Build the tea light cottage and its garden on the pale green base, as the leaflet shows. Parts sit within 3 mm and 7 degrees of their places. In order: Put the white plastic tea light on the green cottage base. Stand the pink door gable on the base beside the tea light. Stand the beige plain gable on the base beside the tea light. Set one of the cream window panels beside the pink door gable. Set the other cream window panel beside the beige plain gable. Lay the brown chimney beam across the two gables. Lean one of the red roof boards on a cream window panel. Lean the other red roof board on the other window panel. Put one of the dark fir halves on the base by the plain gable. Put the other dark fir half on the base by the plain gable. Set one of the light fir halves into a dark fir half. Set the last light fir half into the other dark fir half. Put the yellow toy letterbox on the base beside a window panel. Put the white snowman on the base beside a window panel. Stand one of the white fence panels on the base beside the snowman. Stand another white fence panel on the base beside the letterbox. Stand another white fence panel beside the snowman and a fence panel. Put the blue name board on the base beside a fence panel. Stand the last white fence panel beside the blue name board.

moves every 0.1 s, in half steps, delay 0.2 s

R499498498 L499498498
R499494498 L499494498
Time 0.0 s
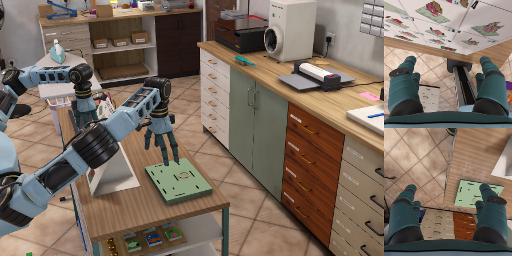C525 R468664552500600500446500584112t519434631i519566631m481566631r481434631e432622486 L393672620500600500554500416112t519566631i519434631m481434631r481566631e319630640

R499480498e500484504 L499480498e503482501
R496462498e501464502 L497462499e503464501
R496444498e499448503 L496446498e502448499
R496436498e499446506 L496436498e503444498
R498438497e500448507 L498438497e503444498
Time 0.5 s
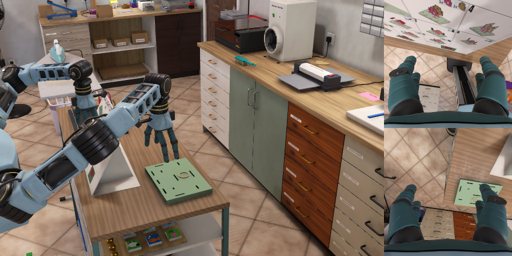C525 R468658552500600500446500584112t519434631i519566631m481566631r481434631e432617486 L393667620500600500554500416112t519566631i519434631m481434631r481566631e319625640

R499446498e500450504 L499444498e504448500
R499456498e502452503 L499454498e503450501
R499470498e503460501 L499468498e501460502
hold
hold
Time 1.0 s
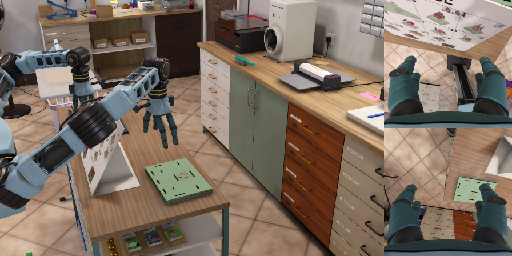C525 R468647552500600500446500584112t519434631i519566631m481566631r481434631e432606486 L393655620500600500554500416112t519566631i519434631m481434631r481566631e319614639

hold
hold
B499498502
B497493507
B495485515
B492477523
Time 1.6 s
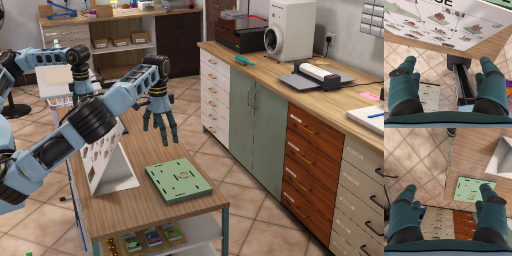C525 R468647553500600500446500584112t519434631i519566631m481566631r481434631e433605485 L392655620500600500554500416112t519566631i519434631m481434631r481566631e318613638

R501498490 B490469531
B488461538
B486455545
B484450550
B483445555
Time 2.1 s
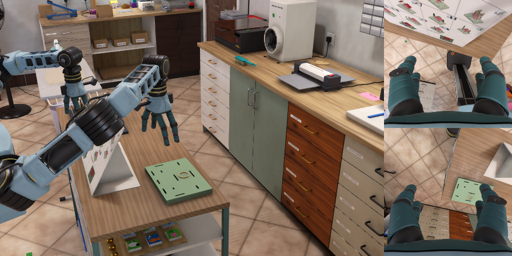C525 R468646552500600500437500577112t519434631i519566631m481566631r481434631e442605480 L385655610500600500563500423112t519566631i519434631m481434631r481566631e309612618

B482440560
B481437563
B480434565
B480433566
B480433566
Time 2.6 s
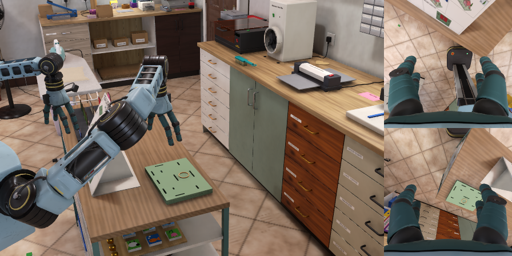C525 R468646550500600500421500561112t519434631i519566631m481566631r481434631e459605474 L374655589500600500579500439112t519566631i519434631m481434631r481566631e299613578

B481434566
B481436564
L500500500 B482438561
B482442558
B483447554
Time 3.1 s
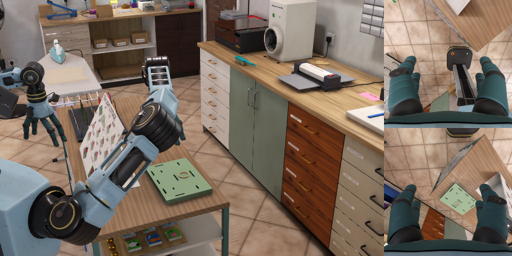C525 R470646548500600500408500540112t519434631i519566631m481566631r481434631e479605473 L369655562500600500592500460112t519566631i519434631m481434631r481566631e298613534

B485452548
B487458541
B489465535
B491472528
B493480520
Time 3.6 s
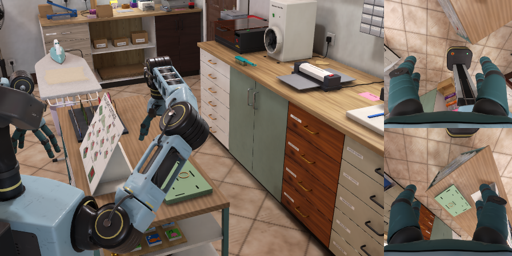C525 R471646546500600500403500523112t519434631i519566631m481566631r481434631e492605474 L370655542500600500597500478112t519566631i519434631m481434631r481566631e304613503

B496488512
hold
B499498502
B499496504
B499492507
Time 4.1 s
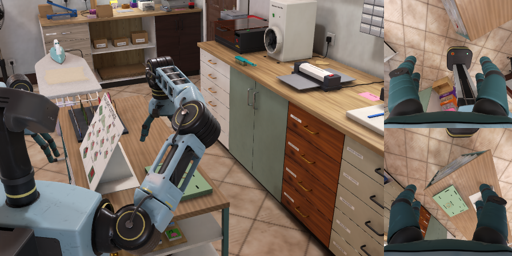C525 R472646546500600500401500517112t519434631i519566631m481566631r481434631e496605475 L371655537500600500599500483112t519566631i519434631m481434631r481566631e307613496

B499488510
B499484513
B498481515
B498478518
B498476520
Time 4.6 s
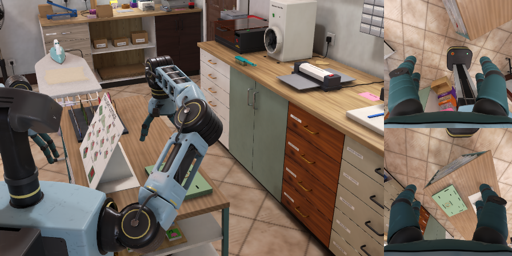C525 R472646547500600500401500514112t519434631i519566631m481566631r481434631e501605477 L372655534500600500599500486112t519566631i519434631m481434631r481566631e310613490

B498473523
B498469526
B498466528
B497463530
B497461533
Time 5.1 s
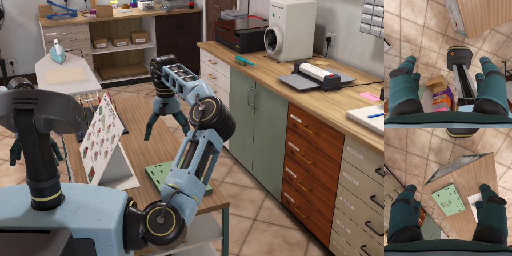C525 R475646550500600500400500505112t519434631i519566631m481566631r481434631e511605482 L376655528500600500600500495112t519566631i519434631m481434631r481566631e320613478

B497458535
B497455537
B497452540
B497450542
B497448543
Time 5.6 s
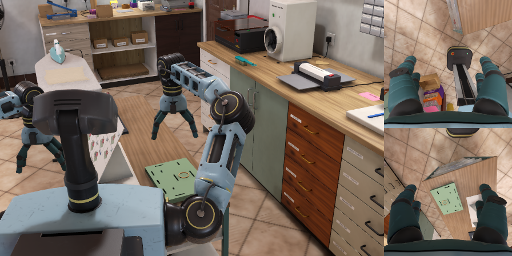C525 R481646554500600500400500492112t519434631i519566631m481566631r481434631e524605492 L385655519500600500600500508112t519566631i519434631m481434631r481566631e336613461

B497445545
B497443548
B497441549
B496440550
B496438552
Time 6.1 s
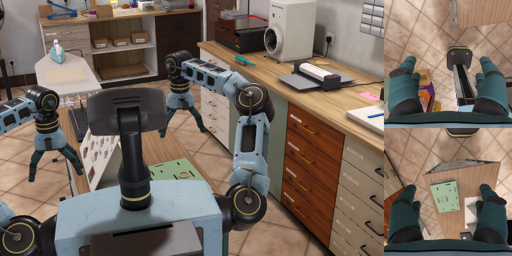C525 R486646560500600500403500475112t519434631i519566631m481566631r481434631e540605507 L398655509500600500597500525112t519566631i519434631m481434631r481566631e360613444

B497436554
B497434555
B497432556
B497431557
B497430558
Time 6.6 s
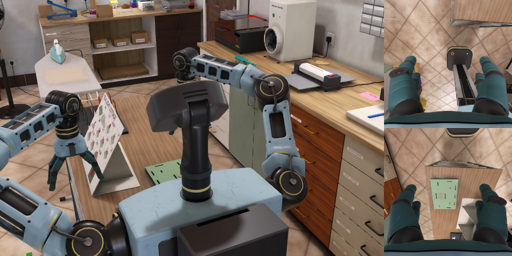C525 R491646568500600500410500456112t519434631i519566631m481566631r481434631e555605528 L415655501500600500590500544112t519566631i519434631m481434631r481566631e392613429

B496430558
B496429559
B497428560
B497427560
B497427560
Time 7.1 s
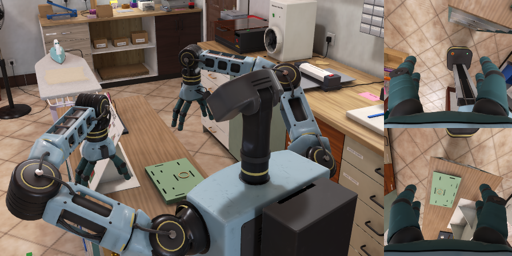C525 R495646578500600500422500437112t519434631i519566631m481566631r481434631e566605553 L436655496500600500577500563112t519566631i519434631m481434631r481566631e429613421

B497427561
B497427561
B497427561
B497427561
B496428560
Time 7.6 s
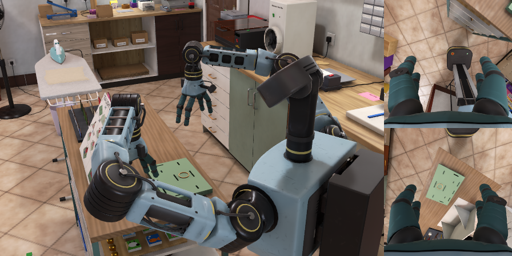C525 R496646590500600500439500421112t519434631i519566631m481566631r481434631e571605581 L458655496500600500561500579112t519566631i519434631m481434631r481566631e468613421

B496428560
B497429559
B497429559
B497431558
B497432557
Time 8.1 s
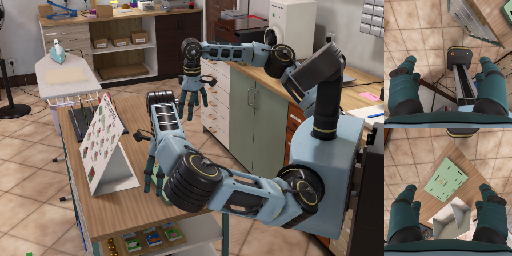C525 R495646600500600500459500409112t519434631i519566631m481566631r481434631e569605609 L479655500500600500541500591112t519566631i519434631m481434631r481566631e506613430

B497433555
B496434554
B496436553
B497438552
B497439551
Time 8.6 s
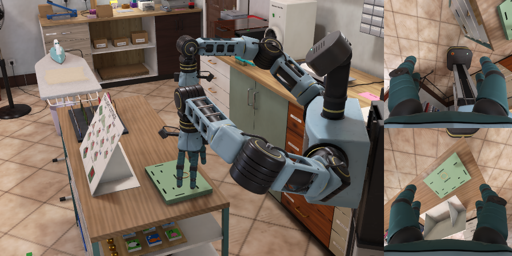C525 R491646610500600500479500402112t519434631i519566631m481566631r481434631e562605634 L497655509500600500521500598112t519566631i519434631m481434631r481566631e538613445

B497441549
B497444547
B497446545
B497448543
B497450541
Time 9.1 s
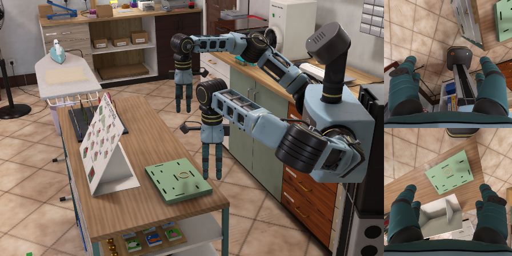C525 R486646618500600500498500400112t519434631i519566631m481566631r481434631e552605655 L510655520500600500502500600112t519566631i519434631m481434631r481566631e562613464

B497453539
B497455538
B497458535
B497461533
B497464530
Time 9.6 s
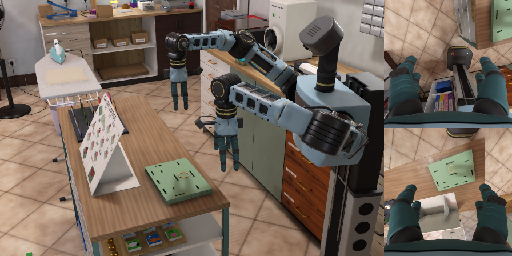C525 R481646623500600500513500401112t519434631i519566631m481566631r481434631e541605669 L520655530500600500487500599112t519566631i519434631m481434631r481566631e579613483

B497467528
B498470525
B498472523
B498475520
B498479517
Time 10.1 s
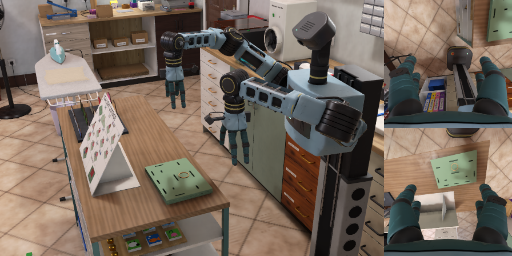C525 R477646627500600500523500403112t519434631i519566631m481566631r481434631e532605678 L526655538500600500476500597112t519566631i519434631m481434631r481566631e590613497

B499483515
B499486512
B499489509
B499492507
B499495504
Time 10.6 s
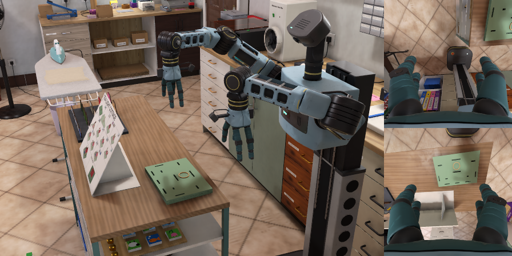C525 R475646628500600500529500404112t519434631i519566631m481566631r481434631e527605683 L529655543500600500471500596112t519566631i519434631m481434631r481566631e594613504

hold
hold
hold
hold
hold
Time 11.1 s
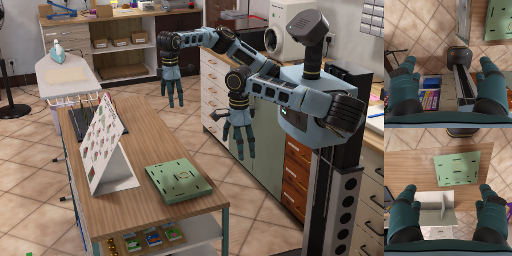C525 R475646629500600500530500405112t519434631i519566631m481566631r481434631e527605684 L530655543500600500470500595112t519566631i519434631m481434631r481566631e595613506

hold
B500499501
B499495504
B499487511
B498478518
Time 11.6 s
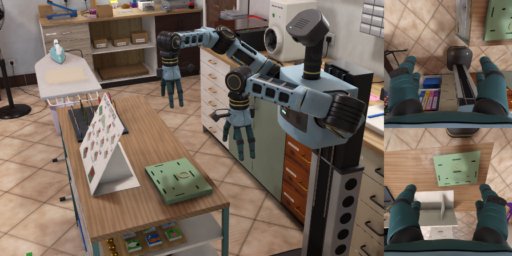C525 R474646628500600500530500405112t519434631i519566631m481566631r481434631e526605684 L530655543500600500469500595112t519566631i519434631m481434631r481566631e595613506

B497470524
B497463530
B497457536
B496451541
B496445545
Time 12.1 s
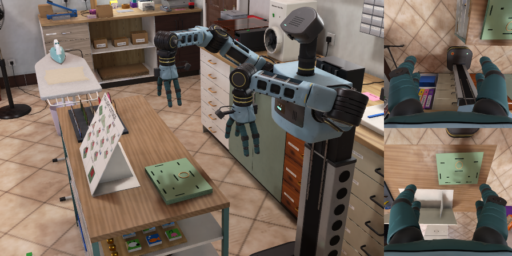C525 R470646631500600500540500408112t519434631i519566631m481566631r481434631e517605692 L534655552500600500460500592112t519566631i519434631m481434631r481566631e603612521

B496440549
B496437552
B496435554
B496433556
B496432556
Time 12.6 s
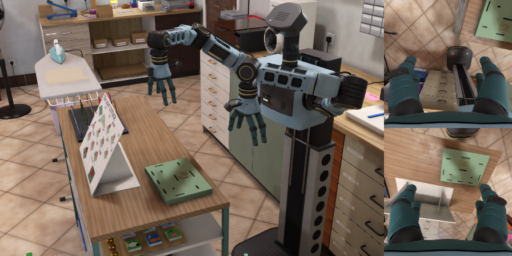C525 R462646635500600500556500417112t519434631i519566631m481566631r481434631e496605703 L540655570500600500444500583112t519566631i519434631m481434631r481566631e613613552

B496432556
B496434555
B496436553
B496440550
B496444546
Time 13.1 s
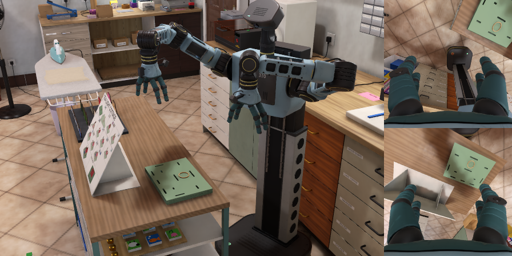C525 R452646638500600500572500431112t519434631i519566631m481566631r481434631e472605711 L542655590500600500428500569112t519566631i519434631m481434631r481566631e618613588

B496449542
B496455537
B497462532
B497469526
B498476520
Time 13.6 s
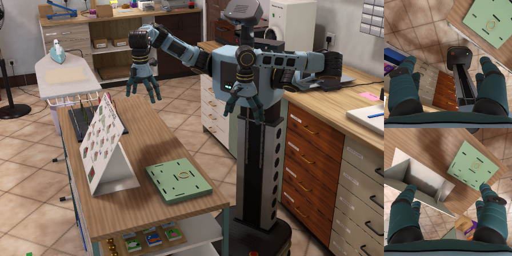C525 R445646638500600500582500443112t519434631i519566631m481566631r481434631e453605713 L540655605500600500418500557112t519566631i519434631m481434631r481566631e616613614

B498484513
B499493506
hold
hold
hold
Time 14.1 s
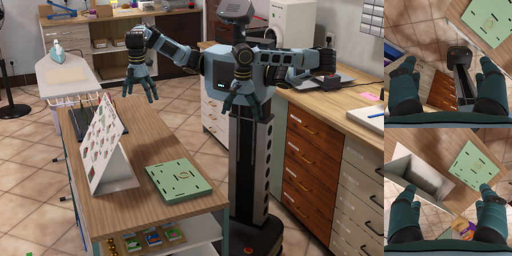C525 R443646638500600500584500446112t519434631i519566631m481566631r481434631e448605713 L540655609500600500415500553112t519566631i519434631m481434631r481566631e615613622

hold
hold
hold
hold
hold
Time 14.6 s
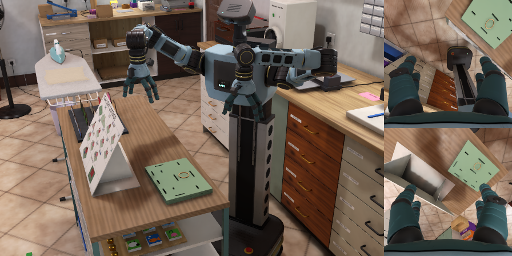C525 R443646638500600500584500446112t519434631i519566631m481566631r481434631e448605714 L540655608500600500415500553112t519566631i519434631m481434631r481566631e615613622

hold
R500502507500494500500
R497510518502478496500e480522506
R490518533503456493500e460544516
R481520541500446493500e450556525
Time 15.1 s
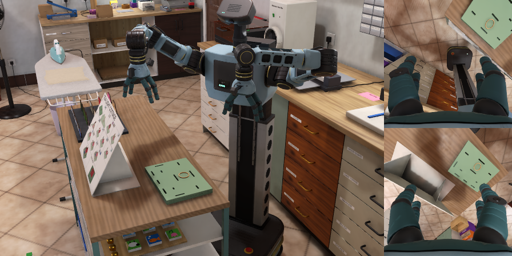C525 R443647639501600501587500450112t519434631i519566631m481566631r481434631e447605714 L541655608500600500415500553112t519566631i519434631m481434631r481566631e615613622

R479516537500454496500e458550524
R486508526499474498500
hold
R500498504500496500500
R503498501
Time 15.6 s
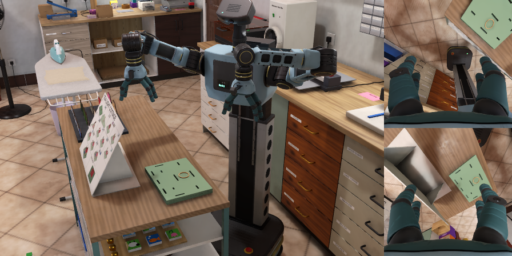C525 R440650645503600501597497476112t519434631i519566631m481566631r481434631e439614719 L540655608500600500415500553112t519566631i519434631m481434631r481566631e615613622

hold
hold
R498504511500490500500
R491514527499468498500e480526517
R484522541499448498500e469544529
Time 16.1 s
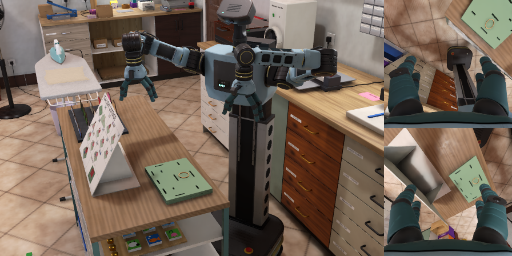C525 R440650645504600501598497478112t519434631i519566631m481566631r481434631e439614719 L540655608500600500415500553112t519566631i519434631m481434631r481566631e615613622

R480520543497448499500e470546531
R484512531498464501500
hold
hold
hold
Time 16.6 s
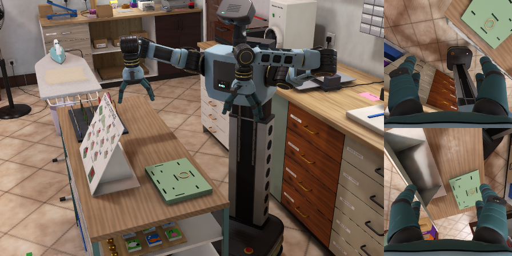C525 R437654652504600501600496508112t519434631i519566631m481566631r481434631e434621725 L540655608500600500415500553112t519566631i519434631m481434631r481566631e615613622

hold
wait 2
R502498503
R503498505
hold
hold
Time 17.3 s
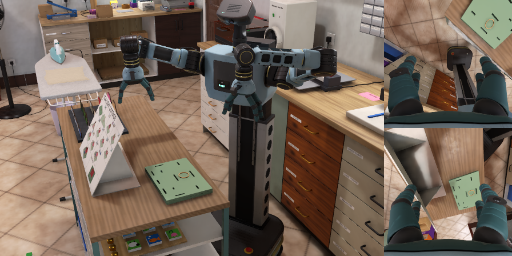C525 R437654652503600501600496508112t519434631i519566631m481566631r481434631e434621725 L540655608500600500415500553112t519566631i519434631m481434631r481566631e615613622

hold
R500500504500496500500
R497506514498482501500e491518508
R490516533498460504500e481538522
R483522544496448505500e476552529
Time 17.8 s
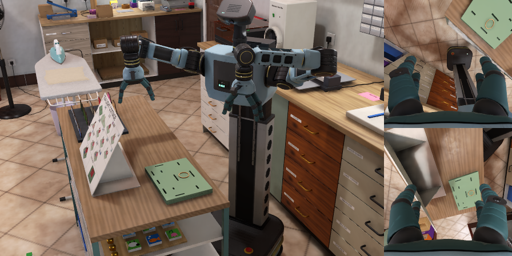C525 R437654653503600501599497512112t519434631i519566631m481566631r481434631e433621725 L540655608500600500415500553112t519566631i519434631m481434631r481566631e615613622

R481518541499456506500e482542528
R487510525499474503500e491524515
R496502509
hold
hold
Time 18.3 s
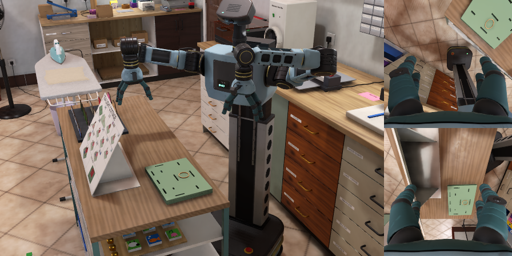C525 R433657659500600500593500538112t519434631i519566631m481566631r481434631e430629731 L540655608500600500415500553112t519566631i519434631m481434631r481566631e615612622

hold
R497494518t500508500i500492500m500492500r500508500 L515498509
R493492538t500512500i500488500m500488500r500512500e497490533 L532498517
R490504570t500511500i500489500m500489500r500511500 L556498528
R492524600t500511499i500489499m500489499r500511499 L573498536
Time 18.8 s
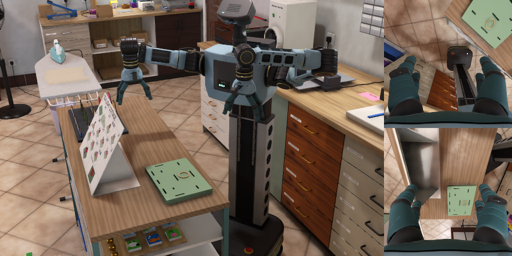C525 R433657661500600500593500538103t519441632i519560632m481560632r481440632e430628733 L542655609500600500415500553112t519566631i519434631m481434631r481566631e617613622

R494546625t500511500i500489500m500489500r500511500 L578500540
R495560636t500511500i500489500m500489500r500511500 L574500538
R492570640t500512500i500488500m500488500r500512500 L557500530
R488574638t500512500i500489500m500489500r500511500 L542500521
R479578634t500512500i500489500m500489500r500511500 L525500513
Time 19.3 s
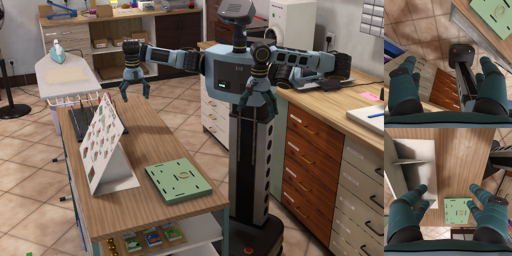C525 R431666686500600499593500538070t519458631i519544631m481544631r481456631e430636759 L557655616499600500416500553112t519566631i519434631m481434631r481566631e631619626

R467582630t500512500i500488500m500488500r500512500
R451584624t500505500i500489500m500489500r500511500
R437586616t500505500i500495500m500495500r500505500
R423584606t500501500e561522573
R413586598t500508499i500490498m500490498r500510498e548520550
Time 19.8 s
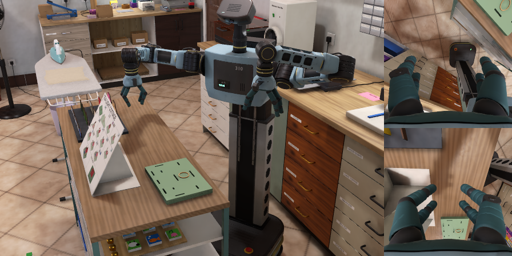C525 R423684714501600499593499538041t519472631i519529631m481529631r481471631e443645786 L560655618500600500415500553112t519566631i519434631m481434631r481566631e634621627

R405586589t500501499i500498499m500498499r500502499
R402586584t500506499i500490498m500489498r500511498
R410582579t500497500i500502500m500502500r500498500
R424574570i500502501m500502501r500498501
R446560553
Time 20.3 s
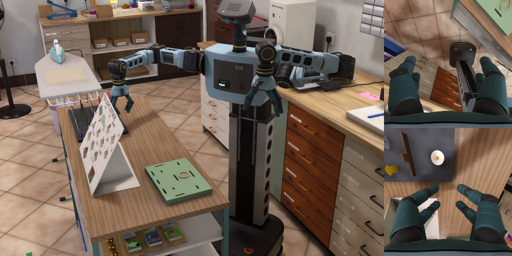C525 R403704734502600500593498538029t519477630i519522630m481522630r481478630e450648794 L560655618500600500415500553112t519566631i519434631m481434631r481566631e634621627

R466546536
R483526518
hold
hold
hold
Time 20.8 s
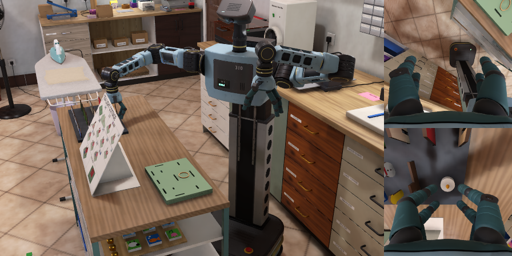C525 R395713741501600500593499538036t519474631i519526631m481525631r481475631e450647793 L560655618500600500415500553112t519566631i519434631m481434631r481566631e634621627

hold
hold
L506498501
R503498498
L506498501
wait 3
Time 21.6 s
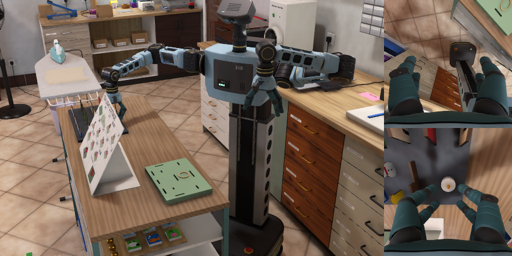C525 R395713741500600500593500538036t519474631i519526631m481525631r481475631e450647793 L561655618500600500415500553112t519566631i519434631m481434631r481566631e634621627

R502508506498502501500
R499518510e505510504
R499526513499504503500
R500530512
R501534509
R502538503
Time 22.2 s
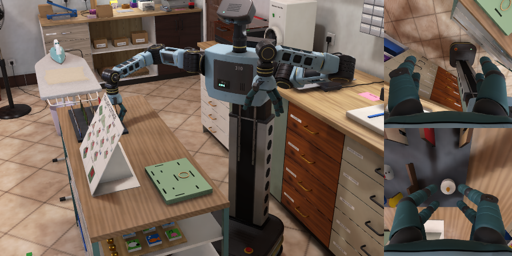C525 R395716742500600500593501536036t519474631i519526631m481525631r481475631e450648794 L561655618500600500415500553112t519566631i519434631m481434631r481566631e634621627

R501534502
R503526501
R503514501500500500500
hold
hold
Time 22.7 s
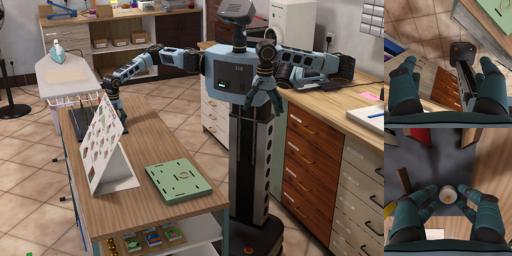C525 R395724743499600500593501536036t519474631i519526631m481525631r481475631e449648793 L561655618500600500415500553112t519566631i519434631m481434631r481566631e634621627

hold
Rt500504501i500494500m500494500r500506500
hold
Rt500505500
Rt500506500i500494500m500494500r500506500
Rt500506500i500494500m500494500r500506500
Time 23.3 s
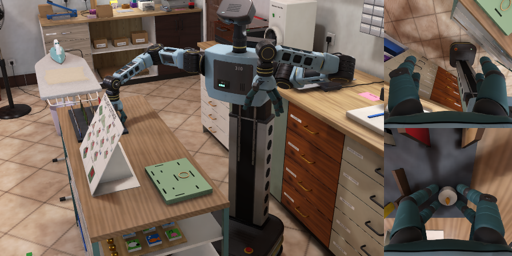C525 R395724743500600500593500536028t519477631i519521631m481521631r481479631e449648793 L561655618500600500415500553112t519566631i519434631m481434631r481566631e634621627

Rt500505500m500494500r500506500
Rt500506500i500494500m500494500r500506500
Rt500506500i500499500m500499500r500501500
Rt500503499i500495498m500495498r500505498
R501500502t500505497i500489495m500489495r500510495
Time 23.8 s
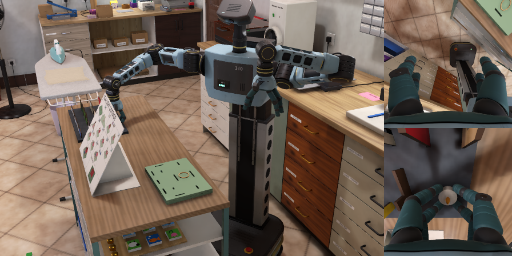C525 R395724743499600500593501536016t519484632i519516632m481515632r481485632e449648793 L561655618500600500415500553112t519566631i519434631m481434631r481566631e634621627

Ri500489496m500490496r500509496
Ri500491497
Rm500495498r500506498
R503498501
hold
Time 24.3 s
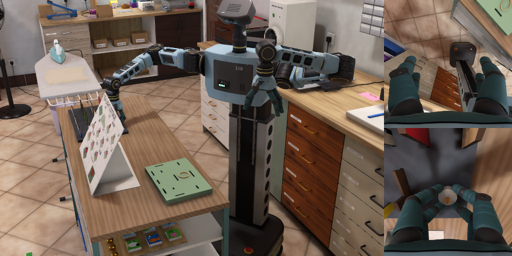C525 R395724743500600500593500536014t519485631i519515631m481512630r481487630e449648793 L561655618500600500415500553112t519566631i519434631m481434631r481566631e634621627

hold
R505490497
R510482489
R522478474
R535478454
R555478427
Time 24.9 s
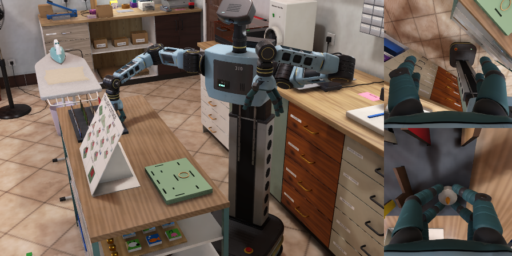C525 R396722741499600500593501536014t519485631i519515631m481513630r481487630e449648793 L561655618500600500415500553112t519566631i519434631m481434631r481566631e634621627

R571478403e479502478
R584478387i500490496m500494498
R587478380t499506498i500489496m500493498r500507498
R591482378499498498500i500488495m500492497r500509497
R591484378t499507498
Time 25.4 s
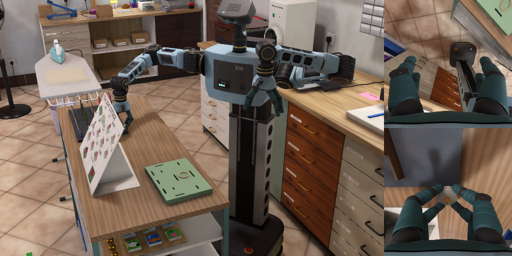C525 R410718720499600500593501536014t519485631i519515631m481513630r481487630e444647788 L561655618500600500415500553112t519566631i519434631m481434631r481566631e634621627

R592486377
R591486375
R591486375m500492497
R593488374499498498500
R593490374e466486365 Le500502500
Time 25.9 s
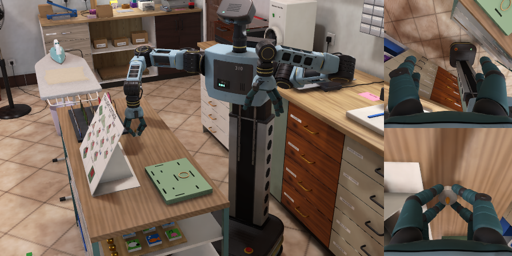C525 R429715693499600501593501536013t519485631i519514631m481512630r481487630e432645768 L561655618500600500415500553112t519566631i519434631m481434631r481566631e634621627

R591490375e478486358
R591492375e491488356
R591492375e507490351
R593494374497498499500e519496355
R591494375e533498358
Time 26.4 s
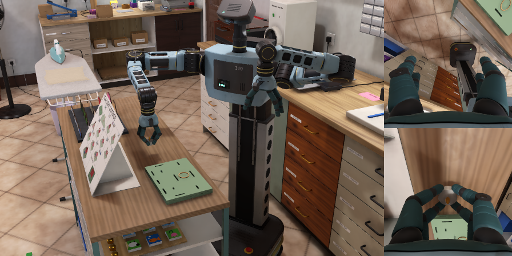C525 R449713665500600501593500537013t519485631i519514631m481512630r481487630e427642737 L561655618500600500415500553112t519566631i519434631m481434631r481566631e634621627

R591498375e547500361
R591500375
R591504375
R591506378
R581512389497498499500
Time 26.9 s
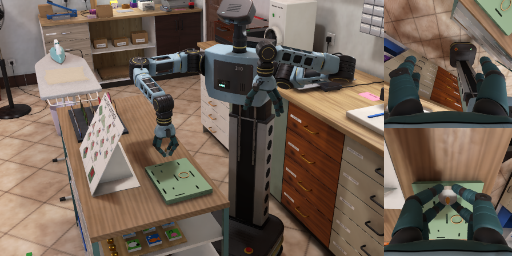C525 R468713638499600501592500538013t519485631i519514631m481512630r481488630e438642706 L561655618500600500415500553112t519566631i519434631m481434631r481566631e634621627

R572518404
R552522429
R533524455
R515516479
R505510492
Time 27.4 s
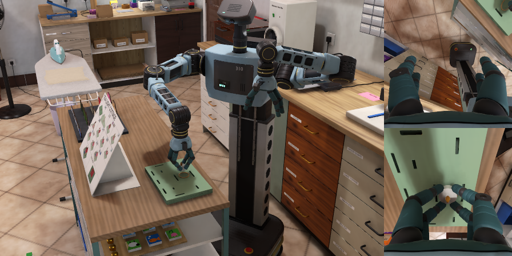C525 R483717618500600501592500539013t519485631i519514631m481511630r481488630e455647688 L561655617500600500415500553112t519566631i519434631m481434631r481566631e634621627

Rt500506497i501490496m501496498r501505498
R499500503497500499500t500505498i501492497m501498499r501503499
R499498503m501498499r501503499
Ri501491497r501503499
Ri501491497m501497499r501503499
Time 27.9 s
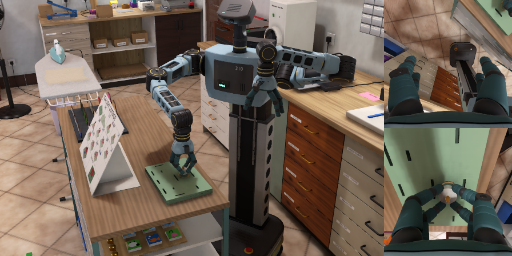C525 R483718617500600500592500539014t519485630i519515631m481512630r481488630e456648687 L561655618500600500415500553112t519566631i519434631m481434631r481566631e634621627

R499502503
R499506503501502497500
R499508503
R499508503502502496500
R501508502
R501508502
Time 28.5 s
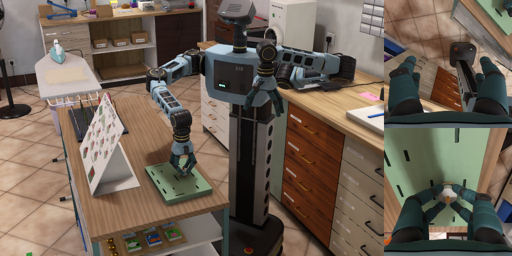C525 R483719617501600500593499538014t519485630i519515631m481512630r481488630e456649687 L561655618500600500415500553112t519566631i519434631m481434631r481566631e634621627

R499508503
R500508504
hold
hold
Rt499505498i501491496m501498499r501503499
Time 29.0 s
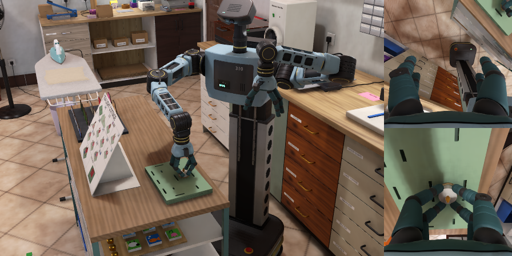C525 R484721617502600501593498538014t519485630i519515631m481512630r481488630e456650687 L561655618500600500415500553112t519566631i519434631m481434631r481566631e634621627

hold
hold
Ri501491497m501498500r501503499
Ri501491497m501497500r501503499
R496500505i501491497m501497500r501503499
Ri501490497m501497499r501503499
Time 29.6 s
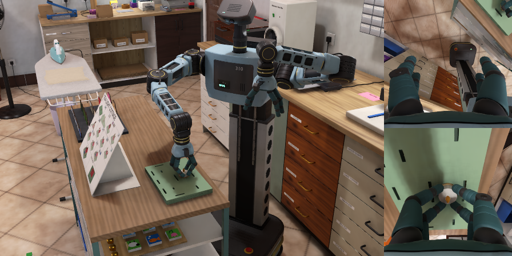C525 R484721617502600501593498538014t519485630i519515630m481512630r481488630e456650687 L561655618500600500415500553112t519566631i519434631m481434631r481566631e634621627

Ri501490497m501497499r501503499
Ri501490497m501497499r501503499
Ri501491497m501498499r501503499
Ri501491496m501498499r501503499
Rt499503499i501493497m501498499r501502499
Rt500501500i500498499m500499500r500501500
Rt500499500i500501500m500501500r500499500
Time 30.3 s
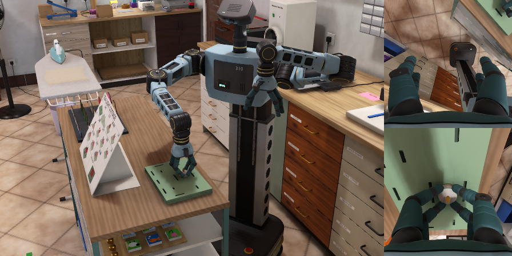C525 R483721617502600501593498538014t519485630i519515631m481512630r481488630e456650687 L561655618500600500415500553112t519566631i519434631m481434631r481566631e634621627

Rt500497500i500503500m500503500r500497500
Rt500495500i500505500m500506500r500494500
Rt499486500i500513500m500518500r500483500
Rt499486500i500514500m500519500r500482500
Rt500493500i500508500m500512500r500489500
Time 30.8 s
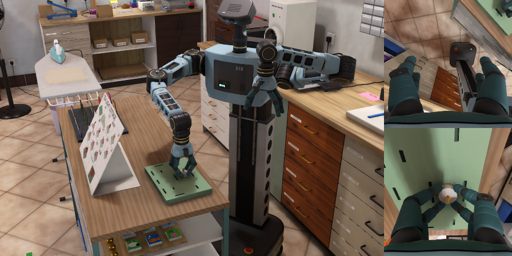C525 R483722617502600501593498538022t519481631i519519631m481515631r481484630e456650687 L561655618500600500415500553112t519566631i519434631m481434631r481566631e634621627

Rm500503500r500497500
Rt500502500i500499500
hold
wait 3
R499482506t500511500i500488500m500489500r500511500
R496466512
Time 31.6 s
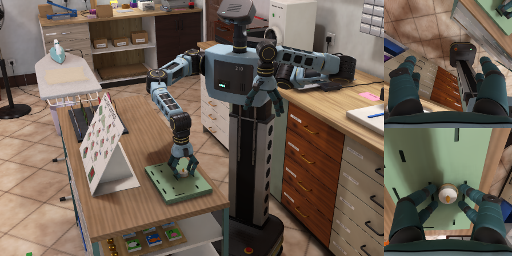C525 R483722617502600501593498538041t519472631i519528631m481528631r481472631e456650687 L561655618500600500415500553112t519566631i519434631m481434631r481566631e634621627

R482460535t500511500i500488500m500488500r500511500
R464466563t500502499i500496499m500496499r500504499
R445470597t500505498i500491497m500491497r500509497
R430472621t500501500i500498500m500499500r500501500
R422472635t500504500i500494499m500495499r500505499
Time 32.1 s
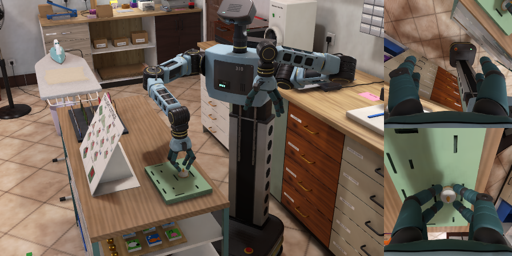C525 R480715624502600500593498538017t519483630i519516631m481517631r481483630e446645695 L561655618500600500415500553112t519566631i519434631m481434631r481566631e634621627

R421474640t500505499i500492497m500492498r500507498e424476629
R422476642t500499501i500500501m500501501r500499501
R422478642t500501500i500497500m500497500r500503500
R422480642503502501500t500498501i500506502m500505502r500496502
R422480642t500499501
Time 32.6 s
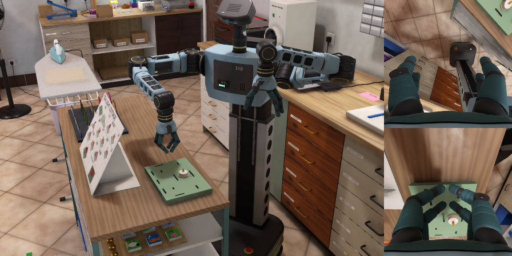C525 R463710653502600499593499538007t519487630i519509629m481511629r481489629e430641725 L561655618500600500415500553112t519566631i519434631m481434631r481566631e634621627

R422480642i500505501
R422480642r500498501
R422482642
R422482642
R422484642
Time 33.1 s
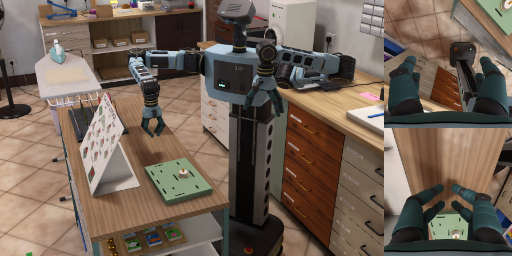C525 R446705683502600499593499537013t519485631i519514631m481514631r481486631e430643762 L561655618500600500415500553112t519566631i519434631m481434631r481566631e634621627

R422484642e579528635
R422484642e585534619
R422484642501502502500
R422486642
R422486642
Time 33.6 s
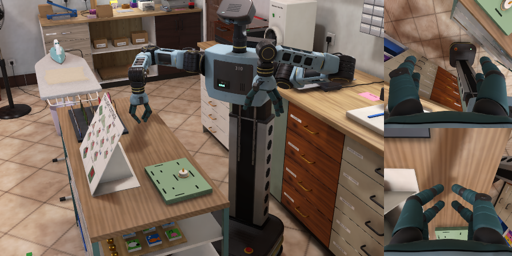C525 R429701714502600499593499537013t519485631i519514631m481514631r481485631e447649791 L561655618500600500415500553112t519566631i519434631m481434631r481566631e634621627

R422486642504500502500e571516552
R422486642e561514539
R421488643e546508528
R422490645e533500519
R422490645e522500512
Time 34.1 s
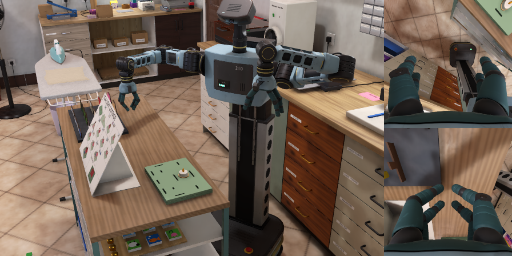C525 R412699744501600499593499536013t519485631i519514631m481514631r481485631e462652802 L561655618500600500415500553112t519566631i519434631m481434631r481566631e634621627

R423490644
R422490642502502503500
R422492642e487488494
R422496642e471492485
R424500641
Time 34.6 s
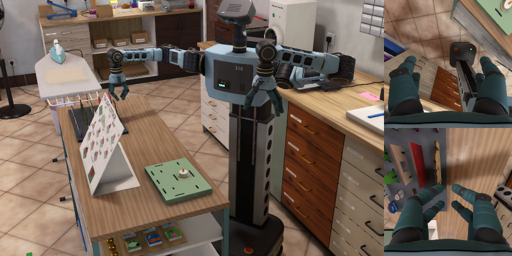C525 R394697775501600499593499536013t519485631i519514631m481514631r481485631e464651803 L561655618500600500415500553112t519566631i519434631m481434631r481566631e634621627

R430504632
R438508615
R455514586
R468516558
R485512533
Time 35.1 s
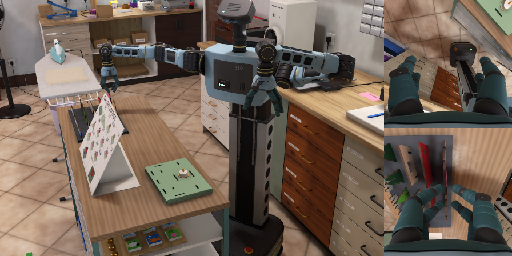C525 R379698803501600499593499536013t519485631i519514631m481514631r481485631e453648797 L561655618500600500415500553112t519566631i519434631m481434631r481566631e634621627

hold
hold
hold
hold
hold
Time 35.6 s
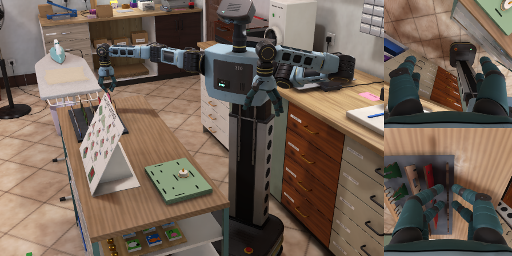C525 R376700808500600500593500536013t519485631i519514631m481514631r481485631e451647795 L561655618500600500415500553112t519566631i519434631m481434631r481566631e634621627

hold
R503498498
hold
hold
hold
R503510498
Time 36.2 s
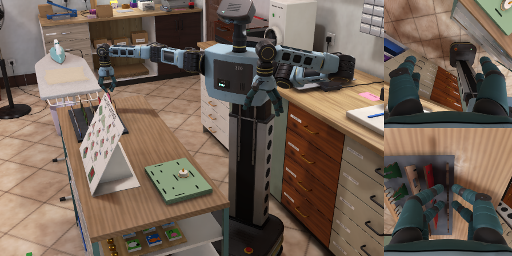C525 R376700808500600500593500536013t519485631i519514631m481514631r481485631e451647795 L561655618500600500415500553112t519566631i519434631m481434631r481566631e634621627

R503522498
R502542499e499516498
R503554501e501522497
R503560501
R503556501
R503544501
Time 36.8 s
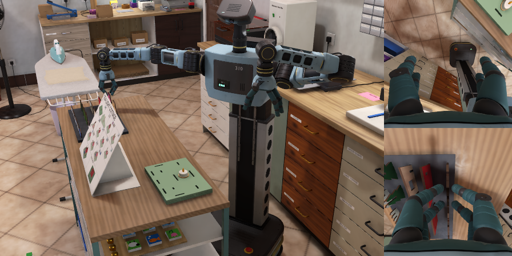C525 R376708808500600500593500536013t519485631i519514631m481514631r481485631e451650795 L561655618500600500415500553112t519566631i519434631m481434631r481566631e634621627

R503530501
R503516501
hold
hold
hold
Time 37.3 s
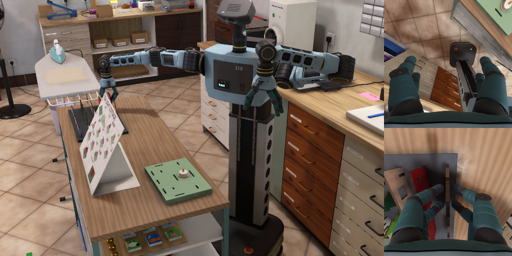C525 R376716808500600500593500536013t519485631i519514631m481514631r481485631e451652794 L561655618500600500415500553112t519566631i519434631m481434631r481566631e634621627

hold
Rt500505500i500496500m500496500r500505500
hold
Rt500505500m500496500r500505500
Rt500505500i500496500m500496500r500505500
Rt500505500i500496500m500496500r500505500
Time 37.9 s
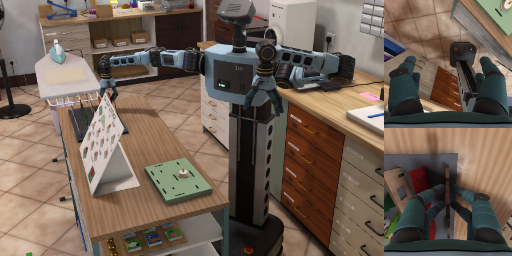C525 R376716808500600500593500536005t519490631i519511631m481511631r481490631e451652794 L561655618500600500415500553112t519566631i519434631m481434631r481566631e634621627

Rt500503500i500496500m500495500r500505500
Rt500503498i500496498m500495498r500505498
Rt500508496i500488494m500488494r500512494
Rt500512493i500482490m500482490r500518489
Rt500512494i500482491m500481490r500518490
R503492501
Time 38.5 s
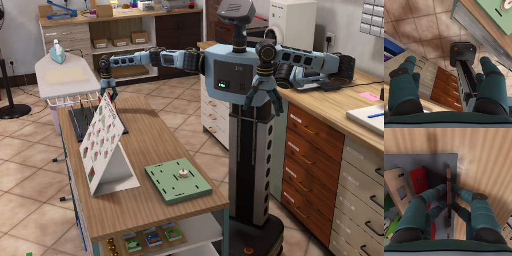C525 R376716808500600500593500536000t519493631i519509630m481509631r481493631e451652794 L561655618500600500415500553112t519566631i519434631m481434631r481566631e634621627

R503480501
R503462501
R502440499
R505418497
R507400493
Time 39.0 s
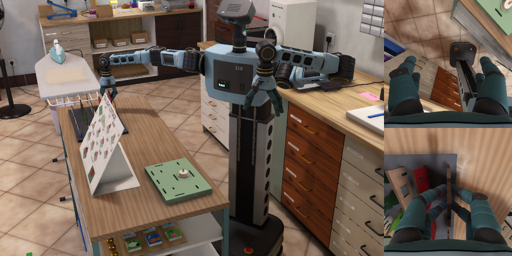C525 R376711808500600500593500536000t519493631i519509630m481509631r481493631e451650795 L561655618500600500415500553112t519566631i519434631m481434631r481566631e634621627

R517394475e513486513
R531398445
R548414415
R560430390e542476532
R570450372e543464530 Le500500500
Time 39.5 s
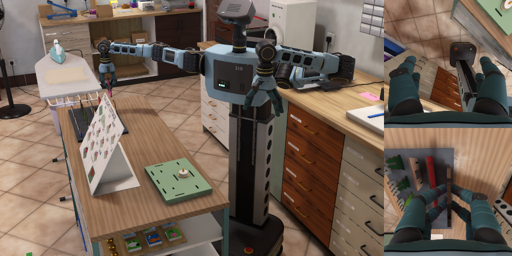C525 R380690800499600500593500536000t519493631i519509630m481509631r481493631e456647799 L561655618500600500415500553112t519566631i519434631m481434631r481566631e634621627

R576464363e535454521
R579476360498498497500e523472514 Le501498502
R578486358
R578492358
R578496358
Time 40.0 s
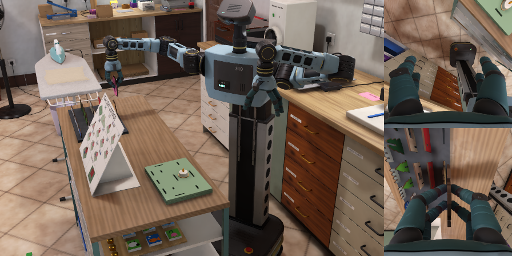C525 R395682771499600501593500536000t519493631i519509630m481509631r481493631e463641803 L561655618500600500415500553112t519566631i519434631m481434631r481566631e634621627

R578498358e474502486
R578502358e457508473
R578504358e450506466
R576508359e438506454
R578510358496498498500
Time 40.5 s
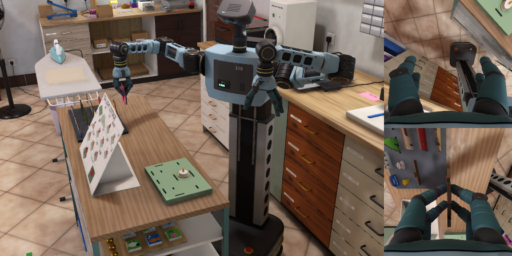C525 R411682739499600501593500536000t519493631i519509630m481509631r481493631e456641799 L561655618500600500415500553112t519566631i519434631m481434631r481566631e634620627

R578510358
R579512360
R579514360
R577516361
R577518361499498498500
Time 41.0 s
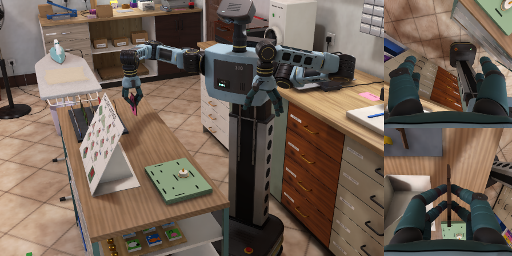C525 R426684709500600501593500537000t519493631i519509630m481509631r481493631e440641783 L561655618500600500415500553112t519566631i519434631m481434631r481566631e634620627

R576518359
R578520358
R579520360e470514346
R579522360e488512344
R577522361e504508343
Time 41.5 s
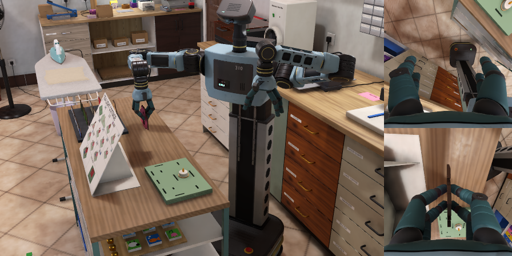C525 R442689678501600501592499538000t519493631i519509630m481509631r481493631e428645751 L561655618500600500415500553112t519566631i519434631m481434631r481566631e634621627

R577524361e520510345
R575526362e532508354
R576528363
R575530362496498500500
R575530362
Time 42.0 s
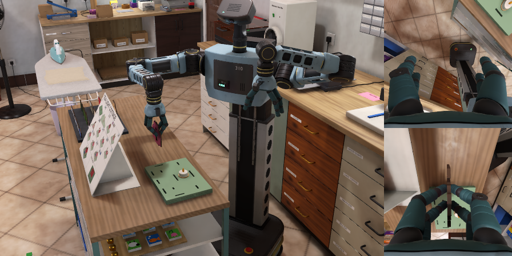C525 R458695647501600502592499538000t519493631i519509630m481509631r481493631e432647718 L561655618500600500415500553112t519566631i519434631m481434631r481566631e634621627

R571532369
R565532383
R554530406
R540526432
R524520459
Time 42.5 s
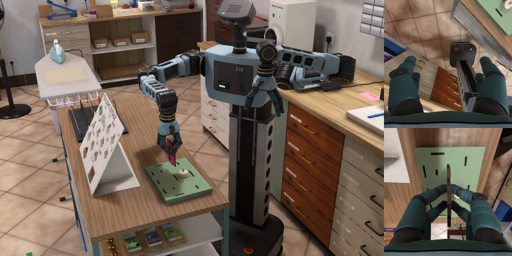C525 R473702619501600501592499539000t519493631i519509630m481509631r481493631e449649692 L561655618500600500415500553112t519566631i519434631m481434631r481566631e634621627

hold
hold
hold
hold
Rt500510495r500518490
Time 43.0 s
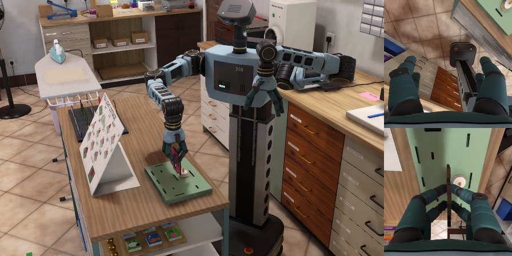C525 R475704614501600500592500539000t519493631i519509630m481509631r481493631e455650688 L561655618500600500415500553112t519566631i519434631m481434631r481566631e634621627

hold
hold
R498498504
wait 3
R496508505501500497500
R494516506501498497500
R494526506501498497500
R498530504
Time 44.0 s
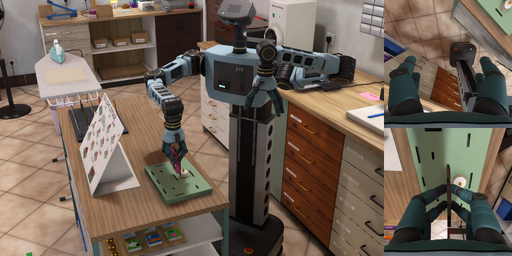C525 R475705614501600500592499539000t519493630i519509630m481509631r481493631e454650688 L561655618500600500415500553112t519566631i519434631m481434631r481566631e634621627

R499528503
R500522504
R500512504
Ri500482490m500481489
R499500503
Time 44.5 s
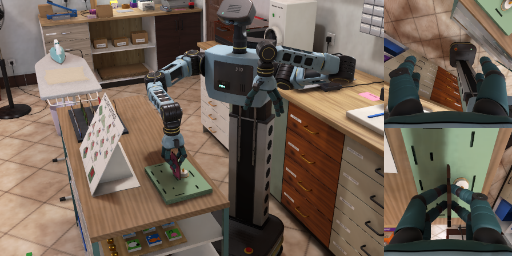C525 R475711614502600500592498540000t519493630i519509630m481509631r481493631e454653689 L561655618500600500415500553112t519566631i519434631m481434631r481566631e634621627

hold
hold
hold
R499500503498502501500
hold
R499502503
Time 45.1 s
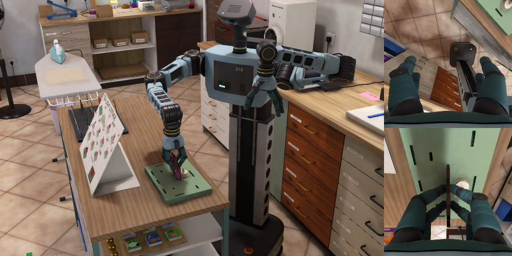C525 R475711614502600500592498540000t519493631i519508630m481508630r481493631e455653689 L561655618500600500415500553112t519566631i519434631m481434631r481566631e634621627

R499502503
R499504503
hold
R500502504
R500502504
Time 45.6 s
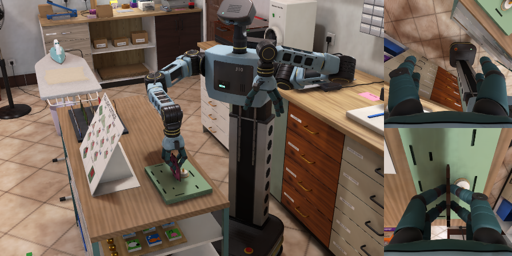C525 R475712614501600500592499539000t519493631i519508630m481508630r481493631e455653689 L561655618500600500415500553112t519566631i519434631m481434631r481566631e634621627

R499504503
R499506503
R499506503
R499506503
R499506503
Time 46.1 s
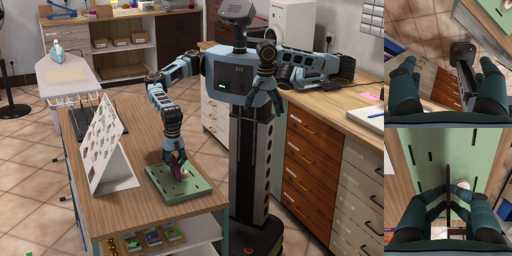C525 R475713614501600500592499539000t519493631i519508630m481508630r481493631e455654689 L561655618500600500415500553112t519566631i519434631m481434631r481566631e634621627

hold
hold
hold
Rt500508497i500487494m500486493r500514493
Rt500503499i500496498m500495498r500505498
Rt500499500i500501500m500501500r500499500
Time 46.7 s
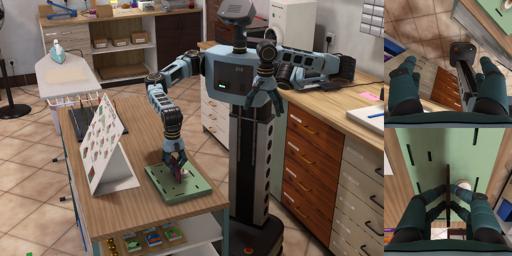C525 R475714614501600500592499539000t519493631i519508630m481508630r481493631e455654689 L561655618500600500415500553112t519566631i519434631m481434631r481566631e634621627

Rt500497500i500503500m500503500r500497500
R499500503t500495500i500504500m500504500r500495500
hold
Rt500497500i500501500r500496500
Rt500498500i500501500
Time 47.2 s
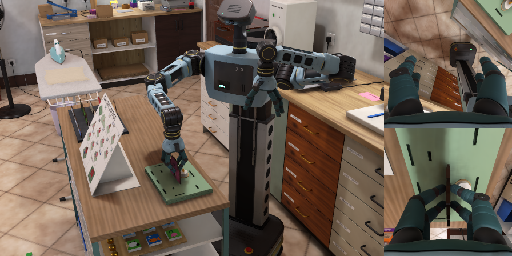C525 R475714614502600500592499539009t519488631i519513630m481512631r481488631e455654689 L561655618500600500415500553112t519566631i519434631m481434631r481566631e634621627

R500494504m500501500
R500476504t500499500
R499452503
R499428503i500501501
R499418506
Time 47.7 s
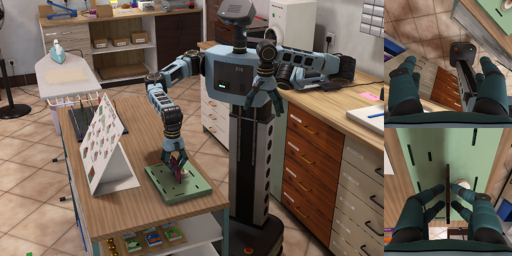C525 R475711614502600499592499539012t519486631i519514630m481514631r481486631e454653689 L561655618500600500415500553112t519566631i519434631m481434631r481566631e634621627

R490428518
R482448538
R461466570
R444476602500500500500
R431482627
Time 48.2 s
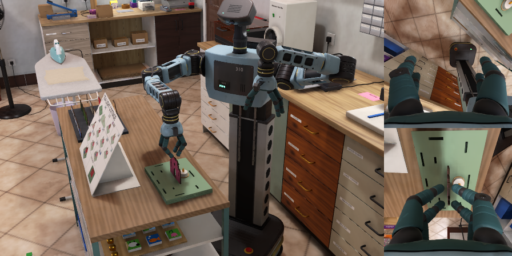C525 R472697619501600499592499539013t519486631i519515631m481514631r481486631e448647693 L561655617500600500415500553112t519566631i519434631m481434631r481566631e634621627

R427486639
R425490643
R425490643
R423492644503502501500
R423494644
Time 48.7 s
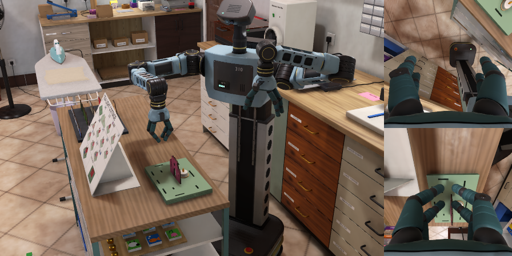C525 R457694648501600498592500539013t519486631i519515631m481514631r481486631e431647721 L561655618500600500415500553112t519566631i519434631m481434631r481566631e634621627

R423494644
R424496646
R426496644
R425496643504502500500
R425498643
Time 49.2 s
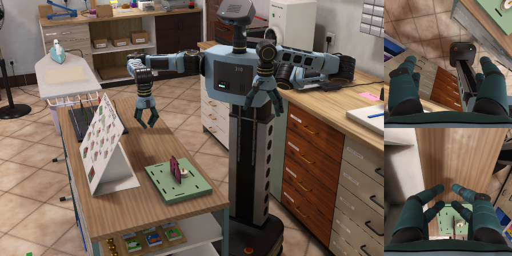C525 R440693679501600498592500538013t519486631i519515631m481514631r481486631e428646755 L561655618500600500415500553112t519566631i519434631m481434631r481566631e634621627

R425498643
R423498644
R426498644
R426500644e576486596
R425502643502502503500e575490580
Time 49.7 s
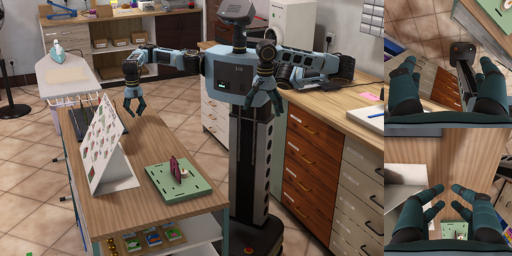C525 R423692710501600499593499537013t519486631i519515631m481514631r481486631e441642784 L561655618500600500415500553112t519566631i519434631m481434631r481566631e634621627

R425504643e572494568
R423504644e561496551
R424506646e555496541
R424508646e543498530
R426510644
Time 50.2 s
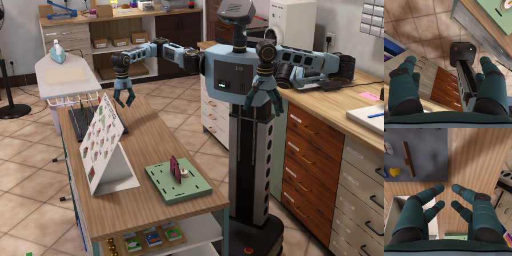C525 R407693740501600499593500536013t519486631i519515631m481514631r481486631e456640799 L561655618500600500415500553112t519566631i519434631m481434631r481566631e634621627

R427512642
R432518631503502501500
R440522614
R456524587e496506498
R471526559502500503500
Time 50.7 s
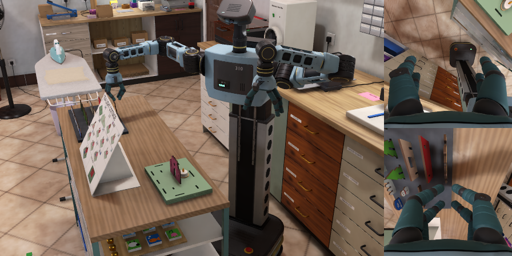C525 R392696769501600499593499536013t519486631i519515631m481514631r481486631e460639801 L561655618500600500415500553112t519566631i519434631m481434631r481566631e634621627

R487518532
hold
hold
hold
hold
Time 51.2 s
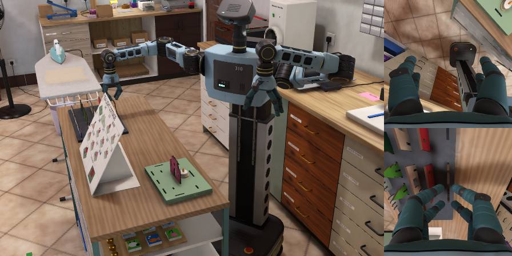C525 R388700777500600500593500536013t519486631i519515631m481514631r481486631e460641801 L561655618500600500415500553112t519566631i519434631m481434631r481566631e634621627

hold
hold
R504498500
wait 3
R503510501
R503524501
R503542501
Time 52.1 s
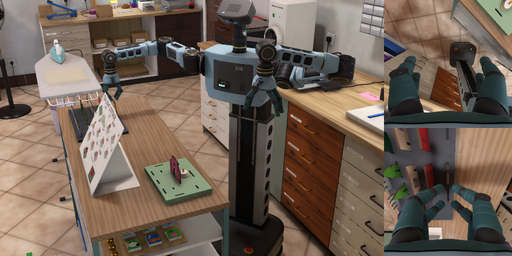C525 R388700777500600500593500536013t519486631i519515631m481514631r481486631e460640801 L561655618500600500415500553112t519566631i519434631m481434631r481566631e634621627

R502554499
R503560501
R503556501
R503544501e493512497
R503530501
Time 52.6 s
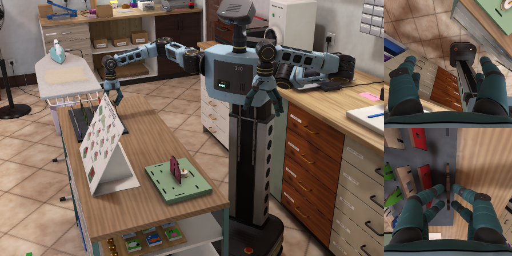C525 R388711777500600500593500536013t519486631i519515631m481514631r481486631e459641801 L561655618500600500415500553112t519566631i519434631m481434631r481566631e634621627

R503516501
hold
hold
R503498501
hold
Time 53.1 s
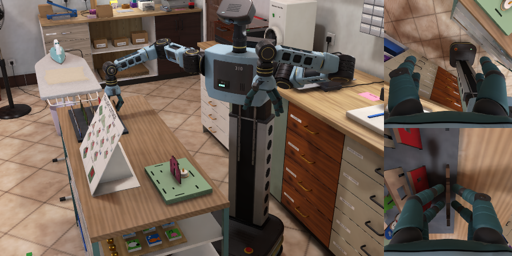C525 R388716777500600500593500536013t519486631i519515631m481514631r481486631e458643800 L561655618500600500415500553112t519566631i519434631m481434631r481566631e634621627

Rt500505500i500494500m500496500r500505500
hold
Rt500505500i500494500m500496500r500505500
Rt500505500i500494500m500496501r500505500
Rt500501500i500499499m500496500r500505500
Rt500501499i500497498m500499499r500502499
Rt500506497i500489495m500492496r500508496
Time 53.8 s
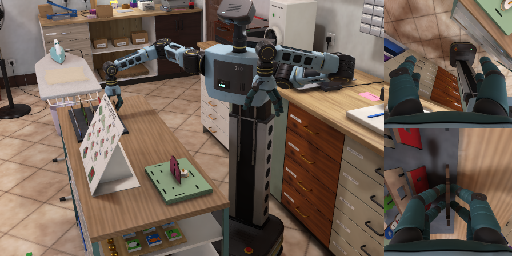C525 R388716777500600500593500536002t519491632i519509632m481510632r481491632e458643800 L561655618500600500415500553112t519566631i519434631m481434631r481566631e634621627

Rt500511495i500482492m500485492r500515492
Rt500513494i500479490m500481490r500519490
R503488501i500481490
R503476498m500483491
R511466488
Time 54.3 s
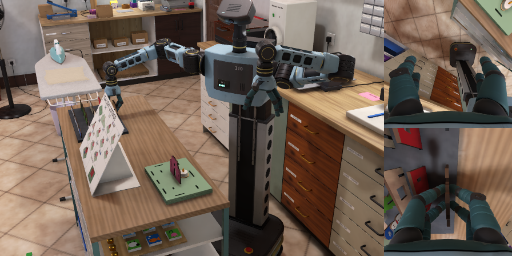C525 R388716777500600500593500536000t519492631i519507631m481508630r481493631e459643800 L561655618500600500415500553112t519566631i519434631m481434631r481566631e634621627

R524466471
R544468439
R563470410e515496509
R579474386e508500505
R588476375e500502500
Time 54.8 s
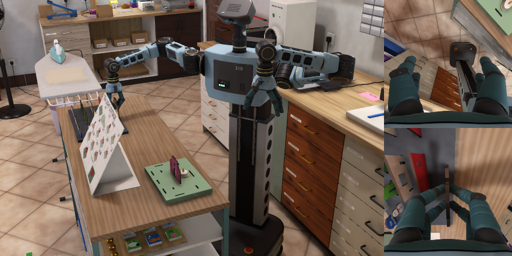C525 R394709767500600500593500536000t519492631i519507631m481508630r481493631e461641802 L561655618500600500415500553112t519566631i519434631m481434631r481566631e634621627

R591478368e488498493
R593480367499498498500e472500482
R593484367e458504472
R593484367e446504461
R594486364e433506448
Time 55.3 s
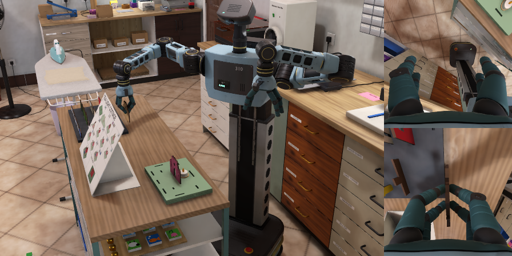C525 R413705739499600501593500536000t519492631i519507631m481508630r481493631e458641800 L561655618500600500415500553112t519566631i519434631m481434631r481566631e634621627

R595486366e425512434
R594486364
R593488367
R595488366499498498500
R595490366
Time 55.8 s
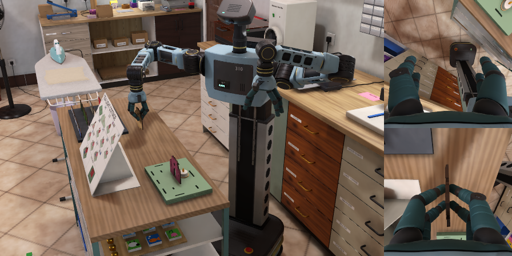C525 R432702709499600501593500536000t519492631i519507631m481508630r481493631e441643785 L561655618500600500415500553112t519566631i519434631m481434631r481566631e634621627

R594490364
R594492364496498498500e452512339
R595492366e469504332
R595492366
R595492366
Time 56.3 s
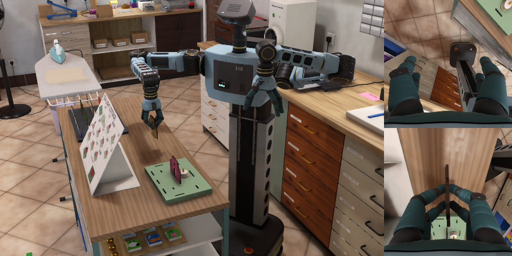C525 R452700680500600501593499538000t519492631i519507631m481508630r481493631e428646752 L561655618500600500415500553112t519566631i519434631m481434631r481566631e634621627

R595494366
R595498366
R595500366497498499500
R594502364
R591504368
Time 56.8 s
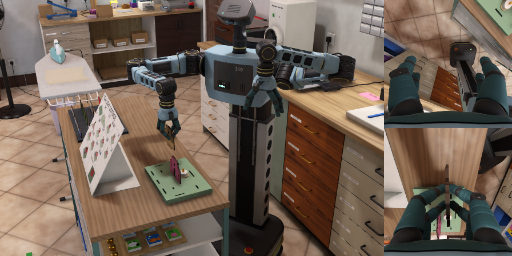C525 R472699650500600501592499538000t519492631i519507631m481508630r481493631e433647715 L561655618500600500415500553112t519566631i519434631m481434631r481566631e634621627

R586510379
R575514395
R556520421
R538522447
R519518474
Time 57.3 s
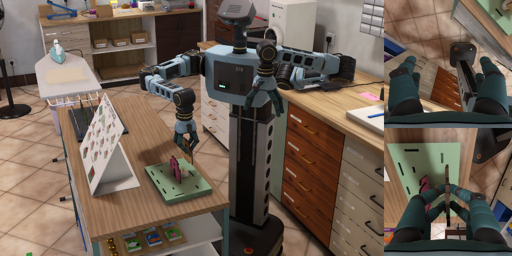C525 R489702624501600501592499539000t519492631i519507631m481508630r481493631e451648691 L561655617500600500415500553112t519566631i519434631m481434631r481566631e634621627

hold
hold
hold
hold
hold
hold
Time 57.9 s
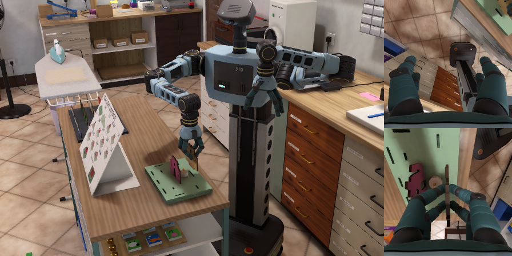C525 R492704621501600500592500539000t519492631i519507631m481508630r481493631e454649688 L561655618500600500415500553112t519566631i519434631m481434631r481566631e634621627

R497498502
R496498505
hold
hold
hold
R498506501500502500500
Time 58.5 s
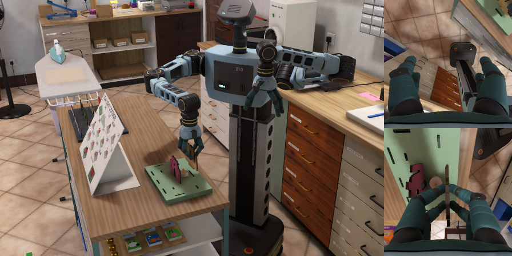C525 R491704621501600500592500539000t519492631i519507631m481508630r481493631e454649688 L561655618500600500415500553112t519566631i519434631m481434631r481566631e634621627

R497516502
R498526504500502500500
R498530504500502500500
R499528503
R499522503
hold
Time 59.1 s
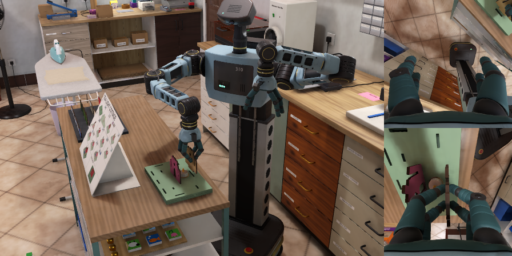C525 R491709621500600500593500537000t519492631i519507631m481508630r481493631e454651688 L561655618500600500415500553112t519566631i519434631m481434631r481566631e634621627

hold
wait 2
R502500503
hold
R502502503
R499502503
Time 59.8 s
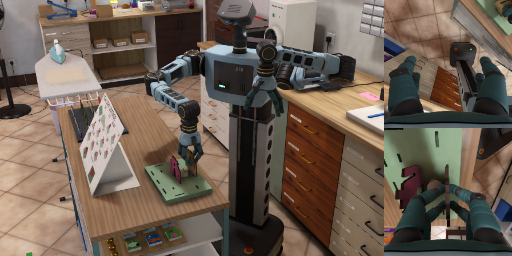C525 R491711621501600500593499537000t519492631i519507631m481508630r481493631e454652688 L561655618500600500415500553112t519566631i519434631m481434631r481566631e634621627

R499504503
hold
R499504503
hold
R499504503
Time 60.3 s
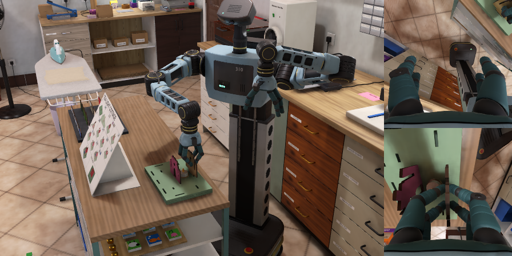C525 R491712621501600500593499537000t519492631i519507631m481508630r481493631e455652688 L561655618500600500415500553112t519566631i519434631m481434631r481566631e634621627

R500504504
R500506504
R499506503
R499506503
R499506503
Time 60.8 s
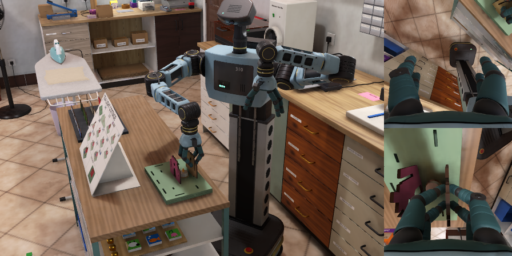C525 R491713621501600500593500537000t519492631i519507631m481508630r481493631e455653689 L561655618500600500415500553112t519566631i519434631m481434631r481566631e634621627

hold
R499502503
hold
hold
Rt500509496i500486493m500487494r500514493
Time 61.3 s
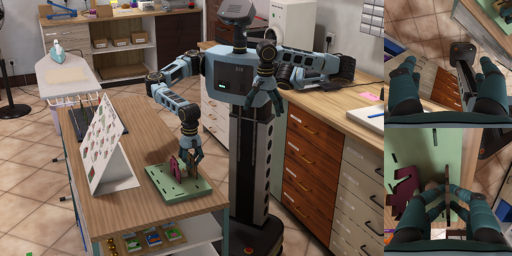C525 R491714621500600500593500537000t519492631i519508631m481509630r481493631e455653688 L561655618500600500415500553112t519566631i519434631m481434631r481566631e634621627

Rt500503499i500495498m500495498r500505498
Rt500499500i500501500m500501500r500499500
Rt500497500i500503500m500503500r500497500
Rt500495500i500504500m500504500r500495500
hold
Ri500504500r500496500
hold
R499494503m500501500
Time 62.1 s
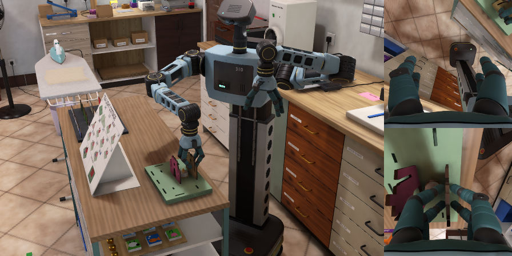C525 R491714621501600500593499537010t519486631i519512631m481513631r481487631e455653688 L561655618500600500415500553112t519566631i519434631m481434631r481566631e634621627

R499476503
R499454503t500499500
R499430503
R499416506
R491424513
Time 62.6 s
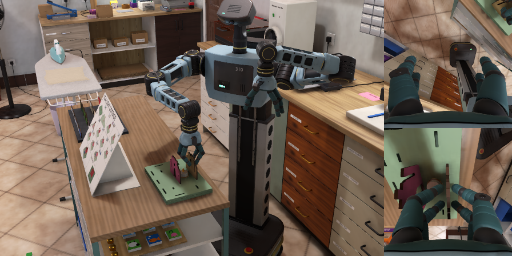C525 R491708621500600500593500537013t519486631i519514631m481514631r481486631e454651688 L561655618500600500415500553112t519566631i519434631m481434631r481566631e634621627

R478440526
R455460552
R432472579
R411480602
R401486616
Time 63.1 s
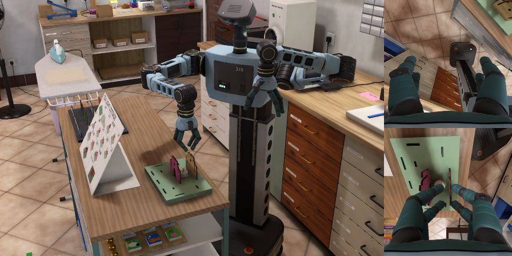C525 R485695628500600499593500537013t519485631i519514631m481514631r481486631e446645695 L561655617500600500415500553112t519566631i519434631m481434631r481566631e634621627

R397492621
R397496621
R397500621e450498637
R398502622e461492643
R396502623503502501500
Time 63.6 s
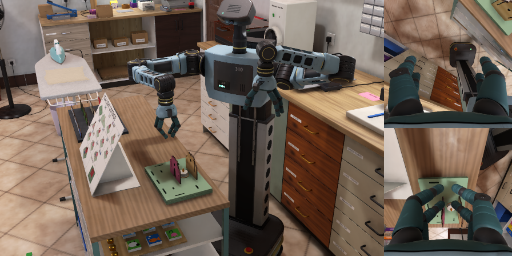C525 R463693653501600499593500537013t519485631i519514631m481514631r481486631e430645723 L561655618500600500415500553112t519566631i519434631m481434631r481566631e634621627

R396504623
R397504621
R397506621
R397506621
R397508621
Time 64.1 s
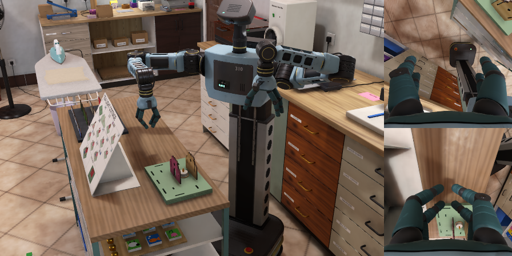C525 R440694679501600499593500536013t519485631i519514631m481514631r481486631e428645756 L561655618500600500415500553112t519566631i519434631m481434631r481566631e634621627

R397508621
R397508621
R397508621
R396510623
R395510622
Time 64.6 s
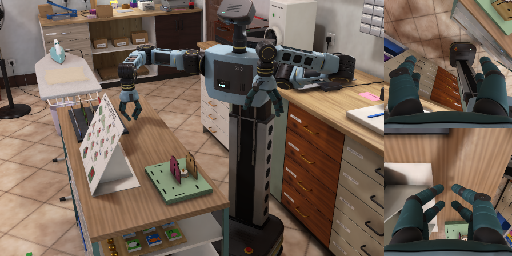C525 R417696705501600499593499536013t519485631i519514631m481514631r481486631e438643779 L561655618500600500415500553112t519566631i519434631m481434631r481566631e634621627

R395510622e534498545
R397512621e526504533
R398512622
R398514622502502503500
R398514622
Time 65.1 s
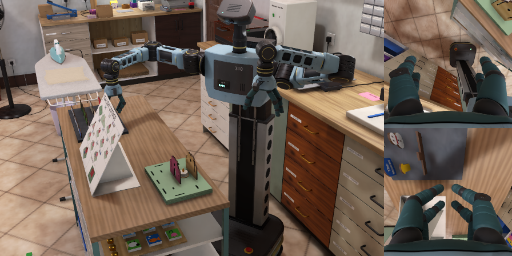C525 R395698731501600499593499536013t519485631i519514631m481514631r481486631e445642789 L561655618500600500415500553112t519566631i519434631m481434631r481566631e634621627

R397516621
R400518618
R408518609
R419518597
R439518575
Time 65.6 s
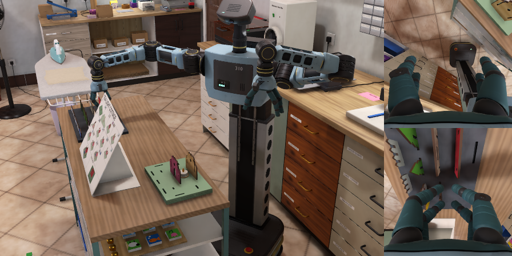C525 R373702757501600499593499536013t519485631i519514631m481514631r481486631e443642786 L561655618500600500415500553112t519566631i519434631m481434631r481566631e634621627

R458518553
R479512530
hold
R499500506
hold
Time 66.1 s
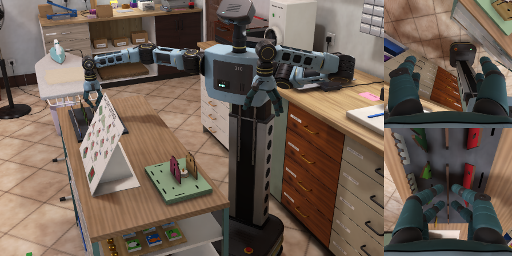C525 R364705767500600500593500536013t519485631i519514631m481514631r481486631e439643781 L561655618500600500415500553112t519566631i519434631m481434631r481566631e634621627

hold
R502508499
R503518498
R503530498
R503538498
R504544500
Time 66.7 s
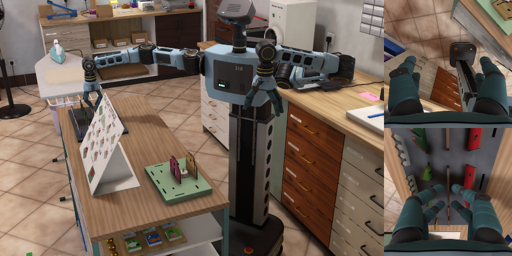C525 R363708767500600500593500536013t519485631i519514631m481514631r481486631e438644780 L561655618500600500415500553112t519566631i519434631m481434631r481566631e634621627

R503542501
R503534501
R503524501
R503512501
R503504501
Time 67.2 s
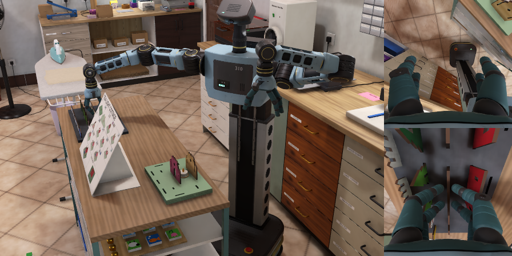C525 R364717767500600500593500536013t519485631i519514631m481514631r481486631e437645779 L561655618500600500415500553112t519566631i519434631m481434631r481566631e634621627

hold
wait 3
R504498500
R506496498
hold
hold
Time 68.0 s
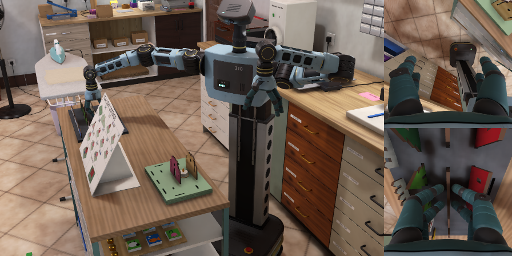C525 R364718767500600500593500536013t519485631i519514631m481514631r481486631e437645779 L561655618500600500415500553112t519566631i519434631m481434631r481566631e634621627

hold
Rt500505500i500494500m500496500r500505500
hold
Rt500505500
Rt500505500i500494499m500496500r500505500
Rt500505500i500497499m500496500r500505500
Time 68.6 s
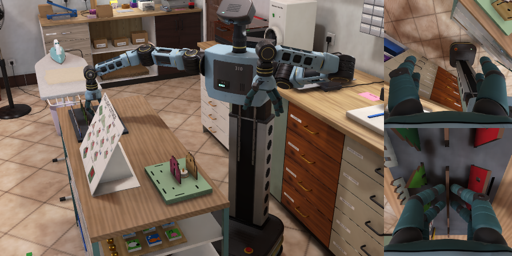C525 R364718767500600500593500536005t519489631i519510631m481511631r481489631e438645779 L561655618500600500415500553112t519566631i519434631m481434631r481566631e634621627

Rt500499500i500499500m500498501r500501500
Rt500504497i500491496m500494497r500507496
Rt500509495i500484492m500486493r500514493
R503498501t500513494i500479489m500481490r500519490
R503486501
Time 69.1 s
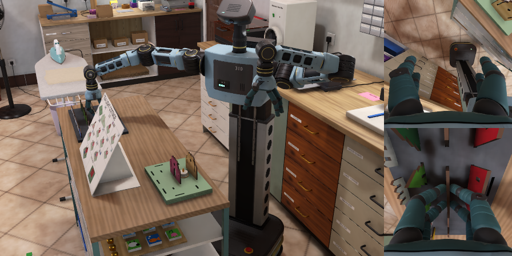C525 R364718767500600500593500536001t519491631i519508631m481509631r481492631e438645779 L561655618500600500415500553112t519566631i519434631m481434631r481566631e634621627

R503472501i500481490m500483491
R503448501
R503428501
R503420501
R508422495e505498511
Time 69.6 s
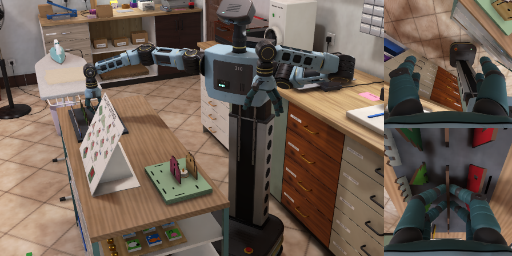C525 R364712767500600500593500536000t519492630i519508631m481508631r481493631e439643781 L561655618500600500415500553112t519566631i519434631m481434631r481566631e634621627

R525434477500498500500e513498520
R549448454500492500500e522500534
R576456425500482500500
R601464405500472500500
R615468394499464498500
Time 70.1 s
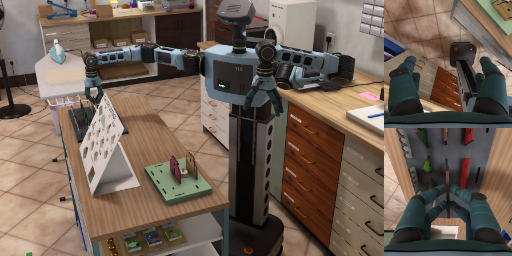C525 R369698762499600500592501538000t519492630i519508631m481508631r481493631e443643787 L561655618500600500415500553112t519566631i519434631m481434631r481566631e634621627

R621474389501458497500e518500521
R623478388500454496500e508506509
R622480386498452497500
R622482386498452497500
R621484385499452498500
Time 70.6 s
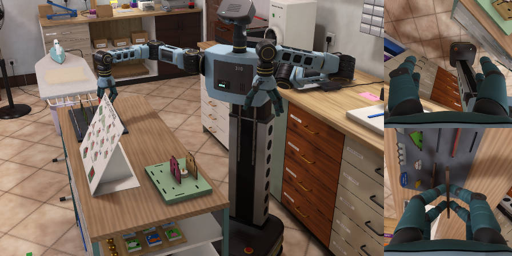C525 R393691738499600501578500563000t519492630i519508631m481508631r481493631e447642791 L561655618500600500415500553112t519566631i519434631m481434631r481566631e634621627

R622486382499452498500
R618488380499452498500
R617488378500452496500
R613490376500452496500
R610490375500452496500
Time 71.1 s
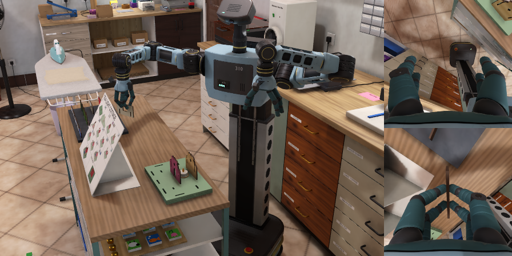C525 R418688712498600501551500586000t519492630i519508631m481508631r481493631e440642783 L561655618500600500415500553112t519566631i519434631m481434631r481566631e634621627

R607490370499454498500
R606492368499452498500e452500358 Le500500500
R604494365499452498500
R599494365499452498500
R598494364499452498500
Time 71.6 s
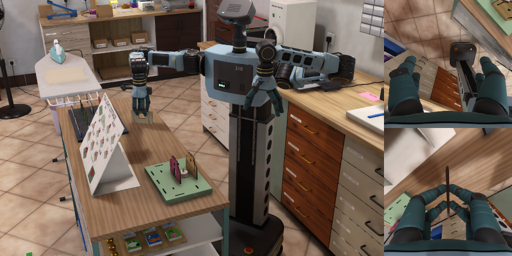C525 R440686684499600501517499598000t519492630i519508631m481508630r481493631e428643754 L561655618500600500415500553112t519566631i519434631m481434631r481566631e634621627

R598496364496454498500
R597496362496454498500
R595498363497454499500
R595500366497456499500
R591504375497464499500e571490369
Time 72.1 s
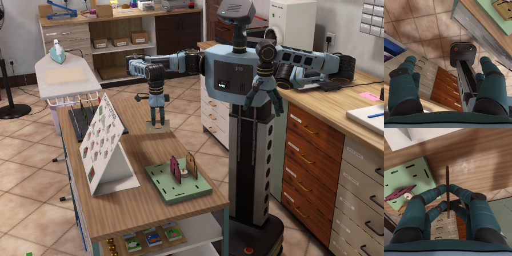C525 R461685654500600501482499598000t519492630i519508631m481508630r481493631e431643719 L561655618500600500415500553112t519566631i519434631m481434631r481566631e634621627

R582508391497476499500
R566510418497486499500t500511495m500482490
R547512444
R526510469
R510506489497498499500
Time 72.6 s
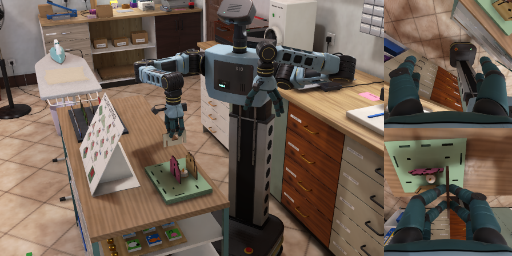C525 R478686629499600501462499593000t519492630i519508631m481508630r481493631e445641696 L561655617500600500415500553112t519566631i519434631m481434631r481566631e634621627

R502502499
hold
hold
hold
hold
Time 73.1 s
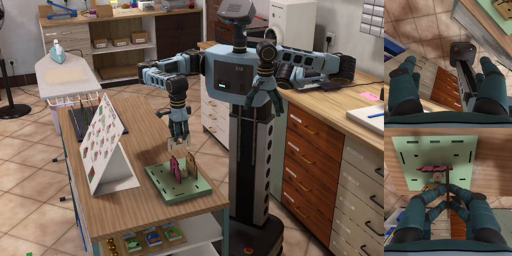C525 R480687627500600500461500592000t519492630i519508631m481508630r481492631e447642695 L561655618500600500415500553112t519566631i519434631m481434631r481566631e634621627

R498500504
hold
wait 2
R498506504
R498514504500502500500
R499524503
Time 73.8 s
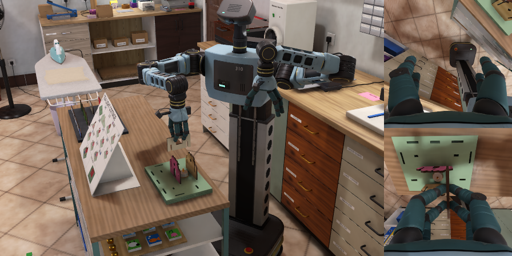C525 R479688627500600500461500592000t519492630i519508631m481508630r481492631e446642695 L561655618500600500415500553112t519566631i519434631m481434631r481566631e634621627

R499528503
R499526503
R499520503500500500500
hold
R500504504
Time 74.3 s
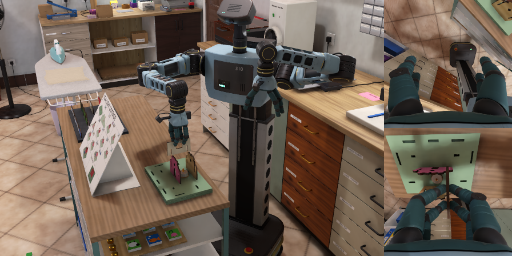C525 R479693627500600500462500592000t519492630i519508631m481508630r481492631e446644695 L561655618500600500415500553112t519566631i519434631m481434631r481566631e634621627

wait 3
R499500503
R499504503
R499506503
R501508502
R501508502
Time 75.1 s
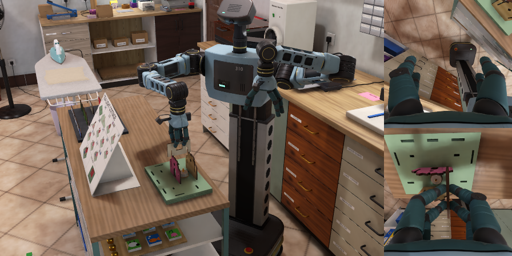C525 R479694627500600501462499592000t519492630i519508631m481508630r481493631e446645695 L561655618500600500415500553112t519566631i519434631m481434631r481566631e634621627

R501508502
R499508503
R499510503
R499510503
R499512503
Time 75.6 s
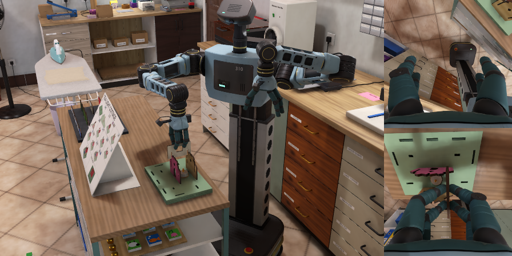C525 R480696627500600501462499592000t519492630i519508631m481508630r481492631e446646695 L561655618500600500415500553112t519566631i519434631m481434631r481566631e634621627

R499512503
R499512503
R499510503
R499510503
R499512503
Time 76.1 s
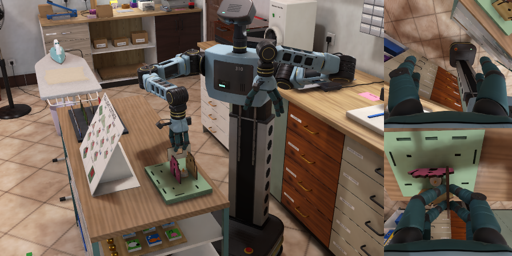C525 R480699627500600501462499592000t519492630i519508631m481508630r481492631e446647695 L561655618500600500415500553112t519566631i519434631m481434631r481566631e634621627

R499512503
R499512503
R499512503
R499512503
R499512503
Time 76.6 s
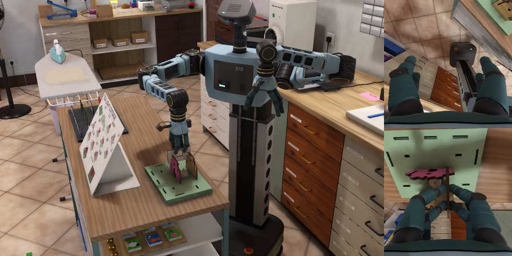C525 R479702627500600501462499592000t519492630i519508631m481508630r481492631e446648695 L561655618500600500415500553112t519566631i519434631m481434631r481566631e634621627

R499512503
R499512503
R499512503
R499512503
R499512503
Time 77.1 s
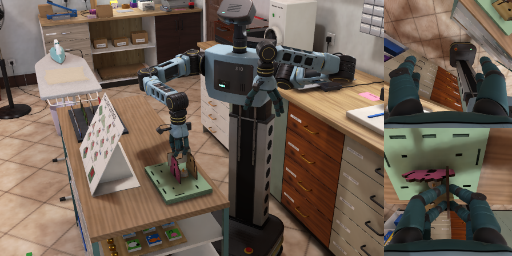C525 R479705627500600501462499592000t519492630i519508631m481508630r481493631e446649695 L561655618500600500415500553112t519566631i519434631m481434631r481566631e634621627

R500512504t500510496i500482491r500519490
R500512504
R499512503
R499512503
R499512503
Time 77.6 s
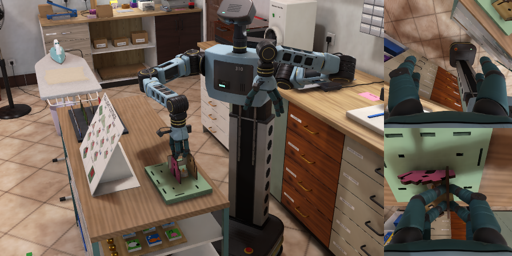C525 R479708627500600501462499592000t519492631i519508631m481508630r481493631e446651696 L561655618500600500415500553112t519566631i519434631m481434631r481566631e634621627

R499512503
R499512503
R499512503
R499512503
R499512503
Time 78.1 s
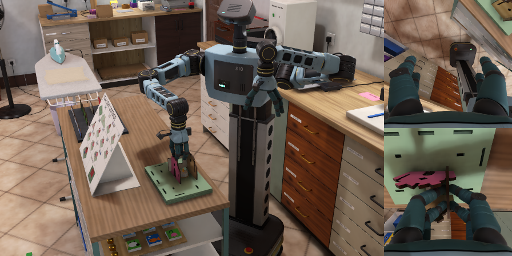C525 R479711627500600501462499592000t519492631i519508631m481508630r481493631e447652696 L561655618500600500415500553112t519566631i519434631m481434631r481566631e634621627

R499512503
R501508502
R501504502
hold
hold
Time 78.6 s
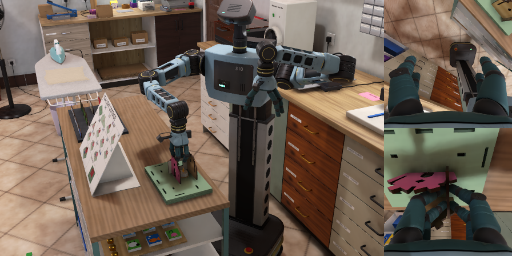C525 R479713627500600501462499592000t519492631i519508631m481508630r481493631e447653696 L561655618500600500415500553112t519566631i519434631m481434631r481566631e634621627

Rt500505498i500491496m500490495r500510495
Rt500501500i500501500m500501500r500501500
Rt500498500i500502500m500502500r500498500
Rt500496500i500504500m500504500r500496500
Rt500495500r500495500
Ri500503500m500503500
Ri500503500r500497500
Rr500498500
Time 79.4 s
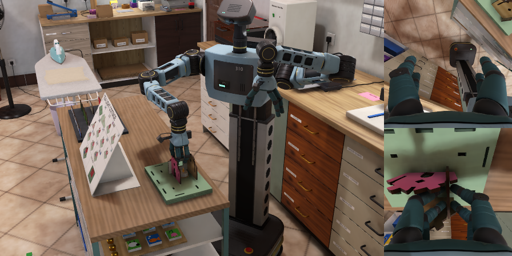C525 R479714626500600501462499592009t519487631i519512631m481513631r481488631e447653695 L561655618500600500415500553112t519566631i519434631m481434631r481566631e634621627

R500486504t500499500
R499466503m500501500
R499442503
R499426503
R493428512
R481444529
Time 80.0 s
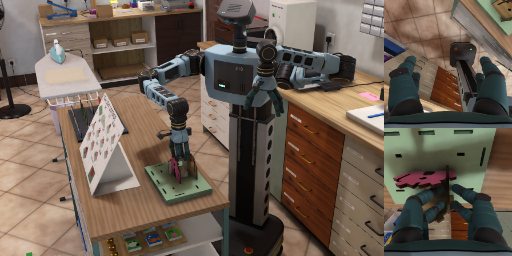C525 R479707627500600500462500592013t519485631i519514631m481514631r481486631e446650696 L561655618500600500415500553112t519566631i519434631m481434631r481566631e634621627

R461464554502506499500
R440478584502514499500
R422486609502522499500
R414490626500532500500
R413494631502540499500
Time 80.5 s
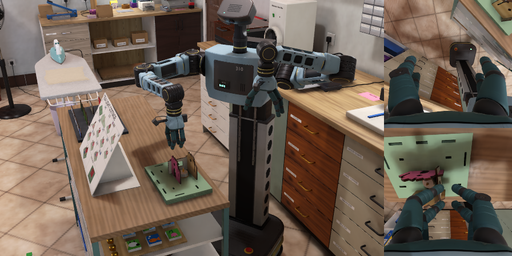C525 R472697636500600500466500594013t519485631i519514631m481515631r481486631e437646708 L561655617500600500415500553112t519566631i519434631m481434631r481566631e634621627

R414496633503544501500
R414498633503544501500
R412498634503544501500
R411498633502544499500
R410498634502546499500
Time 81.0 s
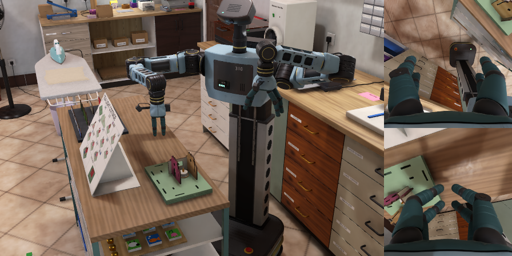C525 R453696665500600500496500600013t519485631i519514631m481515631r481486631e427646740 L561655618500600500415500553112t519566631i519434631m481434631r481566631e634621627

R409500632503546501500
R406500629503546501500
R404502625503544501500
R402502625503544501500
R398502622503544501500
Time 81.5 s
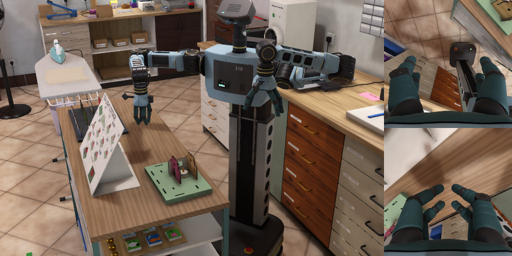C525 R433696693501600499529500596013t519485631i519514631m481515631r481486631e434644772 L561655618500600500415500553112t519566631i519434631m481434631r481566631e634621627

R395502622501546502500e550494575
R393502618501546502500e543502560
R392504617501546502500e537502543
R388504614501544502500
R387506613501544502500
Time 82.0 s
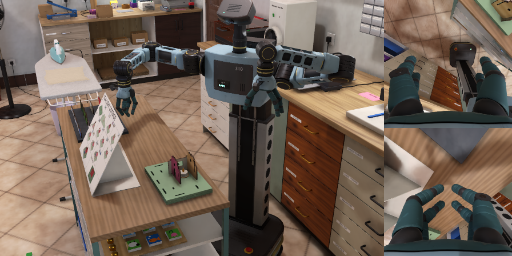C525 R411696719501600499559500581013t519485631i519514631m481515631r481486631e445642789 L561655618500600500415500553112t519566631i519434631m481434631r481566631e634621627

R386506611501544502500
R386506611501546502500
R386506611502544503500
R387508613502542503500
R394510608502536503500
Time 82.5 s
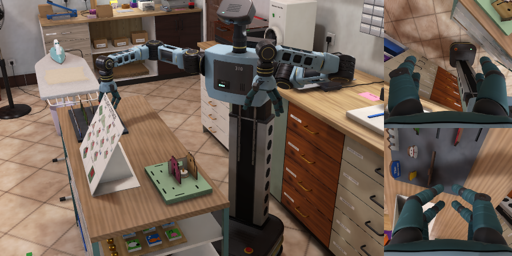C525 R386698743501600499583499557013t519485631i519514631m481515631r481486631e446641789 L561655618500600500415500553112t519566631i519434631m481434631r481566631e634621627

R406514598502528503500
R423514580502518503500
R446514561
R468512539
R485506521
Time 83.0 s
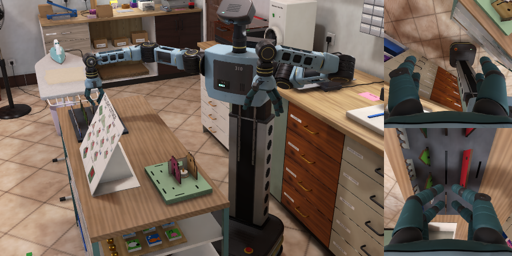C525 R365700763501600499593499537013t519485631i519514631m481515631r481486631e439643781 L561655618500600500415500553112t519566631i519434631m481434631r481566631e634621627

hold
hold
hold
hold
hold
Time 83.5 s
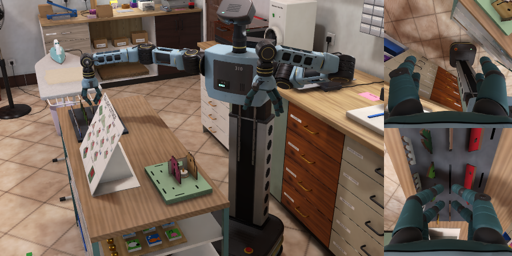C525 R362702767500600500593500536013t519485631i519514631m481515631r481486631e438643779 L561655618500600500415500553112t519566631i519434631m481434631r481566631e634621627

hold
R504498500
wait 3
B499499500
B494493500
R503498501 B486481499
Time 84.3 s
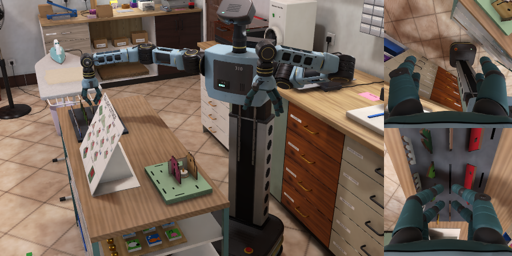C525 R362702767500600500593500536013t519485631i519514631m481515631r481486631e438643780 L561655618500600500415500553112t519566631i519434631m481434631r481566631e634621627

B476469498
B469461498
B467459498
B470462498
B477470498
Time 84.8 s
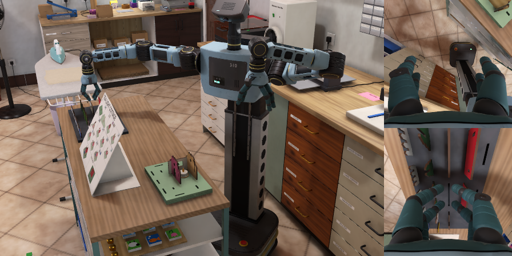C525 R355702789500600500593500536013t519485631i519514631m481515631r481486631e431643800 L553654639500600500416500554112t519566631i519434631m481434631r481566631e627621647

B486482499
hold
hold
hold
hold
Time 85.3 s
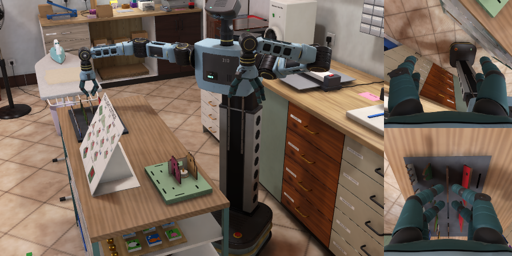C525 R352701799500600500593500536013t519485631i519514631m481515631r481486631e428643811 L550655648500600500416500554112t519566631i519434631m481434631r481566631e623621657

hold
hold
hold
hold
hold
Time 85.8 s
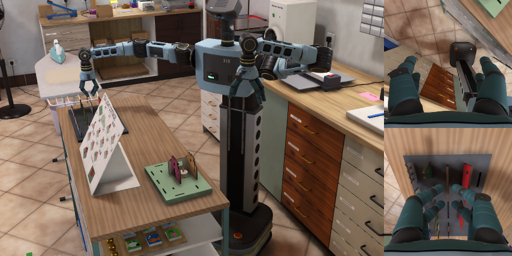C525 R352702799500600500593500535013t519485631i519514631m481515631r481486631e428643811 L549655648500600500416500554112t519566631i519434631m481434631r481566631e622621657

hold
hold
R501510502
R501522502
R501540502
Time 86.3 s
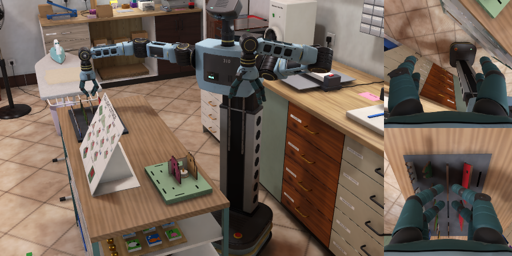C525 R352702799500600500593500536013t519485631i519514631m481515631r481486631e428643810 L549655648500600500416500554112t519566631i519434631m481434631r481566631e622621657

R501552502
R501558502
R504556502
R504544502
R503532501
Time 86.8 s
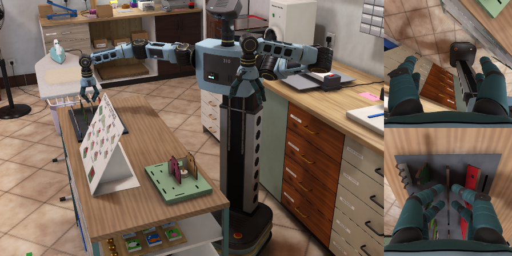C525 R351713799500600500593500536013t519485631i519514631m481515631r481486631e426645808 L549655648500600500416500554112t519566631i519434631m481434631r481566631e622621657

R503516501
R503506501
hold
hold
Rt500505500i500495500m500496500r500505500
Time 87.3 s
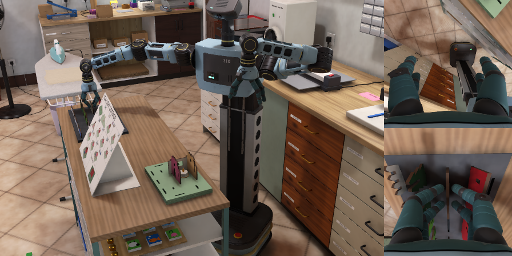C525 R352718799500600500593500536013t519485631i519514631m481515631r481486631e426645808 L549655648500600500416500554112t519566631i519434631m481434631r481566631e622621657

hold
Rt500505500i500495500m500496500r500505500
Rt500505500i500495500m500496500r500505500
Rt500505500i500495500m500496500r500505500
Rt500499500i500499500m500498500r500501500
Rt500504498i500492496m500493497r500507497
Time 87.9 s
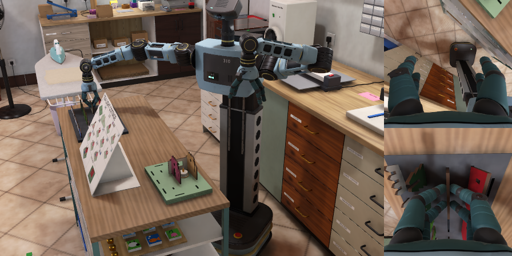C525 R352718799500600500593500536002t519491632i519510632m481510631r481491631e426645808 L549655648500600500416500554112t519566631i519434631m481434631r481566631e622621657

Rt500509495i500484492m500486493r500514493
R503496501t500514493i500480489m500481490r500519489
R503486501t500513494m500483491
R503472501t500512494r500518490
R505448497
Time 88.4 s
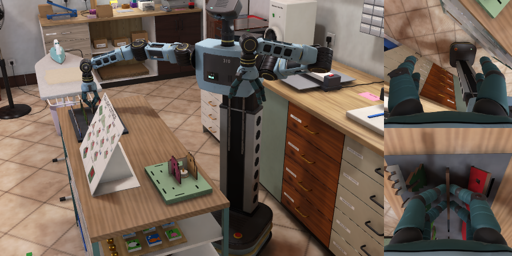C525 R352717799500600500593500536000t519492630i519508631m481509630r481493631e426645808 L549655648500600500416500554112t519566631i519434631m481434631r481566631e622621657

R511428488500496500500
R530408465500492500500
R548400438500484500500
R569406411500476500500
R581418393500466500500
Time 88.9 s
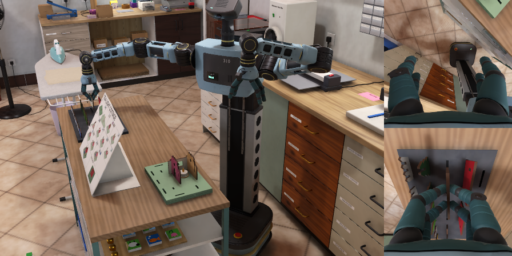C525 R355702794500600500592500540000t519492630i519508631m481509630r481493631e430642813 L549655648500600500416500554112t519566631i519434631m481434631r481566631e622621657

R590434381499462498500e510500515
R594446376499460498500
R596456372499458498500
R598464371501458497500
R600470370500458496500
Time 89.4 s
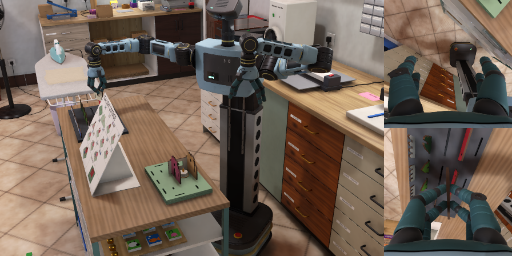C525 R373688768499600500578501563000t519492630i519508631m481509630r481493631e433641817 L549655648500600500416500554112t519566631i519434631m481434631r481566631e622621657

R601474369500458496500
R600480367498458497500
R600482367499458498500
R600486367499458498500
R600486367499458498500
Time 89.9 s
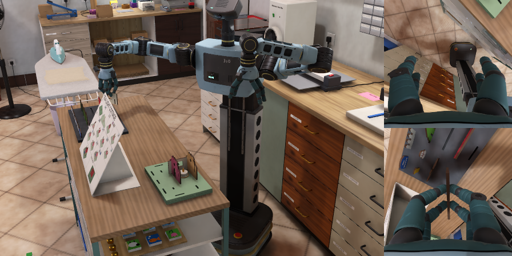C525 R394682739499600501554500584000t519492630i519508631m481509630r481493631e426642807 L549655648500600500416500554112t519566631i519434631m481434631r481566631e622621657

R600490367499458498500e461508394 Le500500500
R603492368499458498500
R601494369499458498500
R601494369499458498500
R600496367499458498500
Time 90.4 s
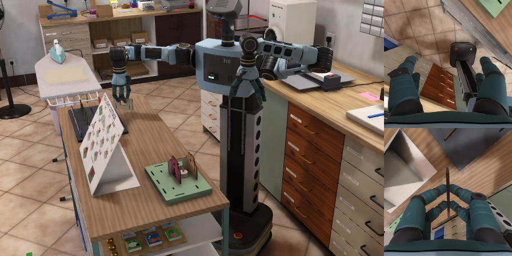C525 R415680710499600501526499597000t519492630i519508631m481509630r481493631e418644784 L549655648500600500416500554112t519566631i519434631m481434631r481566631e622621657

R602498366499458498500
R603502368499458498500
R601504369497458499500
R601504369497458499500
R601506369497458499500
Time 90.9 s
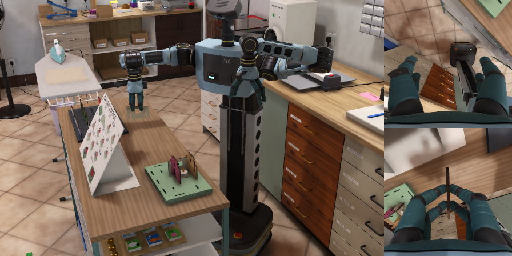C525 R436680681500600501494499600000t519492630i519508631m481509630r481493631e420645753 L549655648500600500416500554112t519566631i519434631m481434631r481566631e622621657

R601508369497460499500
R600512370497462499500
R592514380497470499500
R583516395497480499500
R562518422
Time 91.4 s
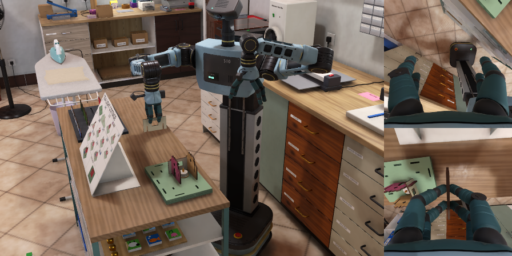C525 R457682652500600502466499594000t519492630i519508631m481509630r481493631e438643724 L550655648500600500416500554112t519566631i519434631m481434631r481566631e622621657

R544518446
R522512472
R510506489497498499500
hold
hold
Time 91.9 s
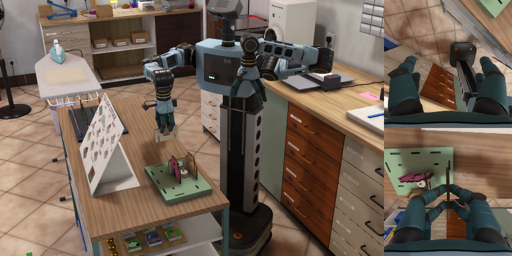C525 R466685640501600501462499593000t519492630i519508631m481509630r481493631e451642714 L550655648500600500416500554112t519566631i519434631m481434631r481566631e622621657

R499500503498500501500
hold
hold
hold
hold
R499498506
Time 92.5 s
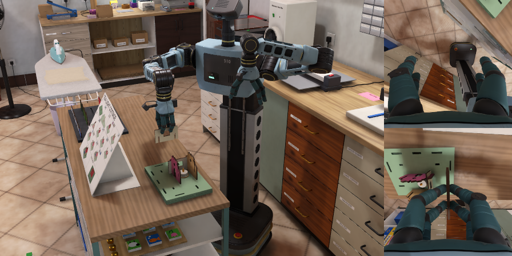C525 R466685640500600500462500592000t519492630i519508631m481509630r481493631e451642714 L550655648500600500416500554112t519566631i519434631m481434631r481566631e623621657

R497498507
hold
Rt500511495m500482491
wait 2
B501503500
B505512500
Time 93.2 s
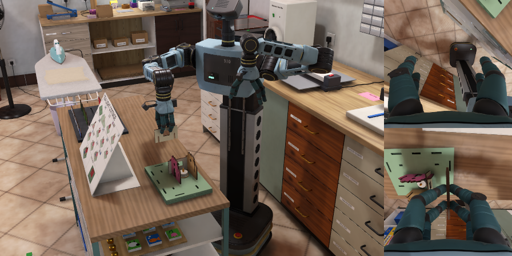C525 R466685640500600500462500592000t519492630i519508631m481509630r481493631e450642715 L550655648500600500416500554112t519566631i519434631m481434631r481566631e623621657

B512525500
B518538501
B521547501
B522550501
B522548500
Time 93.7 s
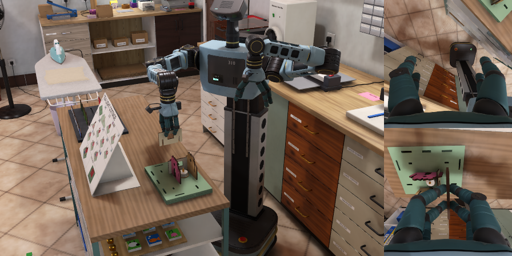C525 R474685626501600500461500592000t519492630i519508631m481509630r481493631e460642700 L558655634500600500416500554112t519566631i519434631m481434631r481566631e632621643

B519542500
B514531500
B508517501
hold
hold
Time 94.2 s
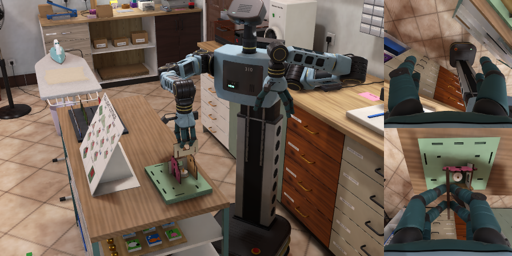C525 R487685607500600501461499592000t519492630i519508631m481509630r481493631e470642682 L571655615500600501416499554112t519566631i519434631m481434631r481566631e643620625

hold
hold
hold
hold
hold
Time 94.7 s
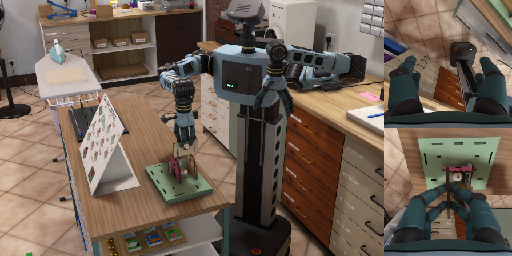C525 R487685608500600500461500592000t519492630i519508631m481509630r481493631e471642682 L571655616500600500416500554112t519566631i519434631m481434631r481566631e644621625

hold
hold
hold
hold
R501510502
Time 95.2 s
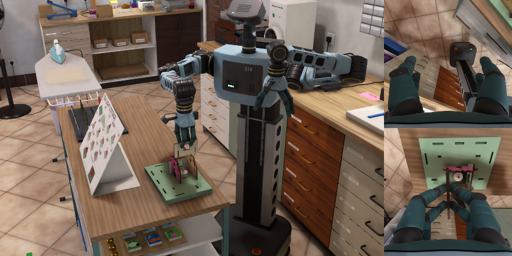C525 R487685608500600500461500592000t519492630i519508631m481509630r481493631e471642682 L571655616500600500416500554112t519566631i519434631m481434631r481566631e644621625

R499520503503502501500
R500534504
R500540504
R500538504
R499530503
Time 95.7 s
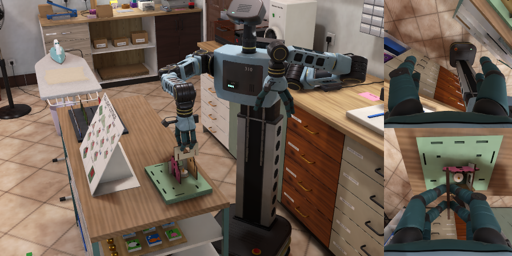C525 R487690608500600502462498593000t519492630i519508631m481509630r481493631e471644682 L571655616500600500416500554112t519566631i519434631m481434631r481566631e644621625

hold
R499506503
hold
hold
hold
R499502506
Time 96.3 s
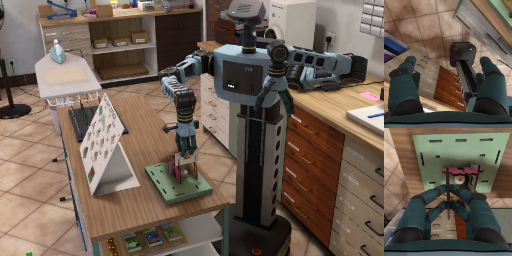C525 R487694608500600502462498593000t519492630i519508631m481509630r481493631e471646682 L571655616500600500416500554112t519566631i519434631m481434631r481566631e644621625

R499504506497500499500
R499506506
R499506506
R500508504
R500508504
R499510503
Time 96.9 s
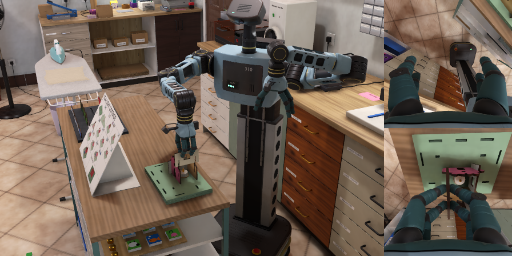C525 R487695608500600501462500593000t519492630i519508631m481509630r481493631e470647683 L571655616500600500416500554112t519566631i519434631m481434631r481566631e644621625

R499510503
R499512503
R499510503
R500512504
R500512504
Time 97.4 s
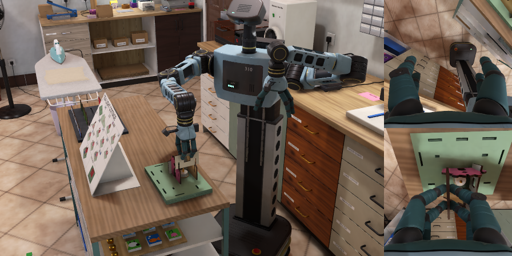C525 R487698608500600501462500593000t519492630i519508631m481509630r481493631e470648683 L571655616500600500416500554112t519566631i519434631m481434631r481566631e644621625

R499512506
R498512504
R499512503
R499512503
R499512503
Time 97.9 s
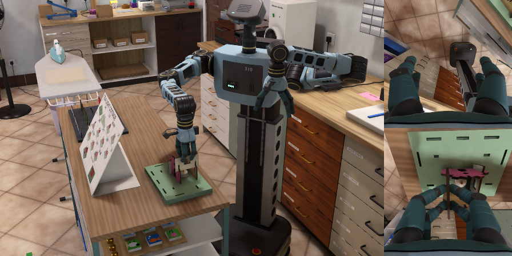C525 R487701608500600501462500593000t519492630i519508631m481509630r481493631e470649683 L571655616500600500416500554112t519566631i519434631m481434631r481566631e644621625

R499512503
R500512504
R500510504
R500510504
R499512503
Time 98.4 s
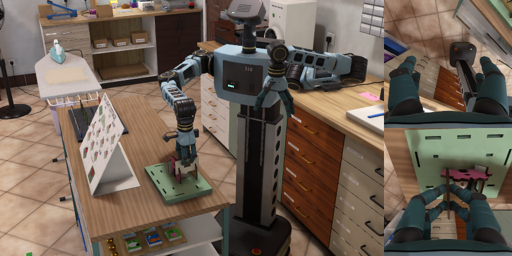C525 R487704608500600501462499593000t519492630i519508631m481509630r481493631e470651683 L571655616500600500416500554112t519566631i519434631m481434631r481566631e644621625

R499512503
R499512503
R499512503
R499512503
R499512503
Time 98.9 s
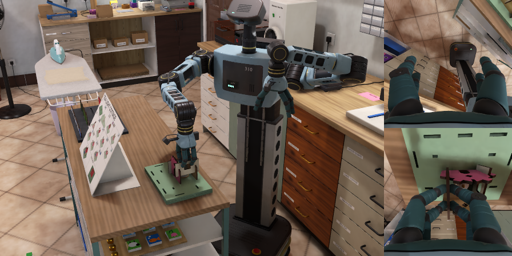C525 R487707608500600501462500593000t519492630i519508631m481509630r481493631e470652683 L571655616500600500416500554112t519566631i519434631m481434631r481566631e644621625

R499510506
R499510506
R499512503t500510495i500481489m500482490
R499512503
R499512503
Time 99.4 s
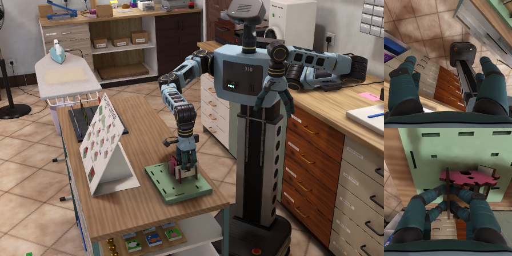C525 R487710608500600501462500593000t519492630i519508631m481509630r481493631e470653683 L571655616500600500416500554112t519566631i519434631m481434631r481566631e644621625

R500512504
R500512504
R500512504
R499510503
R499506503
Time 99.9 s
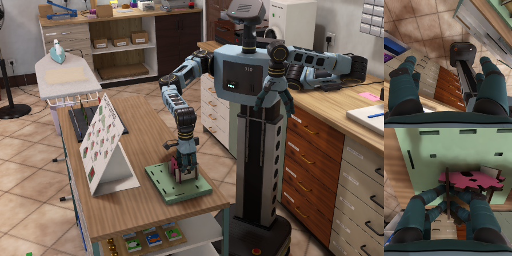C525 R487713608500600501462499593000t519492630i519507630m481508630r481493631e471655683 L571655616500600500416500554112t519566631i519434631m481434631r481566631e644621625

hold
R499500503
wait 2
Rt500505498i500490496m500491496r500509496
Rt500499500i500499500m500501500r500501500
Rt500498500i500502500m500502500r500498500
Rt500496500i500504500m500504500r500496500
hold
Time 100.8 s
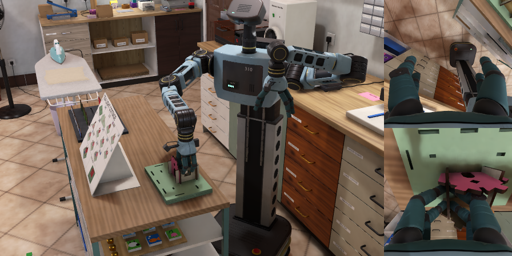C525 R487714608500600501462500593002t519490631i519508631m481510630r481492631e471655683 L571655616500600500416500554112t519566631i519434631m481434631r481566631e644621625

hold
Rt500498500i500503500r500497500
Rm500501500r500497500
R498486504
R498462504m500501500
R499438503i500501500
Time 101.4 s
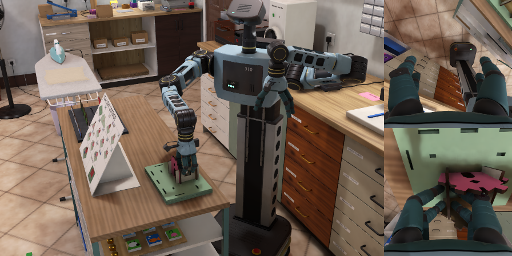C525 R487714608500600501462500593011t519486631i519513631m481513630r481487631e471655683 L571655616500600500416500554112t519566631i519434631m481434631r481566631e644621625

R500422504
R495424515
R484440531500502500500
R469458560500508500500
R453474597500516500500
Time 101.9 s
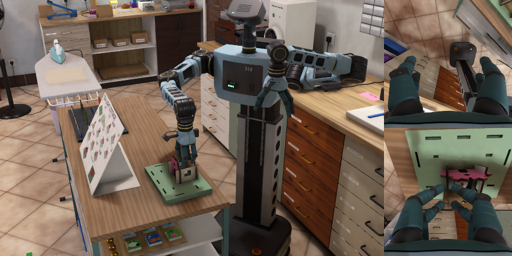C525 R486700609500600500462500593012t519486631i519514631m481514630r481486631e467649684 L571655616500600500416500554112t519566631i519434631m481434631r481566631e644621625

R444484628502528499500
R443492648502536499500
R445498659502542499500
R446502660502546499500
R446506660503548498500
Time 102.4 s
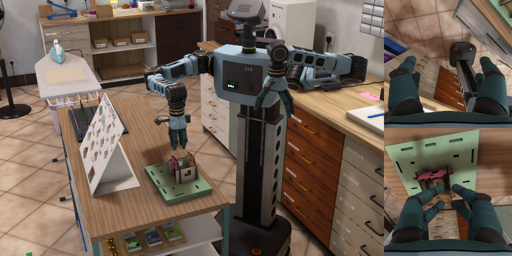C525 R476695632500600499479501598012t519486631i519514631m481514630r481486631e447650707 L570655616500600500416500554112t519566631i519434631m481434631r481566631e644621625

R444508657503548498500
R438510656504548500500
R432510653504548500500
R423512647504548500500
R414512640502550499500
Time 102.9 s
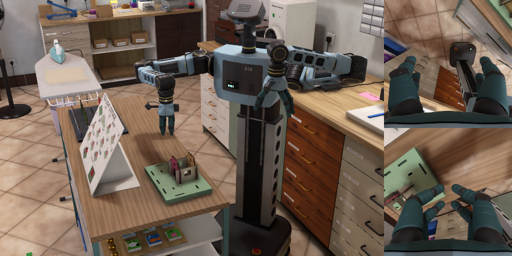C525 R463697666500600499514501599012t519486631i519514631m481514630r481486631e438650742 L570655616500600500416500554112t519566631i519434631m481434631r481566631e644621625

R401514632502550499500
R392514624503550501500
R381516614503550501500
R371516603503550501500
R365518593503548501500
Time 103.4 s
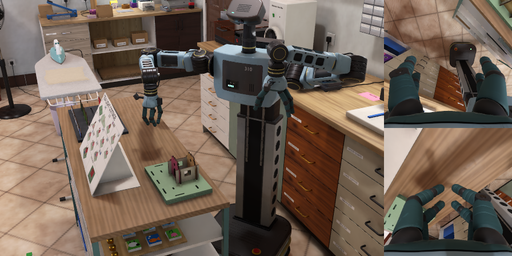C525 R443699695500600499549501587012t519486631i519514631m481514630r481486631e446643774 L570655616500600500416500554112t519566631i519434631m481434631r481566631e643621625

R359518588501548502500
R356518583501548502500
R354518576501546502500
R354520576501546502500
R353524575502544503500
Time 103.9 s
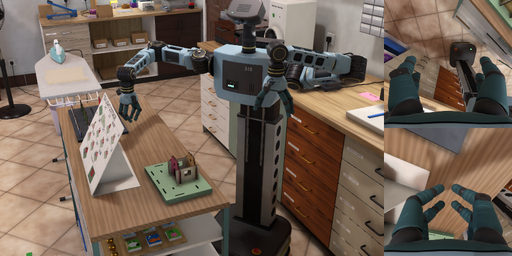C525 R413703715501600500577499564012t519486631i519514631m481514630r481486631e450641781 L570655616500600500416500554112t519566631i519434631m481434631r481566631e643621625

R363526576502540503500
R377526571500530504500
R403524564500520504500
R431524551
R458518534502506503500
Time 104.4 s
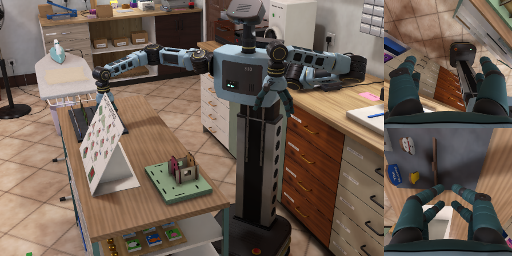C525 R383709730502600499592499539012t519486631i519514631m481514630r481486631e445645773 L570655616500600500416500554112t519566631i519434631m481434631r481566631e643621625

hold
hold
R501500502
hold
hold
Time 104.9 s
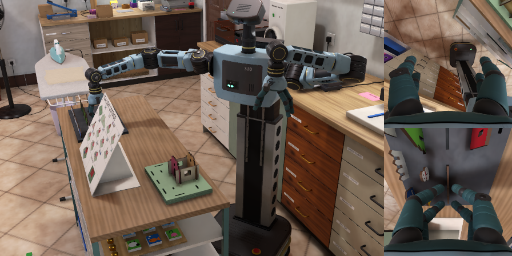C525 R376712736500600500594500535012t519486631i519514631m481514630r481486631e444646770 L570655616500600500416500554112t519566631i519434631m481434631r481566631e643621625

hold
hold
R504498500
R505498497
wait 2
R503498501
hold
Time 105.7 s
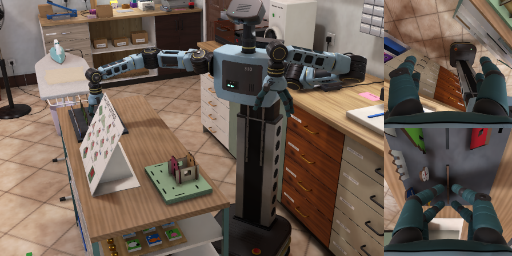C525 R376712736500600500594500535012t519486631i519514631m481514630r481486631e444646770 L570655616500600500416500554112t519566631i519434631m481434631r481566631e643621625

hold
R503506501
R504516502
R504530502
R504540502
R503542501498498501500
R503540501
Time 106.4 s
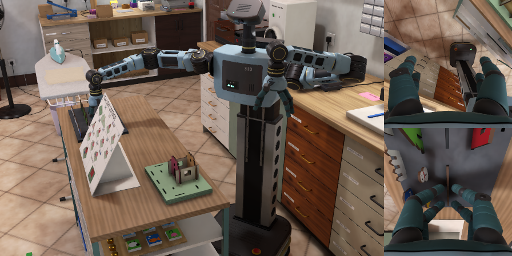C525 R376716736500600500593500535012t519486631i519514631m481514630r481486631e444647769 L570655616500600500416500554112t519566631i519434631m481434631r481566631e643621625

R503532501
R503522501500500500500
R503512501
hold
hold
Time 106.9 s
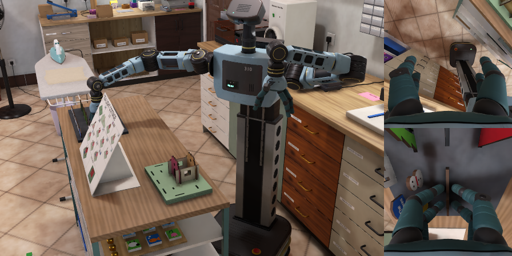C525 R376723736500600500593500536012t519486631i519514631m481514630r481486631e443649768 L570655616500600500416500554112t519566631i519434631m481434631r481566631e643621625

hold
Rt500504500i500495500m500497500r500505500
hold
Ri500495500m500497500
Rt500504501i500495500m500497501r500505500
Rt500504501i500495500m500497501r500505500
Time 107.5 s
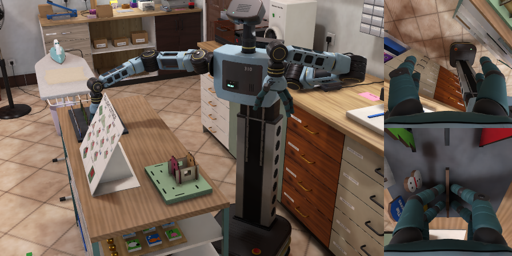C525 R376724736500600500593500536006t519489631i519511631m481512630r481489631e443649768 L570655616500600500416500554112t519566631i519434631m481434631r481566631e643621625

Rt500502500i500499500m500496500r500501500
Ri500498499m500499499r500501499
Rt500506497i500490496m500492497r500509496
Rt500511495i500483492m500486493r500516492
Rt500514493i500479489m500481490r500520489
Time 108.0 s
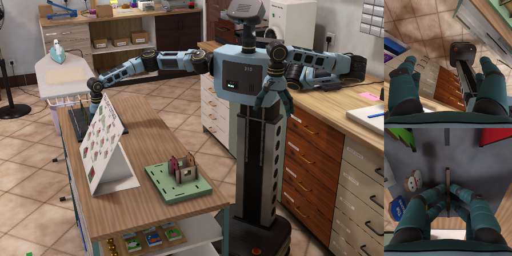C525 R376724736500600500593500536002t519491631i519510632m481510631r481491631e443649768 L570655616500600500416500554112t519566631i519434631m481434631r481566631e643621625

R503496501r500519490
R503486501m500482491
R503474501
R508462497
R517456489
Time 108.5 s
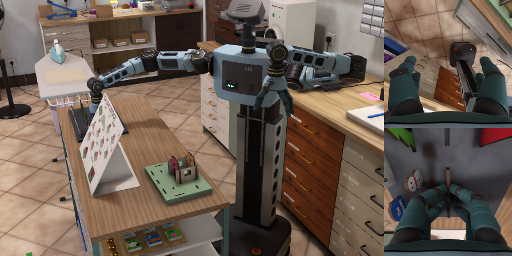C525 R376723736500600500593500536000t519493631i519508631m481508630r481493631e443648768 L570655616500600500416500554112t519566631i519434631m481434631r481566631e643621625

R544456472500496500500
R574458455500488500500
R607462444500476500500
R630464436499466498500
R646466435499458498500
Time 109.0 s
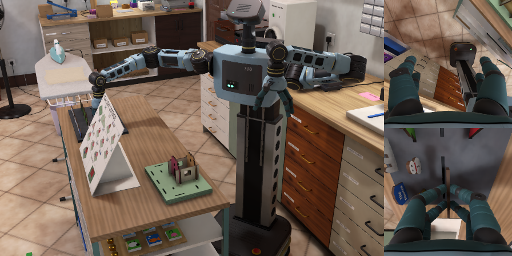C525 R384714730499600500592501540000t519493631i519508631m481508631r481493631e447643775 L570655616500600500416500554112t519566631i519434631m481434631r481566631e643621625

R651468435499452498500
R652472436501450497500
R649472433500450496500
R646474428500450496500
R642474421500450496500
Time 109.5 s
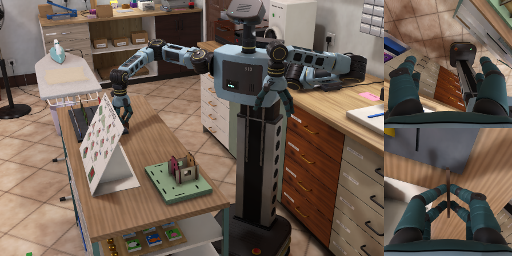C525 R415707716499600500574501567000t519493631i519508631m481508630r481493631e451638782 L570655616500600500416500554112t519566631i519434631m481434631r481566631e643621625

R638474412501448497500
R630474403501448497500
R620474390499446498500
R608474379499446498500e448558370
R597476369499448498500e458554344
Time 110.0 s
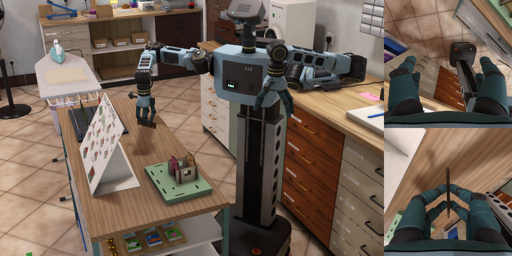C525 R444701697499600501543500590000t519493631i519508631m481508630r481493631e444645770 L570655616500600500416500554112t519566631i519434631m481434631r481566631e643621625

R585476362499448498500e472540330
R575478357499450498500e492534325
R568478354499450498500
R562480351499452498500
R556482350497452499500
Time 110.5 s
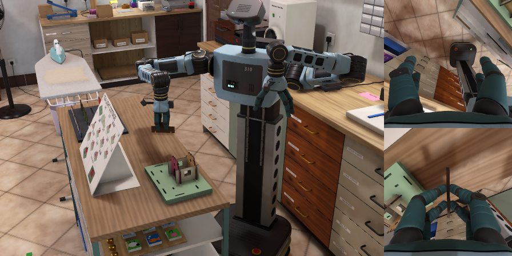C525 R463696667500600501505499600000t519493631i519508631m481508630r481493631e439655734 L570655616500600500416500554112t519566631i519434631m481434631r481566631e643621625

R555484349497452499500
R555484351497454499500
R555488363498462501500t500512495i500479489
R552492381497474502500
R546500412496484500500
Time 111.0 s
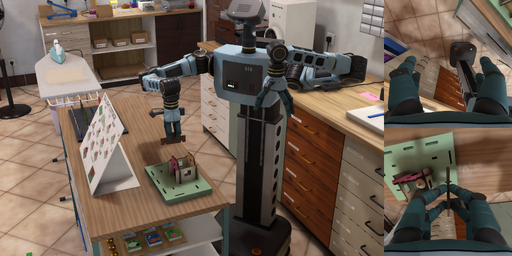C525 R475693634501600502469498595000t519493630i519508631m481508631r481493631e451653700 L570655616500600500416500554112t519566631i519434631m481434631r481566631e644621625

R533506441
R517506470
R505504490
hold
hold
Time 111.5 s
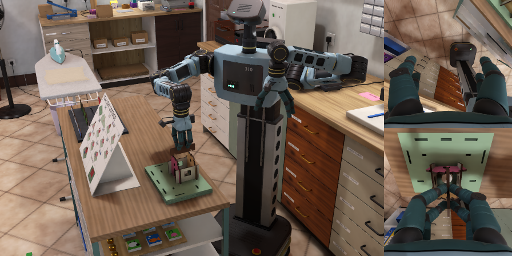C525 R483693617500600501460499592000t519493631i519508631m481508631r481493631e461651689 L571655616500600500416500554112t519566631i519434631m481434631r481566631e644621625

hold
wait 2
R498500504
R496500505
hold
hold
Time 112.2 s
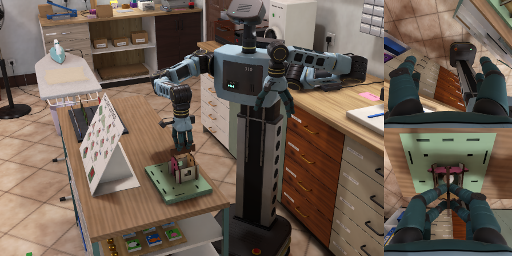C525 R483693617500600501460500592000t519493631i519508631m481508631r481493631e461651690 L571655616500600500416500554112t519566631i519434631m481434631r481566631e644621625

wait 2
R499502503501500502500
R499506503
R501508502502500503500
R502510503502500503500
R502508503
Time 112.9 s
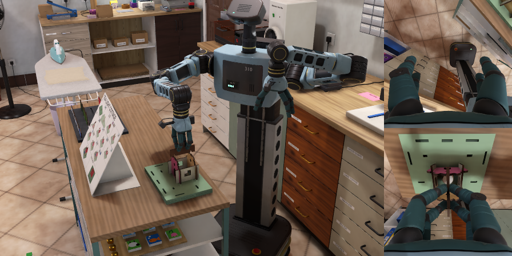C525 R483694617500600501460499592000t519493631i519508631m481508631r481493631e462651689 L571655616500600500416500554112t519566631i519434631m481434631r481566631e644621625

R499508503
R499508503
R499510503
R499510503
R499512503
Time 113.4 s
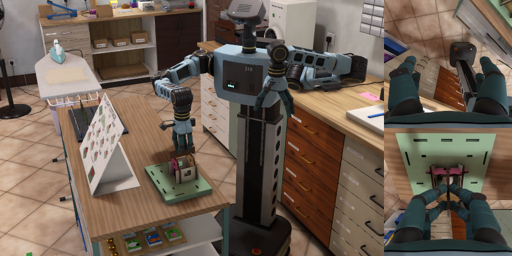C525 R483696617498600502460497592000t519493631i519508631m481508631r481493631e462652689 L571655616500600500416500554112t519566631i519434631m481434631r481566631e644621625

R500512504
R500512504
R498510504
R498510504
Ri500478488r500518492
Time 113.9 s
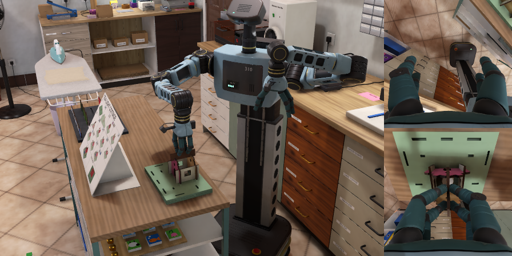C525 R483699617498600502460497592000t519493631i519508631m481508631r481493631e462653689 L571655616500600500416500554112t519566631i519434631m481434631r481566631e644621625

hold
R499500503
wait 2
Rt500506498i500489495m500491496r500509496
Rt500500499i500499500m500499500r500499500
Rt500498500i500502500m500502500r500498500
Rt500496500i500504500m500504500r500496500
Rt500494500i500506499m500506500r500494500
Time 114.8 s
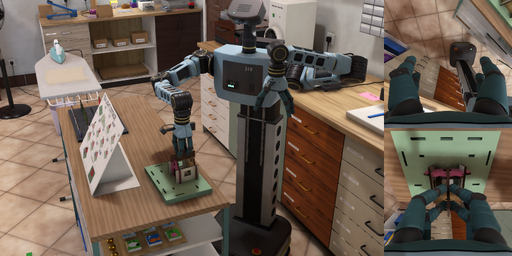C525 R483700617498600502461497592002t519491631i519509632m481509631r481491631e462653689 L571655616500600500416500554112t519566631i519434631m481434631r481566631e644621625

Rm500506500
Ri500503500m500502500
Rt500499500i500501500
hold
hold
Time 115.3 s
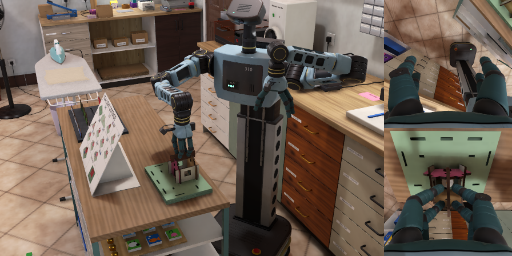C525 R483700617498600502460497592014t519485631i519515631m481515631r481485631e462653689 L571655616500600500416500554112t519566631i519434631m481434631r481566631e644621625

R499476503t500488500i500512500m500512500r500488500
R500454504t500476500i500524500m500524500r500476500
R496442509t500466500i500534500m500534500r500466500
R491448520t500463500i500539500m500539500r500461500
R471460544t500473500i500532499m500532499r500468499e464482530
R455476574499500503500t500482499m500521499e439482560
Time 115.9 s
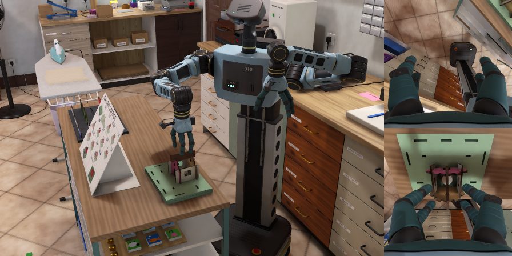C525 R483692618498600502460498592078t519452632i519546633m481545632r481454633e461650690 L571655616500600500416500554112t519566631i519434631m481434631r481566631e644621625

R435486606499502506500
R424494627497502507500
R419496637496500509500
R417498638496500512500
R416500639497500514500
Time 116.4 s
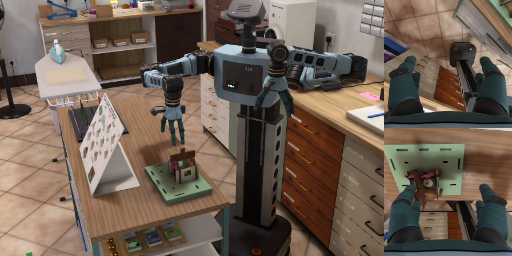C525 R469689640494600499461498592112t519434631i519566631m481566631r481434631e445648710 L571655616500600500416500554112t519566631i519434631m481434631r481566631e644621625

R416502639497502514500
R417504641497502514500
R417504638497502514500
R417504638495500515500
R417504638497500514500
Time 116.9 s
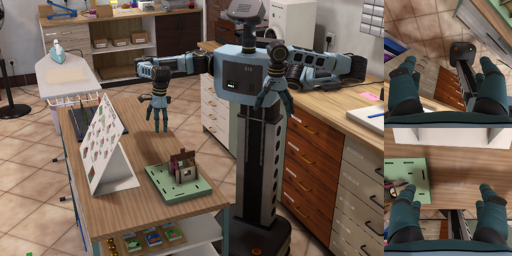C525 R451689669484598494462499593112t519434631i519566631m481566631r481434631e438647745 L570655616500600500416500554112t519566631i519434631m481434631r481566631e644621625

R418504640497500514500
R418504640495502515500
R417506638495502515500
R419506637495502515500
R419506637495500515500e612468611
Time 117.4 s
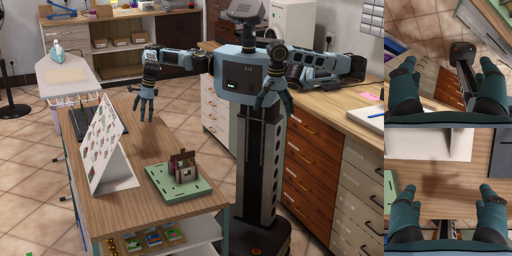C525 R432690699473596490463499593112t519434631i519566631m481566631r481434631e450641781 L570655616500600500416500554112t519566631i519434631m481434631r481566631e643621625

R419506637495500515500e612478594
R419506637495502515500e607486574
R419508637495502515500e600488560
R419508637495502515500e588494546
R419510637495502515500e574504534
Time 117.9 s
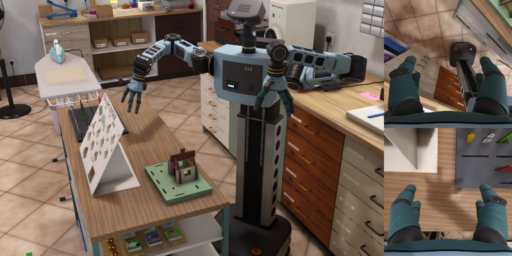C525 R414692729463592486463499593112t519434631i519566631m481566631r481434631e474636801 L570655616500600500416500554112t519566631i519434631m481434631r481566631e643621625

R419510637495502515500e558510524
R418512635495500515500e541516516
R418512635494500516500e525522510
R418514635494502516500e513526506
R420514634494502516500e502536503
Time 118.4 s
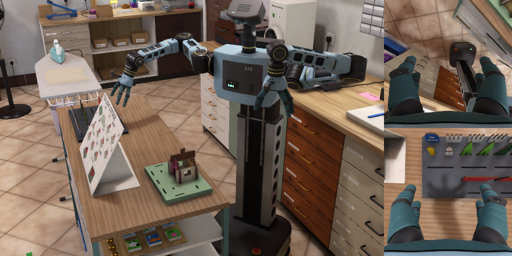C525 R395694759454587482463500593112t519434631i519566631m481566631r481434631e487638807 L570655616500600500416500554112t519566631i519434631m481434631r481566631e643621625

R420516634495502515500e487540499
R420518634497502514500e476544492
R419522630496502512500e459548484
R426524618498502511500
R434526601
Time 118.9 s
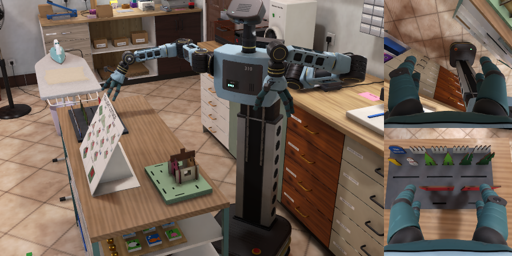C525 R377698789445581478464501593112t519434631i519566631m481566631r481434631e484647806 L570655616500600500416500554112t519566631i519434631m481434631r481566631e643621625

R450526574
R467524549
R483514522501500502500
hold
hold
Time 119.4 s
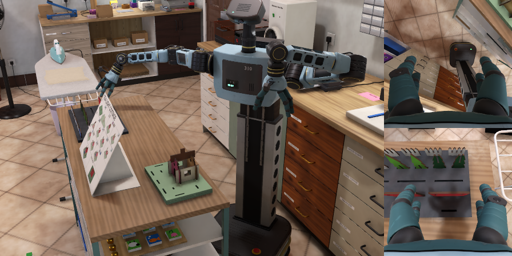C525 R367704805443579478464500593112t519434631i519566631m481566631r481434631e473653801 L570655616500600500416500554112t519566631i519434631m481434631r481566631e643621625

hold
hold
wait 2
R503498498
R505498497
hold
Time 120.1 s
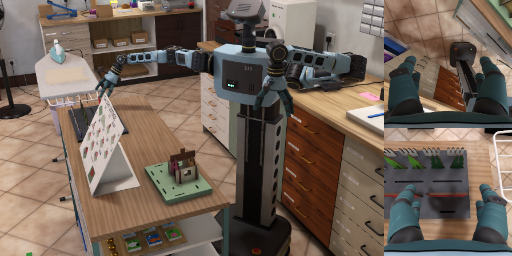C525 R367704805443579478464500593112t519434631i519566631m481566631r481434631e473653800 L570655616500600500416500554112t519566631i519434631m481434631r481566631e643621625

hold
hold
R502508499
R502522499
R502542499
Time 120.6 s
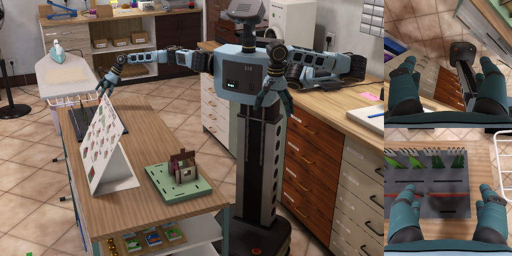C525 R367705805443579478464500593112t519434631i519566631m481566631r481434631e473653801 L570655616500600500416500554112t519566631i519434631m481434631r481566631e643620625

R502554499
R503560501
R503556501
R503544501
R502532499
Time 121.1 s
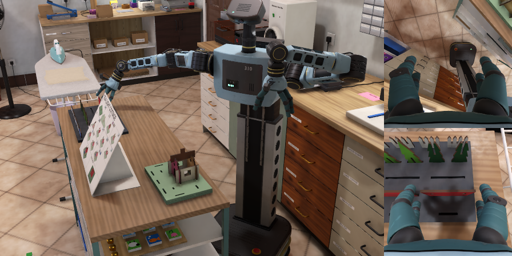C525 R367716805443579478464500593112t519434631i519566631m481566631r481434631e472657799 L570655616500600500416500554112t519566631i519434631m481434631r481566631e643621625

hold
R504506500
hold
R503498501
hold
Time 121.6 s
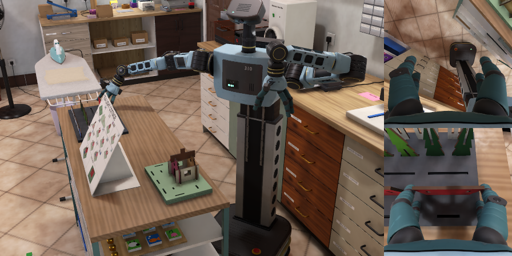C525 R367721804443579478464500593112t519434631i519566631m481566631r481434631e471659798 L570655616500600500416500554112t519566631i519434631m481434631r481566631e643621625

Rt500506500i500494500m500494500r500506500
Rt500512500i500488500m500488500r500512500
Rt500512500i500488500
Rt500504500i500498500m500497500r500502500
Rt500506503i500487504m500490503r500509503
Rt500515504i500471505m500477504r500523504
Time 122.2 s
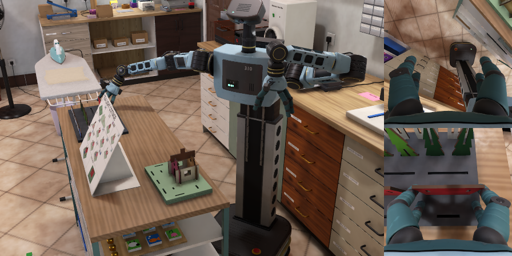C525 R367721804443579478464500593102t519442631i519560630m481556631r481445632e471659798 L570655616500600500416500554112t519566631i519434631m481434631r481566631e643621625

Rt500523503i500461502m500466501r500534501
Rm500472500r500528500
Rt500526501i500462500m500481497r500520497
Rt500522502i500466501m500496499r500504499
Rt500514502i500476502m500511501r500489501
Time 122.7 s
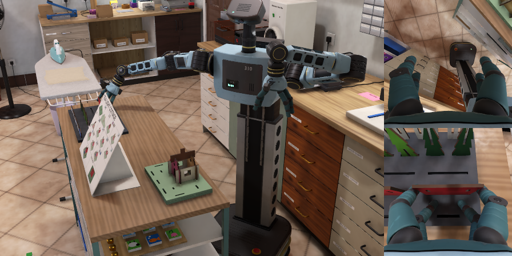C525 R367721804443579478464500593099t519443632i519558632m481524634r481476634e471659798 L570655616500600500416500554112t519566631i519434631m481434631r481566631e643621625

Rt500509501i500482502m500520501r500480501
R503496501t500505501i500489502m500524500r500476500
R503486501t500504501i500492502m500520499r500480499
R503472501t500506502i500490502m500511499r500489499e506498506
R503450501t500515502i500478502m500492500r500508500e511486510
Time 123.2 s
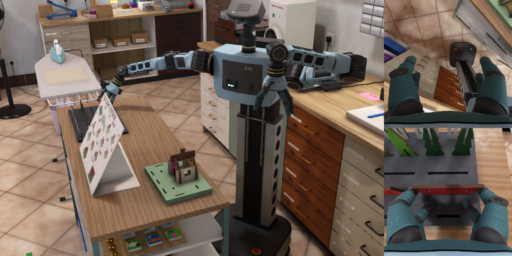C525 R367720805443579478464500593101t519442631i519558632m481544634r481456634e471659798 L570655616500600500416500554112t519566631i519434631m481434631r481566631e643621625

R504430500t500524502i500464501m500474499r500525499
R504414495t500525502i500461500m500472498r500528498
R510408486
R526410462499496498500t500521502i500466501m500496500r500505500
R543418434501490494500t500514502i500476503m500512502r500488502
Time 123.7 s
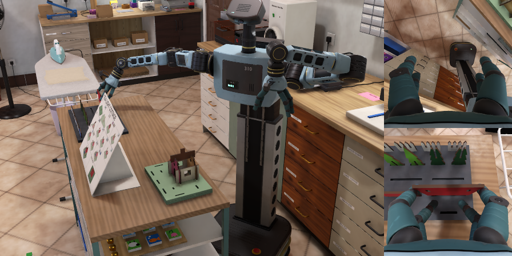C525 R368706804443579478464500593098t519443631i519558632m481523633r481477633e474653801 L570655616500600500416500554112t519566631i519434631m481434631r481566631e643621625

R563432405504480491500t500510502i500483503m500520502r500479502e544462524
R576444385506470487500t500506501i500488502m500522500r500478500e538466518
R583458373508464483500t500504501i500491502m500519499r500481499e527474513
R584466368511462481500t500506501i500488502m500510499r500491499e516472506 Le500496500
R586474367513460480500t500515502i500476502m500492500r500508500e506474501
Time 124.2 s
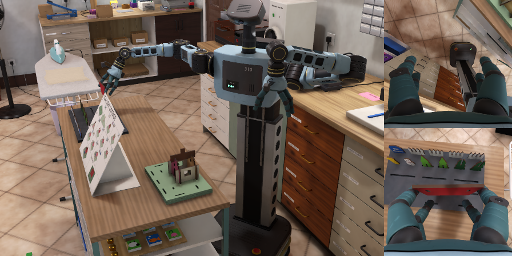C525 R380691784452584473451499587101t519442631i519559632m481543634r481457634e483644806 L570655616500600500416500554112t519566631i519434631m481434631r481566631e643621625

R588478366513460480500t500524502i500462500m500474498r500526498
R588482366514458481500t500525502i500461500m500474498r500526498
R586486364514458481500t500525502
R586490364515458483500t500518502i500472502m500503501r500497501e460486483
R588492363515460483500t500512502i500480502m500516502r500484502e450492477
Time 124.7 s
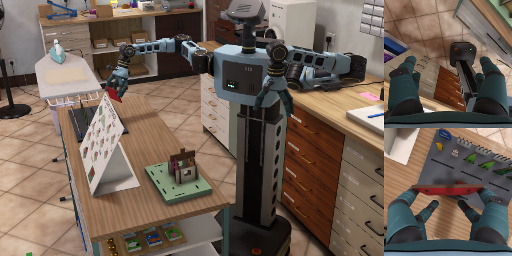C525 R399687754472592473427498569098t519443631i519557632m481523632r481477633e482638805 L570655616500600500416500554112t519566631i519434631m481434631r481566631e643621625

R588494363516460485500t500509502i500486502m500522501r500478501e437496469
R588494363517460486500t500506502i500490502m500520500r500480500e426496459
R589496365519458488500t500504501i500492502m500516499r500484499e415502445
R589498365520458490500t500511502i500483503m500501500r500499500e404508428
R588498363520460490500t500520502i500470502m500483500r500517500e395522410
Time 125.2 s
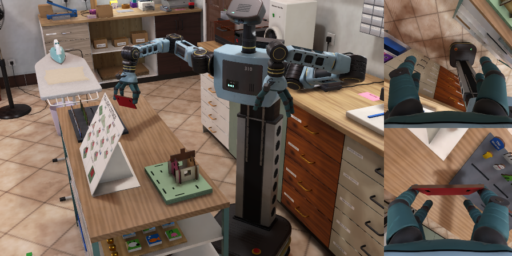C525 R418686725489597480410499544101t519442631i519558631m481545634r481455634e468636798 L570655616500600500416500554112t519566631i519434631m481434631r481566631e643621625

R588500363521460492500t500525502i500461500m500472498r500528498
R588500363520460494500i500461500
R589502365521460496500t500527500i500458498m500483496r500516496
R589502365521460496500t500520502i500469501m500503500r500497500
R590504366521460499500t500515501i500477501m500515501r500485501
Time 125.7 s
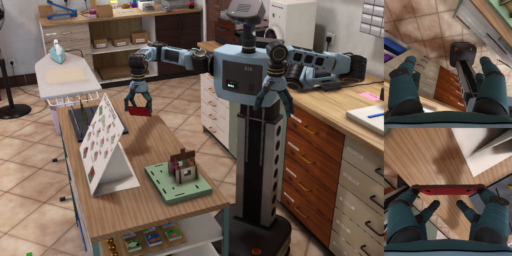C525 R436686695499600496401499515098t519444631i519558631m481521632r481479632e445643772 L570655616500600500416500554112t519566631i519434631m481434631r481566631e643621625

R592506365521460499500t500510502i500482502m500522502r500479502
R592506365520460502500t500508501i500486502m500520500r500480500e492504308
R592508365521460503500t500506501i500489502m500516499r500484499e513472312
R590508366520462506500t500505501i500491502m500512499r500488499e536444318 Le499502498
R590510366519464507500t500509502i500484502m500501500r500498500e558432330
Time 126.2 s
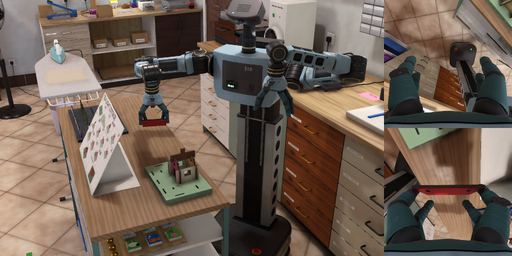C525 R455688665499599513401501484100t519443631i519559631m481543633r481458633e438647731 L570655616500600500416500554112t519566631i519434631m481434631r481566631e643621625

R587512369516466506500t500517502i500474502m500487500r500513500e581434337
R580514380510474505500t500525501i500461500m500473498r500527498e590450359
R568516395505482504500t500527501i500459499m500473497r500527497
R552516422t500522502i500465501m500487499r500513499
R535516447t500516502i500474502m500507501r500493501
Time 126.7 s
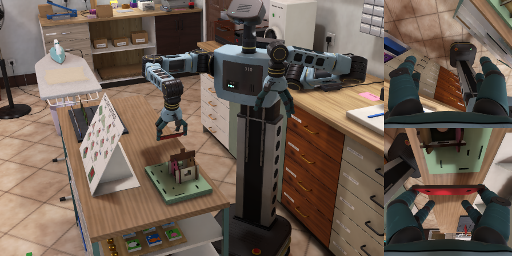C525 R473690637490596525407500463098t519444631i519558631m481526632r481474632e454636697 L571655615500600500416500554112t519566631i519434631m481434631r481566631e643621625

R518512472497498499500t500511502i500480502m500518502r500482502
Rt500509501i500485502m500521501r500480501
Rt500507501i500488502m500517500r500483500
Rt500505501i500490502m500513499r500487499
Ri500491502m500509499r500490499
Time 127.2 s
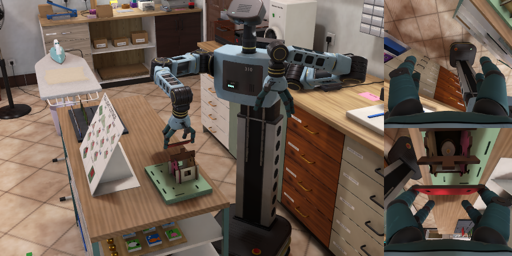C525 R478693630489596525408500461100t519443630i519559630m481541633r481459633e461637690 L571655616500600500416500554112t519566631i519434631m481434631r481566631e643621625

Rt500509502i500485503m500500501r500499500
R499498503t500516503i500475503m500487501r500513501
R498498504t500524502i500462501m500473499r500527499
R497498507t500527501i500458499m500472497r500528497
Rt500525501i500460500m500482497r500519497
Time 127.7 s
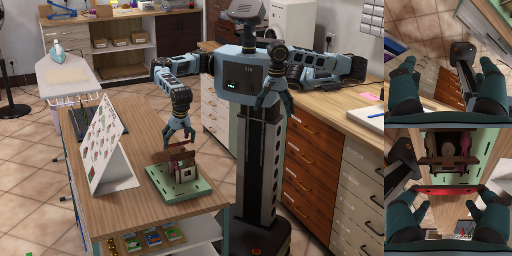C525 R478693630489596524408500461099t519443631i519558631m481537633r481463633e461637690 L571655616500600500416500554112t519566631i519434631m481434631r481566631e644621625

Rt500518502i500470502m500502501r500498501
Rt500513502i500477502m500516502r500485502
Rt500509502i500483503m500521502r500479502
Rt500507501i500487502m500519500r500481500
R499504503t500505501i500490502m500516499r500484499
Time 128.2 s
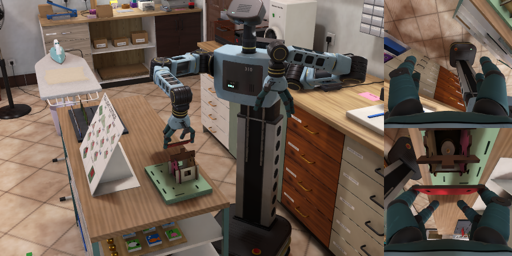C525 R478693630489596524408500461099t519443631i519558631m481533633r481467633e461637690 L571655616500600500416500554112t519566631i519434631m481434631r481566631e644621625

R500512500t500505501i500492502m500512499r500488499
R503520498503500501500t500509502i500485502m500501500r500498500
R504528495504500502500t500517502i500473502m500486500r500514500
R504532495504500502500t500526501i500460500m500471498r500529498
R503534498t500527501i500458499m500472497r500528497
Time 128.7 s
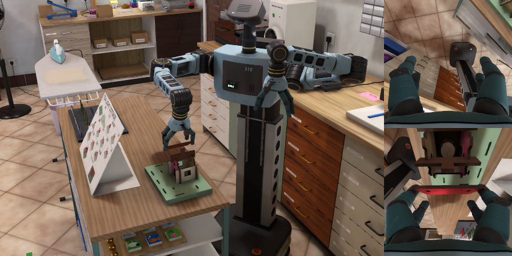C525 R478696629489596526408500461099t519443631i519558631m481545633r481455633e462638689 L571655616500600500416500554112t519566631i519434631m481434631r481566631e644621625

R503528501t500523502i500464501m500486499r500514499
R501522502t500516502i500473502m500506501r500494501
R499516503t500512502i500480502m500518502r500482502
Rt500509501i500484502m500521501r500479501
Rt500507501i500488502m500518500r500482500
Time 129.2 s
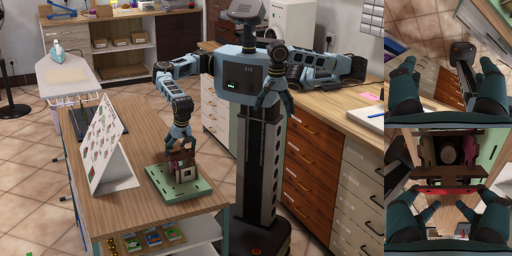C525 R479702629488596527408500461099t519443631i519558630m481529633r481471633e463641687 L571655616500600500416500554112t519566631i519434631m481434631r481566631e644621625

Rt500505501i500490502m500514499r500486499
Rt500505501i500492502m500510499r500490499
Rt500509502i500485503m500501500r500499500
R499498503502502499500t500516502i500474502m500486500r500514500
R499498503503502501500t500525502i500460501m500472499r500528499
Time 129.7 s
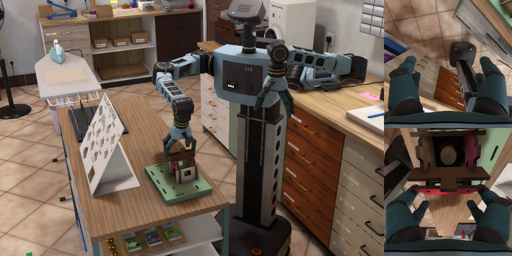C525 R479702629488596526408500461100t519443630i519559630m481548633r481452632e463641687 L571655616500600500416500554112t519566631i519434631m481434631r481566631e644621625

R499500503t500527501i500458499m500472497r500528497
R499502503503500501500t500522502i500465501m500487499r500513499
R500502500t500516502i500475502m500506501r500494501
R500502500t500512502i500481502m500518502r500482502
Rt500509502i500485502m500520501r500480501
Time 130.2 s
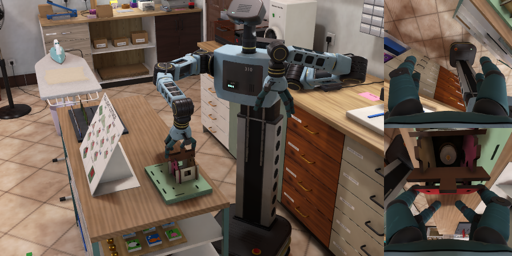C525 R479703628489595529408501462098t519443630i519558631m481524632r481476632e464642686 L571655616500600500416500554112t519566631i519434631m481434631r481566631e644621625

R501502502t500507502i500488502m500517500r500483500
R501502502t500506501i500490502m500513499r500487499
R500504500i500489502m500507499r500493499
R502506499t500513502i500480503m500495500r500505500
R502508499t500521502i500467502m500480500r500520500
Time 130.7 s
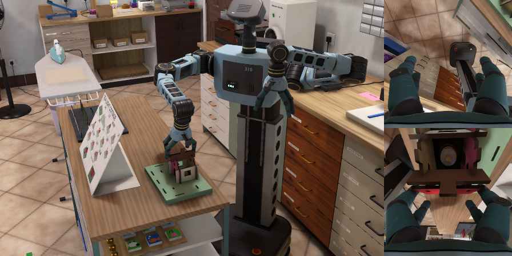C525 R479703628489595529408501461100t519442630i519559630m481547633r481453633e465642686 L571655616500600500416500554112t519566631i519434631m481434631r481566631e644621625

R502506499t500527502i500458500m500471498r500529498
Rt500525502i500462500m500479498r500521498
Rt500518502i500472502m500498500r500502500
Rt500513502i500479502m500514501r500486501
Rt500510502i500484503m500520502r500480502
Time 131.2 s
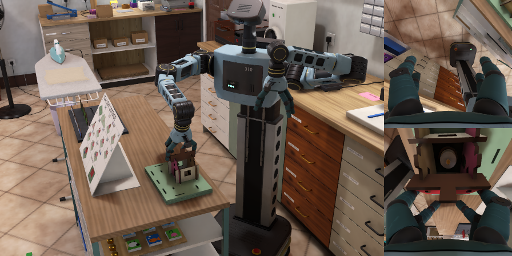C525 R479705627488595529408500461098t519443631i519558631m481523632r481477632e466643685 L571655616500600500416500554112t519566631i519434631m481434631r481566631e644621625

Rt500508501i500487502m500519500r500481500
R499500503t500504501i500493501m500503500r500497500
Rt500501500i500499500m500489499r500511499
Rt500498500i500502500m500488499r500512499
Rt500496500i500503500m500495499r500505499
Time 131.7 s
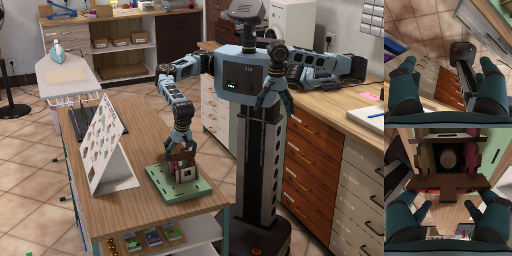C525 R479705627489595529408501461101t519442630i519560630m481538633r481462633e466643685 L571655616500600500416500554112t519566631i519434631m481434631r481566631e644621625

Rt500491500i500507501m500511499r500489499
Rm500533498r500467498
Rt500496501i500503501m500533499r500467499
Rm500524498r500476498
hold
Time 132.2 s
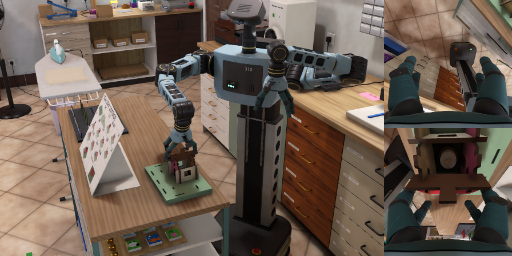C525 R479705627489595529408501461112t519433630i519567631m481556633r481444633e466643685 L571655616500600500416500554112t519566631i519434631m481434631r481566631e644621625

Rm500503499r500497499
R499488503
R499466503
R497452507
R493448514
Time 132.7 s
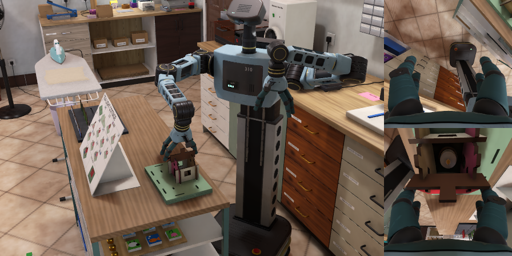C525 R479703627489595529408501461112t519434631i519566631m481566631r481434631e466642685 L571655616500600500416500554112t519566631i519434631m481434631r481566631e644621625

R478458536497502499500
R457472563494508499500
R436484593491516496500
R420490615485528495500
R412494630481538493500
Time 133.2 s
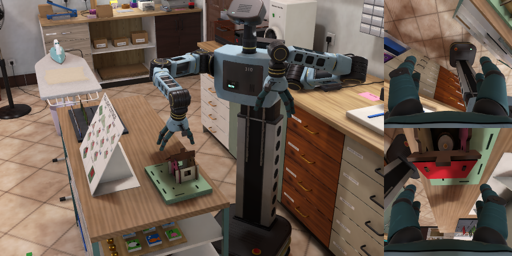C525 R473695636490596526406500465112t519434631i519566631m481566631r481434631e455638695 L571655615500600500416500554112t519566631i519434631m481434631r481566631e644621625

R410496634477544493500
R411500635475546495500
R412502634473546496500
R412502634473546498500
R412504634474546500500
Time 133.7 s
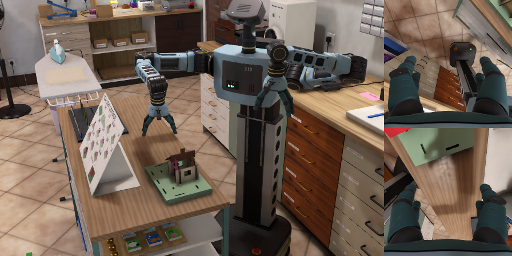C525 R454694663499600509400500495112t519434631i519566631m481566631r481434631e438639734 L570655616500600500416500554112t519566631i519434631m481434631r481566631e644621625

R412504634476546503500
R412506634475546506500
R412506634475546506500
R414506633475546509500e589524647
R414506633476546511500e598528627
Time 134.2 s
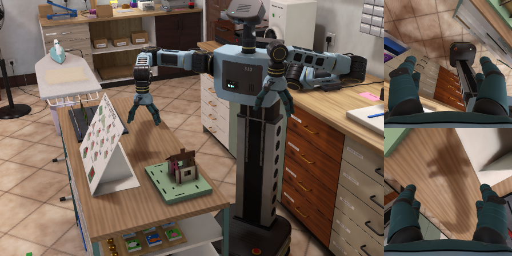C525 R434695692497599488404500530112t519434631i519566631m481566631r481434631e446644774 L570655616500600500416500554112t519566631i519434631m481434631r481566631e643621625

R415506630478546514500e600528609
R415508630478546514500e603528591
R415510630477546517500e601526573
R416510629479546518500e593524557
R416510629482546521500e582522543
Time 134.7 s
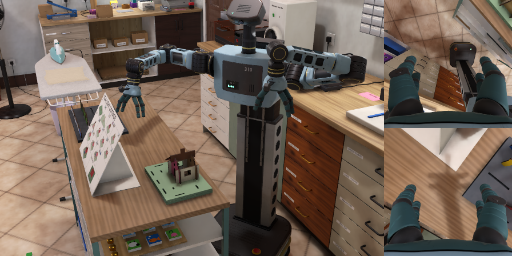C525 R415697720481595474420501560112t519434631i519566631m481566631r481434631e468650798 L570655616500600500416500554112t519566631i519434631m481434631r481566631e643621625

R416510629483548522500e573522532
R415510630485548524500e563520524
R416514629485546524500e550522515
R416516629487544525500e536524508
R421516622490536521500e521520503
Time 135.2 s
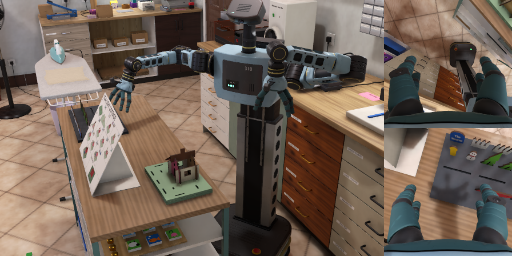C525 R396699748457586472446501584112t519434631i519566631m481566631r481434631e484655805 L570655616500600500416500554112t519566631i519434631m481434631r481566631e643621625

R427516608494528516500e503518498
R440516588498518511500e491516494
R455516564e490508495
R473514539e490506495
R486508519501502502500e493502497
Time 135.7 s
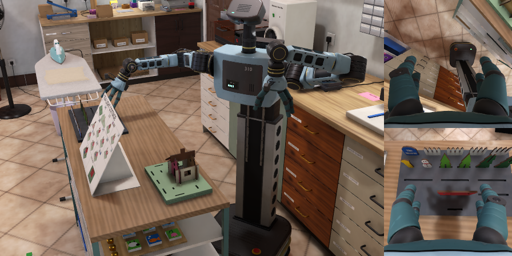C525 R381703771443579477463501593112t519434631i519566631m481566631r481434631e486659805 L570655616500600500416500554112t519566631i519434631m481434631r481566631e643621625

hold
R501498502
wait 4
R503498498
hold
hold
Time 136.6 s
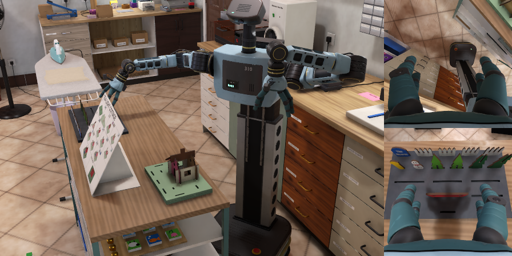C525 R379704774443579478464500593112t519434631i519566631m481566631r481434631e485659805 L570655616500600500416500554112t519566631i519434631m481434631r481566631e643621625

hold
R504510500
R504524500
R503542498
R502556499
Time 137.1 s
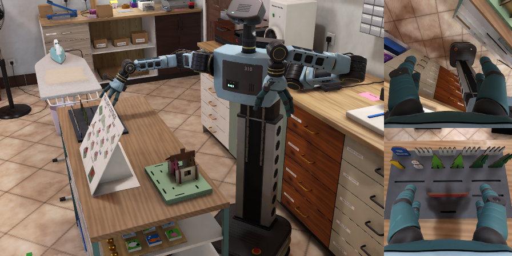C525 R379706773443579478464500593112t519434631i519566631m481566631r481434631e485659805 L570655616500600500416500554112t519566631i519434631m481434631r481566631e643621625

R503560501e500516496
R503558501e498520494
R503546501
R503534501
hold
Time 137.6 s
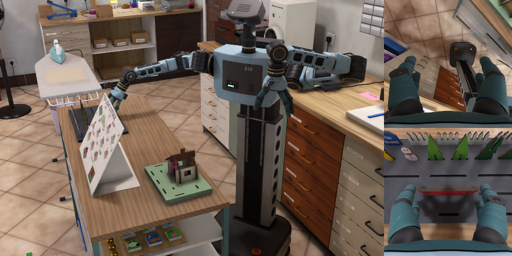C525 R379718773443579478464500593112t519434631i519566631m481566631r481434631e484662804 L570655616500600500416500554112t519566631i519434631m481434631r481566631e643621625

R503506501
hold
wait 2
Rt500512500i500488500m500488500r500512500
hold
Rt500510500i500489500m500489500r500512500
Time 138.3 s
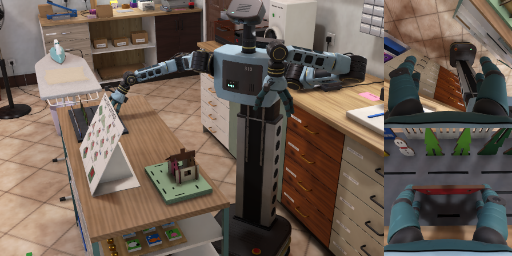C525 R379721773443579478464500593112t519434631i519566631m481566631r481434631e484663803 L570655616500600500416500554112t519566631i519434631m481434631r481566631e643621625

Rt500500501i500496502m500497502r500503502
Rt500509503i500481504m500485503r500515503
Rt500520503i500466504m500471502r500528502
Rt500524503i500464502m500468500r500532500
Rt500526502i500461500m500474497r500526497
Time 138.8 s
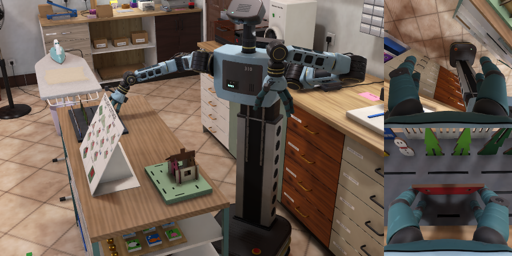C525 R379721773443579478464500593100t519441632i519558632m481549634r481451634e484663803 L570655616500600500416500554112t519566631i519434631m481434631r481566631e643621625

Rt500526501
Rt500518501i500472501m500504500r500496500
Rt500512501i500479502m500516502r500484502
Rt500508501i500484502m500522502r500478502
R503492501t500505501i500490502m500522500r500478500
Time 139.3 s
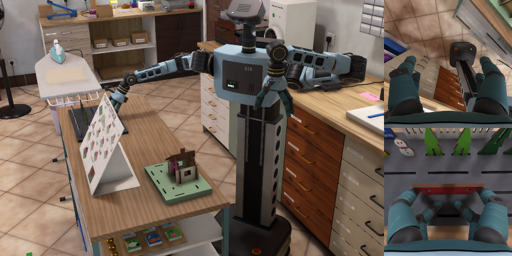C525 R379721773443579478464500593099t519443631i519558632m481523633r481477632e484663803 L570655616500600500416500554112t519566631i519434631m481434631r481566631e643621625

R503482501t500504501i500493501m500517499r500483499
R506470494t500506502i500490502m500509499r500492499
R513462482t500514502i500478502m500491500r500509500
R530456457502502499500t500523502i500464501m500475498r500525498e514490507
R549450428502508496500t500526501i500460500m500472497r500528497e514488507
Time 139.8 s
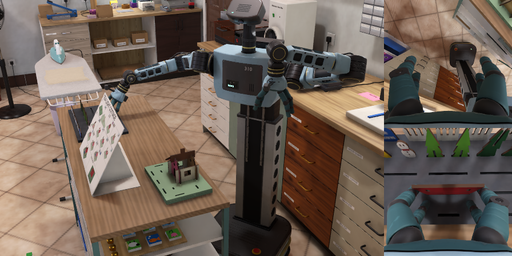C525 R380718772443579478464500593101t519442631i519559631m481547633r481453633e485661804 L570655616500600500416500554112t519566631i519434631m481434631r481566631e643621625

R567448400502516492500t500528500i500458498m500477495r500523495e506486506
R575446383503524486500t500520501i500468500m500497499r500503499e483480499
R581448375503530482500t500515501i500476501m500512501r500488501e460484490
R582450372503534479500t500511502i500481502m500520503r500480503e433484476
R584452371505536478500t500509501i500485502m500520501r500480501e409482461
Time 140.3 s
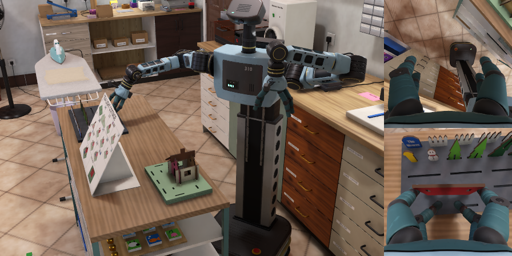C525 R392707754445583485474500597098t519444631i519558631m481521631r481479631e484658805 L570655616500600500416500554112t519566631i519434631m481434631r481566631e643621625

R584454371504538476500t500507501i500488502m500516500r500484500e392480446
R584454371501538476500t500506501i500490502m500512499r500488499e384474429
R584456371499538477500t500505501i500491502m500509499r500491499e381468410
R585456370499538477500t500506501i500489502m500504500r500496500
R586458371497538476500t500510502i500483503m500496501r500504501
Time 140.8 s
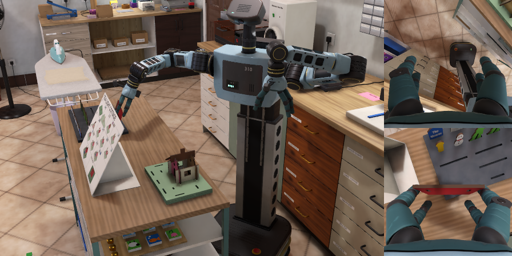C525 R410697726458591501502500600100t519443630i519559630m481545632r481455632e462654793 L570655616500600500416500554112t519566631i519434631m481434631r481566631e643621625

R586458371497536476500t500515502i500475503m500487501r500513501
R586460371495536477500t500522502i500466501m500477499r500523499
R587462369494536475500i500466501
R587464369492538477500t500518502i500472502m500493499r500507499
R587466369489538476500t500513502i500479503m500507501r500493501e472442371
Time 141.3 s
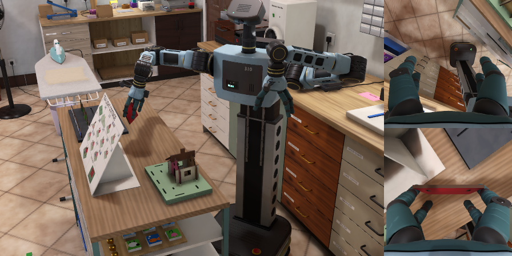C525 R428689698475596508530500595098t519444631i519558631m481533633r481467633e442641767 L570655616500600500416500554112t519566631i519434631m481434631r481566631e643621625

R588468370489538479500t500510502i500484502m500514501r500486501
R588468370487538480500t500508501i500487502m500515500r500485500
R590470369485538481500t500507502i500489502m500513500r500487500
R589474367483538480500t500506501i500491501m500510499r500490499
R589478367483538480500t500505501m500507499r500493499
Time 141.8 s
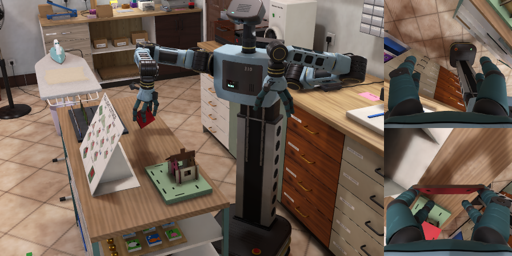C525 R446682669492600506556499583100t519443630i519559630m481541633r481460633e439630739 L570655616500600500416500554112t519566631i519434631m481434631r481566631e643621625

R589482367481538481500t500510502i500485503m500498500r500502500
R590486369481538481500t500516502i500474503m500486500r500514500e536484396
R590490369480538484500t500524502i500463501m500473499r500526499e542488399
R588496370479538485500i500464501m500478499r500521499
R588508370478536488500t500518502i500472502m500494500r500506500
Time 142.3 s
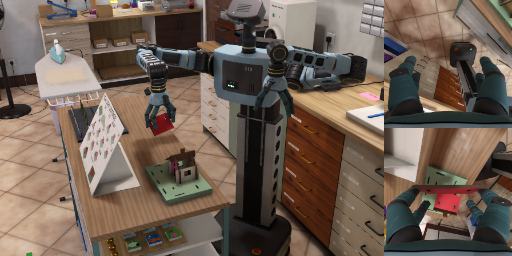C525 R465678640505600495577499564099t519443631i519558630m481540633r481460632e445627715 L570655616500600500416500554112t519566631i519434631m481434631r481566631e643621625

R586520371478534488500t500513502i500478503m500509501r500492501
R579536383480528491500t500510502i500483503m500516501r500485501
R568554402484520494500t500508501i500487502m500516500r500484500
R549564431491512496500t500506501i500489502m500513499r500486499
R527560461493506497500t500505501i500490502m500510499r500489499
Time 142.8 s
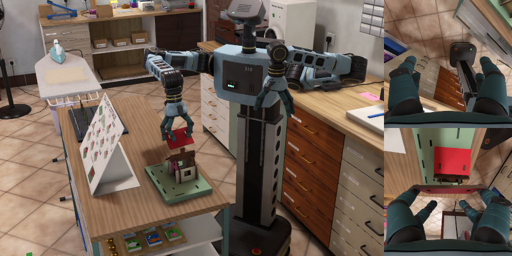C525 R483682612510597480590500543099t519443631i519559630m481536633r481464633e457630695 L571655616500600500416500554112t519566631i519434631m481434631r481566631e643621625

R513544482t500506501i500489502m500506500r500495500
R502524496t500510501i500484502m500498500r500503500
Rt500516502i500475502m500487500r500513500
R499502503t500523502i500464501m500475499r500525499
Ri500465501m500479499r500520499
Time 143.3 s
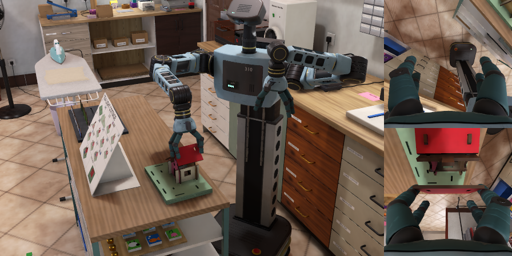C525 R488692604511597477592499539100t519443630i519559630m481546632r481455632e460634691 L571655616500600500416500554112t519566631i519434631m481434631r481566631e644621625

Rt500517502i500474502m500495500r500505500
Rt500512502i500480503m500509501r500491501
Rt500509502i500484503m500516501r500484501
R499498506t500507501i500487502m500516500r500484500
R497498507t500506501i500489502m500513499r500487499
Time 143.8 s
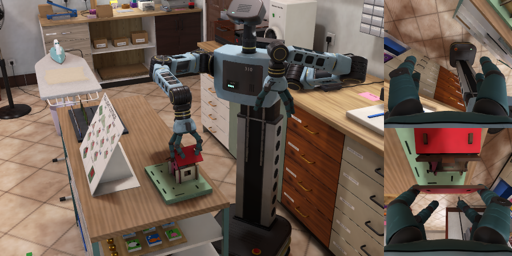C525 R489693604511597476592500539099t519444631i519559630m481532633r481468633e460635691 L571655616500600500416500554112t519566631i519434631m481434631r481566631e644621625

Rt500505501i500491502m500510499r500490499
Rt500508502i500488502m500503500r500497500
Rt500512502i500481502m500494500r500506500
Rt500519502i500471502m500483500r500518500
R499500503t500527501i500459500m500471497r500529497
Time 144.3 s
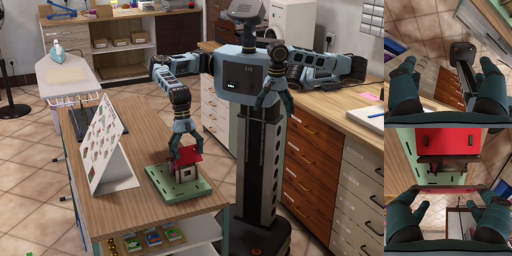C525 R488693604511597476592500539100t519443631i519559630m481547632r481453632e460634691 L571655616500600500416500554112t519566631i519434631m481434631r481566631e644621625

R500510507494502499500t500524501i500463500m500480498r500520498
R498522511490502499500t500517502i500472502m500497500r500502500
R495532515486502497500t500512502i500479503m500513502r500487502
R494536516488500496500t500509502i500483503m500518502r500482502
R496534512t500508501i500487502m500517500r500483500
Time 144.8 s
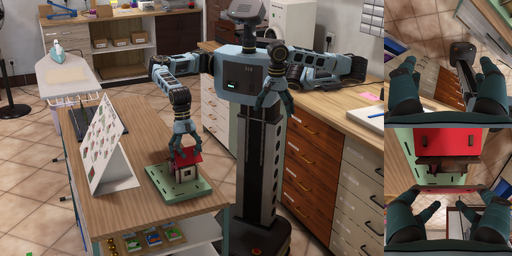C525 R488695605511596473592501539098t519444631i519558630m481525632r481475631e457636694 L571655616500600500416500554112t519566631i519434631m481434631r481566631e644621625

R500528507t500506501i500489502m500513499r500487499
R499518503t500505501i500491502m500510499r500490499
hold
Rt500509501i500485502m500499500r500501500
Rt500515502i500477503m500489501r500511501
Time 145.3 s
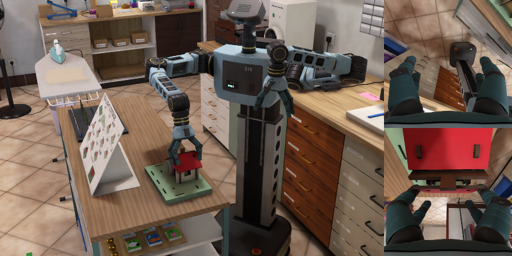C525 R488702606512594469592501539100t519443630i519559630m481546632r481454632e455639695 L571655616500600500416500554112t519566631i519434631m481434631r481566631e644621625

Rt500521502i500467501m500478499r500522499
R499498503498500501500m500481499r500519499
R500500504t500516502i500474502m500494500r500506500
R499500506497500499500t500512502i500481503m500508501r500493501
R499500506497500499500t500509502i500485503m500514501r500486501
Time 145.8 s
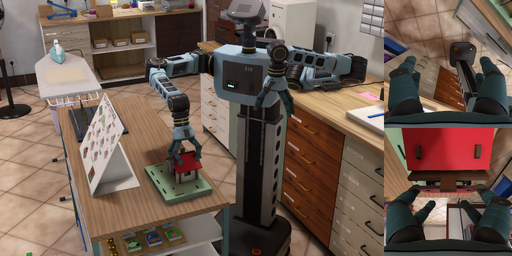C525 R487702606512594468592501539098t519444631i519558630m481529632r481471632e455638695 L571655616500600500416500554112t519566631i519434631m481434631r481566631e644621625

R499502506t500508502i500488502m500514500r500486500
R499502506t500506501i500490502m500512499r500488499
R499502506t500505501i500491502m500509499r500491499
R499502506t500509501i500485502m500501500r500499500
R499502506t500515502i500477502m500490500r500510500
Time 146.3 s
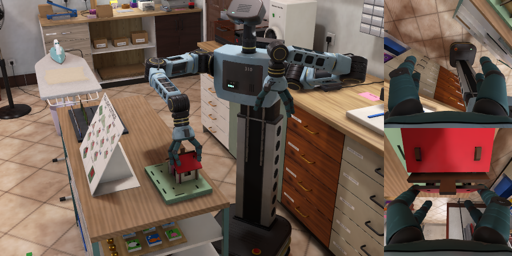C525 R487702607512594467592501539100t519443631i519559630m481545633r481456632e454639696 L571655616500600500416500554112t519566631i519434631m481434631r481566631e644621625

R499504506t500522502i500466501m500477499r500522499
R497504507t500523502i500464501m500477499r500522499
R497506507t500519502i500472502m500491500r500509500
R498506508t500514502i500478503m500506501r500494501
Rt500510502i500483503m500515501r500486501
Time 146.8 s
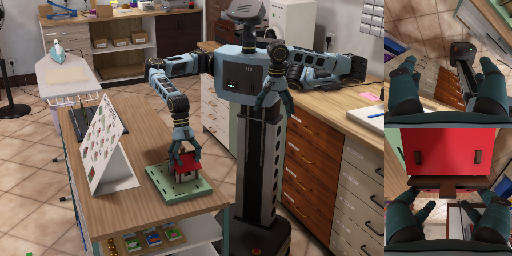C525 R487703607512594467592501539098t519444631i519558630m481527632r481473632e454639697 L571655616500600500416500554112t519566631i519434631m481434631r481566631e644621625

R499502506t500508501i500487502m500516500r500484500
Rt500506501i500489502m500514499r500486499
Rt500506501i500491502m500511499r500489499
Rt500506501
Rm500501500r500499500
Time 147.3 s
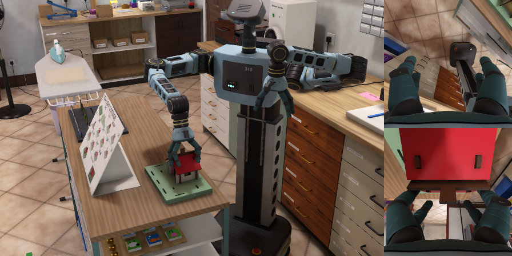C525 R487704608512594467592501539100t519443630i519559630m481543633r481457632e453639697 L571655616500600500416500554112t519566631i519434631m481434631r481566631e644621625

Rt500502500i500497500m500497500r500503500
Rt500499500i500501500m500497500r500503500
Rt500497500i500503500m500501500r500499500
Rt500495500i500505500m500504500r500496500
Rt500491500i500507500m500518500r500481500
Rt500494501i500504501m500518500r500482500
Rm500515499r500485499
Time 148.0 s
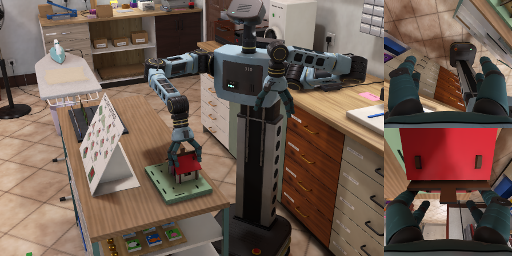C525 R487704608512594467592501539109t519438630i519564630m481548632r481452632e453639697 L571655616500600500416500554112t519566631i519434631m481434631r481566631e644621625

hold
Rm500503499r500497499
R499496503i500499500
R499482503m500501499
R499466503
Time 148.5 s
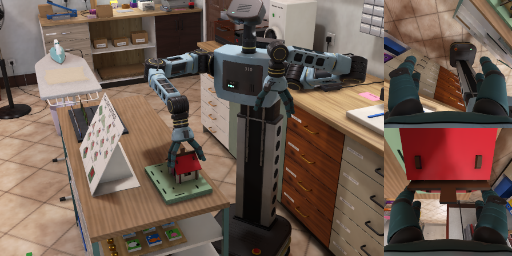C525 R487704608512594467592501539112t519433631i519567631m481565632r481434631e453639697 L571655616500600500416500554112t519566631i519434631m481434631r481566631e644621625

R500458504
R501458502
R501472502
R499486503
R499496503
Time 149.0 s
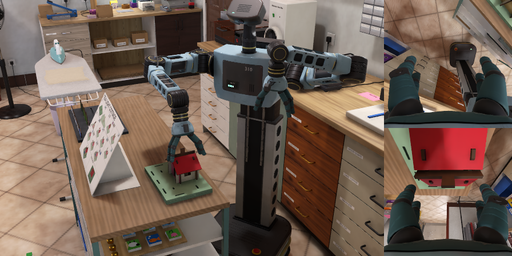C525 R487697608512594467592501539112t519433631i519566631m481566631r481434631e453636698 L571655616500600500416500554112t519566631i519434631m481434631r481566631e644621625

hold
hold
R499476503t500512500i500487500m500488500r500512500
R500452504
R497436507t500511500i500488500m500489500
R495438515t500510499i500489499m500489499r500510499e498468511
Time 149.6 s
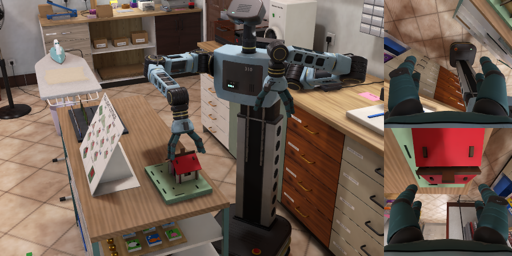C525 R487693608512594467592501539098t519443632i519557631m481558632r481442632e453635698 L571655616500600500416500554112t519566631i519434631m481434631r481566631e644621625

R481458541t500511500i500488500m500489500r500510500
R465480572500502500500t500511500i500488500m500489500r500511500
R446496605503504501500t500512500i500488500m500488500r500511500
R435502629506506501500t500511500i500488500m500488500r500511500
R430506642507508500500t500511500i500488500m500488500r500511500
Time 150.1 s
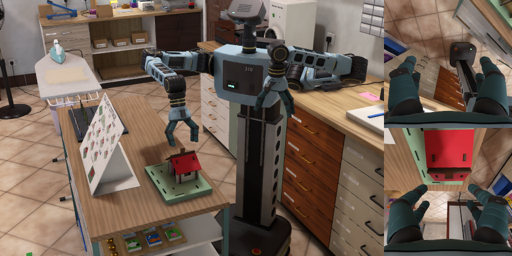C525 R482685618512594467593502538067t519458631i519541631m481543631r481456631e447630708 L571655615500600500416500554112t519566631i519434631m481434631r481566631e644621625

R430508647508508502500t500512500i500488500m500488500r500511500
R430508647510510501500t500512500i500488500m500488500r500512500
R430510647511510502500t500512500i500488500m500488500r500512500
R430510647511510502500t500513500i500488500m500487500r500513500
R429510645511510502500t500506500i500495500m500489500r500513500
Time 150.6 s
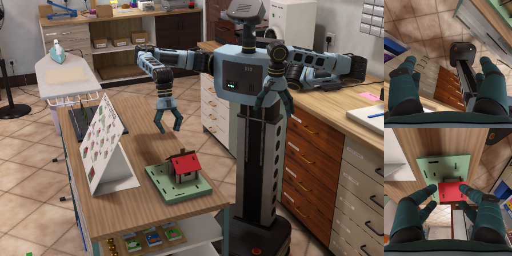C525 R466686650509595470595501531032t519476631i519524631m481526631r481472632e438633739 L571655616500600500416500554112t519566631i519434631m481434631r481566631e644621625

R429510645511510502500t500505500i500495500m500494500r500506500
R431510644511512502500i500498500r500504500
R432512646511512502500t500507498i500491497m500492497r500508497
R430512647511512502500t500501499i500499499m500498499r500502499
R430512647513510501500i500499500m500499500r500502500e570552610
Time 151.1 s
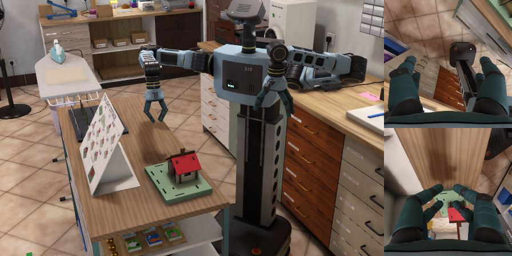C525 R451688681505597476597501523014t519486631i519516631m481515631r481484631e444643770 L570655616500600500416500554112t519566631i519434631m481434631r481566631e643621625

R430512647513510501500t500498501r500499501
R431512644511510502500
R429512645511512502500
R430512647511512502500e575532559
R430512647513512501500e568528547
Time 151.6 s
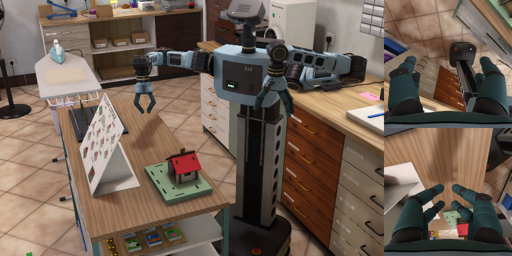C525 R435691712502598482599501516013t519486631i519515631m481514631r481485631e461653792 L570655616500600500416500554112t519566631i519434631m481434631r481566631e643621625

R430514647513510501500e559520536
R430514647511510502500
R430514647511510502500e544484529
R430512647511512502500e533478522
R430512647513512501500e521478515
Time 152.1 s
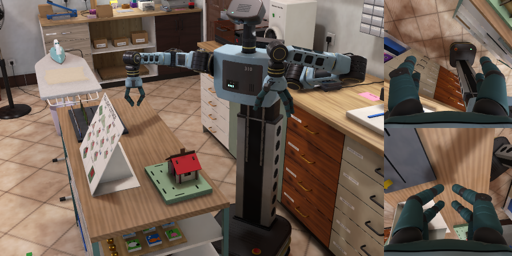C525 R420694744501599488600500508013t519486631i519515631m481514631r481485631e474656801 L570655616500600500416500554112t519566631i519434631m481434631r481566631e643621625

R430514647511512502500e509488506
R430516647510512501500e498488501
R430516647510512501500e488486496
R430516647511510502500e475484490
R431516644511508502500e465488482
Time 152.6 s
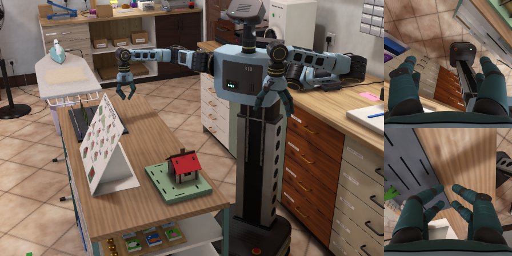C525 R404698776501600494600499499013t519486631i519515631m481514631r481485631e476653802 L570655616500600500416500554112t519566631i519434631m481434631r481566631e643621625

R436518634510506501500
R445518618508506502500
R458518591
R472516563
R485510536
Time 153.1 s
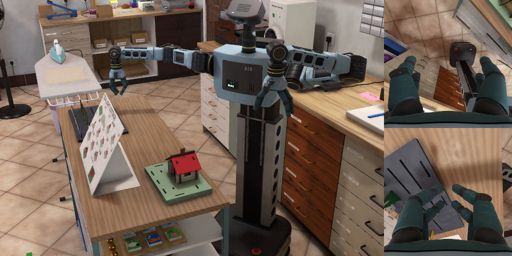C525 R391702803501600499600499494013t519486631i519515631m481514631r481485631e467650797 L570655616500600500416500554112t519566631i519434631m481434631r481566631e643621625

hold
hold
hold
hold
hold
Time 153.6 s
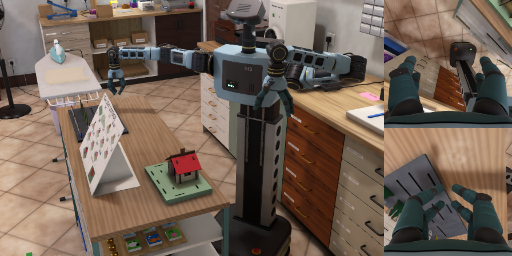C525 R389703807500600500600500494013t519486631i519515631m481514631r481485631e464649795 L570655616500600500416500554112t519566631i519434631m481434631r481566631e643621625

hold
R504498500
R506498498
hold
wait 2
R502498499
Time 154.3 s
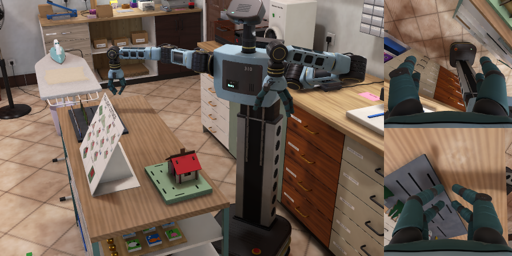C525 R389703807500600500600500494013t519486631i519515631m481514631r481485631e465649796 L570655616500600500416500554112t519566631i519434631m481434631r481566631e643621625

B496495505
B488488515
B479479526
B472470535
B466463543
B462458549
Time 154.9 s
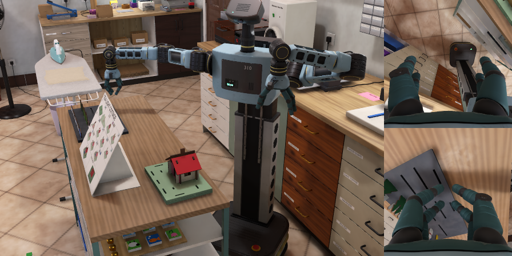C525 R381703805500600500600500501013t519486631i519515631m481514631r481485631e457649800 L576655627500600500412500548112t519566631i519434631m481434631r481566631e648621642

B459454553
B458452555
B458452555
B460455553
B463459549
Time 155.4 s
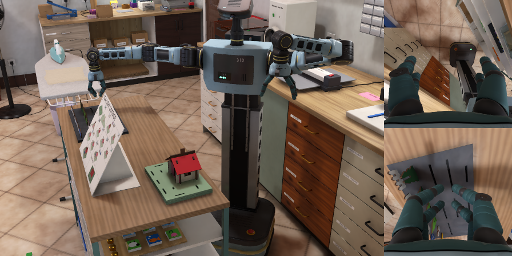C525 R358703799500600500598500521013t519486631i519515631m481514631r481485631e433649808 L583655663500600500404500529112t519566631i519434631m481434631r481566631e651621691

B468464542
B474471534
B481480524
B489489514
hold
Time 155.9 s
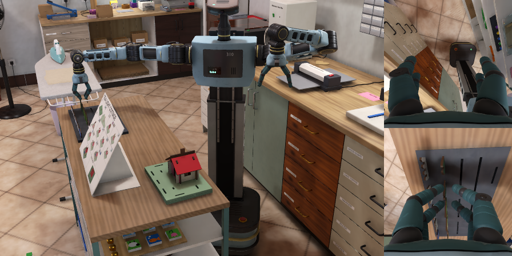C525 R341704791500600500594500535013t519486631i519515631m481514631r481485631e416649811 L584654690500600500401500515112t519566631i519434631m481434631r481566631e648621727

hold
hold
hold
hold
hold
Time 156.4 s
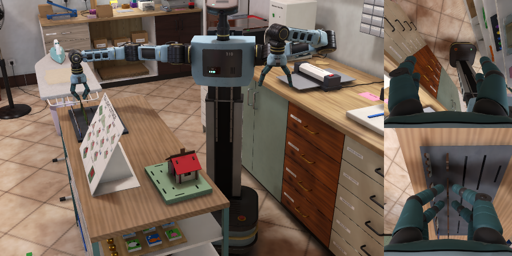C525 R341703789500600500593500536013t519486631i519515631m481514631r481485631e415649811 L585655690500600500401500514112t519566631i519434631m481434631r481566631e648621729

hold
hold
R504506502
R503518505
R502530506
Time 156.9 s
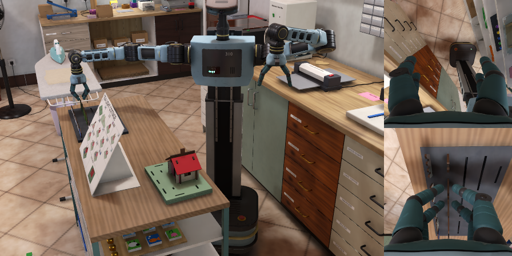C525 R341704790500600500593500536013t519486631i519515631m481514631r481485631e415649811 L585655691500600500401500514112t519566631i519434631m481434631r481566631e648621729

R502538506
R500546504
R502552503
R503552501
R503548501
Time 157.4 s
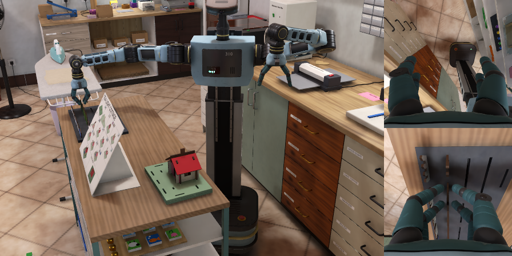C525 R341713791500600500593500536013t519486631i519515631m481514631r481485631e415651810 L585655691500600500401500514112t519566631i519434631m481434631r481566631e648621729

R503538501
R502528503
hold
hold
hold
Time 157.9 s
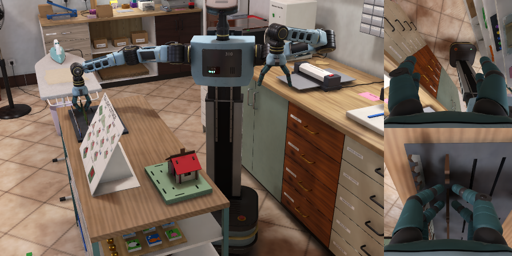C525 R341721791500600500593500536013t519486631i519515631m481514631r481485631e414653809 L585655691500600500401500514112t519566631i519434631m481434631r481566631e648621729

hold
Rm500484494r500516494
hold
Rm500485493r500515493
Rm500485492r500515492
hold
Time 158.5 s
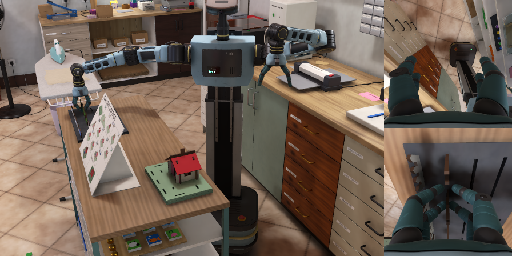C525 R341721791500600500593500536013t519486631i519515631m481508629r481492629e414653809 L585655691500600500401500514112t519566631i519434631m481434631r481566631e648621729

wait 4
R503488501
R503474501e503502505
R503450501
R501428502
R502410503
R504402500
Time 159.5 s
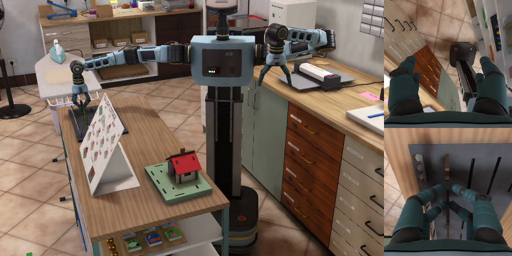C525 R341714791500600500593500536013t519486631i519515631m481508629r481492629e415652811 L585655691500600500401500514112t519566631i519434631m481434631r481566631e648621729

R512416492
R522440479
R545462455e515502524
R569476430e519508530
R592482406e522514531
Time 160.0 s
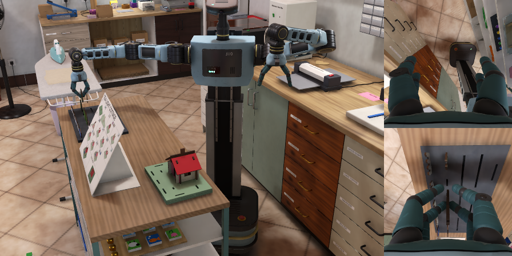C525 R344698787500600500593500536013t519486631i519515631m481508629r481492629e416648814 L585655691500600500401500514112t519566631i519434631m481434631r481566631e648621729

R605488393e517512523
R610490387e509512511
R614494385
R613494383
R613496383498498497500
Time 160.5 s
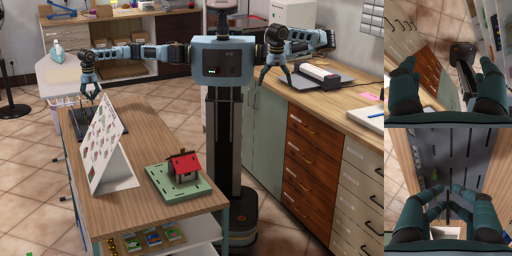C525 R365696764499600501593501536013t519486631i519515631m481508629r481492629e419650818 L585655691500600500401500514112t519566631i519434631m481434631r481566631e648621729

R614496385e476498463
R614498385e472500452
R614498385
R614498385
R614498385
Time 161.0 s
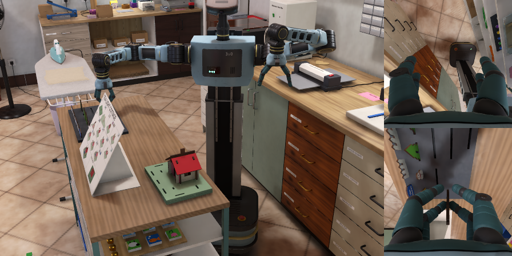C525 R389695739499600501593501537013t519486631i519515631m481508629r481492629e414649810 L585655691500600500401500514112t519566631i519434631m481434631r481566631e648621729

R612500386499498498500
R614500385
R613500383
R614500385
R614502385498498497500
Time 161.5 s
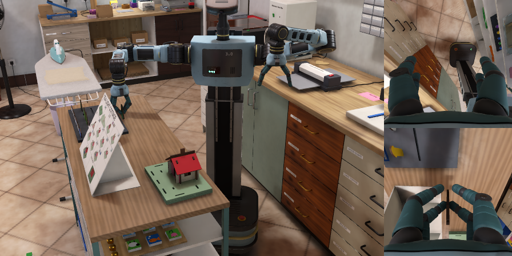C525 R413695713499600501593501537013t519486631i519515631m481508629r481492629e407645789 L585655691500600500401500514112t519566631i519434631m481434631r481566631e648621729

R614502385
R614502385e524478359
R614502385e537476358
R611502384
R613504383
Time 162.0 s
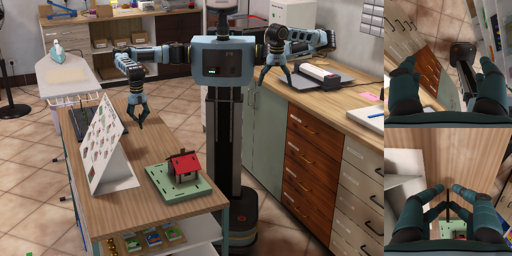C525 R437696687500600501592500538013t519486631i519515631m481508629r481492629e409640758 L585655691500600500401500514112t519566631i519434631m481434631r481566631e648621729

R614506385497498499500
R614508385497498499500
R610510387
R602510397
R591512409
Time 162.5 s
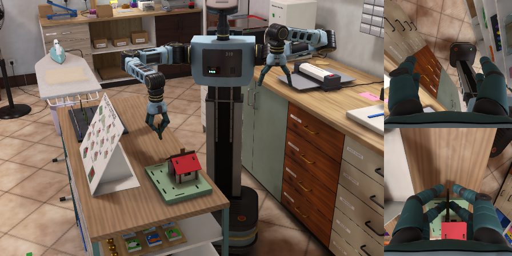C525 R460697662500600501592499539013t519486631i519515631m481508629r481492629e426639730 L585655691500600500401500514112t519566631i519434631m481434631r481566631e648621729

R570514431
R548514453
R527510476
hold
hold
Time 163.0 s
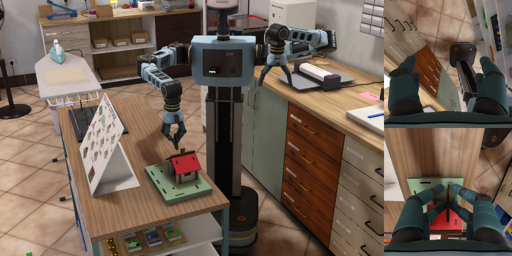C525 R475700647500600501592500539013t519486631i519515631m481508629r481492629e444641717 L586655691500600500401500514112t519566631i519434631m481434631r481566631e648621729

hold
hold
hold
R498498501
R497500502
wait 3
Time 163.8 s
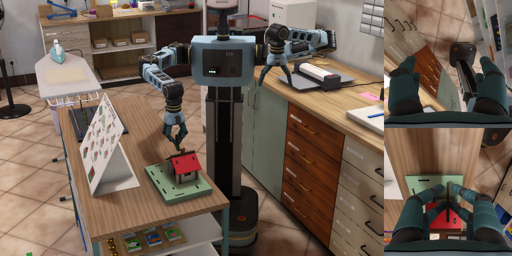C525 R475700646500600500592500539013t519486631i519515631m481508629r481492629e444641717 L585655691500600500401500514112t519566631i519434631m481434631r481566631e648621729

R498508501500498500500
R498520501
R499540503
R499552503
R499558503
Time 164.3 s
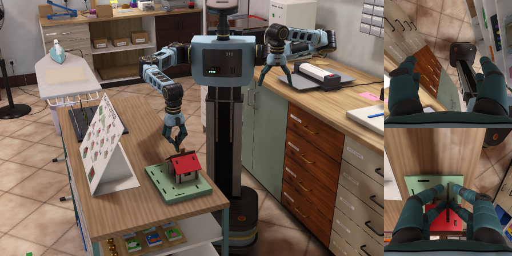C525 R475704646500600500592500540013t519486631i519515631m481508629r481492629e445643717 L585655691500600500401500514112t519566631i519434631m481434631r481566631e648621729

R499552503
R499542503
R499530503
R499518503
hold
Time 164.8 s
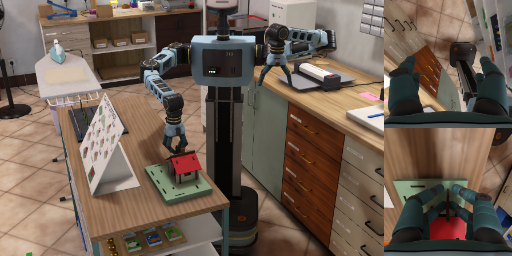C525 R475714646500600501592500540013t519486631i519515631m481508629r481492629e446648716 L585655691500600500401500514112t519566631i519434631m481434631r481566631e648621729

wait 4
R500500504
hold
R499502503
R499502503
R499504503
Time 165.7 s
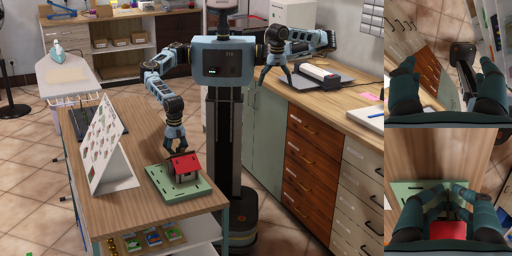C525 R475716646500600500592500540013t519486631i519515631m481508629r481492629e446648716 L585655691500600500401500514112t519566631i519434631m481434631r481566631e648621729

R499504503
R499504503
R499504503
R499504503
R499506503
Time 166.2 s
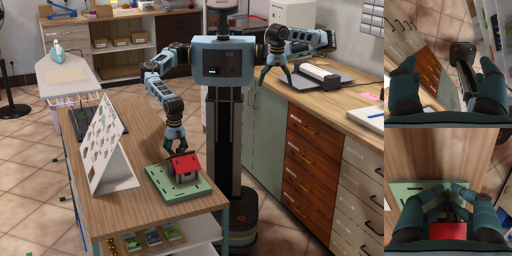C525 R475717646500600500592500540013t519486631i519515631m481508629r481492629e446649716 L585655691500600500401500514112t519566631i519434631m481434631r481566631e648621729

R499506503
R499506503
R499504503
hold
hold
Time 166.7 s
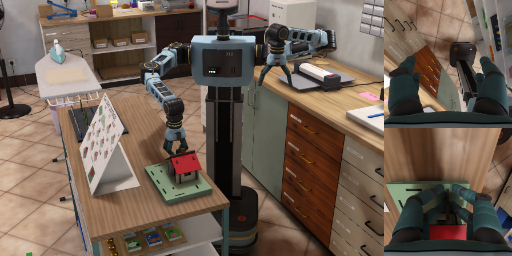C525 R475718646500600500592500540013t519486631i519515631m481508629r481492629e446649716 L585655691500600500401500514112t519566631i519434631m481434631r481566631e648621729

R499500503
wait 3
R498498501499500498500
hold
R498502501
R499508503
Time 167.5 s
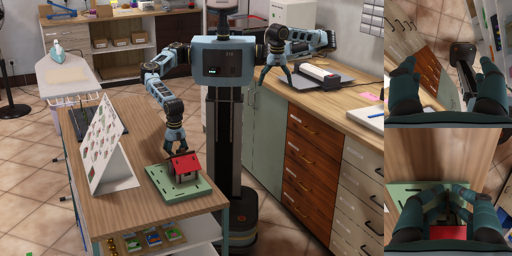C525 R475718646501600500592499540013t519486631i519515631m481508629r481492629e446650716 L585655691500600500401500514112t519566631i519434631m481434631r481566631e648621729

R499510503
R499512503
hold
R498500501
hold
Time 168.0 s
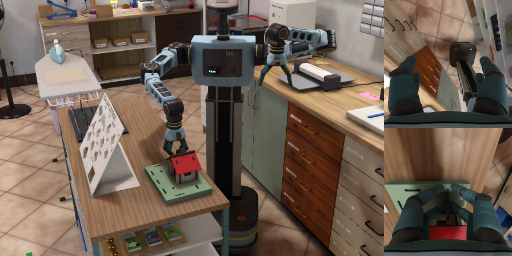C525 R475719646501600499592499540013t519486631i519515631m481507628r481492629e446650716 L586655691500600500401500514112t519566631i519434631m481434631r481566631e648621729

hold
hold
hold
hold
R499496503
R499492503
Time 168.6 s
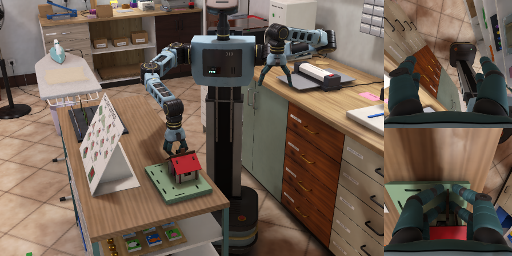C525 R475719646501600500592499540013t519486631i519515631m481507628r481492629e446650716 L585655691500600500401500514112t519566631i519434631m481434631r481566631e648621729

R499488503
R499488503
hold
hold
hold
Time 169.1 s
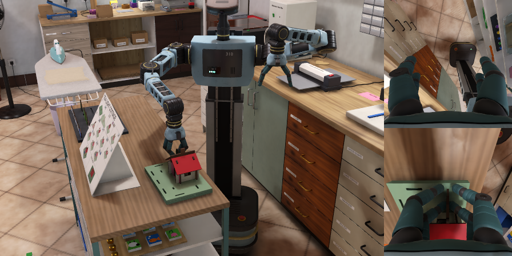C525 R475717646501600500592499540013t519486631i519515631m481508629r481492629e446649716 L585655691500600500401500514112t519566631i519434631m481434631r481566631e648621729

hold
R499496503498502501500
R499494503
R499494503499502503500
hold
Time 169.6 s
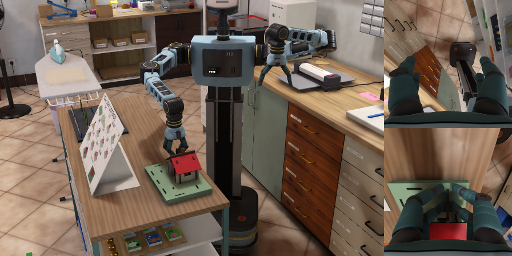C525 R475717646500600499592500539013t519486631i519515631m481508629r481492629e445649716 L585655691500600500401500514112t519566631i519434631m481434631r481566631e648621729

R499500503
R499502503
R499504503
hold
R499504503
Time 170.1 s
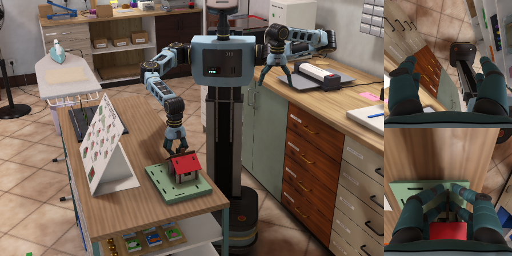C525 R475717646499600500592501539013t519486631i519515631m481508629r481492629e446649716 L585655691500600500401500514112t519566631i519434631m481434631r481566631e648621729

R499504503
R499506503
R498506501
R498506501
R499506503
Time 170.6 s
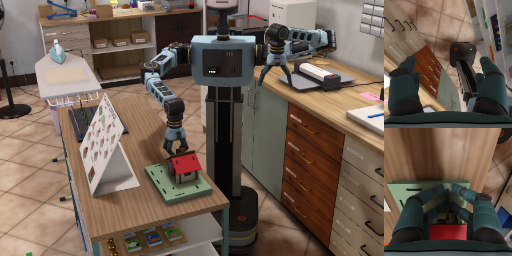C525 R475718646499600500592501539013t519486631i519515631m481508629r481492629e446649716 L585655691500600500401500514112t519566631i519434631m481434631r481566631e648621729

R498504504
hold
R498502501
hold
hold
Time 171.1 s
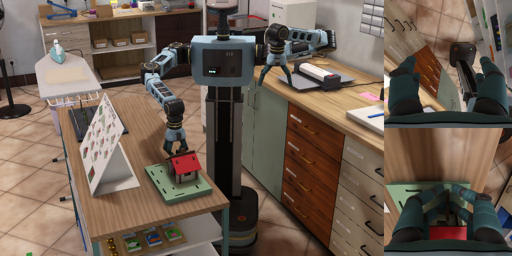C525 R475719646499600499592501539013t519486631i519515631m481507629r481492629e446650716 L585655691500600500401500514112t519566631i519434631m481434631r481566631e648621729

hold
R499500503497502502500
R499498503494502502500
R499498503494502502500
hold
R499502503
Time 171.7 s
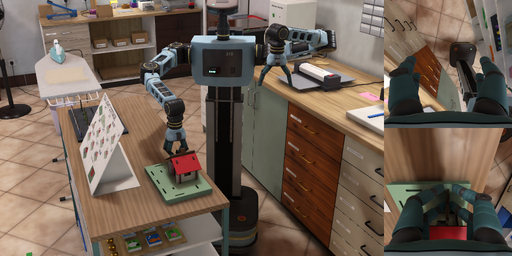C525 R475719646499600497593502538013t519486631i519515631m481507629r481492629e445649717 L585655691500600500401500514112t519566631i519434631m481434631r481566631e648621729

R499506503
R499510503
R499512503
R498512501
R498500501
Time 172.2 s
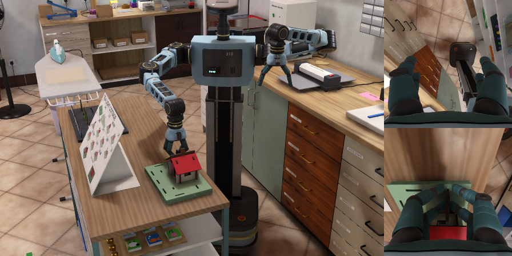C525 R475719646499600496593503538013t519486631i519515631m481507628r481492629e445650717 L585655691500600500401500514112t519566631i519434631m481434631r481566631e648621729

hold
hold
hold
R499498503
hold
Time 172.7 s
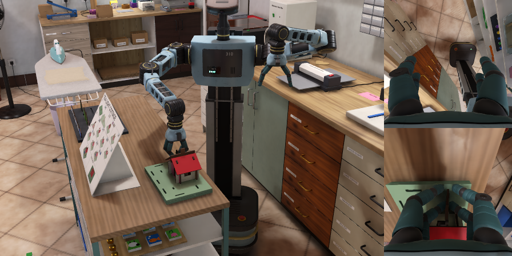C525 R475719646499600496593503538013t519486631i519515631m481507628r481492629e445650717 L585655691500600500401500514112t519566631i519434631m481434631r481566631e648621729

Rm500509500r500493499
Rm500508500
Rm500507499
Rm500508501r500493500
Rm500503502r500497502
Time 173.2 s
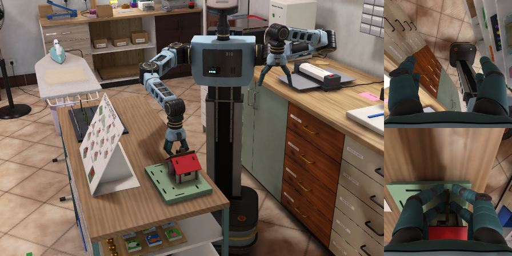C525 R475719646498600496593503538013t519486631i519515631m481513628r481487628e445650717 L585655691500600500401500514112t519566631i519434631m481434631r481566631e648621729

Rm500501503r500499503
Rr500501502
Rm500498501
Rr500501501
hold
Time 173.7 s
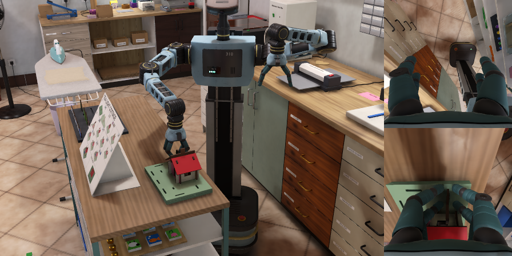C525 R475719646498600496593503538013t519486631i519515631m481516631r481484630e445649717 L585655691500600500401500514112t519566631i519434631m481434631r481566631e648621729

hold
R499476503m500499500r500501500
R499452503
R499430503r500501500
R497426507
R481438522
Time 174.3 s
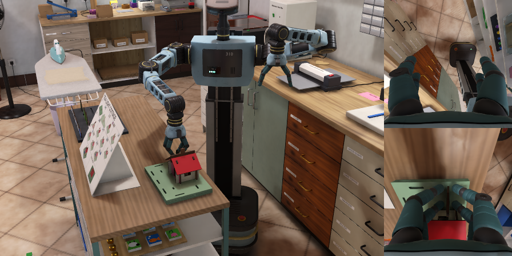C525 R475713646498600496593503537013t519486631i519515631m481515631r481485631e443647717 L585655691500600500401500514112t519566631i519434631m481434631r481566631e648621729

R460458545
R431474575
R410480598
R397484613
R392486621
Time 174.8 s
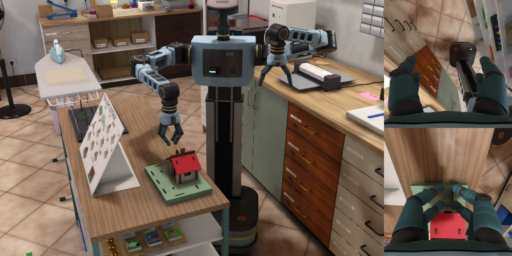C525 R465703657498600496593503538013t519486631i519515631m481515631r481485631e430642727 L586655691500600500401500514112t519566631i519434631m481434631r481566631e648621729

R391490622504502500500
R391492622
R392494621
R392494621
R391494622
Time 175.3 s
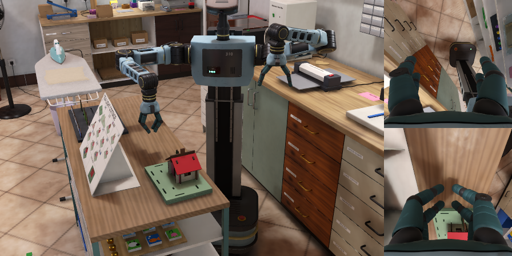C525 R442701683499600496593503537013t519486631i519515631m481515631r481485631e410642754 L585655691500600500401500514112t519566631i519434631m481434631r481566631e648621729

R391494622504500500500
R392494624
R392496624
R391496622e519516630
R391498622e529516619
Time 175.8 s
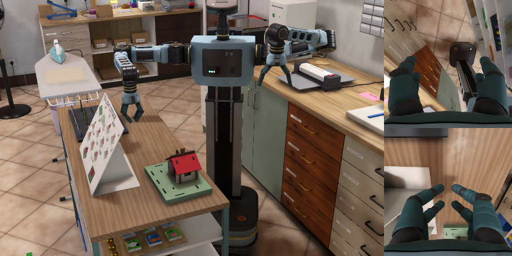C525 R418700709499600497593502537013t519486631i519515631m481515631r481485631e407644786 L585655691500600500401500514112t519566631i519434631m481434631r481566631e648621729

R392498621e535518611
R392498624503500501500e539512598
R392500624e539512580
R391500622503502501500e538508571
R391502622e535504558
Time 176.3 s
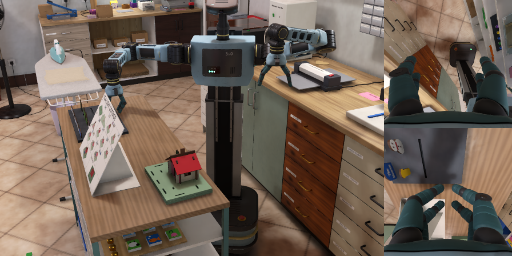C525 R394699735500600498593501537013t519486631i519515631m481515631r481485631e414648810 L585655691500600500401500514112t519566631i519434631m481434631r481566631e648621729

R392502624e528502544
R392502624504500502500e523502533
R392502624e516502521
R392506624503500501500e509500511
R392508624e499500498
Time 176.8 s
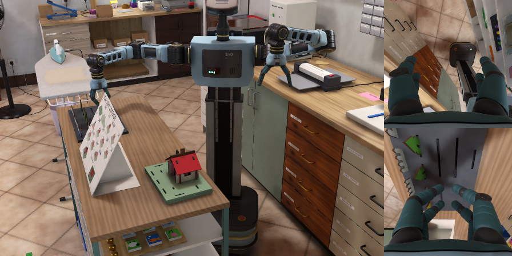C525 R371700761500600499593500536013t519486631i519515631m481515631r481485631e420649820 L585655691500600500401500514112t519566631i519434631m481434631r481566631e648621729

R391510622
R392512621
R401516613
R413520598
R436524574
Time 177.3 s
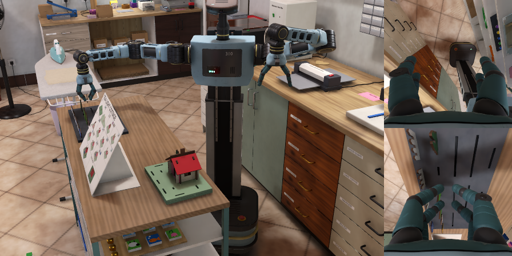C525 R347702787502600498593499536013t519486631i519515631m481515631r481485631e418648816 L585655691500600500401500514112t519566631i519434631m481434631r481566631e648621729

R457524551
R478516528
hold
R499500506504500502500
hold
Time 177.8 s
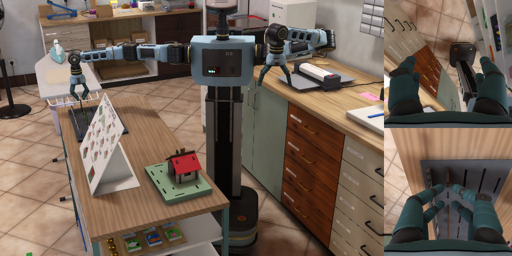C525 R338707798501600499593500536013t519486631i519515631m481515631r481485631e413648809 L585655691500600500401500514112t519566631i519434631m481434631r481566631e648621729

hold
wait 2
R503498501
hold
R506498501
hold
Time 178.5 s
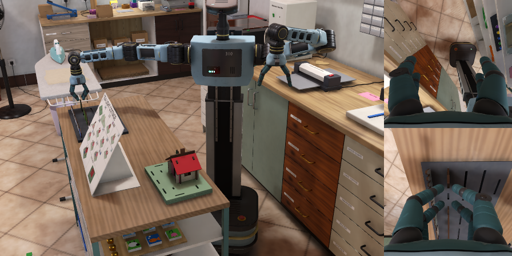C525 R338707798500600500593500536013t519486631i519515631m481515631r481485631e413648809 L585655691500600500401500514112t519566631i519434631m481434631r481566631e648621729

R503498501
hold
hold
R503508501
R503520501498502501500
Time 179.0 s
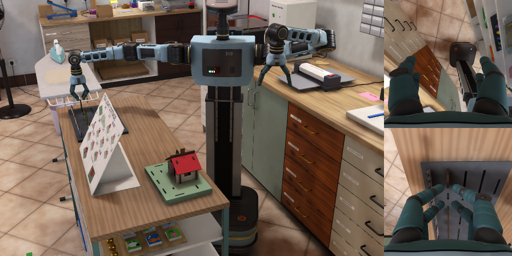C525 R338707798500600500593500536013t519486631i519515631m481515631r481485631e413648809 L585655691500600500401500514112t519566631i519434631m481434631r481566631e648621729

R503536501
R503548501e496522493
R501552502
R503550501
R503540501
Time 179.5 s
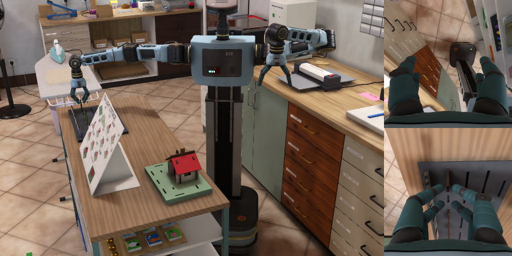C525 R338714798500600500594500535013t519486631i519515631m481515631r481485631e413651808 L585655691500600500401500514112t519566631i519434631m481434631r481566631e648621729

R503528501
hold
R501504502
hold
hold
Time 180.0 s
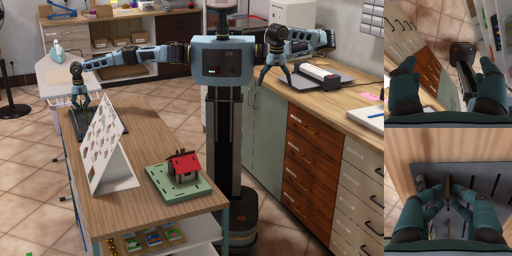C525 R338721798500600500594500535013t519486631i519515631m481515631r481485631e413653807 L585655691500600500401500514112t519566631i519434631m481434631r481566631e648621729

hold
Rt500505500i500496500m500496500r500505500
hold
Rt500506500i500496500m500496500r500505500
Rt500506500i500496500m500496500r500505500
Rt500506500i500496500m500496500r500505500
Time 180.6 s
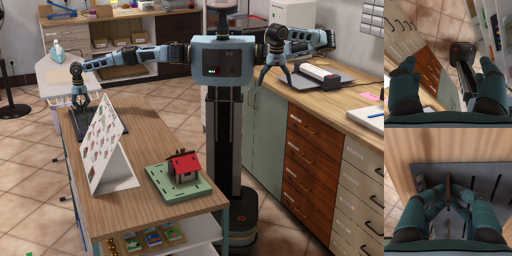C525 R338721798500600500594500535005t519490631i519512631m481511631r481489631e413653807 L585655691500600500401500514112t519566631i519434631m481434631r481566631e648621729

Rt500501499i500501500m500496500r500505500
Rm500496500r500504500
Rt500503499i500497499m500499500r500501499
Rt500508498i500489496m500493497r500508496
Rt500512496i500482493m500486493r500515492
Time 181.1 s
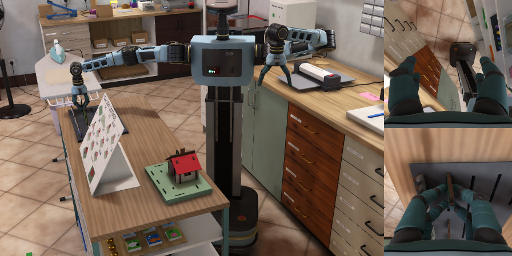C525 R338721798500600500594500535003t519493631i519512631m481508631r481494632e413653807 L585655691500600500401500514112t519566631i519434631m481434631r481566631e648621729

R503496501t500514493i500479489m500482490r500519489
R503488501r500518490
R504476500i500479489
R511462488i500479490
R523450473
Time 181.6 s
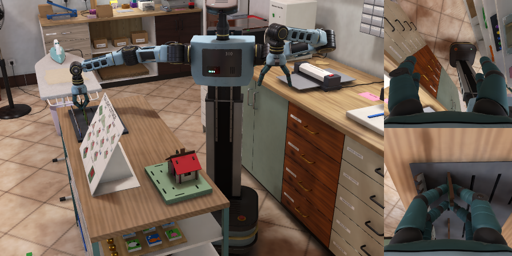C525 R338720797500600500594500535000t519495631i519511631m481506630r481496630e413652807 L585655691500600500401500514112t519566631i519434631m481434631r481566631e648621729

R541434450500502500500e520486542
R559422425499504498500e521486541
R571414407499508498500e520484535
R577412398499510498500e515486524
R580414394499510498500e506490510
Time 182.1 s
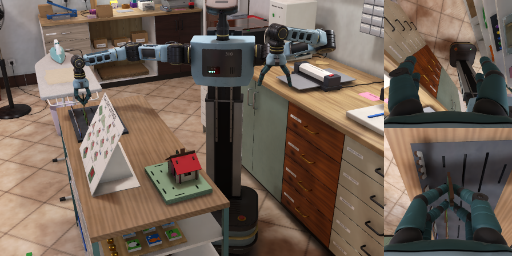C525 R347706785500600500594500533000t519495631i519511631m481506630r481496630e417648816 L585655691500600500401500514112t519566631i519434631m481434631r481566631e648621729

R580414392499508498500e499490498
R582416391499508498500e486490483
R582416391499510498500e482480476
R582418391499510498500e480464468 Le499500498
R584420390499510498500e476450456
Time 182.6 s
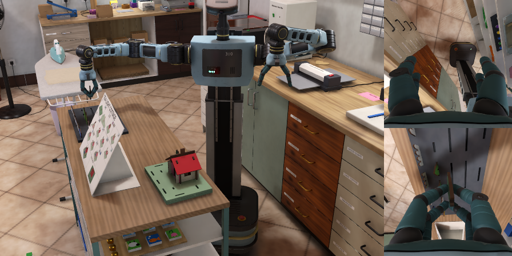C525 R364687762499600500596501526000t519495631i519511631m481506630r481496630e417646815 L585655691500600500401500514112t519566631i519434631m481434631r481566631e648621729

R585422388501508497500e475456450
R587424387501508497500e472470437
R586426386498510497500
R582432391498510497500
R564448414
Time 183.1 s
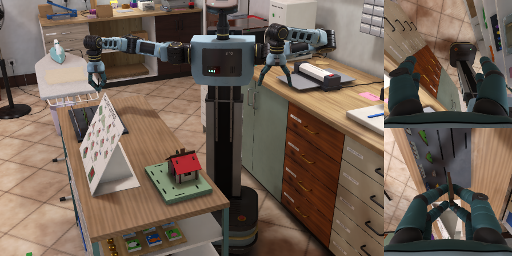C525 R381670737499600501598501520000t519495631i519511631m481506630r481496630e411638804 L585655691500600500401500514112t519566631i519434631m481434631r481566631e648621729

R544464443499504498500
R531476463
R525480472499502498500
R523482473
R522484472500504500500e496502464
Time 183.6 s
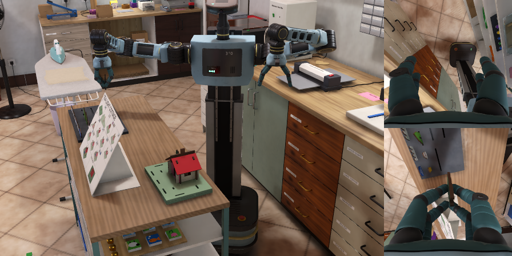C525 R391662723500600500599500516000t519495631i519511631m481506630r481496630e407639791 L585655691500600500401500514112t519566631i519434631m481434631r481566631e648621729

R524484471e497486473 Le497500499
R522484472e499478477 Le497500499
R523486473499502498500e503472482
R526484469e506452487
R528486466e509438485
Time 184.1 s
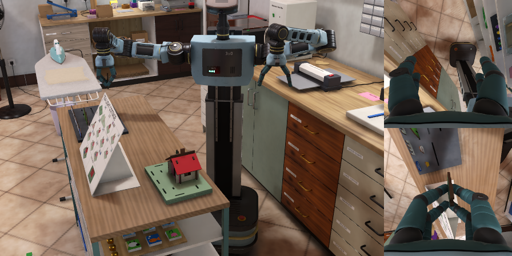C525 R395659717500600500599500514000t519495631i519511631m481506630r481496630e407636785 L585655691500600500401500514112t519566631i519434631m481434631r481566631e648621729

R528486466e513434487
R527486468498500501500
R526492469
R524500471
R521506477
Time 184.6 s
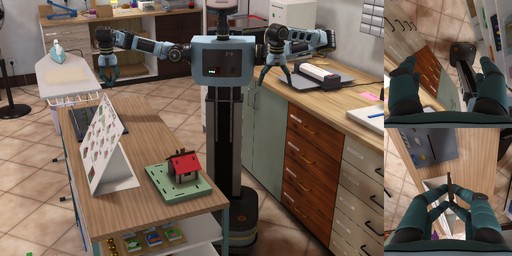C525 R401656710499600500599500513000t519495631i519511631m481506630r481496630e409623782 L585655691500600500401500514112t519566631i519434631m481434631r481566631e648621729

hold
R505502497
hold
hold
hold
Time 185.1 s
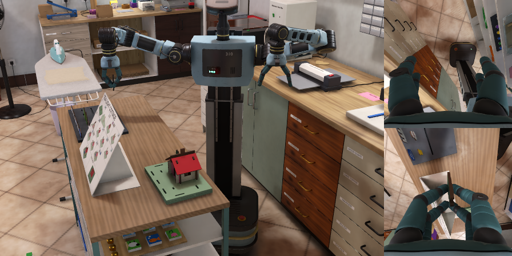C525 R403657706500600500599500513000t519495631i519511631m481506630r481496630e410620781 L585655691500600500401500514112t519566631i519434631m481434631r481566631e648621729

hold
hold
Rt500512494i500478489
R500498504
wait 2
R502500503
hold
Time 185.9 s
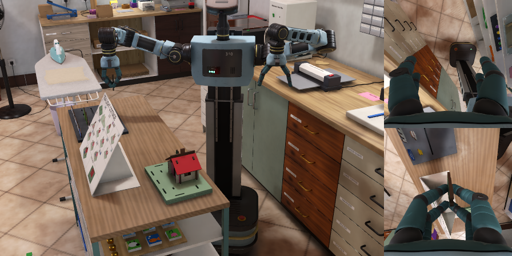C525 R403657707500600500599500513000t519495631i519511631m481506630r481496630e410621781 L585655691500600500401500514112t519566631i519434631m481434631r481566631e648621729

B501500501
B507502508
B519506520
B531511534
B541515545
B547518551
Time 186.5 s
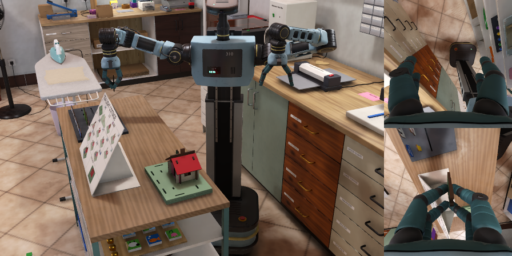C525 R407657698500600499599500517000t519495631i519511631m481506630r481496630e412621766 L589654689500600499401500510112t519566631i519434631m481434631r481566631e652621728

B548518553
B545517550
B538514542
B528510531
B515505517
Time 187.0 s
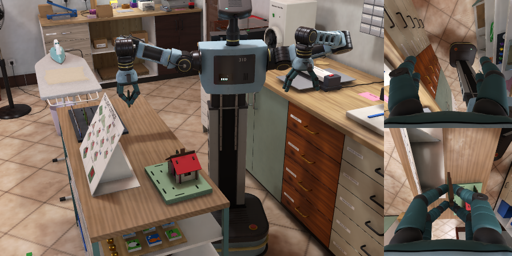C525 R434658647500600500594500535000t519495631i519511631m481506630r481496630e425621719 L615655673500600501400500491112t519566631i519434631m481434631r481566631e668621726

hold
R494498509499502498500
hold
R500500500
hold
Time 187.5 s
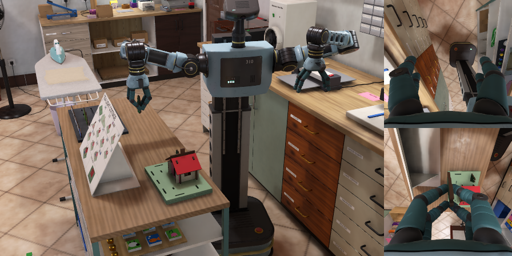C525 R441657639500600499592500539000t519495631i519511631m481506630r481496630e428621712 L620654673500600500401500487112t519566631i519434631m481434631r481566631e671621726

hold
hold
hold
hold
hold
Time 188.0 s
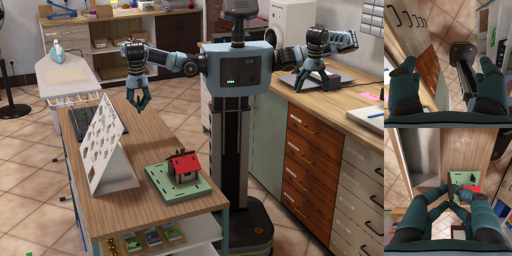C525 R441657638500600500592500539000t519495631i519511631m481506630r481496630e428621711 L621655672500600500401500487112t519566631i519434631m481434631r481566631e671621726

hold
hold
R498500504499502498500
R493502507497504495500
R487508509495508492500e490522514
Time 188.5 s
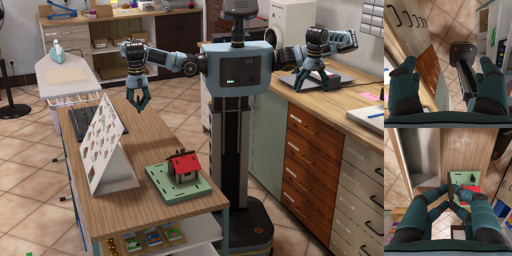C525 R441657638500600500592500539000t519495631i519511631m481506630r481496630e428621711 L620655672500600500401500487112t519566631i519434631m481434631r481566631e671621726

R484516508493512485500e486534519
R486524504490514480500e483548518
R496528498489512476500
R513532487488508474500e487568499
R531530478488504474500e490568485
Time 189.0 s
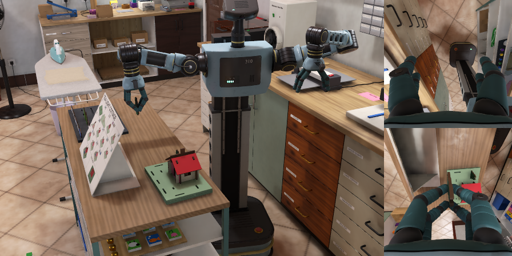C525 R438660639510599494595492532000t519495631i519511631m481506630r481496630e424630715 L620655672500600500401500487112t519566631i519434631m481434631r481566631e671621726

R547524470490498478500e499564472
R557514466491494482500e505556463
R559506467493492485500e509542461 Le500500500
R551500472494494490500
R539496482494494494500
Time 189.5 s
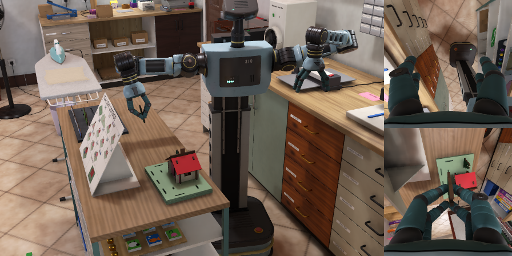C525 R446666632527595487592478532000t519495631i519511631m481506630r481496630e424643709 L620655672500600500401500487112t519566631i519434631m481434631r481566631e671621726

hold
Rt500511495i500478488
R501498502499500498500
hold
hold
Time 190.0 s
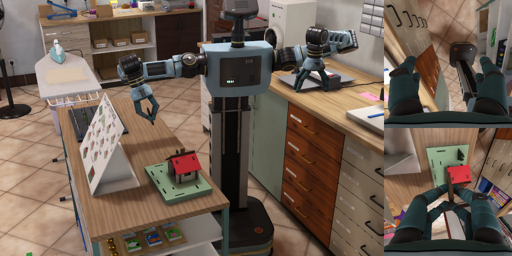C525 R452666629531594485590476536000t519495631i519510631m481506630r481496630e425645706 L620655672500600500401500487112t519566631i519434631m481434631r481566631e671621726

hold
R504502502
R509508499502500503500
R516520492505500511500e508508479 Le500500500
R526530486508498516500e511508462
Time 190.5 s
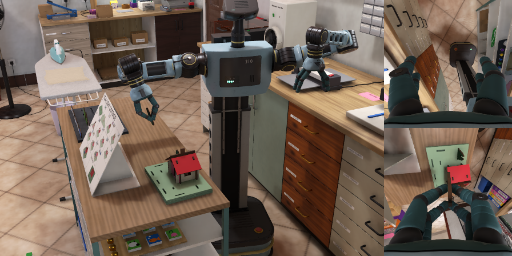C525 R453666629531594485590476536000t519495631i519510631m481506630r481496630e425645706 L620655672500600500401500487112t519566631i519434631m481434631r481566631e671621726

R536536479510496522500e518506453
R544534476512494526500e523500443
R547528473511494529500e527490438
R540518474511494529500e531480440 Le500502500
R533506477510494527500e532472446 Le498502497
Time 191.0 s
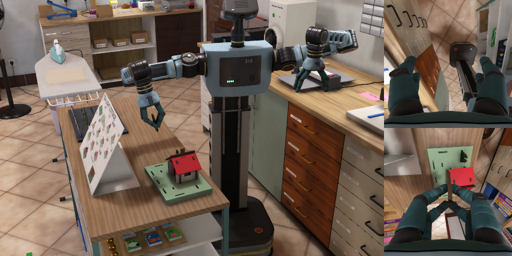C525 R459673624518598493592486537000t519495631i519510631m481506630r481496630e429646696 L620655672500600500401500487112t519566631i519434631m481434631r481566631e671620726

R521498482508496523500e528468458
R510494486505498516500e521474470
R503494493504500510500e512484485
hold
R501498502
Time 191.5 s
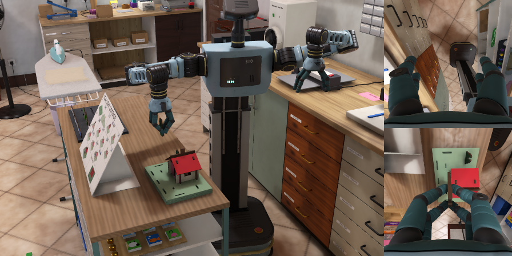C525 R464675619501600500592499539000t519495631i519510631m481506630r481496630e434640687 L621655672500600500401500487112t519566631i519434631m481434631r481566631e671621726

hold
hold
hold
R508496497
R519496488
R533500477
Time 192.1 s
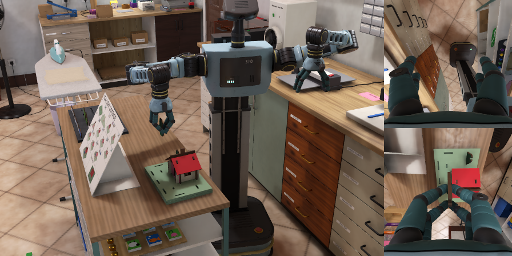C525 R464674619500600501592500539000t519495631i519510631m481506630r481496630e435640686 L620655672500600500401500487112t519566631i519434631m481434631r481566631e671621726

R547506465
R566516451
R582524438
R592536429497500499500
R596546427
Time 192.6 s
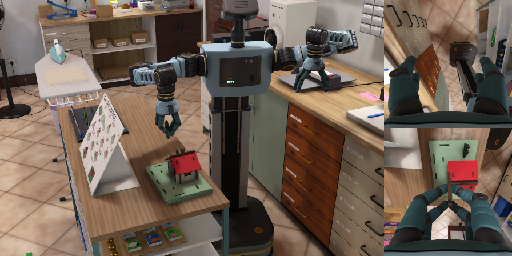C525 R473676612500600501592500539000t519495631i519510631m481506630r481496630e443640677 L620655672500600500401500487112t519566631i519434631m481434631r481566631e671621726

R593558431
R587568435
R571576448
R553578461
R533568477
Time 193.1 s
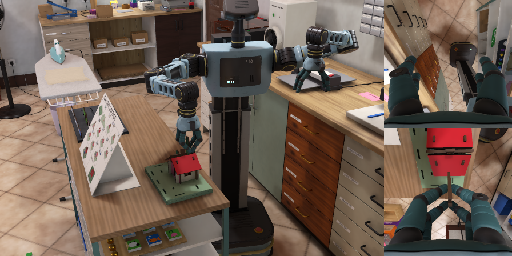C525 R493688596500600501592499539000t519495631i519510631m481506630r481496630e463643664 L621655672500600500401500487112t519566631i519434631m481434631r481566631e671621726

R514552489
R503532498
hold
hold
hold
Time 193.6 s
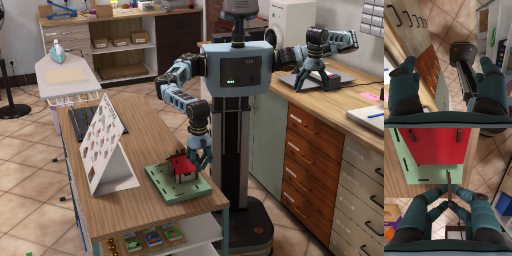C525 R499700591500600500592500539000t519495631i519510631m481506630r481496630e468647662 L621655672500600500401500487112t519566631i519434631m481434631r481566631e671621726

hold
R497508502
R492516503502500499500
R489524502
R492528503501500497500
R497538502
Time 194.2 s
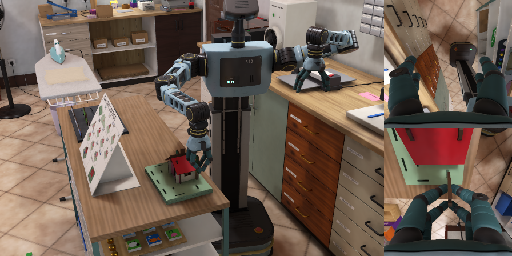C525 R498702591500600500592499539000t519495631i519510631m481506630r481496630e468648662 L621655672500600500401500487112t519566631i519434631m481434631r481566631e671621726

R499548503
R499552503
R499550503
R499538503
R499528503
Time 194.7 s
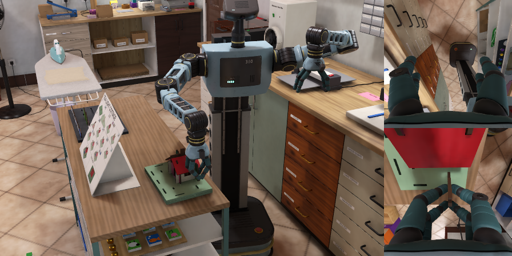C525 R498712591501600501592498539000t519495631i519510631m481506630r481496630e468652662 L621655672500600500401500487112t519566631i519434631m481434631r481566631e671621726

hold
hold
R499500503
hold
hold
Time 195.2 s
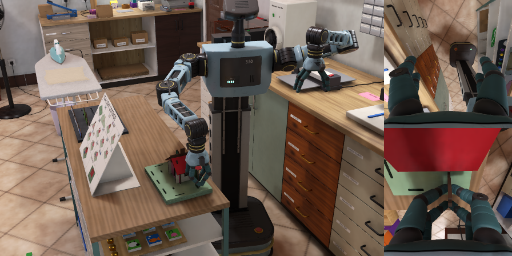C525 R498717591501600501592498539000t519495631i519510631m481506630r481496630e468654662 L621655672500600500401500487112t519566631i519434631m481434631r481566631e671621726

hold
R498500501503500501500
R498502501
hold
R499502503
R499502503
R499504503
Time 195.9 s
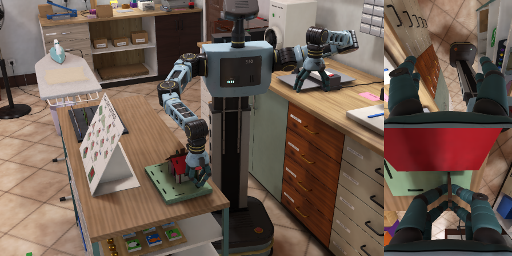C525 R498717591501600502592498539000t519495631i519510631m481506630r481496630e470654662 L621655672500600500401500487112t519566631i519434631m481434631r481566631e671621726

hold
R499504503
R499504503
R499506503
R499506503
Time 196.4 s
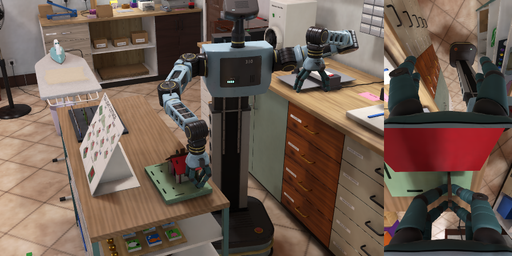C525 R498718591501600502592498539000t519495631i519510631m481506630r481496630e470655662 L621655672500600500401500487112t519566631i519434631m481434631r481566631e671621726

R499506503
R499506503
hold
R499502503
hold
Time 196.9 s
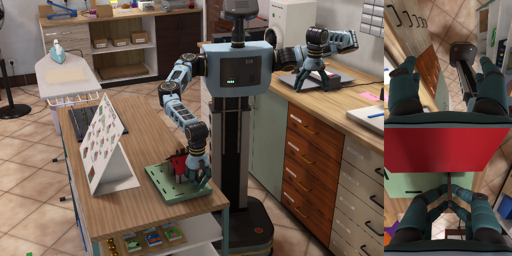C525 R498720591501600502592498539000t519495631i519510631m481506630r481496630e470655662 L621655672500600500401500487112t519566631i519434631m481434631r481566631e671621726

hold
Rt500506497i500489495m500491496r500509496
Rt500501500i500501500m500499500r500499500
Rt500498500i500502500m500502500r500498500
Rt500496500i500504500m500504500r500496500
Rt500491500i500507500m500507500r500493500
Rt500491499m500505500
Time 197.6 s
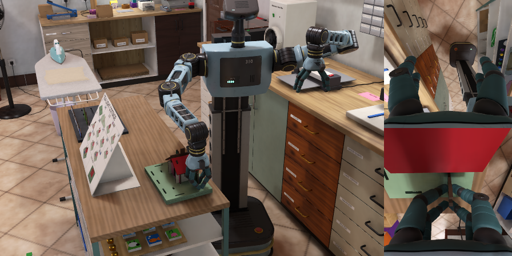C525 R498720591501600502592498539003t519493632i519513631m481508631r481493631e471655662 L621655672500600500401500487112t519566631i519434631m481434631r481566631e671621726

R498498504t500495499i500502500m500504500r500495500
Rt500499500i500498500r500497500
R499486503
R499462503
R498426504
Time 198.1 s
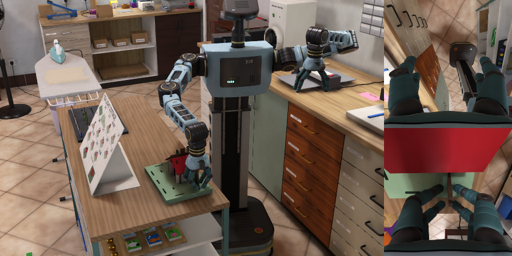C525 R498720591501600502592498539015t519485631i519516631m481514631r481486631e470655662 L621655672500600500401500487112t519566631i519434631m481434631r481566631e671621726

R497390507i500499500
R490364521
R479356542500502500500
R463364569
R447378591
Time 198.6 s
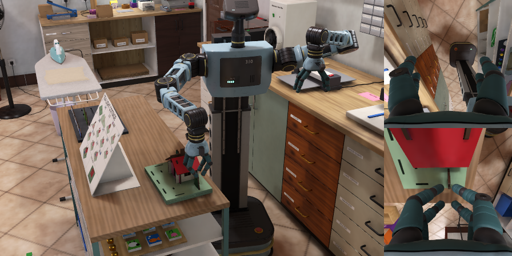C525 R497700593501600501592498539013t519485631i519515631m481514631r481486631e464646663 L621655672500600500401500487112t519566631i519434631m481434631r481566631e671621726

R435396610
R427412620
R424426627
R421438633
R418446635503500501500
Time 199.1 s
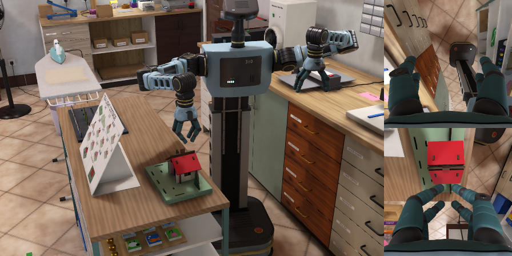C525 R485676614501600500592499538013t519485631i519515631m481514631r481486631e442640678 L621655672500600500401500487112t519566631i519434631m481434631r481566631e671621726

R417456638
R413462639
R410468638
R409474636
R406480636503502501500e473502650
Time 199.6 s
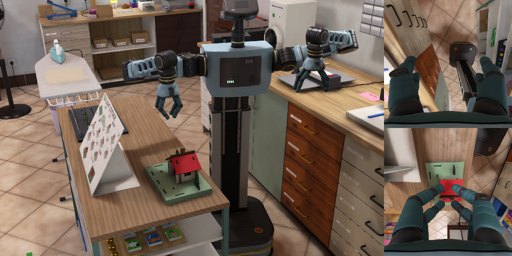C525 R467665643501600499593499538013t519485631i519515631m481514631r481486631e426640704 L620655672500600500401500487112t519566631i519434631m481434631r481566631e671621726

R404484635e488492664
R400488633e507474678
R398492629e531458682
R394494627e556442678
R392498624e575440661
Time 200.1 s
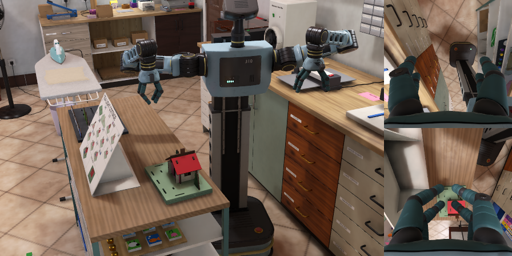C525 R446661672501600500593499537013t519485631i519515631m481514631r481486631e424638742 L620655672500600500401500487112t519566631i519434631m481434631r481566631e671621726

R388500622e576460630
R384504619501502502500e567490602
R382510616e553514575
R378518614e536534553
R377524612e523552535
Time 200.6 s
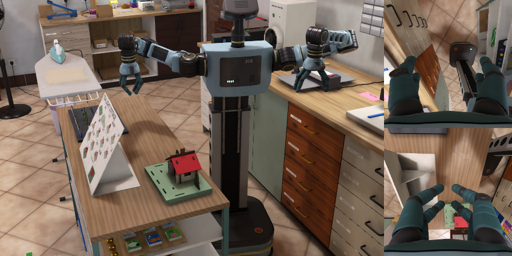C525 R421662698501600500593499537013t519485631i519515631m481514631r481486631e439632769 L621655672500600500401500487112t519566631i519434631m481434631r481566631e671621726

R376530607e509560518
R377534605502500503500e502554506 Le501504497
R376540603e498536501
R377548600502502503500
R379558596
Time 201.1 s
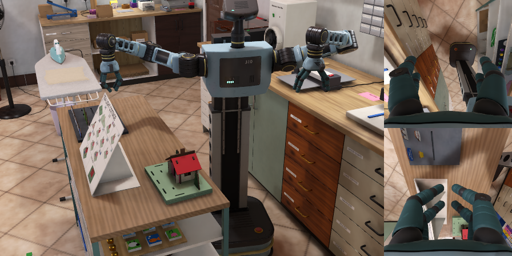C525 R395667721502600499593499536013t519485631i519515631m481514631r481486631e441643774 L620655672500600500401500487112t519566631i519434631m481434631r481566631e671621725

R382568594
R386580589
R395594584
R411604569
R432610553e474538460
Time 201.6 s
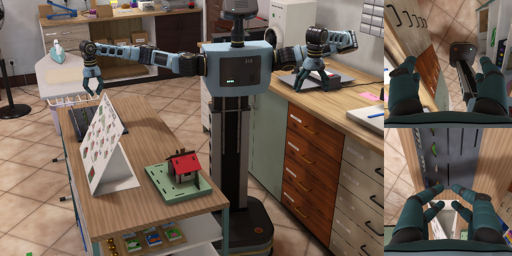C525 R369682741502600499593498536013t519485631i519515631m481514631r481486631e436644768 L620655672500600500401500487112t519566631i519434631m481434631r481566631e671621725

R454600536
R474580519
R488554508
hold
R499508503
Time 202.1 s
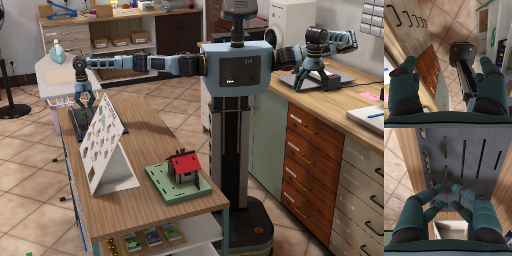C525 R357703750501600500593499536013t519485631i519515631m481514631r481486631e432651761 L620655672500600500401500487112t519566631i519434631m481434631r481566631e671621725

hold
hold
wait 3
R503498498
hold
hold
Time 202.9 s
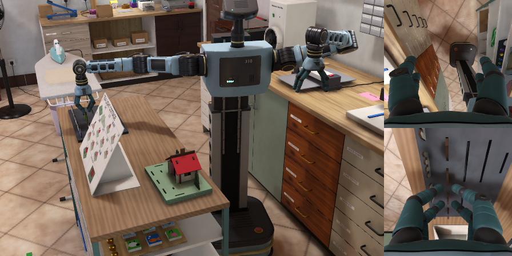C525 R356705751500600500593500536013t519485631i519515631m481514631r481486631e432651761 L620655672500600500401500487112t519566631i519434631m481434631r481566631e671621725

hold
R502506499498500501500
R502516499
R502526499
R500530500
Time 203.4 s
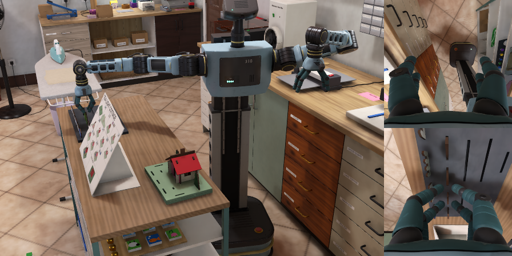C525 R357707750500600500593500536013t519485631i519515631m481514631r481486631e432652762 L620655672500600500401500487112t519566631i519434631m481434631r481566631e671621725

R501528502
R503520501
R503512501
hold
hold
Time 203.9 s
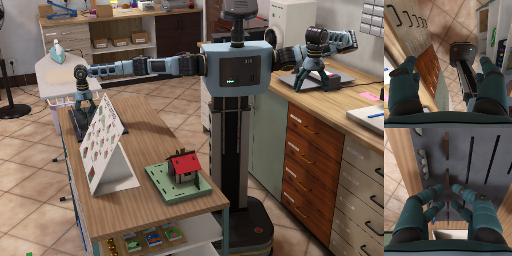C525 R357712750500600500593500536013t519485631i519515631m481514631r481486631e432654761 L620655672500600500401500487112t519566631i519434631m481434631r481566631e671621725

hold
Rt500506500i500495500m500496500r500505500
hold
Rt500506499i500495500m500496500
Rt500506499i500495500m500496500r500505500
R503496501t500501500i500499500m500496500r500505500
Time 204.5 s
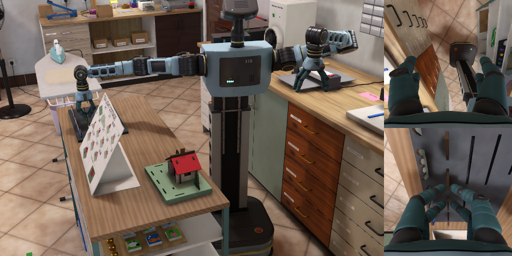C525 R357712750500600500593500536004t519491631i519511631m481511631r481490631e432654761 L620655672500600500401500487112t519566631i519434631m481434631r481566631e671621725

R503486501m500496500
R501474502m500496500r500504500
R501458502t500504498i500493497m500497498r500504498
R502442499t500509496i500486494m500490495r500511494
R503414501t500514493i500480490m500483490r500517490
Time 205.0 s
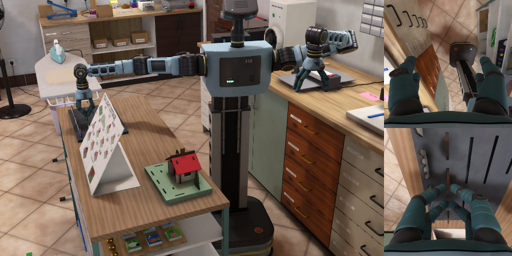C525 R357709750500600500593500536003t519492631i519510632m481507631r481494631e432652762 L620655672500600500401500487112t519566631i519434631m481434631r481566631e671621725

R503394501i500480490m500483491r500517490e494458499
R503386501
R503394501
R503416501
R501440502
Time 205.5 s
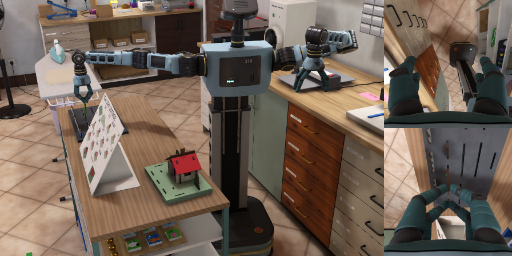C525 R357687750500600500593500536000t519493630i519509631m481506630r481496630e432643761 L620655672500600500401500487112t519566631i519434631m481434631r481566631e671621725

R500466500
hold
hold
hold
hold
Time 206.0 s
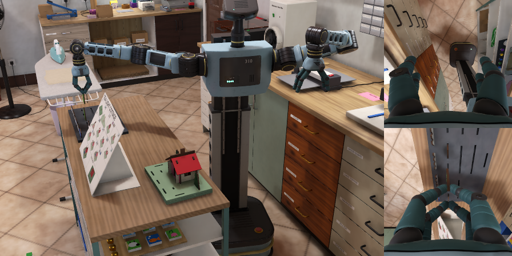C525 R356680750500600500593500536000t519493630i519509631m481506630r481496630e431639760 L620655672500600500401500487112t519566631i519434631m481434631r481566631e671621725

R503498501500494500500
R503498501500480500500
R503498501500460500500
R503498501500440500500
R502500499500420500500
R502500499500402500500e503484501
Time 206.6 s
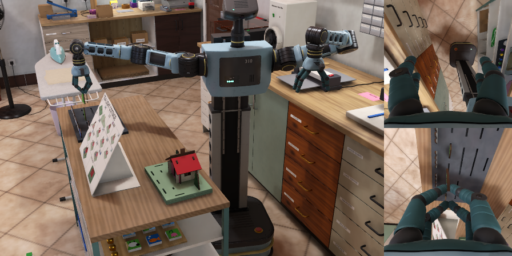C525 R357680750500600500584500554000t519493630i519509631m481506630r481496630e431639760 L620655672500600500401500487112t519566631i519434631m481434631r481566631e671621725

R502498499500392500500
R503496501500386500500e506476501
R501498502500386500500
R502498503500392500500e502480499
R502498503500402500500
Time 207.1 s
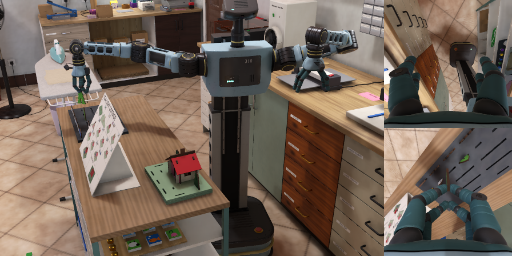C525 R357680750501600500520500598000t519493630i519509631m481506630r481496630e431635760 L620655672500600500401500487112t519566631i519434631m481434631r481566631e671621725

R502496503500420500500
R502496503500440500500e502488499
R501498502500462500500
hold
R503498501
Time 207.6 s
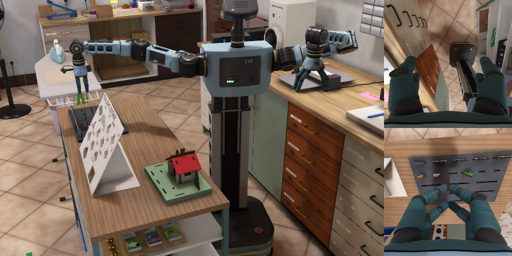C525 R356680750500600501464499593000t519493630i519509631m481506630r481496630e432632760 L620655672500600500401500487112t519566631i519434631m481434631r481566631e671622725

hold
hold
L503498501
R503488501e500488500 L503488501e499484503
R503470501e499472498 L503472501e499468503
R501452502e499456498 L501454502e498454501
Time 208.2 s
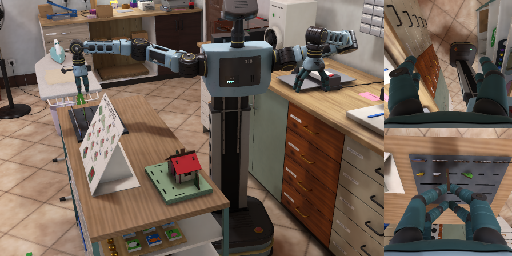C525 R357679750500600501461499592000t519493630i519509631m481506630r481496630e432632760 L620654672500600500401500487112t519566631i519434631m481434631r481566631e670621725

R501442502e498448497 L501444502e499448498
R501440502e499446498 L501442502e500446500
R503442501e499446498 L503444501e500446500
R503448501e500450500 L503450501e500450500
R503458501e500454500 L503460501e501454502
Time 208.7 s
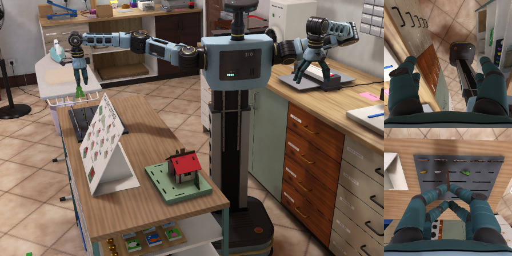C525 R357668750501600501462499592000t519493630i519509631m481506630r481496630e432621759 L620643672500600500401500487112t519566631i519434631m481434631r481566631e670610725

R501472502e499466503 L503476501e504466502
hold
R503496501
hold
hold
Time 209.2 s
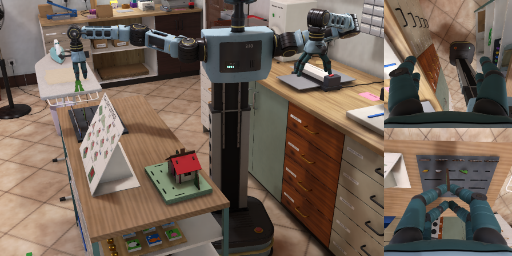C525 R356662750500600501461499592000t519493630i519509631m481506630r481496630e432614760 L620637672500600500401500487112t519566631i519434631m481434631r481566631e671603726

hold
R503486501
R503472501
R501452502
R503436501
R510430494
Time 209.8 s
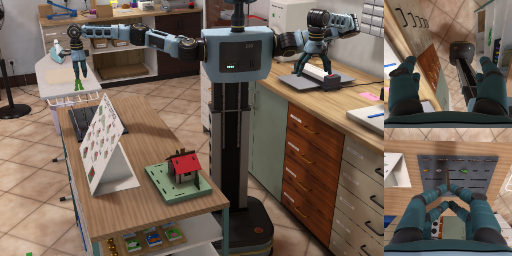C525 R357658750500600501462499592000t519493630i519509631m481506630r481496630e432613759 L620637672500600500401500487112t519566631i519434631m481434631r481566631e671603725

R523430480
R550438456
R577448432
R602460414
R616472402e542490551 L504500502
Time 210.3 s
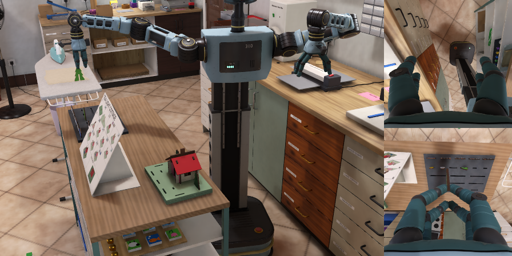C525 R363644743500600501461499592000t519493630i519509631m481506630r481496630e436606762 L620637672500600500401500487112t519566631i519434631m481434631r481566631e671603725

R622482398e530514543
R624490397e512532530
R622496398e503534519
R622500398498500497500
R621504396
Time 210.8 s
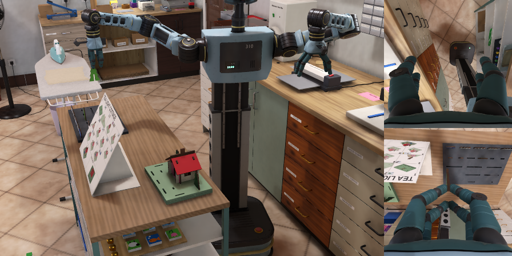C525 R389640721499600502461498592000t519493630i519509631m481506630r481496630e442607771 L620637672500600500401500487112t519566631i519434631m481434631r481566631e671603726

R621506396
R620508395
R622512394
R619514393
R616516392
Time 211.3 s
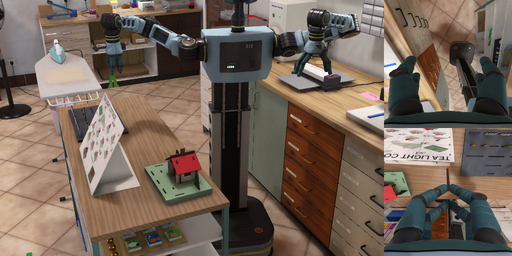C525 R414642698499600502461498592000t519493630i519509631m481506630r481496630e439606767 L620637672500600500401500487112t519566631i519434631m481434631r481566631e671603726

R615518391e452496414
R614522389
R613524387
R610526387
R609528385
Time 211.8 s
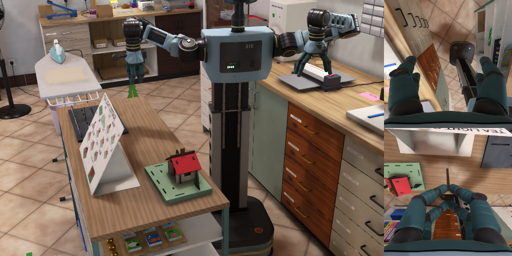C525 R439646674499600502461498592000t519493630i519509631m481506630r481496630e429605747 L620637672500600500401500487112t519566631i519434631m481434631r481566631e671603726

R607530384496500498500
R602532385
R598536385e524656307
R598538385e553620326
R603538382e569568352
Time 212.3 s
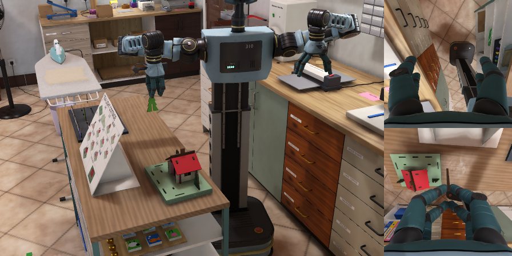C525 R461652648500600502461499592000t519493630i519509631m481506630r481496630e424626709 L620637672500600500401500487112t519566631i519434631m481434631r481566631e671603726

R605540383e575526372
R604544384e577500389
R598552385e578480403
R590558385e583486414
R585568388e593500419
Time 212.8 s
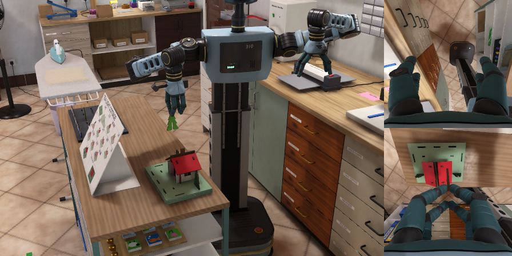C525 R482662622501600502461498592000t519493630i519509631m481506630r481496630e440633680 L621637672500600500401500487112t519566631i519434631m481434631r481566631e671603726

R583578395e598514430
R572588412
R557592433
R535580459
R518562479
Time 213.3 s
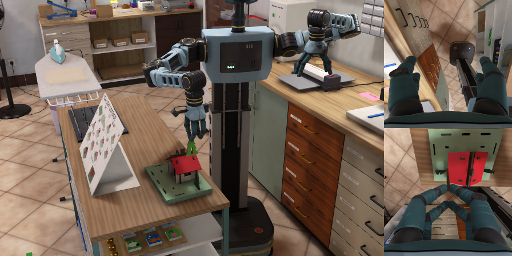C525 R499680601500600502461498592000t519493630i519509631m481506630r481496630e460635666 L621637672500600500401500487112t519566631i519434631m481434631r481566631e671603726

R506538491
hold
hold
hold
hold
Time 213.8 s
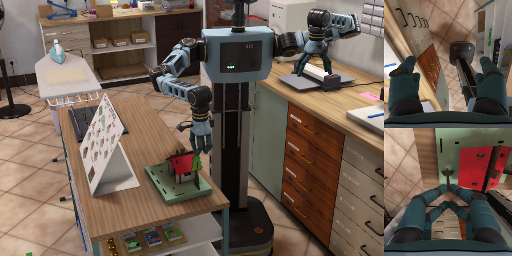C525 R501688598500600501461500592000t519493630i519509631m481506630r481496630e463638664 L621637672500600500401500487112t519566631i519434631m481434631r481566631e671604726

hold
hold
R498500504
R496500505
hold
hold
R499498503
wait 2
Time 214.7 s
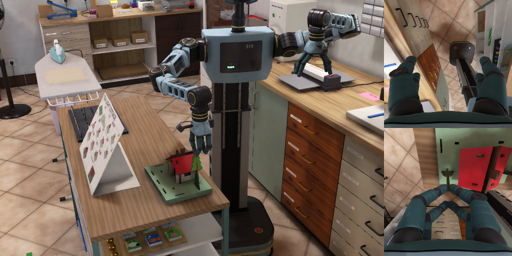C525 R501689598500600500461500592000t519493630i519509631m481506630r481496630e463638665 L621637672500600500401500487112t519566631i519434631m481434631r481566631e671604726

R499502503
R499506503503500501500
R501508502
R500508500503500501500
R500508500503498501500
R501510502
R499510503501500502500
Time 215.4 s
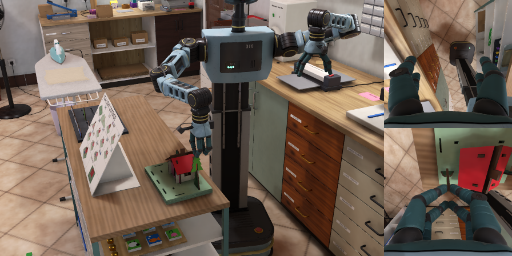C525 R501690598500600502461498592000t519493630i519509631m481506630r481496630e464638664 L621637672500600500401500487112t519566631i519434631m481434631r481566631e671604726

R499508503
R499508503
R499510503
R499512503
R499512503
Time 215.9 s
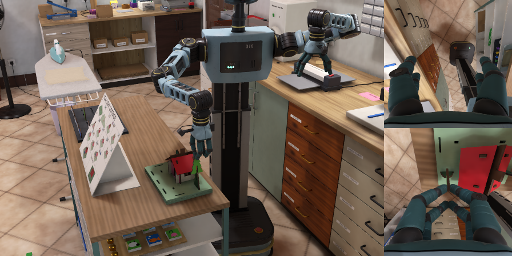C525 R501693598499600503461497592000t519493630i519509631m481506630r481496630e465639664 L621637672500600500401500487112t519566631i519434631m481434631r481566631e671604726

R498512501
R498512501
R499512503
R499512503
R499512503
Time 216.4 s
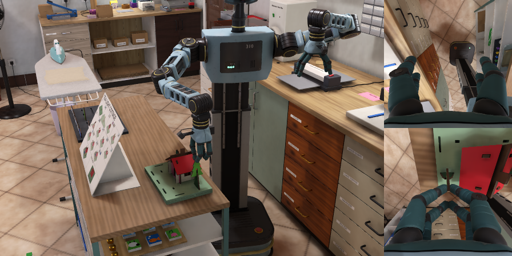C525 R501696597499600503461497592000t519493630i519509631m481506630r481496630e465640664 L621637672500600500401500487112t519566631i519434631m481434631r481566631e671604726

R499512503
R499512503
R499512503
R499512503
R499512503
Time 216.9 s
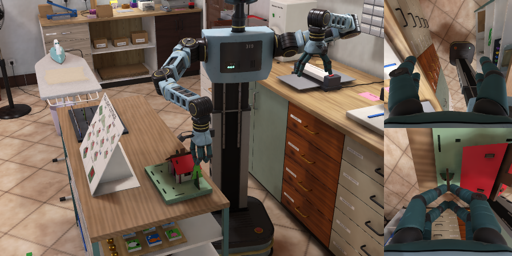C525 R501699597499600503461497592000t519493630i519509631m481506630r481496630e466642664 L621637672500600500401500487112t519566631i519434631m481434631r481566631e671604726

R499512503
R499512503
R499512503
R499512503
R499512503
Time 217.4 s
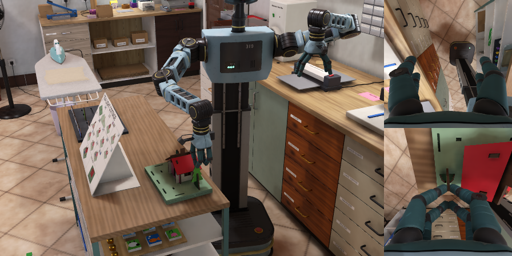C525 R501702597499600503461497592000t519493630i519509631m481506630r481496630e466643664 L621637672500600500401500487112t519566631i519434631m481434631r481566631e671604726

R499512503
R498512504
R497512502
R498512501
R499512503
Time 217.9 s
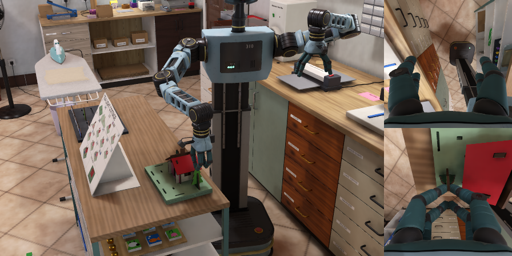C525 R501705598499600503461497592000t519493630i519509631m481506630r481496630e466644664 L621637672500600500401500487112t519566631i519434631m481434631r481566631e671604726

R499512503t500512495i500480489
R499512503
R499508503
hold
hold
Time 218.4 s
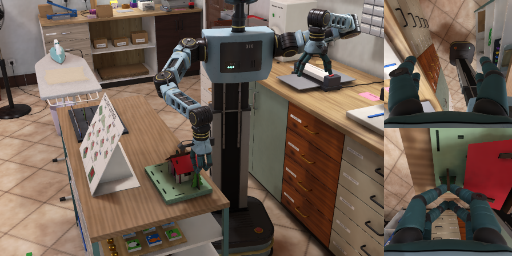C525 R501707597499600503461497592000t519493631i519509631m481506630r481496630e467645664 L621637672500600500401500487112t519566631i519434631m481434631r481566631e671604726

Rt500509496i500483492m500487493r500513493
Rt500504499i500494498m500495498r500505498
Rt500499500i500501500m500501500r500499500
Rt500497500i500503500m500503500r500497500
Rt500495500i500504500m500505500r500495500
Rt500493500i500505499m500505500r500493500
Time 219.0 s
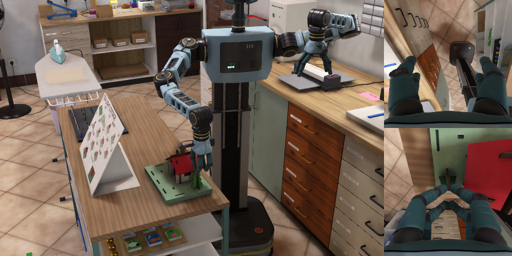C525 R501707598499600503461497592003t519492631i519511632m481508630r481494631e467645664 L621637672500600500401500487112t519566631i519434631m481434631r481566631e671604726

Rt500494500
Rt500497500i500501500m500503501r500495501
R499496503
R499478503
R499452503m500501500r500499500
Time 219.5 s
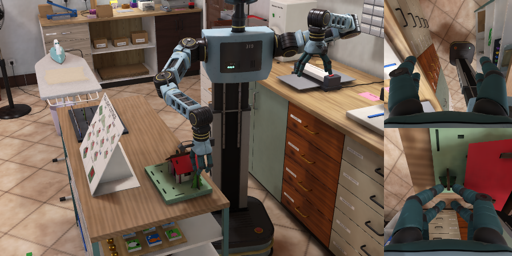C525 R501707598499600503461497592014t519485631i519515631m481513631r481486631e467645664 L621637672500600500401500487112t519566631i519434631m481434631r481566631e671604726

R493414504
R485382507
R465366520
R442366535
R416380551
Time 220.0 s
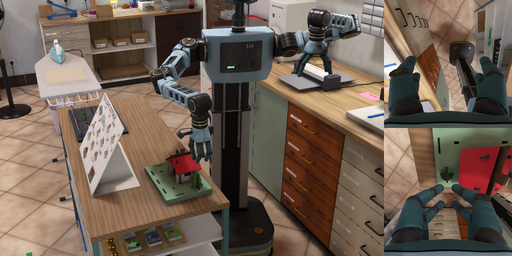C525 R499689598499600502461498592013t519485631i519514631m481514631r481486631e462638665 L621637672500600500401500487112t519566631i519434631m481434631r481566631e671604726

R398394563
R384412572
R376426577
R372440582
R369448584
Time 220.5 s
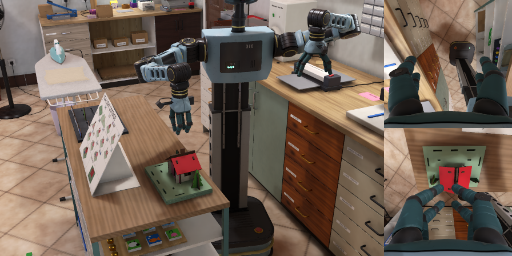C525 R477667611499600502461498592013t519485631i519514631m481514631r481486631e443631677 L621637672500600500401500487112t519566631i519434631m481434631r481566631e671604726

R368456587
R367462589
R369470593
R370476597
R372482601503502501500
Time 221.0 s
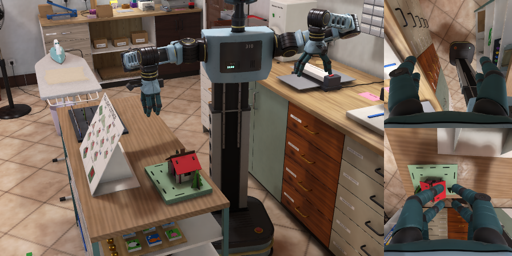C525 R449657630499600502461498592013t519485631i519514631m481514631r481486631e428626699 L620637672500600500401500487112t519566631i519434631m481434631r481566631e671604726

R374484604503506501500
R378488606501512502500
R380494610501518502500e492482610
R385500614501526502500
R388504619500534500500e511470610
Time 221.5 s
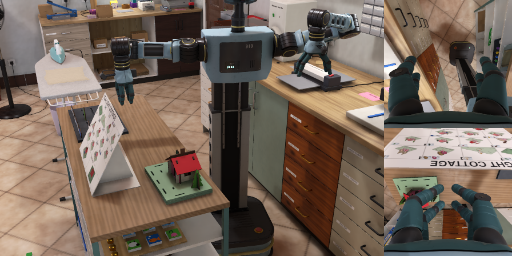C525 R421654652500600502467498594013t519485631i519514631m481514631r481486631e422621724 L620637672500600500401500487112t519566631i519434631m481434631r481566631e671604726

R395506622500544500500e519456604
R397508625501550502500
R404512628501556502500
R408516630499562503500
R411522633499566503500e529496572
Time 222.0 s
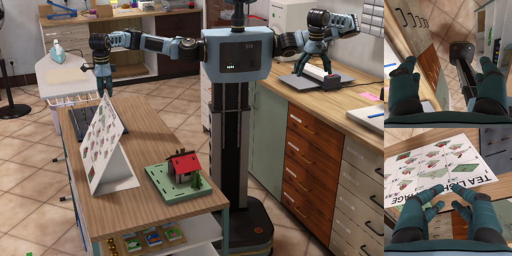C525 R398656679501600502499498600013t519485631i519514631m481514631r481486631e426614747 L620637672500600500401500487112t519566631i519434631m481434631r481566631e671603726

R414528633499568503500e528502563
R417534634500568500500e526506552
R420540634500566500500e524508544
R424546634501566502500e518514536
R426554633501566502500
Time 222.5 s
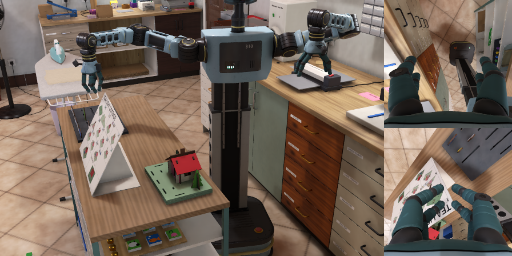C525 R379663708502600500548499588013t519485631i519514631m481514631r481486631e432614760 L620637672500600500401500487112t519566631i519434631m481434631r481566631e671604726

R430564628500566504500
R432574624500566504500
R438588615502562503500
R444600605501554502500
R458608584501540502500e485556484
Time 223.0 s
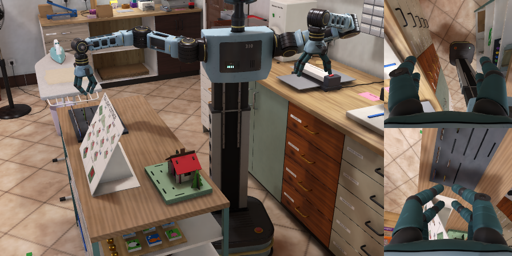C525 R363678736501600499584499554013t519485631i519514631m481514631r481486631e434619764 L620637672500600500401500487112t519566631i519434631m481434631r481566631e671603726

R469608560502526503500e487558480
R484590534502514503500e489550483
R494568516
R500540504501502502500
hold
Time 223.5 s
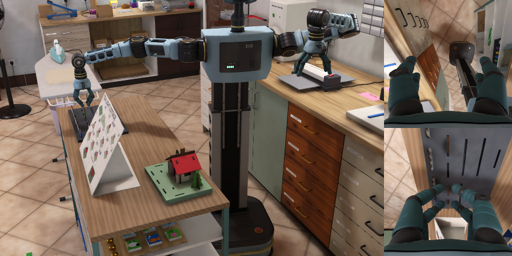C525 R357699749501600500593500536013t519485631i519514631m481514631r481486631e431630760 L620637672500600500401500487112t519566631i519434631m481434631r481566631e671603726

hold
hold
R500498500
hold
hold
hold
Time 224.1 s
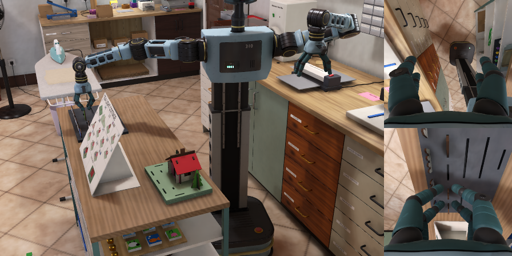C525 R357701749500600500593500536013t519485631i519514631m481514631r481486631e431632760 L620637672500600500401500487112t519566631i519434631m481434631r481566631e671603726

B492498500
B478495500
B465492500
B460491499
B464492499
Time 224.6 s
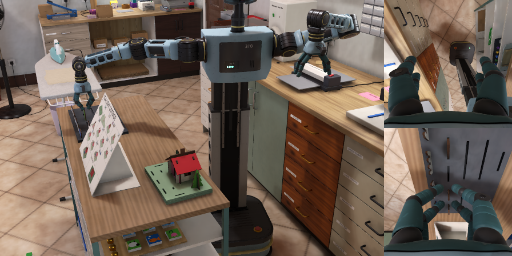C525 R355701753500600501593500536013t519485631i519514631m481514631r481486631e428632768 L619638676500600501401500487112t519566631i519434631m481434631r481566631e668604734

B477495500
hold
hold
hold
hold
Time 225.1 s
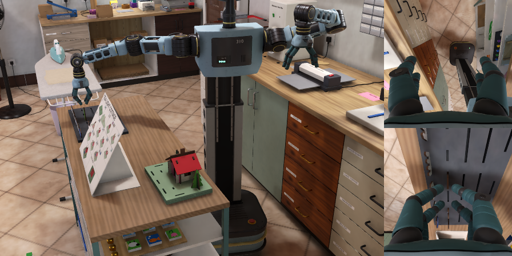C525 R349702768500600499593500536013t519485631i519514631m481514631r481486631e424631778 L613637692500600500401500487112t519566631i519434631m481434631r481566631e664603743

hold
hold
hold
hold
hold
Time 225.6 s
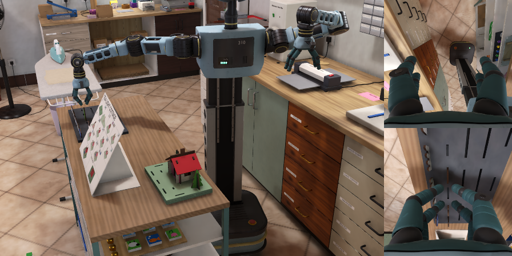C525 R350702767500600500593500536013t519485631i519514631m481514631r481486631e424632778 L613637691500600500401500487112t519566631i519434631m481434631r481566631e664603743

hold
hold
hold
R501506502
R502516499
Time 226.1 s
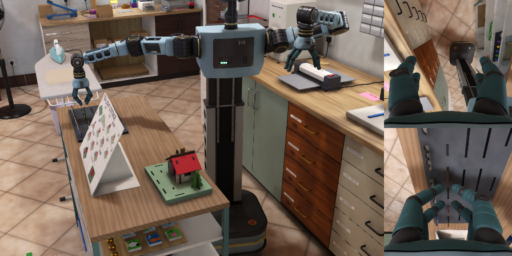C525 R350701767500600500593500536013t519485631i519514631m481514631r481486631e424632778 L614637690500600500401500487112t519566631i519434631m481434631r481566631e664603743

R503528498
R503534498
R502538499
R502536499
R503530501
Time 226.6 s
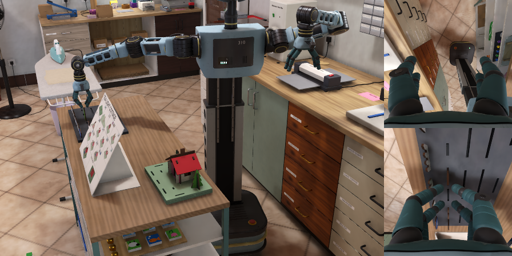C525 R350707766500600500593500536013t519485631i519514631m481514631r481486631e424635776 L614637690500600500401500487112t519566631i519434631m481434631r481566631e664603743

R501520502
R501512502
hold
hold
R503498501
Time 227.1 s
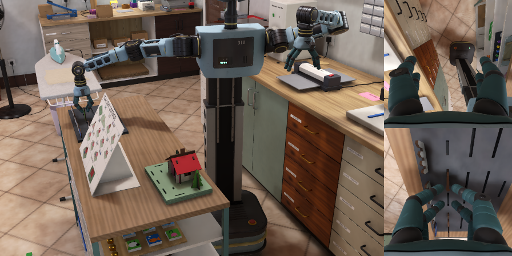C525 R350712766500600500593500536013t519485631i519514631m481514631r481486631e423637775 L614637690500600500401500487112t519566631i519434631m481434631r481566631e664603743

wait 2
Rt500505500i500494500m500495500r500505500
hold
Rt500505500i500494500m500495500r500505500
Rt500505500i500494500m500495500r500505500
Rt500503500i500497500m500495500r500505500
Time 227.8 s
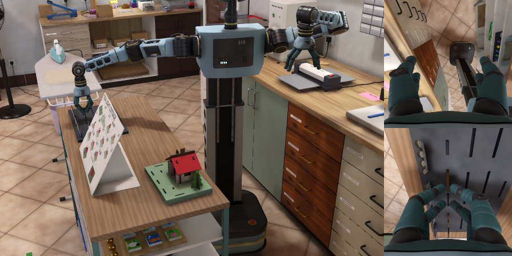C525 R350712766500600500593500536004t519490631i519510631m481510631r481490631e424637775 L614637690500600500401500487112t519566631i519434631m481434631r481566631e664603743

Rt500499500i500499499m500495500r500505500
Rt500505498i500491496m500495497r500506497
Rt500510495i500484492m500488493r500512493
R501496502t500514493i500479489m500483489r500517489
R501488502
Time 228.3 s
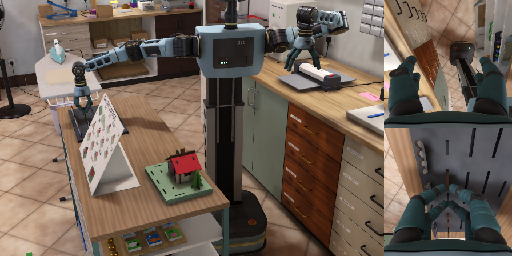C525 R350712766500600500593500536000t519491631i519508631m481506630r481494631e424637775 L614637690500600500401500487112t519566631i519434631m481434631r481566631e664603743

R504476500m500484491r500516491
R513470491
R528466477499498498500
R556466457498492494500
R582468436499484491500e531474552
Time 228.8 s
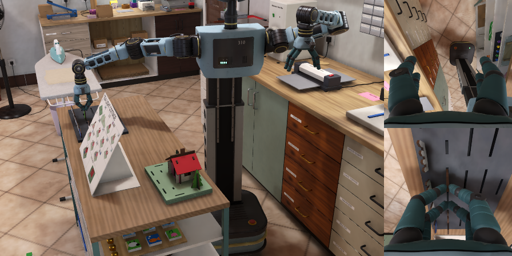C525 R352708765500600500593500536000t519492630i519507631m481505630r481495630e425634778 L614637690500600500401500487112t519566631i519434631m481434631r481566631e664603743

R606470421497474488500
R618472413498464485500
R625472410498458485500
R627474409499456487500
R627476409496456490500e517482520
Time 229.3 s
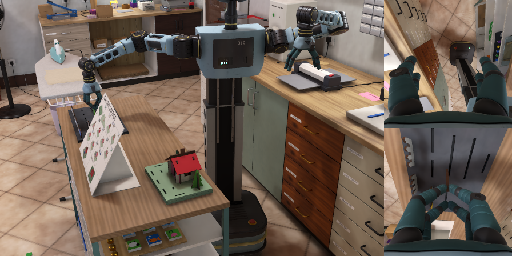C525 R373702748508600500584493554000t519492630i519507631m481505630r481495630e431627788 L614637690500600500401500487112t519566631i519434631m481434631r481566631e664604743

R629478408497454495500e509492511
R628480407497454502500e507494507
R627480405497454507500e498492497
R624480404495454510500e490490488
R623480400495454510500e476496470
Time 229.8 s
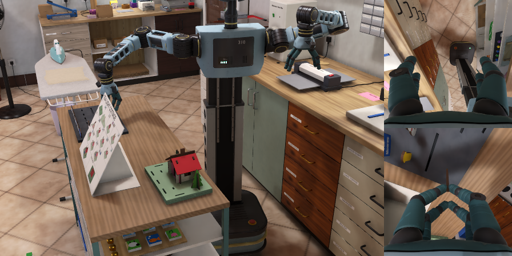C525 R401697728507600503561494579000t519492630i519507631m481505630r481495630e433624791 L614637690500600500401500487112t519566631i519434631m481434631r481566631e664604743

R620480397494454509500e464498454
R619484396494454506500e452508433
R614482392497454502500e442512413
R611484391497454499500
R609484388499454498500
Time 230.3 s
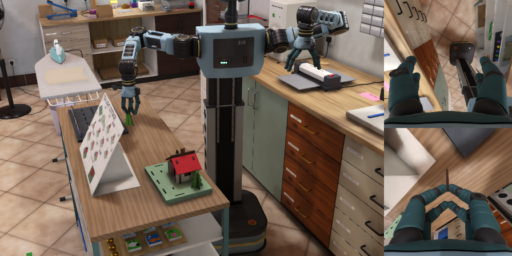C525 R426693705500600501531499595000t519492630i519507631m481505630r481495630e425623780 L614637690500600500401500487112t519566631i519434631m481434631r481566631e664604743

R608484386499454498500
R607484384499454498500
R605484383499454498500
R604486381498456497500
R604486381497456499500
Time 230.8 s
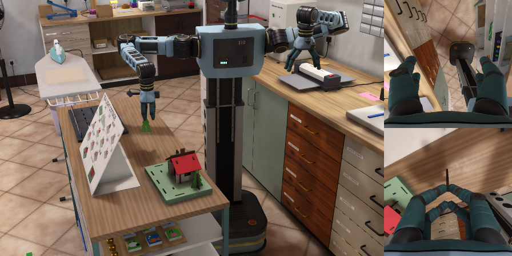C525 R449690680499600502497498600000t519492630i519507631m481505630r481495630e415625747 L614637689500600500401500487112t519566631i519434631m481434631r481566631e664603743

R604488381497456499500
R604490384497458499500e550506347
R598492393497468499500e557502366
R586494407497478499500
R567500431497488499500
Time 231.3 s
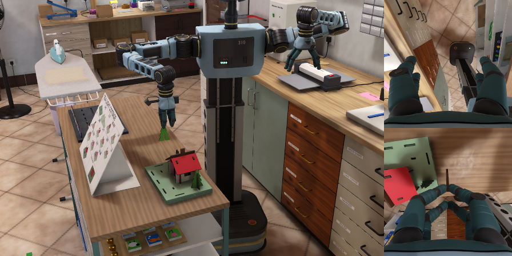C525 R471688654500600502466498594000t519492630i519507631m481505630r481495630e423627713 L614637689500600500401500487112t519566631i519434631m481434631r481566631e664603743

R548504453
R527504476
R512502490
hold
hold
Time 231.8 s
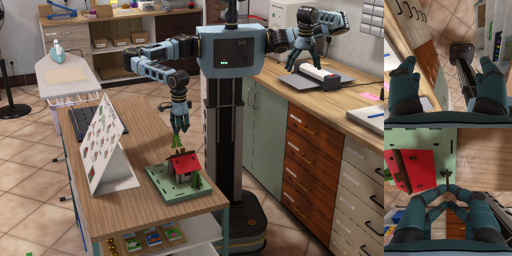C525 R481688644500600501461499592000t519492630i519507631m481505630r481495630e430628701 L614637690500600500401500487112t519566631i519434631m481434631r481566631e664604744

hold
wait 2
R498502501
R498506501500498500500
R498510501
R500510500503498501500
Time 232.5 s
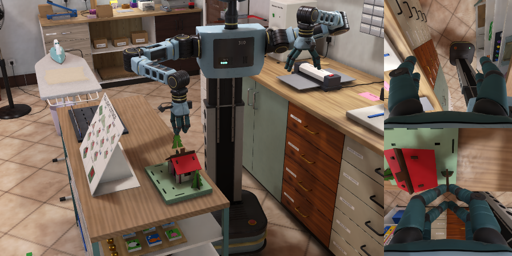C525 R481689644500600501461499592000t519492630i519507631m481505630r481495630e431628701 L614637690500600500401500487112t519566631i519434631m481434631r481566631e664604744

R500510500
R500510500
R499510503501500502500
R499508503
R499510503
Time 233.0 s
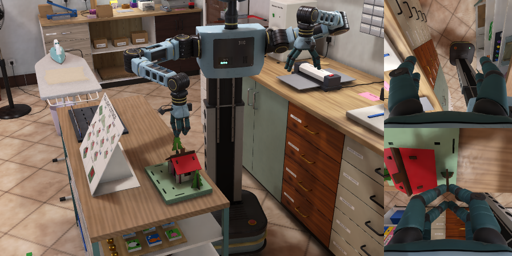C525 R481691643500600502460498592000t519492630i519507631m481505630r481495630e431629700 L614637690500600500401500487112t519566631i519434631m481434631r481566631e664604744

R501510502
R501512502
R501512502
R499512503
R499512503
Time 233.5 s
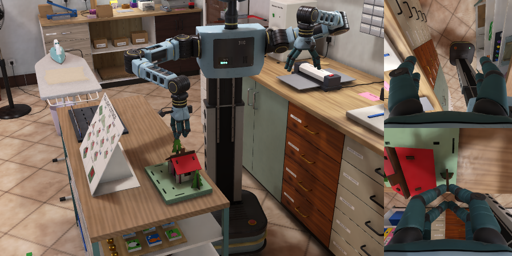C525 R481694643499600502460497592000t519492630i519507631m481505630r481495630e432630700 L614637690500600500401500487112t519566631i519434631m481434631r481566631e664604744

R499512503
R499512503
R501512502t500512495i500479489
R501512502
R501512502
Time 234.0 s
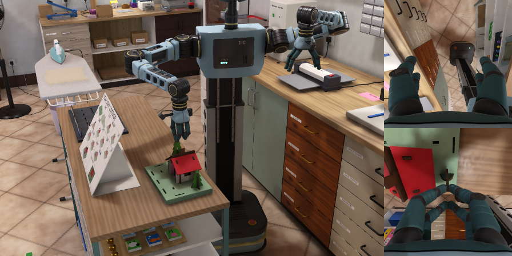C525 R481697644499600503460497592000t519492630i519507631m481505630r481495630e432631700 L614637690500600500401500487112t519566631i519434631m481434631r481566631e664604744

R499512503
R499512503
R499512503
R499512503
R499512503
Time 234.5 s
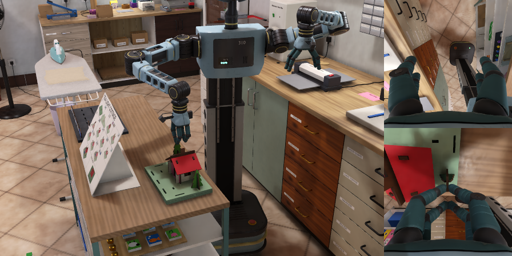C525 R481700643499600502460497592000t519492631i519507631m481505630r481495630e432632700 L614637690500600500401500487112t519566631i519434631m481434631r481566631e664604744

R499512503
R501512502
R501512502
R499512503
R498512501
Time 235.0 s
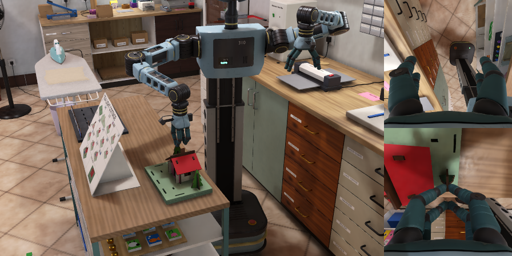C525 R481703643499600502460497592000t519492631i519507631m481505630r481495630e432633699 L614637690500600500401500487112t519566631i519434631m481434631r481566631e664604744

R498512501
R499512503
R499512503
R499512503
R501512502
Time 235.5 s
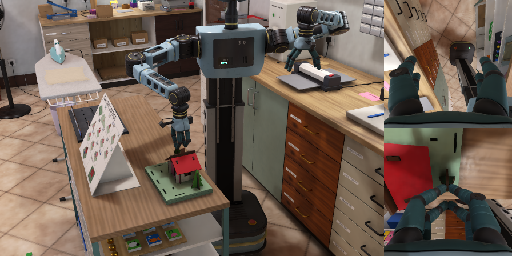C525 R481706643499600502460497592000t519492631i519507631m481505630r481495630e433634699 L614637690500600500401500487112t519566631i519434631m481434631r481566631e664604744

R501508502
hold
R499498503
hold
hold
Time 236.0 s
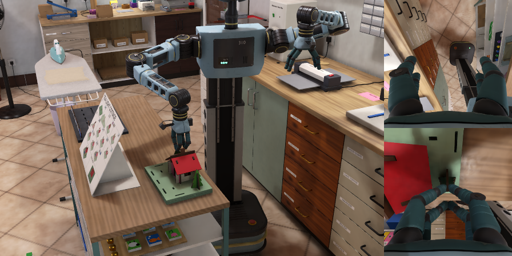C525 R481707644499600502460497592000t519492631i519507631m481505630r481495630e433634699 L614637690500600500401500487112t519566631i519434631m481434631r481566631e664604744

hold
hold
R501500502
Rt500509496i500484492m500488494r500512494
Rt500503499i500495498m500496498r500504498
Rt500499500i500501500m500501500r500499500
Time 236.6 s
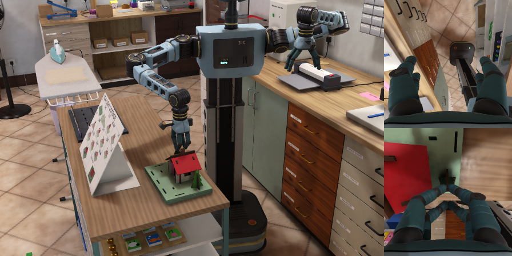C525 R481707643499600502460497592000t519492631i519507631m481505630r481495630e433634699 L614637690500600500401500487112t519566631i519434631m481434631r481566631e664604744

Rt500497500i500503500m500503500r500497500
Rt500495500i500505500m500505500r500495500
Rt500495499i500507499m500505500r500495500
Rt500497500m500505501r500495501
R499498503i500503500m500504501r500496501
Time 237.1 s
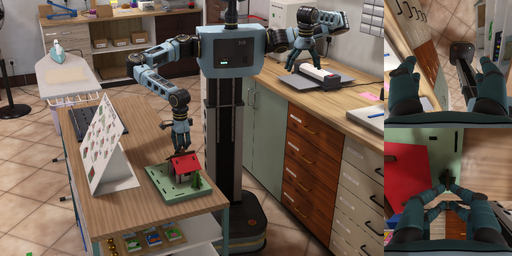C525 R481707643499600502460497592010t519487631i519512631m481510630r481490630e433634699 L614637690500600500401500487112t519566631i519434631m481434631r481566631e664604744

R499494503
R499474503i500499500
R499450503
R499422503
R497402499
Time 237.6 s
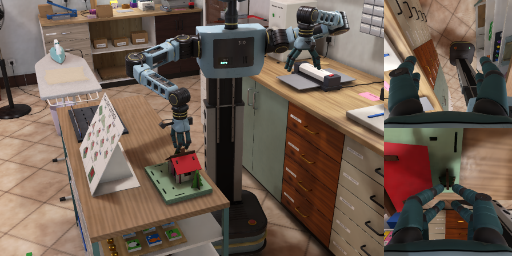C525 R481704644499600502460497592013t519485631i519515631m481514631r481486631e432633699 L614637690500600500401500487112t519566631i519434631m481434631r481566631e664604744

R488390493500502500500m500501500
R474386486500506500500
R449384476501516502500
R421384470501524502500
R396394467499530503500
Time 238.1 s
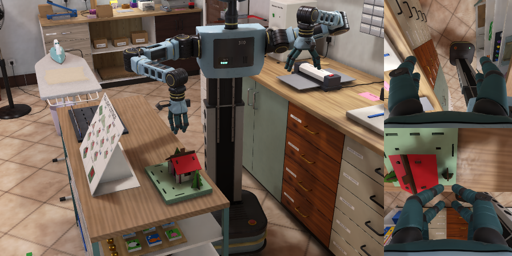C525 R476681641499600502464498593013t519485631i519515631m481514631r481486631e431627701 L614637690500600500401500487112t519566631i519434631m481434631r481566631e664604744

R376406470499534503500
R362422474499536503500
R354436479498536504500
R347452484499538506500e493482514
R343462489499538506500
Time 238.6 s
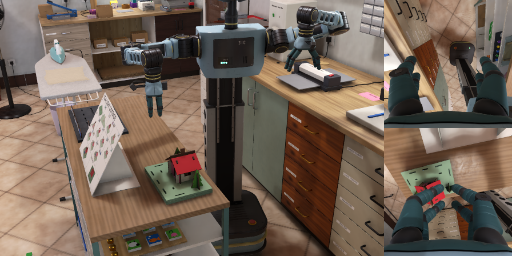C525 R450661634499600502488498599013t519485631i519515631m481515631r481486631e428622705 L614637690500600500401500487112t519566631i519434631m481434631r481566631e664604744

R341474497499540506500
R340482505499540506500
R339494520500542507500
R341502533500544507500
R346512553500546507500
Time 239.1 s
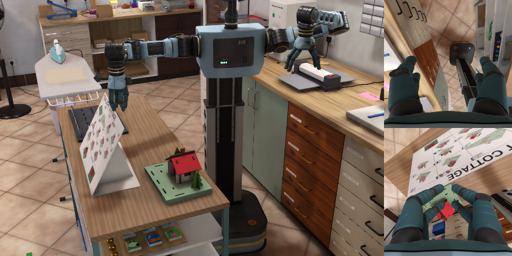C525 R416655634498600502518498598013t519485631i519515631m481515631r481486631e427620706 L614637690500600500401500487112t519566631i519434631m481434631r481566631e664603744

R355520571500546507500
R371530592502546506500
R386538608502546506500
R405546622502546506500
R420552632502544506500
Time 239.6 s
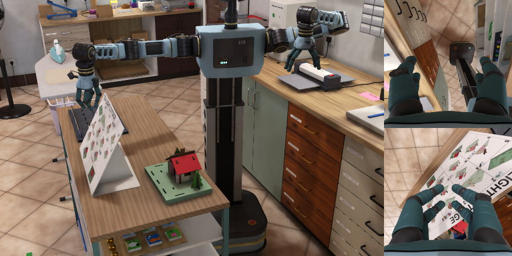C525 R385660649496600504550498586013t519485631i519515631m481515631r481486631e423621713 L614637690500600500401500487112t519566631i519434631m481434631r481566631e664603744

R436558638503540505500
R449560639502538503500e473524617
R462566641502538503500e484526617 Le501504497
R471572640501538502500
R478582637503538501500
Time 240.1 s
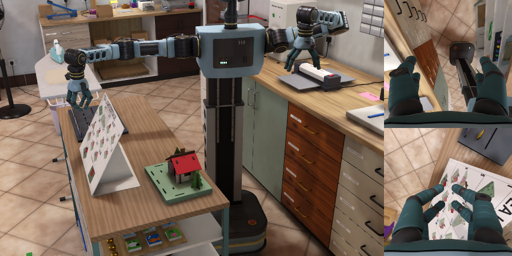C525 R371673679494600507575500567013t519485631i519515631m481515631r481486631e416627739 L614637690500600500401500487112t519566631i519434631m481434631r481566631e664604743

R483590634503536501500
R491598627503536501500e515520590
R498604615503532501500e519524578
R505606597501526502500
R508602576501518502500
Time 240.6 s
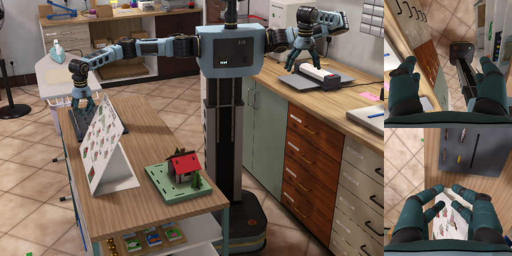C525 R367694707495599510590500544013t519485631i519515631m481515631r481486631e418631761 L614637690500600500401500487112t519566631i519434631m481434631r481566631e664604743

R509584551500510500500
R508562528
R506534513500502500500
R503514505
hold
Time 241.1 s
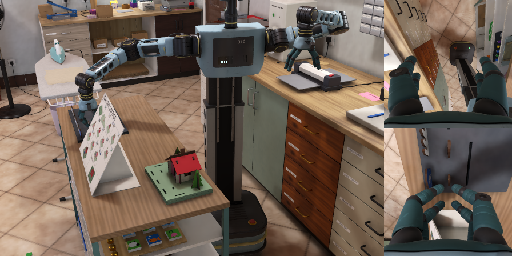C525 R368711718496599511593500536013t519485631i519515631m481515631r481486631e420634766 L614637690500600500401500487112t519566631i519434631m481434631r481566631e664603743

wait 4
R503498501
hold
R503498501
hold
hold
R503506501
R504516502
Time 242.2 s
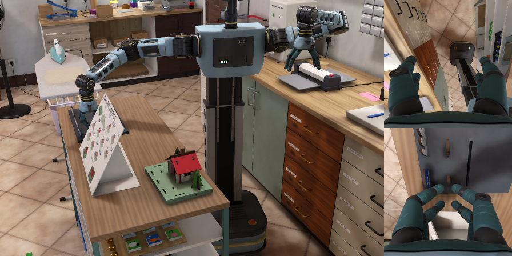C525 R369712718496599512593500536013t519485631i519515631m481515631r481486631e420634766 L614637690500600500401500487112t519566631i519434631m481434631r481566631e664603743

R504528502e500512496
R504532502
R501530502
R501522502
hold
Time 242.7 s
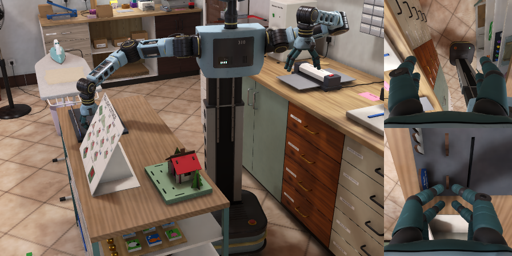C525 R369717718496599512593500536013t519485631i519515631m481515631r481486631e419636765 L614637690500600500401500487112t519566631i519434631m481434631r481566631e664604743

hold
hold
hold
Rt500505500i500495500m500496500r500504500
hold
Rt500505500m500496500r500505500
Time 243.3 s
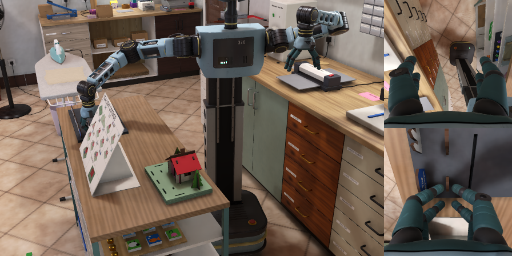C525 R369719718496599512593500536011t519486631i519514631m481514631r481487631e419636764 L614637690500600500401500487112t519566631i519434631m481434631r481566631e664604743

Rt500505500i500495500m500496500r500505500
Rt500505500i500495500m500496500r500505500
Rt500500499i500500499m500496500r500505500
Rt500499499i500500499m500496500
R501500502t500504499i500495498m500498499r500502499
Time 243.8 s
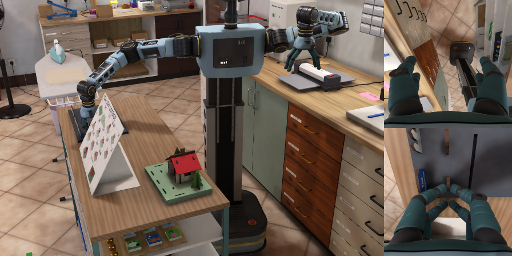C525 R369719718496599512593500536002t519492632i519510632m481508631r481493631e419636764 L614637690500600500401500487112t519566631i519434631m481434631r481566631e664604743

Rt500509497i500487495m500491495r500509495
Rt500514495i500481492m500484492r500516491
R501492502t500514493i500479490m500482490r500518490
R501482502m500483491
R502466503
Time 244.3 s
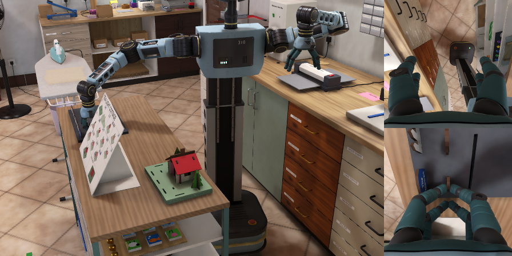C525 R369719718496599512593500536000t519493631i519509631m481506630r481495630e419636764 L614637690500600500401500487112t519566631i519434631m481434631r481566631e664604743

R502448503
R502426503e507490522
R501400502
R501380502
R501368502
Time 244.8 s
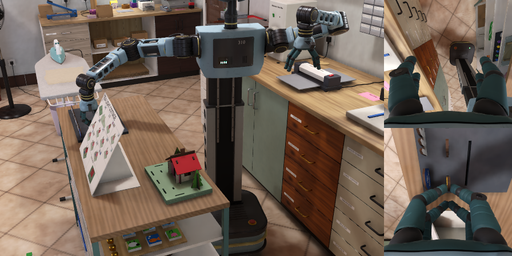C525 R369706718495599511593500536000t519494630i519509632m481506630r481495630e420633768 L614637690500600500401500487112t519566631i519434631m481434631r481566631e664604743

R502370503e502476511
R502378503e500482504
R501398502
R501424502t500511495i500479489
R501452502
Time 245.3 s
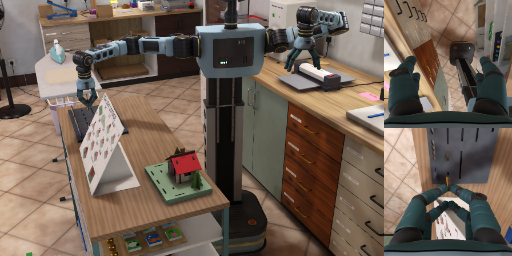C525 R369680718495599511593501536000t519494630i519509632m481506630r481495630e421628771 L614637690500600500401500487112t519566631i519434631m481434631r481566631e664604743

R501476502
R501490502
hold
Ri500478488
hold
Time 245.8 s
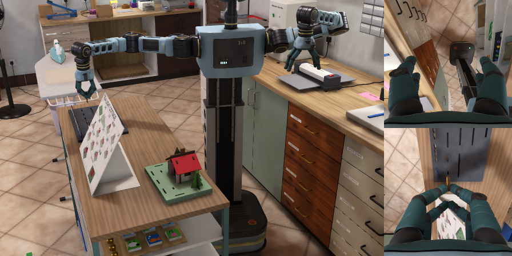C525 R369674718496599511593500536000t519494631i519509632m481506630r481495630e420627770 L614637690500600500401500487112t519566631i519434631m481434631r481566631e664604743

B504500503
B515501512
B529502524
B540502533
B545503537
B542503534
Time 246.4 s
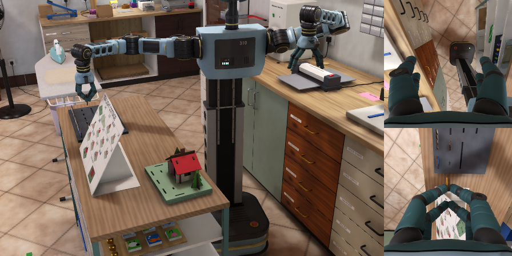C525 R374673698495599511591500541000t519494631i519509631m481506630r481495630e423627751 L620637685500600499402500481112t519566631i519434631m481434631r481566631e668604740

B532502526
B517501514
hold
hold
hold
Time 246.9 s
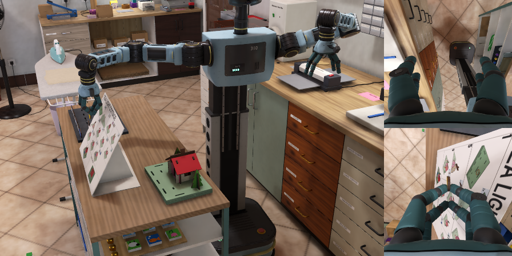C525 R384673669494599511587500549000t519494631i519509631m481506630r481495630e428627729 L631638676500600500404500473112t519566631i519434631m481434631r481566631e673604737

hold
hold
hold
hold
hold
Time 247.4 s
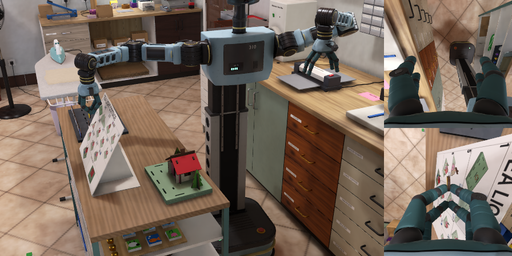C525 R384674669494599511587500549000t519494631i519509631m481506630r481495630e427627729 L630638676500600500404500473112t519566631i519434631m481434631r481566631e672604737

hold
hold
hold
R503488501
R504476502e500484500 Le500500500
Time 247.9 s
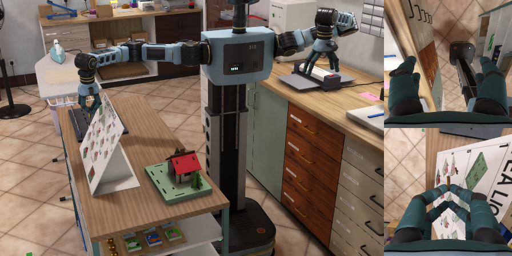C525 R384674670494599511587500549000t519494631i519509631m481506630r481495630e427627729 L630637677500600500404500473112t519566631i519434631m481434631r481566631e672604737

R507458503e501474502
R513440499e503460501
R532416487498502501500e504446500
R554402473e507430493
R581402456498502501500e510420486
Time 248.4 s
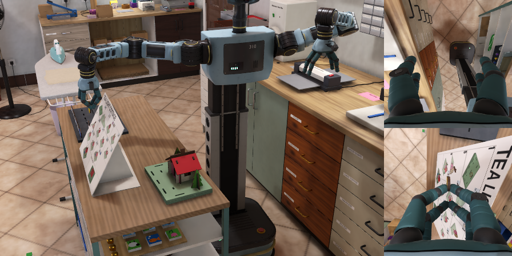C525 R386664669494599510588500548000t519494631i519509631m481506630r481495630e428620729 L630637677500600500404500473112t519566631i519434631m481434631r481566631e672604737

R603418439e515412476
R619442426498502501500e516418466
R626466419e509446454
R629486415499504498500e505464445
R627500412e499482432
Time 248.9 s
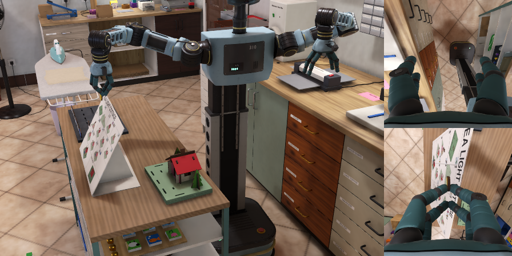C525 R407647655492599510588503547000t519494631i519509631m481506630r481495630e430603723 L630637677500600500404500473112t519566631i519434631m481434631r481566631e672604737

R625514410499504498500
R622524408
R618534406498504497500e489562393
R612538407e493596381
R589534424
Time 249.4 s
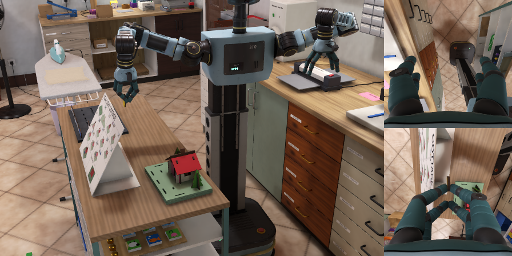C525 R434650635492599511589503545000t519494631i519509631m481506630r481495630e429605705 L630637677500600500404500473112t519566631i519434631m481434631r481566631e672604737

R563528443498504497500
R543524460
R540522465e519562445 Le500502500
R540520465e520540449
R552528448498502501500e530530438
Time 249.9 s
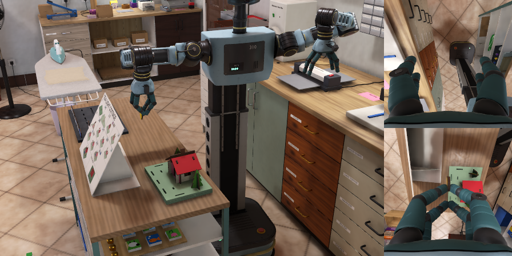C525 R448657622494599510590501543000t519494631i519509631m481506630r481495630e431626686 L630637677500600500404500473112t519566631i519434631m481434631r481566631e673604737

R570544427e547534418
R582562410500502500500t500510495i500477487
R585576403500504500500
R582588405e578534417
R576598411499504498500e580528428
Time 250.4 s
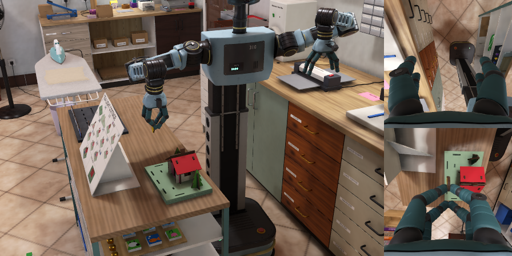C525 R462668605494599511591501541000t519493631i519509631m481506630r481495630e441634669 L630637676500600500404500473112t519566631i519434631m481434631r481566631e672604737

R562600427
R549600443499502498500
R530590462
R516574480
R505550492
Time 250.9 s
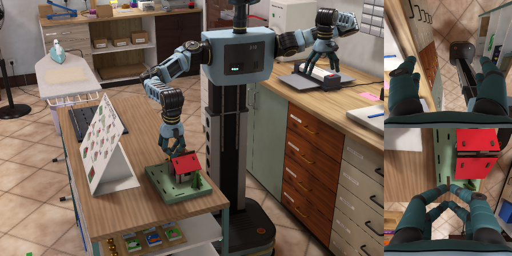C525 R475689589495599512592499539000t519493631i519509631m481506630r481495630e457640656 L630637677500600500404500473112t519566631i519434631m481434631r481566631e673604737

hold
hold
hold
hold
hold
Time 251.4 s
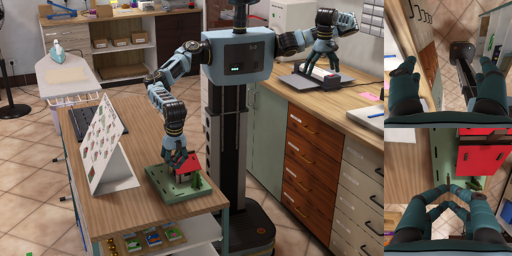C525 R476695588495599512592500539000t519493631i519509631m481506630r481495630e459642655 L630637677500600500404500473112t519566631i519434631m481434631r481566631e672604737

hold
hold
R499500506
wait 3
R501500502
R501506502502502499500
R499518503504504500500
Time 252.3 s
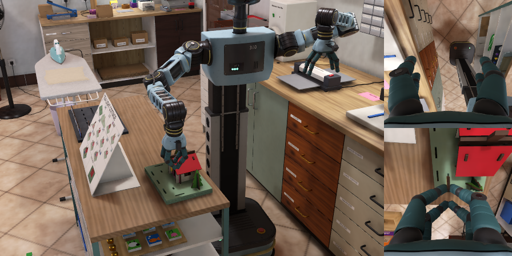C525 R476695588495599512592500539000t519493631i519509631m481506630r481495630e458642656 L630637677500600500404500473112t519566631i519434631m481434631r481566631e672604737

R498532504
R499546503
R499556503502500499500
R499560503
R499556503
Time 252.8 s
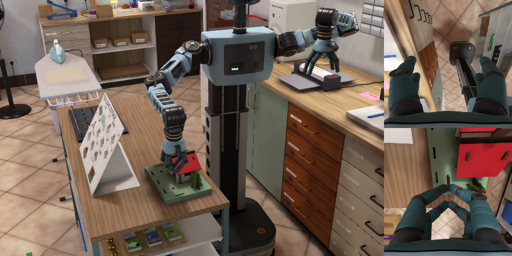C525 R476702588496599514593498538000t519493631i519509631m481506630r481495630e461644655 L630637677500600500404500473112t519566631i519434631m481434631r481566631e672604737

R501548502
R499536503
R501524502
R500512504
hold
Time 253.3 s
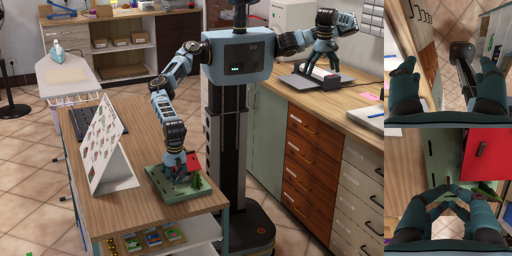C525 R476713588496599515593498538000t519493631i519509631m481506630r481495630e463648655 L630637677500600500404500473112t519566631i519434631m481434631r481566631e673604737

hold
hold
hold
R501500502
R501500502502498499500
R501502502
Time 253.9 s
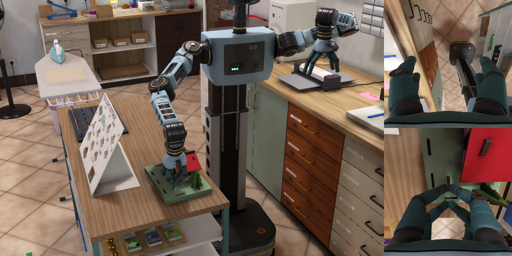C525 R476714588496599514593498538000t519493631i519509631m481506630r481495630e463648655 L630637677500600500404500473112t519566631i519434631m481434631r481566631e673604737

R501502502
R499502503
R499502503
R499502503
R499504503
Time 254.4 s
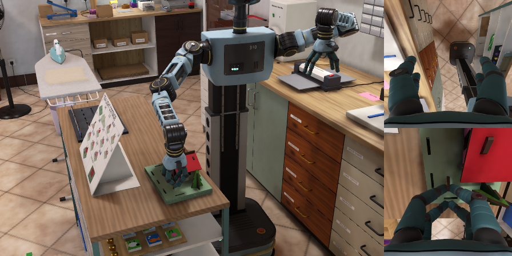C525 R476715588497599515592497538000t519493631i519509631m481506630r481495630e464648654 L630637677500600500404500473112t519566631i519434631m481434631r481566631e672604737

R501504502
R502504503
R500504504
R499506503
R499506503
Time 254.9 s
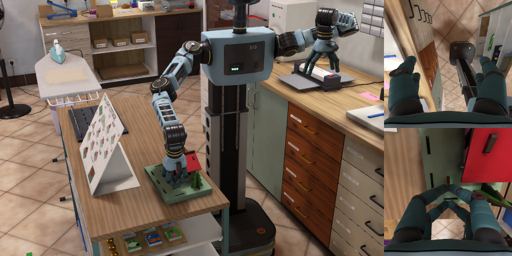C525 R476716588497599515592497538000t519493631i519509631m481506630r481495630e465649654 L630637677500600500404500473112t519566631i519434631m481434631r481566631e672604737

R499506503
hold
hold
hold
Rt500508497i500482490m500487493r500513493
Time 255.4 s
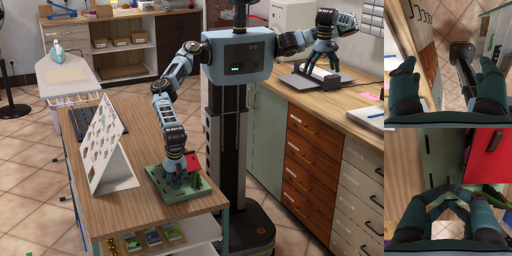C525 R476717588497599515592497538000t519493631i519509631m481506630r481495630e465649654 L630637677500600500404500473112t519566631i519434631m481434631r481566631e672604737

Rt500503499i500494497m500496498r500504498
Rt500499500i500501500m500501500r500499500
Rt500497500i500503500m500503500r500497500
Rt500495500i500505500m500505500r500495500
Rt500493500i500505500m500505500r500493500
Rt500495500i500503500m500505501
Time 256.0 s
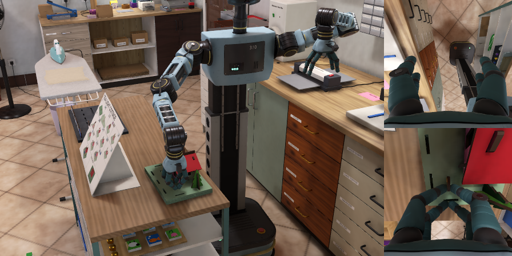C525 R476717588497599515592497538004t519491631i519511631m481509630r481493631e465649654 L630637677500600500404500473112t519566631i519434631m481434631r481566631e672604737

Rr500495501
R499496503
R499480503
R499460503r500499500
R500446504
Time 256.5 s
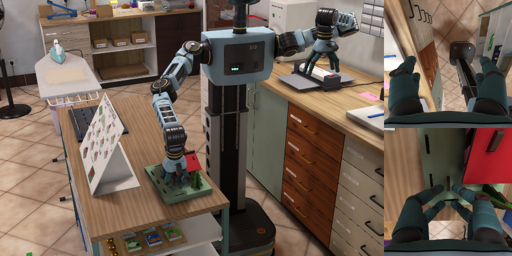C525 R476717588497599515592497538014t519485631i519515631m481514631r481486631e465649654 L630637677500600500404500473112t519566631i519434631m481434631r481566631e672604737

R497440507
R484436520496500498500
R468430532493500497500
R450422548487498494500
R437414561483496492500
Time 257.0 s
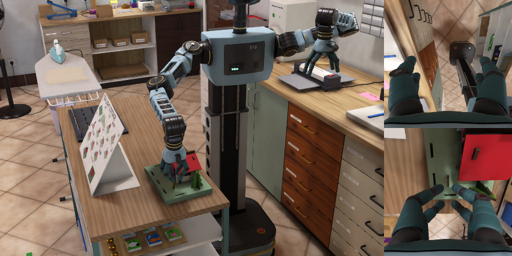C525 R474705589497599514592497538014t519485631i519515631m481514631r481485631e456645658 L630637677500600500404500473112t519566631i519434631m481434631r481566631e672604737

R429410571479496490500
R427410575477496491500
R425412576477496491500
R425414576477494491500
R425414576478494488500
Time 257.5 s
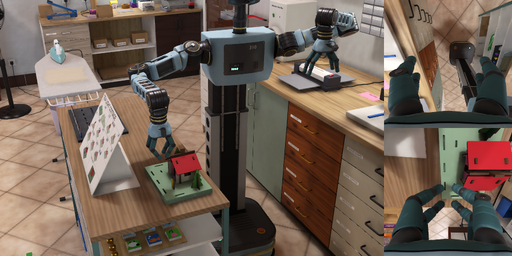C525 R460687602502600498591499541014t519485631i519515631m481514631r481485631e434632679 L630637677500600500404500473112t519566631i519434631m481434631r481566631e672604737

R426416578478494488500
R423418580478496488500
R420420579475496487500
R419422581475496487500e505452627
R419426581475496487500e511476621
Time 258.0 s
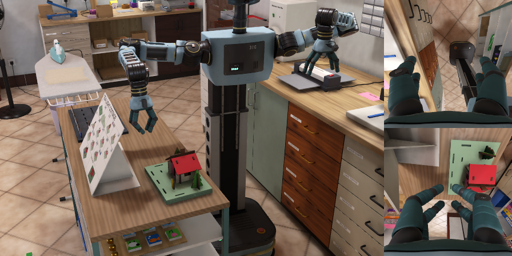C525 R444669618510598481589499545014t519485631i519515631m481514631r481485631e427612708 L630637677500600500404500473112t519566631i519434631m481434631r481566631e672604737

R417432582478496488500e514496612
R417442582479496490500
R424460575483496492500
R436480563487496494500
R457504544
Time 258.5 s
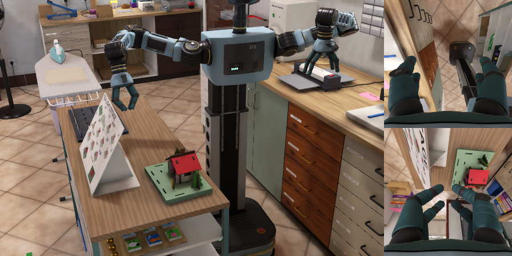C525 R427654635519591464588500548014t519485631i519515631m481514631r481485631e430609732 L630637677500600500404500473112t519566631i519434631m481434631r481566631e672604737

R474518526
R489518512500500500500
R496510505
hold
hold
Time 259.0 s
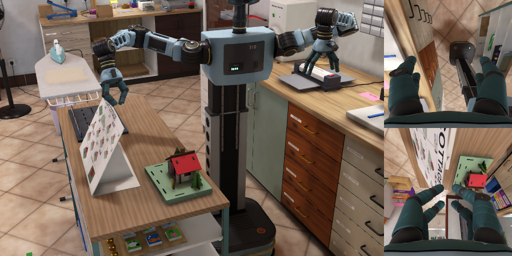C525 R419655643522589460587500549014t519485631i519515631m481514631r481485631e432611737 L630637677500600500404500473112t519566631i519434631m481434631r481566631e672604737

hold
hold
hold
R503498501
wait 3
B499500500
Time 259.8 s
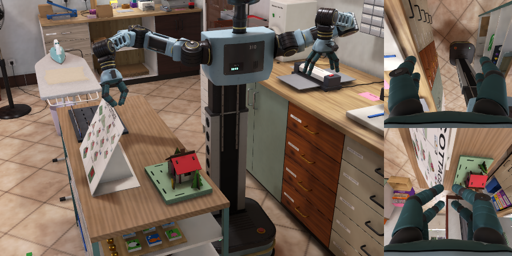C525 R419655643522589461587500549014t519485631i519515631m481514631r481485631e432611737 L630637677500600500404500473112t519566631i519434631m481434631r481566631e672604737

B492499497
B479497491
B465496485
B453495480
B445494477
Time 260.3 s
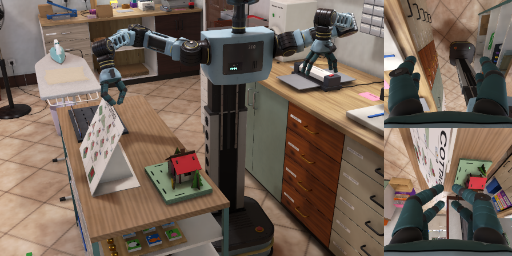C525 R414655652521590461588500547014t519485631i519515631m481514631r481485631e429611748 L626638681500600501403500475112t519566631i519434631m481434631r481566631e669604742

B442493475
B444493476
B451494479
B461496484
B474497489
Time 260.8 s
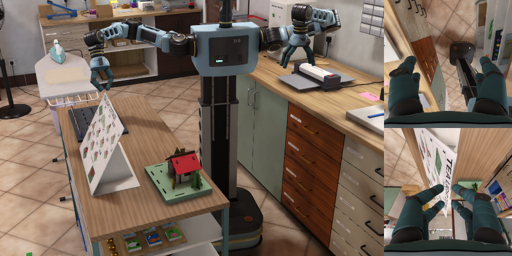C525 R394655694518589458592500539014t519485631i519515631m481514631r481485631e418611785 L608637705500600500401500484112t519566631i519434631m481434631r481566631e658604758

B489499495
hold
hold
hold
R500498507
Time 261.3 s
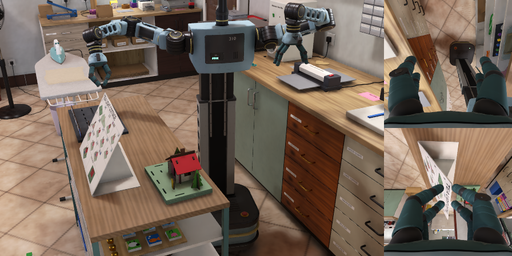C525 R392655702516589458593500537014t519485631i519515631m481514631r481485631e417611794 L606638708500600500401500486112t519566631i519434631m481434631r481566631e655604762

hold
hold
hold
hold
hold
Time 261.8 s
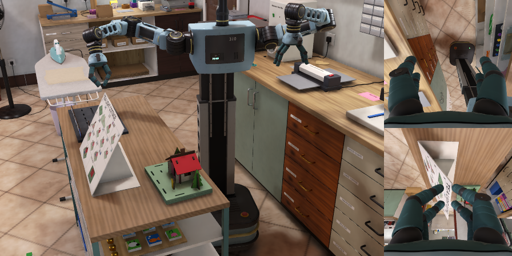C525 R392655703516589458593500537014t519485631i519515631m481514631r481485631e417611794 L605637709500600500401500486112t519566631i519434631m481434631r481566631e655604762

hold
hold
R490508514
R476520522
R456538531
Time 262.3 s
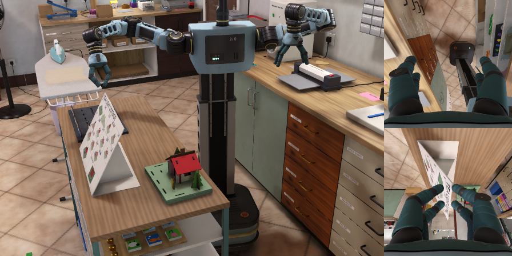C525 R391655703516589458593500537014t519485631i519515631m481514631r481485631e417611794 L606637709500600500401500486112t519566631i519434631m481434631r481566631e655604762

R438554537
R425568543
R419576544
R420580549
R423582554501502502500e488538489
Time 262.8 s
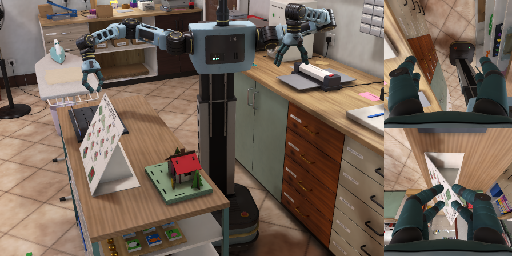C525 R378667711517589458593500537014t519485631i519515631m481514631r481485631e416615794 L606637709500600500401500486112t519566631i519434631m481434631r481566631e655604762

R433584562
R444584572
R458584579
R468584584
R478584588
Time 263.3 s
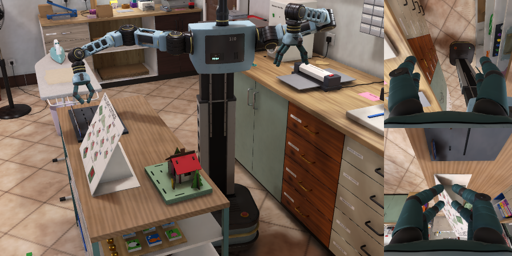C525 R364686724517589458593500537014t519485631i519515631m481514631r481485631e414623793 L605637709500600500401500486112t519566631i519434631m481434631r481566631e655604762

R482582587
R487578580501502502500
R488570567
R492554548
R493540530e501526497
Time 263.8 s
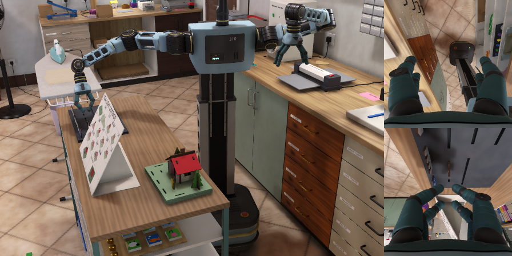C525 R359704742516589457593500536014t519485631i519515631m481514631r481485631e416630796 L605637709500600500401500486112t519566631i519434631m481434631r481566631e655604762

R498524515e502520499
R500510507
hold
R501498502500500500500
hold
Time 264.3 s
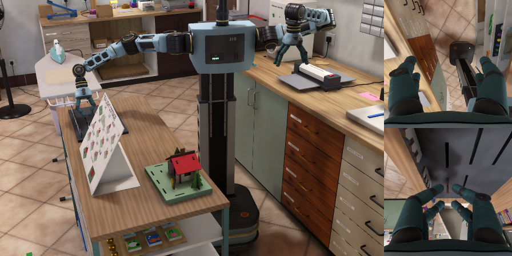C525 R358710746516589458593500536014t519485631i519515631m481514631r481485631e416634796 L606637709500600500401500486112t519566631i519434631m481434631r481566631e655604762

hold
R502508499
R502518496
R502528496
R501534497
R502538499
R500538500
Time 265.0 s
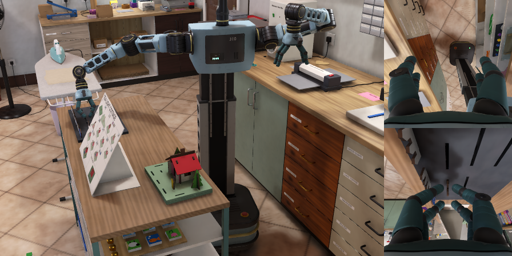C525 R359713745516589458593500536014t519485631i519515631m481514631r481485631e416636794 L606637709500600500401500486112t519566631i519434631m481434631r481566631e655604762

R503532501
R501524502
R501514502
hold
hold
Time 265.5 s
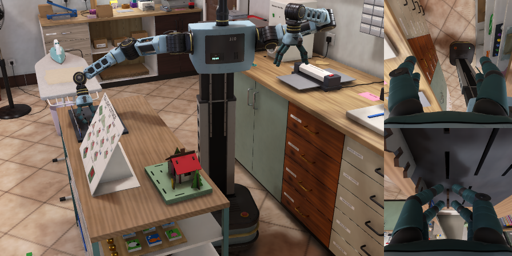C525 R358721745516589457593500536014t519485631i519515631m481514631r481485631e415640792 L605637709500600500401500486112t519566631i519434631m481434631r481566631e655604762

hold
R503498501m500492499r500508499
Rm500484493r500516493
hold
Rm500487493r500515493
Rm500485492r500515492
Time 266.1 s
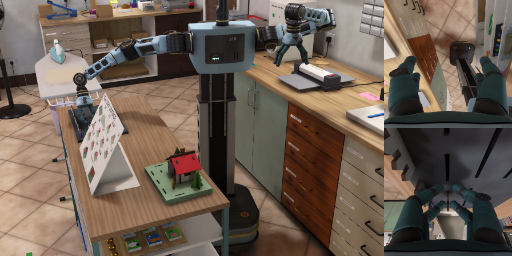C525 R359721745516589458593500536014t519485631i519515631m481508630r481491630e415640792 L605637709500600500401500486112t519566631i519434631m481434631r481566631e655604762

hold
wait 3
R501488502
R504476500
R515468490
R534464476
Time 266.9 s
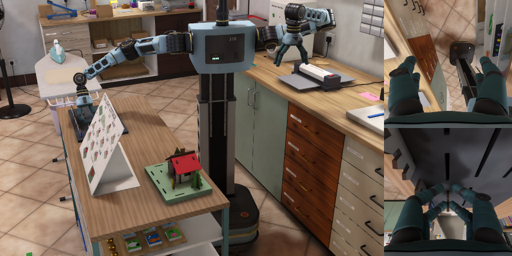C525 R359720745516589458593500536014t519485631i519515631m481508629r481492629e415639792 L605637709500600500401500486112t519566631i519434631m481434631r481566631e655604762

R565464456
R594464440e523458547
R620466431e524452544
R633466427e516434528 Le501502502
R641470427499498498500e510424512
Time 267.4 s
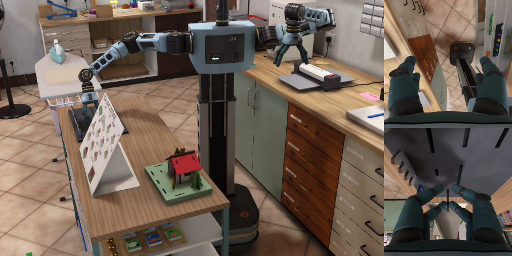C525 R373713735515589458594501535014t519485631i519515631m481508629r481492629e419630801 L605637709500600500401500486112t519566631i519434631m481434631r481566631e655604762

R642472426e502430496
R640474422e496440483
R637474417498498497500e488450470
R633476411e478456450
R627476405e470462431
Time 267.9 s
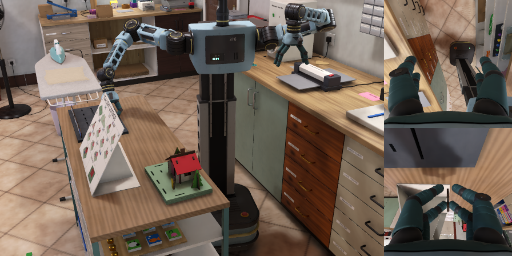C525 R403706718515590458593501536014t519485631i519515631m481508629r481492629e419615799 L606637709500600500401500486112t519566631i519434631m481434631r481566631e655604762

R619478396499498498500e463476417
R610478387
R600478377
R590480369497498499500
R579480364
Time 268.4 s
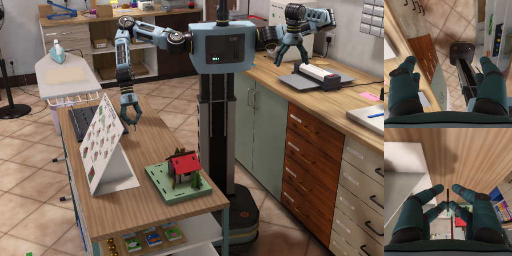C525 R427702694516590459593500537014t519485631i519515631m481508629r481492629e411610781 L606637709500600500401500486112t519566631i519434631m481434631r481566631e655604762

R569480359
R562480356
R558482354497500499500
R558484354
R558486356
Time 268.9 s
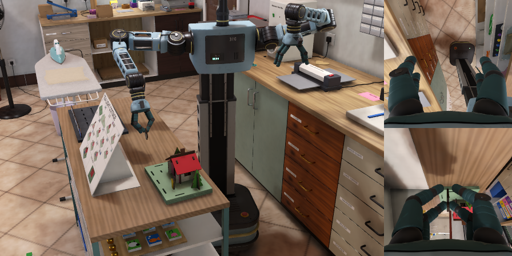C525 R443698663517589459592500538014t519485631i519515631m481508629r481492629e407624753 L606637708500600500401500486112t519566631i519434631m481434631r481566631e655604763

R556488369
R554492387e549540395
R543498415
R532504442498500501500
R517504470
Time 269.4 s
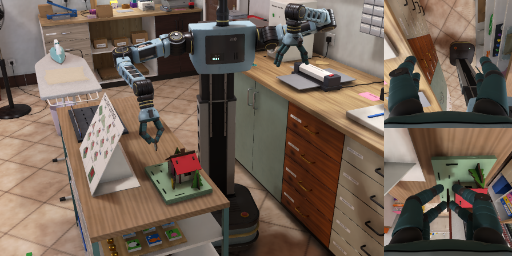C525 R455696635518589458592500539014t519485631i519515631m481508629r481492629e416635729 L606637708500600500401500486112t519566631i519434631m481434631r481566631e655604763

hold
hold
hold
R499500503
hold
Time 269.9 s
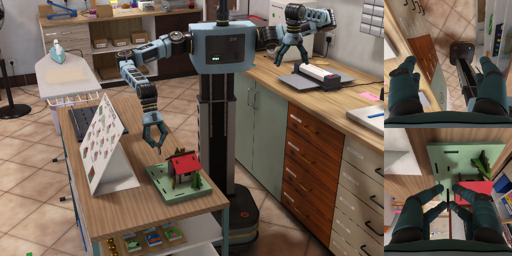C525 R457697631518589458592500539014t519485631i519515631m481508629r481492629e418637725 L606637709500600500401500486112t519566631i519434631m481434631r481566631e655604763

hold
R499500503
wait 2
R500508504499498498500
R500520507501496497500
R500530507
R500538504
R502550503
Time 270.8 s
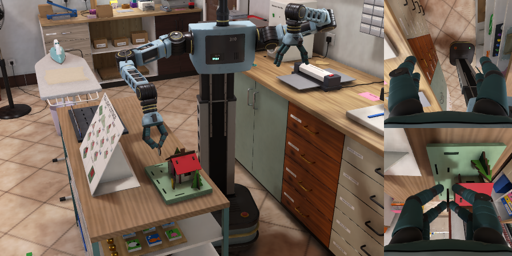C525 R457699632519589458592499540014t519485631i519515631m481508629r481492629e418638725 L606637709500600500401500486112t519566631i519434631m481434631r481566631e655604763

R501560502499500498500
R501562502
R499556503
R499542503
R502530503
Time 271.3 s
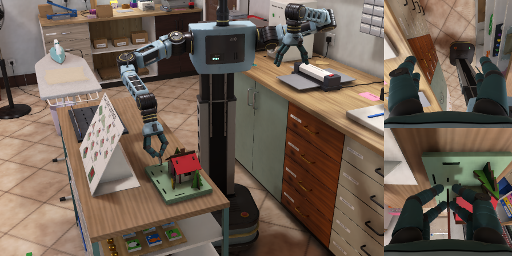C525 R457711632520589459592498540014t519485631i519515631m481508629r481492629e420642724 L606637708500600500401500486112t519566631i519434631m481434631r481566631e655604763

hold
hold
R499500503
hold
hold
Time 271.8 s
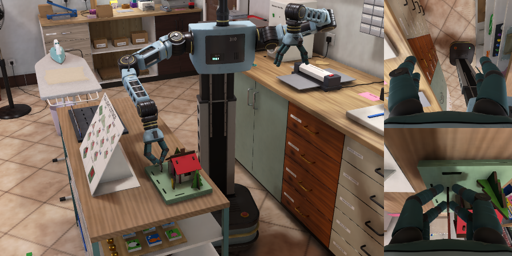C525 R457717632520589458592498540014t519485631i519515631m481508629r481492629e421643723 L606637709500600500401500486112t519566631i519434631m481434631r481566631e655604763

R501498502
R501498502499500503500
R503500501
hold
R501502502
hold
R499504503
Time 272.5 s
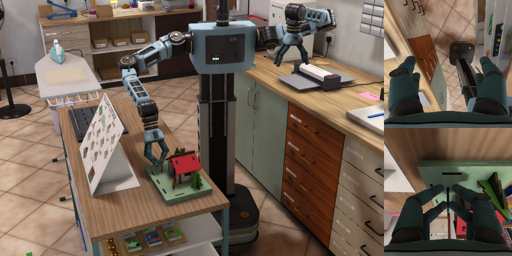C525 R457717632519589458592499540014t519485631i519515631m481508629r481492629e421643723 L606637709500600500401500486112t519566631i519434631m481434631r481566631e655604763

hold
R501504502
R501504502
R501506502
R501508502
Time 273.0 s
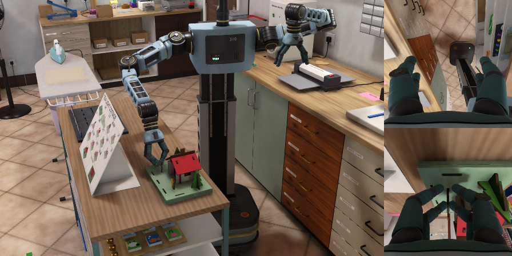C525 R457718632519589458592499540014t519485631i519515631m481508629r481492629e421644723 L606637709500600500401500486112t519566631i519434631m481434631r481566631e655604763

R499510503
R498498501
R498498501
hold
hold
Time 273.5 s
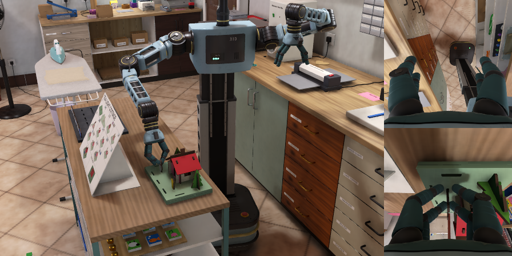C525 R457718632519589458592499540014t519485631i519515631m481508629r481492629e421644723 L606637709500600500401500486112t519566631i519434631m481434631r481566631e655604763

hold
hold
R501496502
R501494502
R499492503
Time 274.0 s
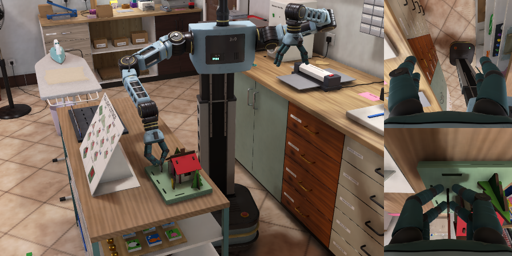C525 R457718632519589458592499540014t519485631i519515631m481508629r481492629e421644723 L606637709500600500401500486112t519566631i519434631m481434631r481566631e655604763

R499492503
hold
hold
hold
hold
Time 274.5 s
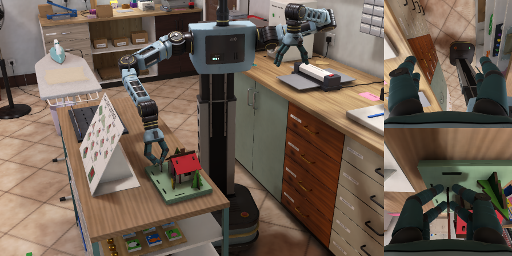C525 R457717632519589458592499540014t519485631i519515631m481508629r481492629e421643723 L606637709500600500401500486112t519566631i519434631m481434631r481566631e655604763

R501498502502502499500
R501498502502504496500
R503500501
R501502502501502497500
R501502502
R501502502
R501502502
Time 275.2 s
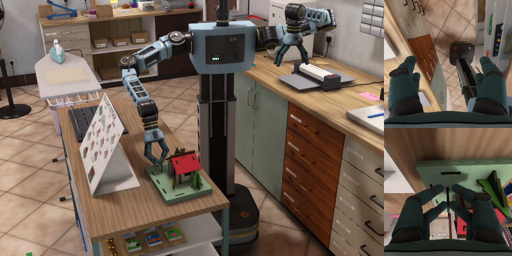C525 R457717632520589459592497538014t519485631i519515631m481508629r481492629e421643723 L606637709500600500401500486112t519566631i519434631m481434631r481566631e655604763

R499502503
R499504503
R499504503
R501506502
R501506502
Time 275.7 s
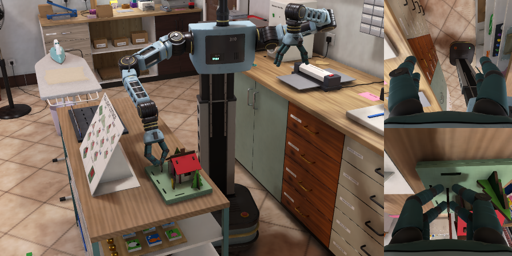C525 R457718632520589459592497538014t519485631i519515631m481508629r481492629e422644723 L606637709500600500401500486112t519566631i519434631m481434631r481566631e655604763

R501506502
R499506503
R499504503
hold
hold
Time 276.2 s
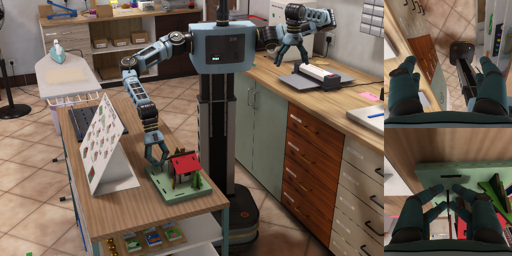C525 R457719632520589459592497538014t519485631i519515631m481508629r481492629e422644722 L606637709500600500401500486112t519566631i519434631m481434631r481566631e655604763

hold
Rm500507499r500493499
hold
hold
Rm500507500r500493500
Rm500503502r500497502
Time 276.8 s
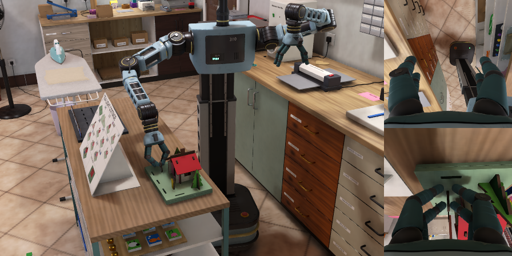C525 R457720632520589459592497538014t519485631i519515631m481513628r481487628e422644722 L606637709500600500401500486112t519566631i519434631m481434631r481566631e655604763

Rm500501502r500499503
Rm500499502
hold
Rm500499501
hold
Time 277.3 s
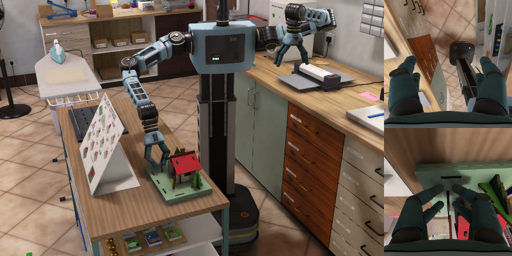C525 R457720632520589459592497538014t519485631i519515631m481516630r481484631e422644722 L606637709500600500401500486112t519566631i519434631m481434631r481566631e655604763

hold
hold
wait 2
R501476502m500499500r500501500
R499452503
R499436506
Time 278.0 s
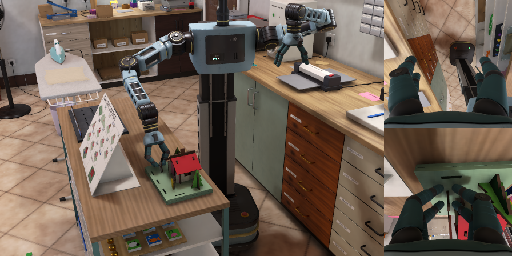C525 R457719632520589459592497538014t519485631i519515631m481515631r481484631e422644723 L606637708500600500401500486112t519566631i519434631m481434631r481566631e655604763

R495434510
R479450535
R464466563503500501500
R449482599507500503500
R439488624512500504500
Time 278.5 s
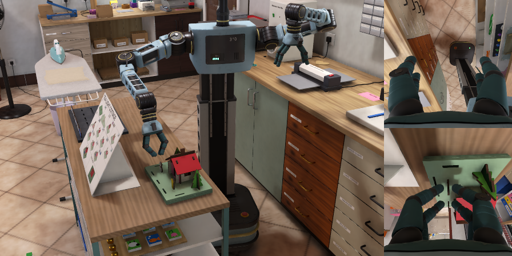C525 R454707637520589459592497538014t519485631i519515631m481515631r481485631e416638729 L606637708500600500401500486112t519566631i519434631m481434631r481566631e655604763

R438494641516500506500
R441496649520500509500
R445498651521500508500
R442500651521500508500
R439500650521500508500e495438600
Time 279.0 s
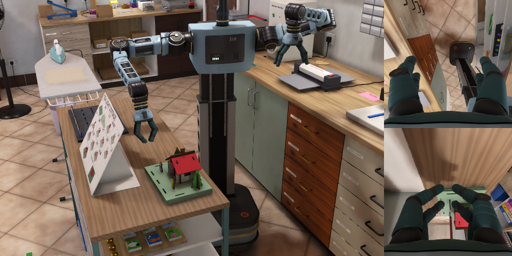C525 R441706666515594468593498537014t519485631i519515631m481515631r481485631e408626750 L606637709500600500401500486112t519566631i519434631m481434631r481566631e655604763

R434500649523500509500
R429502645523500509500
R421504640523500509500
R410504634523500509500
R400504626523500509500e525458565
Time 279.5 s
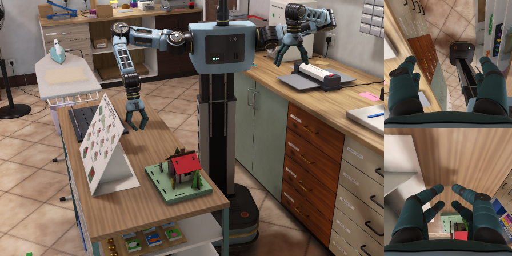C525 R427706698508598483593499537014t519485631i519515631m481515631r481485631e409612771 L606637709500600500401500486112t519566631i519434631m481434631r481566631e655604763

R388504614523500509500
R381504607523500509500
R370506597523500509500
R365506589523500509500e504498510
R359508580521500510500e496510498
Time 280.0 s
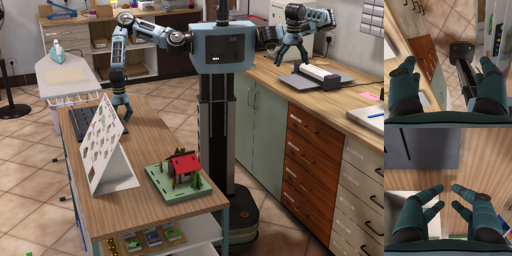C525 R402707723502600499593499536014t519485631i519515631m481514631r481485631e414604782 L606637709500600500401500486112t519566631i519434631m481434631r481566631e655604762

R356508575521500510500e490518488
R353508570521500510500e485524476
R352508569521500510500e481532467
R353512568519500511500
R356512568518500510500
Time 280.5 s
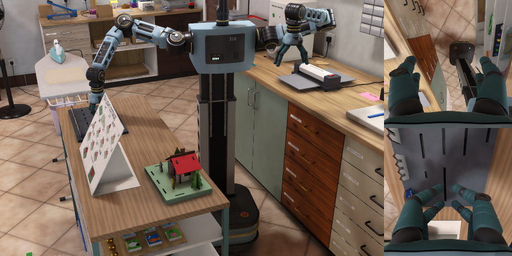C525 R371709739496599514593498536014t519485631i519515631m481514631r481485631e411608780 L606637709500600500401500486112t519566631i519434631m481434631r481566631e655604763

R368514568515500509500
R386514563510500508500
R415516552507500507500
R442514539
R467508523
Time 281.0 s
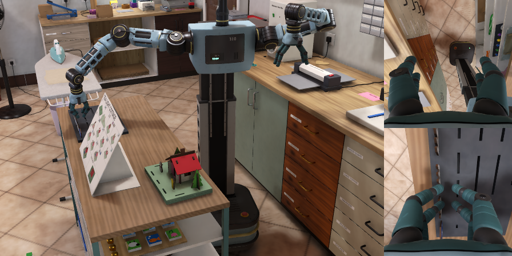C525 R345713753493597523594498535014t519485631i519515631m481514631r481485631e407619769 L605637708500600500401500486112t519566631i519434631m481434631r481566631e655604763

hold
hold
hold
hold
R501510502
R500520500
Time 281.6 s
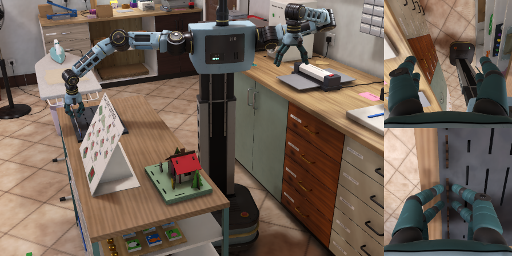C525 R340714756491597524594500535014t519485631i519515631m481514631r481485631e407622766 L606637709500600500401500486112t519566631i519434631m481434631r481566631e655604762

R502530499498498501500
R502534499
R503530501
R501524502
hold
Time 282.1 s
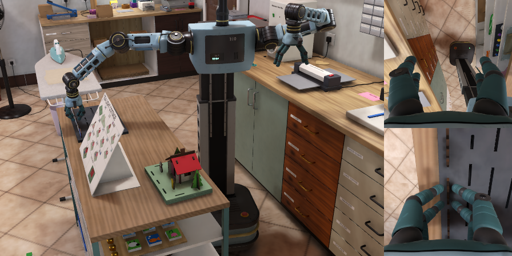C525 R340720756491597524593500536014t519485631i519515631m481514631r481485631e407626763 L605637709500600500401500486112t519566631i519434631m481434631r481566631e655604762

hold
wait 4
R503498501
hold
R504496502
hold
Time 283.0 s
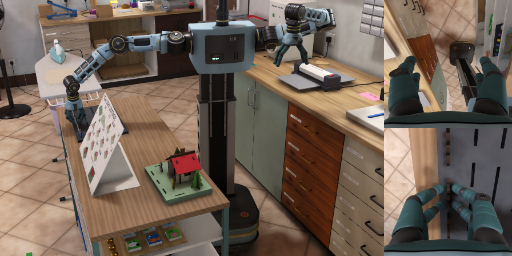C525 R340722756490597524593500536014t519485631i519515631m481514631r481485631e407627762 L605637709500600500401500486112t519566631i519434631m481434631r481566631e655604762

hold
hold
Rt500505500i500494499m500495500r500504500
hold
Rt500505500i500494500m500495500r500504500
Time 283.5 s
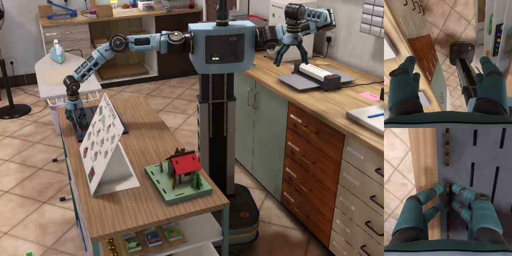C525 R340722756490597524593500536012t519486631i519514631m481514631r481486631e407626762 L605637709500600500401500486112t519566631i519434631m481434631r481566631e655604762

Rt500505500i500496500m500495500r500504500
Rt500505500i500496500m500495500r500504500
Rt500499500i500501500m500497500r500504500
Rt500503499i500494498m500495498r500504499
Rt500508496i500487494m500488494r500510495
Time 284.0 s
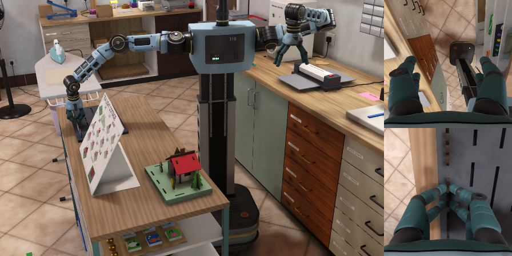C525 R340722756490597524593500536002t519491632i519510632m481509632r481490631e407626762 L606637709500600500401500486112t519566631i519434631m481434631r481566631e655604762

Rt500513494i500480490m500482490r500517491
Rt500513493m500481489r500518490
Rt500512494i500481490m500482490
R501488502
R501474502
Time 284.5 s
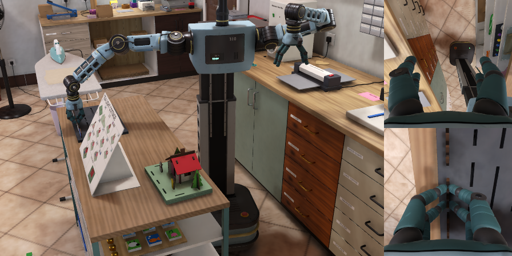C525 R340722756490597524593500536000t519492630i519508631m481507631r481492630e407626762 L605637709500600500401500486112t519566631i519434631m481434631r481566631e655604762

R502456503
R506442501e501470539
R522436490
R545438478
R580446461
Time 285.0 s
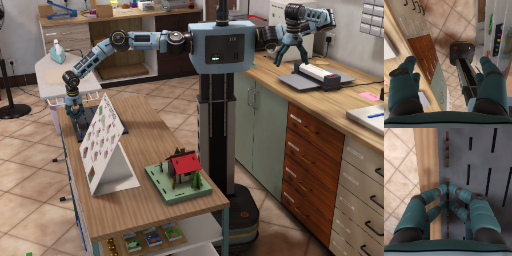C525 R341713755490597524593500536000t519492630i519508631m481507631r481492630e407621769 L605637709500600500401500486112t519566631i519434631m481434631r481566631e655604762

R609454447
R630464440e521438536
R642472440e521448529
R648482441e517460520
R649486440e513470509
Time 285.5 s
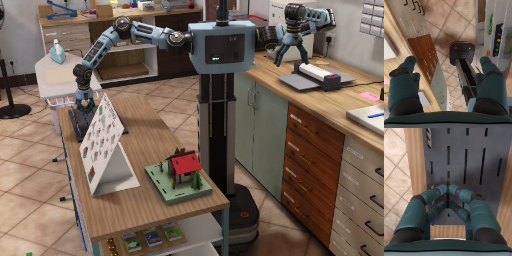C525 R364703744489596524593501536000t519492630i519508631m481507631r481492630e412606778 L606637709500600500401500486112t519566631i519434631m481434631r481566631e655604762

R648490439e506482498
R648494434501502497500
R643498430501504497500
R639500421501508497500
R631500412500520496500
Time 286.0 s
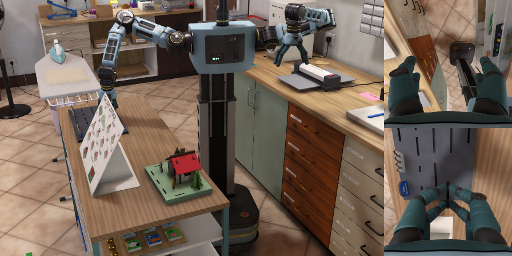C525 R395701729489596524593502536000t519492630i519508631m481507631r481492630e413602776 L606637709500600500401500486112t519566631i519434631m481434631r481566631e655604762

R625502401498532497500
R615504394498546497500
R603506387499558498500
R589508386501566497500
R575508388499570498500
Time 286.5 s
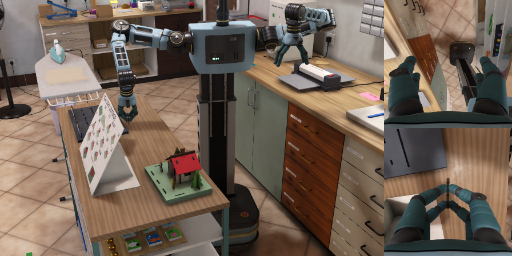C525 R421701707496597526599501511000t519492630i519508631m481507631r481492630e408614760 L606637708500600500401500486112t519566631i519434631m481434631r481566631e655604762

R565508390499572498500
R559508389497572499500
R555510386497572499500
R553510383497572499500e538562414
R550512381497572499500
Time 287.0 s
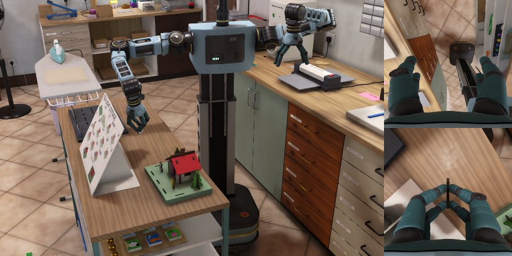C525 R435703682510596524591501459000t519492630i519508631m481507631r481492630e410633741 L606637709500600500401500486112t519566631i519434631m481434631r481566631e655604763

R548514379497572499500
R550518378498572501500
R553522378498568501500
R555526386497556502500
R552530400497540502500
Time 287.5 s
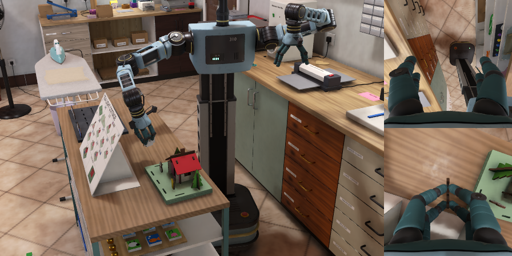C525 R446707655522596516556501417000t519492630i519508631m481507631r481492630e423644721 L606637708500600500401500486112t519566631i519434631m481434631r481566631e655604763

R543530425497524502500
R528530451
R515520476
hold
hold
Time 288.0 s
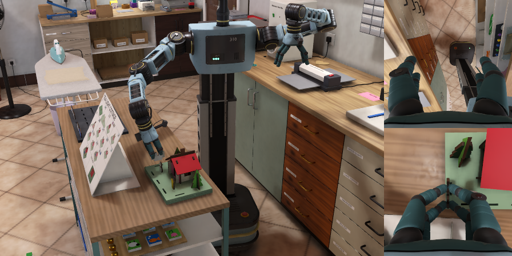C525 R455713639524597511540501408000t519492630i519508631m481507631r481492630e438648708 L606637708500600500401500486112t519566631i519434631m481434631r481566631e655604763

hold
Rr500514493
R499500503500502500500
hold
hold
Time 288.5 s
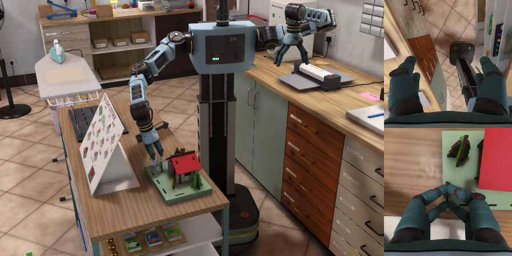C525 R455714638523597510540500408000t519494630i519505630m481505629r481494629e438648708 L606637709500600500401500486112t519566631i519434631m481434631r481566631e655604763

hold
Rt500507496i500487493m500488493r500511494
Rt500498499i500499498m500499498r500501498
Rt500491501i500509501m500510501r500491501
Rt500489502i500512502m500512502r500489502
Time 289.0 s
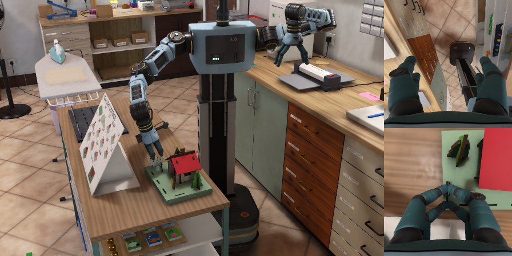C525 R455714638523597510539500408000t519493629i519505630m481505629r481494629e438648708 L606637709500600500401500486112t519566631i519434631m481434631r481566631e655604763

Rt500492502i500510502
Rr500493502
Ri500502500m500502500
hold
Rr500500501
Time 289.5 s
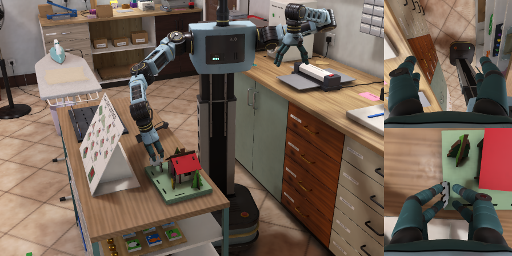C525 R455714638523597510539500408017t519484631i519516631m481517631r481483631e438648708 L606637709500600500401500486112t519566631i519434631m481434631r481566631e655604763

Rt500501500i500499500m500499500r500501500
Rr500502500
Rr500502500
Rr500503500
hold
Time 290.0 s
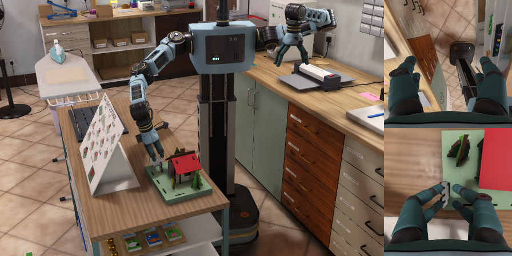C525 R455714638523597510539500408015t519484631i519515631m481516631r481483632e438648708 L606637709500600500401500486112t519566631i519434631m481434631r481566631e655604763

hold
hold
Rm500503500r500501500
Rm500504500r500503501
hold
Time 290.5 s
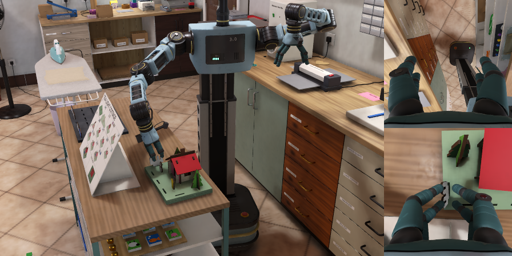C525 R455714638523597510539500408015t519484631i519515631m481516631r481485631e438648708 L606637709500600500401500486112t519566631i519434631m481434631r481566631e655604763

hold
hold
hold
R501500502
hold
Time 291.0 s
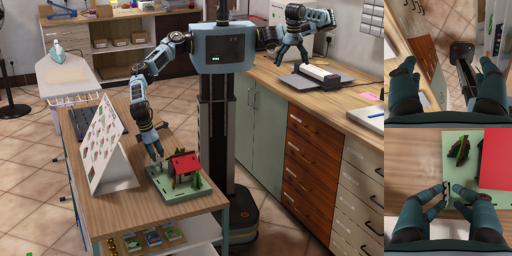C525 R455713638523597510539501408015t519484631i519515631m481519631r481488632e438648708 L606637709500600500401500486112t519566631i519434631m481434631r481566631e655604763

hold
hold
hold
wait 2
Rr500513495
hold
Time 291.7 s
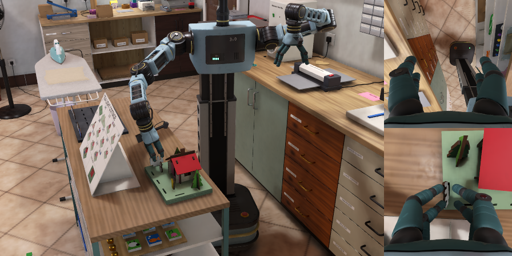C525 R455713638523597510539501408015t519484631i519515631m481520631r481489632e438648708 L606637709500600500401500486112t519566631i519434631m481434631r481566631e655604763

hold
R499498503r500506497
hold
hold
hold
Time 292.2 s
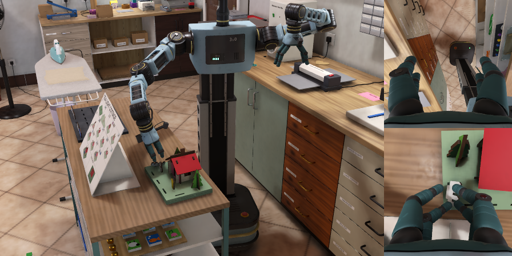C525 R455714638523597510539500408015t519484631i519515631m481520631r481502627e438648708 L606637708500600500401500486112t519566631i519434631m481434631r481566631e655604763

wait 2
R501484502
R501470502
R499454503
R500446504
R500450504
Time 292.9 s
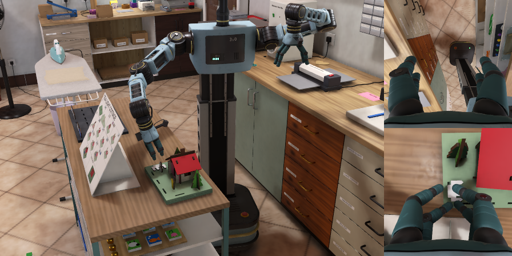C525 R455709638523597510539500408015t519484631i519515631m481520631r481502626e437646709 L606637708500600500401500486112t519566631i519434631m481434631r481566631e655604763

R501460502
R501476502
hold
hold
hold
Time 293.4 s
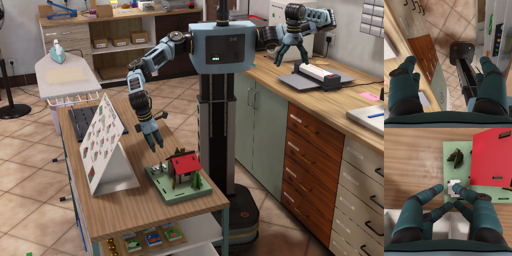C525 R455702638523597510539500408015t519484631i519515631m481520631r481502626e435644709 L606637709500600500401500486112t519566631i519434631m481434631r481566631e655604763

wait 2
Rt500497501i500503501m500502501r500497502
Rt500485504i500515504m500514504r500481508
Rt500468504i500533504m500530504r500456510
Rt500459500i500544500m500540500r500441504
Rt500464496i500538497m500535497r500447498
Ri500524495
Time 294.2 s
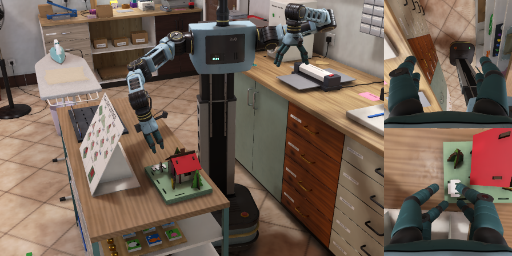C525 R455702638523597510539500408056t519463636i519535636m481537635r481478636e435644709 L606637709500600500401500486112t519566631i519434631m481434631r481566631e655604763

Rm500511497
hold
hold
R502488503r500499499
R502478503
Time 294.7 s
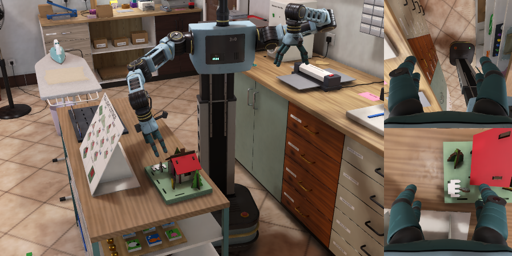C525 R455702638523597510539500408112t519434631i519565631m481565632r481434632e435644709 L606637709500600500401500486112t519566631i519434631m481434631r481566631e655604763

R499464503
R499454503
R499434503
R501414502
R501396502
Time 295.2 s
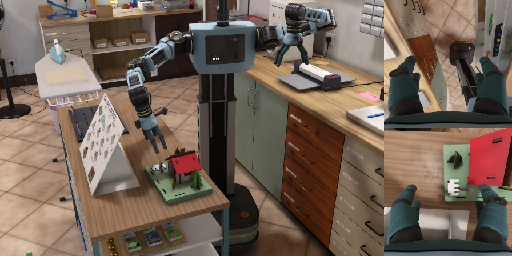C525 R455696638523597510539500408112t519434631i519566631m481566631r481434631e434641709 L606637709500600500401500486112t519566631i519434631m481434631r481566631e655604763

R502386503
R500382504
R499384503
R499396503
R500412504
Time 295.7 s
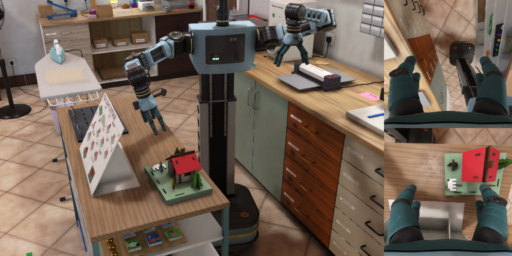C525 R455672638523597510539500408112t519434631i519566631m481566631r481434631e434632708 L606637709500600500401500486112t519566631i519434631m481434631r481566631e655604763

R502432503
R502452503
R501472502
hold
R499496503
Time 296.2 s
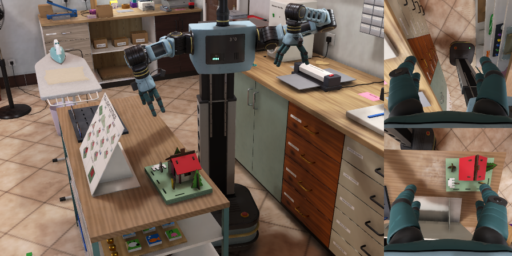C525 R455656638523597510539500408112t519434631i519566631m481566631r481434631e436626705 L606637709500600500401500486112t519566631i519434631m481434631r481566631e655604763

hold
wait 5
B501500500
B504501500
R499500503 B509503500
B515505500
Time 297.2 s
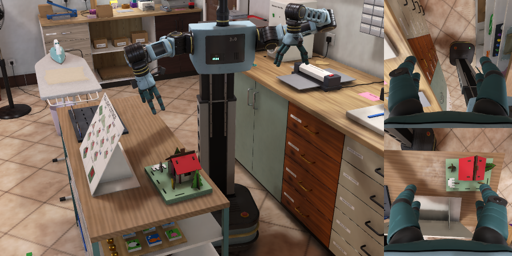C525 R455655638523597510539500408112t519434631i519566631m481566631r481434631e436626705 L606637708500600500401500486112t519566631i519434631m481434631r481566631e656604762

B520506500
B524507500
B528509500
B533510500
B537511500
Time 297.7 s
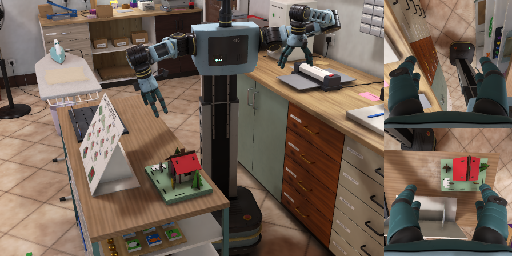C525 R459656628523597510539500408112t519434631i519566631m481566631r481434631e442626694 L610637698500600500401500486112t519566631i519434631m481434631r481566631e661604751

B541512500
B544513500
B547514500
B549515500
B552516500
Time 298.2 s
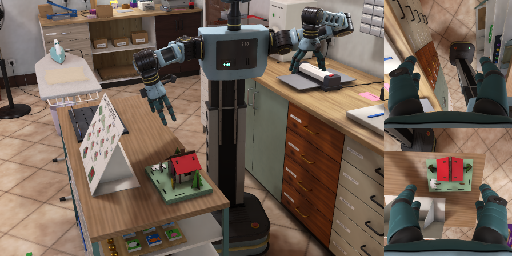C525 R469656608523597510539500408112t519434631i519566631m481566631r481434631e452626672 L620637678500600500401500486112t519566631i519434631m481434631r481566631e671604729

B554517501
B556517501
B557517500
B558517500
B559518500
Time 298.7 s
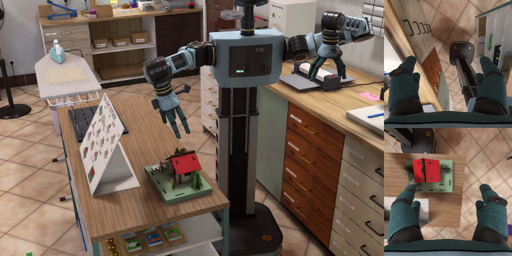C525 R482656580523597510539500408112t519434631i519566631m481566631r481434631e465626644 L633637650500600500401500486112t519566631i519434631m481434631r481566631e684604701

B558518500
B557517500
B557517500
B556517500
B554516500
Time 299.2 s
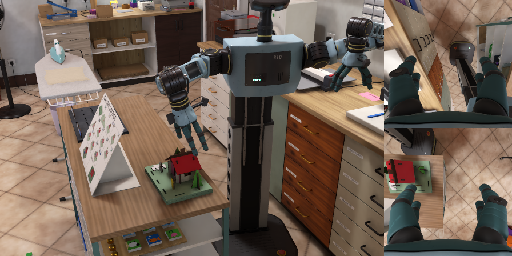C525 R496656550523597510539500408112t519434631i519566631m481566631r481434631e478626614 L647637620500600500401500486112t519566631i519434631m481434631r481566631e698604671

B551515500
B549515500
B546514500
B543513500
B539512500
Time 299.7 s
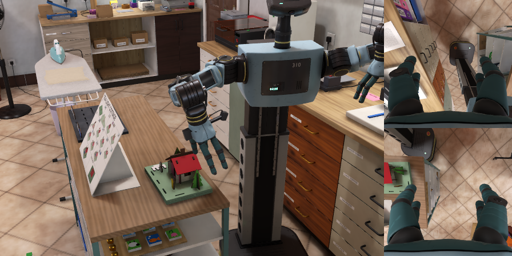C525 R508656522523597510539500408112t519434631i519566631m481566631r481434631e491626588 L659637593500600500401500486112t519566631i519434631m481434631r481566631e710604645

B535511500
B531509500
B527508500
R499498506 B523507500
B518506500
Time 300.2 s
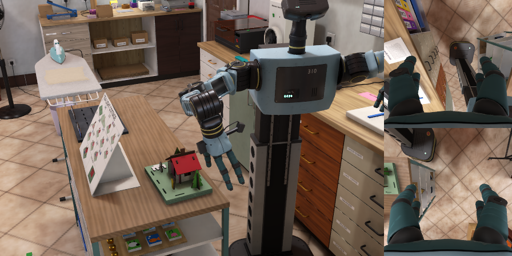C525 R517656504523597511539501408112t519434631i519566631m481566631r481434631e499626570 L668637574500600500401500486112t519566631i519434631m481434631r481566631e718604628

B513504500
B508502500
hold
B500500496
B499500490
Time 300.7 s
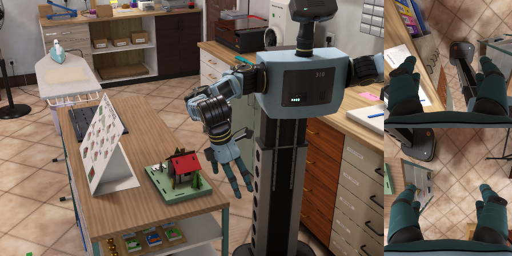C525 R521655497523597511539501408112t519434631i519566631m481566631r481434631e501626564 L672638567500600500401500486112t519566631i519434631m481434631r481566631e721604622

B500500482
B500500474
B500500466
B500500459
B500500453
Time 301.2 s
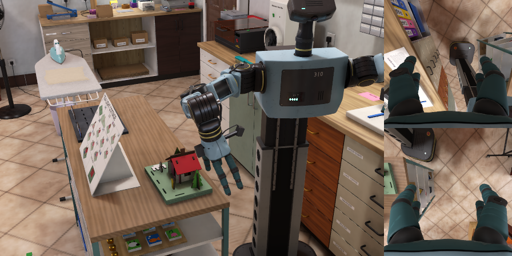C525 R511655502524597509533500406112t519434631i519566631m481566631r481434631e495626572 L666637563500600500400500492112t519566631i519434631m481434631r481566631e719604612

B500500447
B500500441
B500500435
B500500431
B500500427
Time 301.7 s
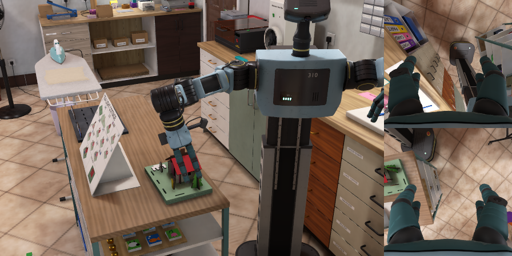C525 R484655522525597504514500401112t519434631i519566631m481566631r481434631e482626595 L648637551500600500401500512112t519566631i519434631m481434631r481566631e709604587

B500500424
B500500421
B500500419
B500500417
B500500417
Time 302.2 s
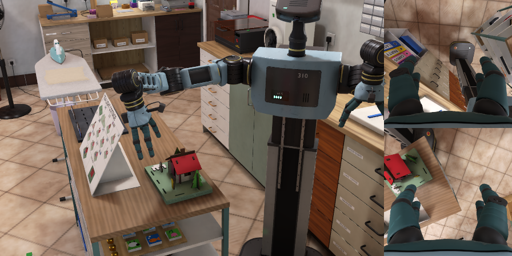C525 R453656559525597497485500401112t519434631i519566631m481566631r481434631e472626630 L619637540500600500408500540112t519566631i519434631m481434631r481566631e687604557

B500500417
B500500418
B500500420
B500500422
B500500425
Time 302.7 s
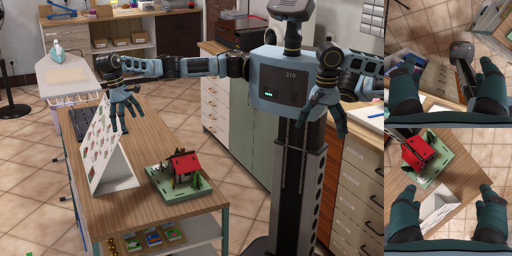C525 R433656608523597489455500411112t519434631i519566631m481566631r481434631e473626670 L585637538500600500425500566112t519566631i519434631m481434631r481566631e655604534

B500500428
B500500433
B500500438
B500500443
B500500449
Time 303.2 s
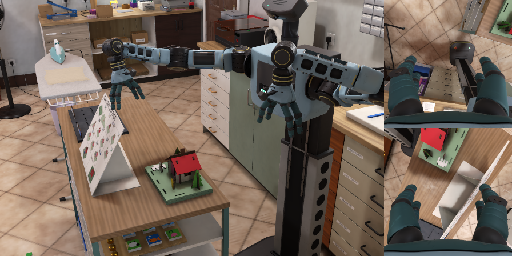C525 R429656654519597483433500426112t519434631i519566631m481566631r481434631e484626701 L556637546500600500446500584112t519566631i519434631m481434631r481566631e623604522

B500500456
B500500463
B500500469
B500500476
B500500484
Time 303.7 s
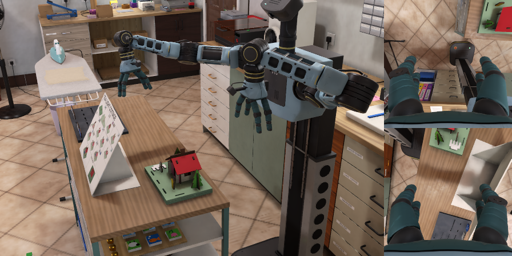C525 R433656683516597480421500439112t519434631i519566631m481566631r481434631e494626719 L539637554500600500461500592112t519566631i519434631m481434631r481566631e603604520

B500500493
hold
hold
hold
hold
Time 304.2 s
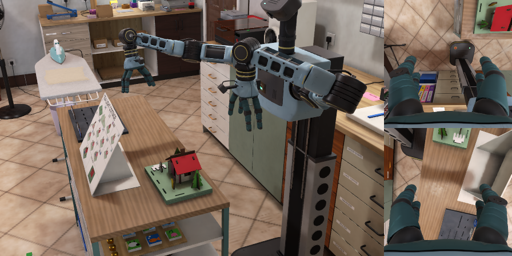C525 R435656689515597479419500442112t519434631i519566631m481566631r481434631e496626722 L536637557500600500465500594112t519566631i519434631m481434631r481566631e599604520

hold
R504496481502496499500t500507500i500493500m500493500r500507500
R506494458502490499500t500512500i500488500m500488500r500512500
R509498428505472497500t500511500i500488500r500512500
R507506410508454495500t500511500i500489500m500490500r500511500
R504514402511442495500t500511500i500489500m500490500r500511500e479472393
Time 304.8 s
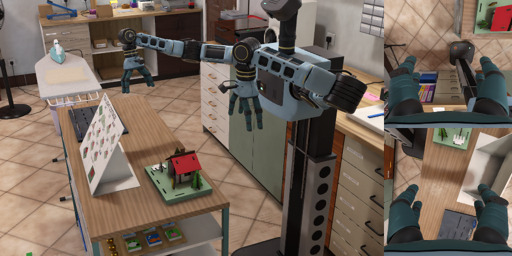C525 R435655685517597481421501439099t519443632i519558631m481558632r481442631e495626717 L536637557500600500465500594112t519566631i519434631m481434631r481566631e599604520

R501520402511436498500t500511496i500489496m500490499r500511497
R502528406507434507500t500511490i500489491m500490495r500511492
R503534412504434514500i500492491m500489488r500511487
R508542419500434522500t500505491i500494491m500494491r500506491
R511550424497438528500t500503495i500496494m500495492r500504494
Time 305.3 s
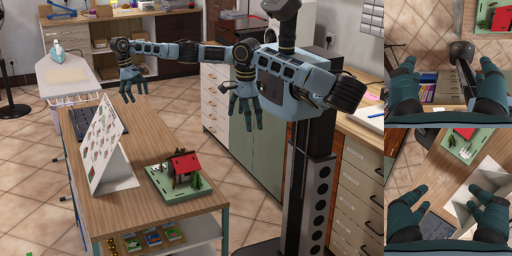C525 R435659664523597497456507411065t519460625i519541626m481543629r481458627e491622696 L536638556500600500465500594112t519566631i519434631m481434631r481566631e599604520

R519566422493442530500t500502499i500496499m500497501r500503500
R526586422494450528500t500508498i500488497m500488498r500511497
R536606427494464520500t500500499i500500498m500499497r500500498
R545622436495480510500i500502498r500498498
R552632455r500495500
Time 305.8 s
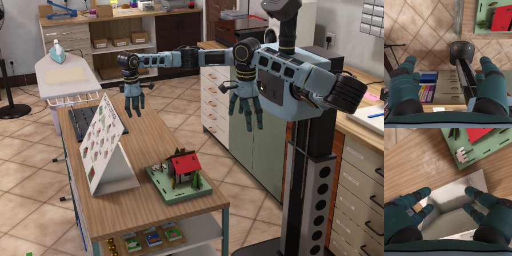C525 R438674646503600502498502400049t519467619i519532620m481533622r481468619e491631698 L536637557500600500465500594112t519566631i519434631m481434631r481566631e599604520

R554634470
R548626486
R540612496
R526586500
R518562503
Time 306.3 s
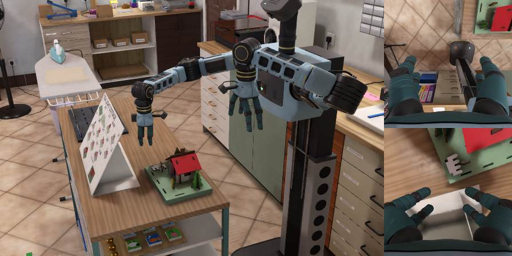C525 R447702638500600500503500400056t519464618i519536618m481536618r481464619e494644699 L536637556500600500465500594112t519566631i519434631m481434631r481566631e599604520

R508534502
hold
hold
hold
hold
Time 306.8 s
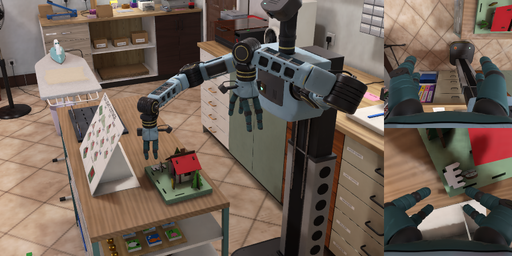C525 R450713638500600500503500400056t519464618i519536618m481536618r481464619e495648700 L536637556500600500465500594112t519566631i519434631m481434631r481566631e599604520

hold
hold
R500498504
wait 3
R503506498t500503499i500498499m500498499r500502499
R505514492500498500500t500505499i500493499m500492499r500507499
R506524484t500504497i500496497m500496497r500504497
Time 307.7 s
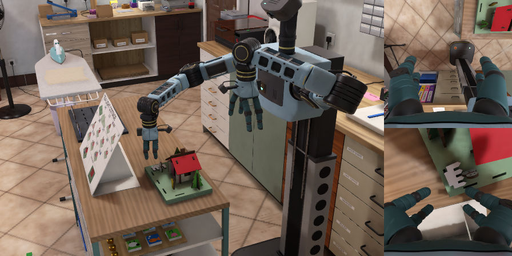C525 R450713638500600500503500400056t519464618i519536618m481536618r481464619e495648700 L536637556500600500465500594112t519566631i519434631m481434631r481566631e599604520

R507530481501496502500t500505498i500491497m500491497r500508497
R507532481t500499500i500501500m500502500r500498500
R507528486500496500500t500499499i500502499m500502499r500499499
R505526492t500498500i500503500m500503500
R503526498r500499499
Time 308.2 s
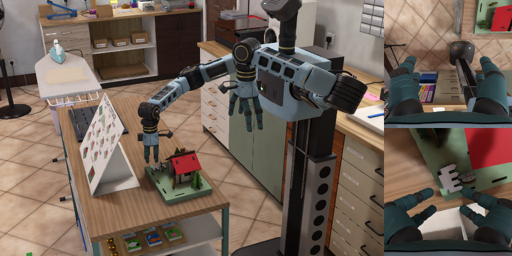C525 R451719634500600501505501400045t519469616i519530616m481530616r481470616e495650695 L536637556500600500465500594112t519566631i519434631m481434631r481566631e599604520

R501526502
R501520502
R501512502
hold
hold
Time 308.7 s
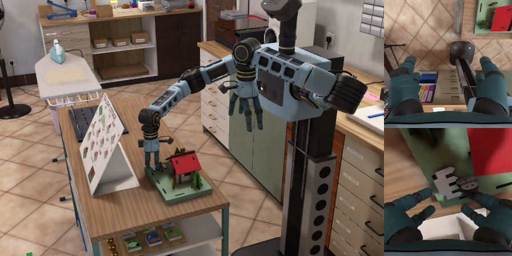C525 R451724633500600500506500400048t519468616i519532616m481532616r481468616e496652693 L536637556500600500465500594112t519566631i519434631m481434631r481566631e599604520

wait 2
R501500502
R501504502
R501506502
R501506502
R501506502
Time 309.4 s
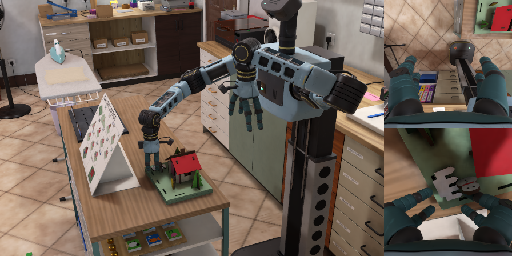C525 R451725633500600500506500400048t519468616i519532616m481532616r481468616e496652693 L536637556500600500465500594112t519566631i519434631m481434631r481566631e599604520

R504506502
R504506502
R504506502
R501508502
R501508502
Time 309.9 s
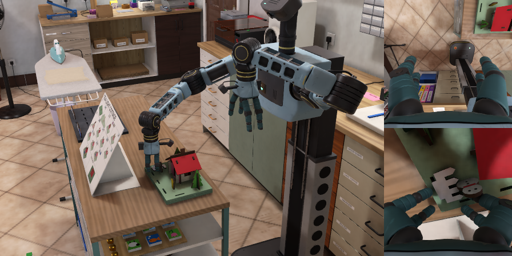C525 R451727633500600500506500400048t519468616i519532616m481532616r481468616e497653692 L536637556500600500465500594112t519566631i519434631m481434631r481566631e599604520

R501498502
hold
hold
hold
hold
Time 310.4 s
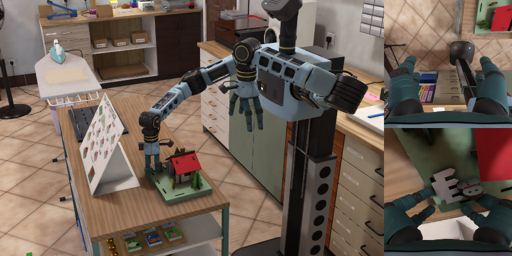C525 R451727633500600500506500400048t519468616i519532616m481532616r481468616e497653692 L536637556500600500465500594112t519566631i519434631m481434631r481566631e599604520

hold
Rt500502498i500498498m500498498r500502498
Rt500505496i500495496m500495496r500505496
Rt500505496m500495496r500505496
Rt500504497i500496497m500496497r500504497
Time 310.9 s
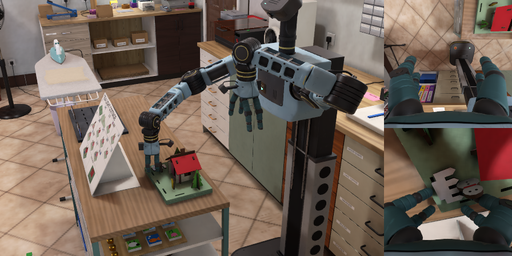C525 R451727633500600500506500400044t519470614i519530614m481530614r481470614e497653692 L536637556500600500465500594112t519566631i519434631m481434631r481566631e599604520

Rt500503497i500497497m500497497r500503497
Rt500503498r500503498
Rt500503498i500498498m500497498r500503498
Rt500504499i500497499m500497499r500503499
Rt500504499i500496499m500496499r500503499
Rt500505499i500496499m500496499r500504499
Rt500505500i500495500m500495500r500505500
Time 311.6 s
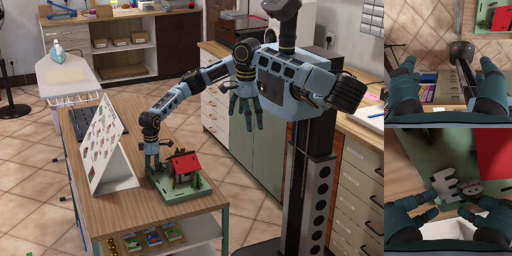C525 R451727633500600500506500400030t519478609i519524610m481523610r481476610e497653692 L536637556500600500465500594112t519566631i519434631m481434631r481566631e599604520

Rt500505500i500495500m500495500r500505500
Rt500505500i500495500m500495500r500505500
Rt500505500i500495500m500495500r500505500
Rt500505500i500495500m500495500r500505500
Rt500505500i500495500m500495500r500505500
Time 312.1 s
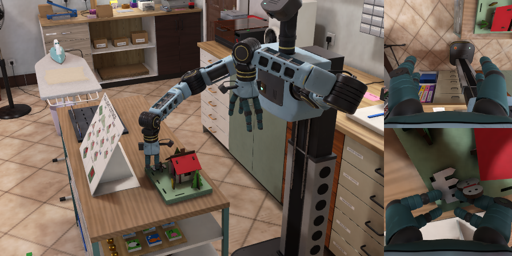C525 R451727633500600500506500400015t519485609i519517609m481517609r481483609e497653692 L536637556500600500465500594112t519566631i519434631m481434631r481566631e599604520

Rt500505500i500495500m500495500r500505500
Rt500505500i500495500m500495500r500505500
Rt500505500i500495500m500495500r500505500
R501500502t500504500i500495500m500495500r500505500
R501502502t500503500i500495500m500495500r500505500
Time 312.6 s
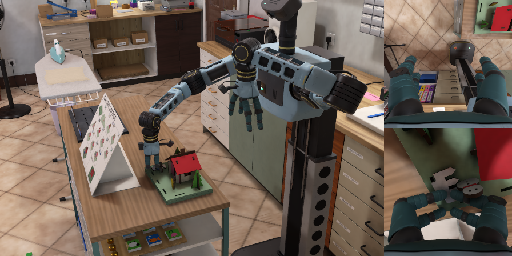C525 R451727633500600500506500400001t519493609i519510609m481510609r481490609e497653692 L536637556500600500465500594112t519566631i519434631m481434631r481566631e599604520

Rt500501500i500499499m500499499r500501499
R504502502t500502499i500497498m500498498r500502498
R504502502m500498498r500502498
hold
Rt500502499i500497498
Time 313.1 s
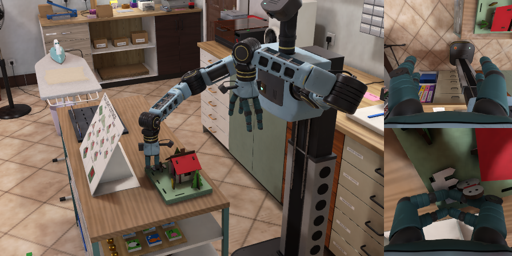C525 R451727633500600500506500400000t519495609i519508609m481507609r481493609e497653692 L536637556500600500465500594112t519566631i519434631m481434631r481566631e599604520

Rt500503498i500496497m500497498r500503498
Ri500495497m500496498r500504498
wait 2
R501498502t500500499i500498498m500500499r500500499
R501496502t500490502i500508502m500509502r500491502
R498494501500496500500t500482503i500517503m500519503r500482503
R494494499500490500500t500480503i500519503m500520503r500480503
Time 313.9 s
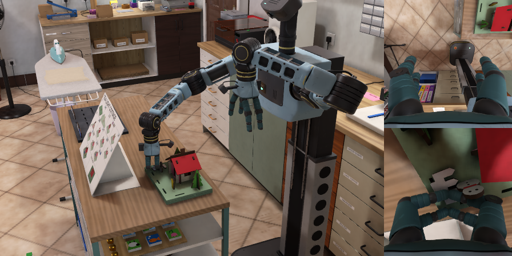C525 R451727633500600500506500400000t519495609i519507609m481507609r481493609e497653692 L536637556500600500465500594112t519566631i519434631m481434631r481566631e599604520

R493494497500484500500t500482502i500515502
R495494496498478501500t500487501i500511501
R496492498498476501500t500492500i500505500
R497490499498476501500t500499500i500501500
R499492498500482500500t500500499
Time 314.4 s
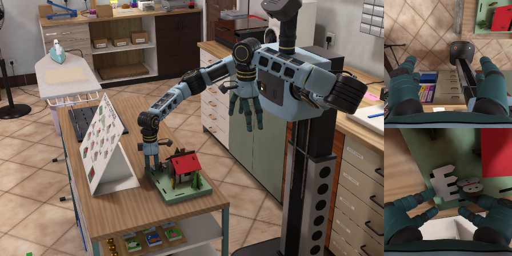C525 R450726632500600500517500401040t519472612i519528612m481527612r481473612e496652691 L536637556500600500465500594112t519566631i519434631m481434631r481566631e599604520

hold
R501498502500496500500
hold
hold
hold
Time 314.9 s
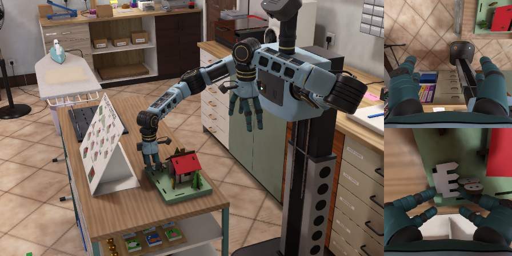C525 R449725632500600500526500404039t519473611i519528612m481527612r481473612e496652690 L536637556500600500465500594112t519566631i519434631m481434631r481566631e599604520

hold
hold
R503500501501500502500
R502502503
R502504503
R502506503
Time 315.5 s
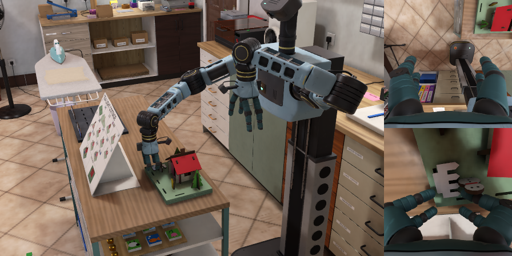C525 R449725632500600500527500404039t519473611i519528612m481527612r481473612e496652690 L536637556500600500465500594112t519566631i519434631m481434631r481566631e599604520

R502506503
R502506503
R501506502
R501506502
R501506502
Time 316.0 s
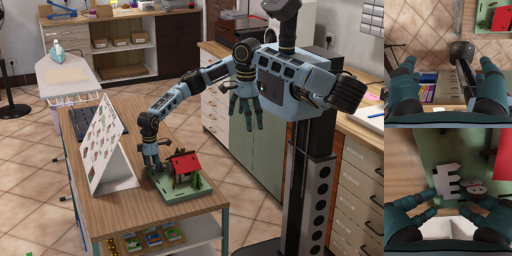C525 R449727632500600500527500404039t519473611i519528612m481527612r481473612e496653690 L536637556500600500465500594112t519566631i519434631m481434631r481566631e599604520

R504506502
R504506502
R502508503
R502498503t500499501
Ri500501501
Rm500501501
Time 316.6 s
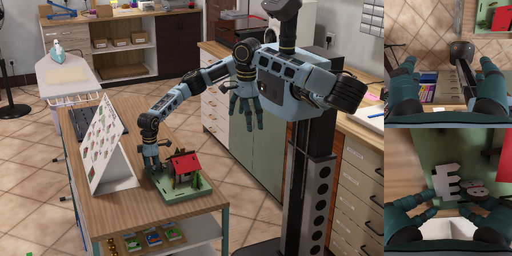C525 R449728632500600500526500404038t519473611i519527611m481527611r481473612e497653689 L536637556500600500465500594112t519566631i519434631m481434631r481566631e599604520

hold
R501500502
hold
Rt500501500i500499500m500498500r500502500
Rt500503498i500495498m500495498r500505498
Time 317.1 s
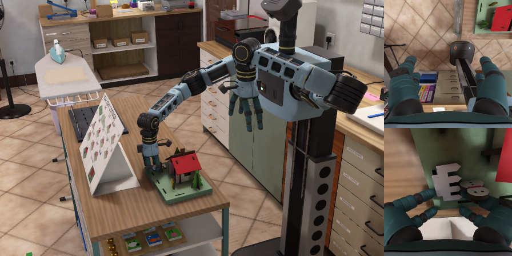C525 R449728632500600500527500404039t519472612i519528612m481528612r481473612e497653690 L536637556500600500465500594112t519566631i519434631m481434631r481566631e599604520

R501502502
Rt500503499i500495498m500496498r500504498
Rt500499500i500502500m500502500r500498500
R502500503t500499500i500503500
R502498503i500504500
Ri500502500
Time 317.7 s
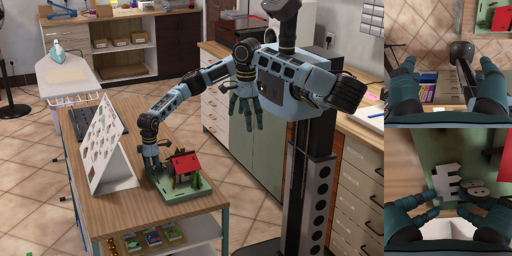C525 R449728632500600500527500404034t519474611i519525610m481525610r481475610e497653689 L536637556500600500465500594112t519566631i519434631m481434631r481566631e599604520

Rm500501500
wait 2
R503500501
hold
R501502502
R501504502
hold
R501500502
hold
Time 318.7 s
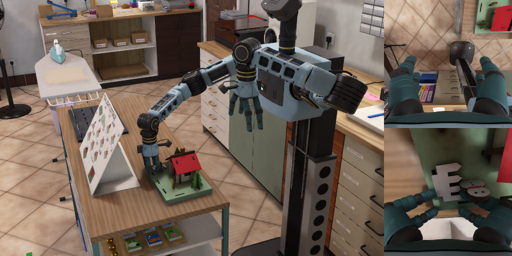C525 R449728632500600500526500404036t519474610i519526610m481526610r481474610e497653689 L536637556500600500465500594112t519566631i519434631m481434631r481566631e599604520

hold
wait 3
Rt500502499i500498499m500498499r500502499
Rt500504499i500496499m500496499r500503499
hold
Rt500504499i500496499m500496499r500503499
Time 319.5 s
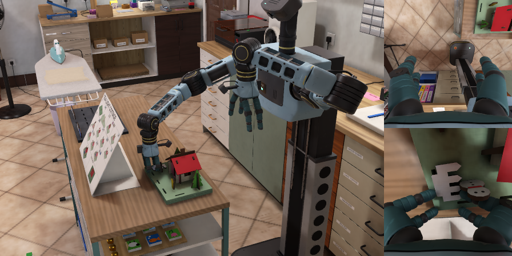C525 R449728632500600500527500404034t519475610i519525610m481525610r481475610e497653689 L536637556500600500465500594112t519566631i519434631m481434631r481566631e599604520

R502500503t500500499i500501500m500495500r500506500
Rm500495500
Rt500499500m500495500r500505500
Rm500495500r500505500
R503502501m500495500r500505500
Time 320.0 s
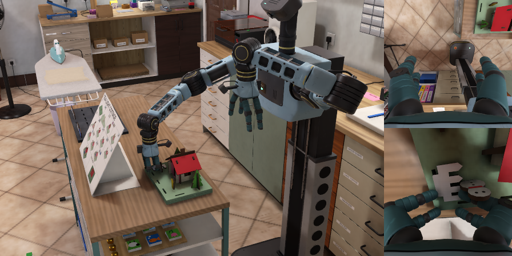C525 R449728632500600500527500404031t519477609i519524609m481519609r481481610e497653689 L536637556500600500465500594112t519566631i519434631m481434631r481566631e599604520

Rm500495500r500505500
Rm500495500r500505500
Rm500495500r500505500
Rm500495500r500505500
Rm500495500r500505500
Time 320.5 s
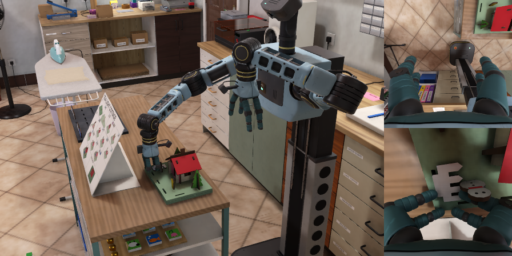C525 R449728632500600500526500404031t519477609i519524609m481512609r481488609e497653689 L536637556500600500465500594112t519566631i519434631m481434631r481566631e599604520

Rm500495500r500505500
Rt500501500i500499500m500499499r500501499
Rt500503499i500496499m500498498r500502498
Ri500495498m500498497r500502497
Rt500503498i500495498m500497497r500503497
Rt500503499m500497498r500503498
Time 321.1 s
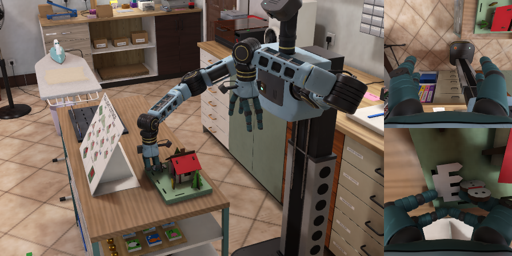C525 R449728632500600500527500404028t519478608i519522608m481506608r481493608e497653689 L536637556500600500465500594112t519566631i519434631m481434631r481566631e599604520

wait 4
R500500504
R500496507
R499492510
R498488511
R498484511
R499482510i500498499m500498499r500502499
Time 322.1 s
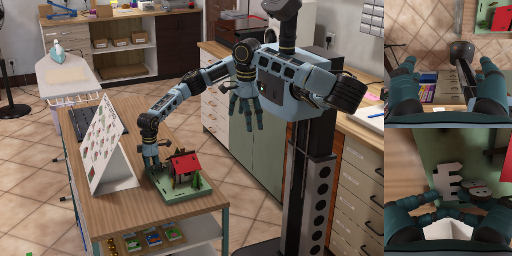C525 R449728633500600500527500404027t519479608i519522608m481506608r481493608e497653690 L536637556500600500465500594112t519566631i519434631m481434631r481566631e599604520

R500482507
R500484504
R501488502
R501492502
R502494503
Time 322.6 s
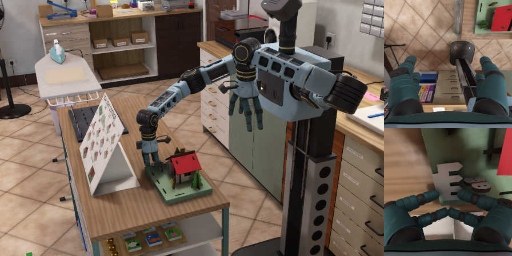C525 R448724634500600500527500404027t519479608i519522608m481506608r481493608e496651692 L536637556500600500465500594112t519566631i519434631m481434631r481566631e599604520

hold
R502498503
hold
hold
R501488502
R501472502
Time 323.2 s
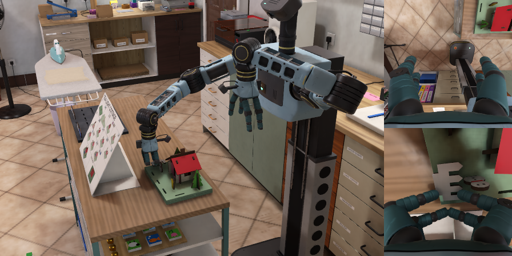C525 R448724634500600500527500404027t519479608i519522608m481506608r481493608e496651692 L536637556500600500465500594112t519566631i519434631m481434631r481566631e599604520

R502446503
R505426504500498500500
R516410511500484500500
R531408523500468500500t500502499
R554422539500448500500i500497500m500497499r500503499
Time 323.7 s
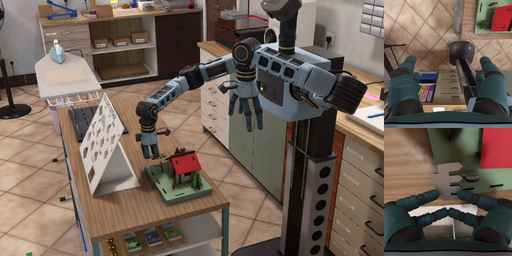C525 R449712635499600500529500404027t519479608i519522608m481506608r481493608e494647697 L536637556500600500465500594112t519566631i519434631m481434631r481566631e599604520

R573442555501434497500i500496499m500497498r500503498
R590468566501426497500t500503499
R596492572501424497500
R596516569501424497500m500497498r500503498
R594536566501424497500
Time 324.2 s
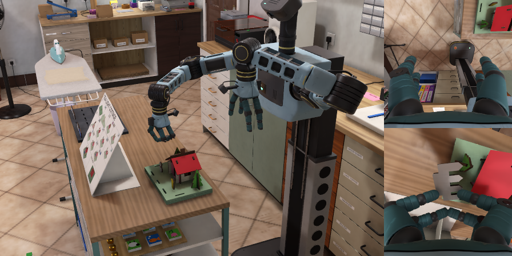C525 R464701646499600500569501428026t519479608i519522609m481506608r481494608e496643716 L536637556500600500465500594112t519566631i519434631m481434631r481566631e599604520

R586558561501424497500
R577574553501426497500
R559586541501430497500
R543588530502440499500
R525578517502458499500
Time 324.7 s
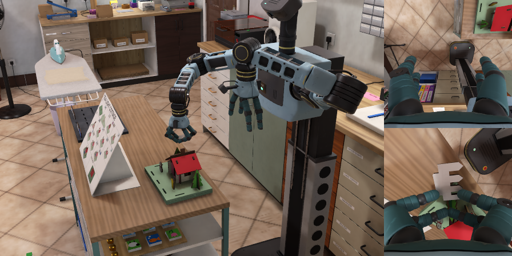C525 R482713658500600500597500476026t519479608i519522609m481506608r481494608e504645730 L536637557500600500465500594112t519566631i519434631m481434631r481566631e599604520

R514562510500476500500
R507538503500488500500
hold
Rt500502499i500497498m500498499r500502499
Rt500501499
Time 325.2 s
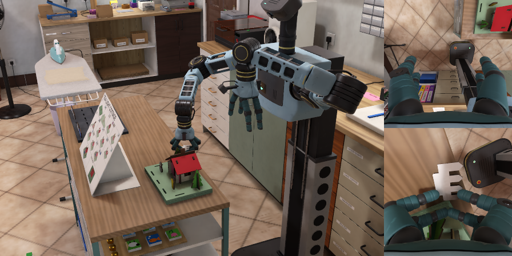C525 R485726660500600500600500496026t519479608i519522609m481506608r481494608e505649731 L536637556500600500465500594112t519566631i519434631m481434631r481566631e599604520

Ri500497499
R502500503
R508502505i500498499
R516506506498498501500
R526512507498494501500
R529516508498492501500
R523518507
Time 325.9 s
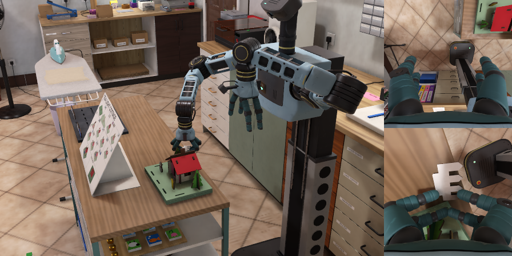C525 R486726661500600500600500497026t519479608i519522609m481506608r481493608e506649732 L536637556500600500465500594112t519566631i519434631m481434631r481566631e599604520

R515520505
R507520503e497500495
R504518502e496500493
R503512501e497500495
hold
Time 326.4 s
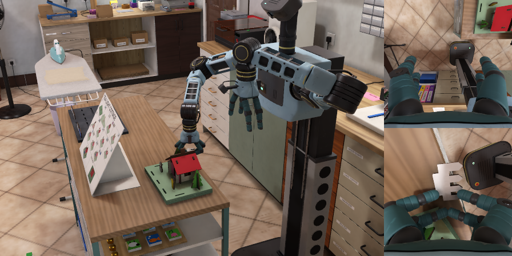C525 R490731662499600499600501500026t519479608i519522609m481506608r481493609e506649732 L536637557500600500465500594112t519566631i519434631m481434631r481566631e599604520

hold
hold
hold
R501502502
R501504502
R501506502
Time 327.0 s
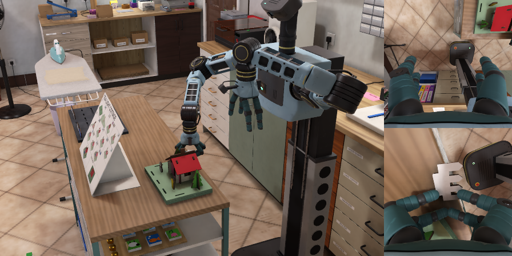C525 R490732662500600499600500500026t519479608i519522609m481506608r481493609e506650732 L536637557500600500465500594112t519566631i519434631m481434631r481566631e599604520

R503506501
R502506499
R502506499
R501508502
R501508502
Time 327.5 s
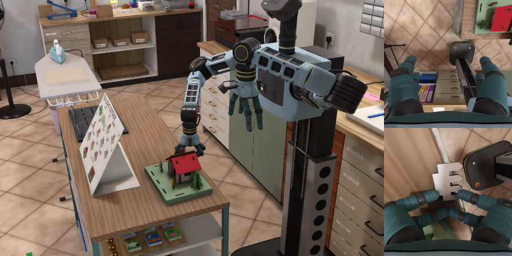C525 R490733661500600499600500500026t519479608i519522609m481506608r481493608e506650731 L536637557500600500465500594112t519566631i519434631m481434631r481566631e599604520

R501498502i500497499
hold
hold
hold
hold
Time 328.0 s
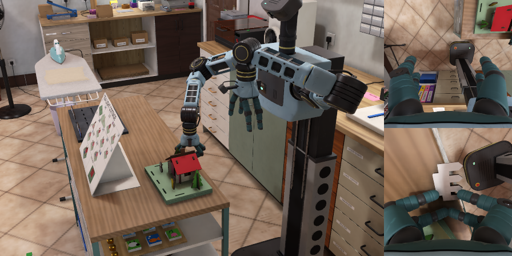C525 R490734662500600499600500500027t519479608i519522609m481506608r481493609e506650731 L536637556500600500465500594112t519566631i519434631m481434631r481566631e599604520

hold
Rt500501500i500499499m500499499r500501499
Rt500501500i500499500m500499500r500501500
Rt500498500i500502500m500502500r500498500
Rt500496501i500504501m500504500r500496500
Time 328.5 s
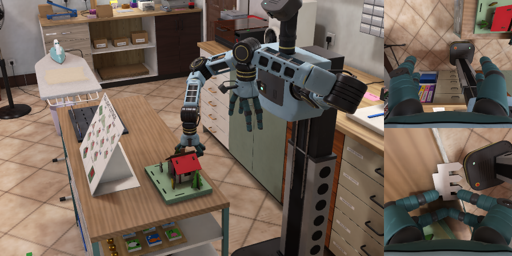C525 R490733662500600499600500500027t519479608i519522609m481506608r481493609e506650731 L536637556500600500465500594112t519566631i519434631m481434631r481566631e599604520

Rt500493504i500507504m500514500r500486500
Rt500493505m500519502r500482502
Rt500497502i500502501r500484502
Rt500499500m500510502
Rt500500499
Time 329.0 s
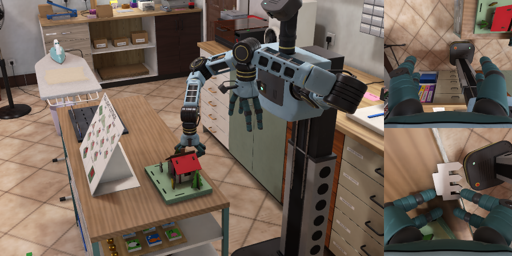C525 R490733662499600499600501500039t519473612i519528612m481523610r481478610e506650731 L536637556500600500465500594112t519566631i519434631m481434631r481566631e599604520

hold
R503496501
R503488501
R503474501
R501462502
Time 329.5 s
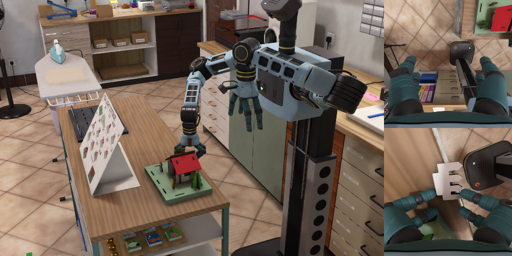C525 R490733662500600499600500500037t519473611i519527611m481527611r481474611e506650732 L536637557500600500465500594112t519566631i519434631m481434631r481566631e599604520

R501456502
R501458502
R503468501
hold
hold
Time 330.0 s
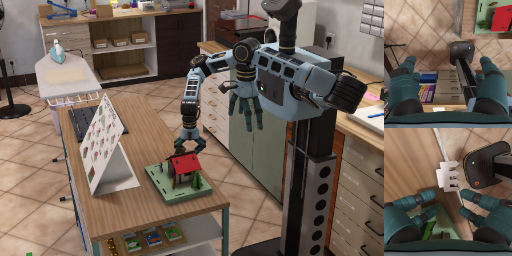C525 R490725662499600499600501500037t519473611i519527611m481527611r481474611e507647734 L536637557500600500465500594112t519566631i519434631m481434631r481566631e599604520

hold
hold
hold
hold
R500500500
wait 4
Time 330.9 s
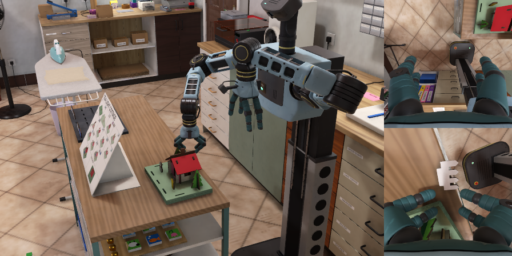C525 R490724661500600499600500500037t519473611i519527611m481527611r481474611e506647733 L536637556500600500465500594112t519566631i519434631m481434631r481566631e599604520

Rt500496506i500504506m500504506r500495506
Rt500484515i500516515m500516515r500484515
Rt500472519i500530519m500529519r500470519
Rt500468513i500534514m500534514r500466514
Rt500479506i500524507m500524507r500476507
Rt500488501i500514501m500514501r500486501
Rt500495500r500495500
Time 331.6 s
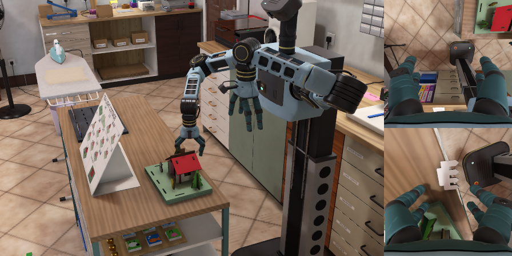C525 R490724661500600499600500500099t519442631i519557631m481557631r481443630e506647733 L536637557500600500465500594112t519566631i519434631m481434631r481566631e599604520

hold
R503496501t500504500i500494500m500495500r500506500
R503480501t500512500i500487500m500487500r500513500
R501460502t500512500i500487500r500513500
R501442502t500511500i500488500m500488500r500512500
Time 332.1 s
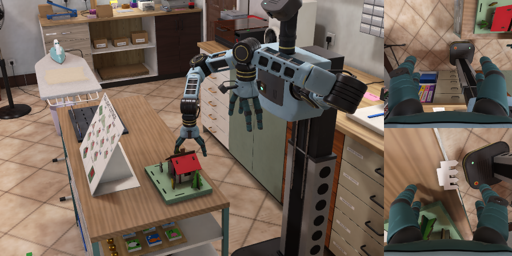C525 R490723661499600499600501500105t519439631i519561631m481561631r481440631e506647734 L536637557500600500465500594112t519566631i519434631m481434631r481566631e599604520

R501432502499500498500t500511500i500488500m500489500r500512500
R499438506490504495500t500512500i500488500m500488500r500513500
R496452512479510490500t500511500i500488500m500488500r500512500
R494464516471516485500t500511500i500488500m500488500r500512500
R493472519467520481500t500512500i500488500m500488500r500512500
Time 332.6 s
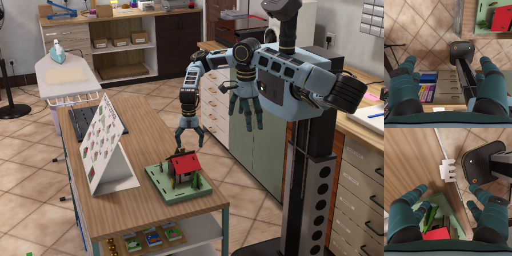C525 R490711662502600494600498498069t519458631i519543631m481543631r481458631e508642738 L536637556500600500465500594112t519566631i519434631m481434631r481566631e599604520

R493478519464522480500t500512500i500488500m500488500r500512500
R496482519464524480500t500512500i500488500m500488500r500512500
R498484520465524482500t500512500i500488500m500488500r500512500
R501486523467526481500t500502500i500498500m500497500r500502500
R502490525467526481500t500505498i500492498m500492498r500508498
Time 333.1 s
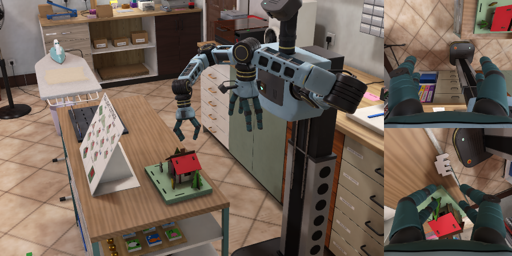C525 R489706665512594467597482484034t519475631i519526631m481526631r481475631e518637749 L536637557500600500465500594112t519566631i519434631m481434631r481566631e599604520

R503496527468528480500t500502500i500499500m500498500r500501500
R506500527468528480500t500506499i500493499m500493499r500507499
R507504526468530480500t500506499i500493498m500493498r500507498
R506506525470530479500t500501500i500499500m500499500r500501500
R506508525471530481500t500503499i500496499m500495499r500504499
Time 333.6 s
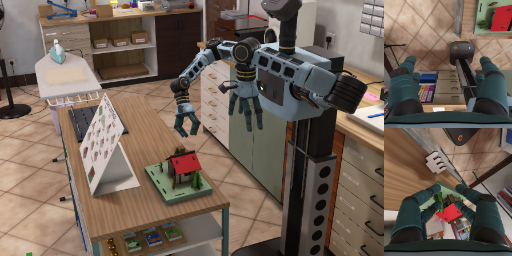C525 R489704670516580442588462471021t519482630i519519630m481519630r481482630e527632756 L536637557500600500465500594112t519566631i519434631m481434631r481566631e599604520

R507510522471530481500t500499501i500501501m500500501r500499501
R507512522471532481500t500503499i500495499m500495499r500505499
R508514521473534479500t500498501i500502501m500503501r500497501
R509514518474534481500i500502501m500503501
R508514516474534481500
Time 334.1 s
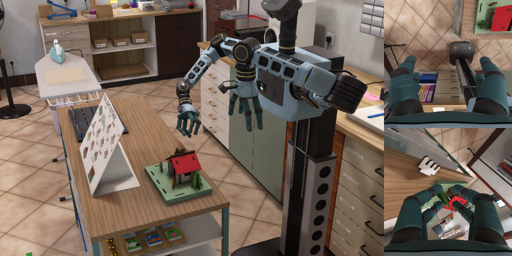C525 R490706675511563423573442463016t519484630i519516630m481515630r481485630e532629758 L536637557500600500465500594112t519566631i519434631m481434631r481566631e599604520

R510514515474534481500r500498501
R509514513475536480500
R510516512477536482500
R512516511477536482500
R514516510475536483500
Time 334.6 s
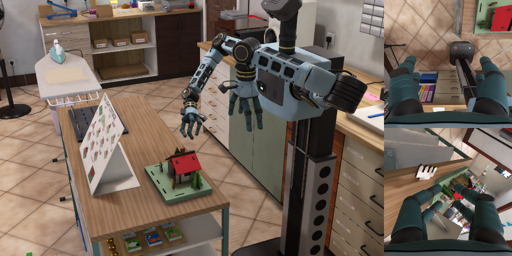C525 R491709678496546411552425459021t519481631i519519631m481519631r481481631e535628759 L536637557500600500465500594112t519566631i519434631m481434631r481566631e599604520

R514518507476538485500
R513518506476538485500
R515518505479538485500
R515518505479538485500
R517518504479540485500
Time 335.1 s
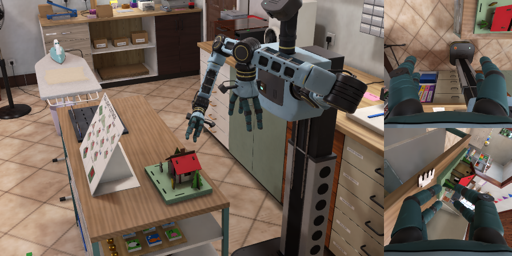C525 R494713679476531408531413462021t519481631i519519631m481519631r481481631e534631759 L536637557500600500465500594112t519566631i519434631m481434631r481566631e599604520

R517520501478540488500
R517520501478542488500
R518520498479542490500
R519520497479542490500
R518520495480542491500e482552479
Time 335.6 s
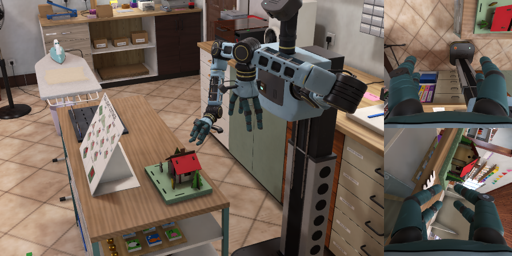C525 R496717680451520415512405471021t519481631i519519631m481519631r481481631e532637757 L536637557500600500465500594112t519566631i519434631m481434631r481566631e599604520

R520522494481542493500
R520522494482542495500
R520522494482544497500
R520522494483544499500
R521524492481544500500
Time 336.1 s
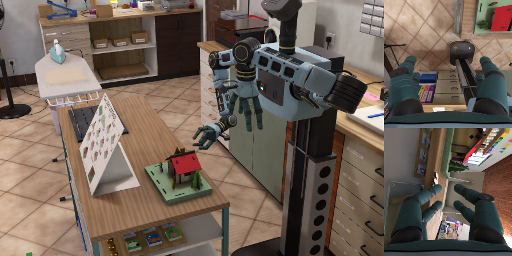C525 R500722679427511432500401484021t519481631i519519631m481519631r481481631e529649752 L536637557500600500465500594112t519566631i519434631m481434631r481566631e599604520

R520524490482544502500
R517526489483540504500
R517526489486536504500
R515528490490528504500
R512528492495520503500
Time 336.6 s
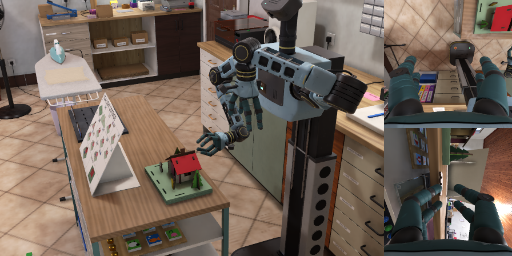C525 R503727677410502457499400497021t519481631i519519631m481519631r481481631e530666743 L536637557500600500465500594112t519566631i519434631m481434631r481566631e599604520

R507520496497512502500
hold
hold
hold
R496498498
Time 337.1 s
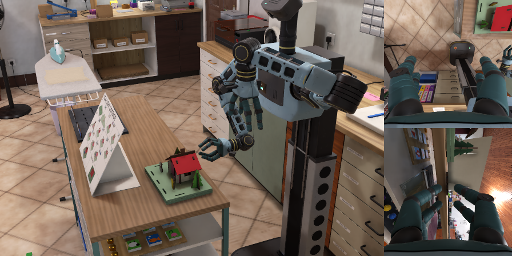C525 R504731677406500466500400500021t519481631i519519631m481519631r481481631e533673738 L536637557500600500465500594112t519566631i519434631m481434631r481566631e599604520

R490498495
R480498491
R474500488e484496494
R472500489
R472500489
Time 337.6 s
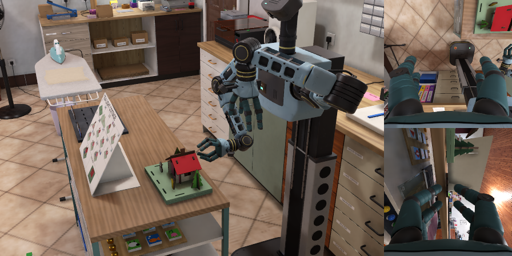C525 R501731675406500466500400500021t519481631i519519631m481519631r481481631e532672738 L536637557500600500465500594112t519566631i519434631m481434631r481566631e599604520

R477500493
R485500495
R492498498
R497498499
hold
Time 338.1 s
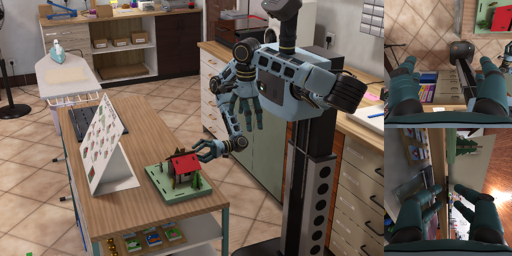C525 R496731673406500466500400500021t519481631i519519631m481519631r481481631e530672737 L536637557500600500465500594112t519566631i519434631m481434631r481566631e599604520

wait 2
R500500500
R497500499
R494500499
R493498497
R493498497
hold
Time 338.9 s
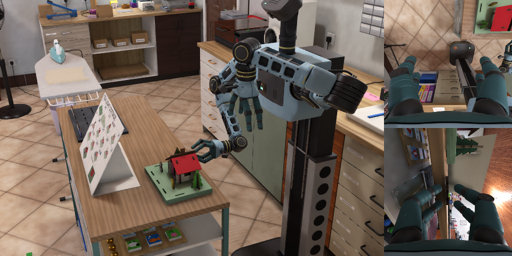C525 R495731673406500466500400500021t519481631i519519631m481519631r481481631e529672737 L536637557500600500465500594112t519566631i519434631m481434631r481566631e599604520

R497500499
hold
hold
hold
Rt500505500i500496500m500495500r500505500
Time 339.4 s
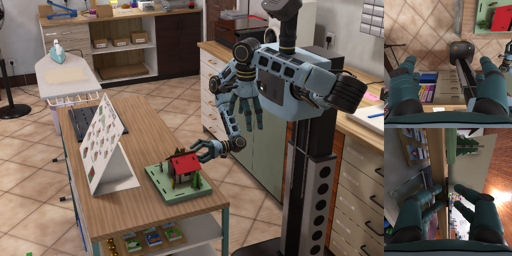C525 R494731673406500466500400500021t519481631i519519631m481519631r481481631e529672737 L536637557500600500465500594112t519566631i519434631m481434631r481566631e599604520

R501502502
Ri500496500m500495500r500505500
Rt500505500i500496500m500495500r500505500
Rt500505500i500496500m500495500r500505500
Ri500496500m500495500r500505500
Rt500505500i500496500m500495500r500505500
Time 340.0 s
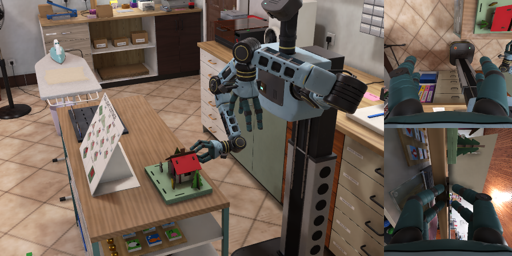C525 R494732673406500466500400500010t519488631i519514631m481513631r481487631e529672736 L536637557500600500465500594112t519566631i519434631m481434631r481566631e599604520

Rt500505500i500496500m500495500r500505500
Rt500505500i500495500m500499500r500503500
Rt500502499i500495498m500495498r500505498
Rt500506496i500488494m500487494r500513494
Rt500511493i500481489m500480489r500519489
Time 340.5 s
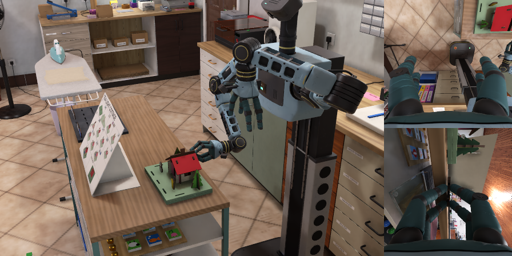C525 R494732673406500466500400500002t519493632i519511632m481510632r481491632e529672736 L536637557500600500465500594112t519566631i519434631m481434631r481566631e599604520

Ri500482490
R503496501i500483491
R506488501
R509476504
R515462505
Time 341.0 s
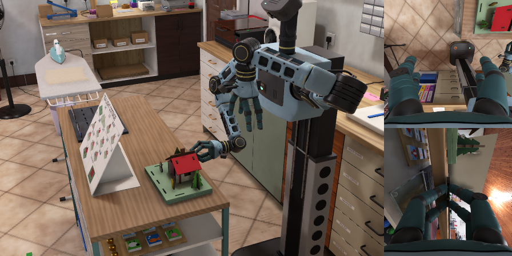C525 R494731673406500466500400500000t519493630i519509630m481508631r481492631e529672737 L536637557500600500465500594112t519566631i519434631m481434631r481566631e599604520

R521448508
R523442509
R518442513501498502500
R494444520503490501500
R470446531506480501500
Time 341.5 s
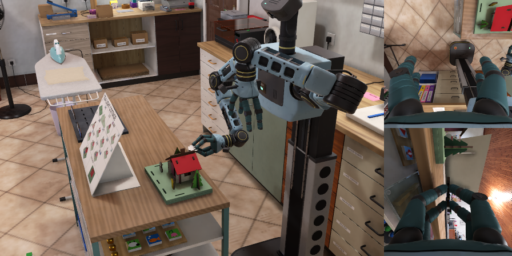C525 R498722674406501466499400500000t519493630i519509630m481508631r481492631e529666743 L536637557500600500465500594112t519566631i519434631m481434631r481566631e599604520

R448452541509470499500
R437460543512464500500
R434466545516460499500
R433472543519458500500
R431474544521458499500
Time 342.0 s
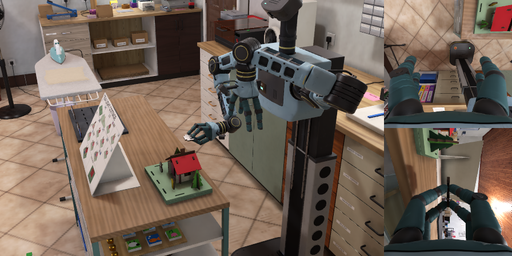C525 R489711681414504449499400494000t519493630i519508630m481508631r481492631e530645754 L536637557500600500465500594112t519566631i519434631m481434631r481566631e599604520

R427476542522460500500
R425478543523460499500
R424480541526462500500
R425482538528464499500
R427482535531466499500
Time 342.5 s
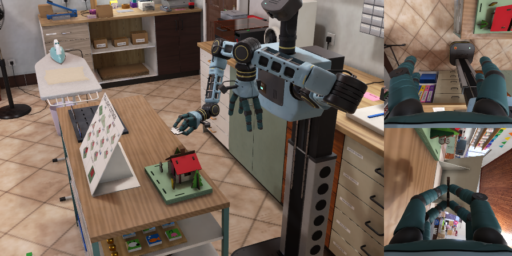C525 R474706689434514426503402479000t519493630i519508630m481508631r481492631e534631759 L536637557500600500465500594112t519566631i519434631m481434631r481566631e599604520

R428484529531466499500
R431484525532466498500
R435486518534468497500
R441488512535470499500
R446488504537472498500
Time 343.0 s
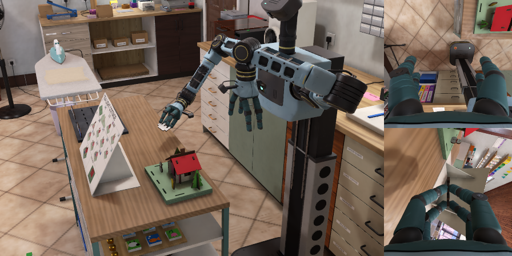C525 R458703696456532416511409459000t519493630i519508630m481508631r481492631e532630758 L536637557500600500465500594112t519566631i519434631m481434631r481566631e599604520

R452490495537472498500
R457490489538474497500
R464492480539474499500
R472492471541476497500
R478494462542478495500e457504470
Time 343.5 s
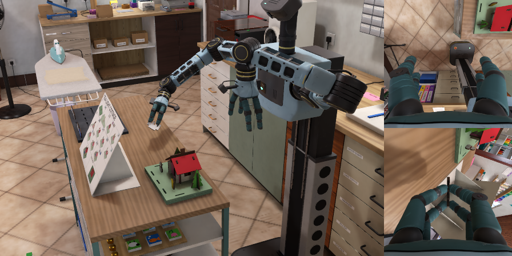C525 R447701696475555420521423440000t519493630i519508630m481508631r481492631e525634754 L536637557500600500465500594112t519566631i519434631m481434631r481566631e599604520

R484496453542480495500e451500465
R491496444543482494500
R497498436543482494500
R503498427542484492500
R508500419544484491500
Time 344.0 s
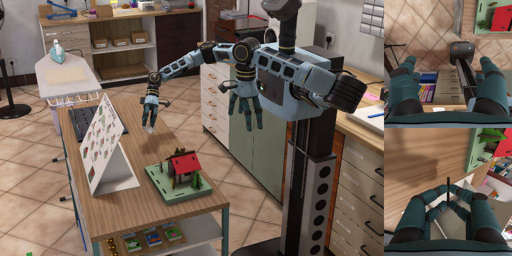C525 R442701686490578438529443423000t519493630i519508630m481508631r481492631e515635747 L536637557500600500465500594112t519566631i519434631m481434631r481566631e599604520

R513502413543486489500
R518504410543488489500
R521506406544490486500
R524510404544490486500
R526514403542490485500
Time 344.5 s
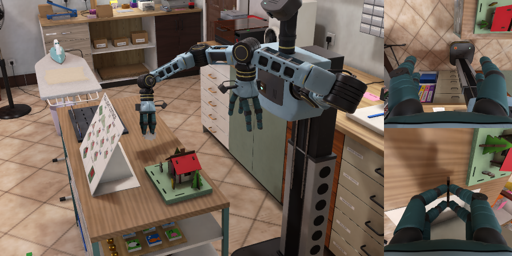C525 R444702669503594466535467412000t519493630i519508630m481508631r481492631e502635731 L536637557500600500465500594112t519566631i519434631m481434631r481566631e599604520

R529518403541492483500
R528522406540494481500
R531530411536496482500
R531536418531496485500
R527536438521498489500
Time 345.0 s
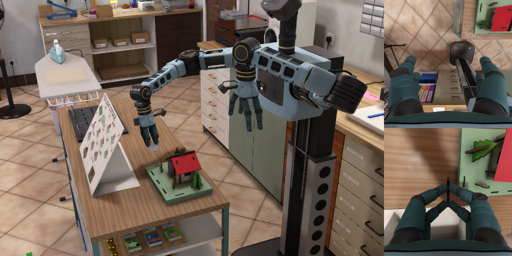C525 R450707648517598498538491408000t519493630i519508630m481508631r481492631e492636701 L536637556500600500465500594112t519566631i519434631m481434631r481566631e599604520

R522532460
R514520481
hold
R503502501500500500500
hold
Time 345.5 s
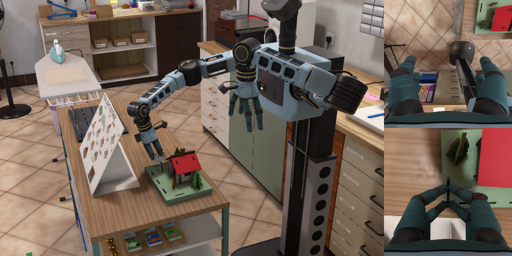C525 R454713637524597510539500408000t519493630i519508630m481508631r481492631e493640685 L536637556500600500465500594112t519566631i519434631m481434631r481566631e600604520

hold
hold
R502504503502498499500
R500510504502496496500
R500514504502496496500
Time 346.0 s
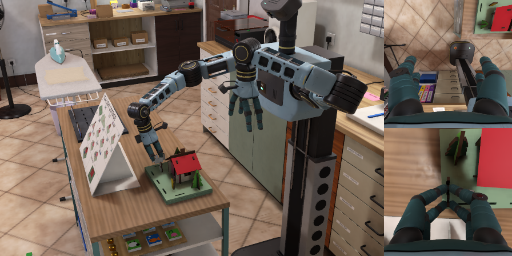C525 R454714637524596510539500408000t519493630i519508630m481508631r481492631e493640684 L536637556500600500465500594112t519566631i519434631m481434631r481566631e599604520

R500512504501496497500
R502508503
Rt500510496m500481490
R502500503500500500500
hold
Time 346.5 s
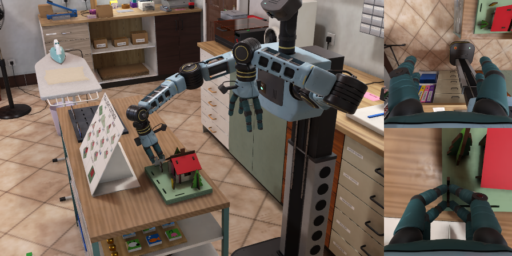C525 R454716638526596512541500409000t519493630i519508630m481508631r481492631e494642681 L536637556500600500465500594112t519566631i519434631m481434631r481566631e599604520

hold
hold
R503500501
R503502501502500499500
R503504501
hold
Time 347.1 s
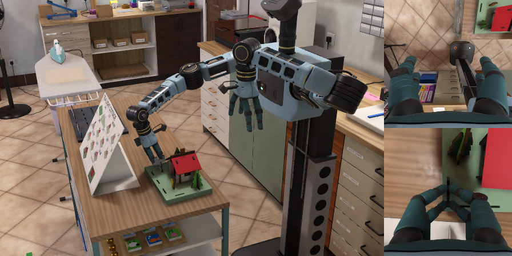C525 R454716638526596512541500409000t519493630i519508630m481508631r481492631e495642680 L536637556500600500465500594112t519566631i519434631m481434631r481566631e599604520

R502502503
R502502503
R502504503
hold
R504504502
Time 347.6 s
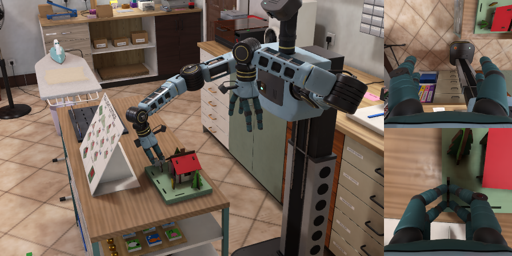C525 R454717638527595513541501409000t519493630i519508630m481508631r481492631e495643678 L536637556500600500465500594112t519566631i519434631m481434631r481566631e599604520

R504504502
R502504503
R502506503
R502508503
R504506502
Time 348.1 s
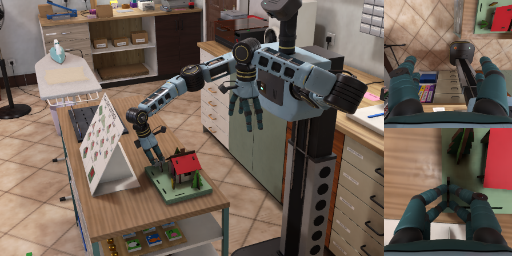C525 R454719638527595513541501409000t519493630i519508630m481508631r481492631e496643678 L536637556500600500465500594112t519566631i519434631m481434631r481566631e599604520

hold
hold
hold
Rt500508496i500488494m500485492r500514493
Rt500503499i500496498m500495498r500505498
Rt500499500i500501500m500501500r500499500
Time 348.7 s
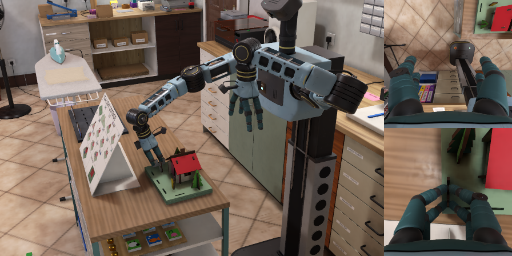C525 R454719638527596513541501409000t519493630i519508630m481507631r481492630e496644677 L536637556500600500465500594112t519566631i519434631m481434631r481566631e599604520

Rt500497500i500503500m500503500r500497500
Rt500495500i500504500m500505500r500496500
hold
Rt500497500i500501500
Rt500498500i500501500m500502500r500498500
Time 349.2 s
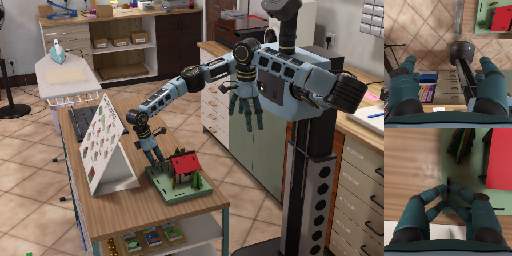C525 R454720637527595513541501409007t519489631i519512630m481511631r481488631e496644677 L536637556500600500465500594112t519566631i519434631m481434631r481566631e599604520

hold
Rm500501500
hold
Ri500501500r500499500
hold
Rt500499500
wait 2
R503498505
hold
R505498504
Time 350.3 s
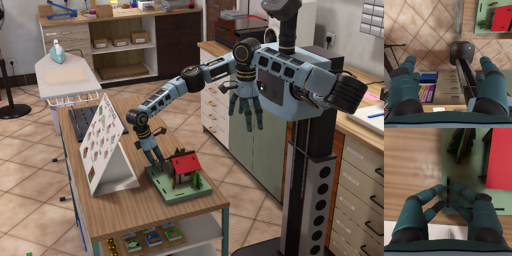C525 R454720638527595513541501409013t519485631i519514631m481514631r481485631e496644677 L536637556500600500465500594112t519566631i519434631m481434631r481566631e599604520

hold
hold
hold
R502488503
R502478503
R502464503
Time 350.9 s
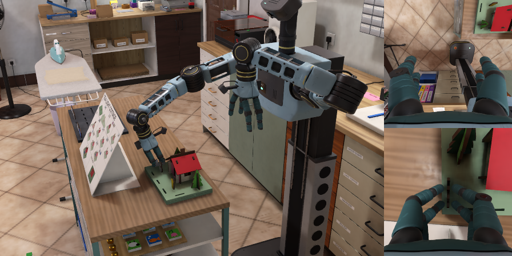C525 R454720638527595513541501409013t519485631i519514631m481514631r481485631e496644678 L536637556500600500465500594112t519566631i519434631m481434631r481566631e599604520

R502452503
R504430502
R505412504
R504406502
R502412503499500498500
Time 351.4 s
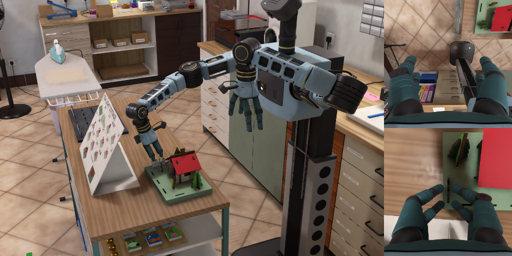C525 R454709638526596513541501409013t519485631i519514631m481514631r481485631e493637684 L536637556500600500465500594112t519566631i519434631m481434631r481566631e600604520

R502430503
R502450503
R502472503
hold
hold
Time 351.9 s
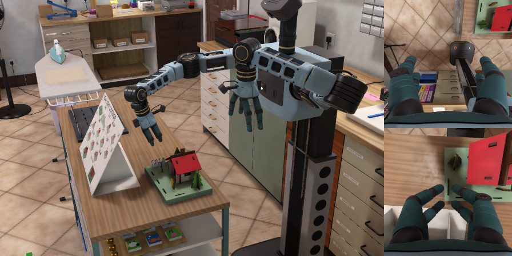C525 R454694638527596512541500409013t519485631i519514631m481514631r481485631e492631687 L536637556500600500465500594112t519566631i519434631m481434631r481566631e599604520

hold
hold
B500500504
B500500511
B500500519
B500500526
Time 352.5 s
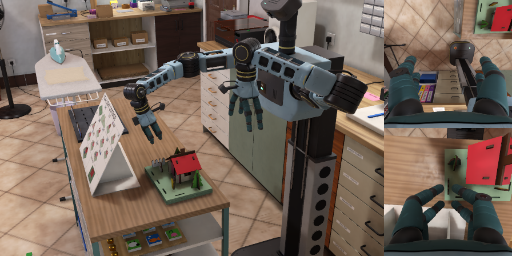C525 R454693637527595513542500409013t519485631i519514631m481514631r481485631e491631685 L537637556500600500464500593112t519566631i519434631m481434631r481566631e601604520

B500500534
B500500541
B500500547
R504498502 B500500553
B500500559
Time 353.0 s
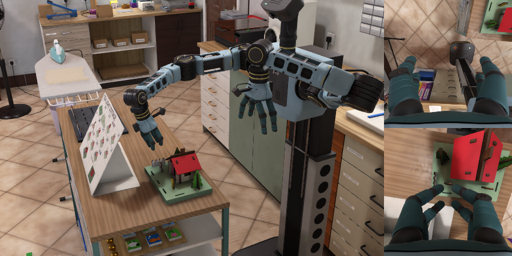C525 R456693619525595516553500415013t519485631i519514631m481514631r481485631e487631670 L548637549500600500453500588112t519566631i519434631m481434631r481566631e618604521

B500500565
B500500569
B500500573
B500500577
B500500580
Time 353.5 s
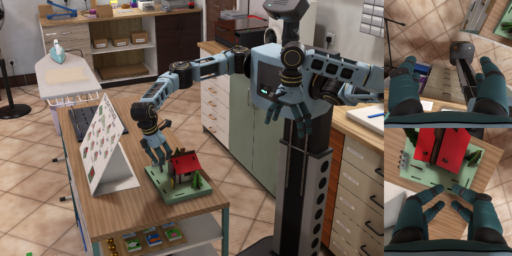C525 R467693587521595522571500430013t519485631i519514631m481514631r481485631e484631642 L573637540500600500433500575112t519566631i519434631m481434631r481566631e649604531

B500500581
B500500582
B500500583
B500500583
B500500581
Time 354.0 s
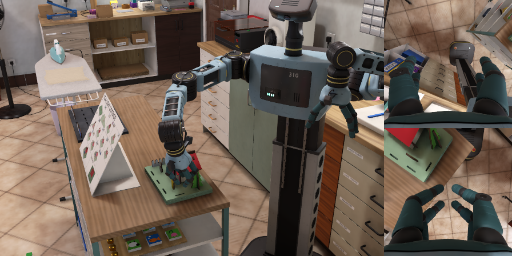C525 R491693550513595527589500455013t519485631i519514631m481514631r481485631e491631608 L606637538500600500414500551112t519566631i519434631m481434631r481566631e682604552

B500500579
B500500577
B500500575
B500500571
B500500566
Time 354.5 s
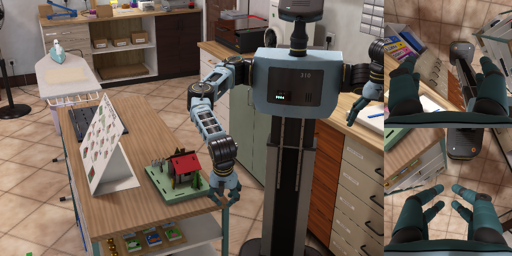C525 R525693523505595530599500484013t519485631i519514631m481514631r481485631e507631578 L638637546500600500403500523112t519566631i519434631m481434631r481566631e706604582

B500500560
B500500555
B500500549
B500500543
B500500536
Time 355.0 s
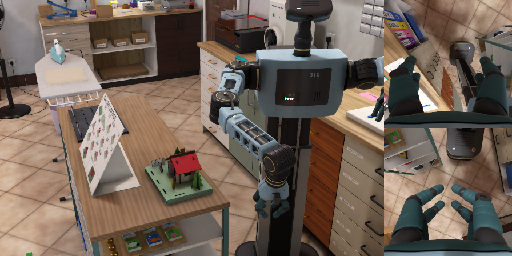C525 R556693509497595530600500507013t519485631i519514631m481514631r481485631e524631560 L660637558500600500400500499112t519566631i519434631m481434631r481566631e717604608

B500500529
B500500521
B500500513
hold
B497499501
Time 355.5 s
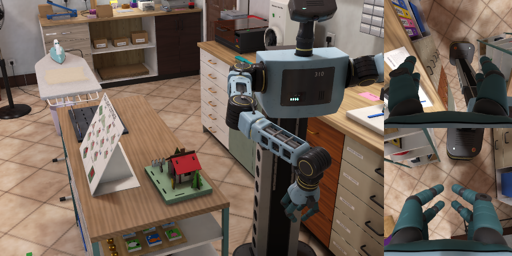C525 R572693506494595529598500519013t519485631i519514631m481514631r481485631e533631553 L670637566500600500401500488112t519566631i519434631m481434631r481566631e721604620

B492498500
B485496500
B478494500
B472491500
B466490500
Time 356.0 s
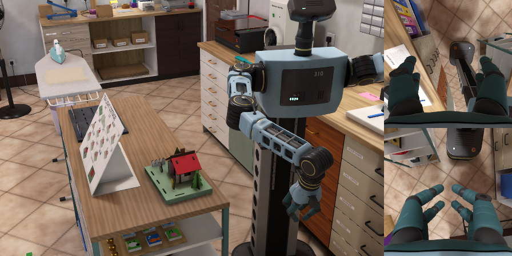C525 R571693509494595530598500519013t519485631i519514631m481514631r481485631e530631559 L669638570500600500401500487112t519566631i519434631m481434631r481566631e718604626

B460489501
B455487501
B451485500
B446484500
B442483501
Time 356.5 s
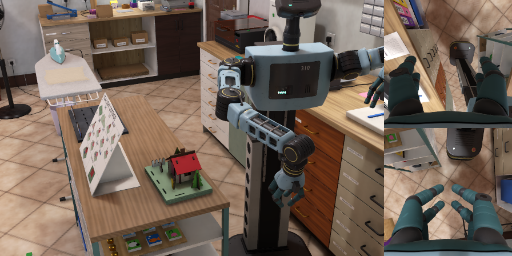C525 R562693530494595529598500519013t519485631i519514631m481514631r481485631e521631580 L660638591500600500401500487112t519566631i519434631m481434631r481566631e709604647

B439482501
B436482501
B433481501
B432480500
B431480500
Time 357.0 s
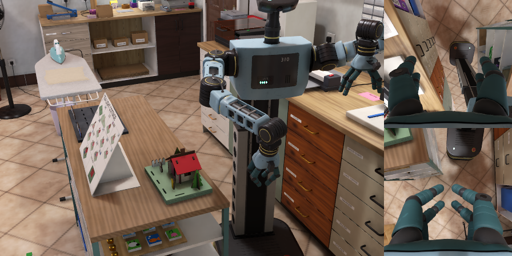C525 R549693561494595529598500520013t519485631i519514631m481514631r481485631e508631612 L646637623500600500401500487112t519566631i519434631m481434631r481566631e695604680

B431480501
B431480501
B432480501
B433481501
B435481501
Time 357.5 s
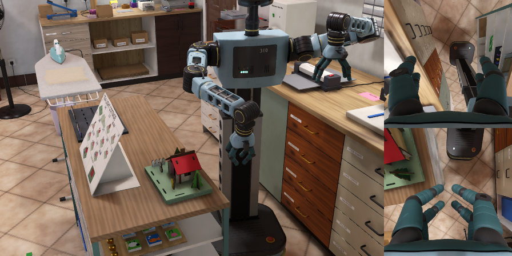C525 R533693598494595529598500520013t519485631i519514631m481514631r481485631e492631648 L631637659500600500401500487112t519566631i519434631m481434631r481566631e679604716

B438482500
B441483500
B445484500
B449485501
B454487501
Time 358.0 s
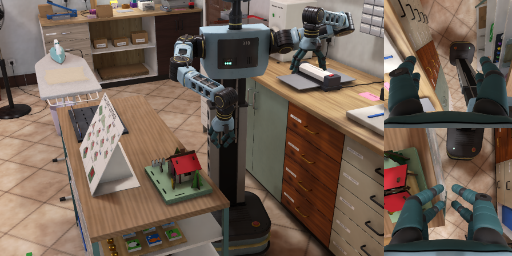C525 R519693630494595529598500520013t519485631i519514631m481514631r481485631e479631680 L616637692500600500401500487112t519566631i519434631m481434631r481566631e665604748

B459488501
B465490500
B471492500
B477493500
B483495500
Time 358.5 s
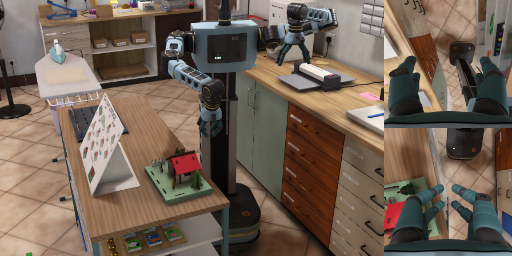C525 R509693652494595529598500520013t519485631i519514631m481514631r481485631e470631700 L607637714500600500401500486112t519566631i519434631m481434631r481566631e656604769

B489497500
hold
hold
hold
hold
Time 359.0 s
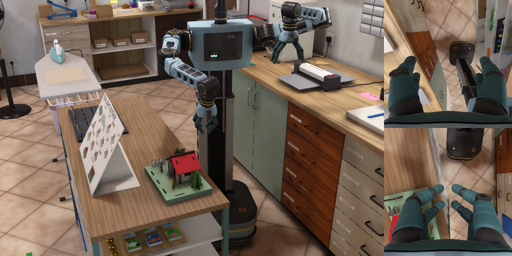C525 R507693658494595529598500520013t519485631i519514631m481514631r481485631e468631705 L604637720500600500401500486112t519566631i519434631m481434631r481566631e654604774

hold
hold
Re506510498
Re506524501
Re507538503
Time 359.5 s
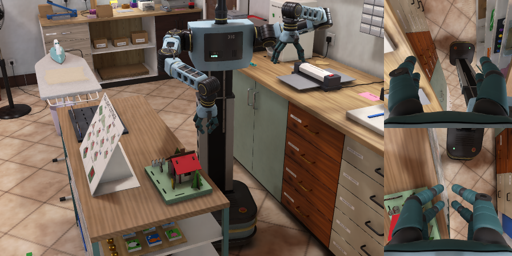C525 R507693658494595529598500520013t519485631i519514631m481514631r481485631e467631705 L604637720500600500401500486112t519566631i519434631m481434631r481566631e654604774

Re508542505
Re510542505
Re514544507
Re517542508
hold
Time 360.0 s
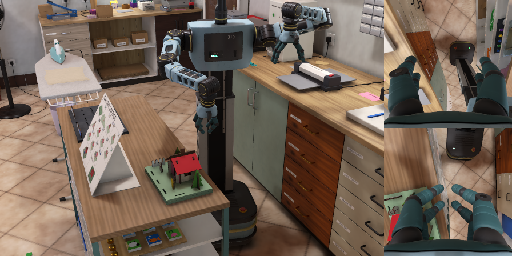C525 R507693658494595529598500520013t519485631i519514631m481514631r481485631e468640706 L604637720500600500401500486112t519566631i519434631m481434631r481566631e654604774

hold
hold
hold
R480498513
R455498526e439502508
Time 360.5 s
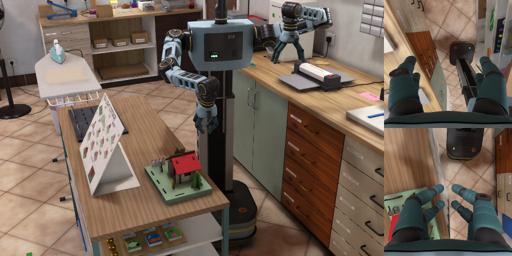C525 R507693658494595529598500520013t519485631i519514631m481514631r481485631e469643707 L604637720500600500401500486112t519566631i519434631m481434631r481566631e654604774

R423500547497498499500e390494518
R398504567496498498500e358496538
R381510585494498499500e346502560
R373512595493496497500e350500577
R373512598493496497500
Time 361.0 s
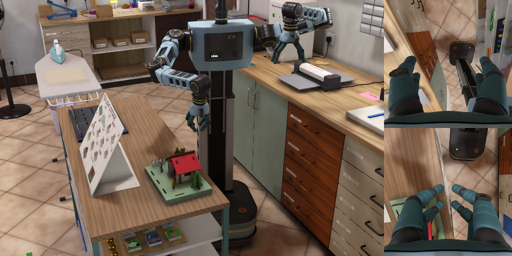C525 R494693666494596526598500521013t519485631i519514631m481514631r481485631e446643713 L604637720500600500401500486112t519566631i519434631m481434631r481566631e654604774

R374512600493494497500
R374512600493494497500
R373512598494494499500
R371512595493496500500
R369514593492496498500
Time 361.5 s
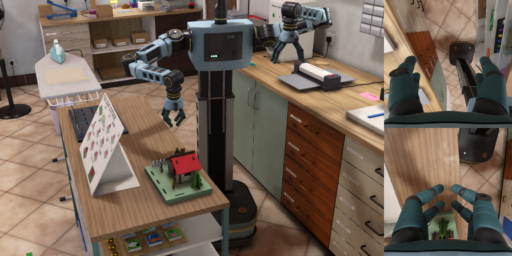C525 R466696687495598519597500525013t519485631i519514631m481514631r481485631e417639737 L604637720500600500401500486112t519566631i519434631m481434631r481566631e654604774

R368514587492494498500
R365514582493494497500
R362514574492494498500
R361514568491494496500e496428609
R356514561491494496500
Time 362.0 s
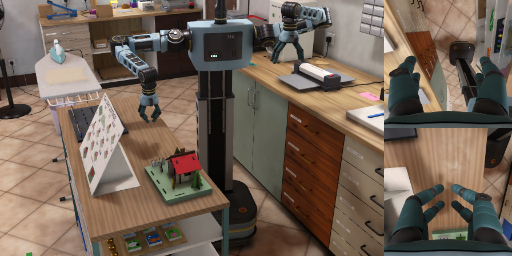C525 R437700705496599512596500529013t519485631i519514631m481514631r481485631e406621766 L604637720500600500401500486112t519566631i519434631m481434631r481566631e654604774

R355516555491496496500
R351516550490496499500
R350516544490494499500
R349516539490494499500
R349518535490494499500e500512514
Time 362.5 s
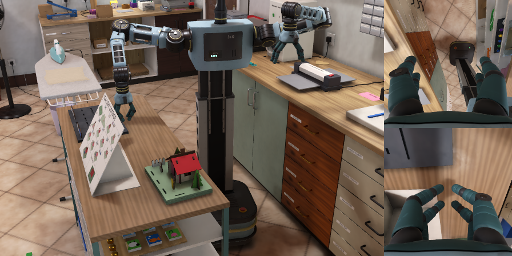C525 R406704717499600505595499532013t519485631i519514631m481514631r481485631e407611782 L604637720500600500401500486112t519566631i519434631m481434631r481566631e654604774

R348518533490494499500
R350520532492494498500
R350520532492496498500
R354522532492496498500
R366524531493496500500
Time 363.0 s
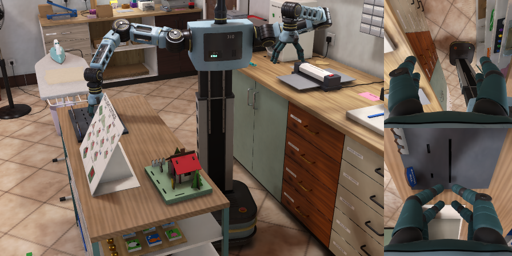C525 R372708725502600498593499537013t519485631i519514631m481514631r481485631e406616781 L604637720500600500401500486112t519566631i519434631m481434631r481566631e654604774

R385524528
R415522523497498502500
R441518516
R469510508
hold
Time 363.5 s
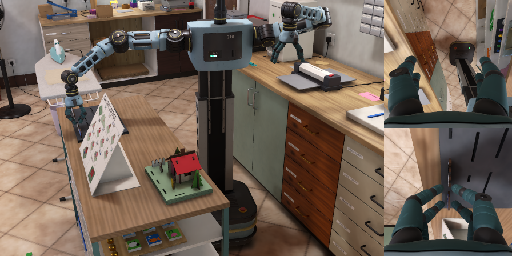C525 R346713732504600494592499538013t519485631i519514631m481514631r481485631e405627768 L604637720500600500401500486112t519566631i519434631m481434631r481566631e654604774

hold
hold
hold
hold
hold
R504498500
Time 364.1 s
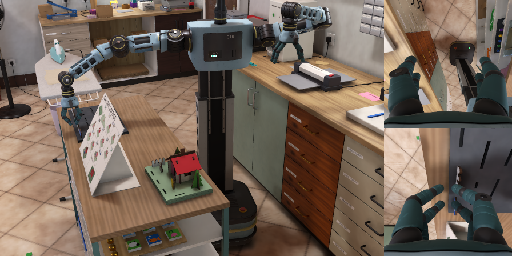C525 R343714732503600494592500538013t519485631i519514631m481514631r481485631e406629765 L604637720500600500401500486112t519566631i519434631m481434631r481566631e654604774

R506498498
hold
hold
hold
R505494511
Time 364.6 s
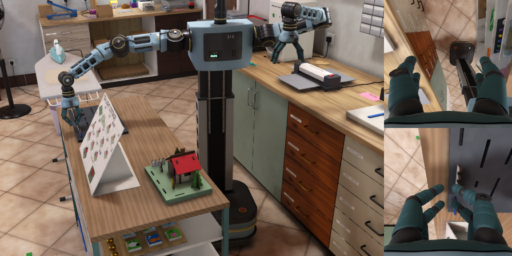C525 R344714731503600494592500539013t519485631i519514631m481514631r481485631e406629765 L604637720500600500401500486112t519566631i519434631m481434631r481566631e654604774

R510490522500502500500
R514488536500504500500
R517492541500504500500e498476553
R516500537500504500500
R512506526
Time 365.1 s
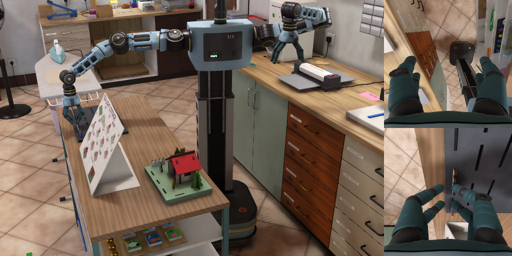C525 R345713736502600494593500537013t519485631i519514631m481514631r481485631e405625772 L604637720500600500401500486112t519566631i519434631m481434631r481566631e654604774

R507508515500502500500
hold
R502500503
hold
hold
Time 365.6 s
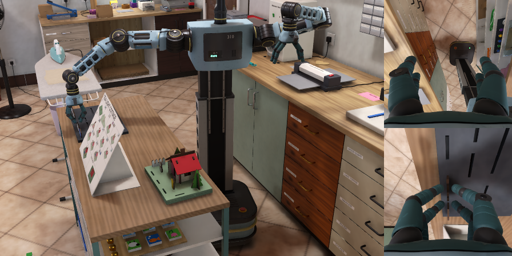C525 R347715739502600494593500536013t519485631i519514631m481514631r481485631e405624775 L604637720500600500401500486112t519566631i519434631m481434631r481566631e654604774

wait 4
R500506504
R500514504
R501524502
R500530500
R501528502
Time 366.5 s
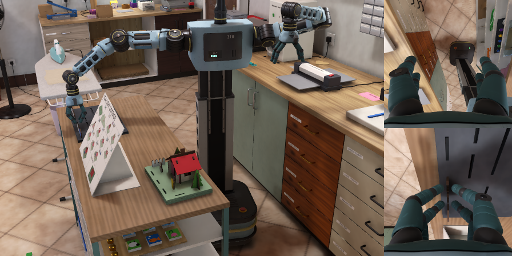C525 R347716740502600494593500536013t519485631i519514631m481514631r481485631e405625774 L604637720500600500401500486112t519566631i519434631m481434631r481566631e654604774

R501520502
R502510503500500500500
hold
hold
hold
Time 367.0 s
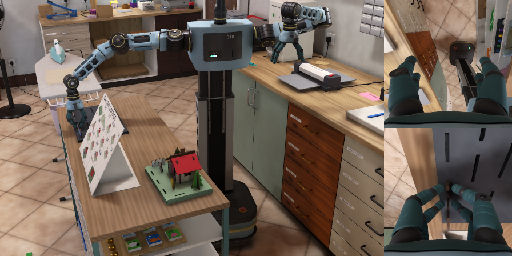C525 R347721740503600494593500536013t519485631i519514631m481514631r481485631e405627771 L604637720500600500401500486112t519566631i519434631m481434631r481566631e654604774

Rt500504500i500496500m500496500r500504500
hold
Rt500504500m500496500r500504500
Rt500504500i500496500m500496500r500504500
Rt500504500m500496500r500504500
Rt500504500i500496500m500496500r500504500
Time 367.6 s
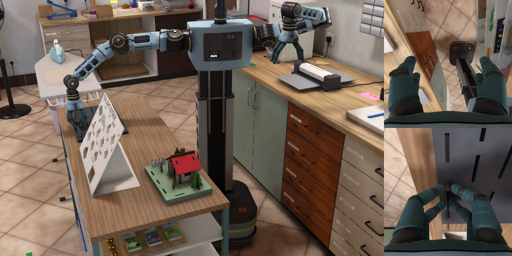C525 R347721740503600494593500536006t519489631i519511631m481510631r481489631e405628771 L604637720500600500401500486112t519566631i519434631m481434631r481566631e654604774

Rt500501499i500498499m500497499r500503499
R501500502t500505497i500490495m500490495r500510495
Rt500510494i500484491m500483491r500516491
Rt500512494i500482491m500482490r500518490
R502496503t500511495r500517491
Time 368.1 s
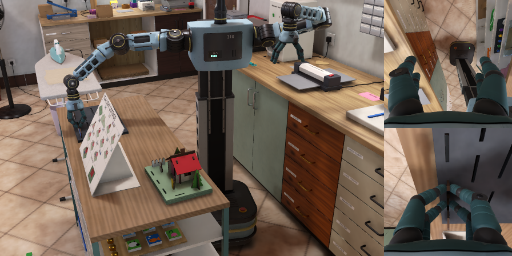C525 R346721740503600494593500536001t519492630i519509630m481508631r481492631e405628771 L604637720500600500401500486112t519566631i519434631m481434631r481566631e654604774

R502488503
R504474502
R512456500500494500500
R527442497499486498500
R547430491499468498500
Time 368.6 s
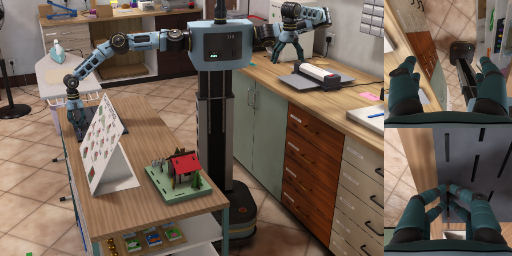C525 R347719740503600494593500536000t519492630i519508630m481507630r481492630e405625773 L604637720500600500401500486112t519566631i519434631m481434631r481566631e654604774

R566424489500452500500
R580422484500438500500e516450570
R588426482500432500500e518456562
R594432480499430498500
R597438481499430498500
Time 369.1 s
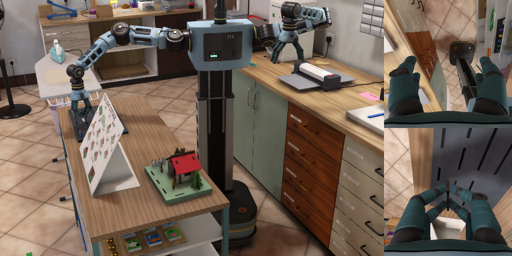C525 R359704737504600495578500562000t519492630i519508630m481507630r481492630e408614787 L604637720500600500401500486112t519566631i519434631m481434631r481566631e654604774

R599440480499430498500
R601444480501428497500
R601446480501428497500
R603448479501428497500e512486523
R604450481501430497500e510492520
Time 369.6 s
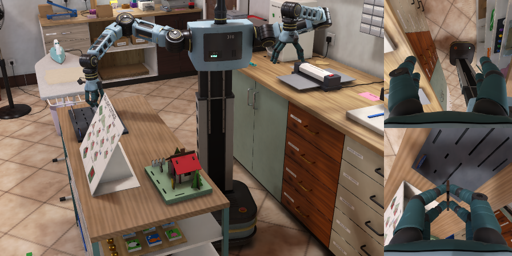C525 R379691732505600498536500593000t519492630i519508630m481507630r481492630e412606796 L604637720500600500401500486112t519566631i519434631m481434631r481566631e654604773

R604454481501432497500e507496515
R600460481500438496500
R594466483500448496500
R577480487501464497500
R557494489501480497500
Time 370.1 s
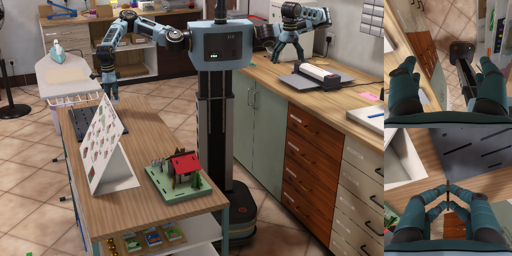C525 R401680727506600501486500599000t519492630i519508630m481507630r481492630e414605799 L604637720500600500401500486112t519566631i519434631m481434631r481566631e654604774

R535502495
hold
hold
hold
hold
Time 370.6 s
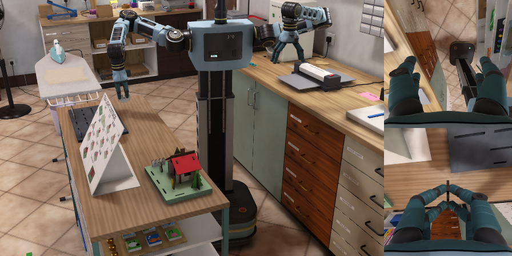C525 R411679725506600502474500597000t519492630i519508630m481507630r481492630e413604798 L604637720500600500401500486112t519566631i519434631m481434631r481566631e654604774

hold
B501500500
B506501502
B516501505
B528502509
B539503513
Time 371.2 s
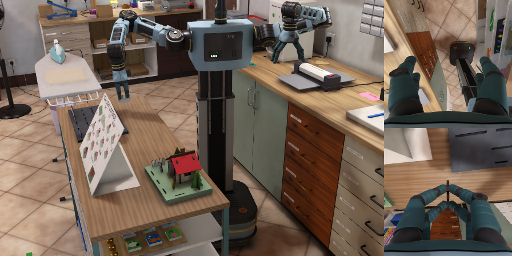C525 R411679723507600502473500596000t519492630i519508630m481507630r481492630e414605794 L605637719500600500401500486112t519566631i519434631m481434631r481566631e655604771

B547504515
B552505517
B555505518
R503498505500498500500 B555505518
B553505518
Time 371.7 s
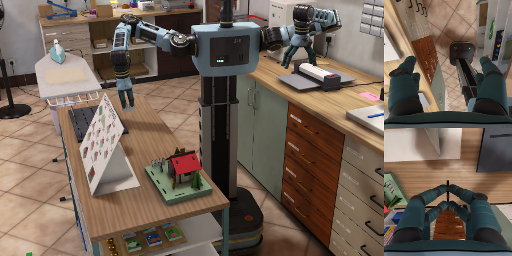C525 R422679689507600503468500595000t519492630i519508630m481507630r481492630e420605762 L616637697500600500402500480112t519566631i519434631m481434631r481566631e662604754

R500498504 B548505516
B541504514
B532502510
B521501507
B509501503
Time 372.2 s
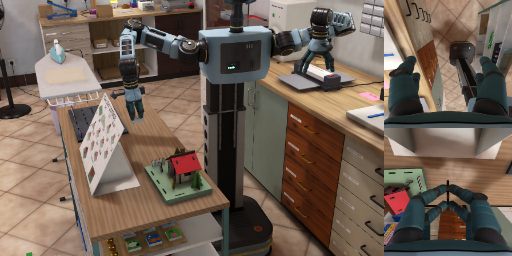C525 R435679659506600503462499592000t519492630i519508630m481507630r481492630e429604733 L628638677500600500403500474112t519566631i519434631m481434631r481566631e670604738

hold
hold
Rt500510496
hold
hold
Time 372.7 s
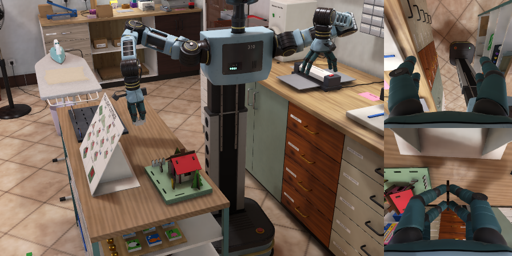C525 R436679658507600503461500592000t519492630i519508630m481507630r481492630e429604730 L628637678500600500403500474112t519566631i519434631m481434631r481566631e671604736

hold
hold
hold
hold
hold
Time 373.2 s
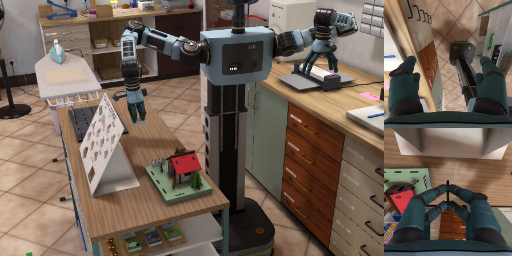C525 R436679657507600503461500592000t519492630i519508630m481507630r481492630e429605730 L628637676500600500403500474112t519566631i519434631m481434631r481566631e671604736

hold
R506496494
R513492482
R522490467
R532490449
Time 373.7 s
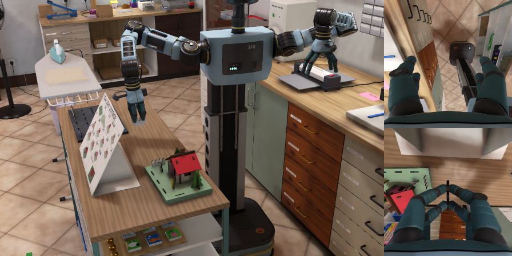C525 R437678656506600503461500592000t519492630i519508630m481507630r481492630e429605728 L628637676500600500403500474112t519566631i519434631m481434631r481566631e671604736

R545492426
R556496405
R564500393
R568502390
R569506389
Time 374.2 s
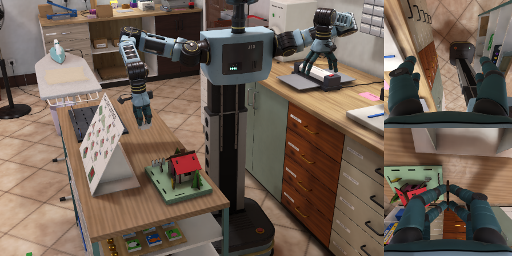C525 R446677639506600504461499592000t519492630i519508630m481507630r481492630e426611711 L628637676500600500403500474112t519566631i519434631m481434631r481566631e671604736

R569512389
R568518390
R568524390
R566532391e564576388
R565540394e574560396
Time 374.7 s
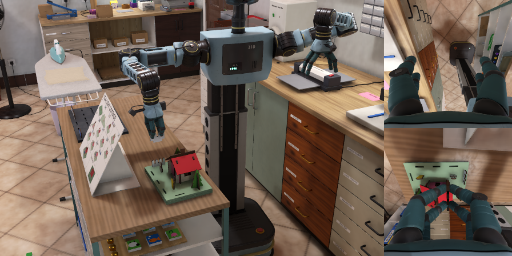C525 R461680614507600504461499592000t519492630i519508630m481507630r481492630e430630684 L628637676500600500403500474112t519566631i519434631m481434631r481566631e671604736

R563550398
R559560403
R554574413
R547588425
R534594445
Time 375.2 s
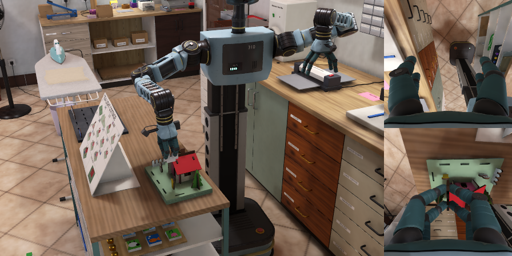C525 R474692591507600505461499592000t519492630i519508630m481507630r481492630e448641663 L628637676500600500403500474112t519566631i519434631m481434631r481566631e671604736

R521592463
R510576479
R504556491
R499530498
hold
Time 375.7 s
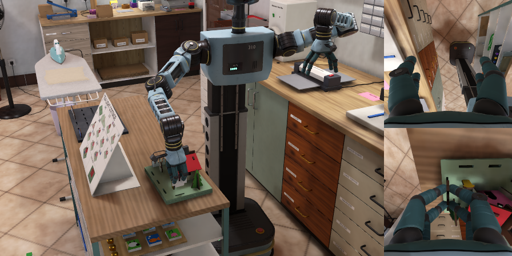C525 R479711583507600504461499592000t519492630i519508630m481507630r481492630e461647656 L628637676500600500403500474112t519566631i519434631m481434631r481566631e671604736

hold
R499500503
hold
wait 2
R499506503499498498500
R500516504
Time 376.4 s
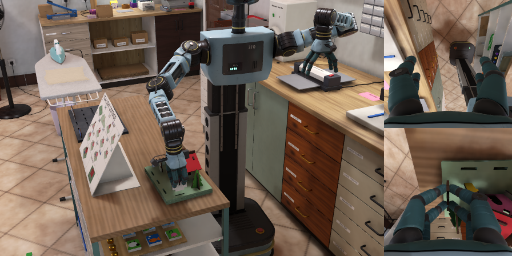C525 R479712583506600503461500592000t519492630i519508630m481507630r481492630e461648656 L628637676500600500403500474112t519566631i519434631m481434631r481566631e671604736

R500520504499498498500
R500518504
R500512504
hold
R499500503
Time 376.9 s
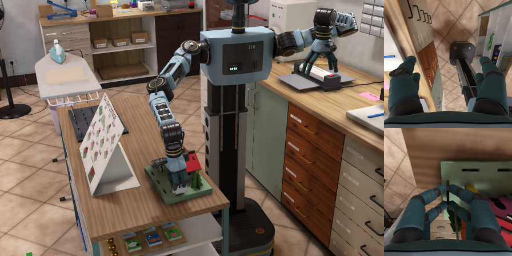C525 R479716583507600503460500592000t519492630i519508630m481507630r481492630e461649656 L628637676500600500403500474112t519566631i519434631m481434631r481566631e671604736

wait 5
R502500503
R502502503
R501504502
hold
R499502503
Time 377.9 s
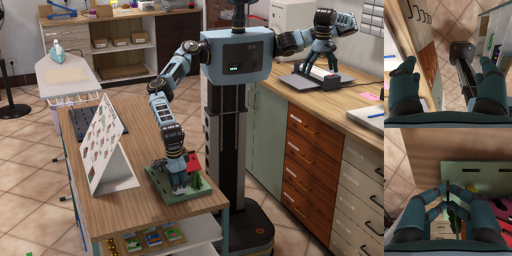C525 R479717583507600503460500592000t519492630i519508630m481507630r481492630e462649656 L628637676500600500403500474112t519566631i519434631m481434631r481566631e671604736

R499502503
R500504504
hold
R499504503
R499504503
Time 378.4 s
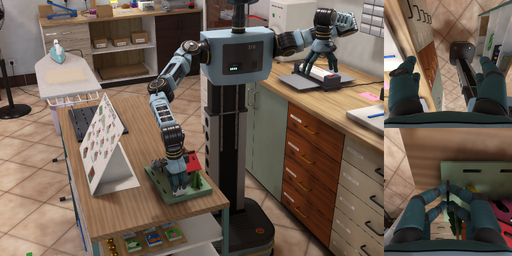C525 R479718583507600503460500592000t519492630i519508630m481507630r481492630e462650656 L628637676500600500403500474112t519566631i519434631m481434631r481566631e671604736

R499506503
R501506502
R501506502
hold
hold
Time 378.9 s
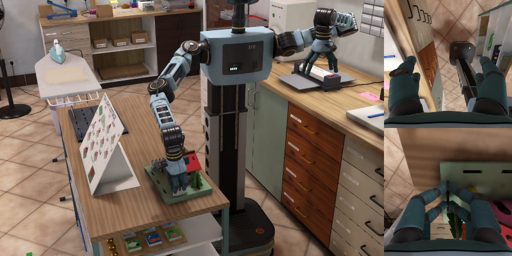C525 R479719583507600503460500592000t519492630i519508630m481507630r481492630e463650656 L628637676500600500403500474112t519566631i519434631m481434631r481566631e671604736

hold
Rt500507497i500488494m500486493r500513494
Rt500503499i500496498m500495498r500504498
Rt500499500i500501500m500501500r500499500
Rt500497500i500503500m500503500r500497500
R499500503t500496500i500503500m500504500r500497500
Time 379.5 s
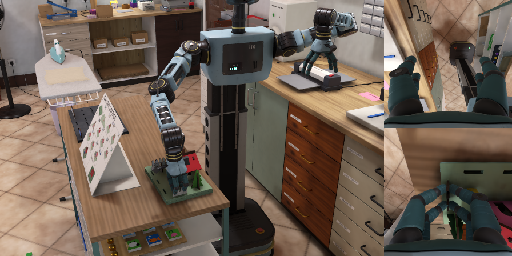C525 R479720583507600503460500592001t519492630i519509630m481508630r481492630e463650656 L628637676500600500403500474112t519566631i519434631m481434631r481566631e671604736

hold
Rm500503500r500498500
Rt500498500i500502500r500498500
Rm500502500r500498500
Rt500498501i500502501
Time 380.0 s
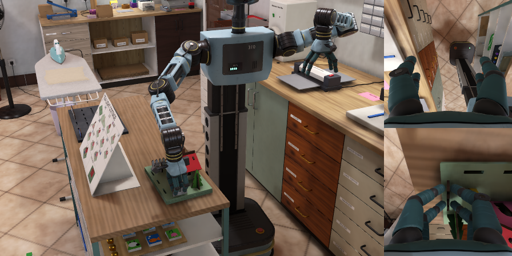C525 R479720583507600503460500592010t519487630i519513630m481513631r481487631e463650656 L628637676500600500403500474112t519566631i519434631m481434631r481566631e671604736

Rr500498501
hold
Rm500501500r500499500
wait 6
R498476504
R499450506
R499412506500502500500
R496388512500508500500
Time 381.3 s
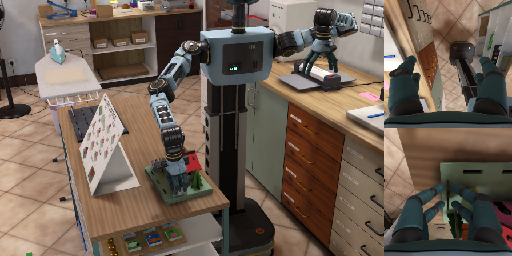C525 R479716583507600503460501592013t519485631i519514631m481515631r481486631e461649656 L628637676500600500403500474112t519566631i519434631m481434631r481566631e671604736

R487382532500524500500
R476394556501540502500
R462418586501554502500
R451444609501564502500
R446472627501568502500
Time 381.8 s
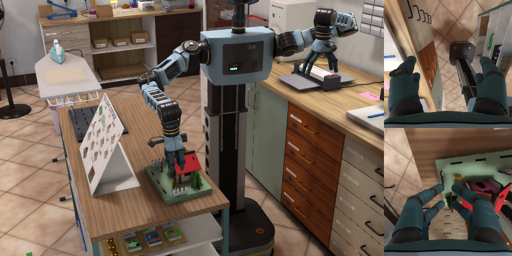C525 R476694591507600500480501598013t519485631i519514631m481515631r481486631e447642664 L629637676500600500403500474112t519566631i519434631m481434631r481566631e671604736

R441494635504570502500
R442512636504572502500
R444524635504572502500
R446534634506572501500
R445540633506572501500
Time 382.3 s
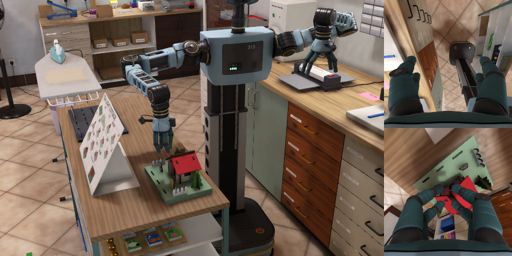C525 R463693619503600497532502595013t519485631i519514631m481515631r481486631e428627689 L628637676500600500403500474112t519566631i519434631m481434631r481566631e671604736

R444546631506572501500
R444550628506572501500e501424580
R446556627504572500500e508438568
R448560623503570501500e511448557
R452560611504560502500
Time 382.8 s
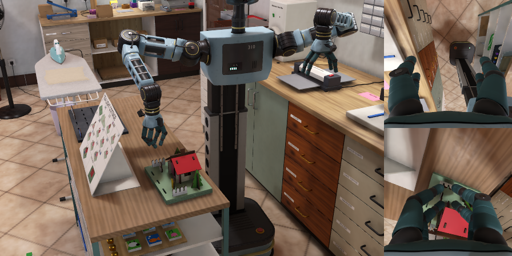C525 R451703646501600498576500565013t519485631i519514631m481515631r481486631e427608708 L628637676500600500403500474112t519566631i519434631m481434631r481566631e671604736

R458556598504546502500
R468548573503528501500
R480538551502514499500
R489524528
hold
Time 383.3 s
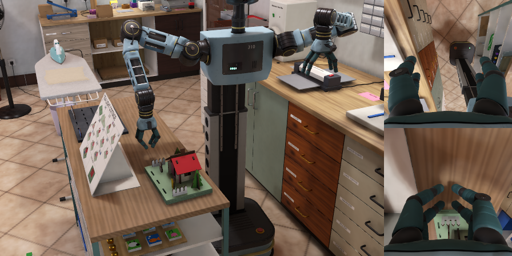C525 R443715666500600500593500537013t519485631i519514631m481515631r481486631e428602713 L628637676500600500403500474112t519566631i519434631m481434631r481566631e671604736

hold
hold
hold
Re505490485
Re511476469
Re517466456
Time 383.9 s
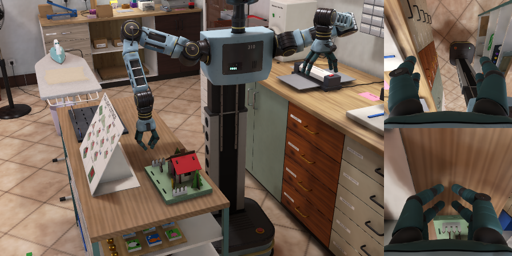C525 R442717667500600500593500536013t519485631i519514631m481515631r481486631e428601712 L628637676500600500403500474112t519566631i519434631m481434631r481566631e671604736

R501498502500502500500e521464451
Re523466447
R501500502e527468445
Re530468443
Re526476452
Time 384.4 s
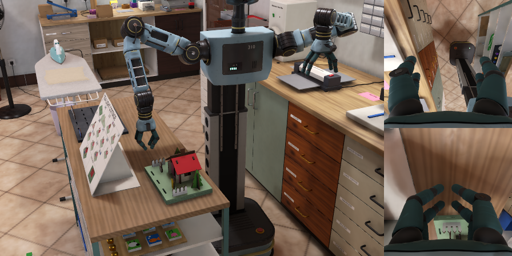C525 R442717667500600500593500536013t519485631i519514631m481515631r481486631e433594702 L628637676500600500403500474112t519566631i519434631m481434631r481566631e671604736

hold
hold
hold
hold
hold
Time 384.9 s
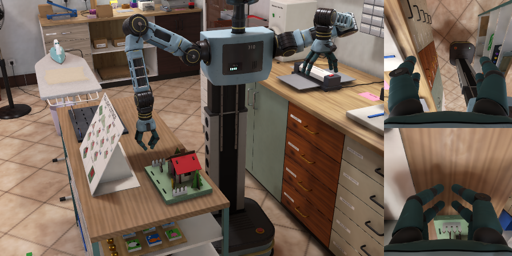C525 R442717667500600500593500536013t519485631i519514631m481515631r481486631e436591696 L628637676500600500403500474112t519566631i519434631m481434631r481566631e671604736

hold
B497500500
B490499500
B480498500
B470497500
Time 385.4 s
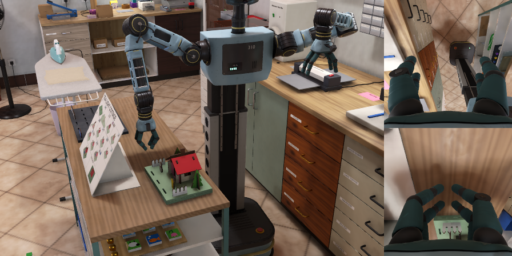C525 R442717668500600500593500536013t519485631i519514631m481515631r481486631e435591698 L628638677500600501403500474112t519566631i519434631m481434631r481566631e671604738

B461497500
B453496499
B446495499
B441494500
B437494500
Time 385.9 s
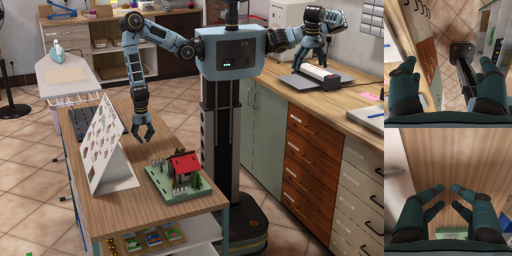C525 R434717690500600500593500536013t519485631i519514631m481515631r481486631e428591719 L620637699500600500403500474112t519566631i519434631m481434631r481566631e663604759

B434494500
B432494499
B432494499
B434495500
B438495500
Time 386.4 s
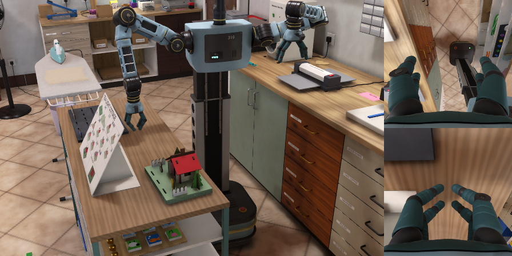C525 R421717724500600500594500535013t519485631i519514631m481515631r481486631e415591753 L607637733500600500403500474112t519566631i519434631m481434631r481566631e650604792

B443495500
B449495499
B456496500
B464497500
B473497500
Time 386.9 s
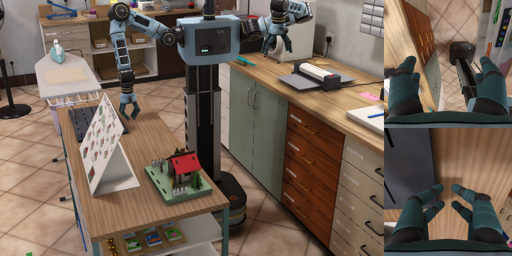C525 R411717753500600500594500535013t519485631i519514631m481515631r481486631e405591781 L597637762500600500403500474112t519566631i519434631m481434631r481566631e640604821

B483498500
B492499500
hold
hold
hold
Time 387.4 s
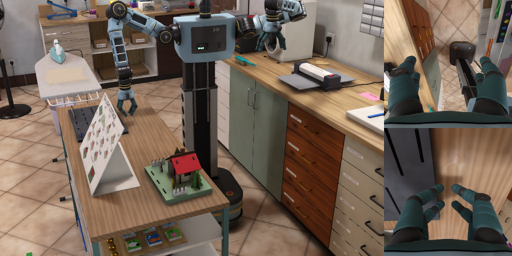C525 R408717761500600500594500535013t519485631i519514631m481515631r481486631e402591789 L594637769500600500403500474112t519566631i519434631m481434631r481566631e637604828

hold
hold
hold
hold
hold
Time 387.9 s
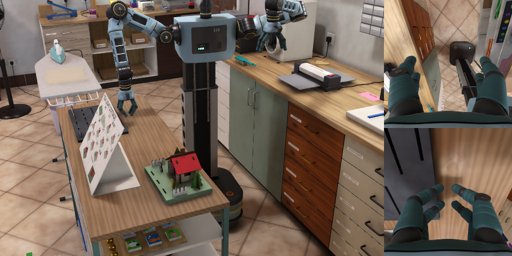C525 R408717761500600500594500535013t519485631i519514631m481515631r481486631e402591789 L594637769500600500403500474112t519566631i519434631m481434631r481566631e637604828

R484494505
R463490512
R431486515
R406486517
R389488516
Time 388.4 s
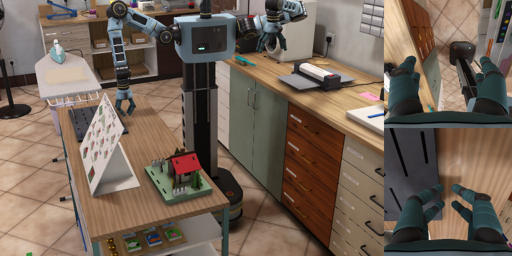C525 R402715762500600500594500535013t519485631i519514631m481515631r481486631e401590792 L594637769500600500403500474112t519566631i519434631m481434631r481566631e637604828

R379488515
R376490518
R374490521
R376492529
R380492539
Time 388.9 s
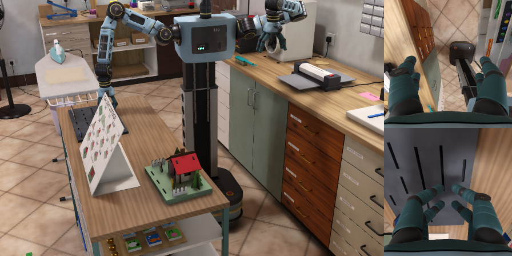C525 R376713765501600500594499535013t519485631i519514631m481515631r481486631e397595804 L594637769500600500403500474112t519566631i519434631m481434631r481566631e637604828

R383492551e484536531
R387494560e486538530
R392494569e487540527
R396496576
R402498581
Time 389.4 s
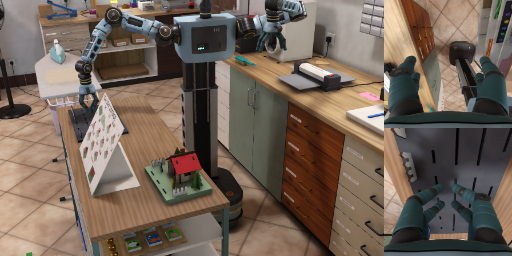C525 R351712776501600500594499535013t519485631i519514631m481515631r481486631e393604811 L594637769500600500403500474112t519566631i519434631m481434631r481566631e637604828

R405500582
R411504576
R420508565
R440510548
R459512529
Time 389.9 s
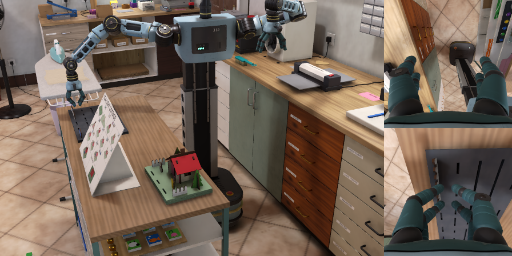C525 R331713792502600499594499535013t519485631i519514631m481515631r481486631e391616813 L594637769500600500403500474112t519566631i519434631m481434631r481566631e637604828

R477508517
hold
hold
hold
hold
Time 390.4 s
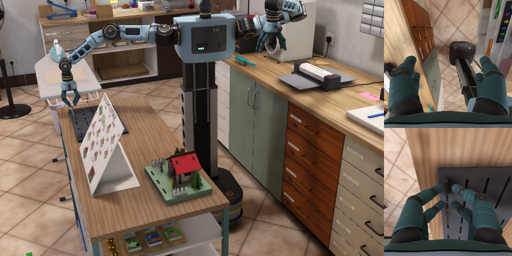C525 R325715796501600500594499535013t519485631i519514631m481515631r481486631e390622811 L594637769500600500403500474112t519566631i519434631m481434631r481566631e637604828

hold
hold
R502498499
hold
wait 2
R503508501
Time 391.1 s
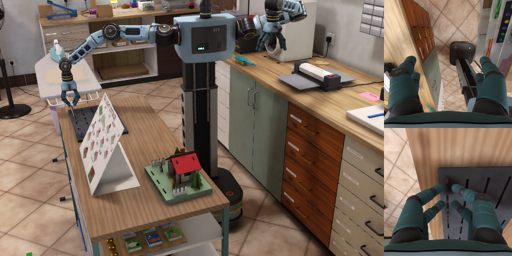C525 R325715796500600500594500535013t519485631i519514631m481515631r481486631e390622810 L594637769500600500403500474112t519566631i519434631m481434631r481566631e637604828

R502516499
R502524499
R500528500499498503500
R500526500
R501520502
R501510502500500500500
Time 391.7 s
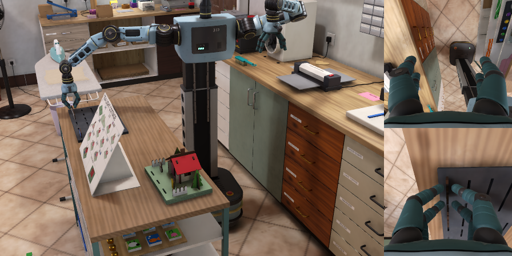C525 R325719796500600500593500536013t519485631i519514631m481515631r481486631e390626809 L594637769500600500403500474112t519566631i519434631m481434631r481566631e637604828

hold
hold
hold
Rt500506500i500495500m500496501r500504501
hold
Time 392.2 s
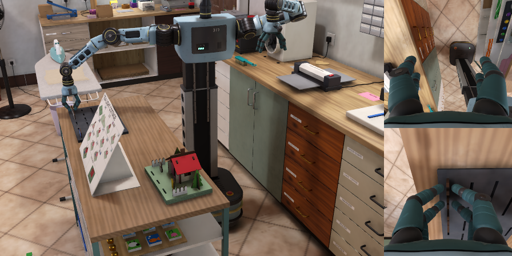C525 R325721796500600500593500536013t519485631i519514631m481515631r481486631e390627808 L594637769500600500403500474112t519566631i519434631m481434631r481566631e637604828

Rt500506500i500495500m500496500r500505500
Rt500506500i500495500m500494500r500506500
Rt500505500i500494500m500494500r500506500
Rt500500499i500499500m500497500r500506500
Rt500506497i500491496m500493496r500507496
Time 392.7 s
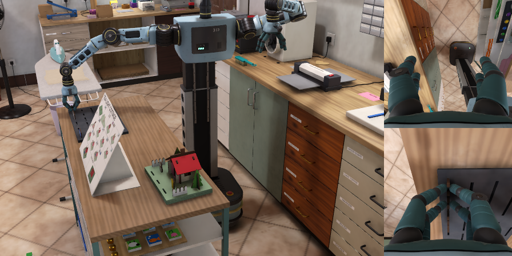C525 R325721796500600500593500536001t519492632i519510632m481510632r481491632e390627808 L594637769500600500403500474112t519566631i519434631m481434631r481566631e637604828

Rt500511494i500484491m500486492r500514492
Rt500514493i500479489m500480489r500519489
hold
Ri500481490r500518490
Re502506515
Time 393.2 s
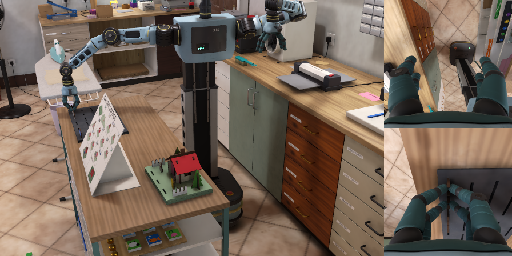C525 R325721796500600500593500536000t519493631i519508631m481508631r481493631e390627808 L594637769500600500403500474112t519566631i519434631m481434631r481566631e637604828

Re503512527
Re503520534
Re504522533
Re505524530
hold
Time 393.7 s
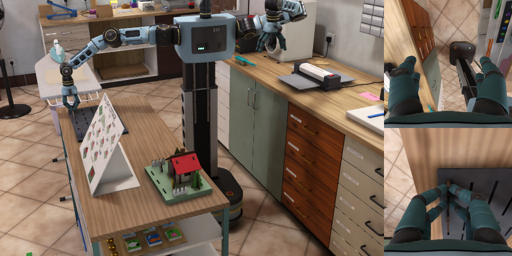C525 R325721796500600500593500536000t519493631i519508631m481508631r481493631e390630813 L594637769500600500403500474112t519566631i519434631m481434631r481566631e637604828

hold
hold
hold
R503488501
R501476502
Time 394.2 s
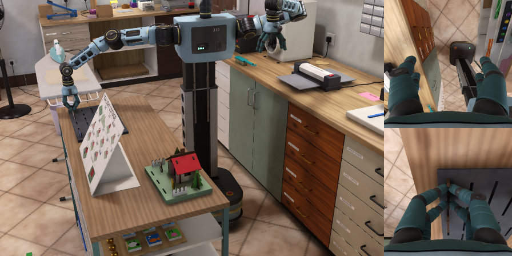C525 R325721796500600500593500536000t519493631i519508631m481508631r481493631e390632816 L594637769500600500403500474112t519566631i519434631m481434631r481566631e637604828

R501458502
R504446500e503464524
R516442492
R534446478
R560454460
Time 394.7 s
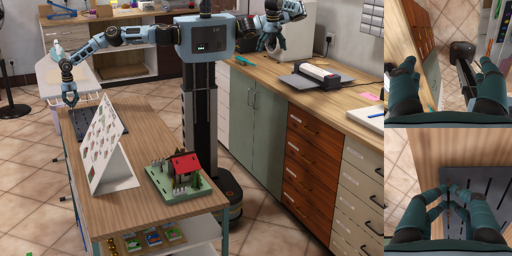C525 R326713795500600500593500536000t519493631i519508631m481508631r481493631e391625819 L594637769500600500403500474112t519566631i519434631m481434631r481566631e637604828

R582462443
R599470432
R607478427499498498500e514450515
R611486425
R611490425
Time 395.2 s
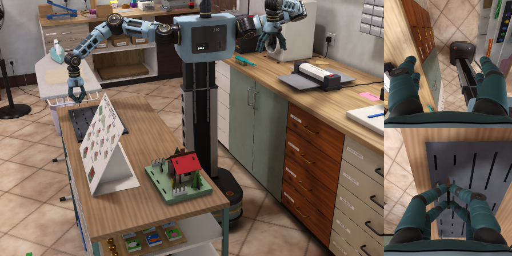C525 R342705783499600500593501536000t519493631i519508631m481508631r481493631e394611825 L594637769500600500403500474112t519566631i519434631m481434631r481566631e637604828

R610494423499498498500
R608498424
R609502426e497490473
R611506425498498497500e493500471
R611508425e491506463
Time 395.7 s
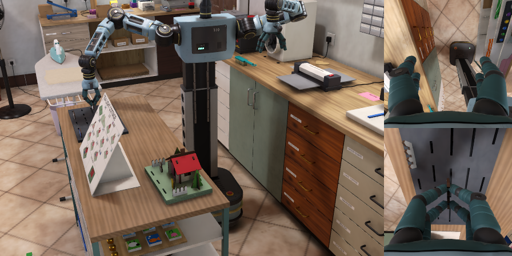C525 R366704766499600500593501537000t519493631i519508631m481508631r481493631e395605821 L594637769500600500403500474112t519566631i519434631m481434631r481566631e637604828

R608510424e489512453
R606516425499498498500e487520446
R606520428
R597526436t500512495i500480489
R582530446
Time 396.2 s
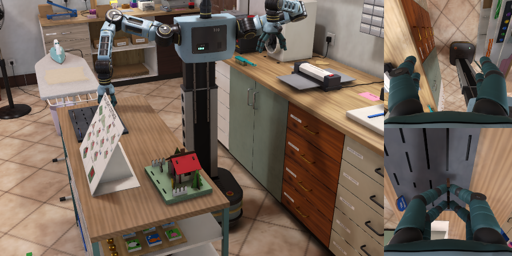C525 R389707748499600500592501539000t519493631i519508631m481508631r481493631e392608811 L594637769500600500403500474112t519566631i519434631m481434631r481566631e637604828

R558532461
R535530477
R518520491
hold
R501502502
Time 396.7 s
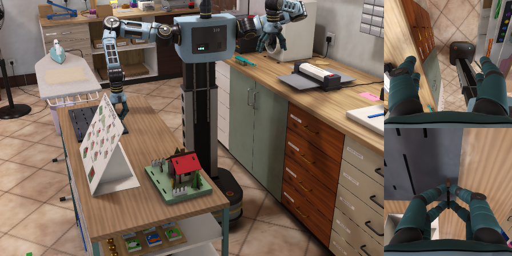C525 R401713740500600500592500539000t519493631i519508631m481508631r481493631e391613801 L594637769500600500403500474112t519566631i519434631m481434631r481566631e637604828

hold
hold
hold
B505500500
B514501500
B524503500
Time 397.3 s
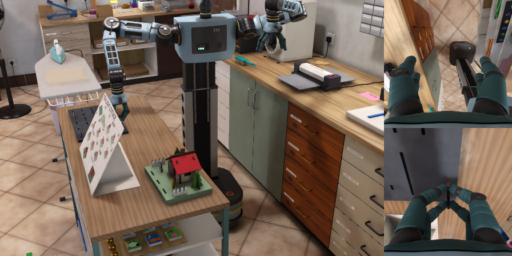C525 R401714739500600499592500539000t519493631i519508631m481508631r481493631e391614800 L594637769500600500403500474112t519566631i519434631m481434631r481566631e637604828

B532504501
B540504501
B547504501
B552505500
B556505501
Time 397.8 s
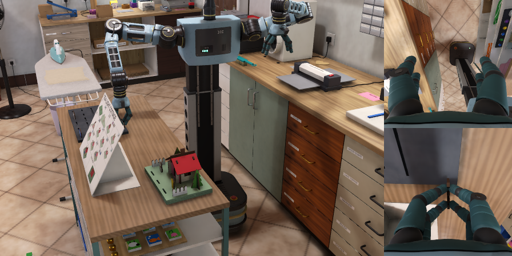C525 R408714721500600499592500539000t519493631i519508631m481508631r481493631e398614782 L601637751500600500403500474112t519566631i519434631m481434631r481566631e644604810

B558505501
B557506501
B555506501
B553505501
B548504501
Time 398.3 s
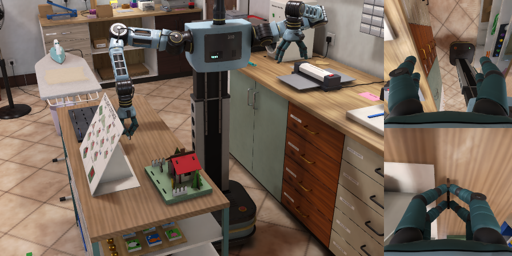C525 R420714691500600500592500539000t519493631i519508631m481508631r481493631e409614753 L612638722500600500404500474112t519566631i519434631m481434631r481566631e655604782

B541504500
B533503500
B525502500
B516502501
hold
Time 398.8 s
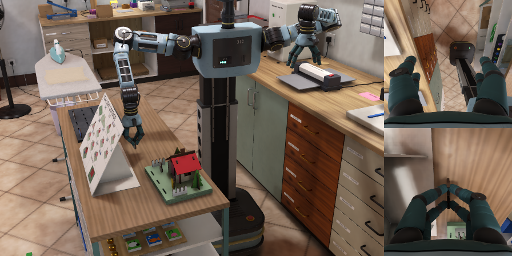C525 R427714671500600500592500540000t519493631i519508631m481508631r481493631e416613733 L620638702500600500404500474112t519566631i519434631m481434631r481566631e662604763

hold
hold
hold
hold
hold
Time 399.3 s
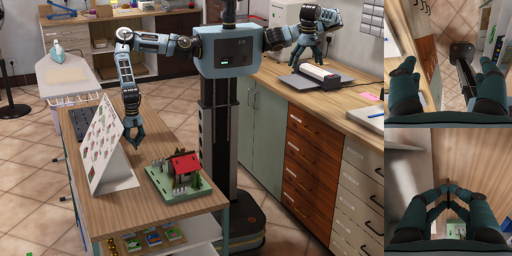C525 R428714671500600499592500540000t519493631i519508631m481508631r481493631e417614732 L620637702500600500404500473112t519566631i519434631m481434631r481566631e663604761

hold
hold
hold
hold
hold
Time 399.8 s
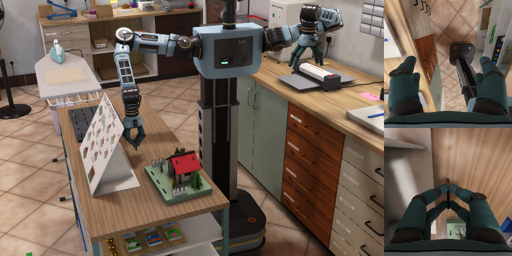C525 R428714670500600500592500540000t519493631i519508631m481508631r481493631e417614732 L620637701500600500404500473112t519566631i519434631m481434631r481566631e663604761

hold
R504490495
R509482487
R515476471
R525472453
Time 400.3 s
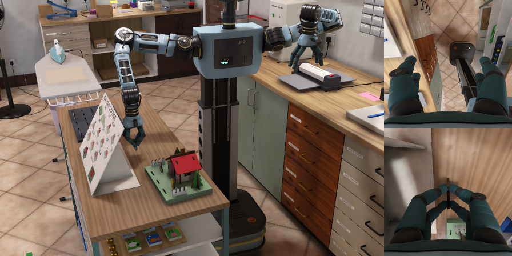C525 R428713669500600500592500540000t519493631i519508631m481508631r481493631e417614731 L620637701500600500404500473112t519566631i519434631m481434631r481566631e663604761

R537470429
R547468406
R554468392
R557472385
R559478384
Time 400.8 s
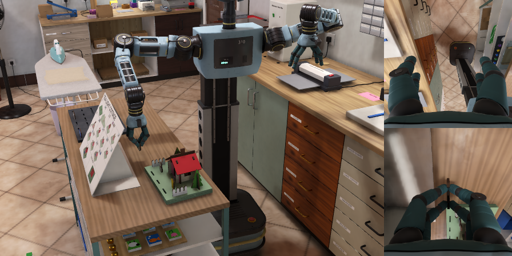C525 R436706653500600500592500540000t519493631i519508631m481508631r481493631e418622721 L620637701500600500404500473112t519566631i519434631m481434631r481566631e663604761

R562486385
R557500392
R550512407
R535524435
R521530463
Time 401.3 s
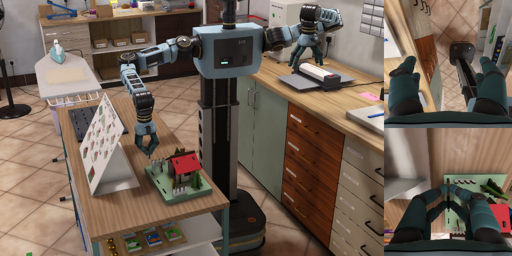C525 R448705628501600501592499540000t519493631i519508631m481508631r481493631e427637701 L620637701500600500404500474112t519566631i519434631m481434631r481566631e663604761

R509522485
hold
hold
hold
hold
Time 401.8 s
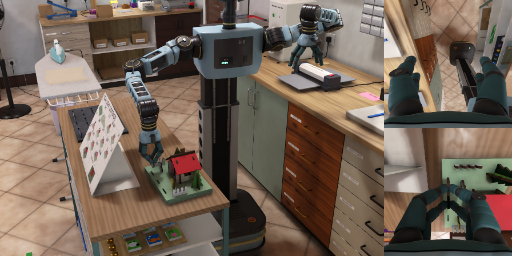C525 R451709623500600500592500540000t519493631i519508631m481508631r481493631e431640696 L620637701500600500404500473112t519566631i519434631m481434631r481566631e663604761

R500508500502502499500
R498518501503502501500
R498528501
R498532501
R501530502e507504493
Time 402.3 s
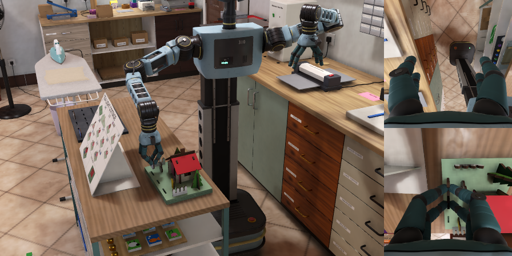C525 R451712623500600501592500539000t519493631i519508631m481508631r481493631e432642695 L620637701500600500404500473112t519566631i519434631m481434631r481566631e663604761

R501524502
hold
R499504503
hold
hold
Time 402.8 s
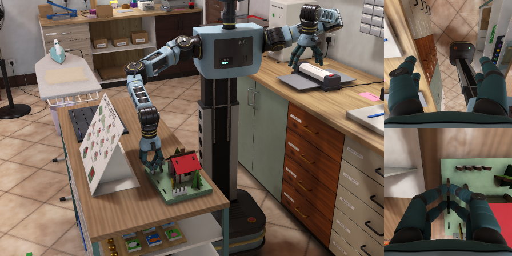C525 R451716622500600501592500539000t519493631i519508631m481508631r481493631e433642694 L620637701500600500404500473112t519566631i519434631m481434631r481566631e663604761

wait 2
R501500502502500499500
R502502503
hold
R501502502
R501502502
R501502502
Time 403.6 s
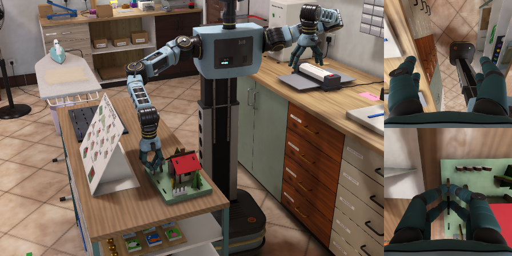C525 R451717623500600502592499539000t519493631i519508631m481508631r481493631e433643694 L620637701500600500404500473112t519566631i519434631m481434631r481566631e663604761

R501502502
R501504502
R499504503
R499504503t500511495i499480489m499481490r499517491
R501504502
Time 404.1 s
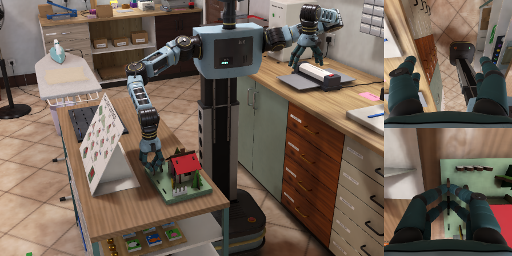C525 R451718622500600502592499539000t519493631i519508631m481508631r481493631e434643694 L620637701500600500404500473112t519566631i519434631m481434631r481566631e663604761

R501506502
R501506502
R499506503
hold
hold
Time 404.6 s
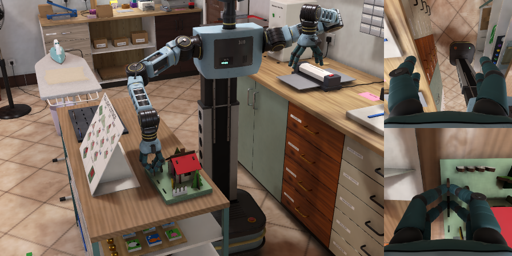C525 R451719622500600502592499539000t519493631i519508631m481508631r481493631e434644694 L620637701500600500404500473112t519566631i519434631m481434631r481566631e663604761

Rt500509496i499484492m499485492r499513493
Rt500503499i500495498m500495498r500505498
Rt500499500i500501500m500501500r500499500
Rt500497500i500503500m500503500r500497500
Rt500495500i500505500m500505500r500495500
Rt500493500i500506500m500507500r500494500
Ri500504500m500504500
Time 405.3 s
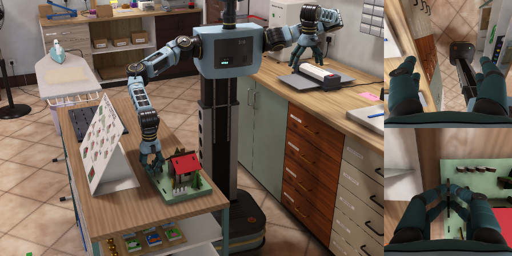C525 R451720623500600502592499539004t519491631i519510631m481511631r481490631e434644694 L620637701500600500404500473112t519566631i519434631m481434631r481566631e663604761

Rt500497500m500501500r500498500
hold
Rt500501500
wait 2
R501476502
R501450502
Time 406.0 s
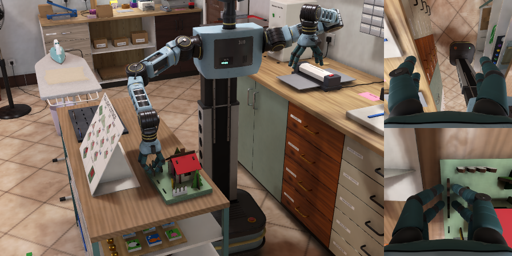C525 R451720623500600502592499539013t519486631i519515631m481514631r481486631e434644694 L620637701500600500404500473112t519566631i519434631m481434631r481566631e663604761

R501410502
R499382506501498502500
R491360513499498503500
R482352523497498507500
R469352537498498511500
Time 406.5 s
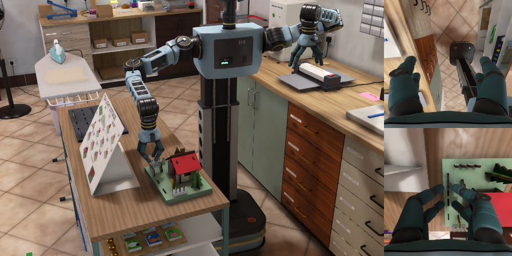C525 R450701623499600501592500540013t519486631i519515631m481514631r481486631e431637696 L620637701500600500404500473112t519566631i519434631m481434631r481566631e663604761

R456360550497496514500
R440372562499496513500
R429384574499496513500
R417398586499498513500
R411412595500500512500
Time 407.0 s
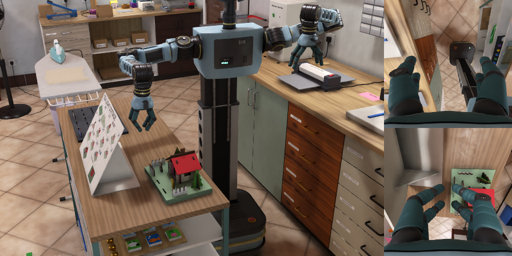C525 R440671633491600498590509542013t519486631i519515631m481514631r481486631e423628707 L620637701500600500404500473112t519566631i519434631m481434631r481566631e663604761

R404428602502500511500
R399442605503500508500
R394456608502502506500e485466614
R393468611502502506500e493474616
R392482614e501482613
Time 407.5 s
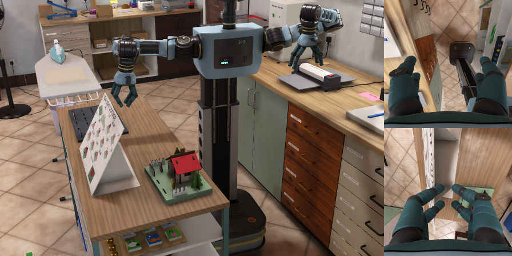C525 R419656655484599498590516542013t519486631i519515631m481514631r481486631e416618730 L620637701500600500404500473112t519566631i519434631m481434631r481566631e663604761

R391494615502504503500e510482608
R390506613503504501500e515490602
R391516612503504501500e518494588
R392528609503504498500e520500575
R394540608502504496500e520508568
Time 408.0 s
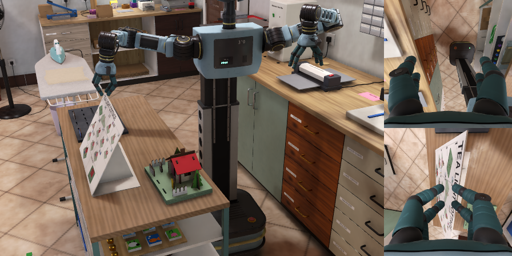C525 R395655679482598499590517540013t519486631i519515631m481514631r481486631e418615754 L620637701500600500404500473112t519566631i519434631m481434631r481566631e663604761

R397552606502504496500
R402564603501504494500
R406578598502504492500
R412590592502504492500e500528512
R420602582501504490500e494538499
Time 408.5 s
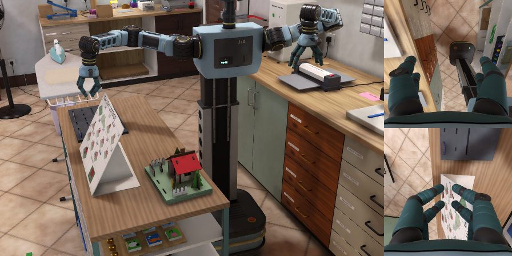C525 R373668702488599500592511537013t519486631i519515631m481514631r481486631e422618765 L620637701500600500404500473112t519566631i519434631m481434631r481566631e663604761

R428614572501502490500e492542488
R439628560500502488500e487548475
R450634548500502488500e489556464
R466628536499502491500e487556461
R479616523500500496500e492550465
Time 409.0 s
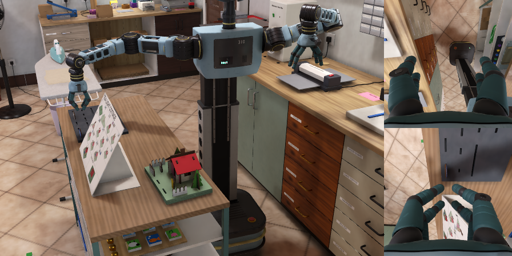C525 R358693717498600500594502535013t519486631i519515631m481514631r481486631e420628762 L620637701500600500404500473112t519566631i519434631m481434631r481566631e663604761

R489592512
R496564505
R498534501
hold
hold
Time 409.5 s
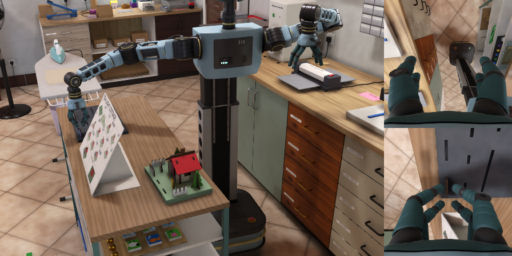C525 R355713720500600500594500535013t519486631i519515631m481514631r481486631e419636756 L620637701500600500404500473112t519566631i519434631m481434631r481566631e663604761

hold
R501508502
R501520502
R502534499
R502540499
R500536500
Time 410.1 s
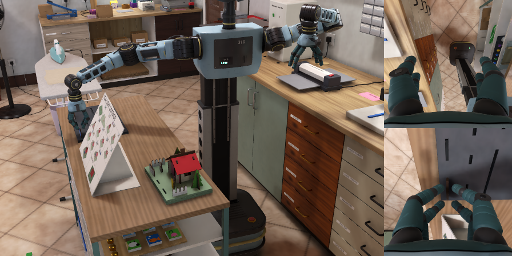C525 R354715720500600500594500535013t519486631i519515631m481514631r481486631e419638754 L620637701500600500404500473112t519566631i519434631m481434631r481566631e663604761

R500528500
R501516502
hold
hold
hold
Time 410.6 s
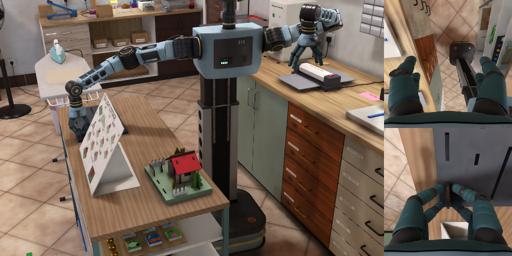C525 R354722720500600500594500535013t519486631i519515631m481514631r481486631e419640752 L620637701500600500404500473112t519566631i519434631m481434631r481566631e663604761

Rt500506500i500494500m500495500r500505500
hold
Rt500506500i500494500m500495500r500505500
Rt500506500i500494500m500495500r500505500
Rt500501499i500499499m500495500r500505500
Rt500503499i500495498m500497499r500503499
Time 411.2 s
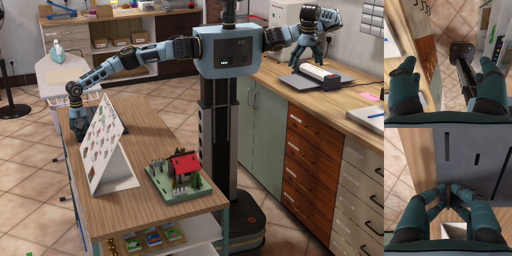C525 R354722720500600500594500535003t519491632i519510632m481510631r481490631e419640752 L620637701500600500404500473112t519566631i519434631m481434631r481566631e663604761

Rt500508496i500487494m500490495r500510495
Rt500513494i500481491m500483491r500517491
R501496502t500514493i500479489m500481490r500519490
R501486502
R501472502
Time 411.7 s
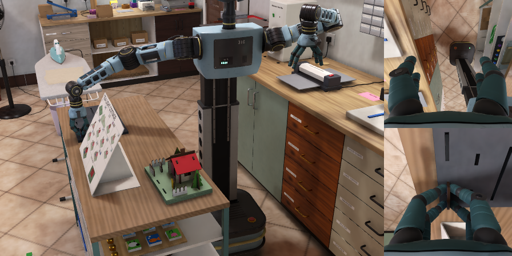C525 R354722720500600500594500535000t519493631i519509631m481508631r481492631e419640752 L620637701500600500404500473112t519566631i519434631m481434631r481566631e663604761

R502450503
R504424502e500468526
R506390498e502456532
R510364494e507448536
R520348483499500503500
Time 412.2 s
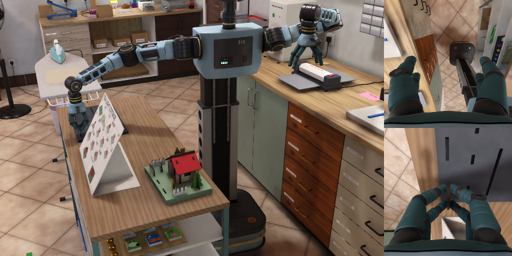C525 R354712720500600500594500535000t519493631i519509631m481508631r481492631e419635756 L620637701500600500404500473112t519566631i519434631m481434631r481566631e663604761

R531346471500500507500
R546352454498500508500
R561362440498500508500e511452521
R573376425498500508500e508460509
R583388414498500508500e502468496
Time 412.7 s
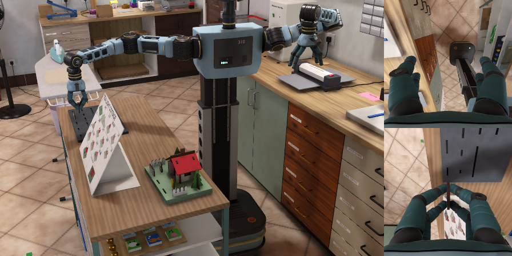C525 R360681713495600499594505535000t519493631i519509631m481508631r481492631e421621764 L620637701500600500404500473112t519566631i519434631m481434631r481566631e663604761

R592404406497500507500e496474483
R597416400496500505500e492482472
R603430394496498505500
R607442389
R609454385497498502500
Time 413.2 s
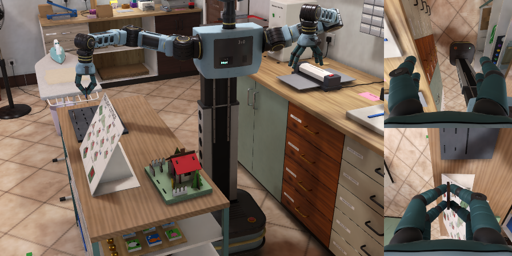C525 R378658694489599498593511535000t519493631i519509631m481508631r481492631e420615760 L620637701500600500404500473112t519566631i519434631m481434631r481566631e663604761

R611464384e481502415
R613476383497498499500e484510404
R613484383496498498500e488518392
R613496383
R611504384498498497500
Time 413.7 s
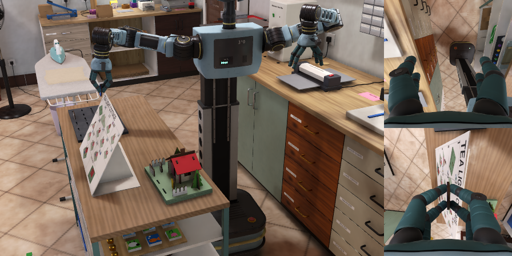C525 R402649668486599496592514536000t519493631i519509631m481508631r481492631e417615741 L620637701500600500404500473112t519566631i519434631m481434631r481566631e663604761

R611516384498498497500
R609526385497498495500
R609538388498498494500
R605548390500498493500
R603562394500498493500
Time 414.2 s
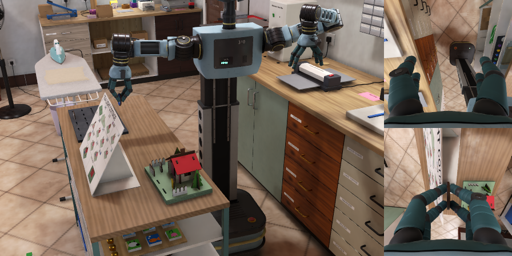C525 R426652641489599496592512537000t519493631i519509631m481508631r481492631e420624712 L620637701500600500404500474112t519566631i519434631m481434631r481566631e663604761

R599576399500498493500e565540401
R590590407500498493500
R581604415502498492500
R568620428502500492500
R557632440502500492500
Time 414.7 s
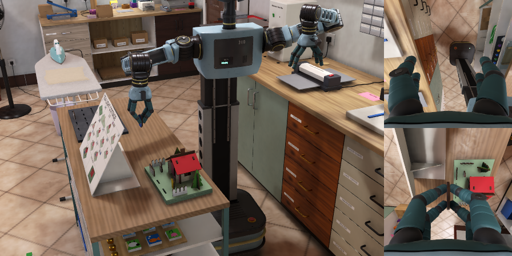C525 R447668618495600498592505538000t519493631i519509631m481508631r481492631e435634690 L620637701500600500404500473112t519566631i519434631m481434631r481566631e663604761

R539632456501500494500
R525624472
R511598488
R502572496497500499500t500512495m500481490r500518490
R498540501
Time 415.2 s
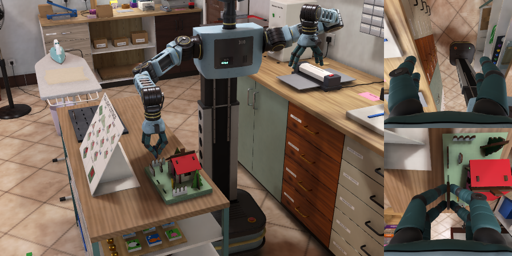C525 R458696607500600501592500538000t519493631i519509631m481508631r481492631e446643683 L620637701500600500404500473112t519566631i519434631m481434631r481566631e663604761

hold
hold
hold
hold
hold
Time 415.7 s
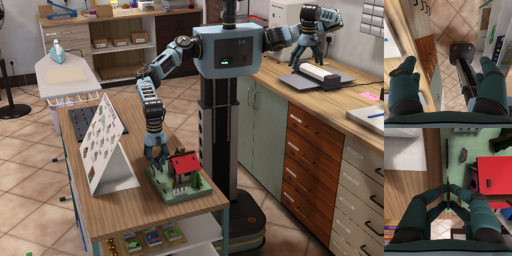C525 R458703607500600500592500538000t519493631i519509631m481508631r481492631e447644683 L620637701500600500404500473112t519566631i519434631m481434631r481566631e663604761

hold
R498498504
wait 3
R499508503502496499500
R499518503502494499500
R501536502503494501500
R501548502
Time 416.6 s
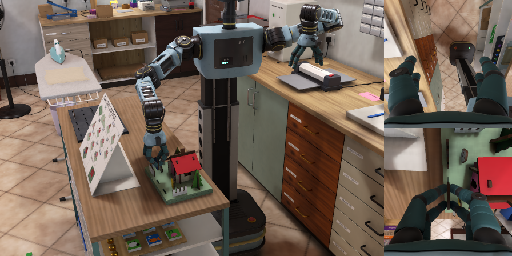C525 R458704607501600500592499539000t519493631i519509631m481508631r481492631e447645683 L620637701500600500404500473112t519566631i519434631m481434631r481566631e663604761

R501552502
R499550503
R500538504
R500528504
hold
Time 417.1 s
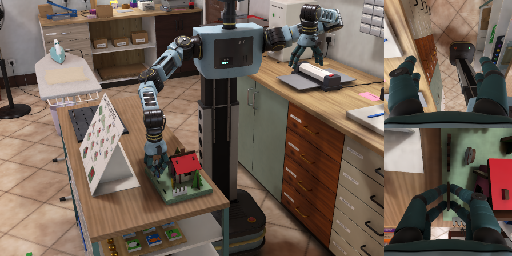C525 R458714606500600502591499541000t519493631i519509631m481508631r481492631e451648681 L620637701500600500404500473112t519566631i519434631m481434631r481566631e663604761

hold
hold
hold
R499500503499500498500
R499502503500500496500
R501502502
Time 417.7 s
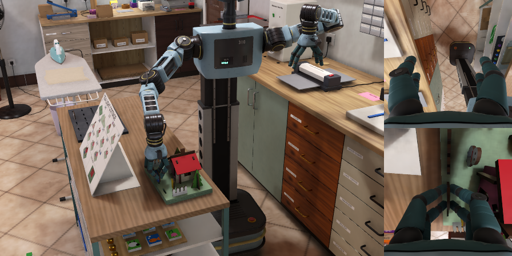C525 R458717607500600501591499541000t519493631i519509631m481508631r481492631e451649682 L620637701500600500404500473112t519566631i519434631m481434631r481566631e663604761

R501502502
R501502502
R499502503
R499502503
R499502503
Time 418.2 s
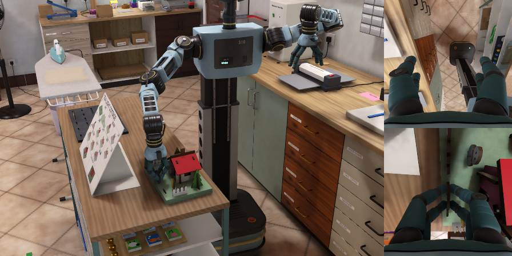C525 R458718607502600501591498541000t519493631i519509631m481508631r481492631e451649681 L620637701500600500404500473112t519566631i519434631m481434631r481566631e663604761

R499502503
R499504503
R500504504
R502506503
R501506502
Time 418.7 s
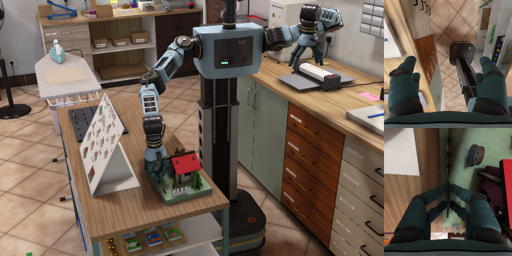C525 R458719607502600501591498541000t519493631i519509631m481508631r481492631e452649681 L620637701500600500404500473112t519566631i519434631m481434631r481566631e663604761

R501506502
hold
hold
hold
R499500503
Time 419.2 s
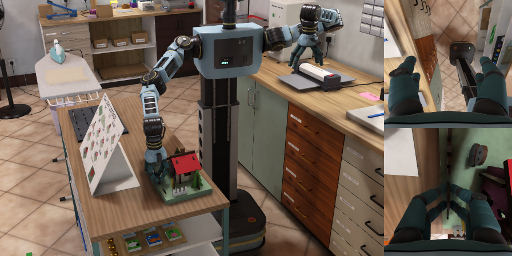C525 R458720607502600501591498541000t519493631i519509631m481508631r481492631e453650681 L620637701500600500404500473112t519566631i519434631m481434631r481566631e663604761

hold
Rt500506497i500490496m500490495r500509496
Rt500499500i500499500m500500501r500499500
Rt500498500i500502500m500502500r500498500
Rt500496500i500504500m500504500r500496500
Rt500493499i500506499m500506499r500494499
Rm500506500r500494500
Rt500497500i500503500m500503500r500497500
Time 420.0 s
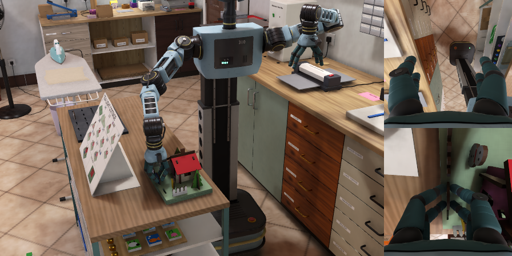C525 R458721607502600501591498541008t519488631i519512631m481512631r481488631e453650681 L620637701500600500404500473112t519566631i519434631m481434631r481566631e663604761

Ri500501500
R500486504
R500468504i500499500
R501444502
R501420502
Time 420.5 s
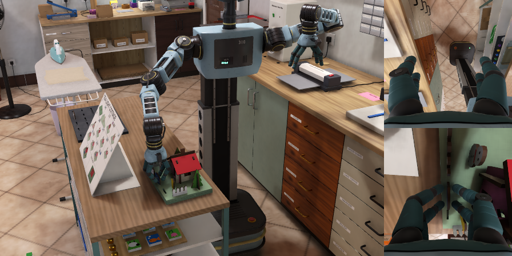C525 R458719607502600501591498541014t519485631i519515631m481515631r481485631e451649681 L620637701500600500404500473112t519566631i519434631m481434631r481566631e663604761

R500412504
R498420508500498500500
R494442520
R486466545
R474484574500502500500
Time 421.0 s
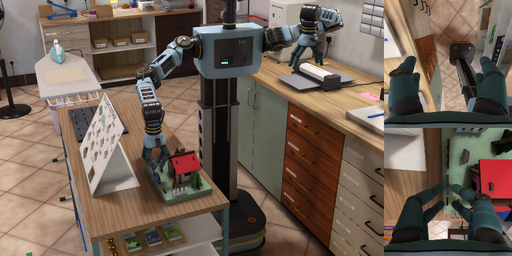C525 R457703608502600501591498542013t519485631i519514631m481515631r481485631e446644683 L620637701500600500404500473112t519566631i519434631m481434631r481566631e663604761

R463498602
R458506620
R456510628502502499500
R457514630
R460516630502504499500
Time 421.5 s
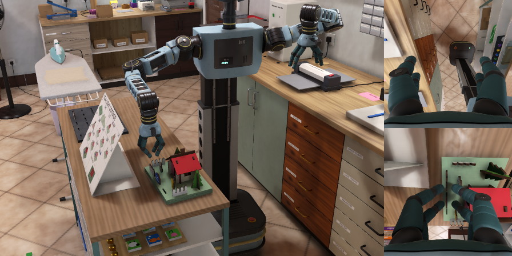C525 R450702628501600500591499541013t519485631i519514631m481515631r481485631e427638701 L620637701500600500404500473112t519566631i519434631m481434631r481566631e663604761

R459520628
R457522630
R457524630503502501500
R457524630
R456526628503504501500e503424567
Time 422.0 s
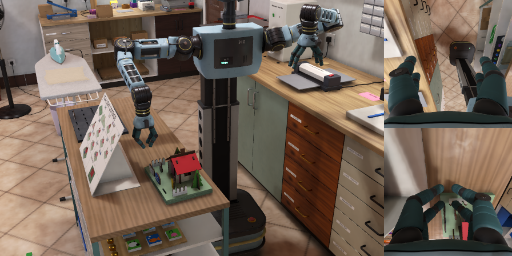C525 R441706655501600499592500539013t519485631i519514631m481515631r481485631e418618721 L620637701500600500404500473112t519566631i519434631m481434631r481566631e663604761

R456528628e508434564
R460530620500504500500
R463530609
R471528588
R479528563
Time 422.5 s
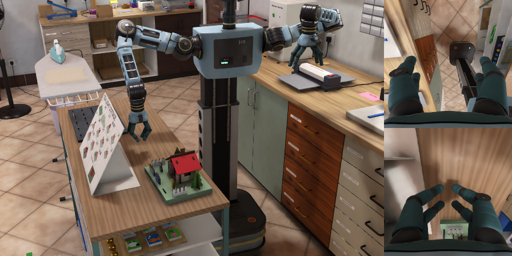C525 R432713682500600499593500537013t519485631i519514631m481515631r481485631e420603734 L620637701500600500404500473112t519566631i519434631m481434631r481566631e663604761

R488522536
R495512518
hold
hold
hold
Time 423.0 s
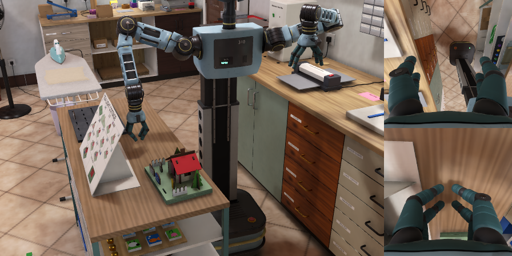C525 R429717690500600500593500537013t519485631i519514631m481515631r481485631e421601736 L620637701500600500404500473112t519566631i519434631m481434631r481566631e663604761

B497500500
B487499500
B473497499
B460496498
B450496498
B443495498
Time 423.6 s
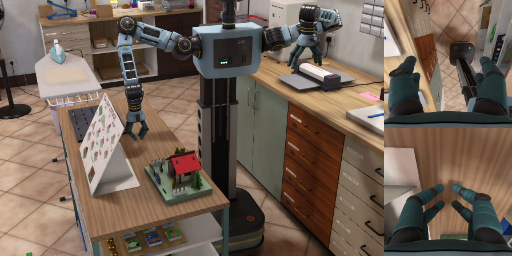C525 R427717697500600500593500537013t519485631i519514631m481515631r481485631e417600746 L618638707500600501404500474112t519566631i519434631m481434631r481566631e659604771

B439495498
B440495498
B445495498
B453496499
B463497499
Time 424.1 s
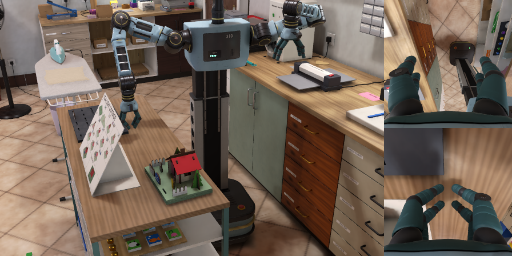C525 R415717729500600500593500536013t519485631i519514631m481515631r481485631e406601776 L606637738500600500403500474112t519566631i519434631m481434631r481566631e648604799

B476498499
B489499499
R503500493
hold
hold
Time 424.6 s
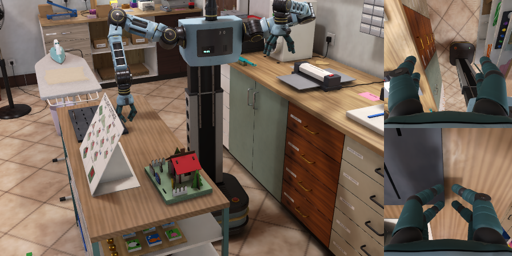C525 R409717743500600499593500536013t519485631i519514631m481515631r481485631e402601788 L601637752500600500403500475112t519566631i519434631m481434631r481566631e644604810

hold
hold
hold
hold
hold
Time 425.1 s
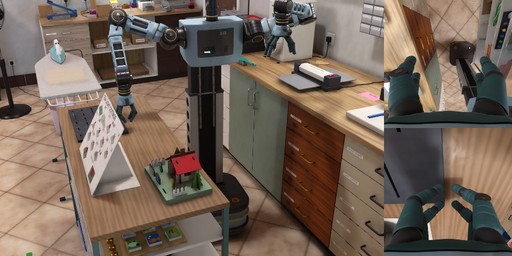C525 R409717742500600500593500536013t519485631i519514631m481515631r481485631e402601788 L601637751500600500403500475112t519566631i519434631m481434631r481566631e644604810

hold
hold
hold
R482494509
R460490511
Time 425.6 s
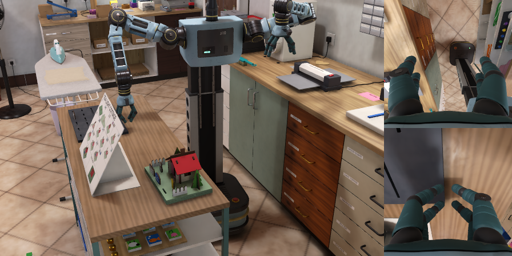C525 R409717742500600500593500536013t519485631i519514631m481515631r481485631e402601788 L601637750500600500403500475112t519566631i519434631m481434631r481566631e644604810

R425486517
R398484518
R377484519
R370486519e494520528
R369488525e491528523
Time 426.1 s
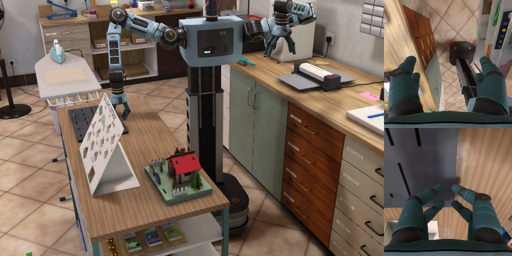C525 R396715745500600500593500536013t519485631i519514631m481515631r481485631e402600792 L601637750500600500403500475112t519566631i519434631m481434631r481566631e644604810

R370490531e490532521
R373492543
R378492554
R382494568
R389494578
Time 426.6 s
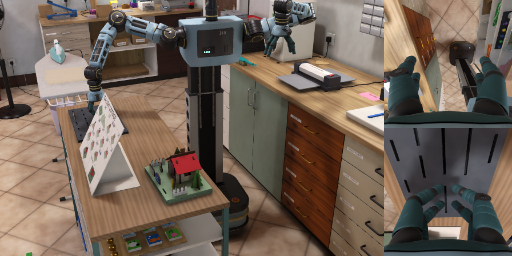C525 R367713751501600500593499536013t519485631i519514631m481515631r481485631e400606797 L601637750500600500403500475112t519566631i519434631m481434631r481566631e644604810

R394496587
R400500592e493544512
R408504587e490556506
R418508576
R437512554
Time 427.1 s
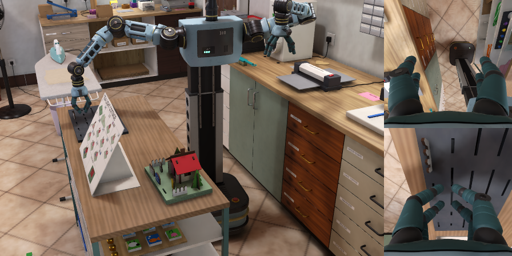C525 R343712769501600499593499536013t519485631i519514631m481515631r481485631e399616799 L601637751500600500403500475112t519566631i519434631m481434631r481566631e644604810

R455512538
R476510518
R491504508
hold
hold
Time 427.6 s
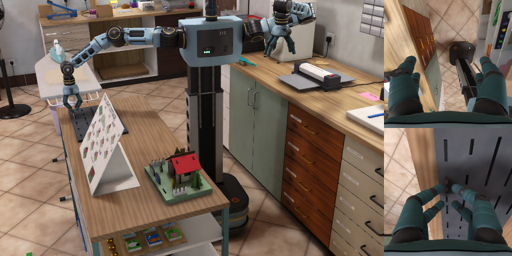C525 R332715778501600499593499536013t519485631i519514631m481515631r481485631e397625797 L601637751500600500403500475112t519566631i519434631m481434631r481566631e644604810

R501498502
hold
R500500500
R502508499
R502516496501500502500
R502522496
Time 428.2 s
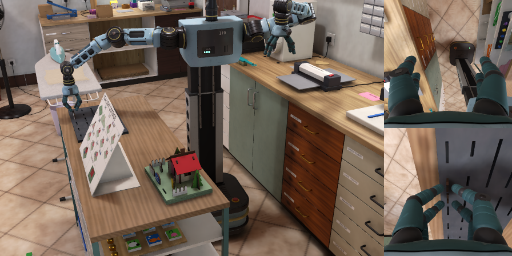C525 R332715778500600500593500536013t519485631i519514631m481515631r481485631e397625796 L601637751500600500403500475112t519566631i519434631m481434631r481566631e644604810

R502526496
R502524499
R502520499
hold
R501504502
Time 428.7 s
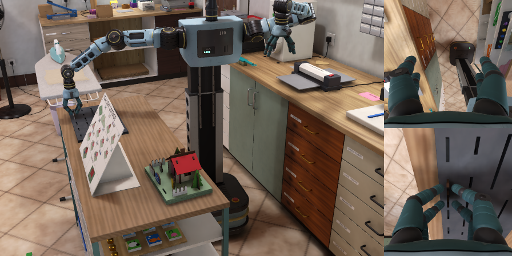C525 R332720777500600500593500536013t519485631i519514631m481515631r481485631e397629794 L601637751500600500403500475112t519566631i519434631m481434631r481566631e644604810

hold
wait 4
R504500502
hold
hold
hold
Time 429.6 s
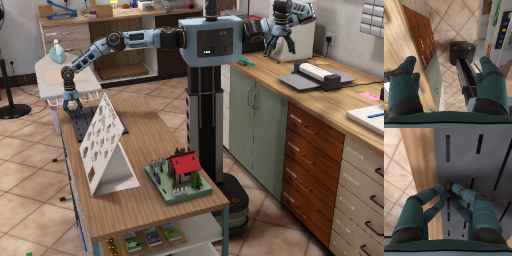C525 R332721777500600500593500536013t519485631i519514631m481515631r481485631e397629794 L601637751500600500403500475112t519566631i519434631m481434631r481566631e644604810

Rt500505500i500495500m500495500r500504500
hold
Rt500505500i500495500m500495500r500504500
Rt500506500i500495500m500495500r500504500
Ri500495500m500495500r500504500
Rt500500499i500499500m500495500r500504500
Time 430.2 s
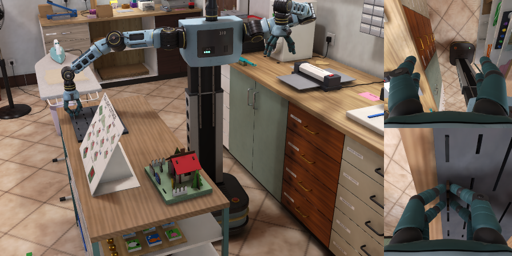C525 R332722777500600500593500536004t519490631i519510631m481510631r481489631e397629794 L601637751500600500403500475112t519566631i519434631m481434631r481566631e644604810

Rt500503499i500497499m500498499r500501500
Rt500508496i500489495m500491495r500508496
Rt500513494i500483491m500485492r500515492
Rt500515493i500479489m500481490r500519490
R503496501
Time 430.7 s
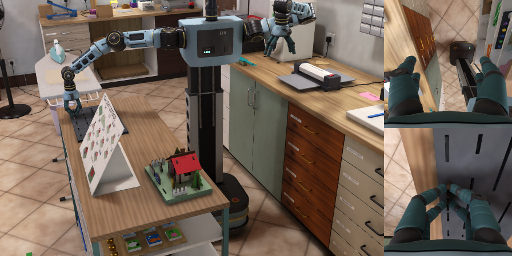C525 R332722777500600500593500536000t519492631i519509631m481507631r481492631e397629794 L601637751500600500403500475112t519566631i519434631m481434631r481566631e644604810

R503486501r500517491
R504476500
R516468492
R534464478
R562460456
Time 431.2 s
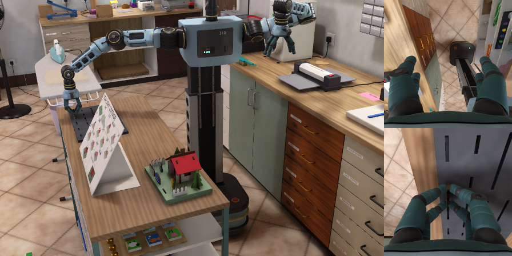C525 R333719777500600501593500536000t519493631i519508631m481507631r481492630e397626795 L601637751500600500403500475112t519566631i519434631m481434631r481566631e644604810

R588460434
R610460416e516420514
R622464408499498498500
R627466405
R627470405499496498500
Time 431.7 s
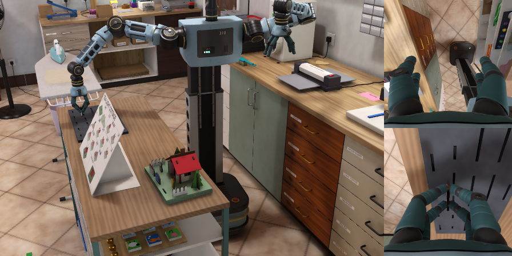C525 R351710763499600501593501536000t519493631i519508631m481507631r481492630e400609799 L601637751500600500403500475112t519566631i519434631m481434631r481566631e644604810

R628474407
R628476407e508472476
R628478407498498497500
R627478405
R628482407498498497500
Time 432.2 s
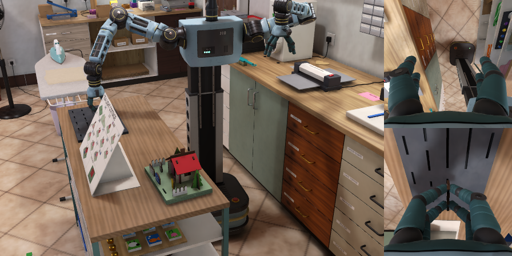C525 R378705741499600501593501538000t519493631i519508631m481507631r481492630e403599794 L601637750500600500403500475112t519566631i519434631m481434631r481566631e644604810

R625484406499498498500
R616490414
R604494424e488538455
R578502443
R553508461
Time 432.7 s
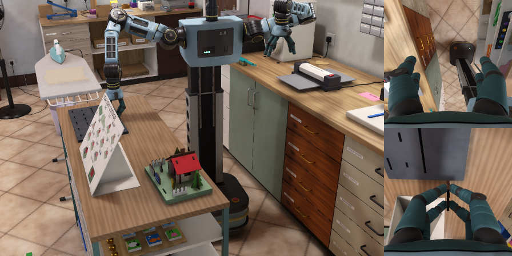C525 R404702721499600501592501539000t519493631i519508631m481507631r481492630e402602783 L601637750500600500403500475112t519566631i519434631m481434631r481566631e644604810

R529508479
hold
R504500500
hold
Rt500513494m500482490
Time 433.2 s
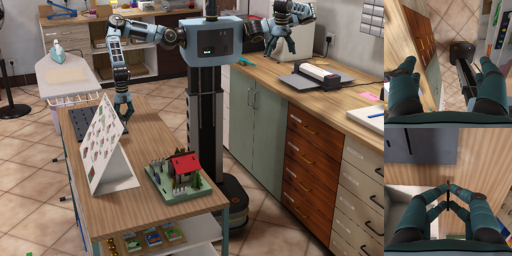C525 R411703716500600500592500539000t519493631i519508631m481507631r481492630e400607779 L601637751500600500403500475112t519566631i519434631m481434631r481566631e644604810

hold
B505501500
B513501500
B522502500
B531503500
B539505500
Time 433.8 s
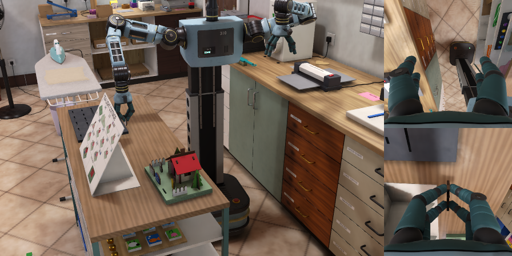C525 R413703712500600500592500539000t519493631i519508631m481507631r481492630e402607774 L602637747500600500403500475112t519566631i519434631m481434631r481566631e646604805

B545505499
B550506499
B554506500
B557506500
B558506500
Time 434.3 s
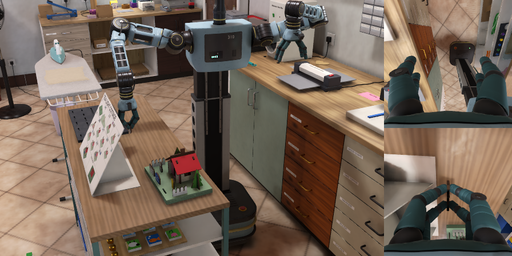C525 R422703688500600500592500539000t519493631i519508631m481507631r481492630e411607751 L612637722500600500403500475112t519566631i519434631m481434631r481566631e655604781

B557506500
B555506500
B552506499
B547505499
B540504500
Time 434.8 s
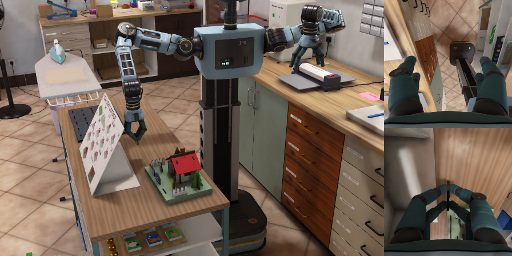C525 R433703658500600500592500539000t519493631i519508631m481507631r481492630e422607722 L623637693500600500403500475112t519566631i519434631m481434631r481566631e666604752

B532504500
B524503500
B516502500
hold
hold
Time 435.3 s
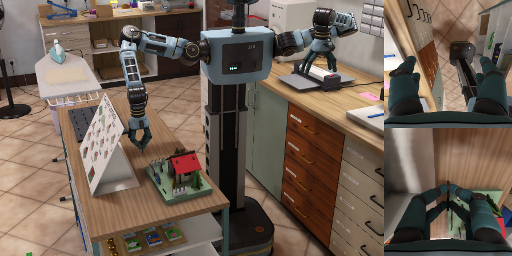C525 R439703643500600500592500539000t519493631i519508631m481507631r481492630e428606707 L629637677500600500403500475112t519566631i519434631m481434631r481566631e672604737

hold
hold
hold
hold
Rt500512494i500479488
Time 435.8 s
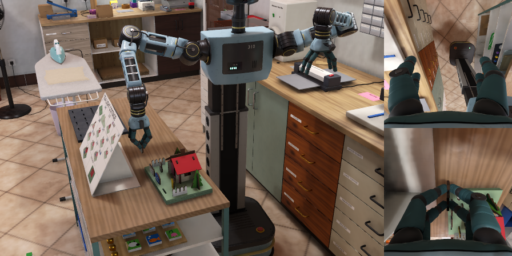C525 R438703644500600500592500539000t519493631i519508631m481507631r481492630e428607707 L628637678500600500403500475112t519566631i519434631m481434631r481566631e672604737

hold
hold
R504494495
R511492484 L501500502
R517490468
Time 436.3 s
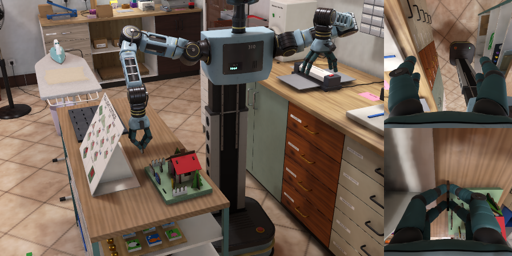C525 R439703643500600500592500539000t519493631i519508631m481507631r481492630e428607707 L628637678500600500403500475112t519566631i519434631m481434631r481566631e672604737

R523490454
R533488434
R543488415
R551490401
R553494393
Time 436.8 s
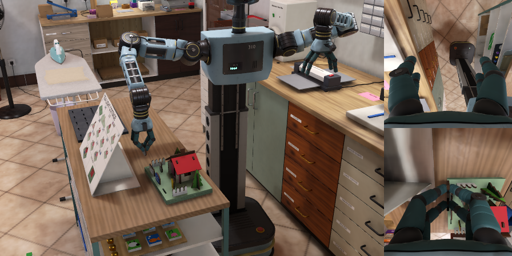C525 R444701631500600501592500539000t519493631i519508631m481507631r481492630e427616699 L628637678500600500403500475112t519566631i519434631m481434631r481566631e672604737

R553498390
R555502389
R556506391
R555512393
R553520405
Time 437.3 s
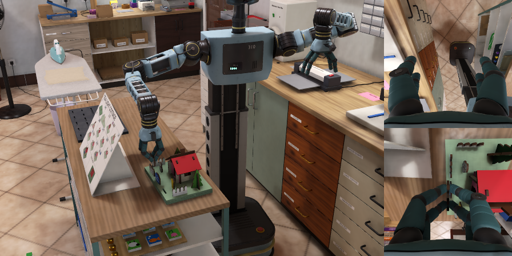C525 R455701607501600501592499539000t519493631i519508631m481507631r481492630e436643681 L628637677500600500403500475112t519566631i519434631m481434631r481566631e672604737

R545528422
R530532447
R516530469
R506520487
hold
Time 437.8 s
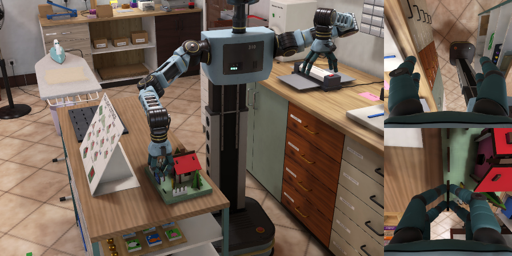C525 R464707591500600501592499539000t519493631i519508631m481507631r481492630e452650666 L629638677500600500403500475112t519566631i519434631m481434631r481566631e672604737

hold
hold
hold
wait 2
R498498501
hold
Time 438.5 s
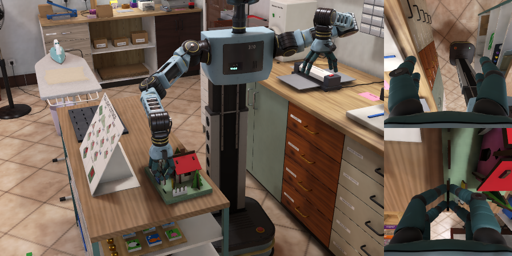C525 R464708590500600500592500539000t519493631i519508631m481507631r481492630e453651666 L629637677500600500403500475112t519566631i519434631m481434631r481566631e672604737

hold
hold
R503508505500498500500
R505518508501496502500
R505530508
R504534507
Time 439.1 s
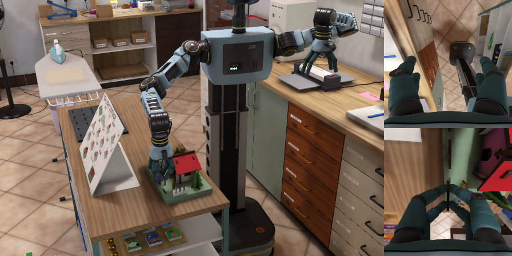C525 R464710590499600501592500540000t519493631i519508631m481507631r481492630e453651666 L629637677500600500403500475112t519566631i519434631m481434631r481566631e672604737

R503532505500498500500
R500526504
R499516503
hold
hold
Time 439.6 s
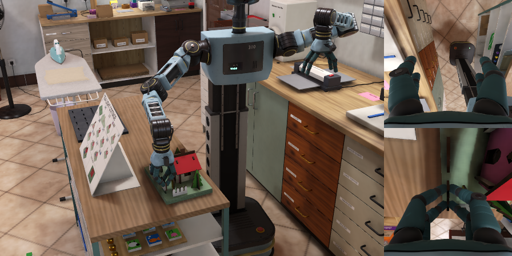C525 R465716591499600501591500541000t519493631i519508631m481507631r481492630e454653666 L629637677500600500403500475112t519566631i519434631m481434631r481566631e672604737

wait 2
R501500502
R501502502501500502500
hold
R501502502
R501502502
R501502502
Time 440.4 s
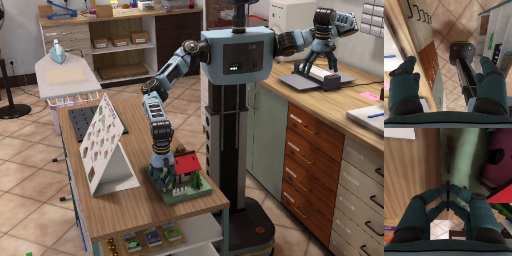C525 R465717591498600502591501541000t519493631i519508631m481507631r481492630e455653665 L629637677500600500403500475112t519566631i519434631m481434631r481566631e672604737

R502502503
R502502503
R499504503
R499504503
R499506503
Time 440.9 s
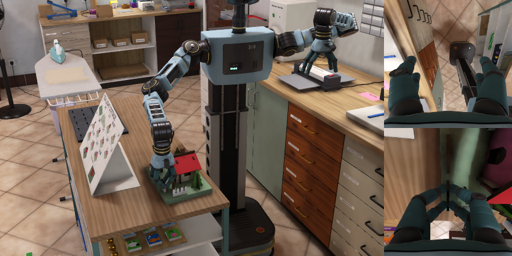C525 R465718591498600502591501541000t519493631i519508631m481507631r481492630e455654665 L629637677500600500403500475112t519566631i519434631m481434631r481566631e672604737

R501506502
R499506503
R499504503
R499502503
hold
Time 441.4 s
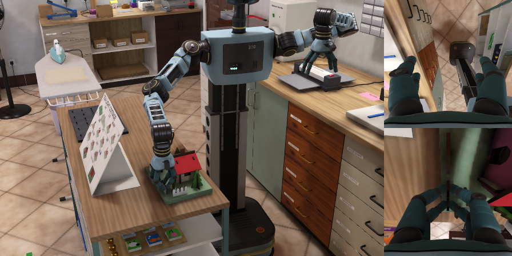C525 R465719591498600502591501541000t519493631i519508631m481507631r481492630e456654665 L629637677500600500403500475112t519566631i519434631m481434631r481566631e672604737

hold
hold
Rt500506498i500489495m500491496r500509496
Rt500499500i500500501m500499500r500501500
Rt500498500i500502500m500502500r500498500
Rt500496500i500504500m500504500r500496500
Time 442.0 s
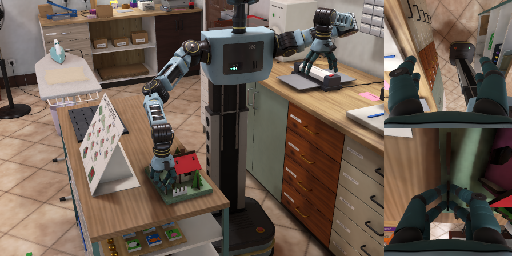C525 R465720591498600502591501541001t519492631i519509631m481508631r481492631e456654665 L629637677500600500403500475112t519566631i519434631m481434631r481566631e672604737

Rt500494500i500505499m500506500r500494500
Ri500505499m500506500r500494500
Rt500497500i500503500m500504500r500497500
Ri500501500
R500490504
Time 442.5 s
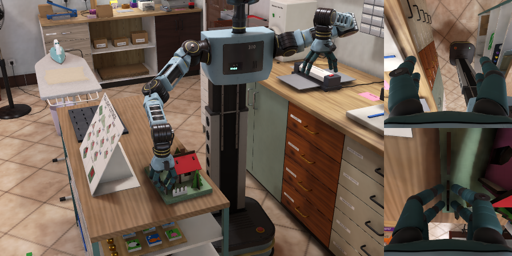C525 R465720591498600502591501541013t519485631i519514631m481514631r481485631e456654665 L629637677500600500403500475112t519566631i519434631m481434631r481566631e672604737

R499474503
R499460503
R501456502
R501464502
hold
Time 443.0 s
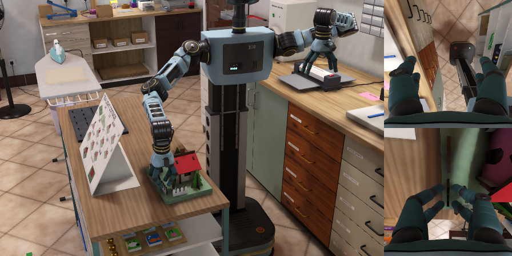C525 R465714591498600501591501541013t519485631i519515631m481515631r481485631e454652666 L629637677500600500403500475112t519566631i519434631m481434631r481566631e672604737

hold
R499496503
hold
hold
R500484504t500488500i500512500m500512500r500488500
R500468504t500477500i500523500m500523500r500477500
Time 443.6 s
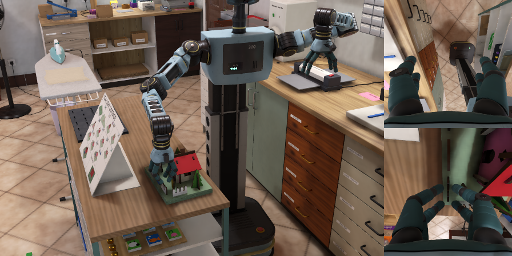C525 R465712591498600502591501541013t519485631i519515631m481515631r481485631e454652666 L629637677500600500403500475112t519566631i519434631m481434631r481566631e672604737

R501444502i500522500
R501424502
R499408503
R499400503m500503500
R499406503
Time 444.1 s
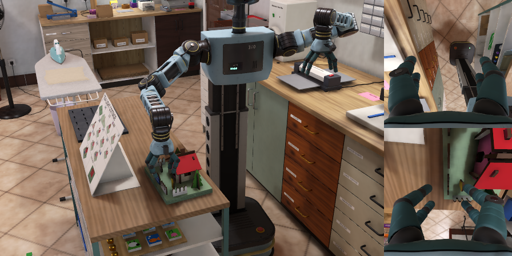C525 R465700591498600501591501541058t519463631i519537631m481537631r481463631e451648665 L629637677500600500403500475112t519566631i519434631m481434631r481566631e672604737

R501420502
R502440503
R501458502
R499476503
hold
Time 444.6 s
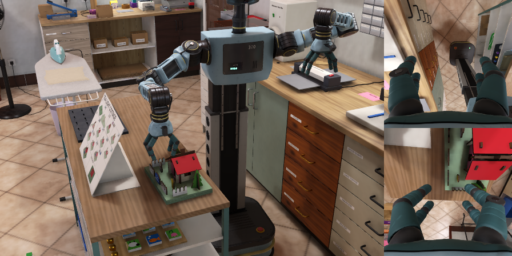C525 R465683591498600501591501541059t519462631i519538631m481538631r481462631e451643664 L629637677500600500403500475112t519566631i519434631m481434631r481566631e672604737

hold
hold
hold
hold
hold
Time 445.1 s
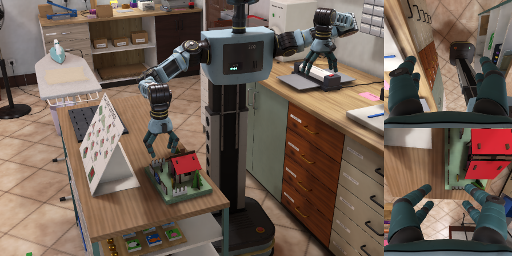C525 R465682591498600502591501541059t519462631i519538631m481538631r481462631e451642664 L629637677500600500403500475112t519566631i519434631m481434631r481566631e672604737

hold
hold
hold
hold
hold
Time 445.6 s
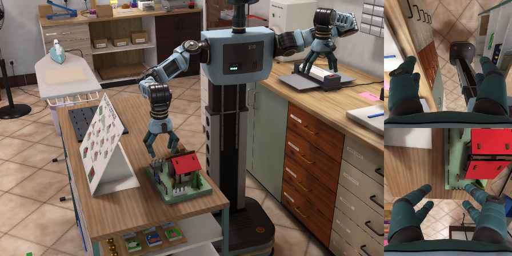C525 R465682591498600502591501541059t519462631i519538631m481538631r481462631e451642664 L629637677500600500403500475112t519566631i519434631m481434631r481566631e672604737

done
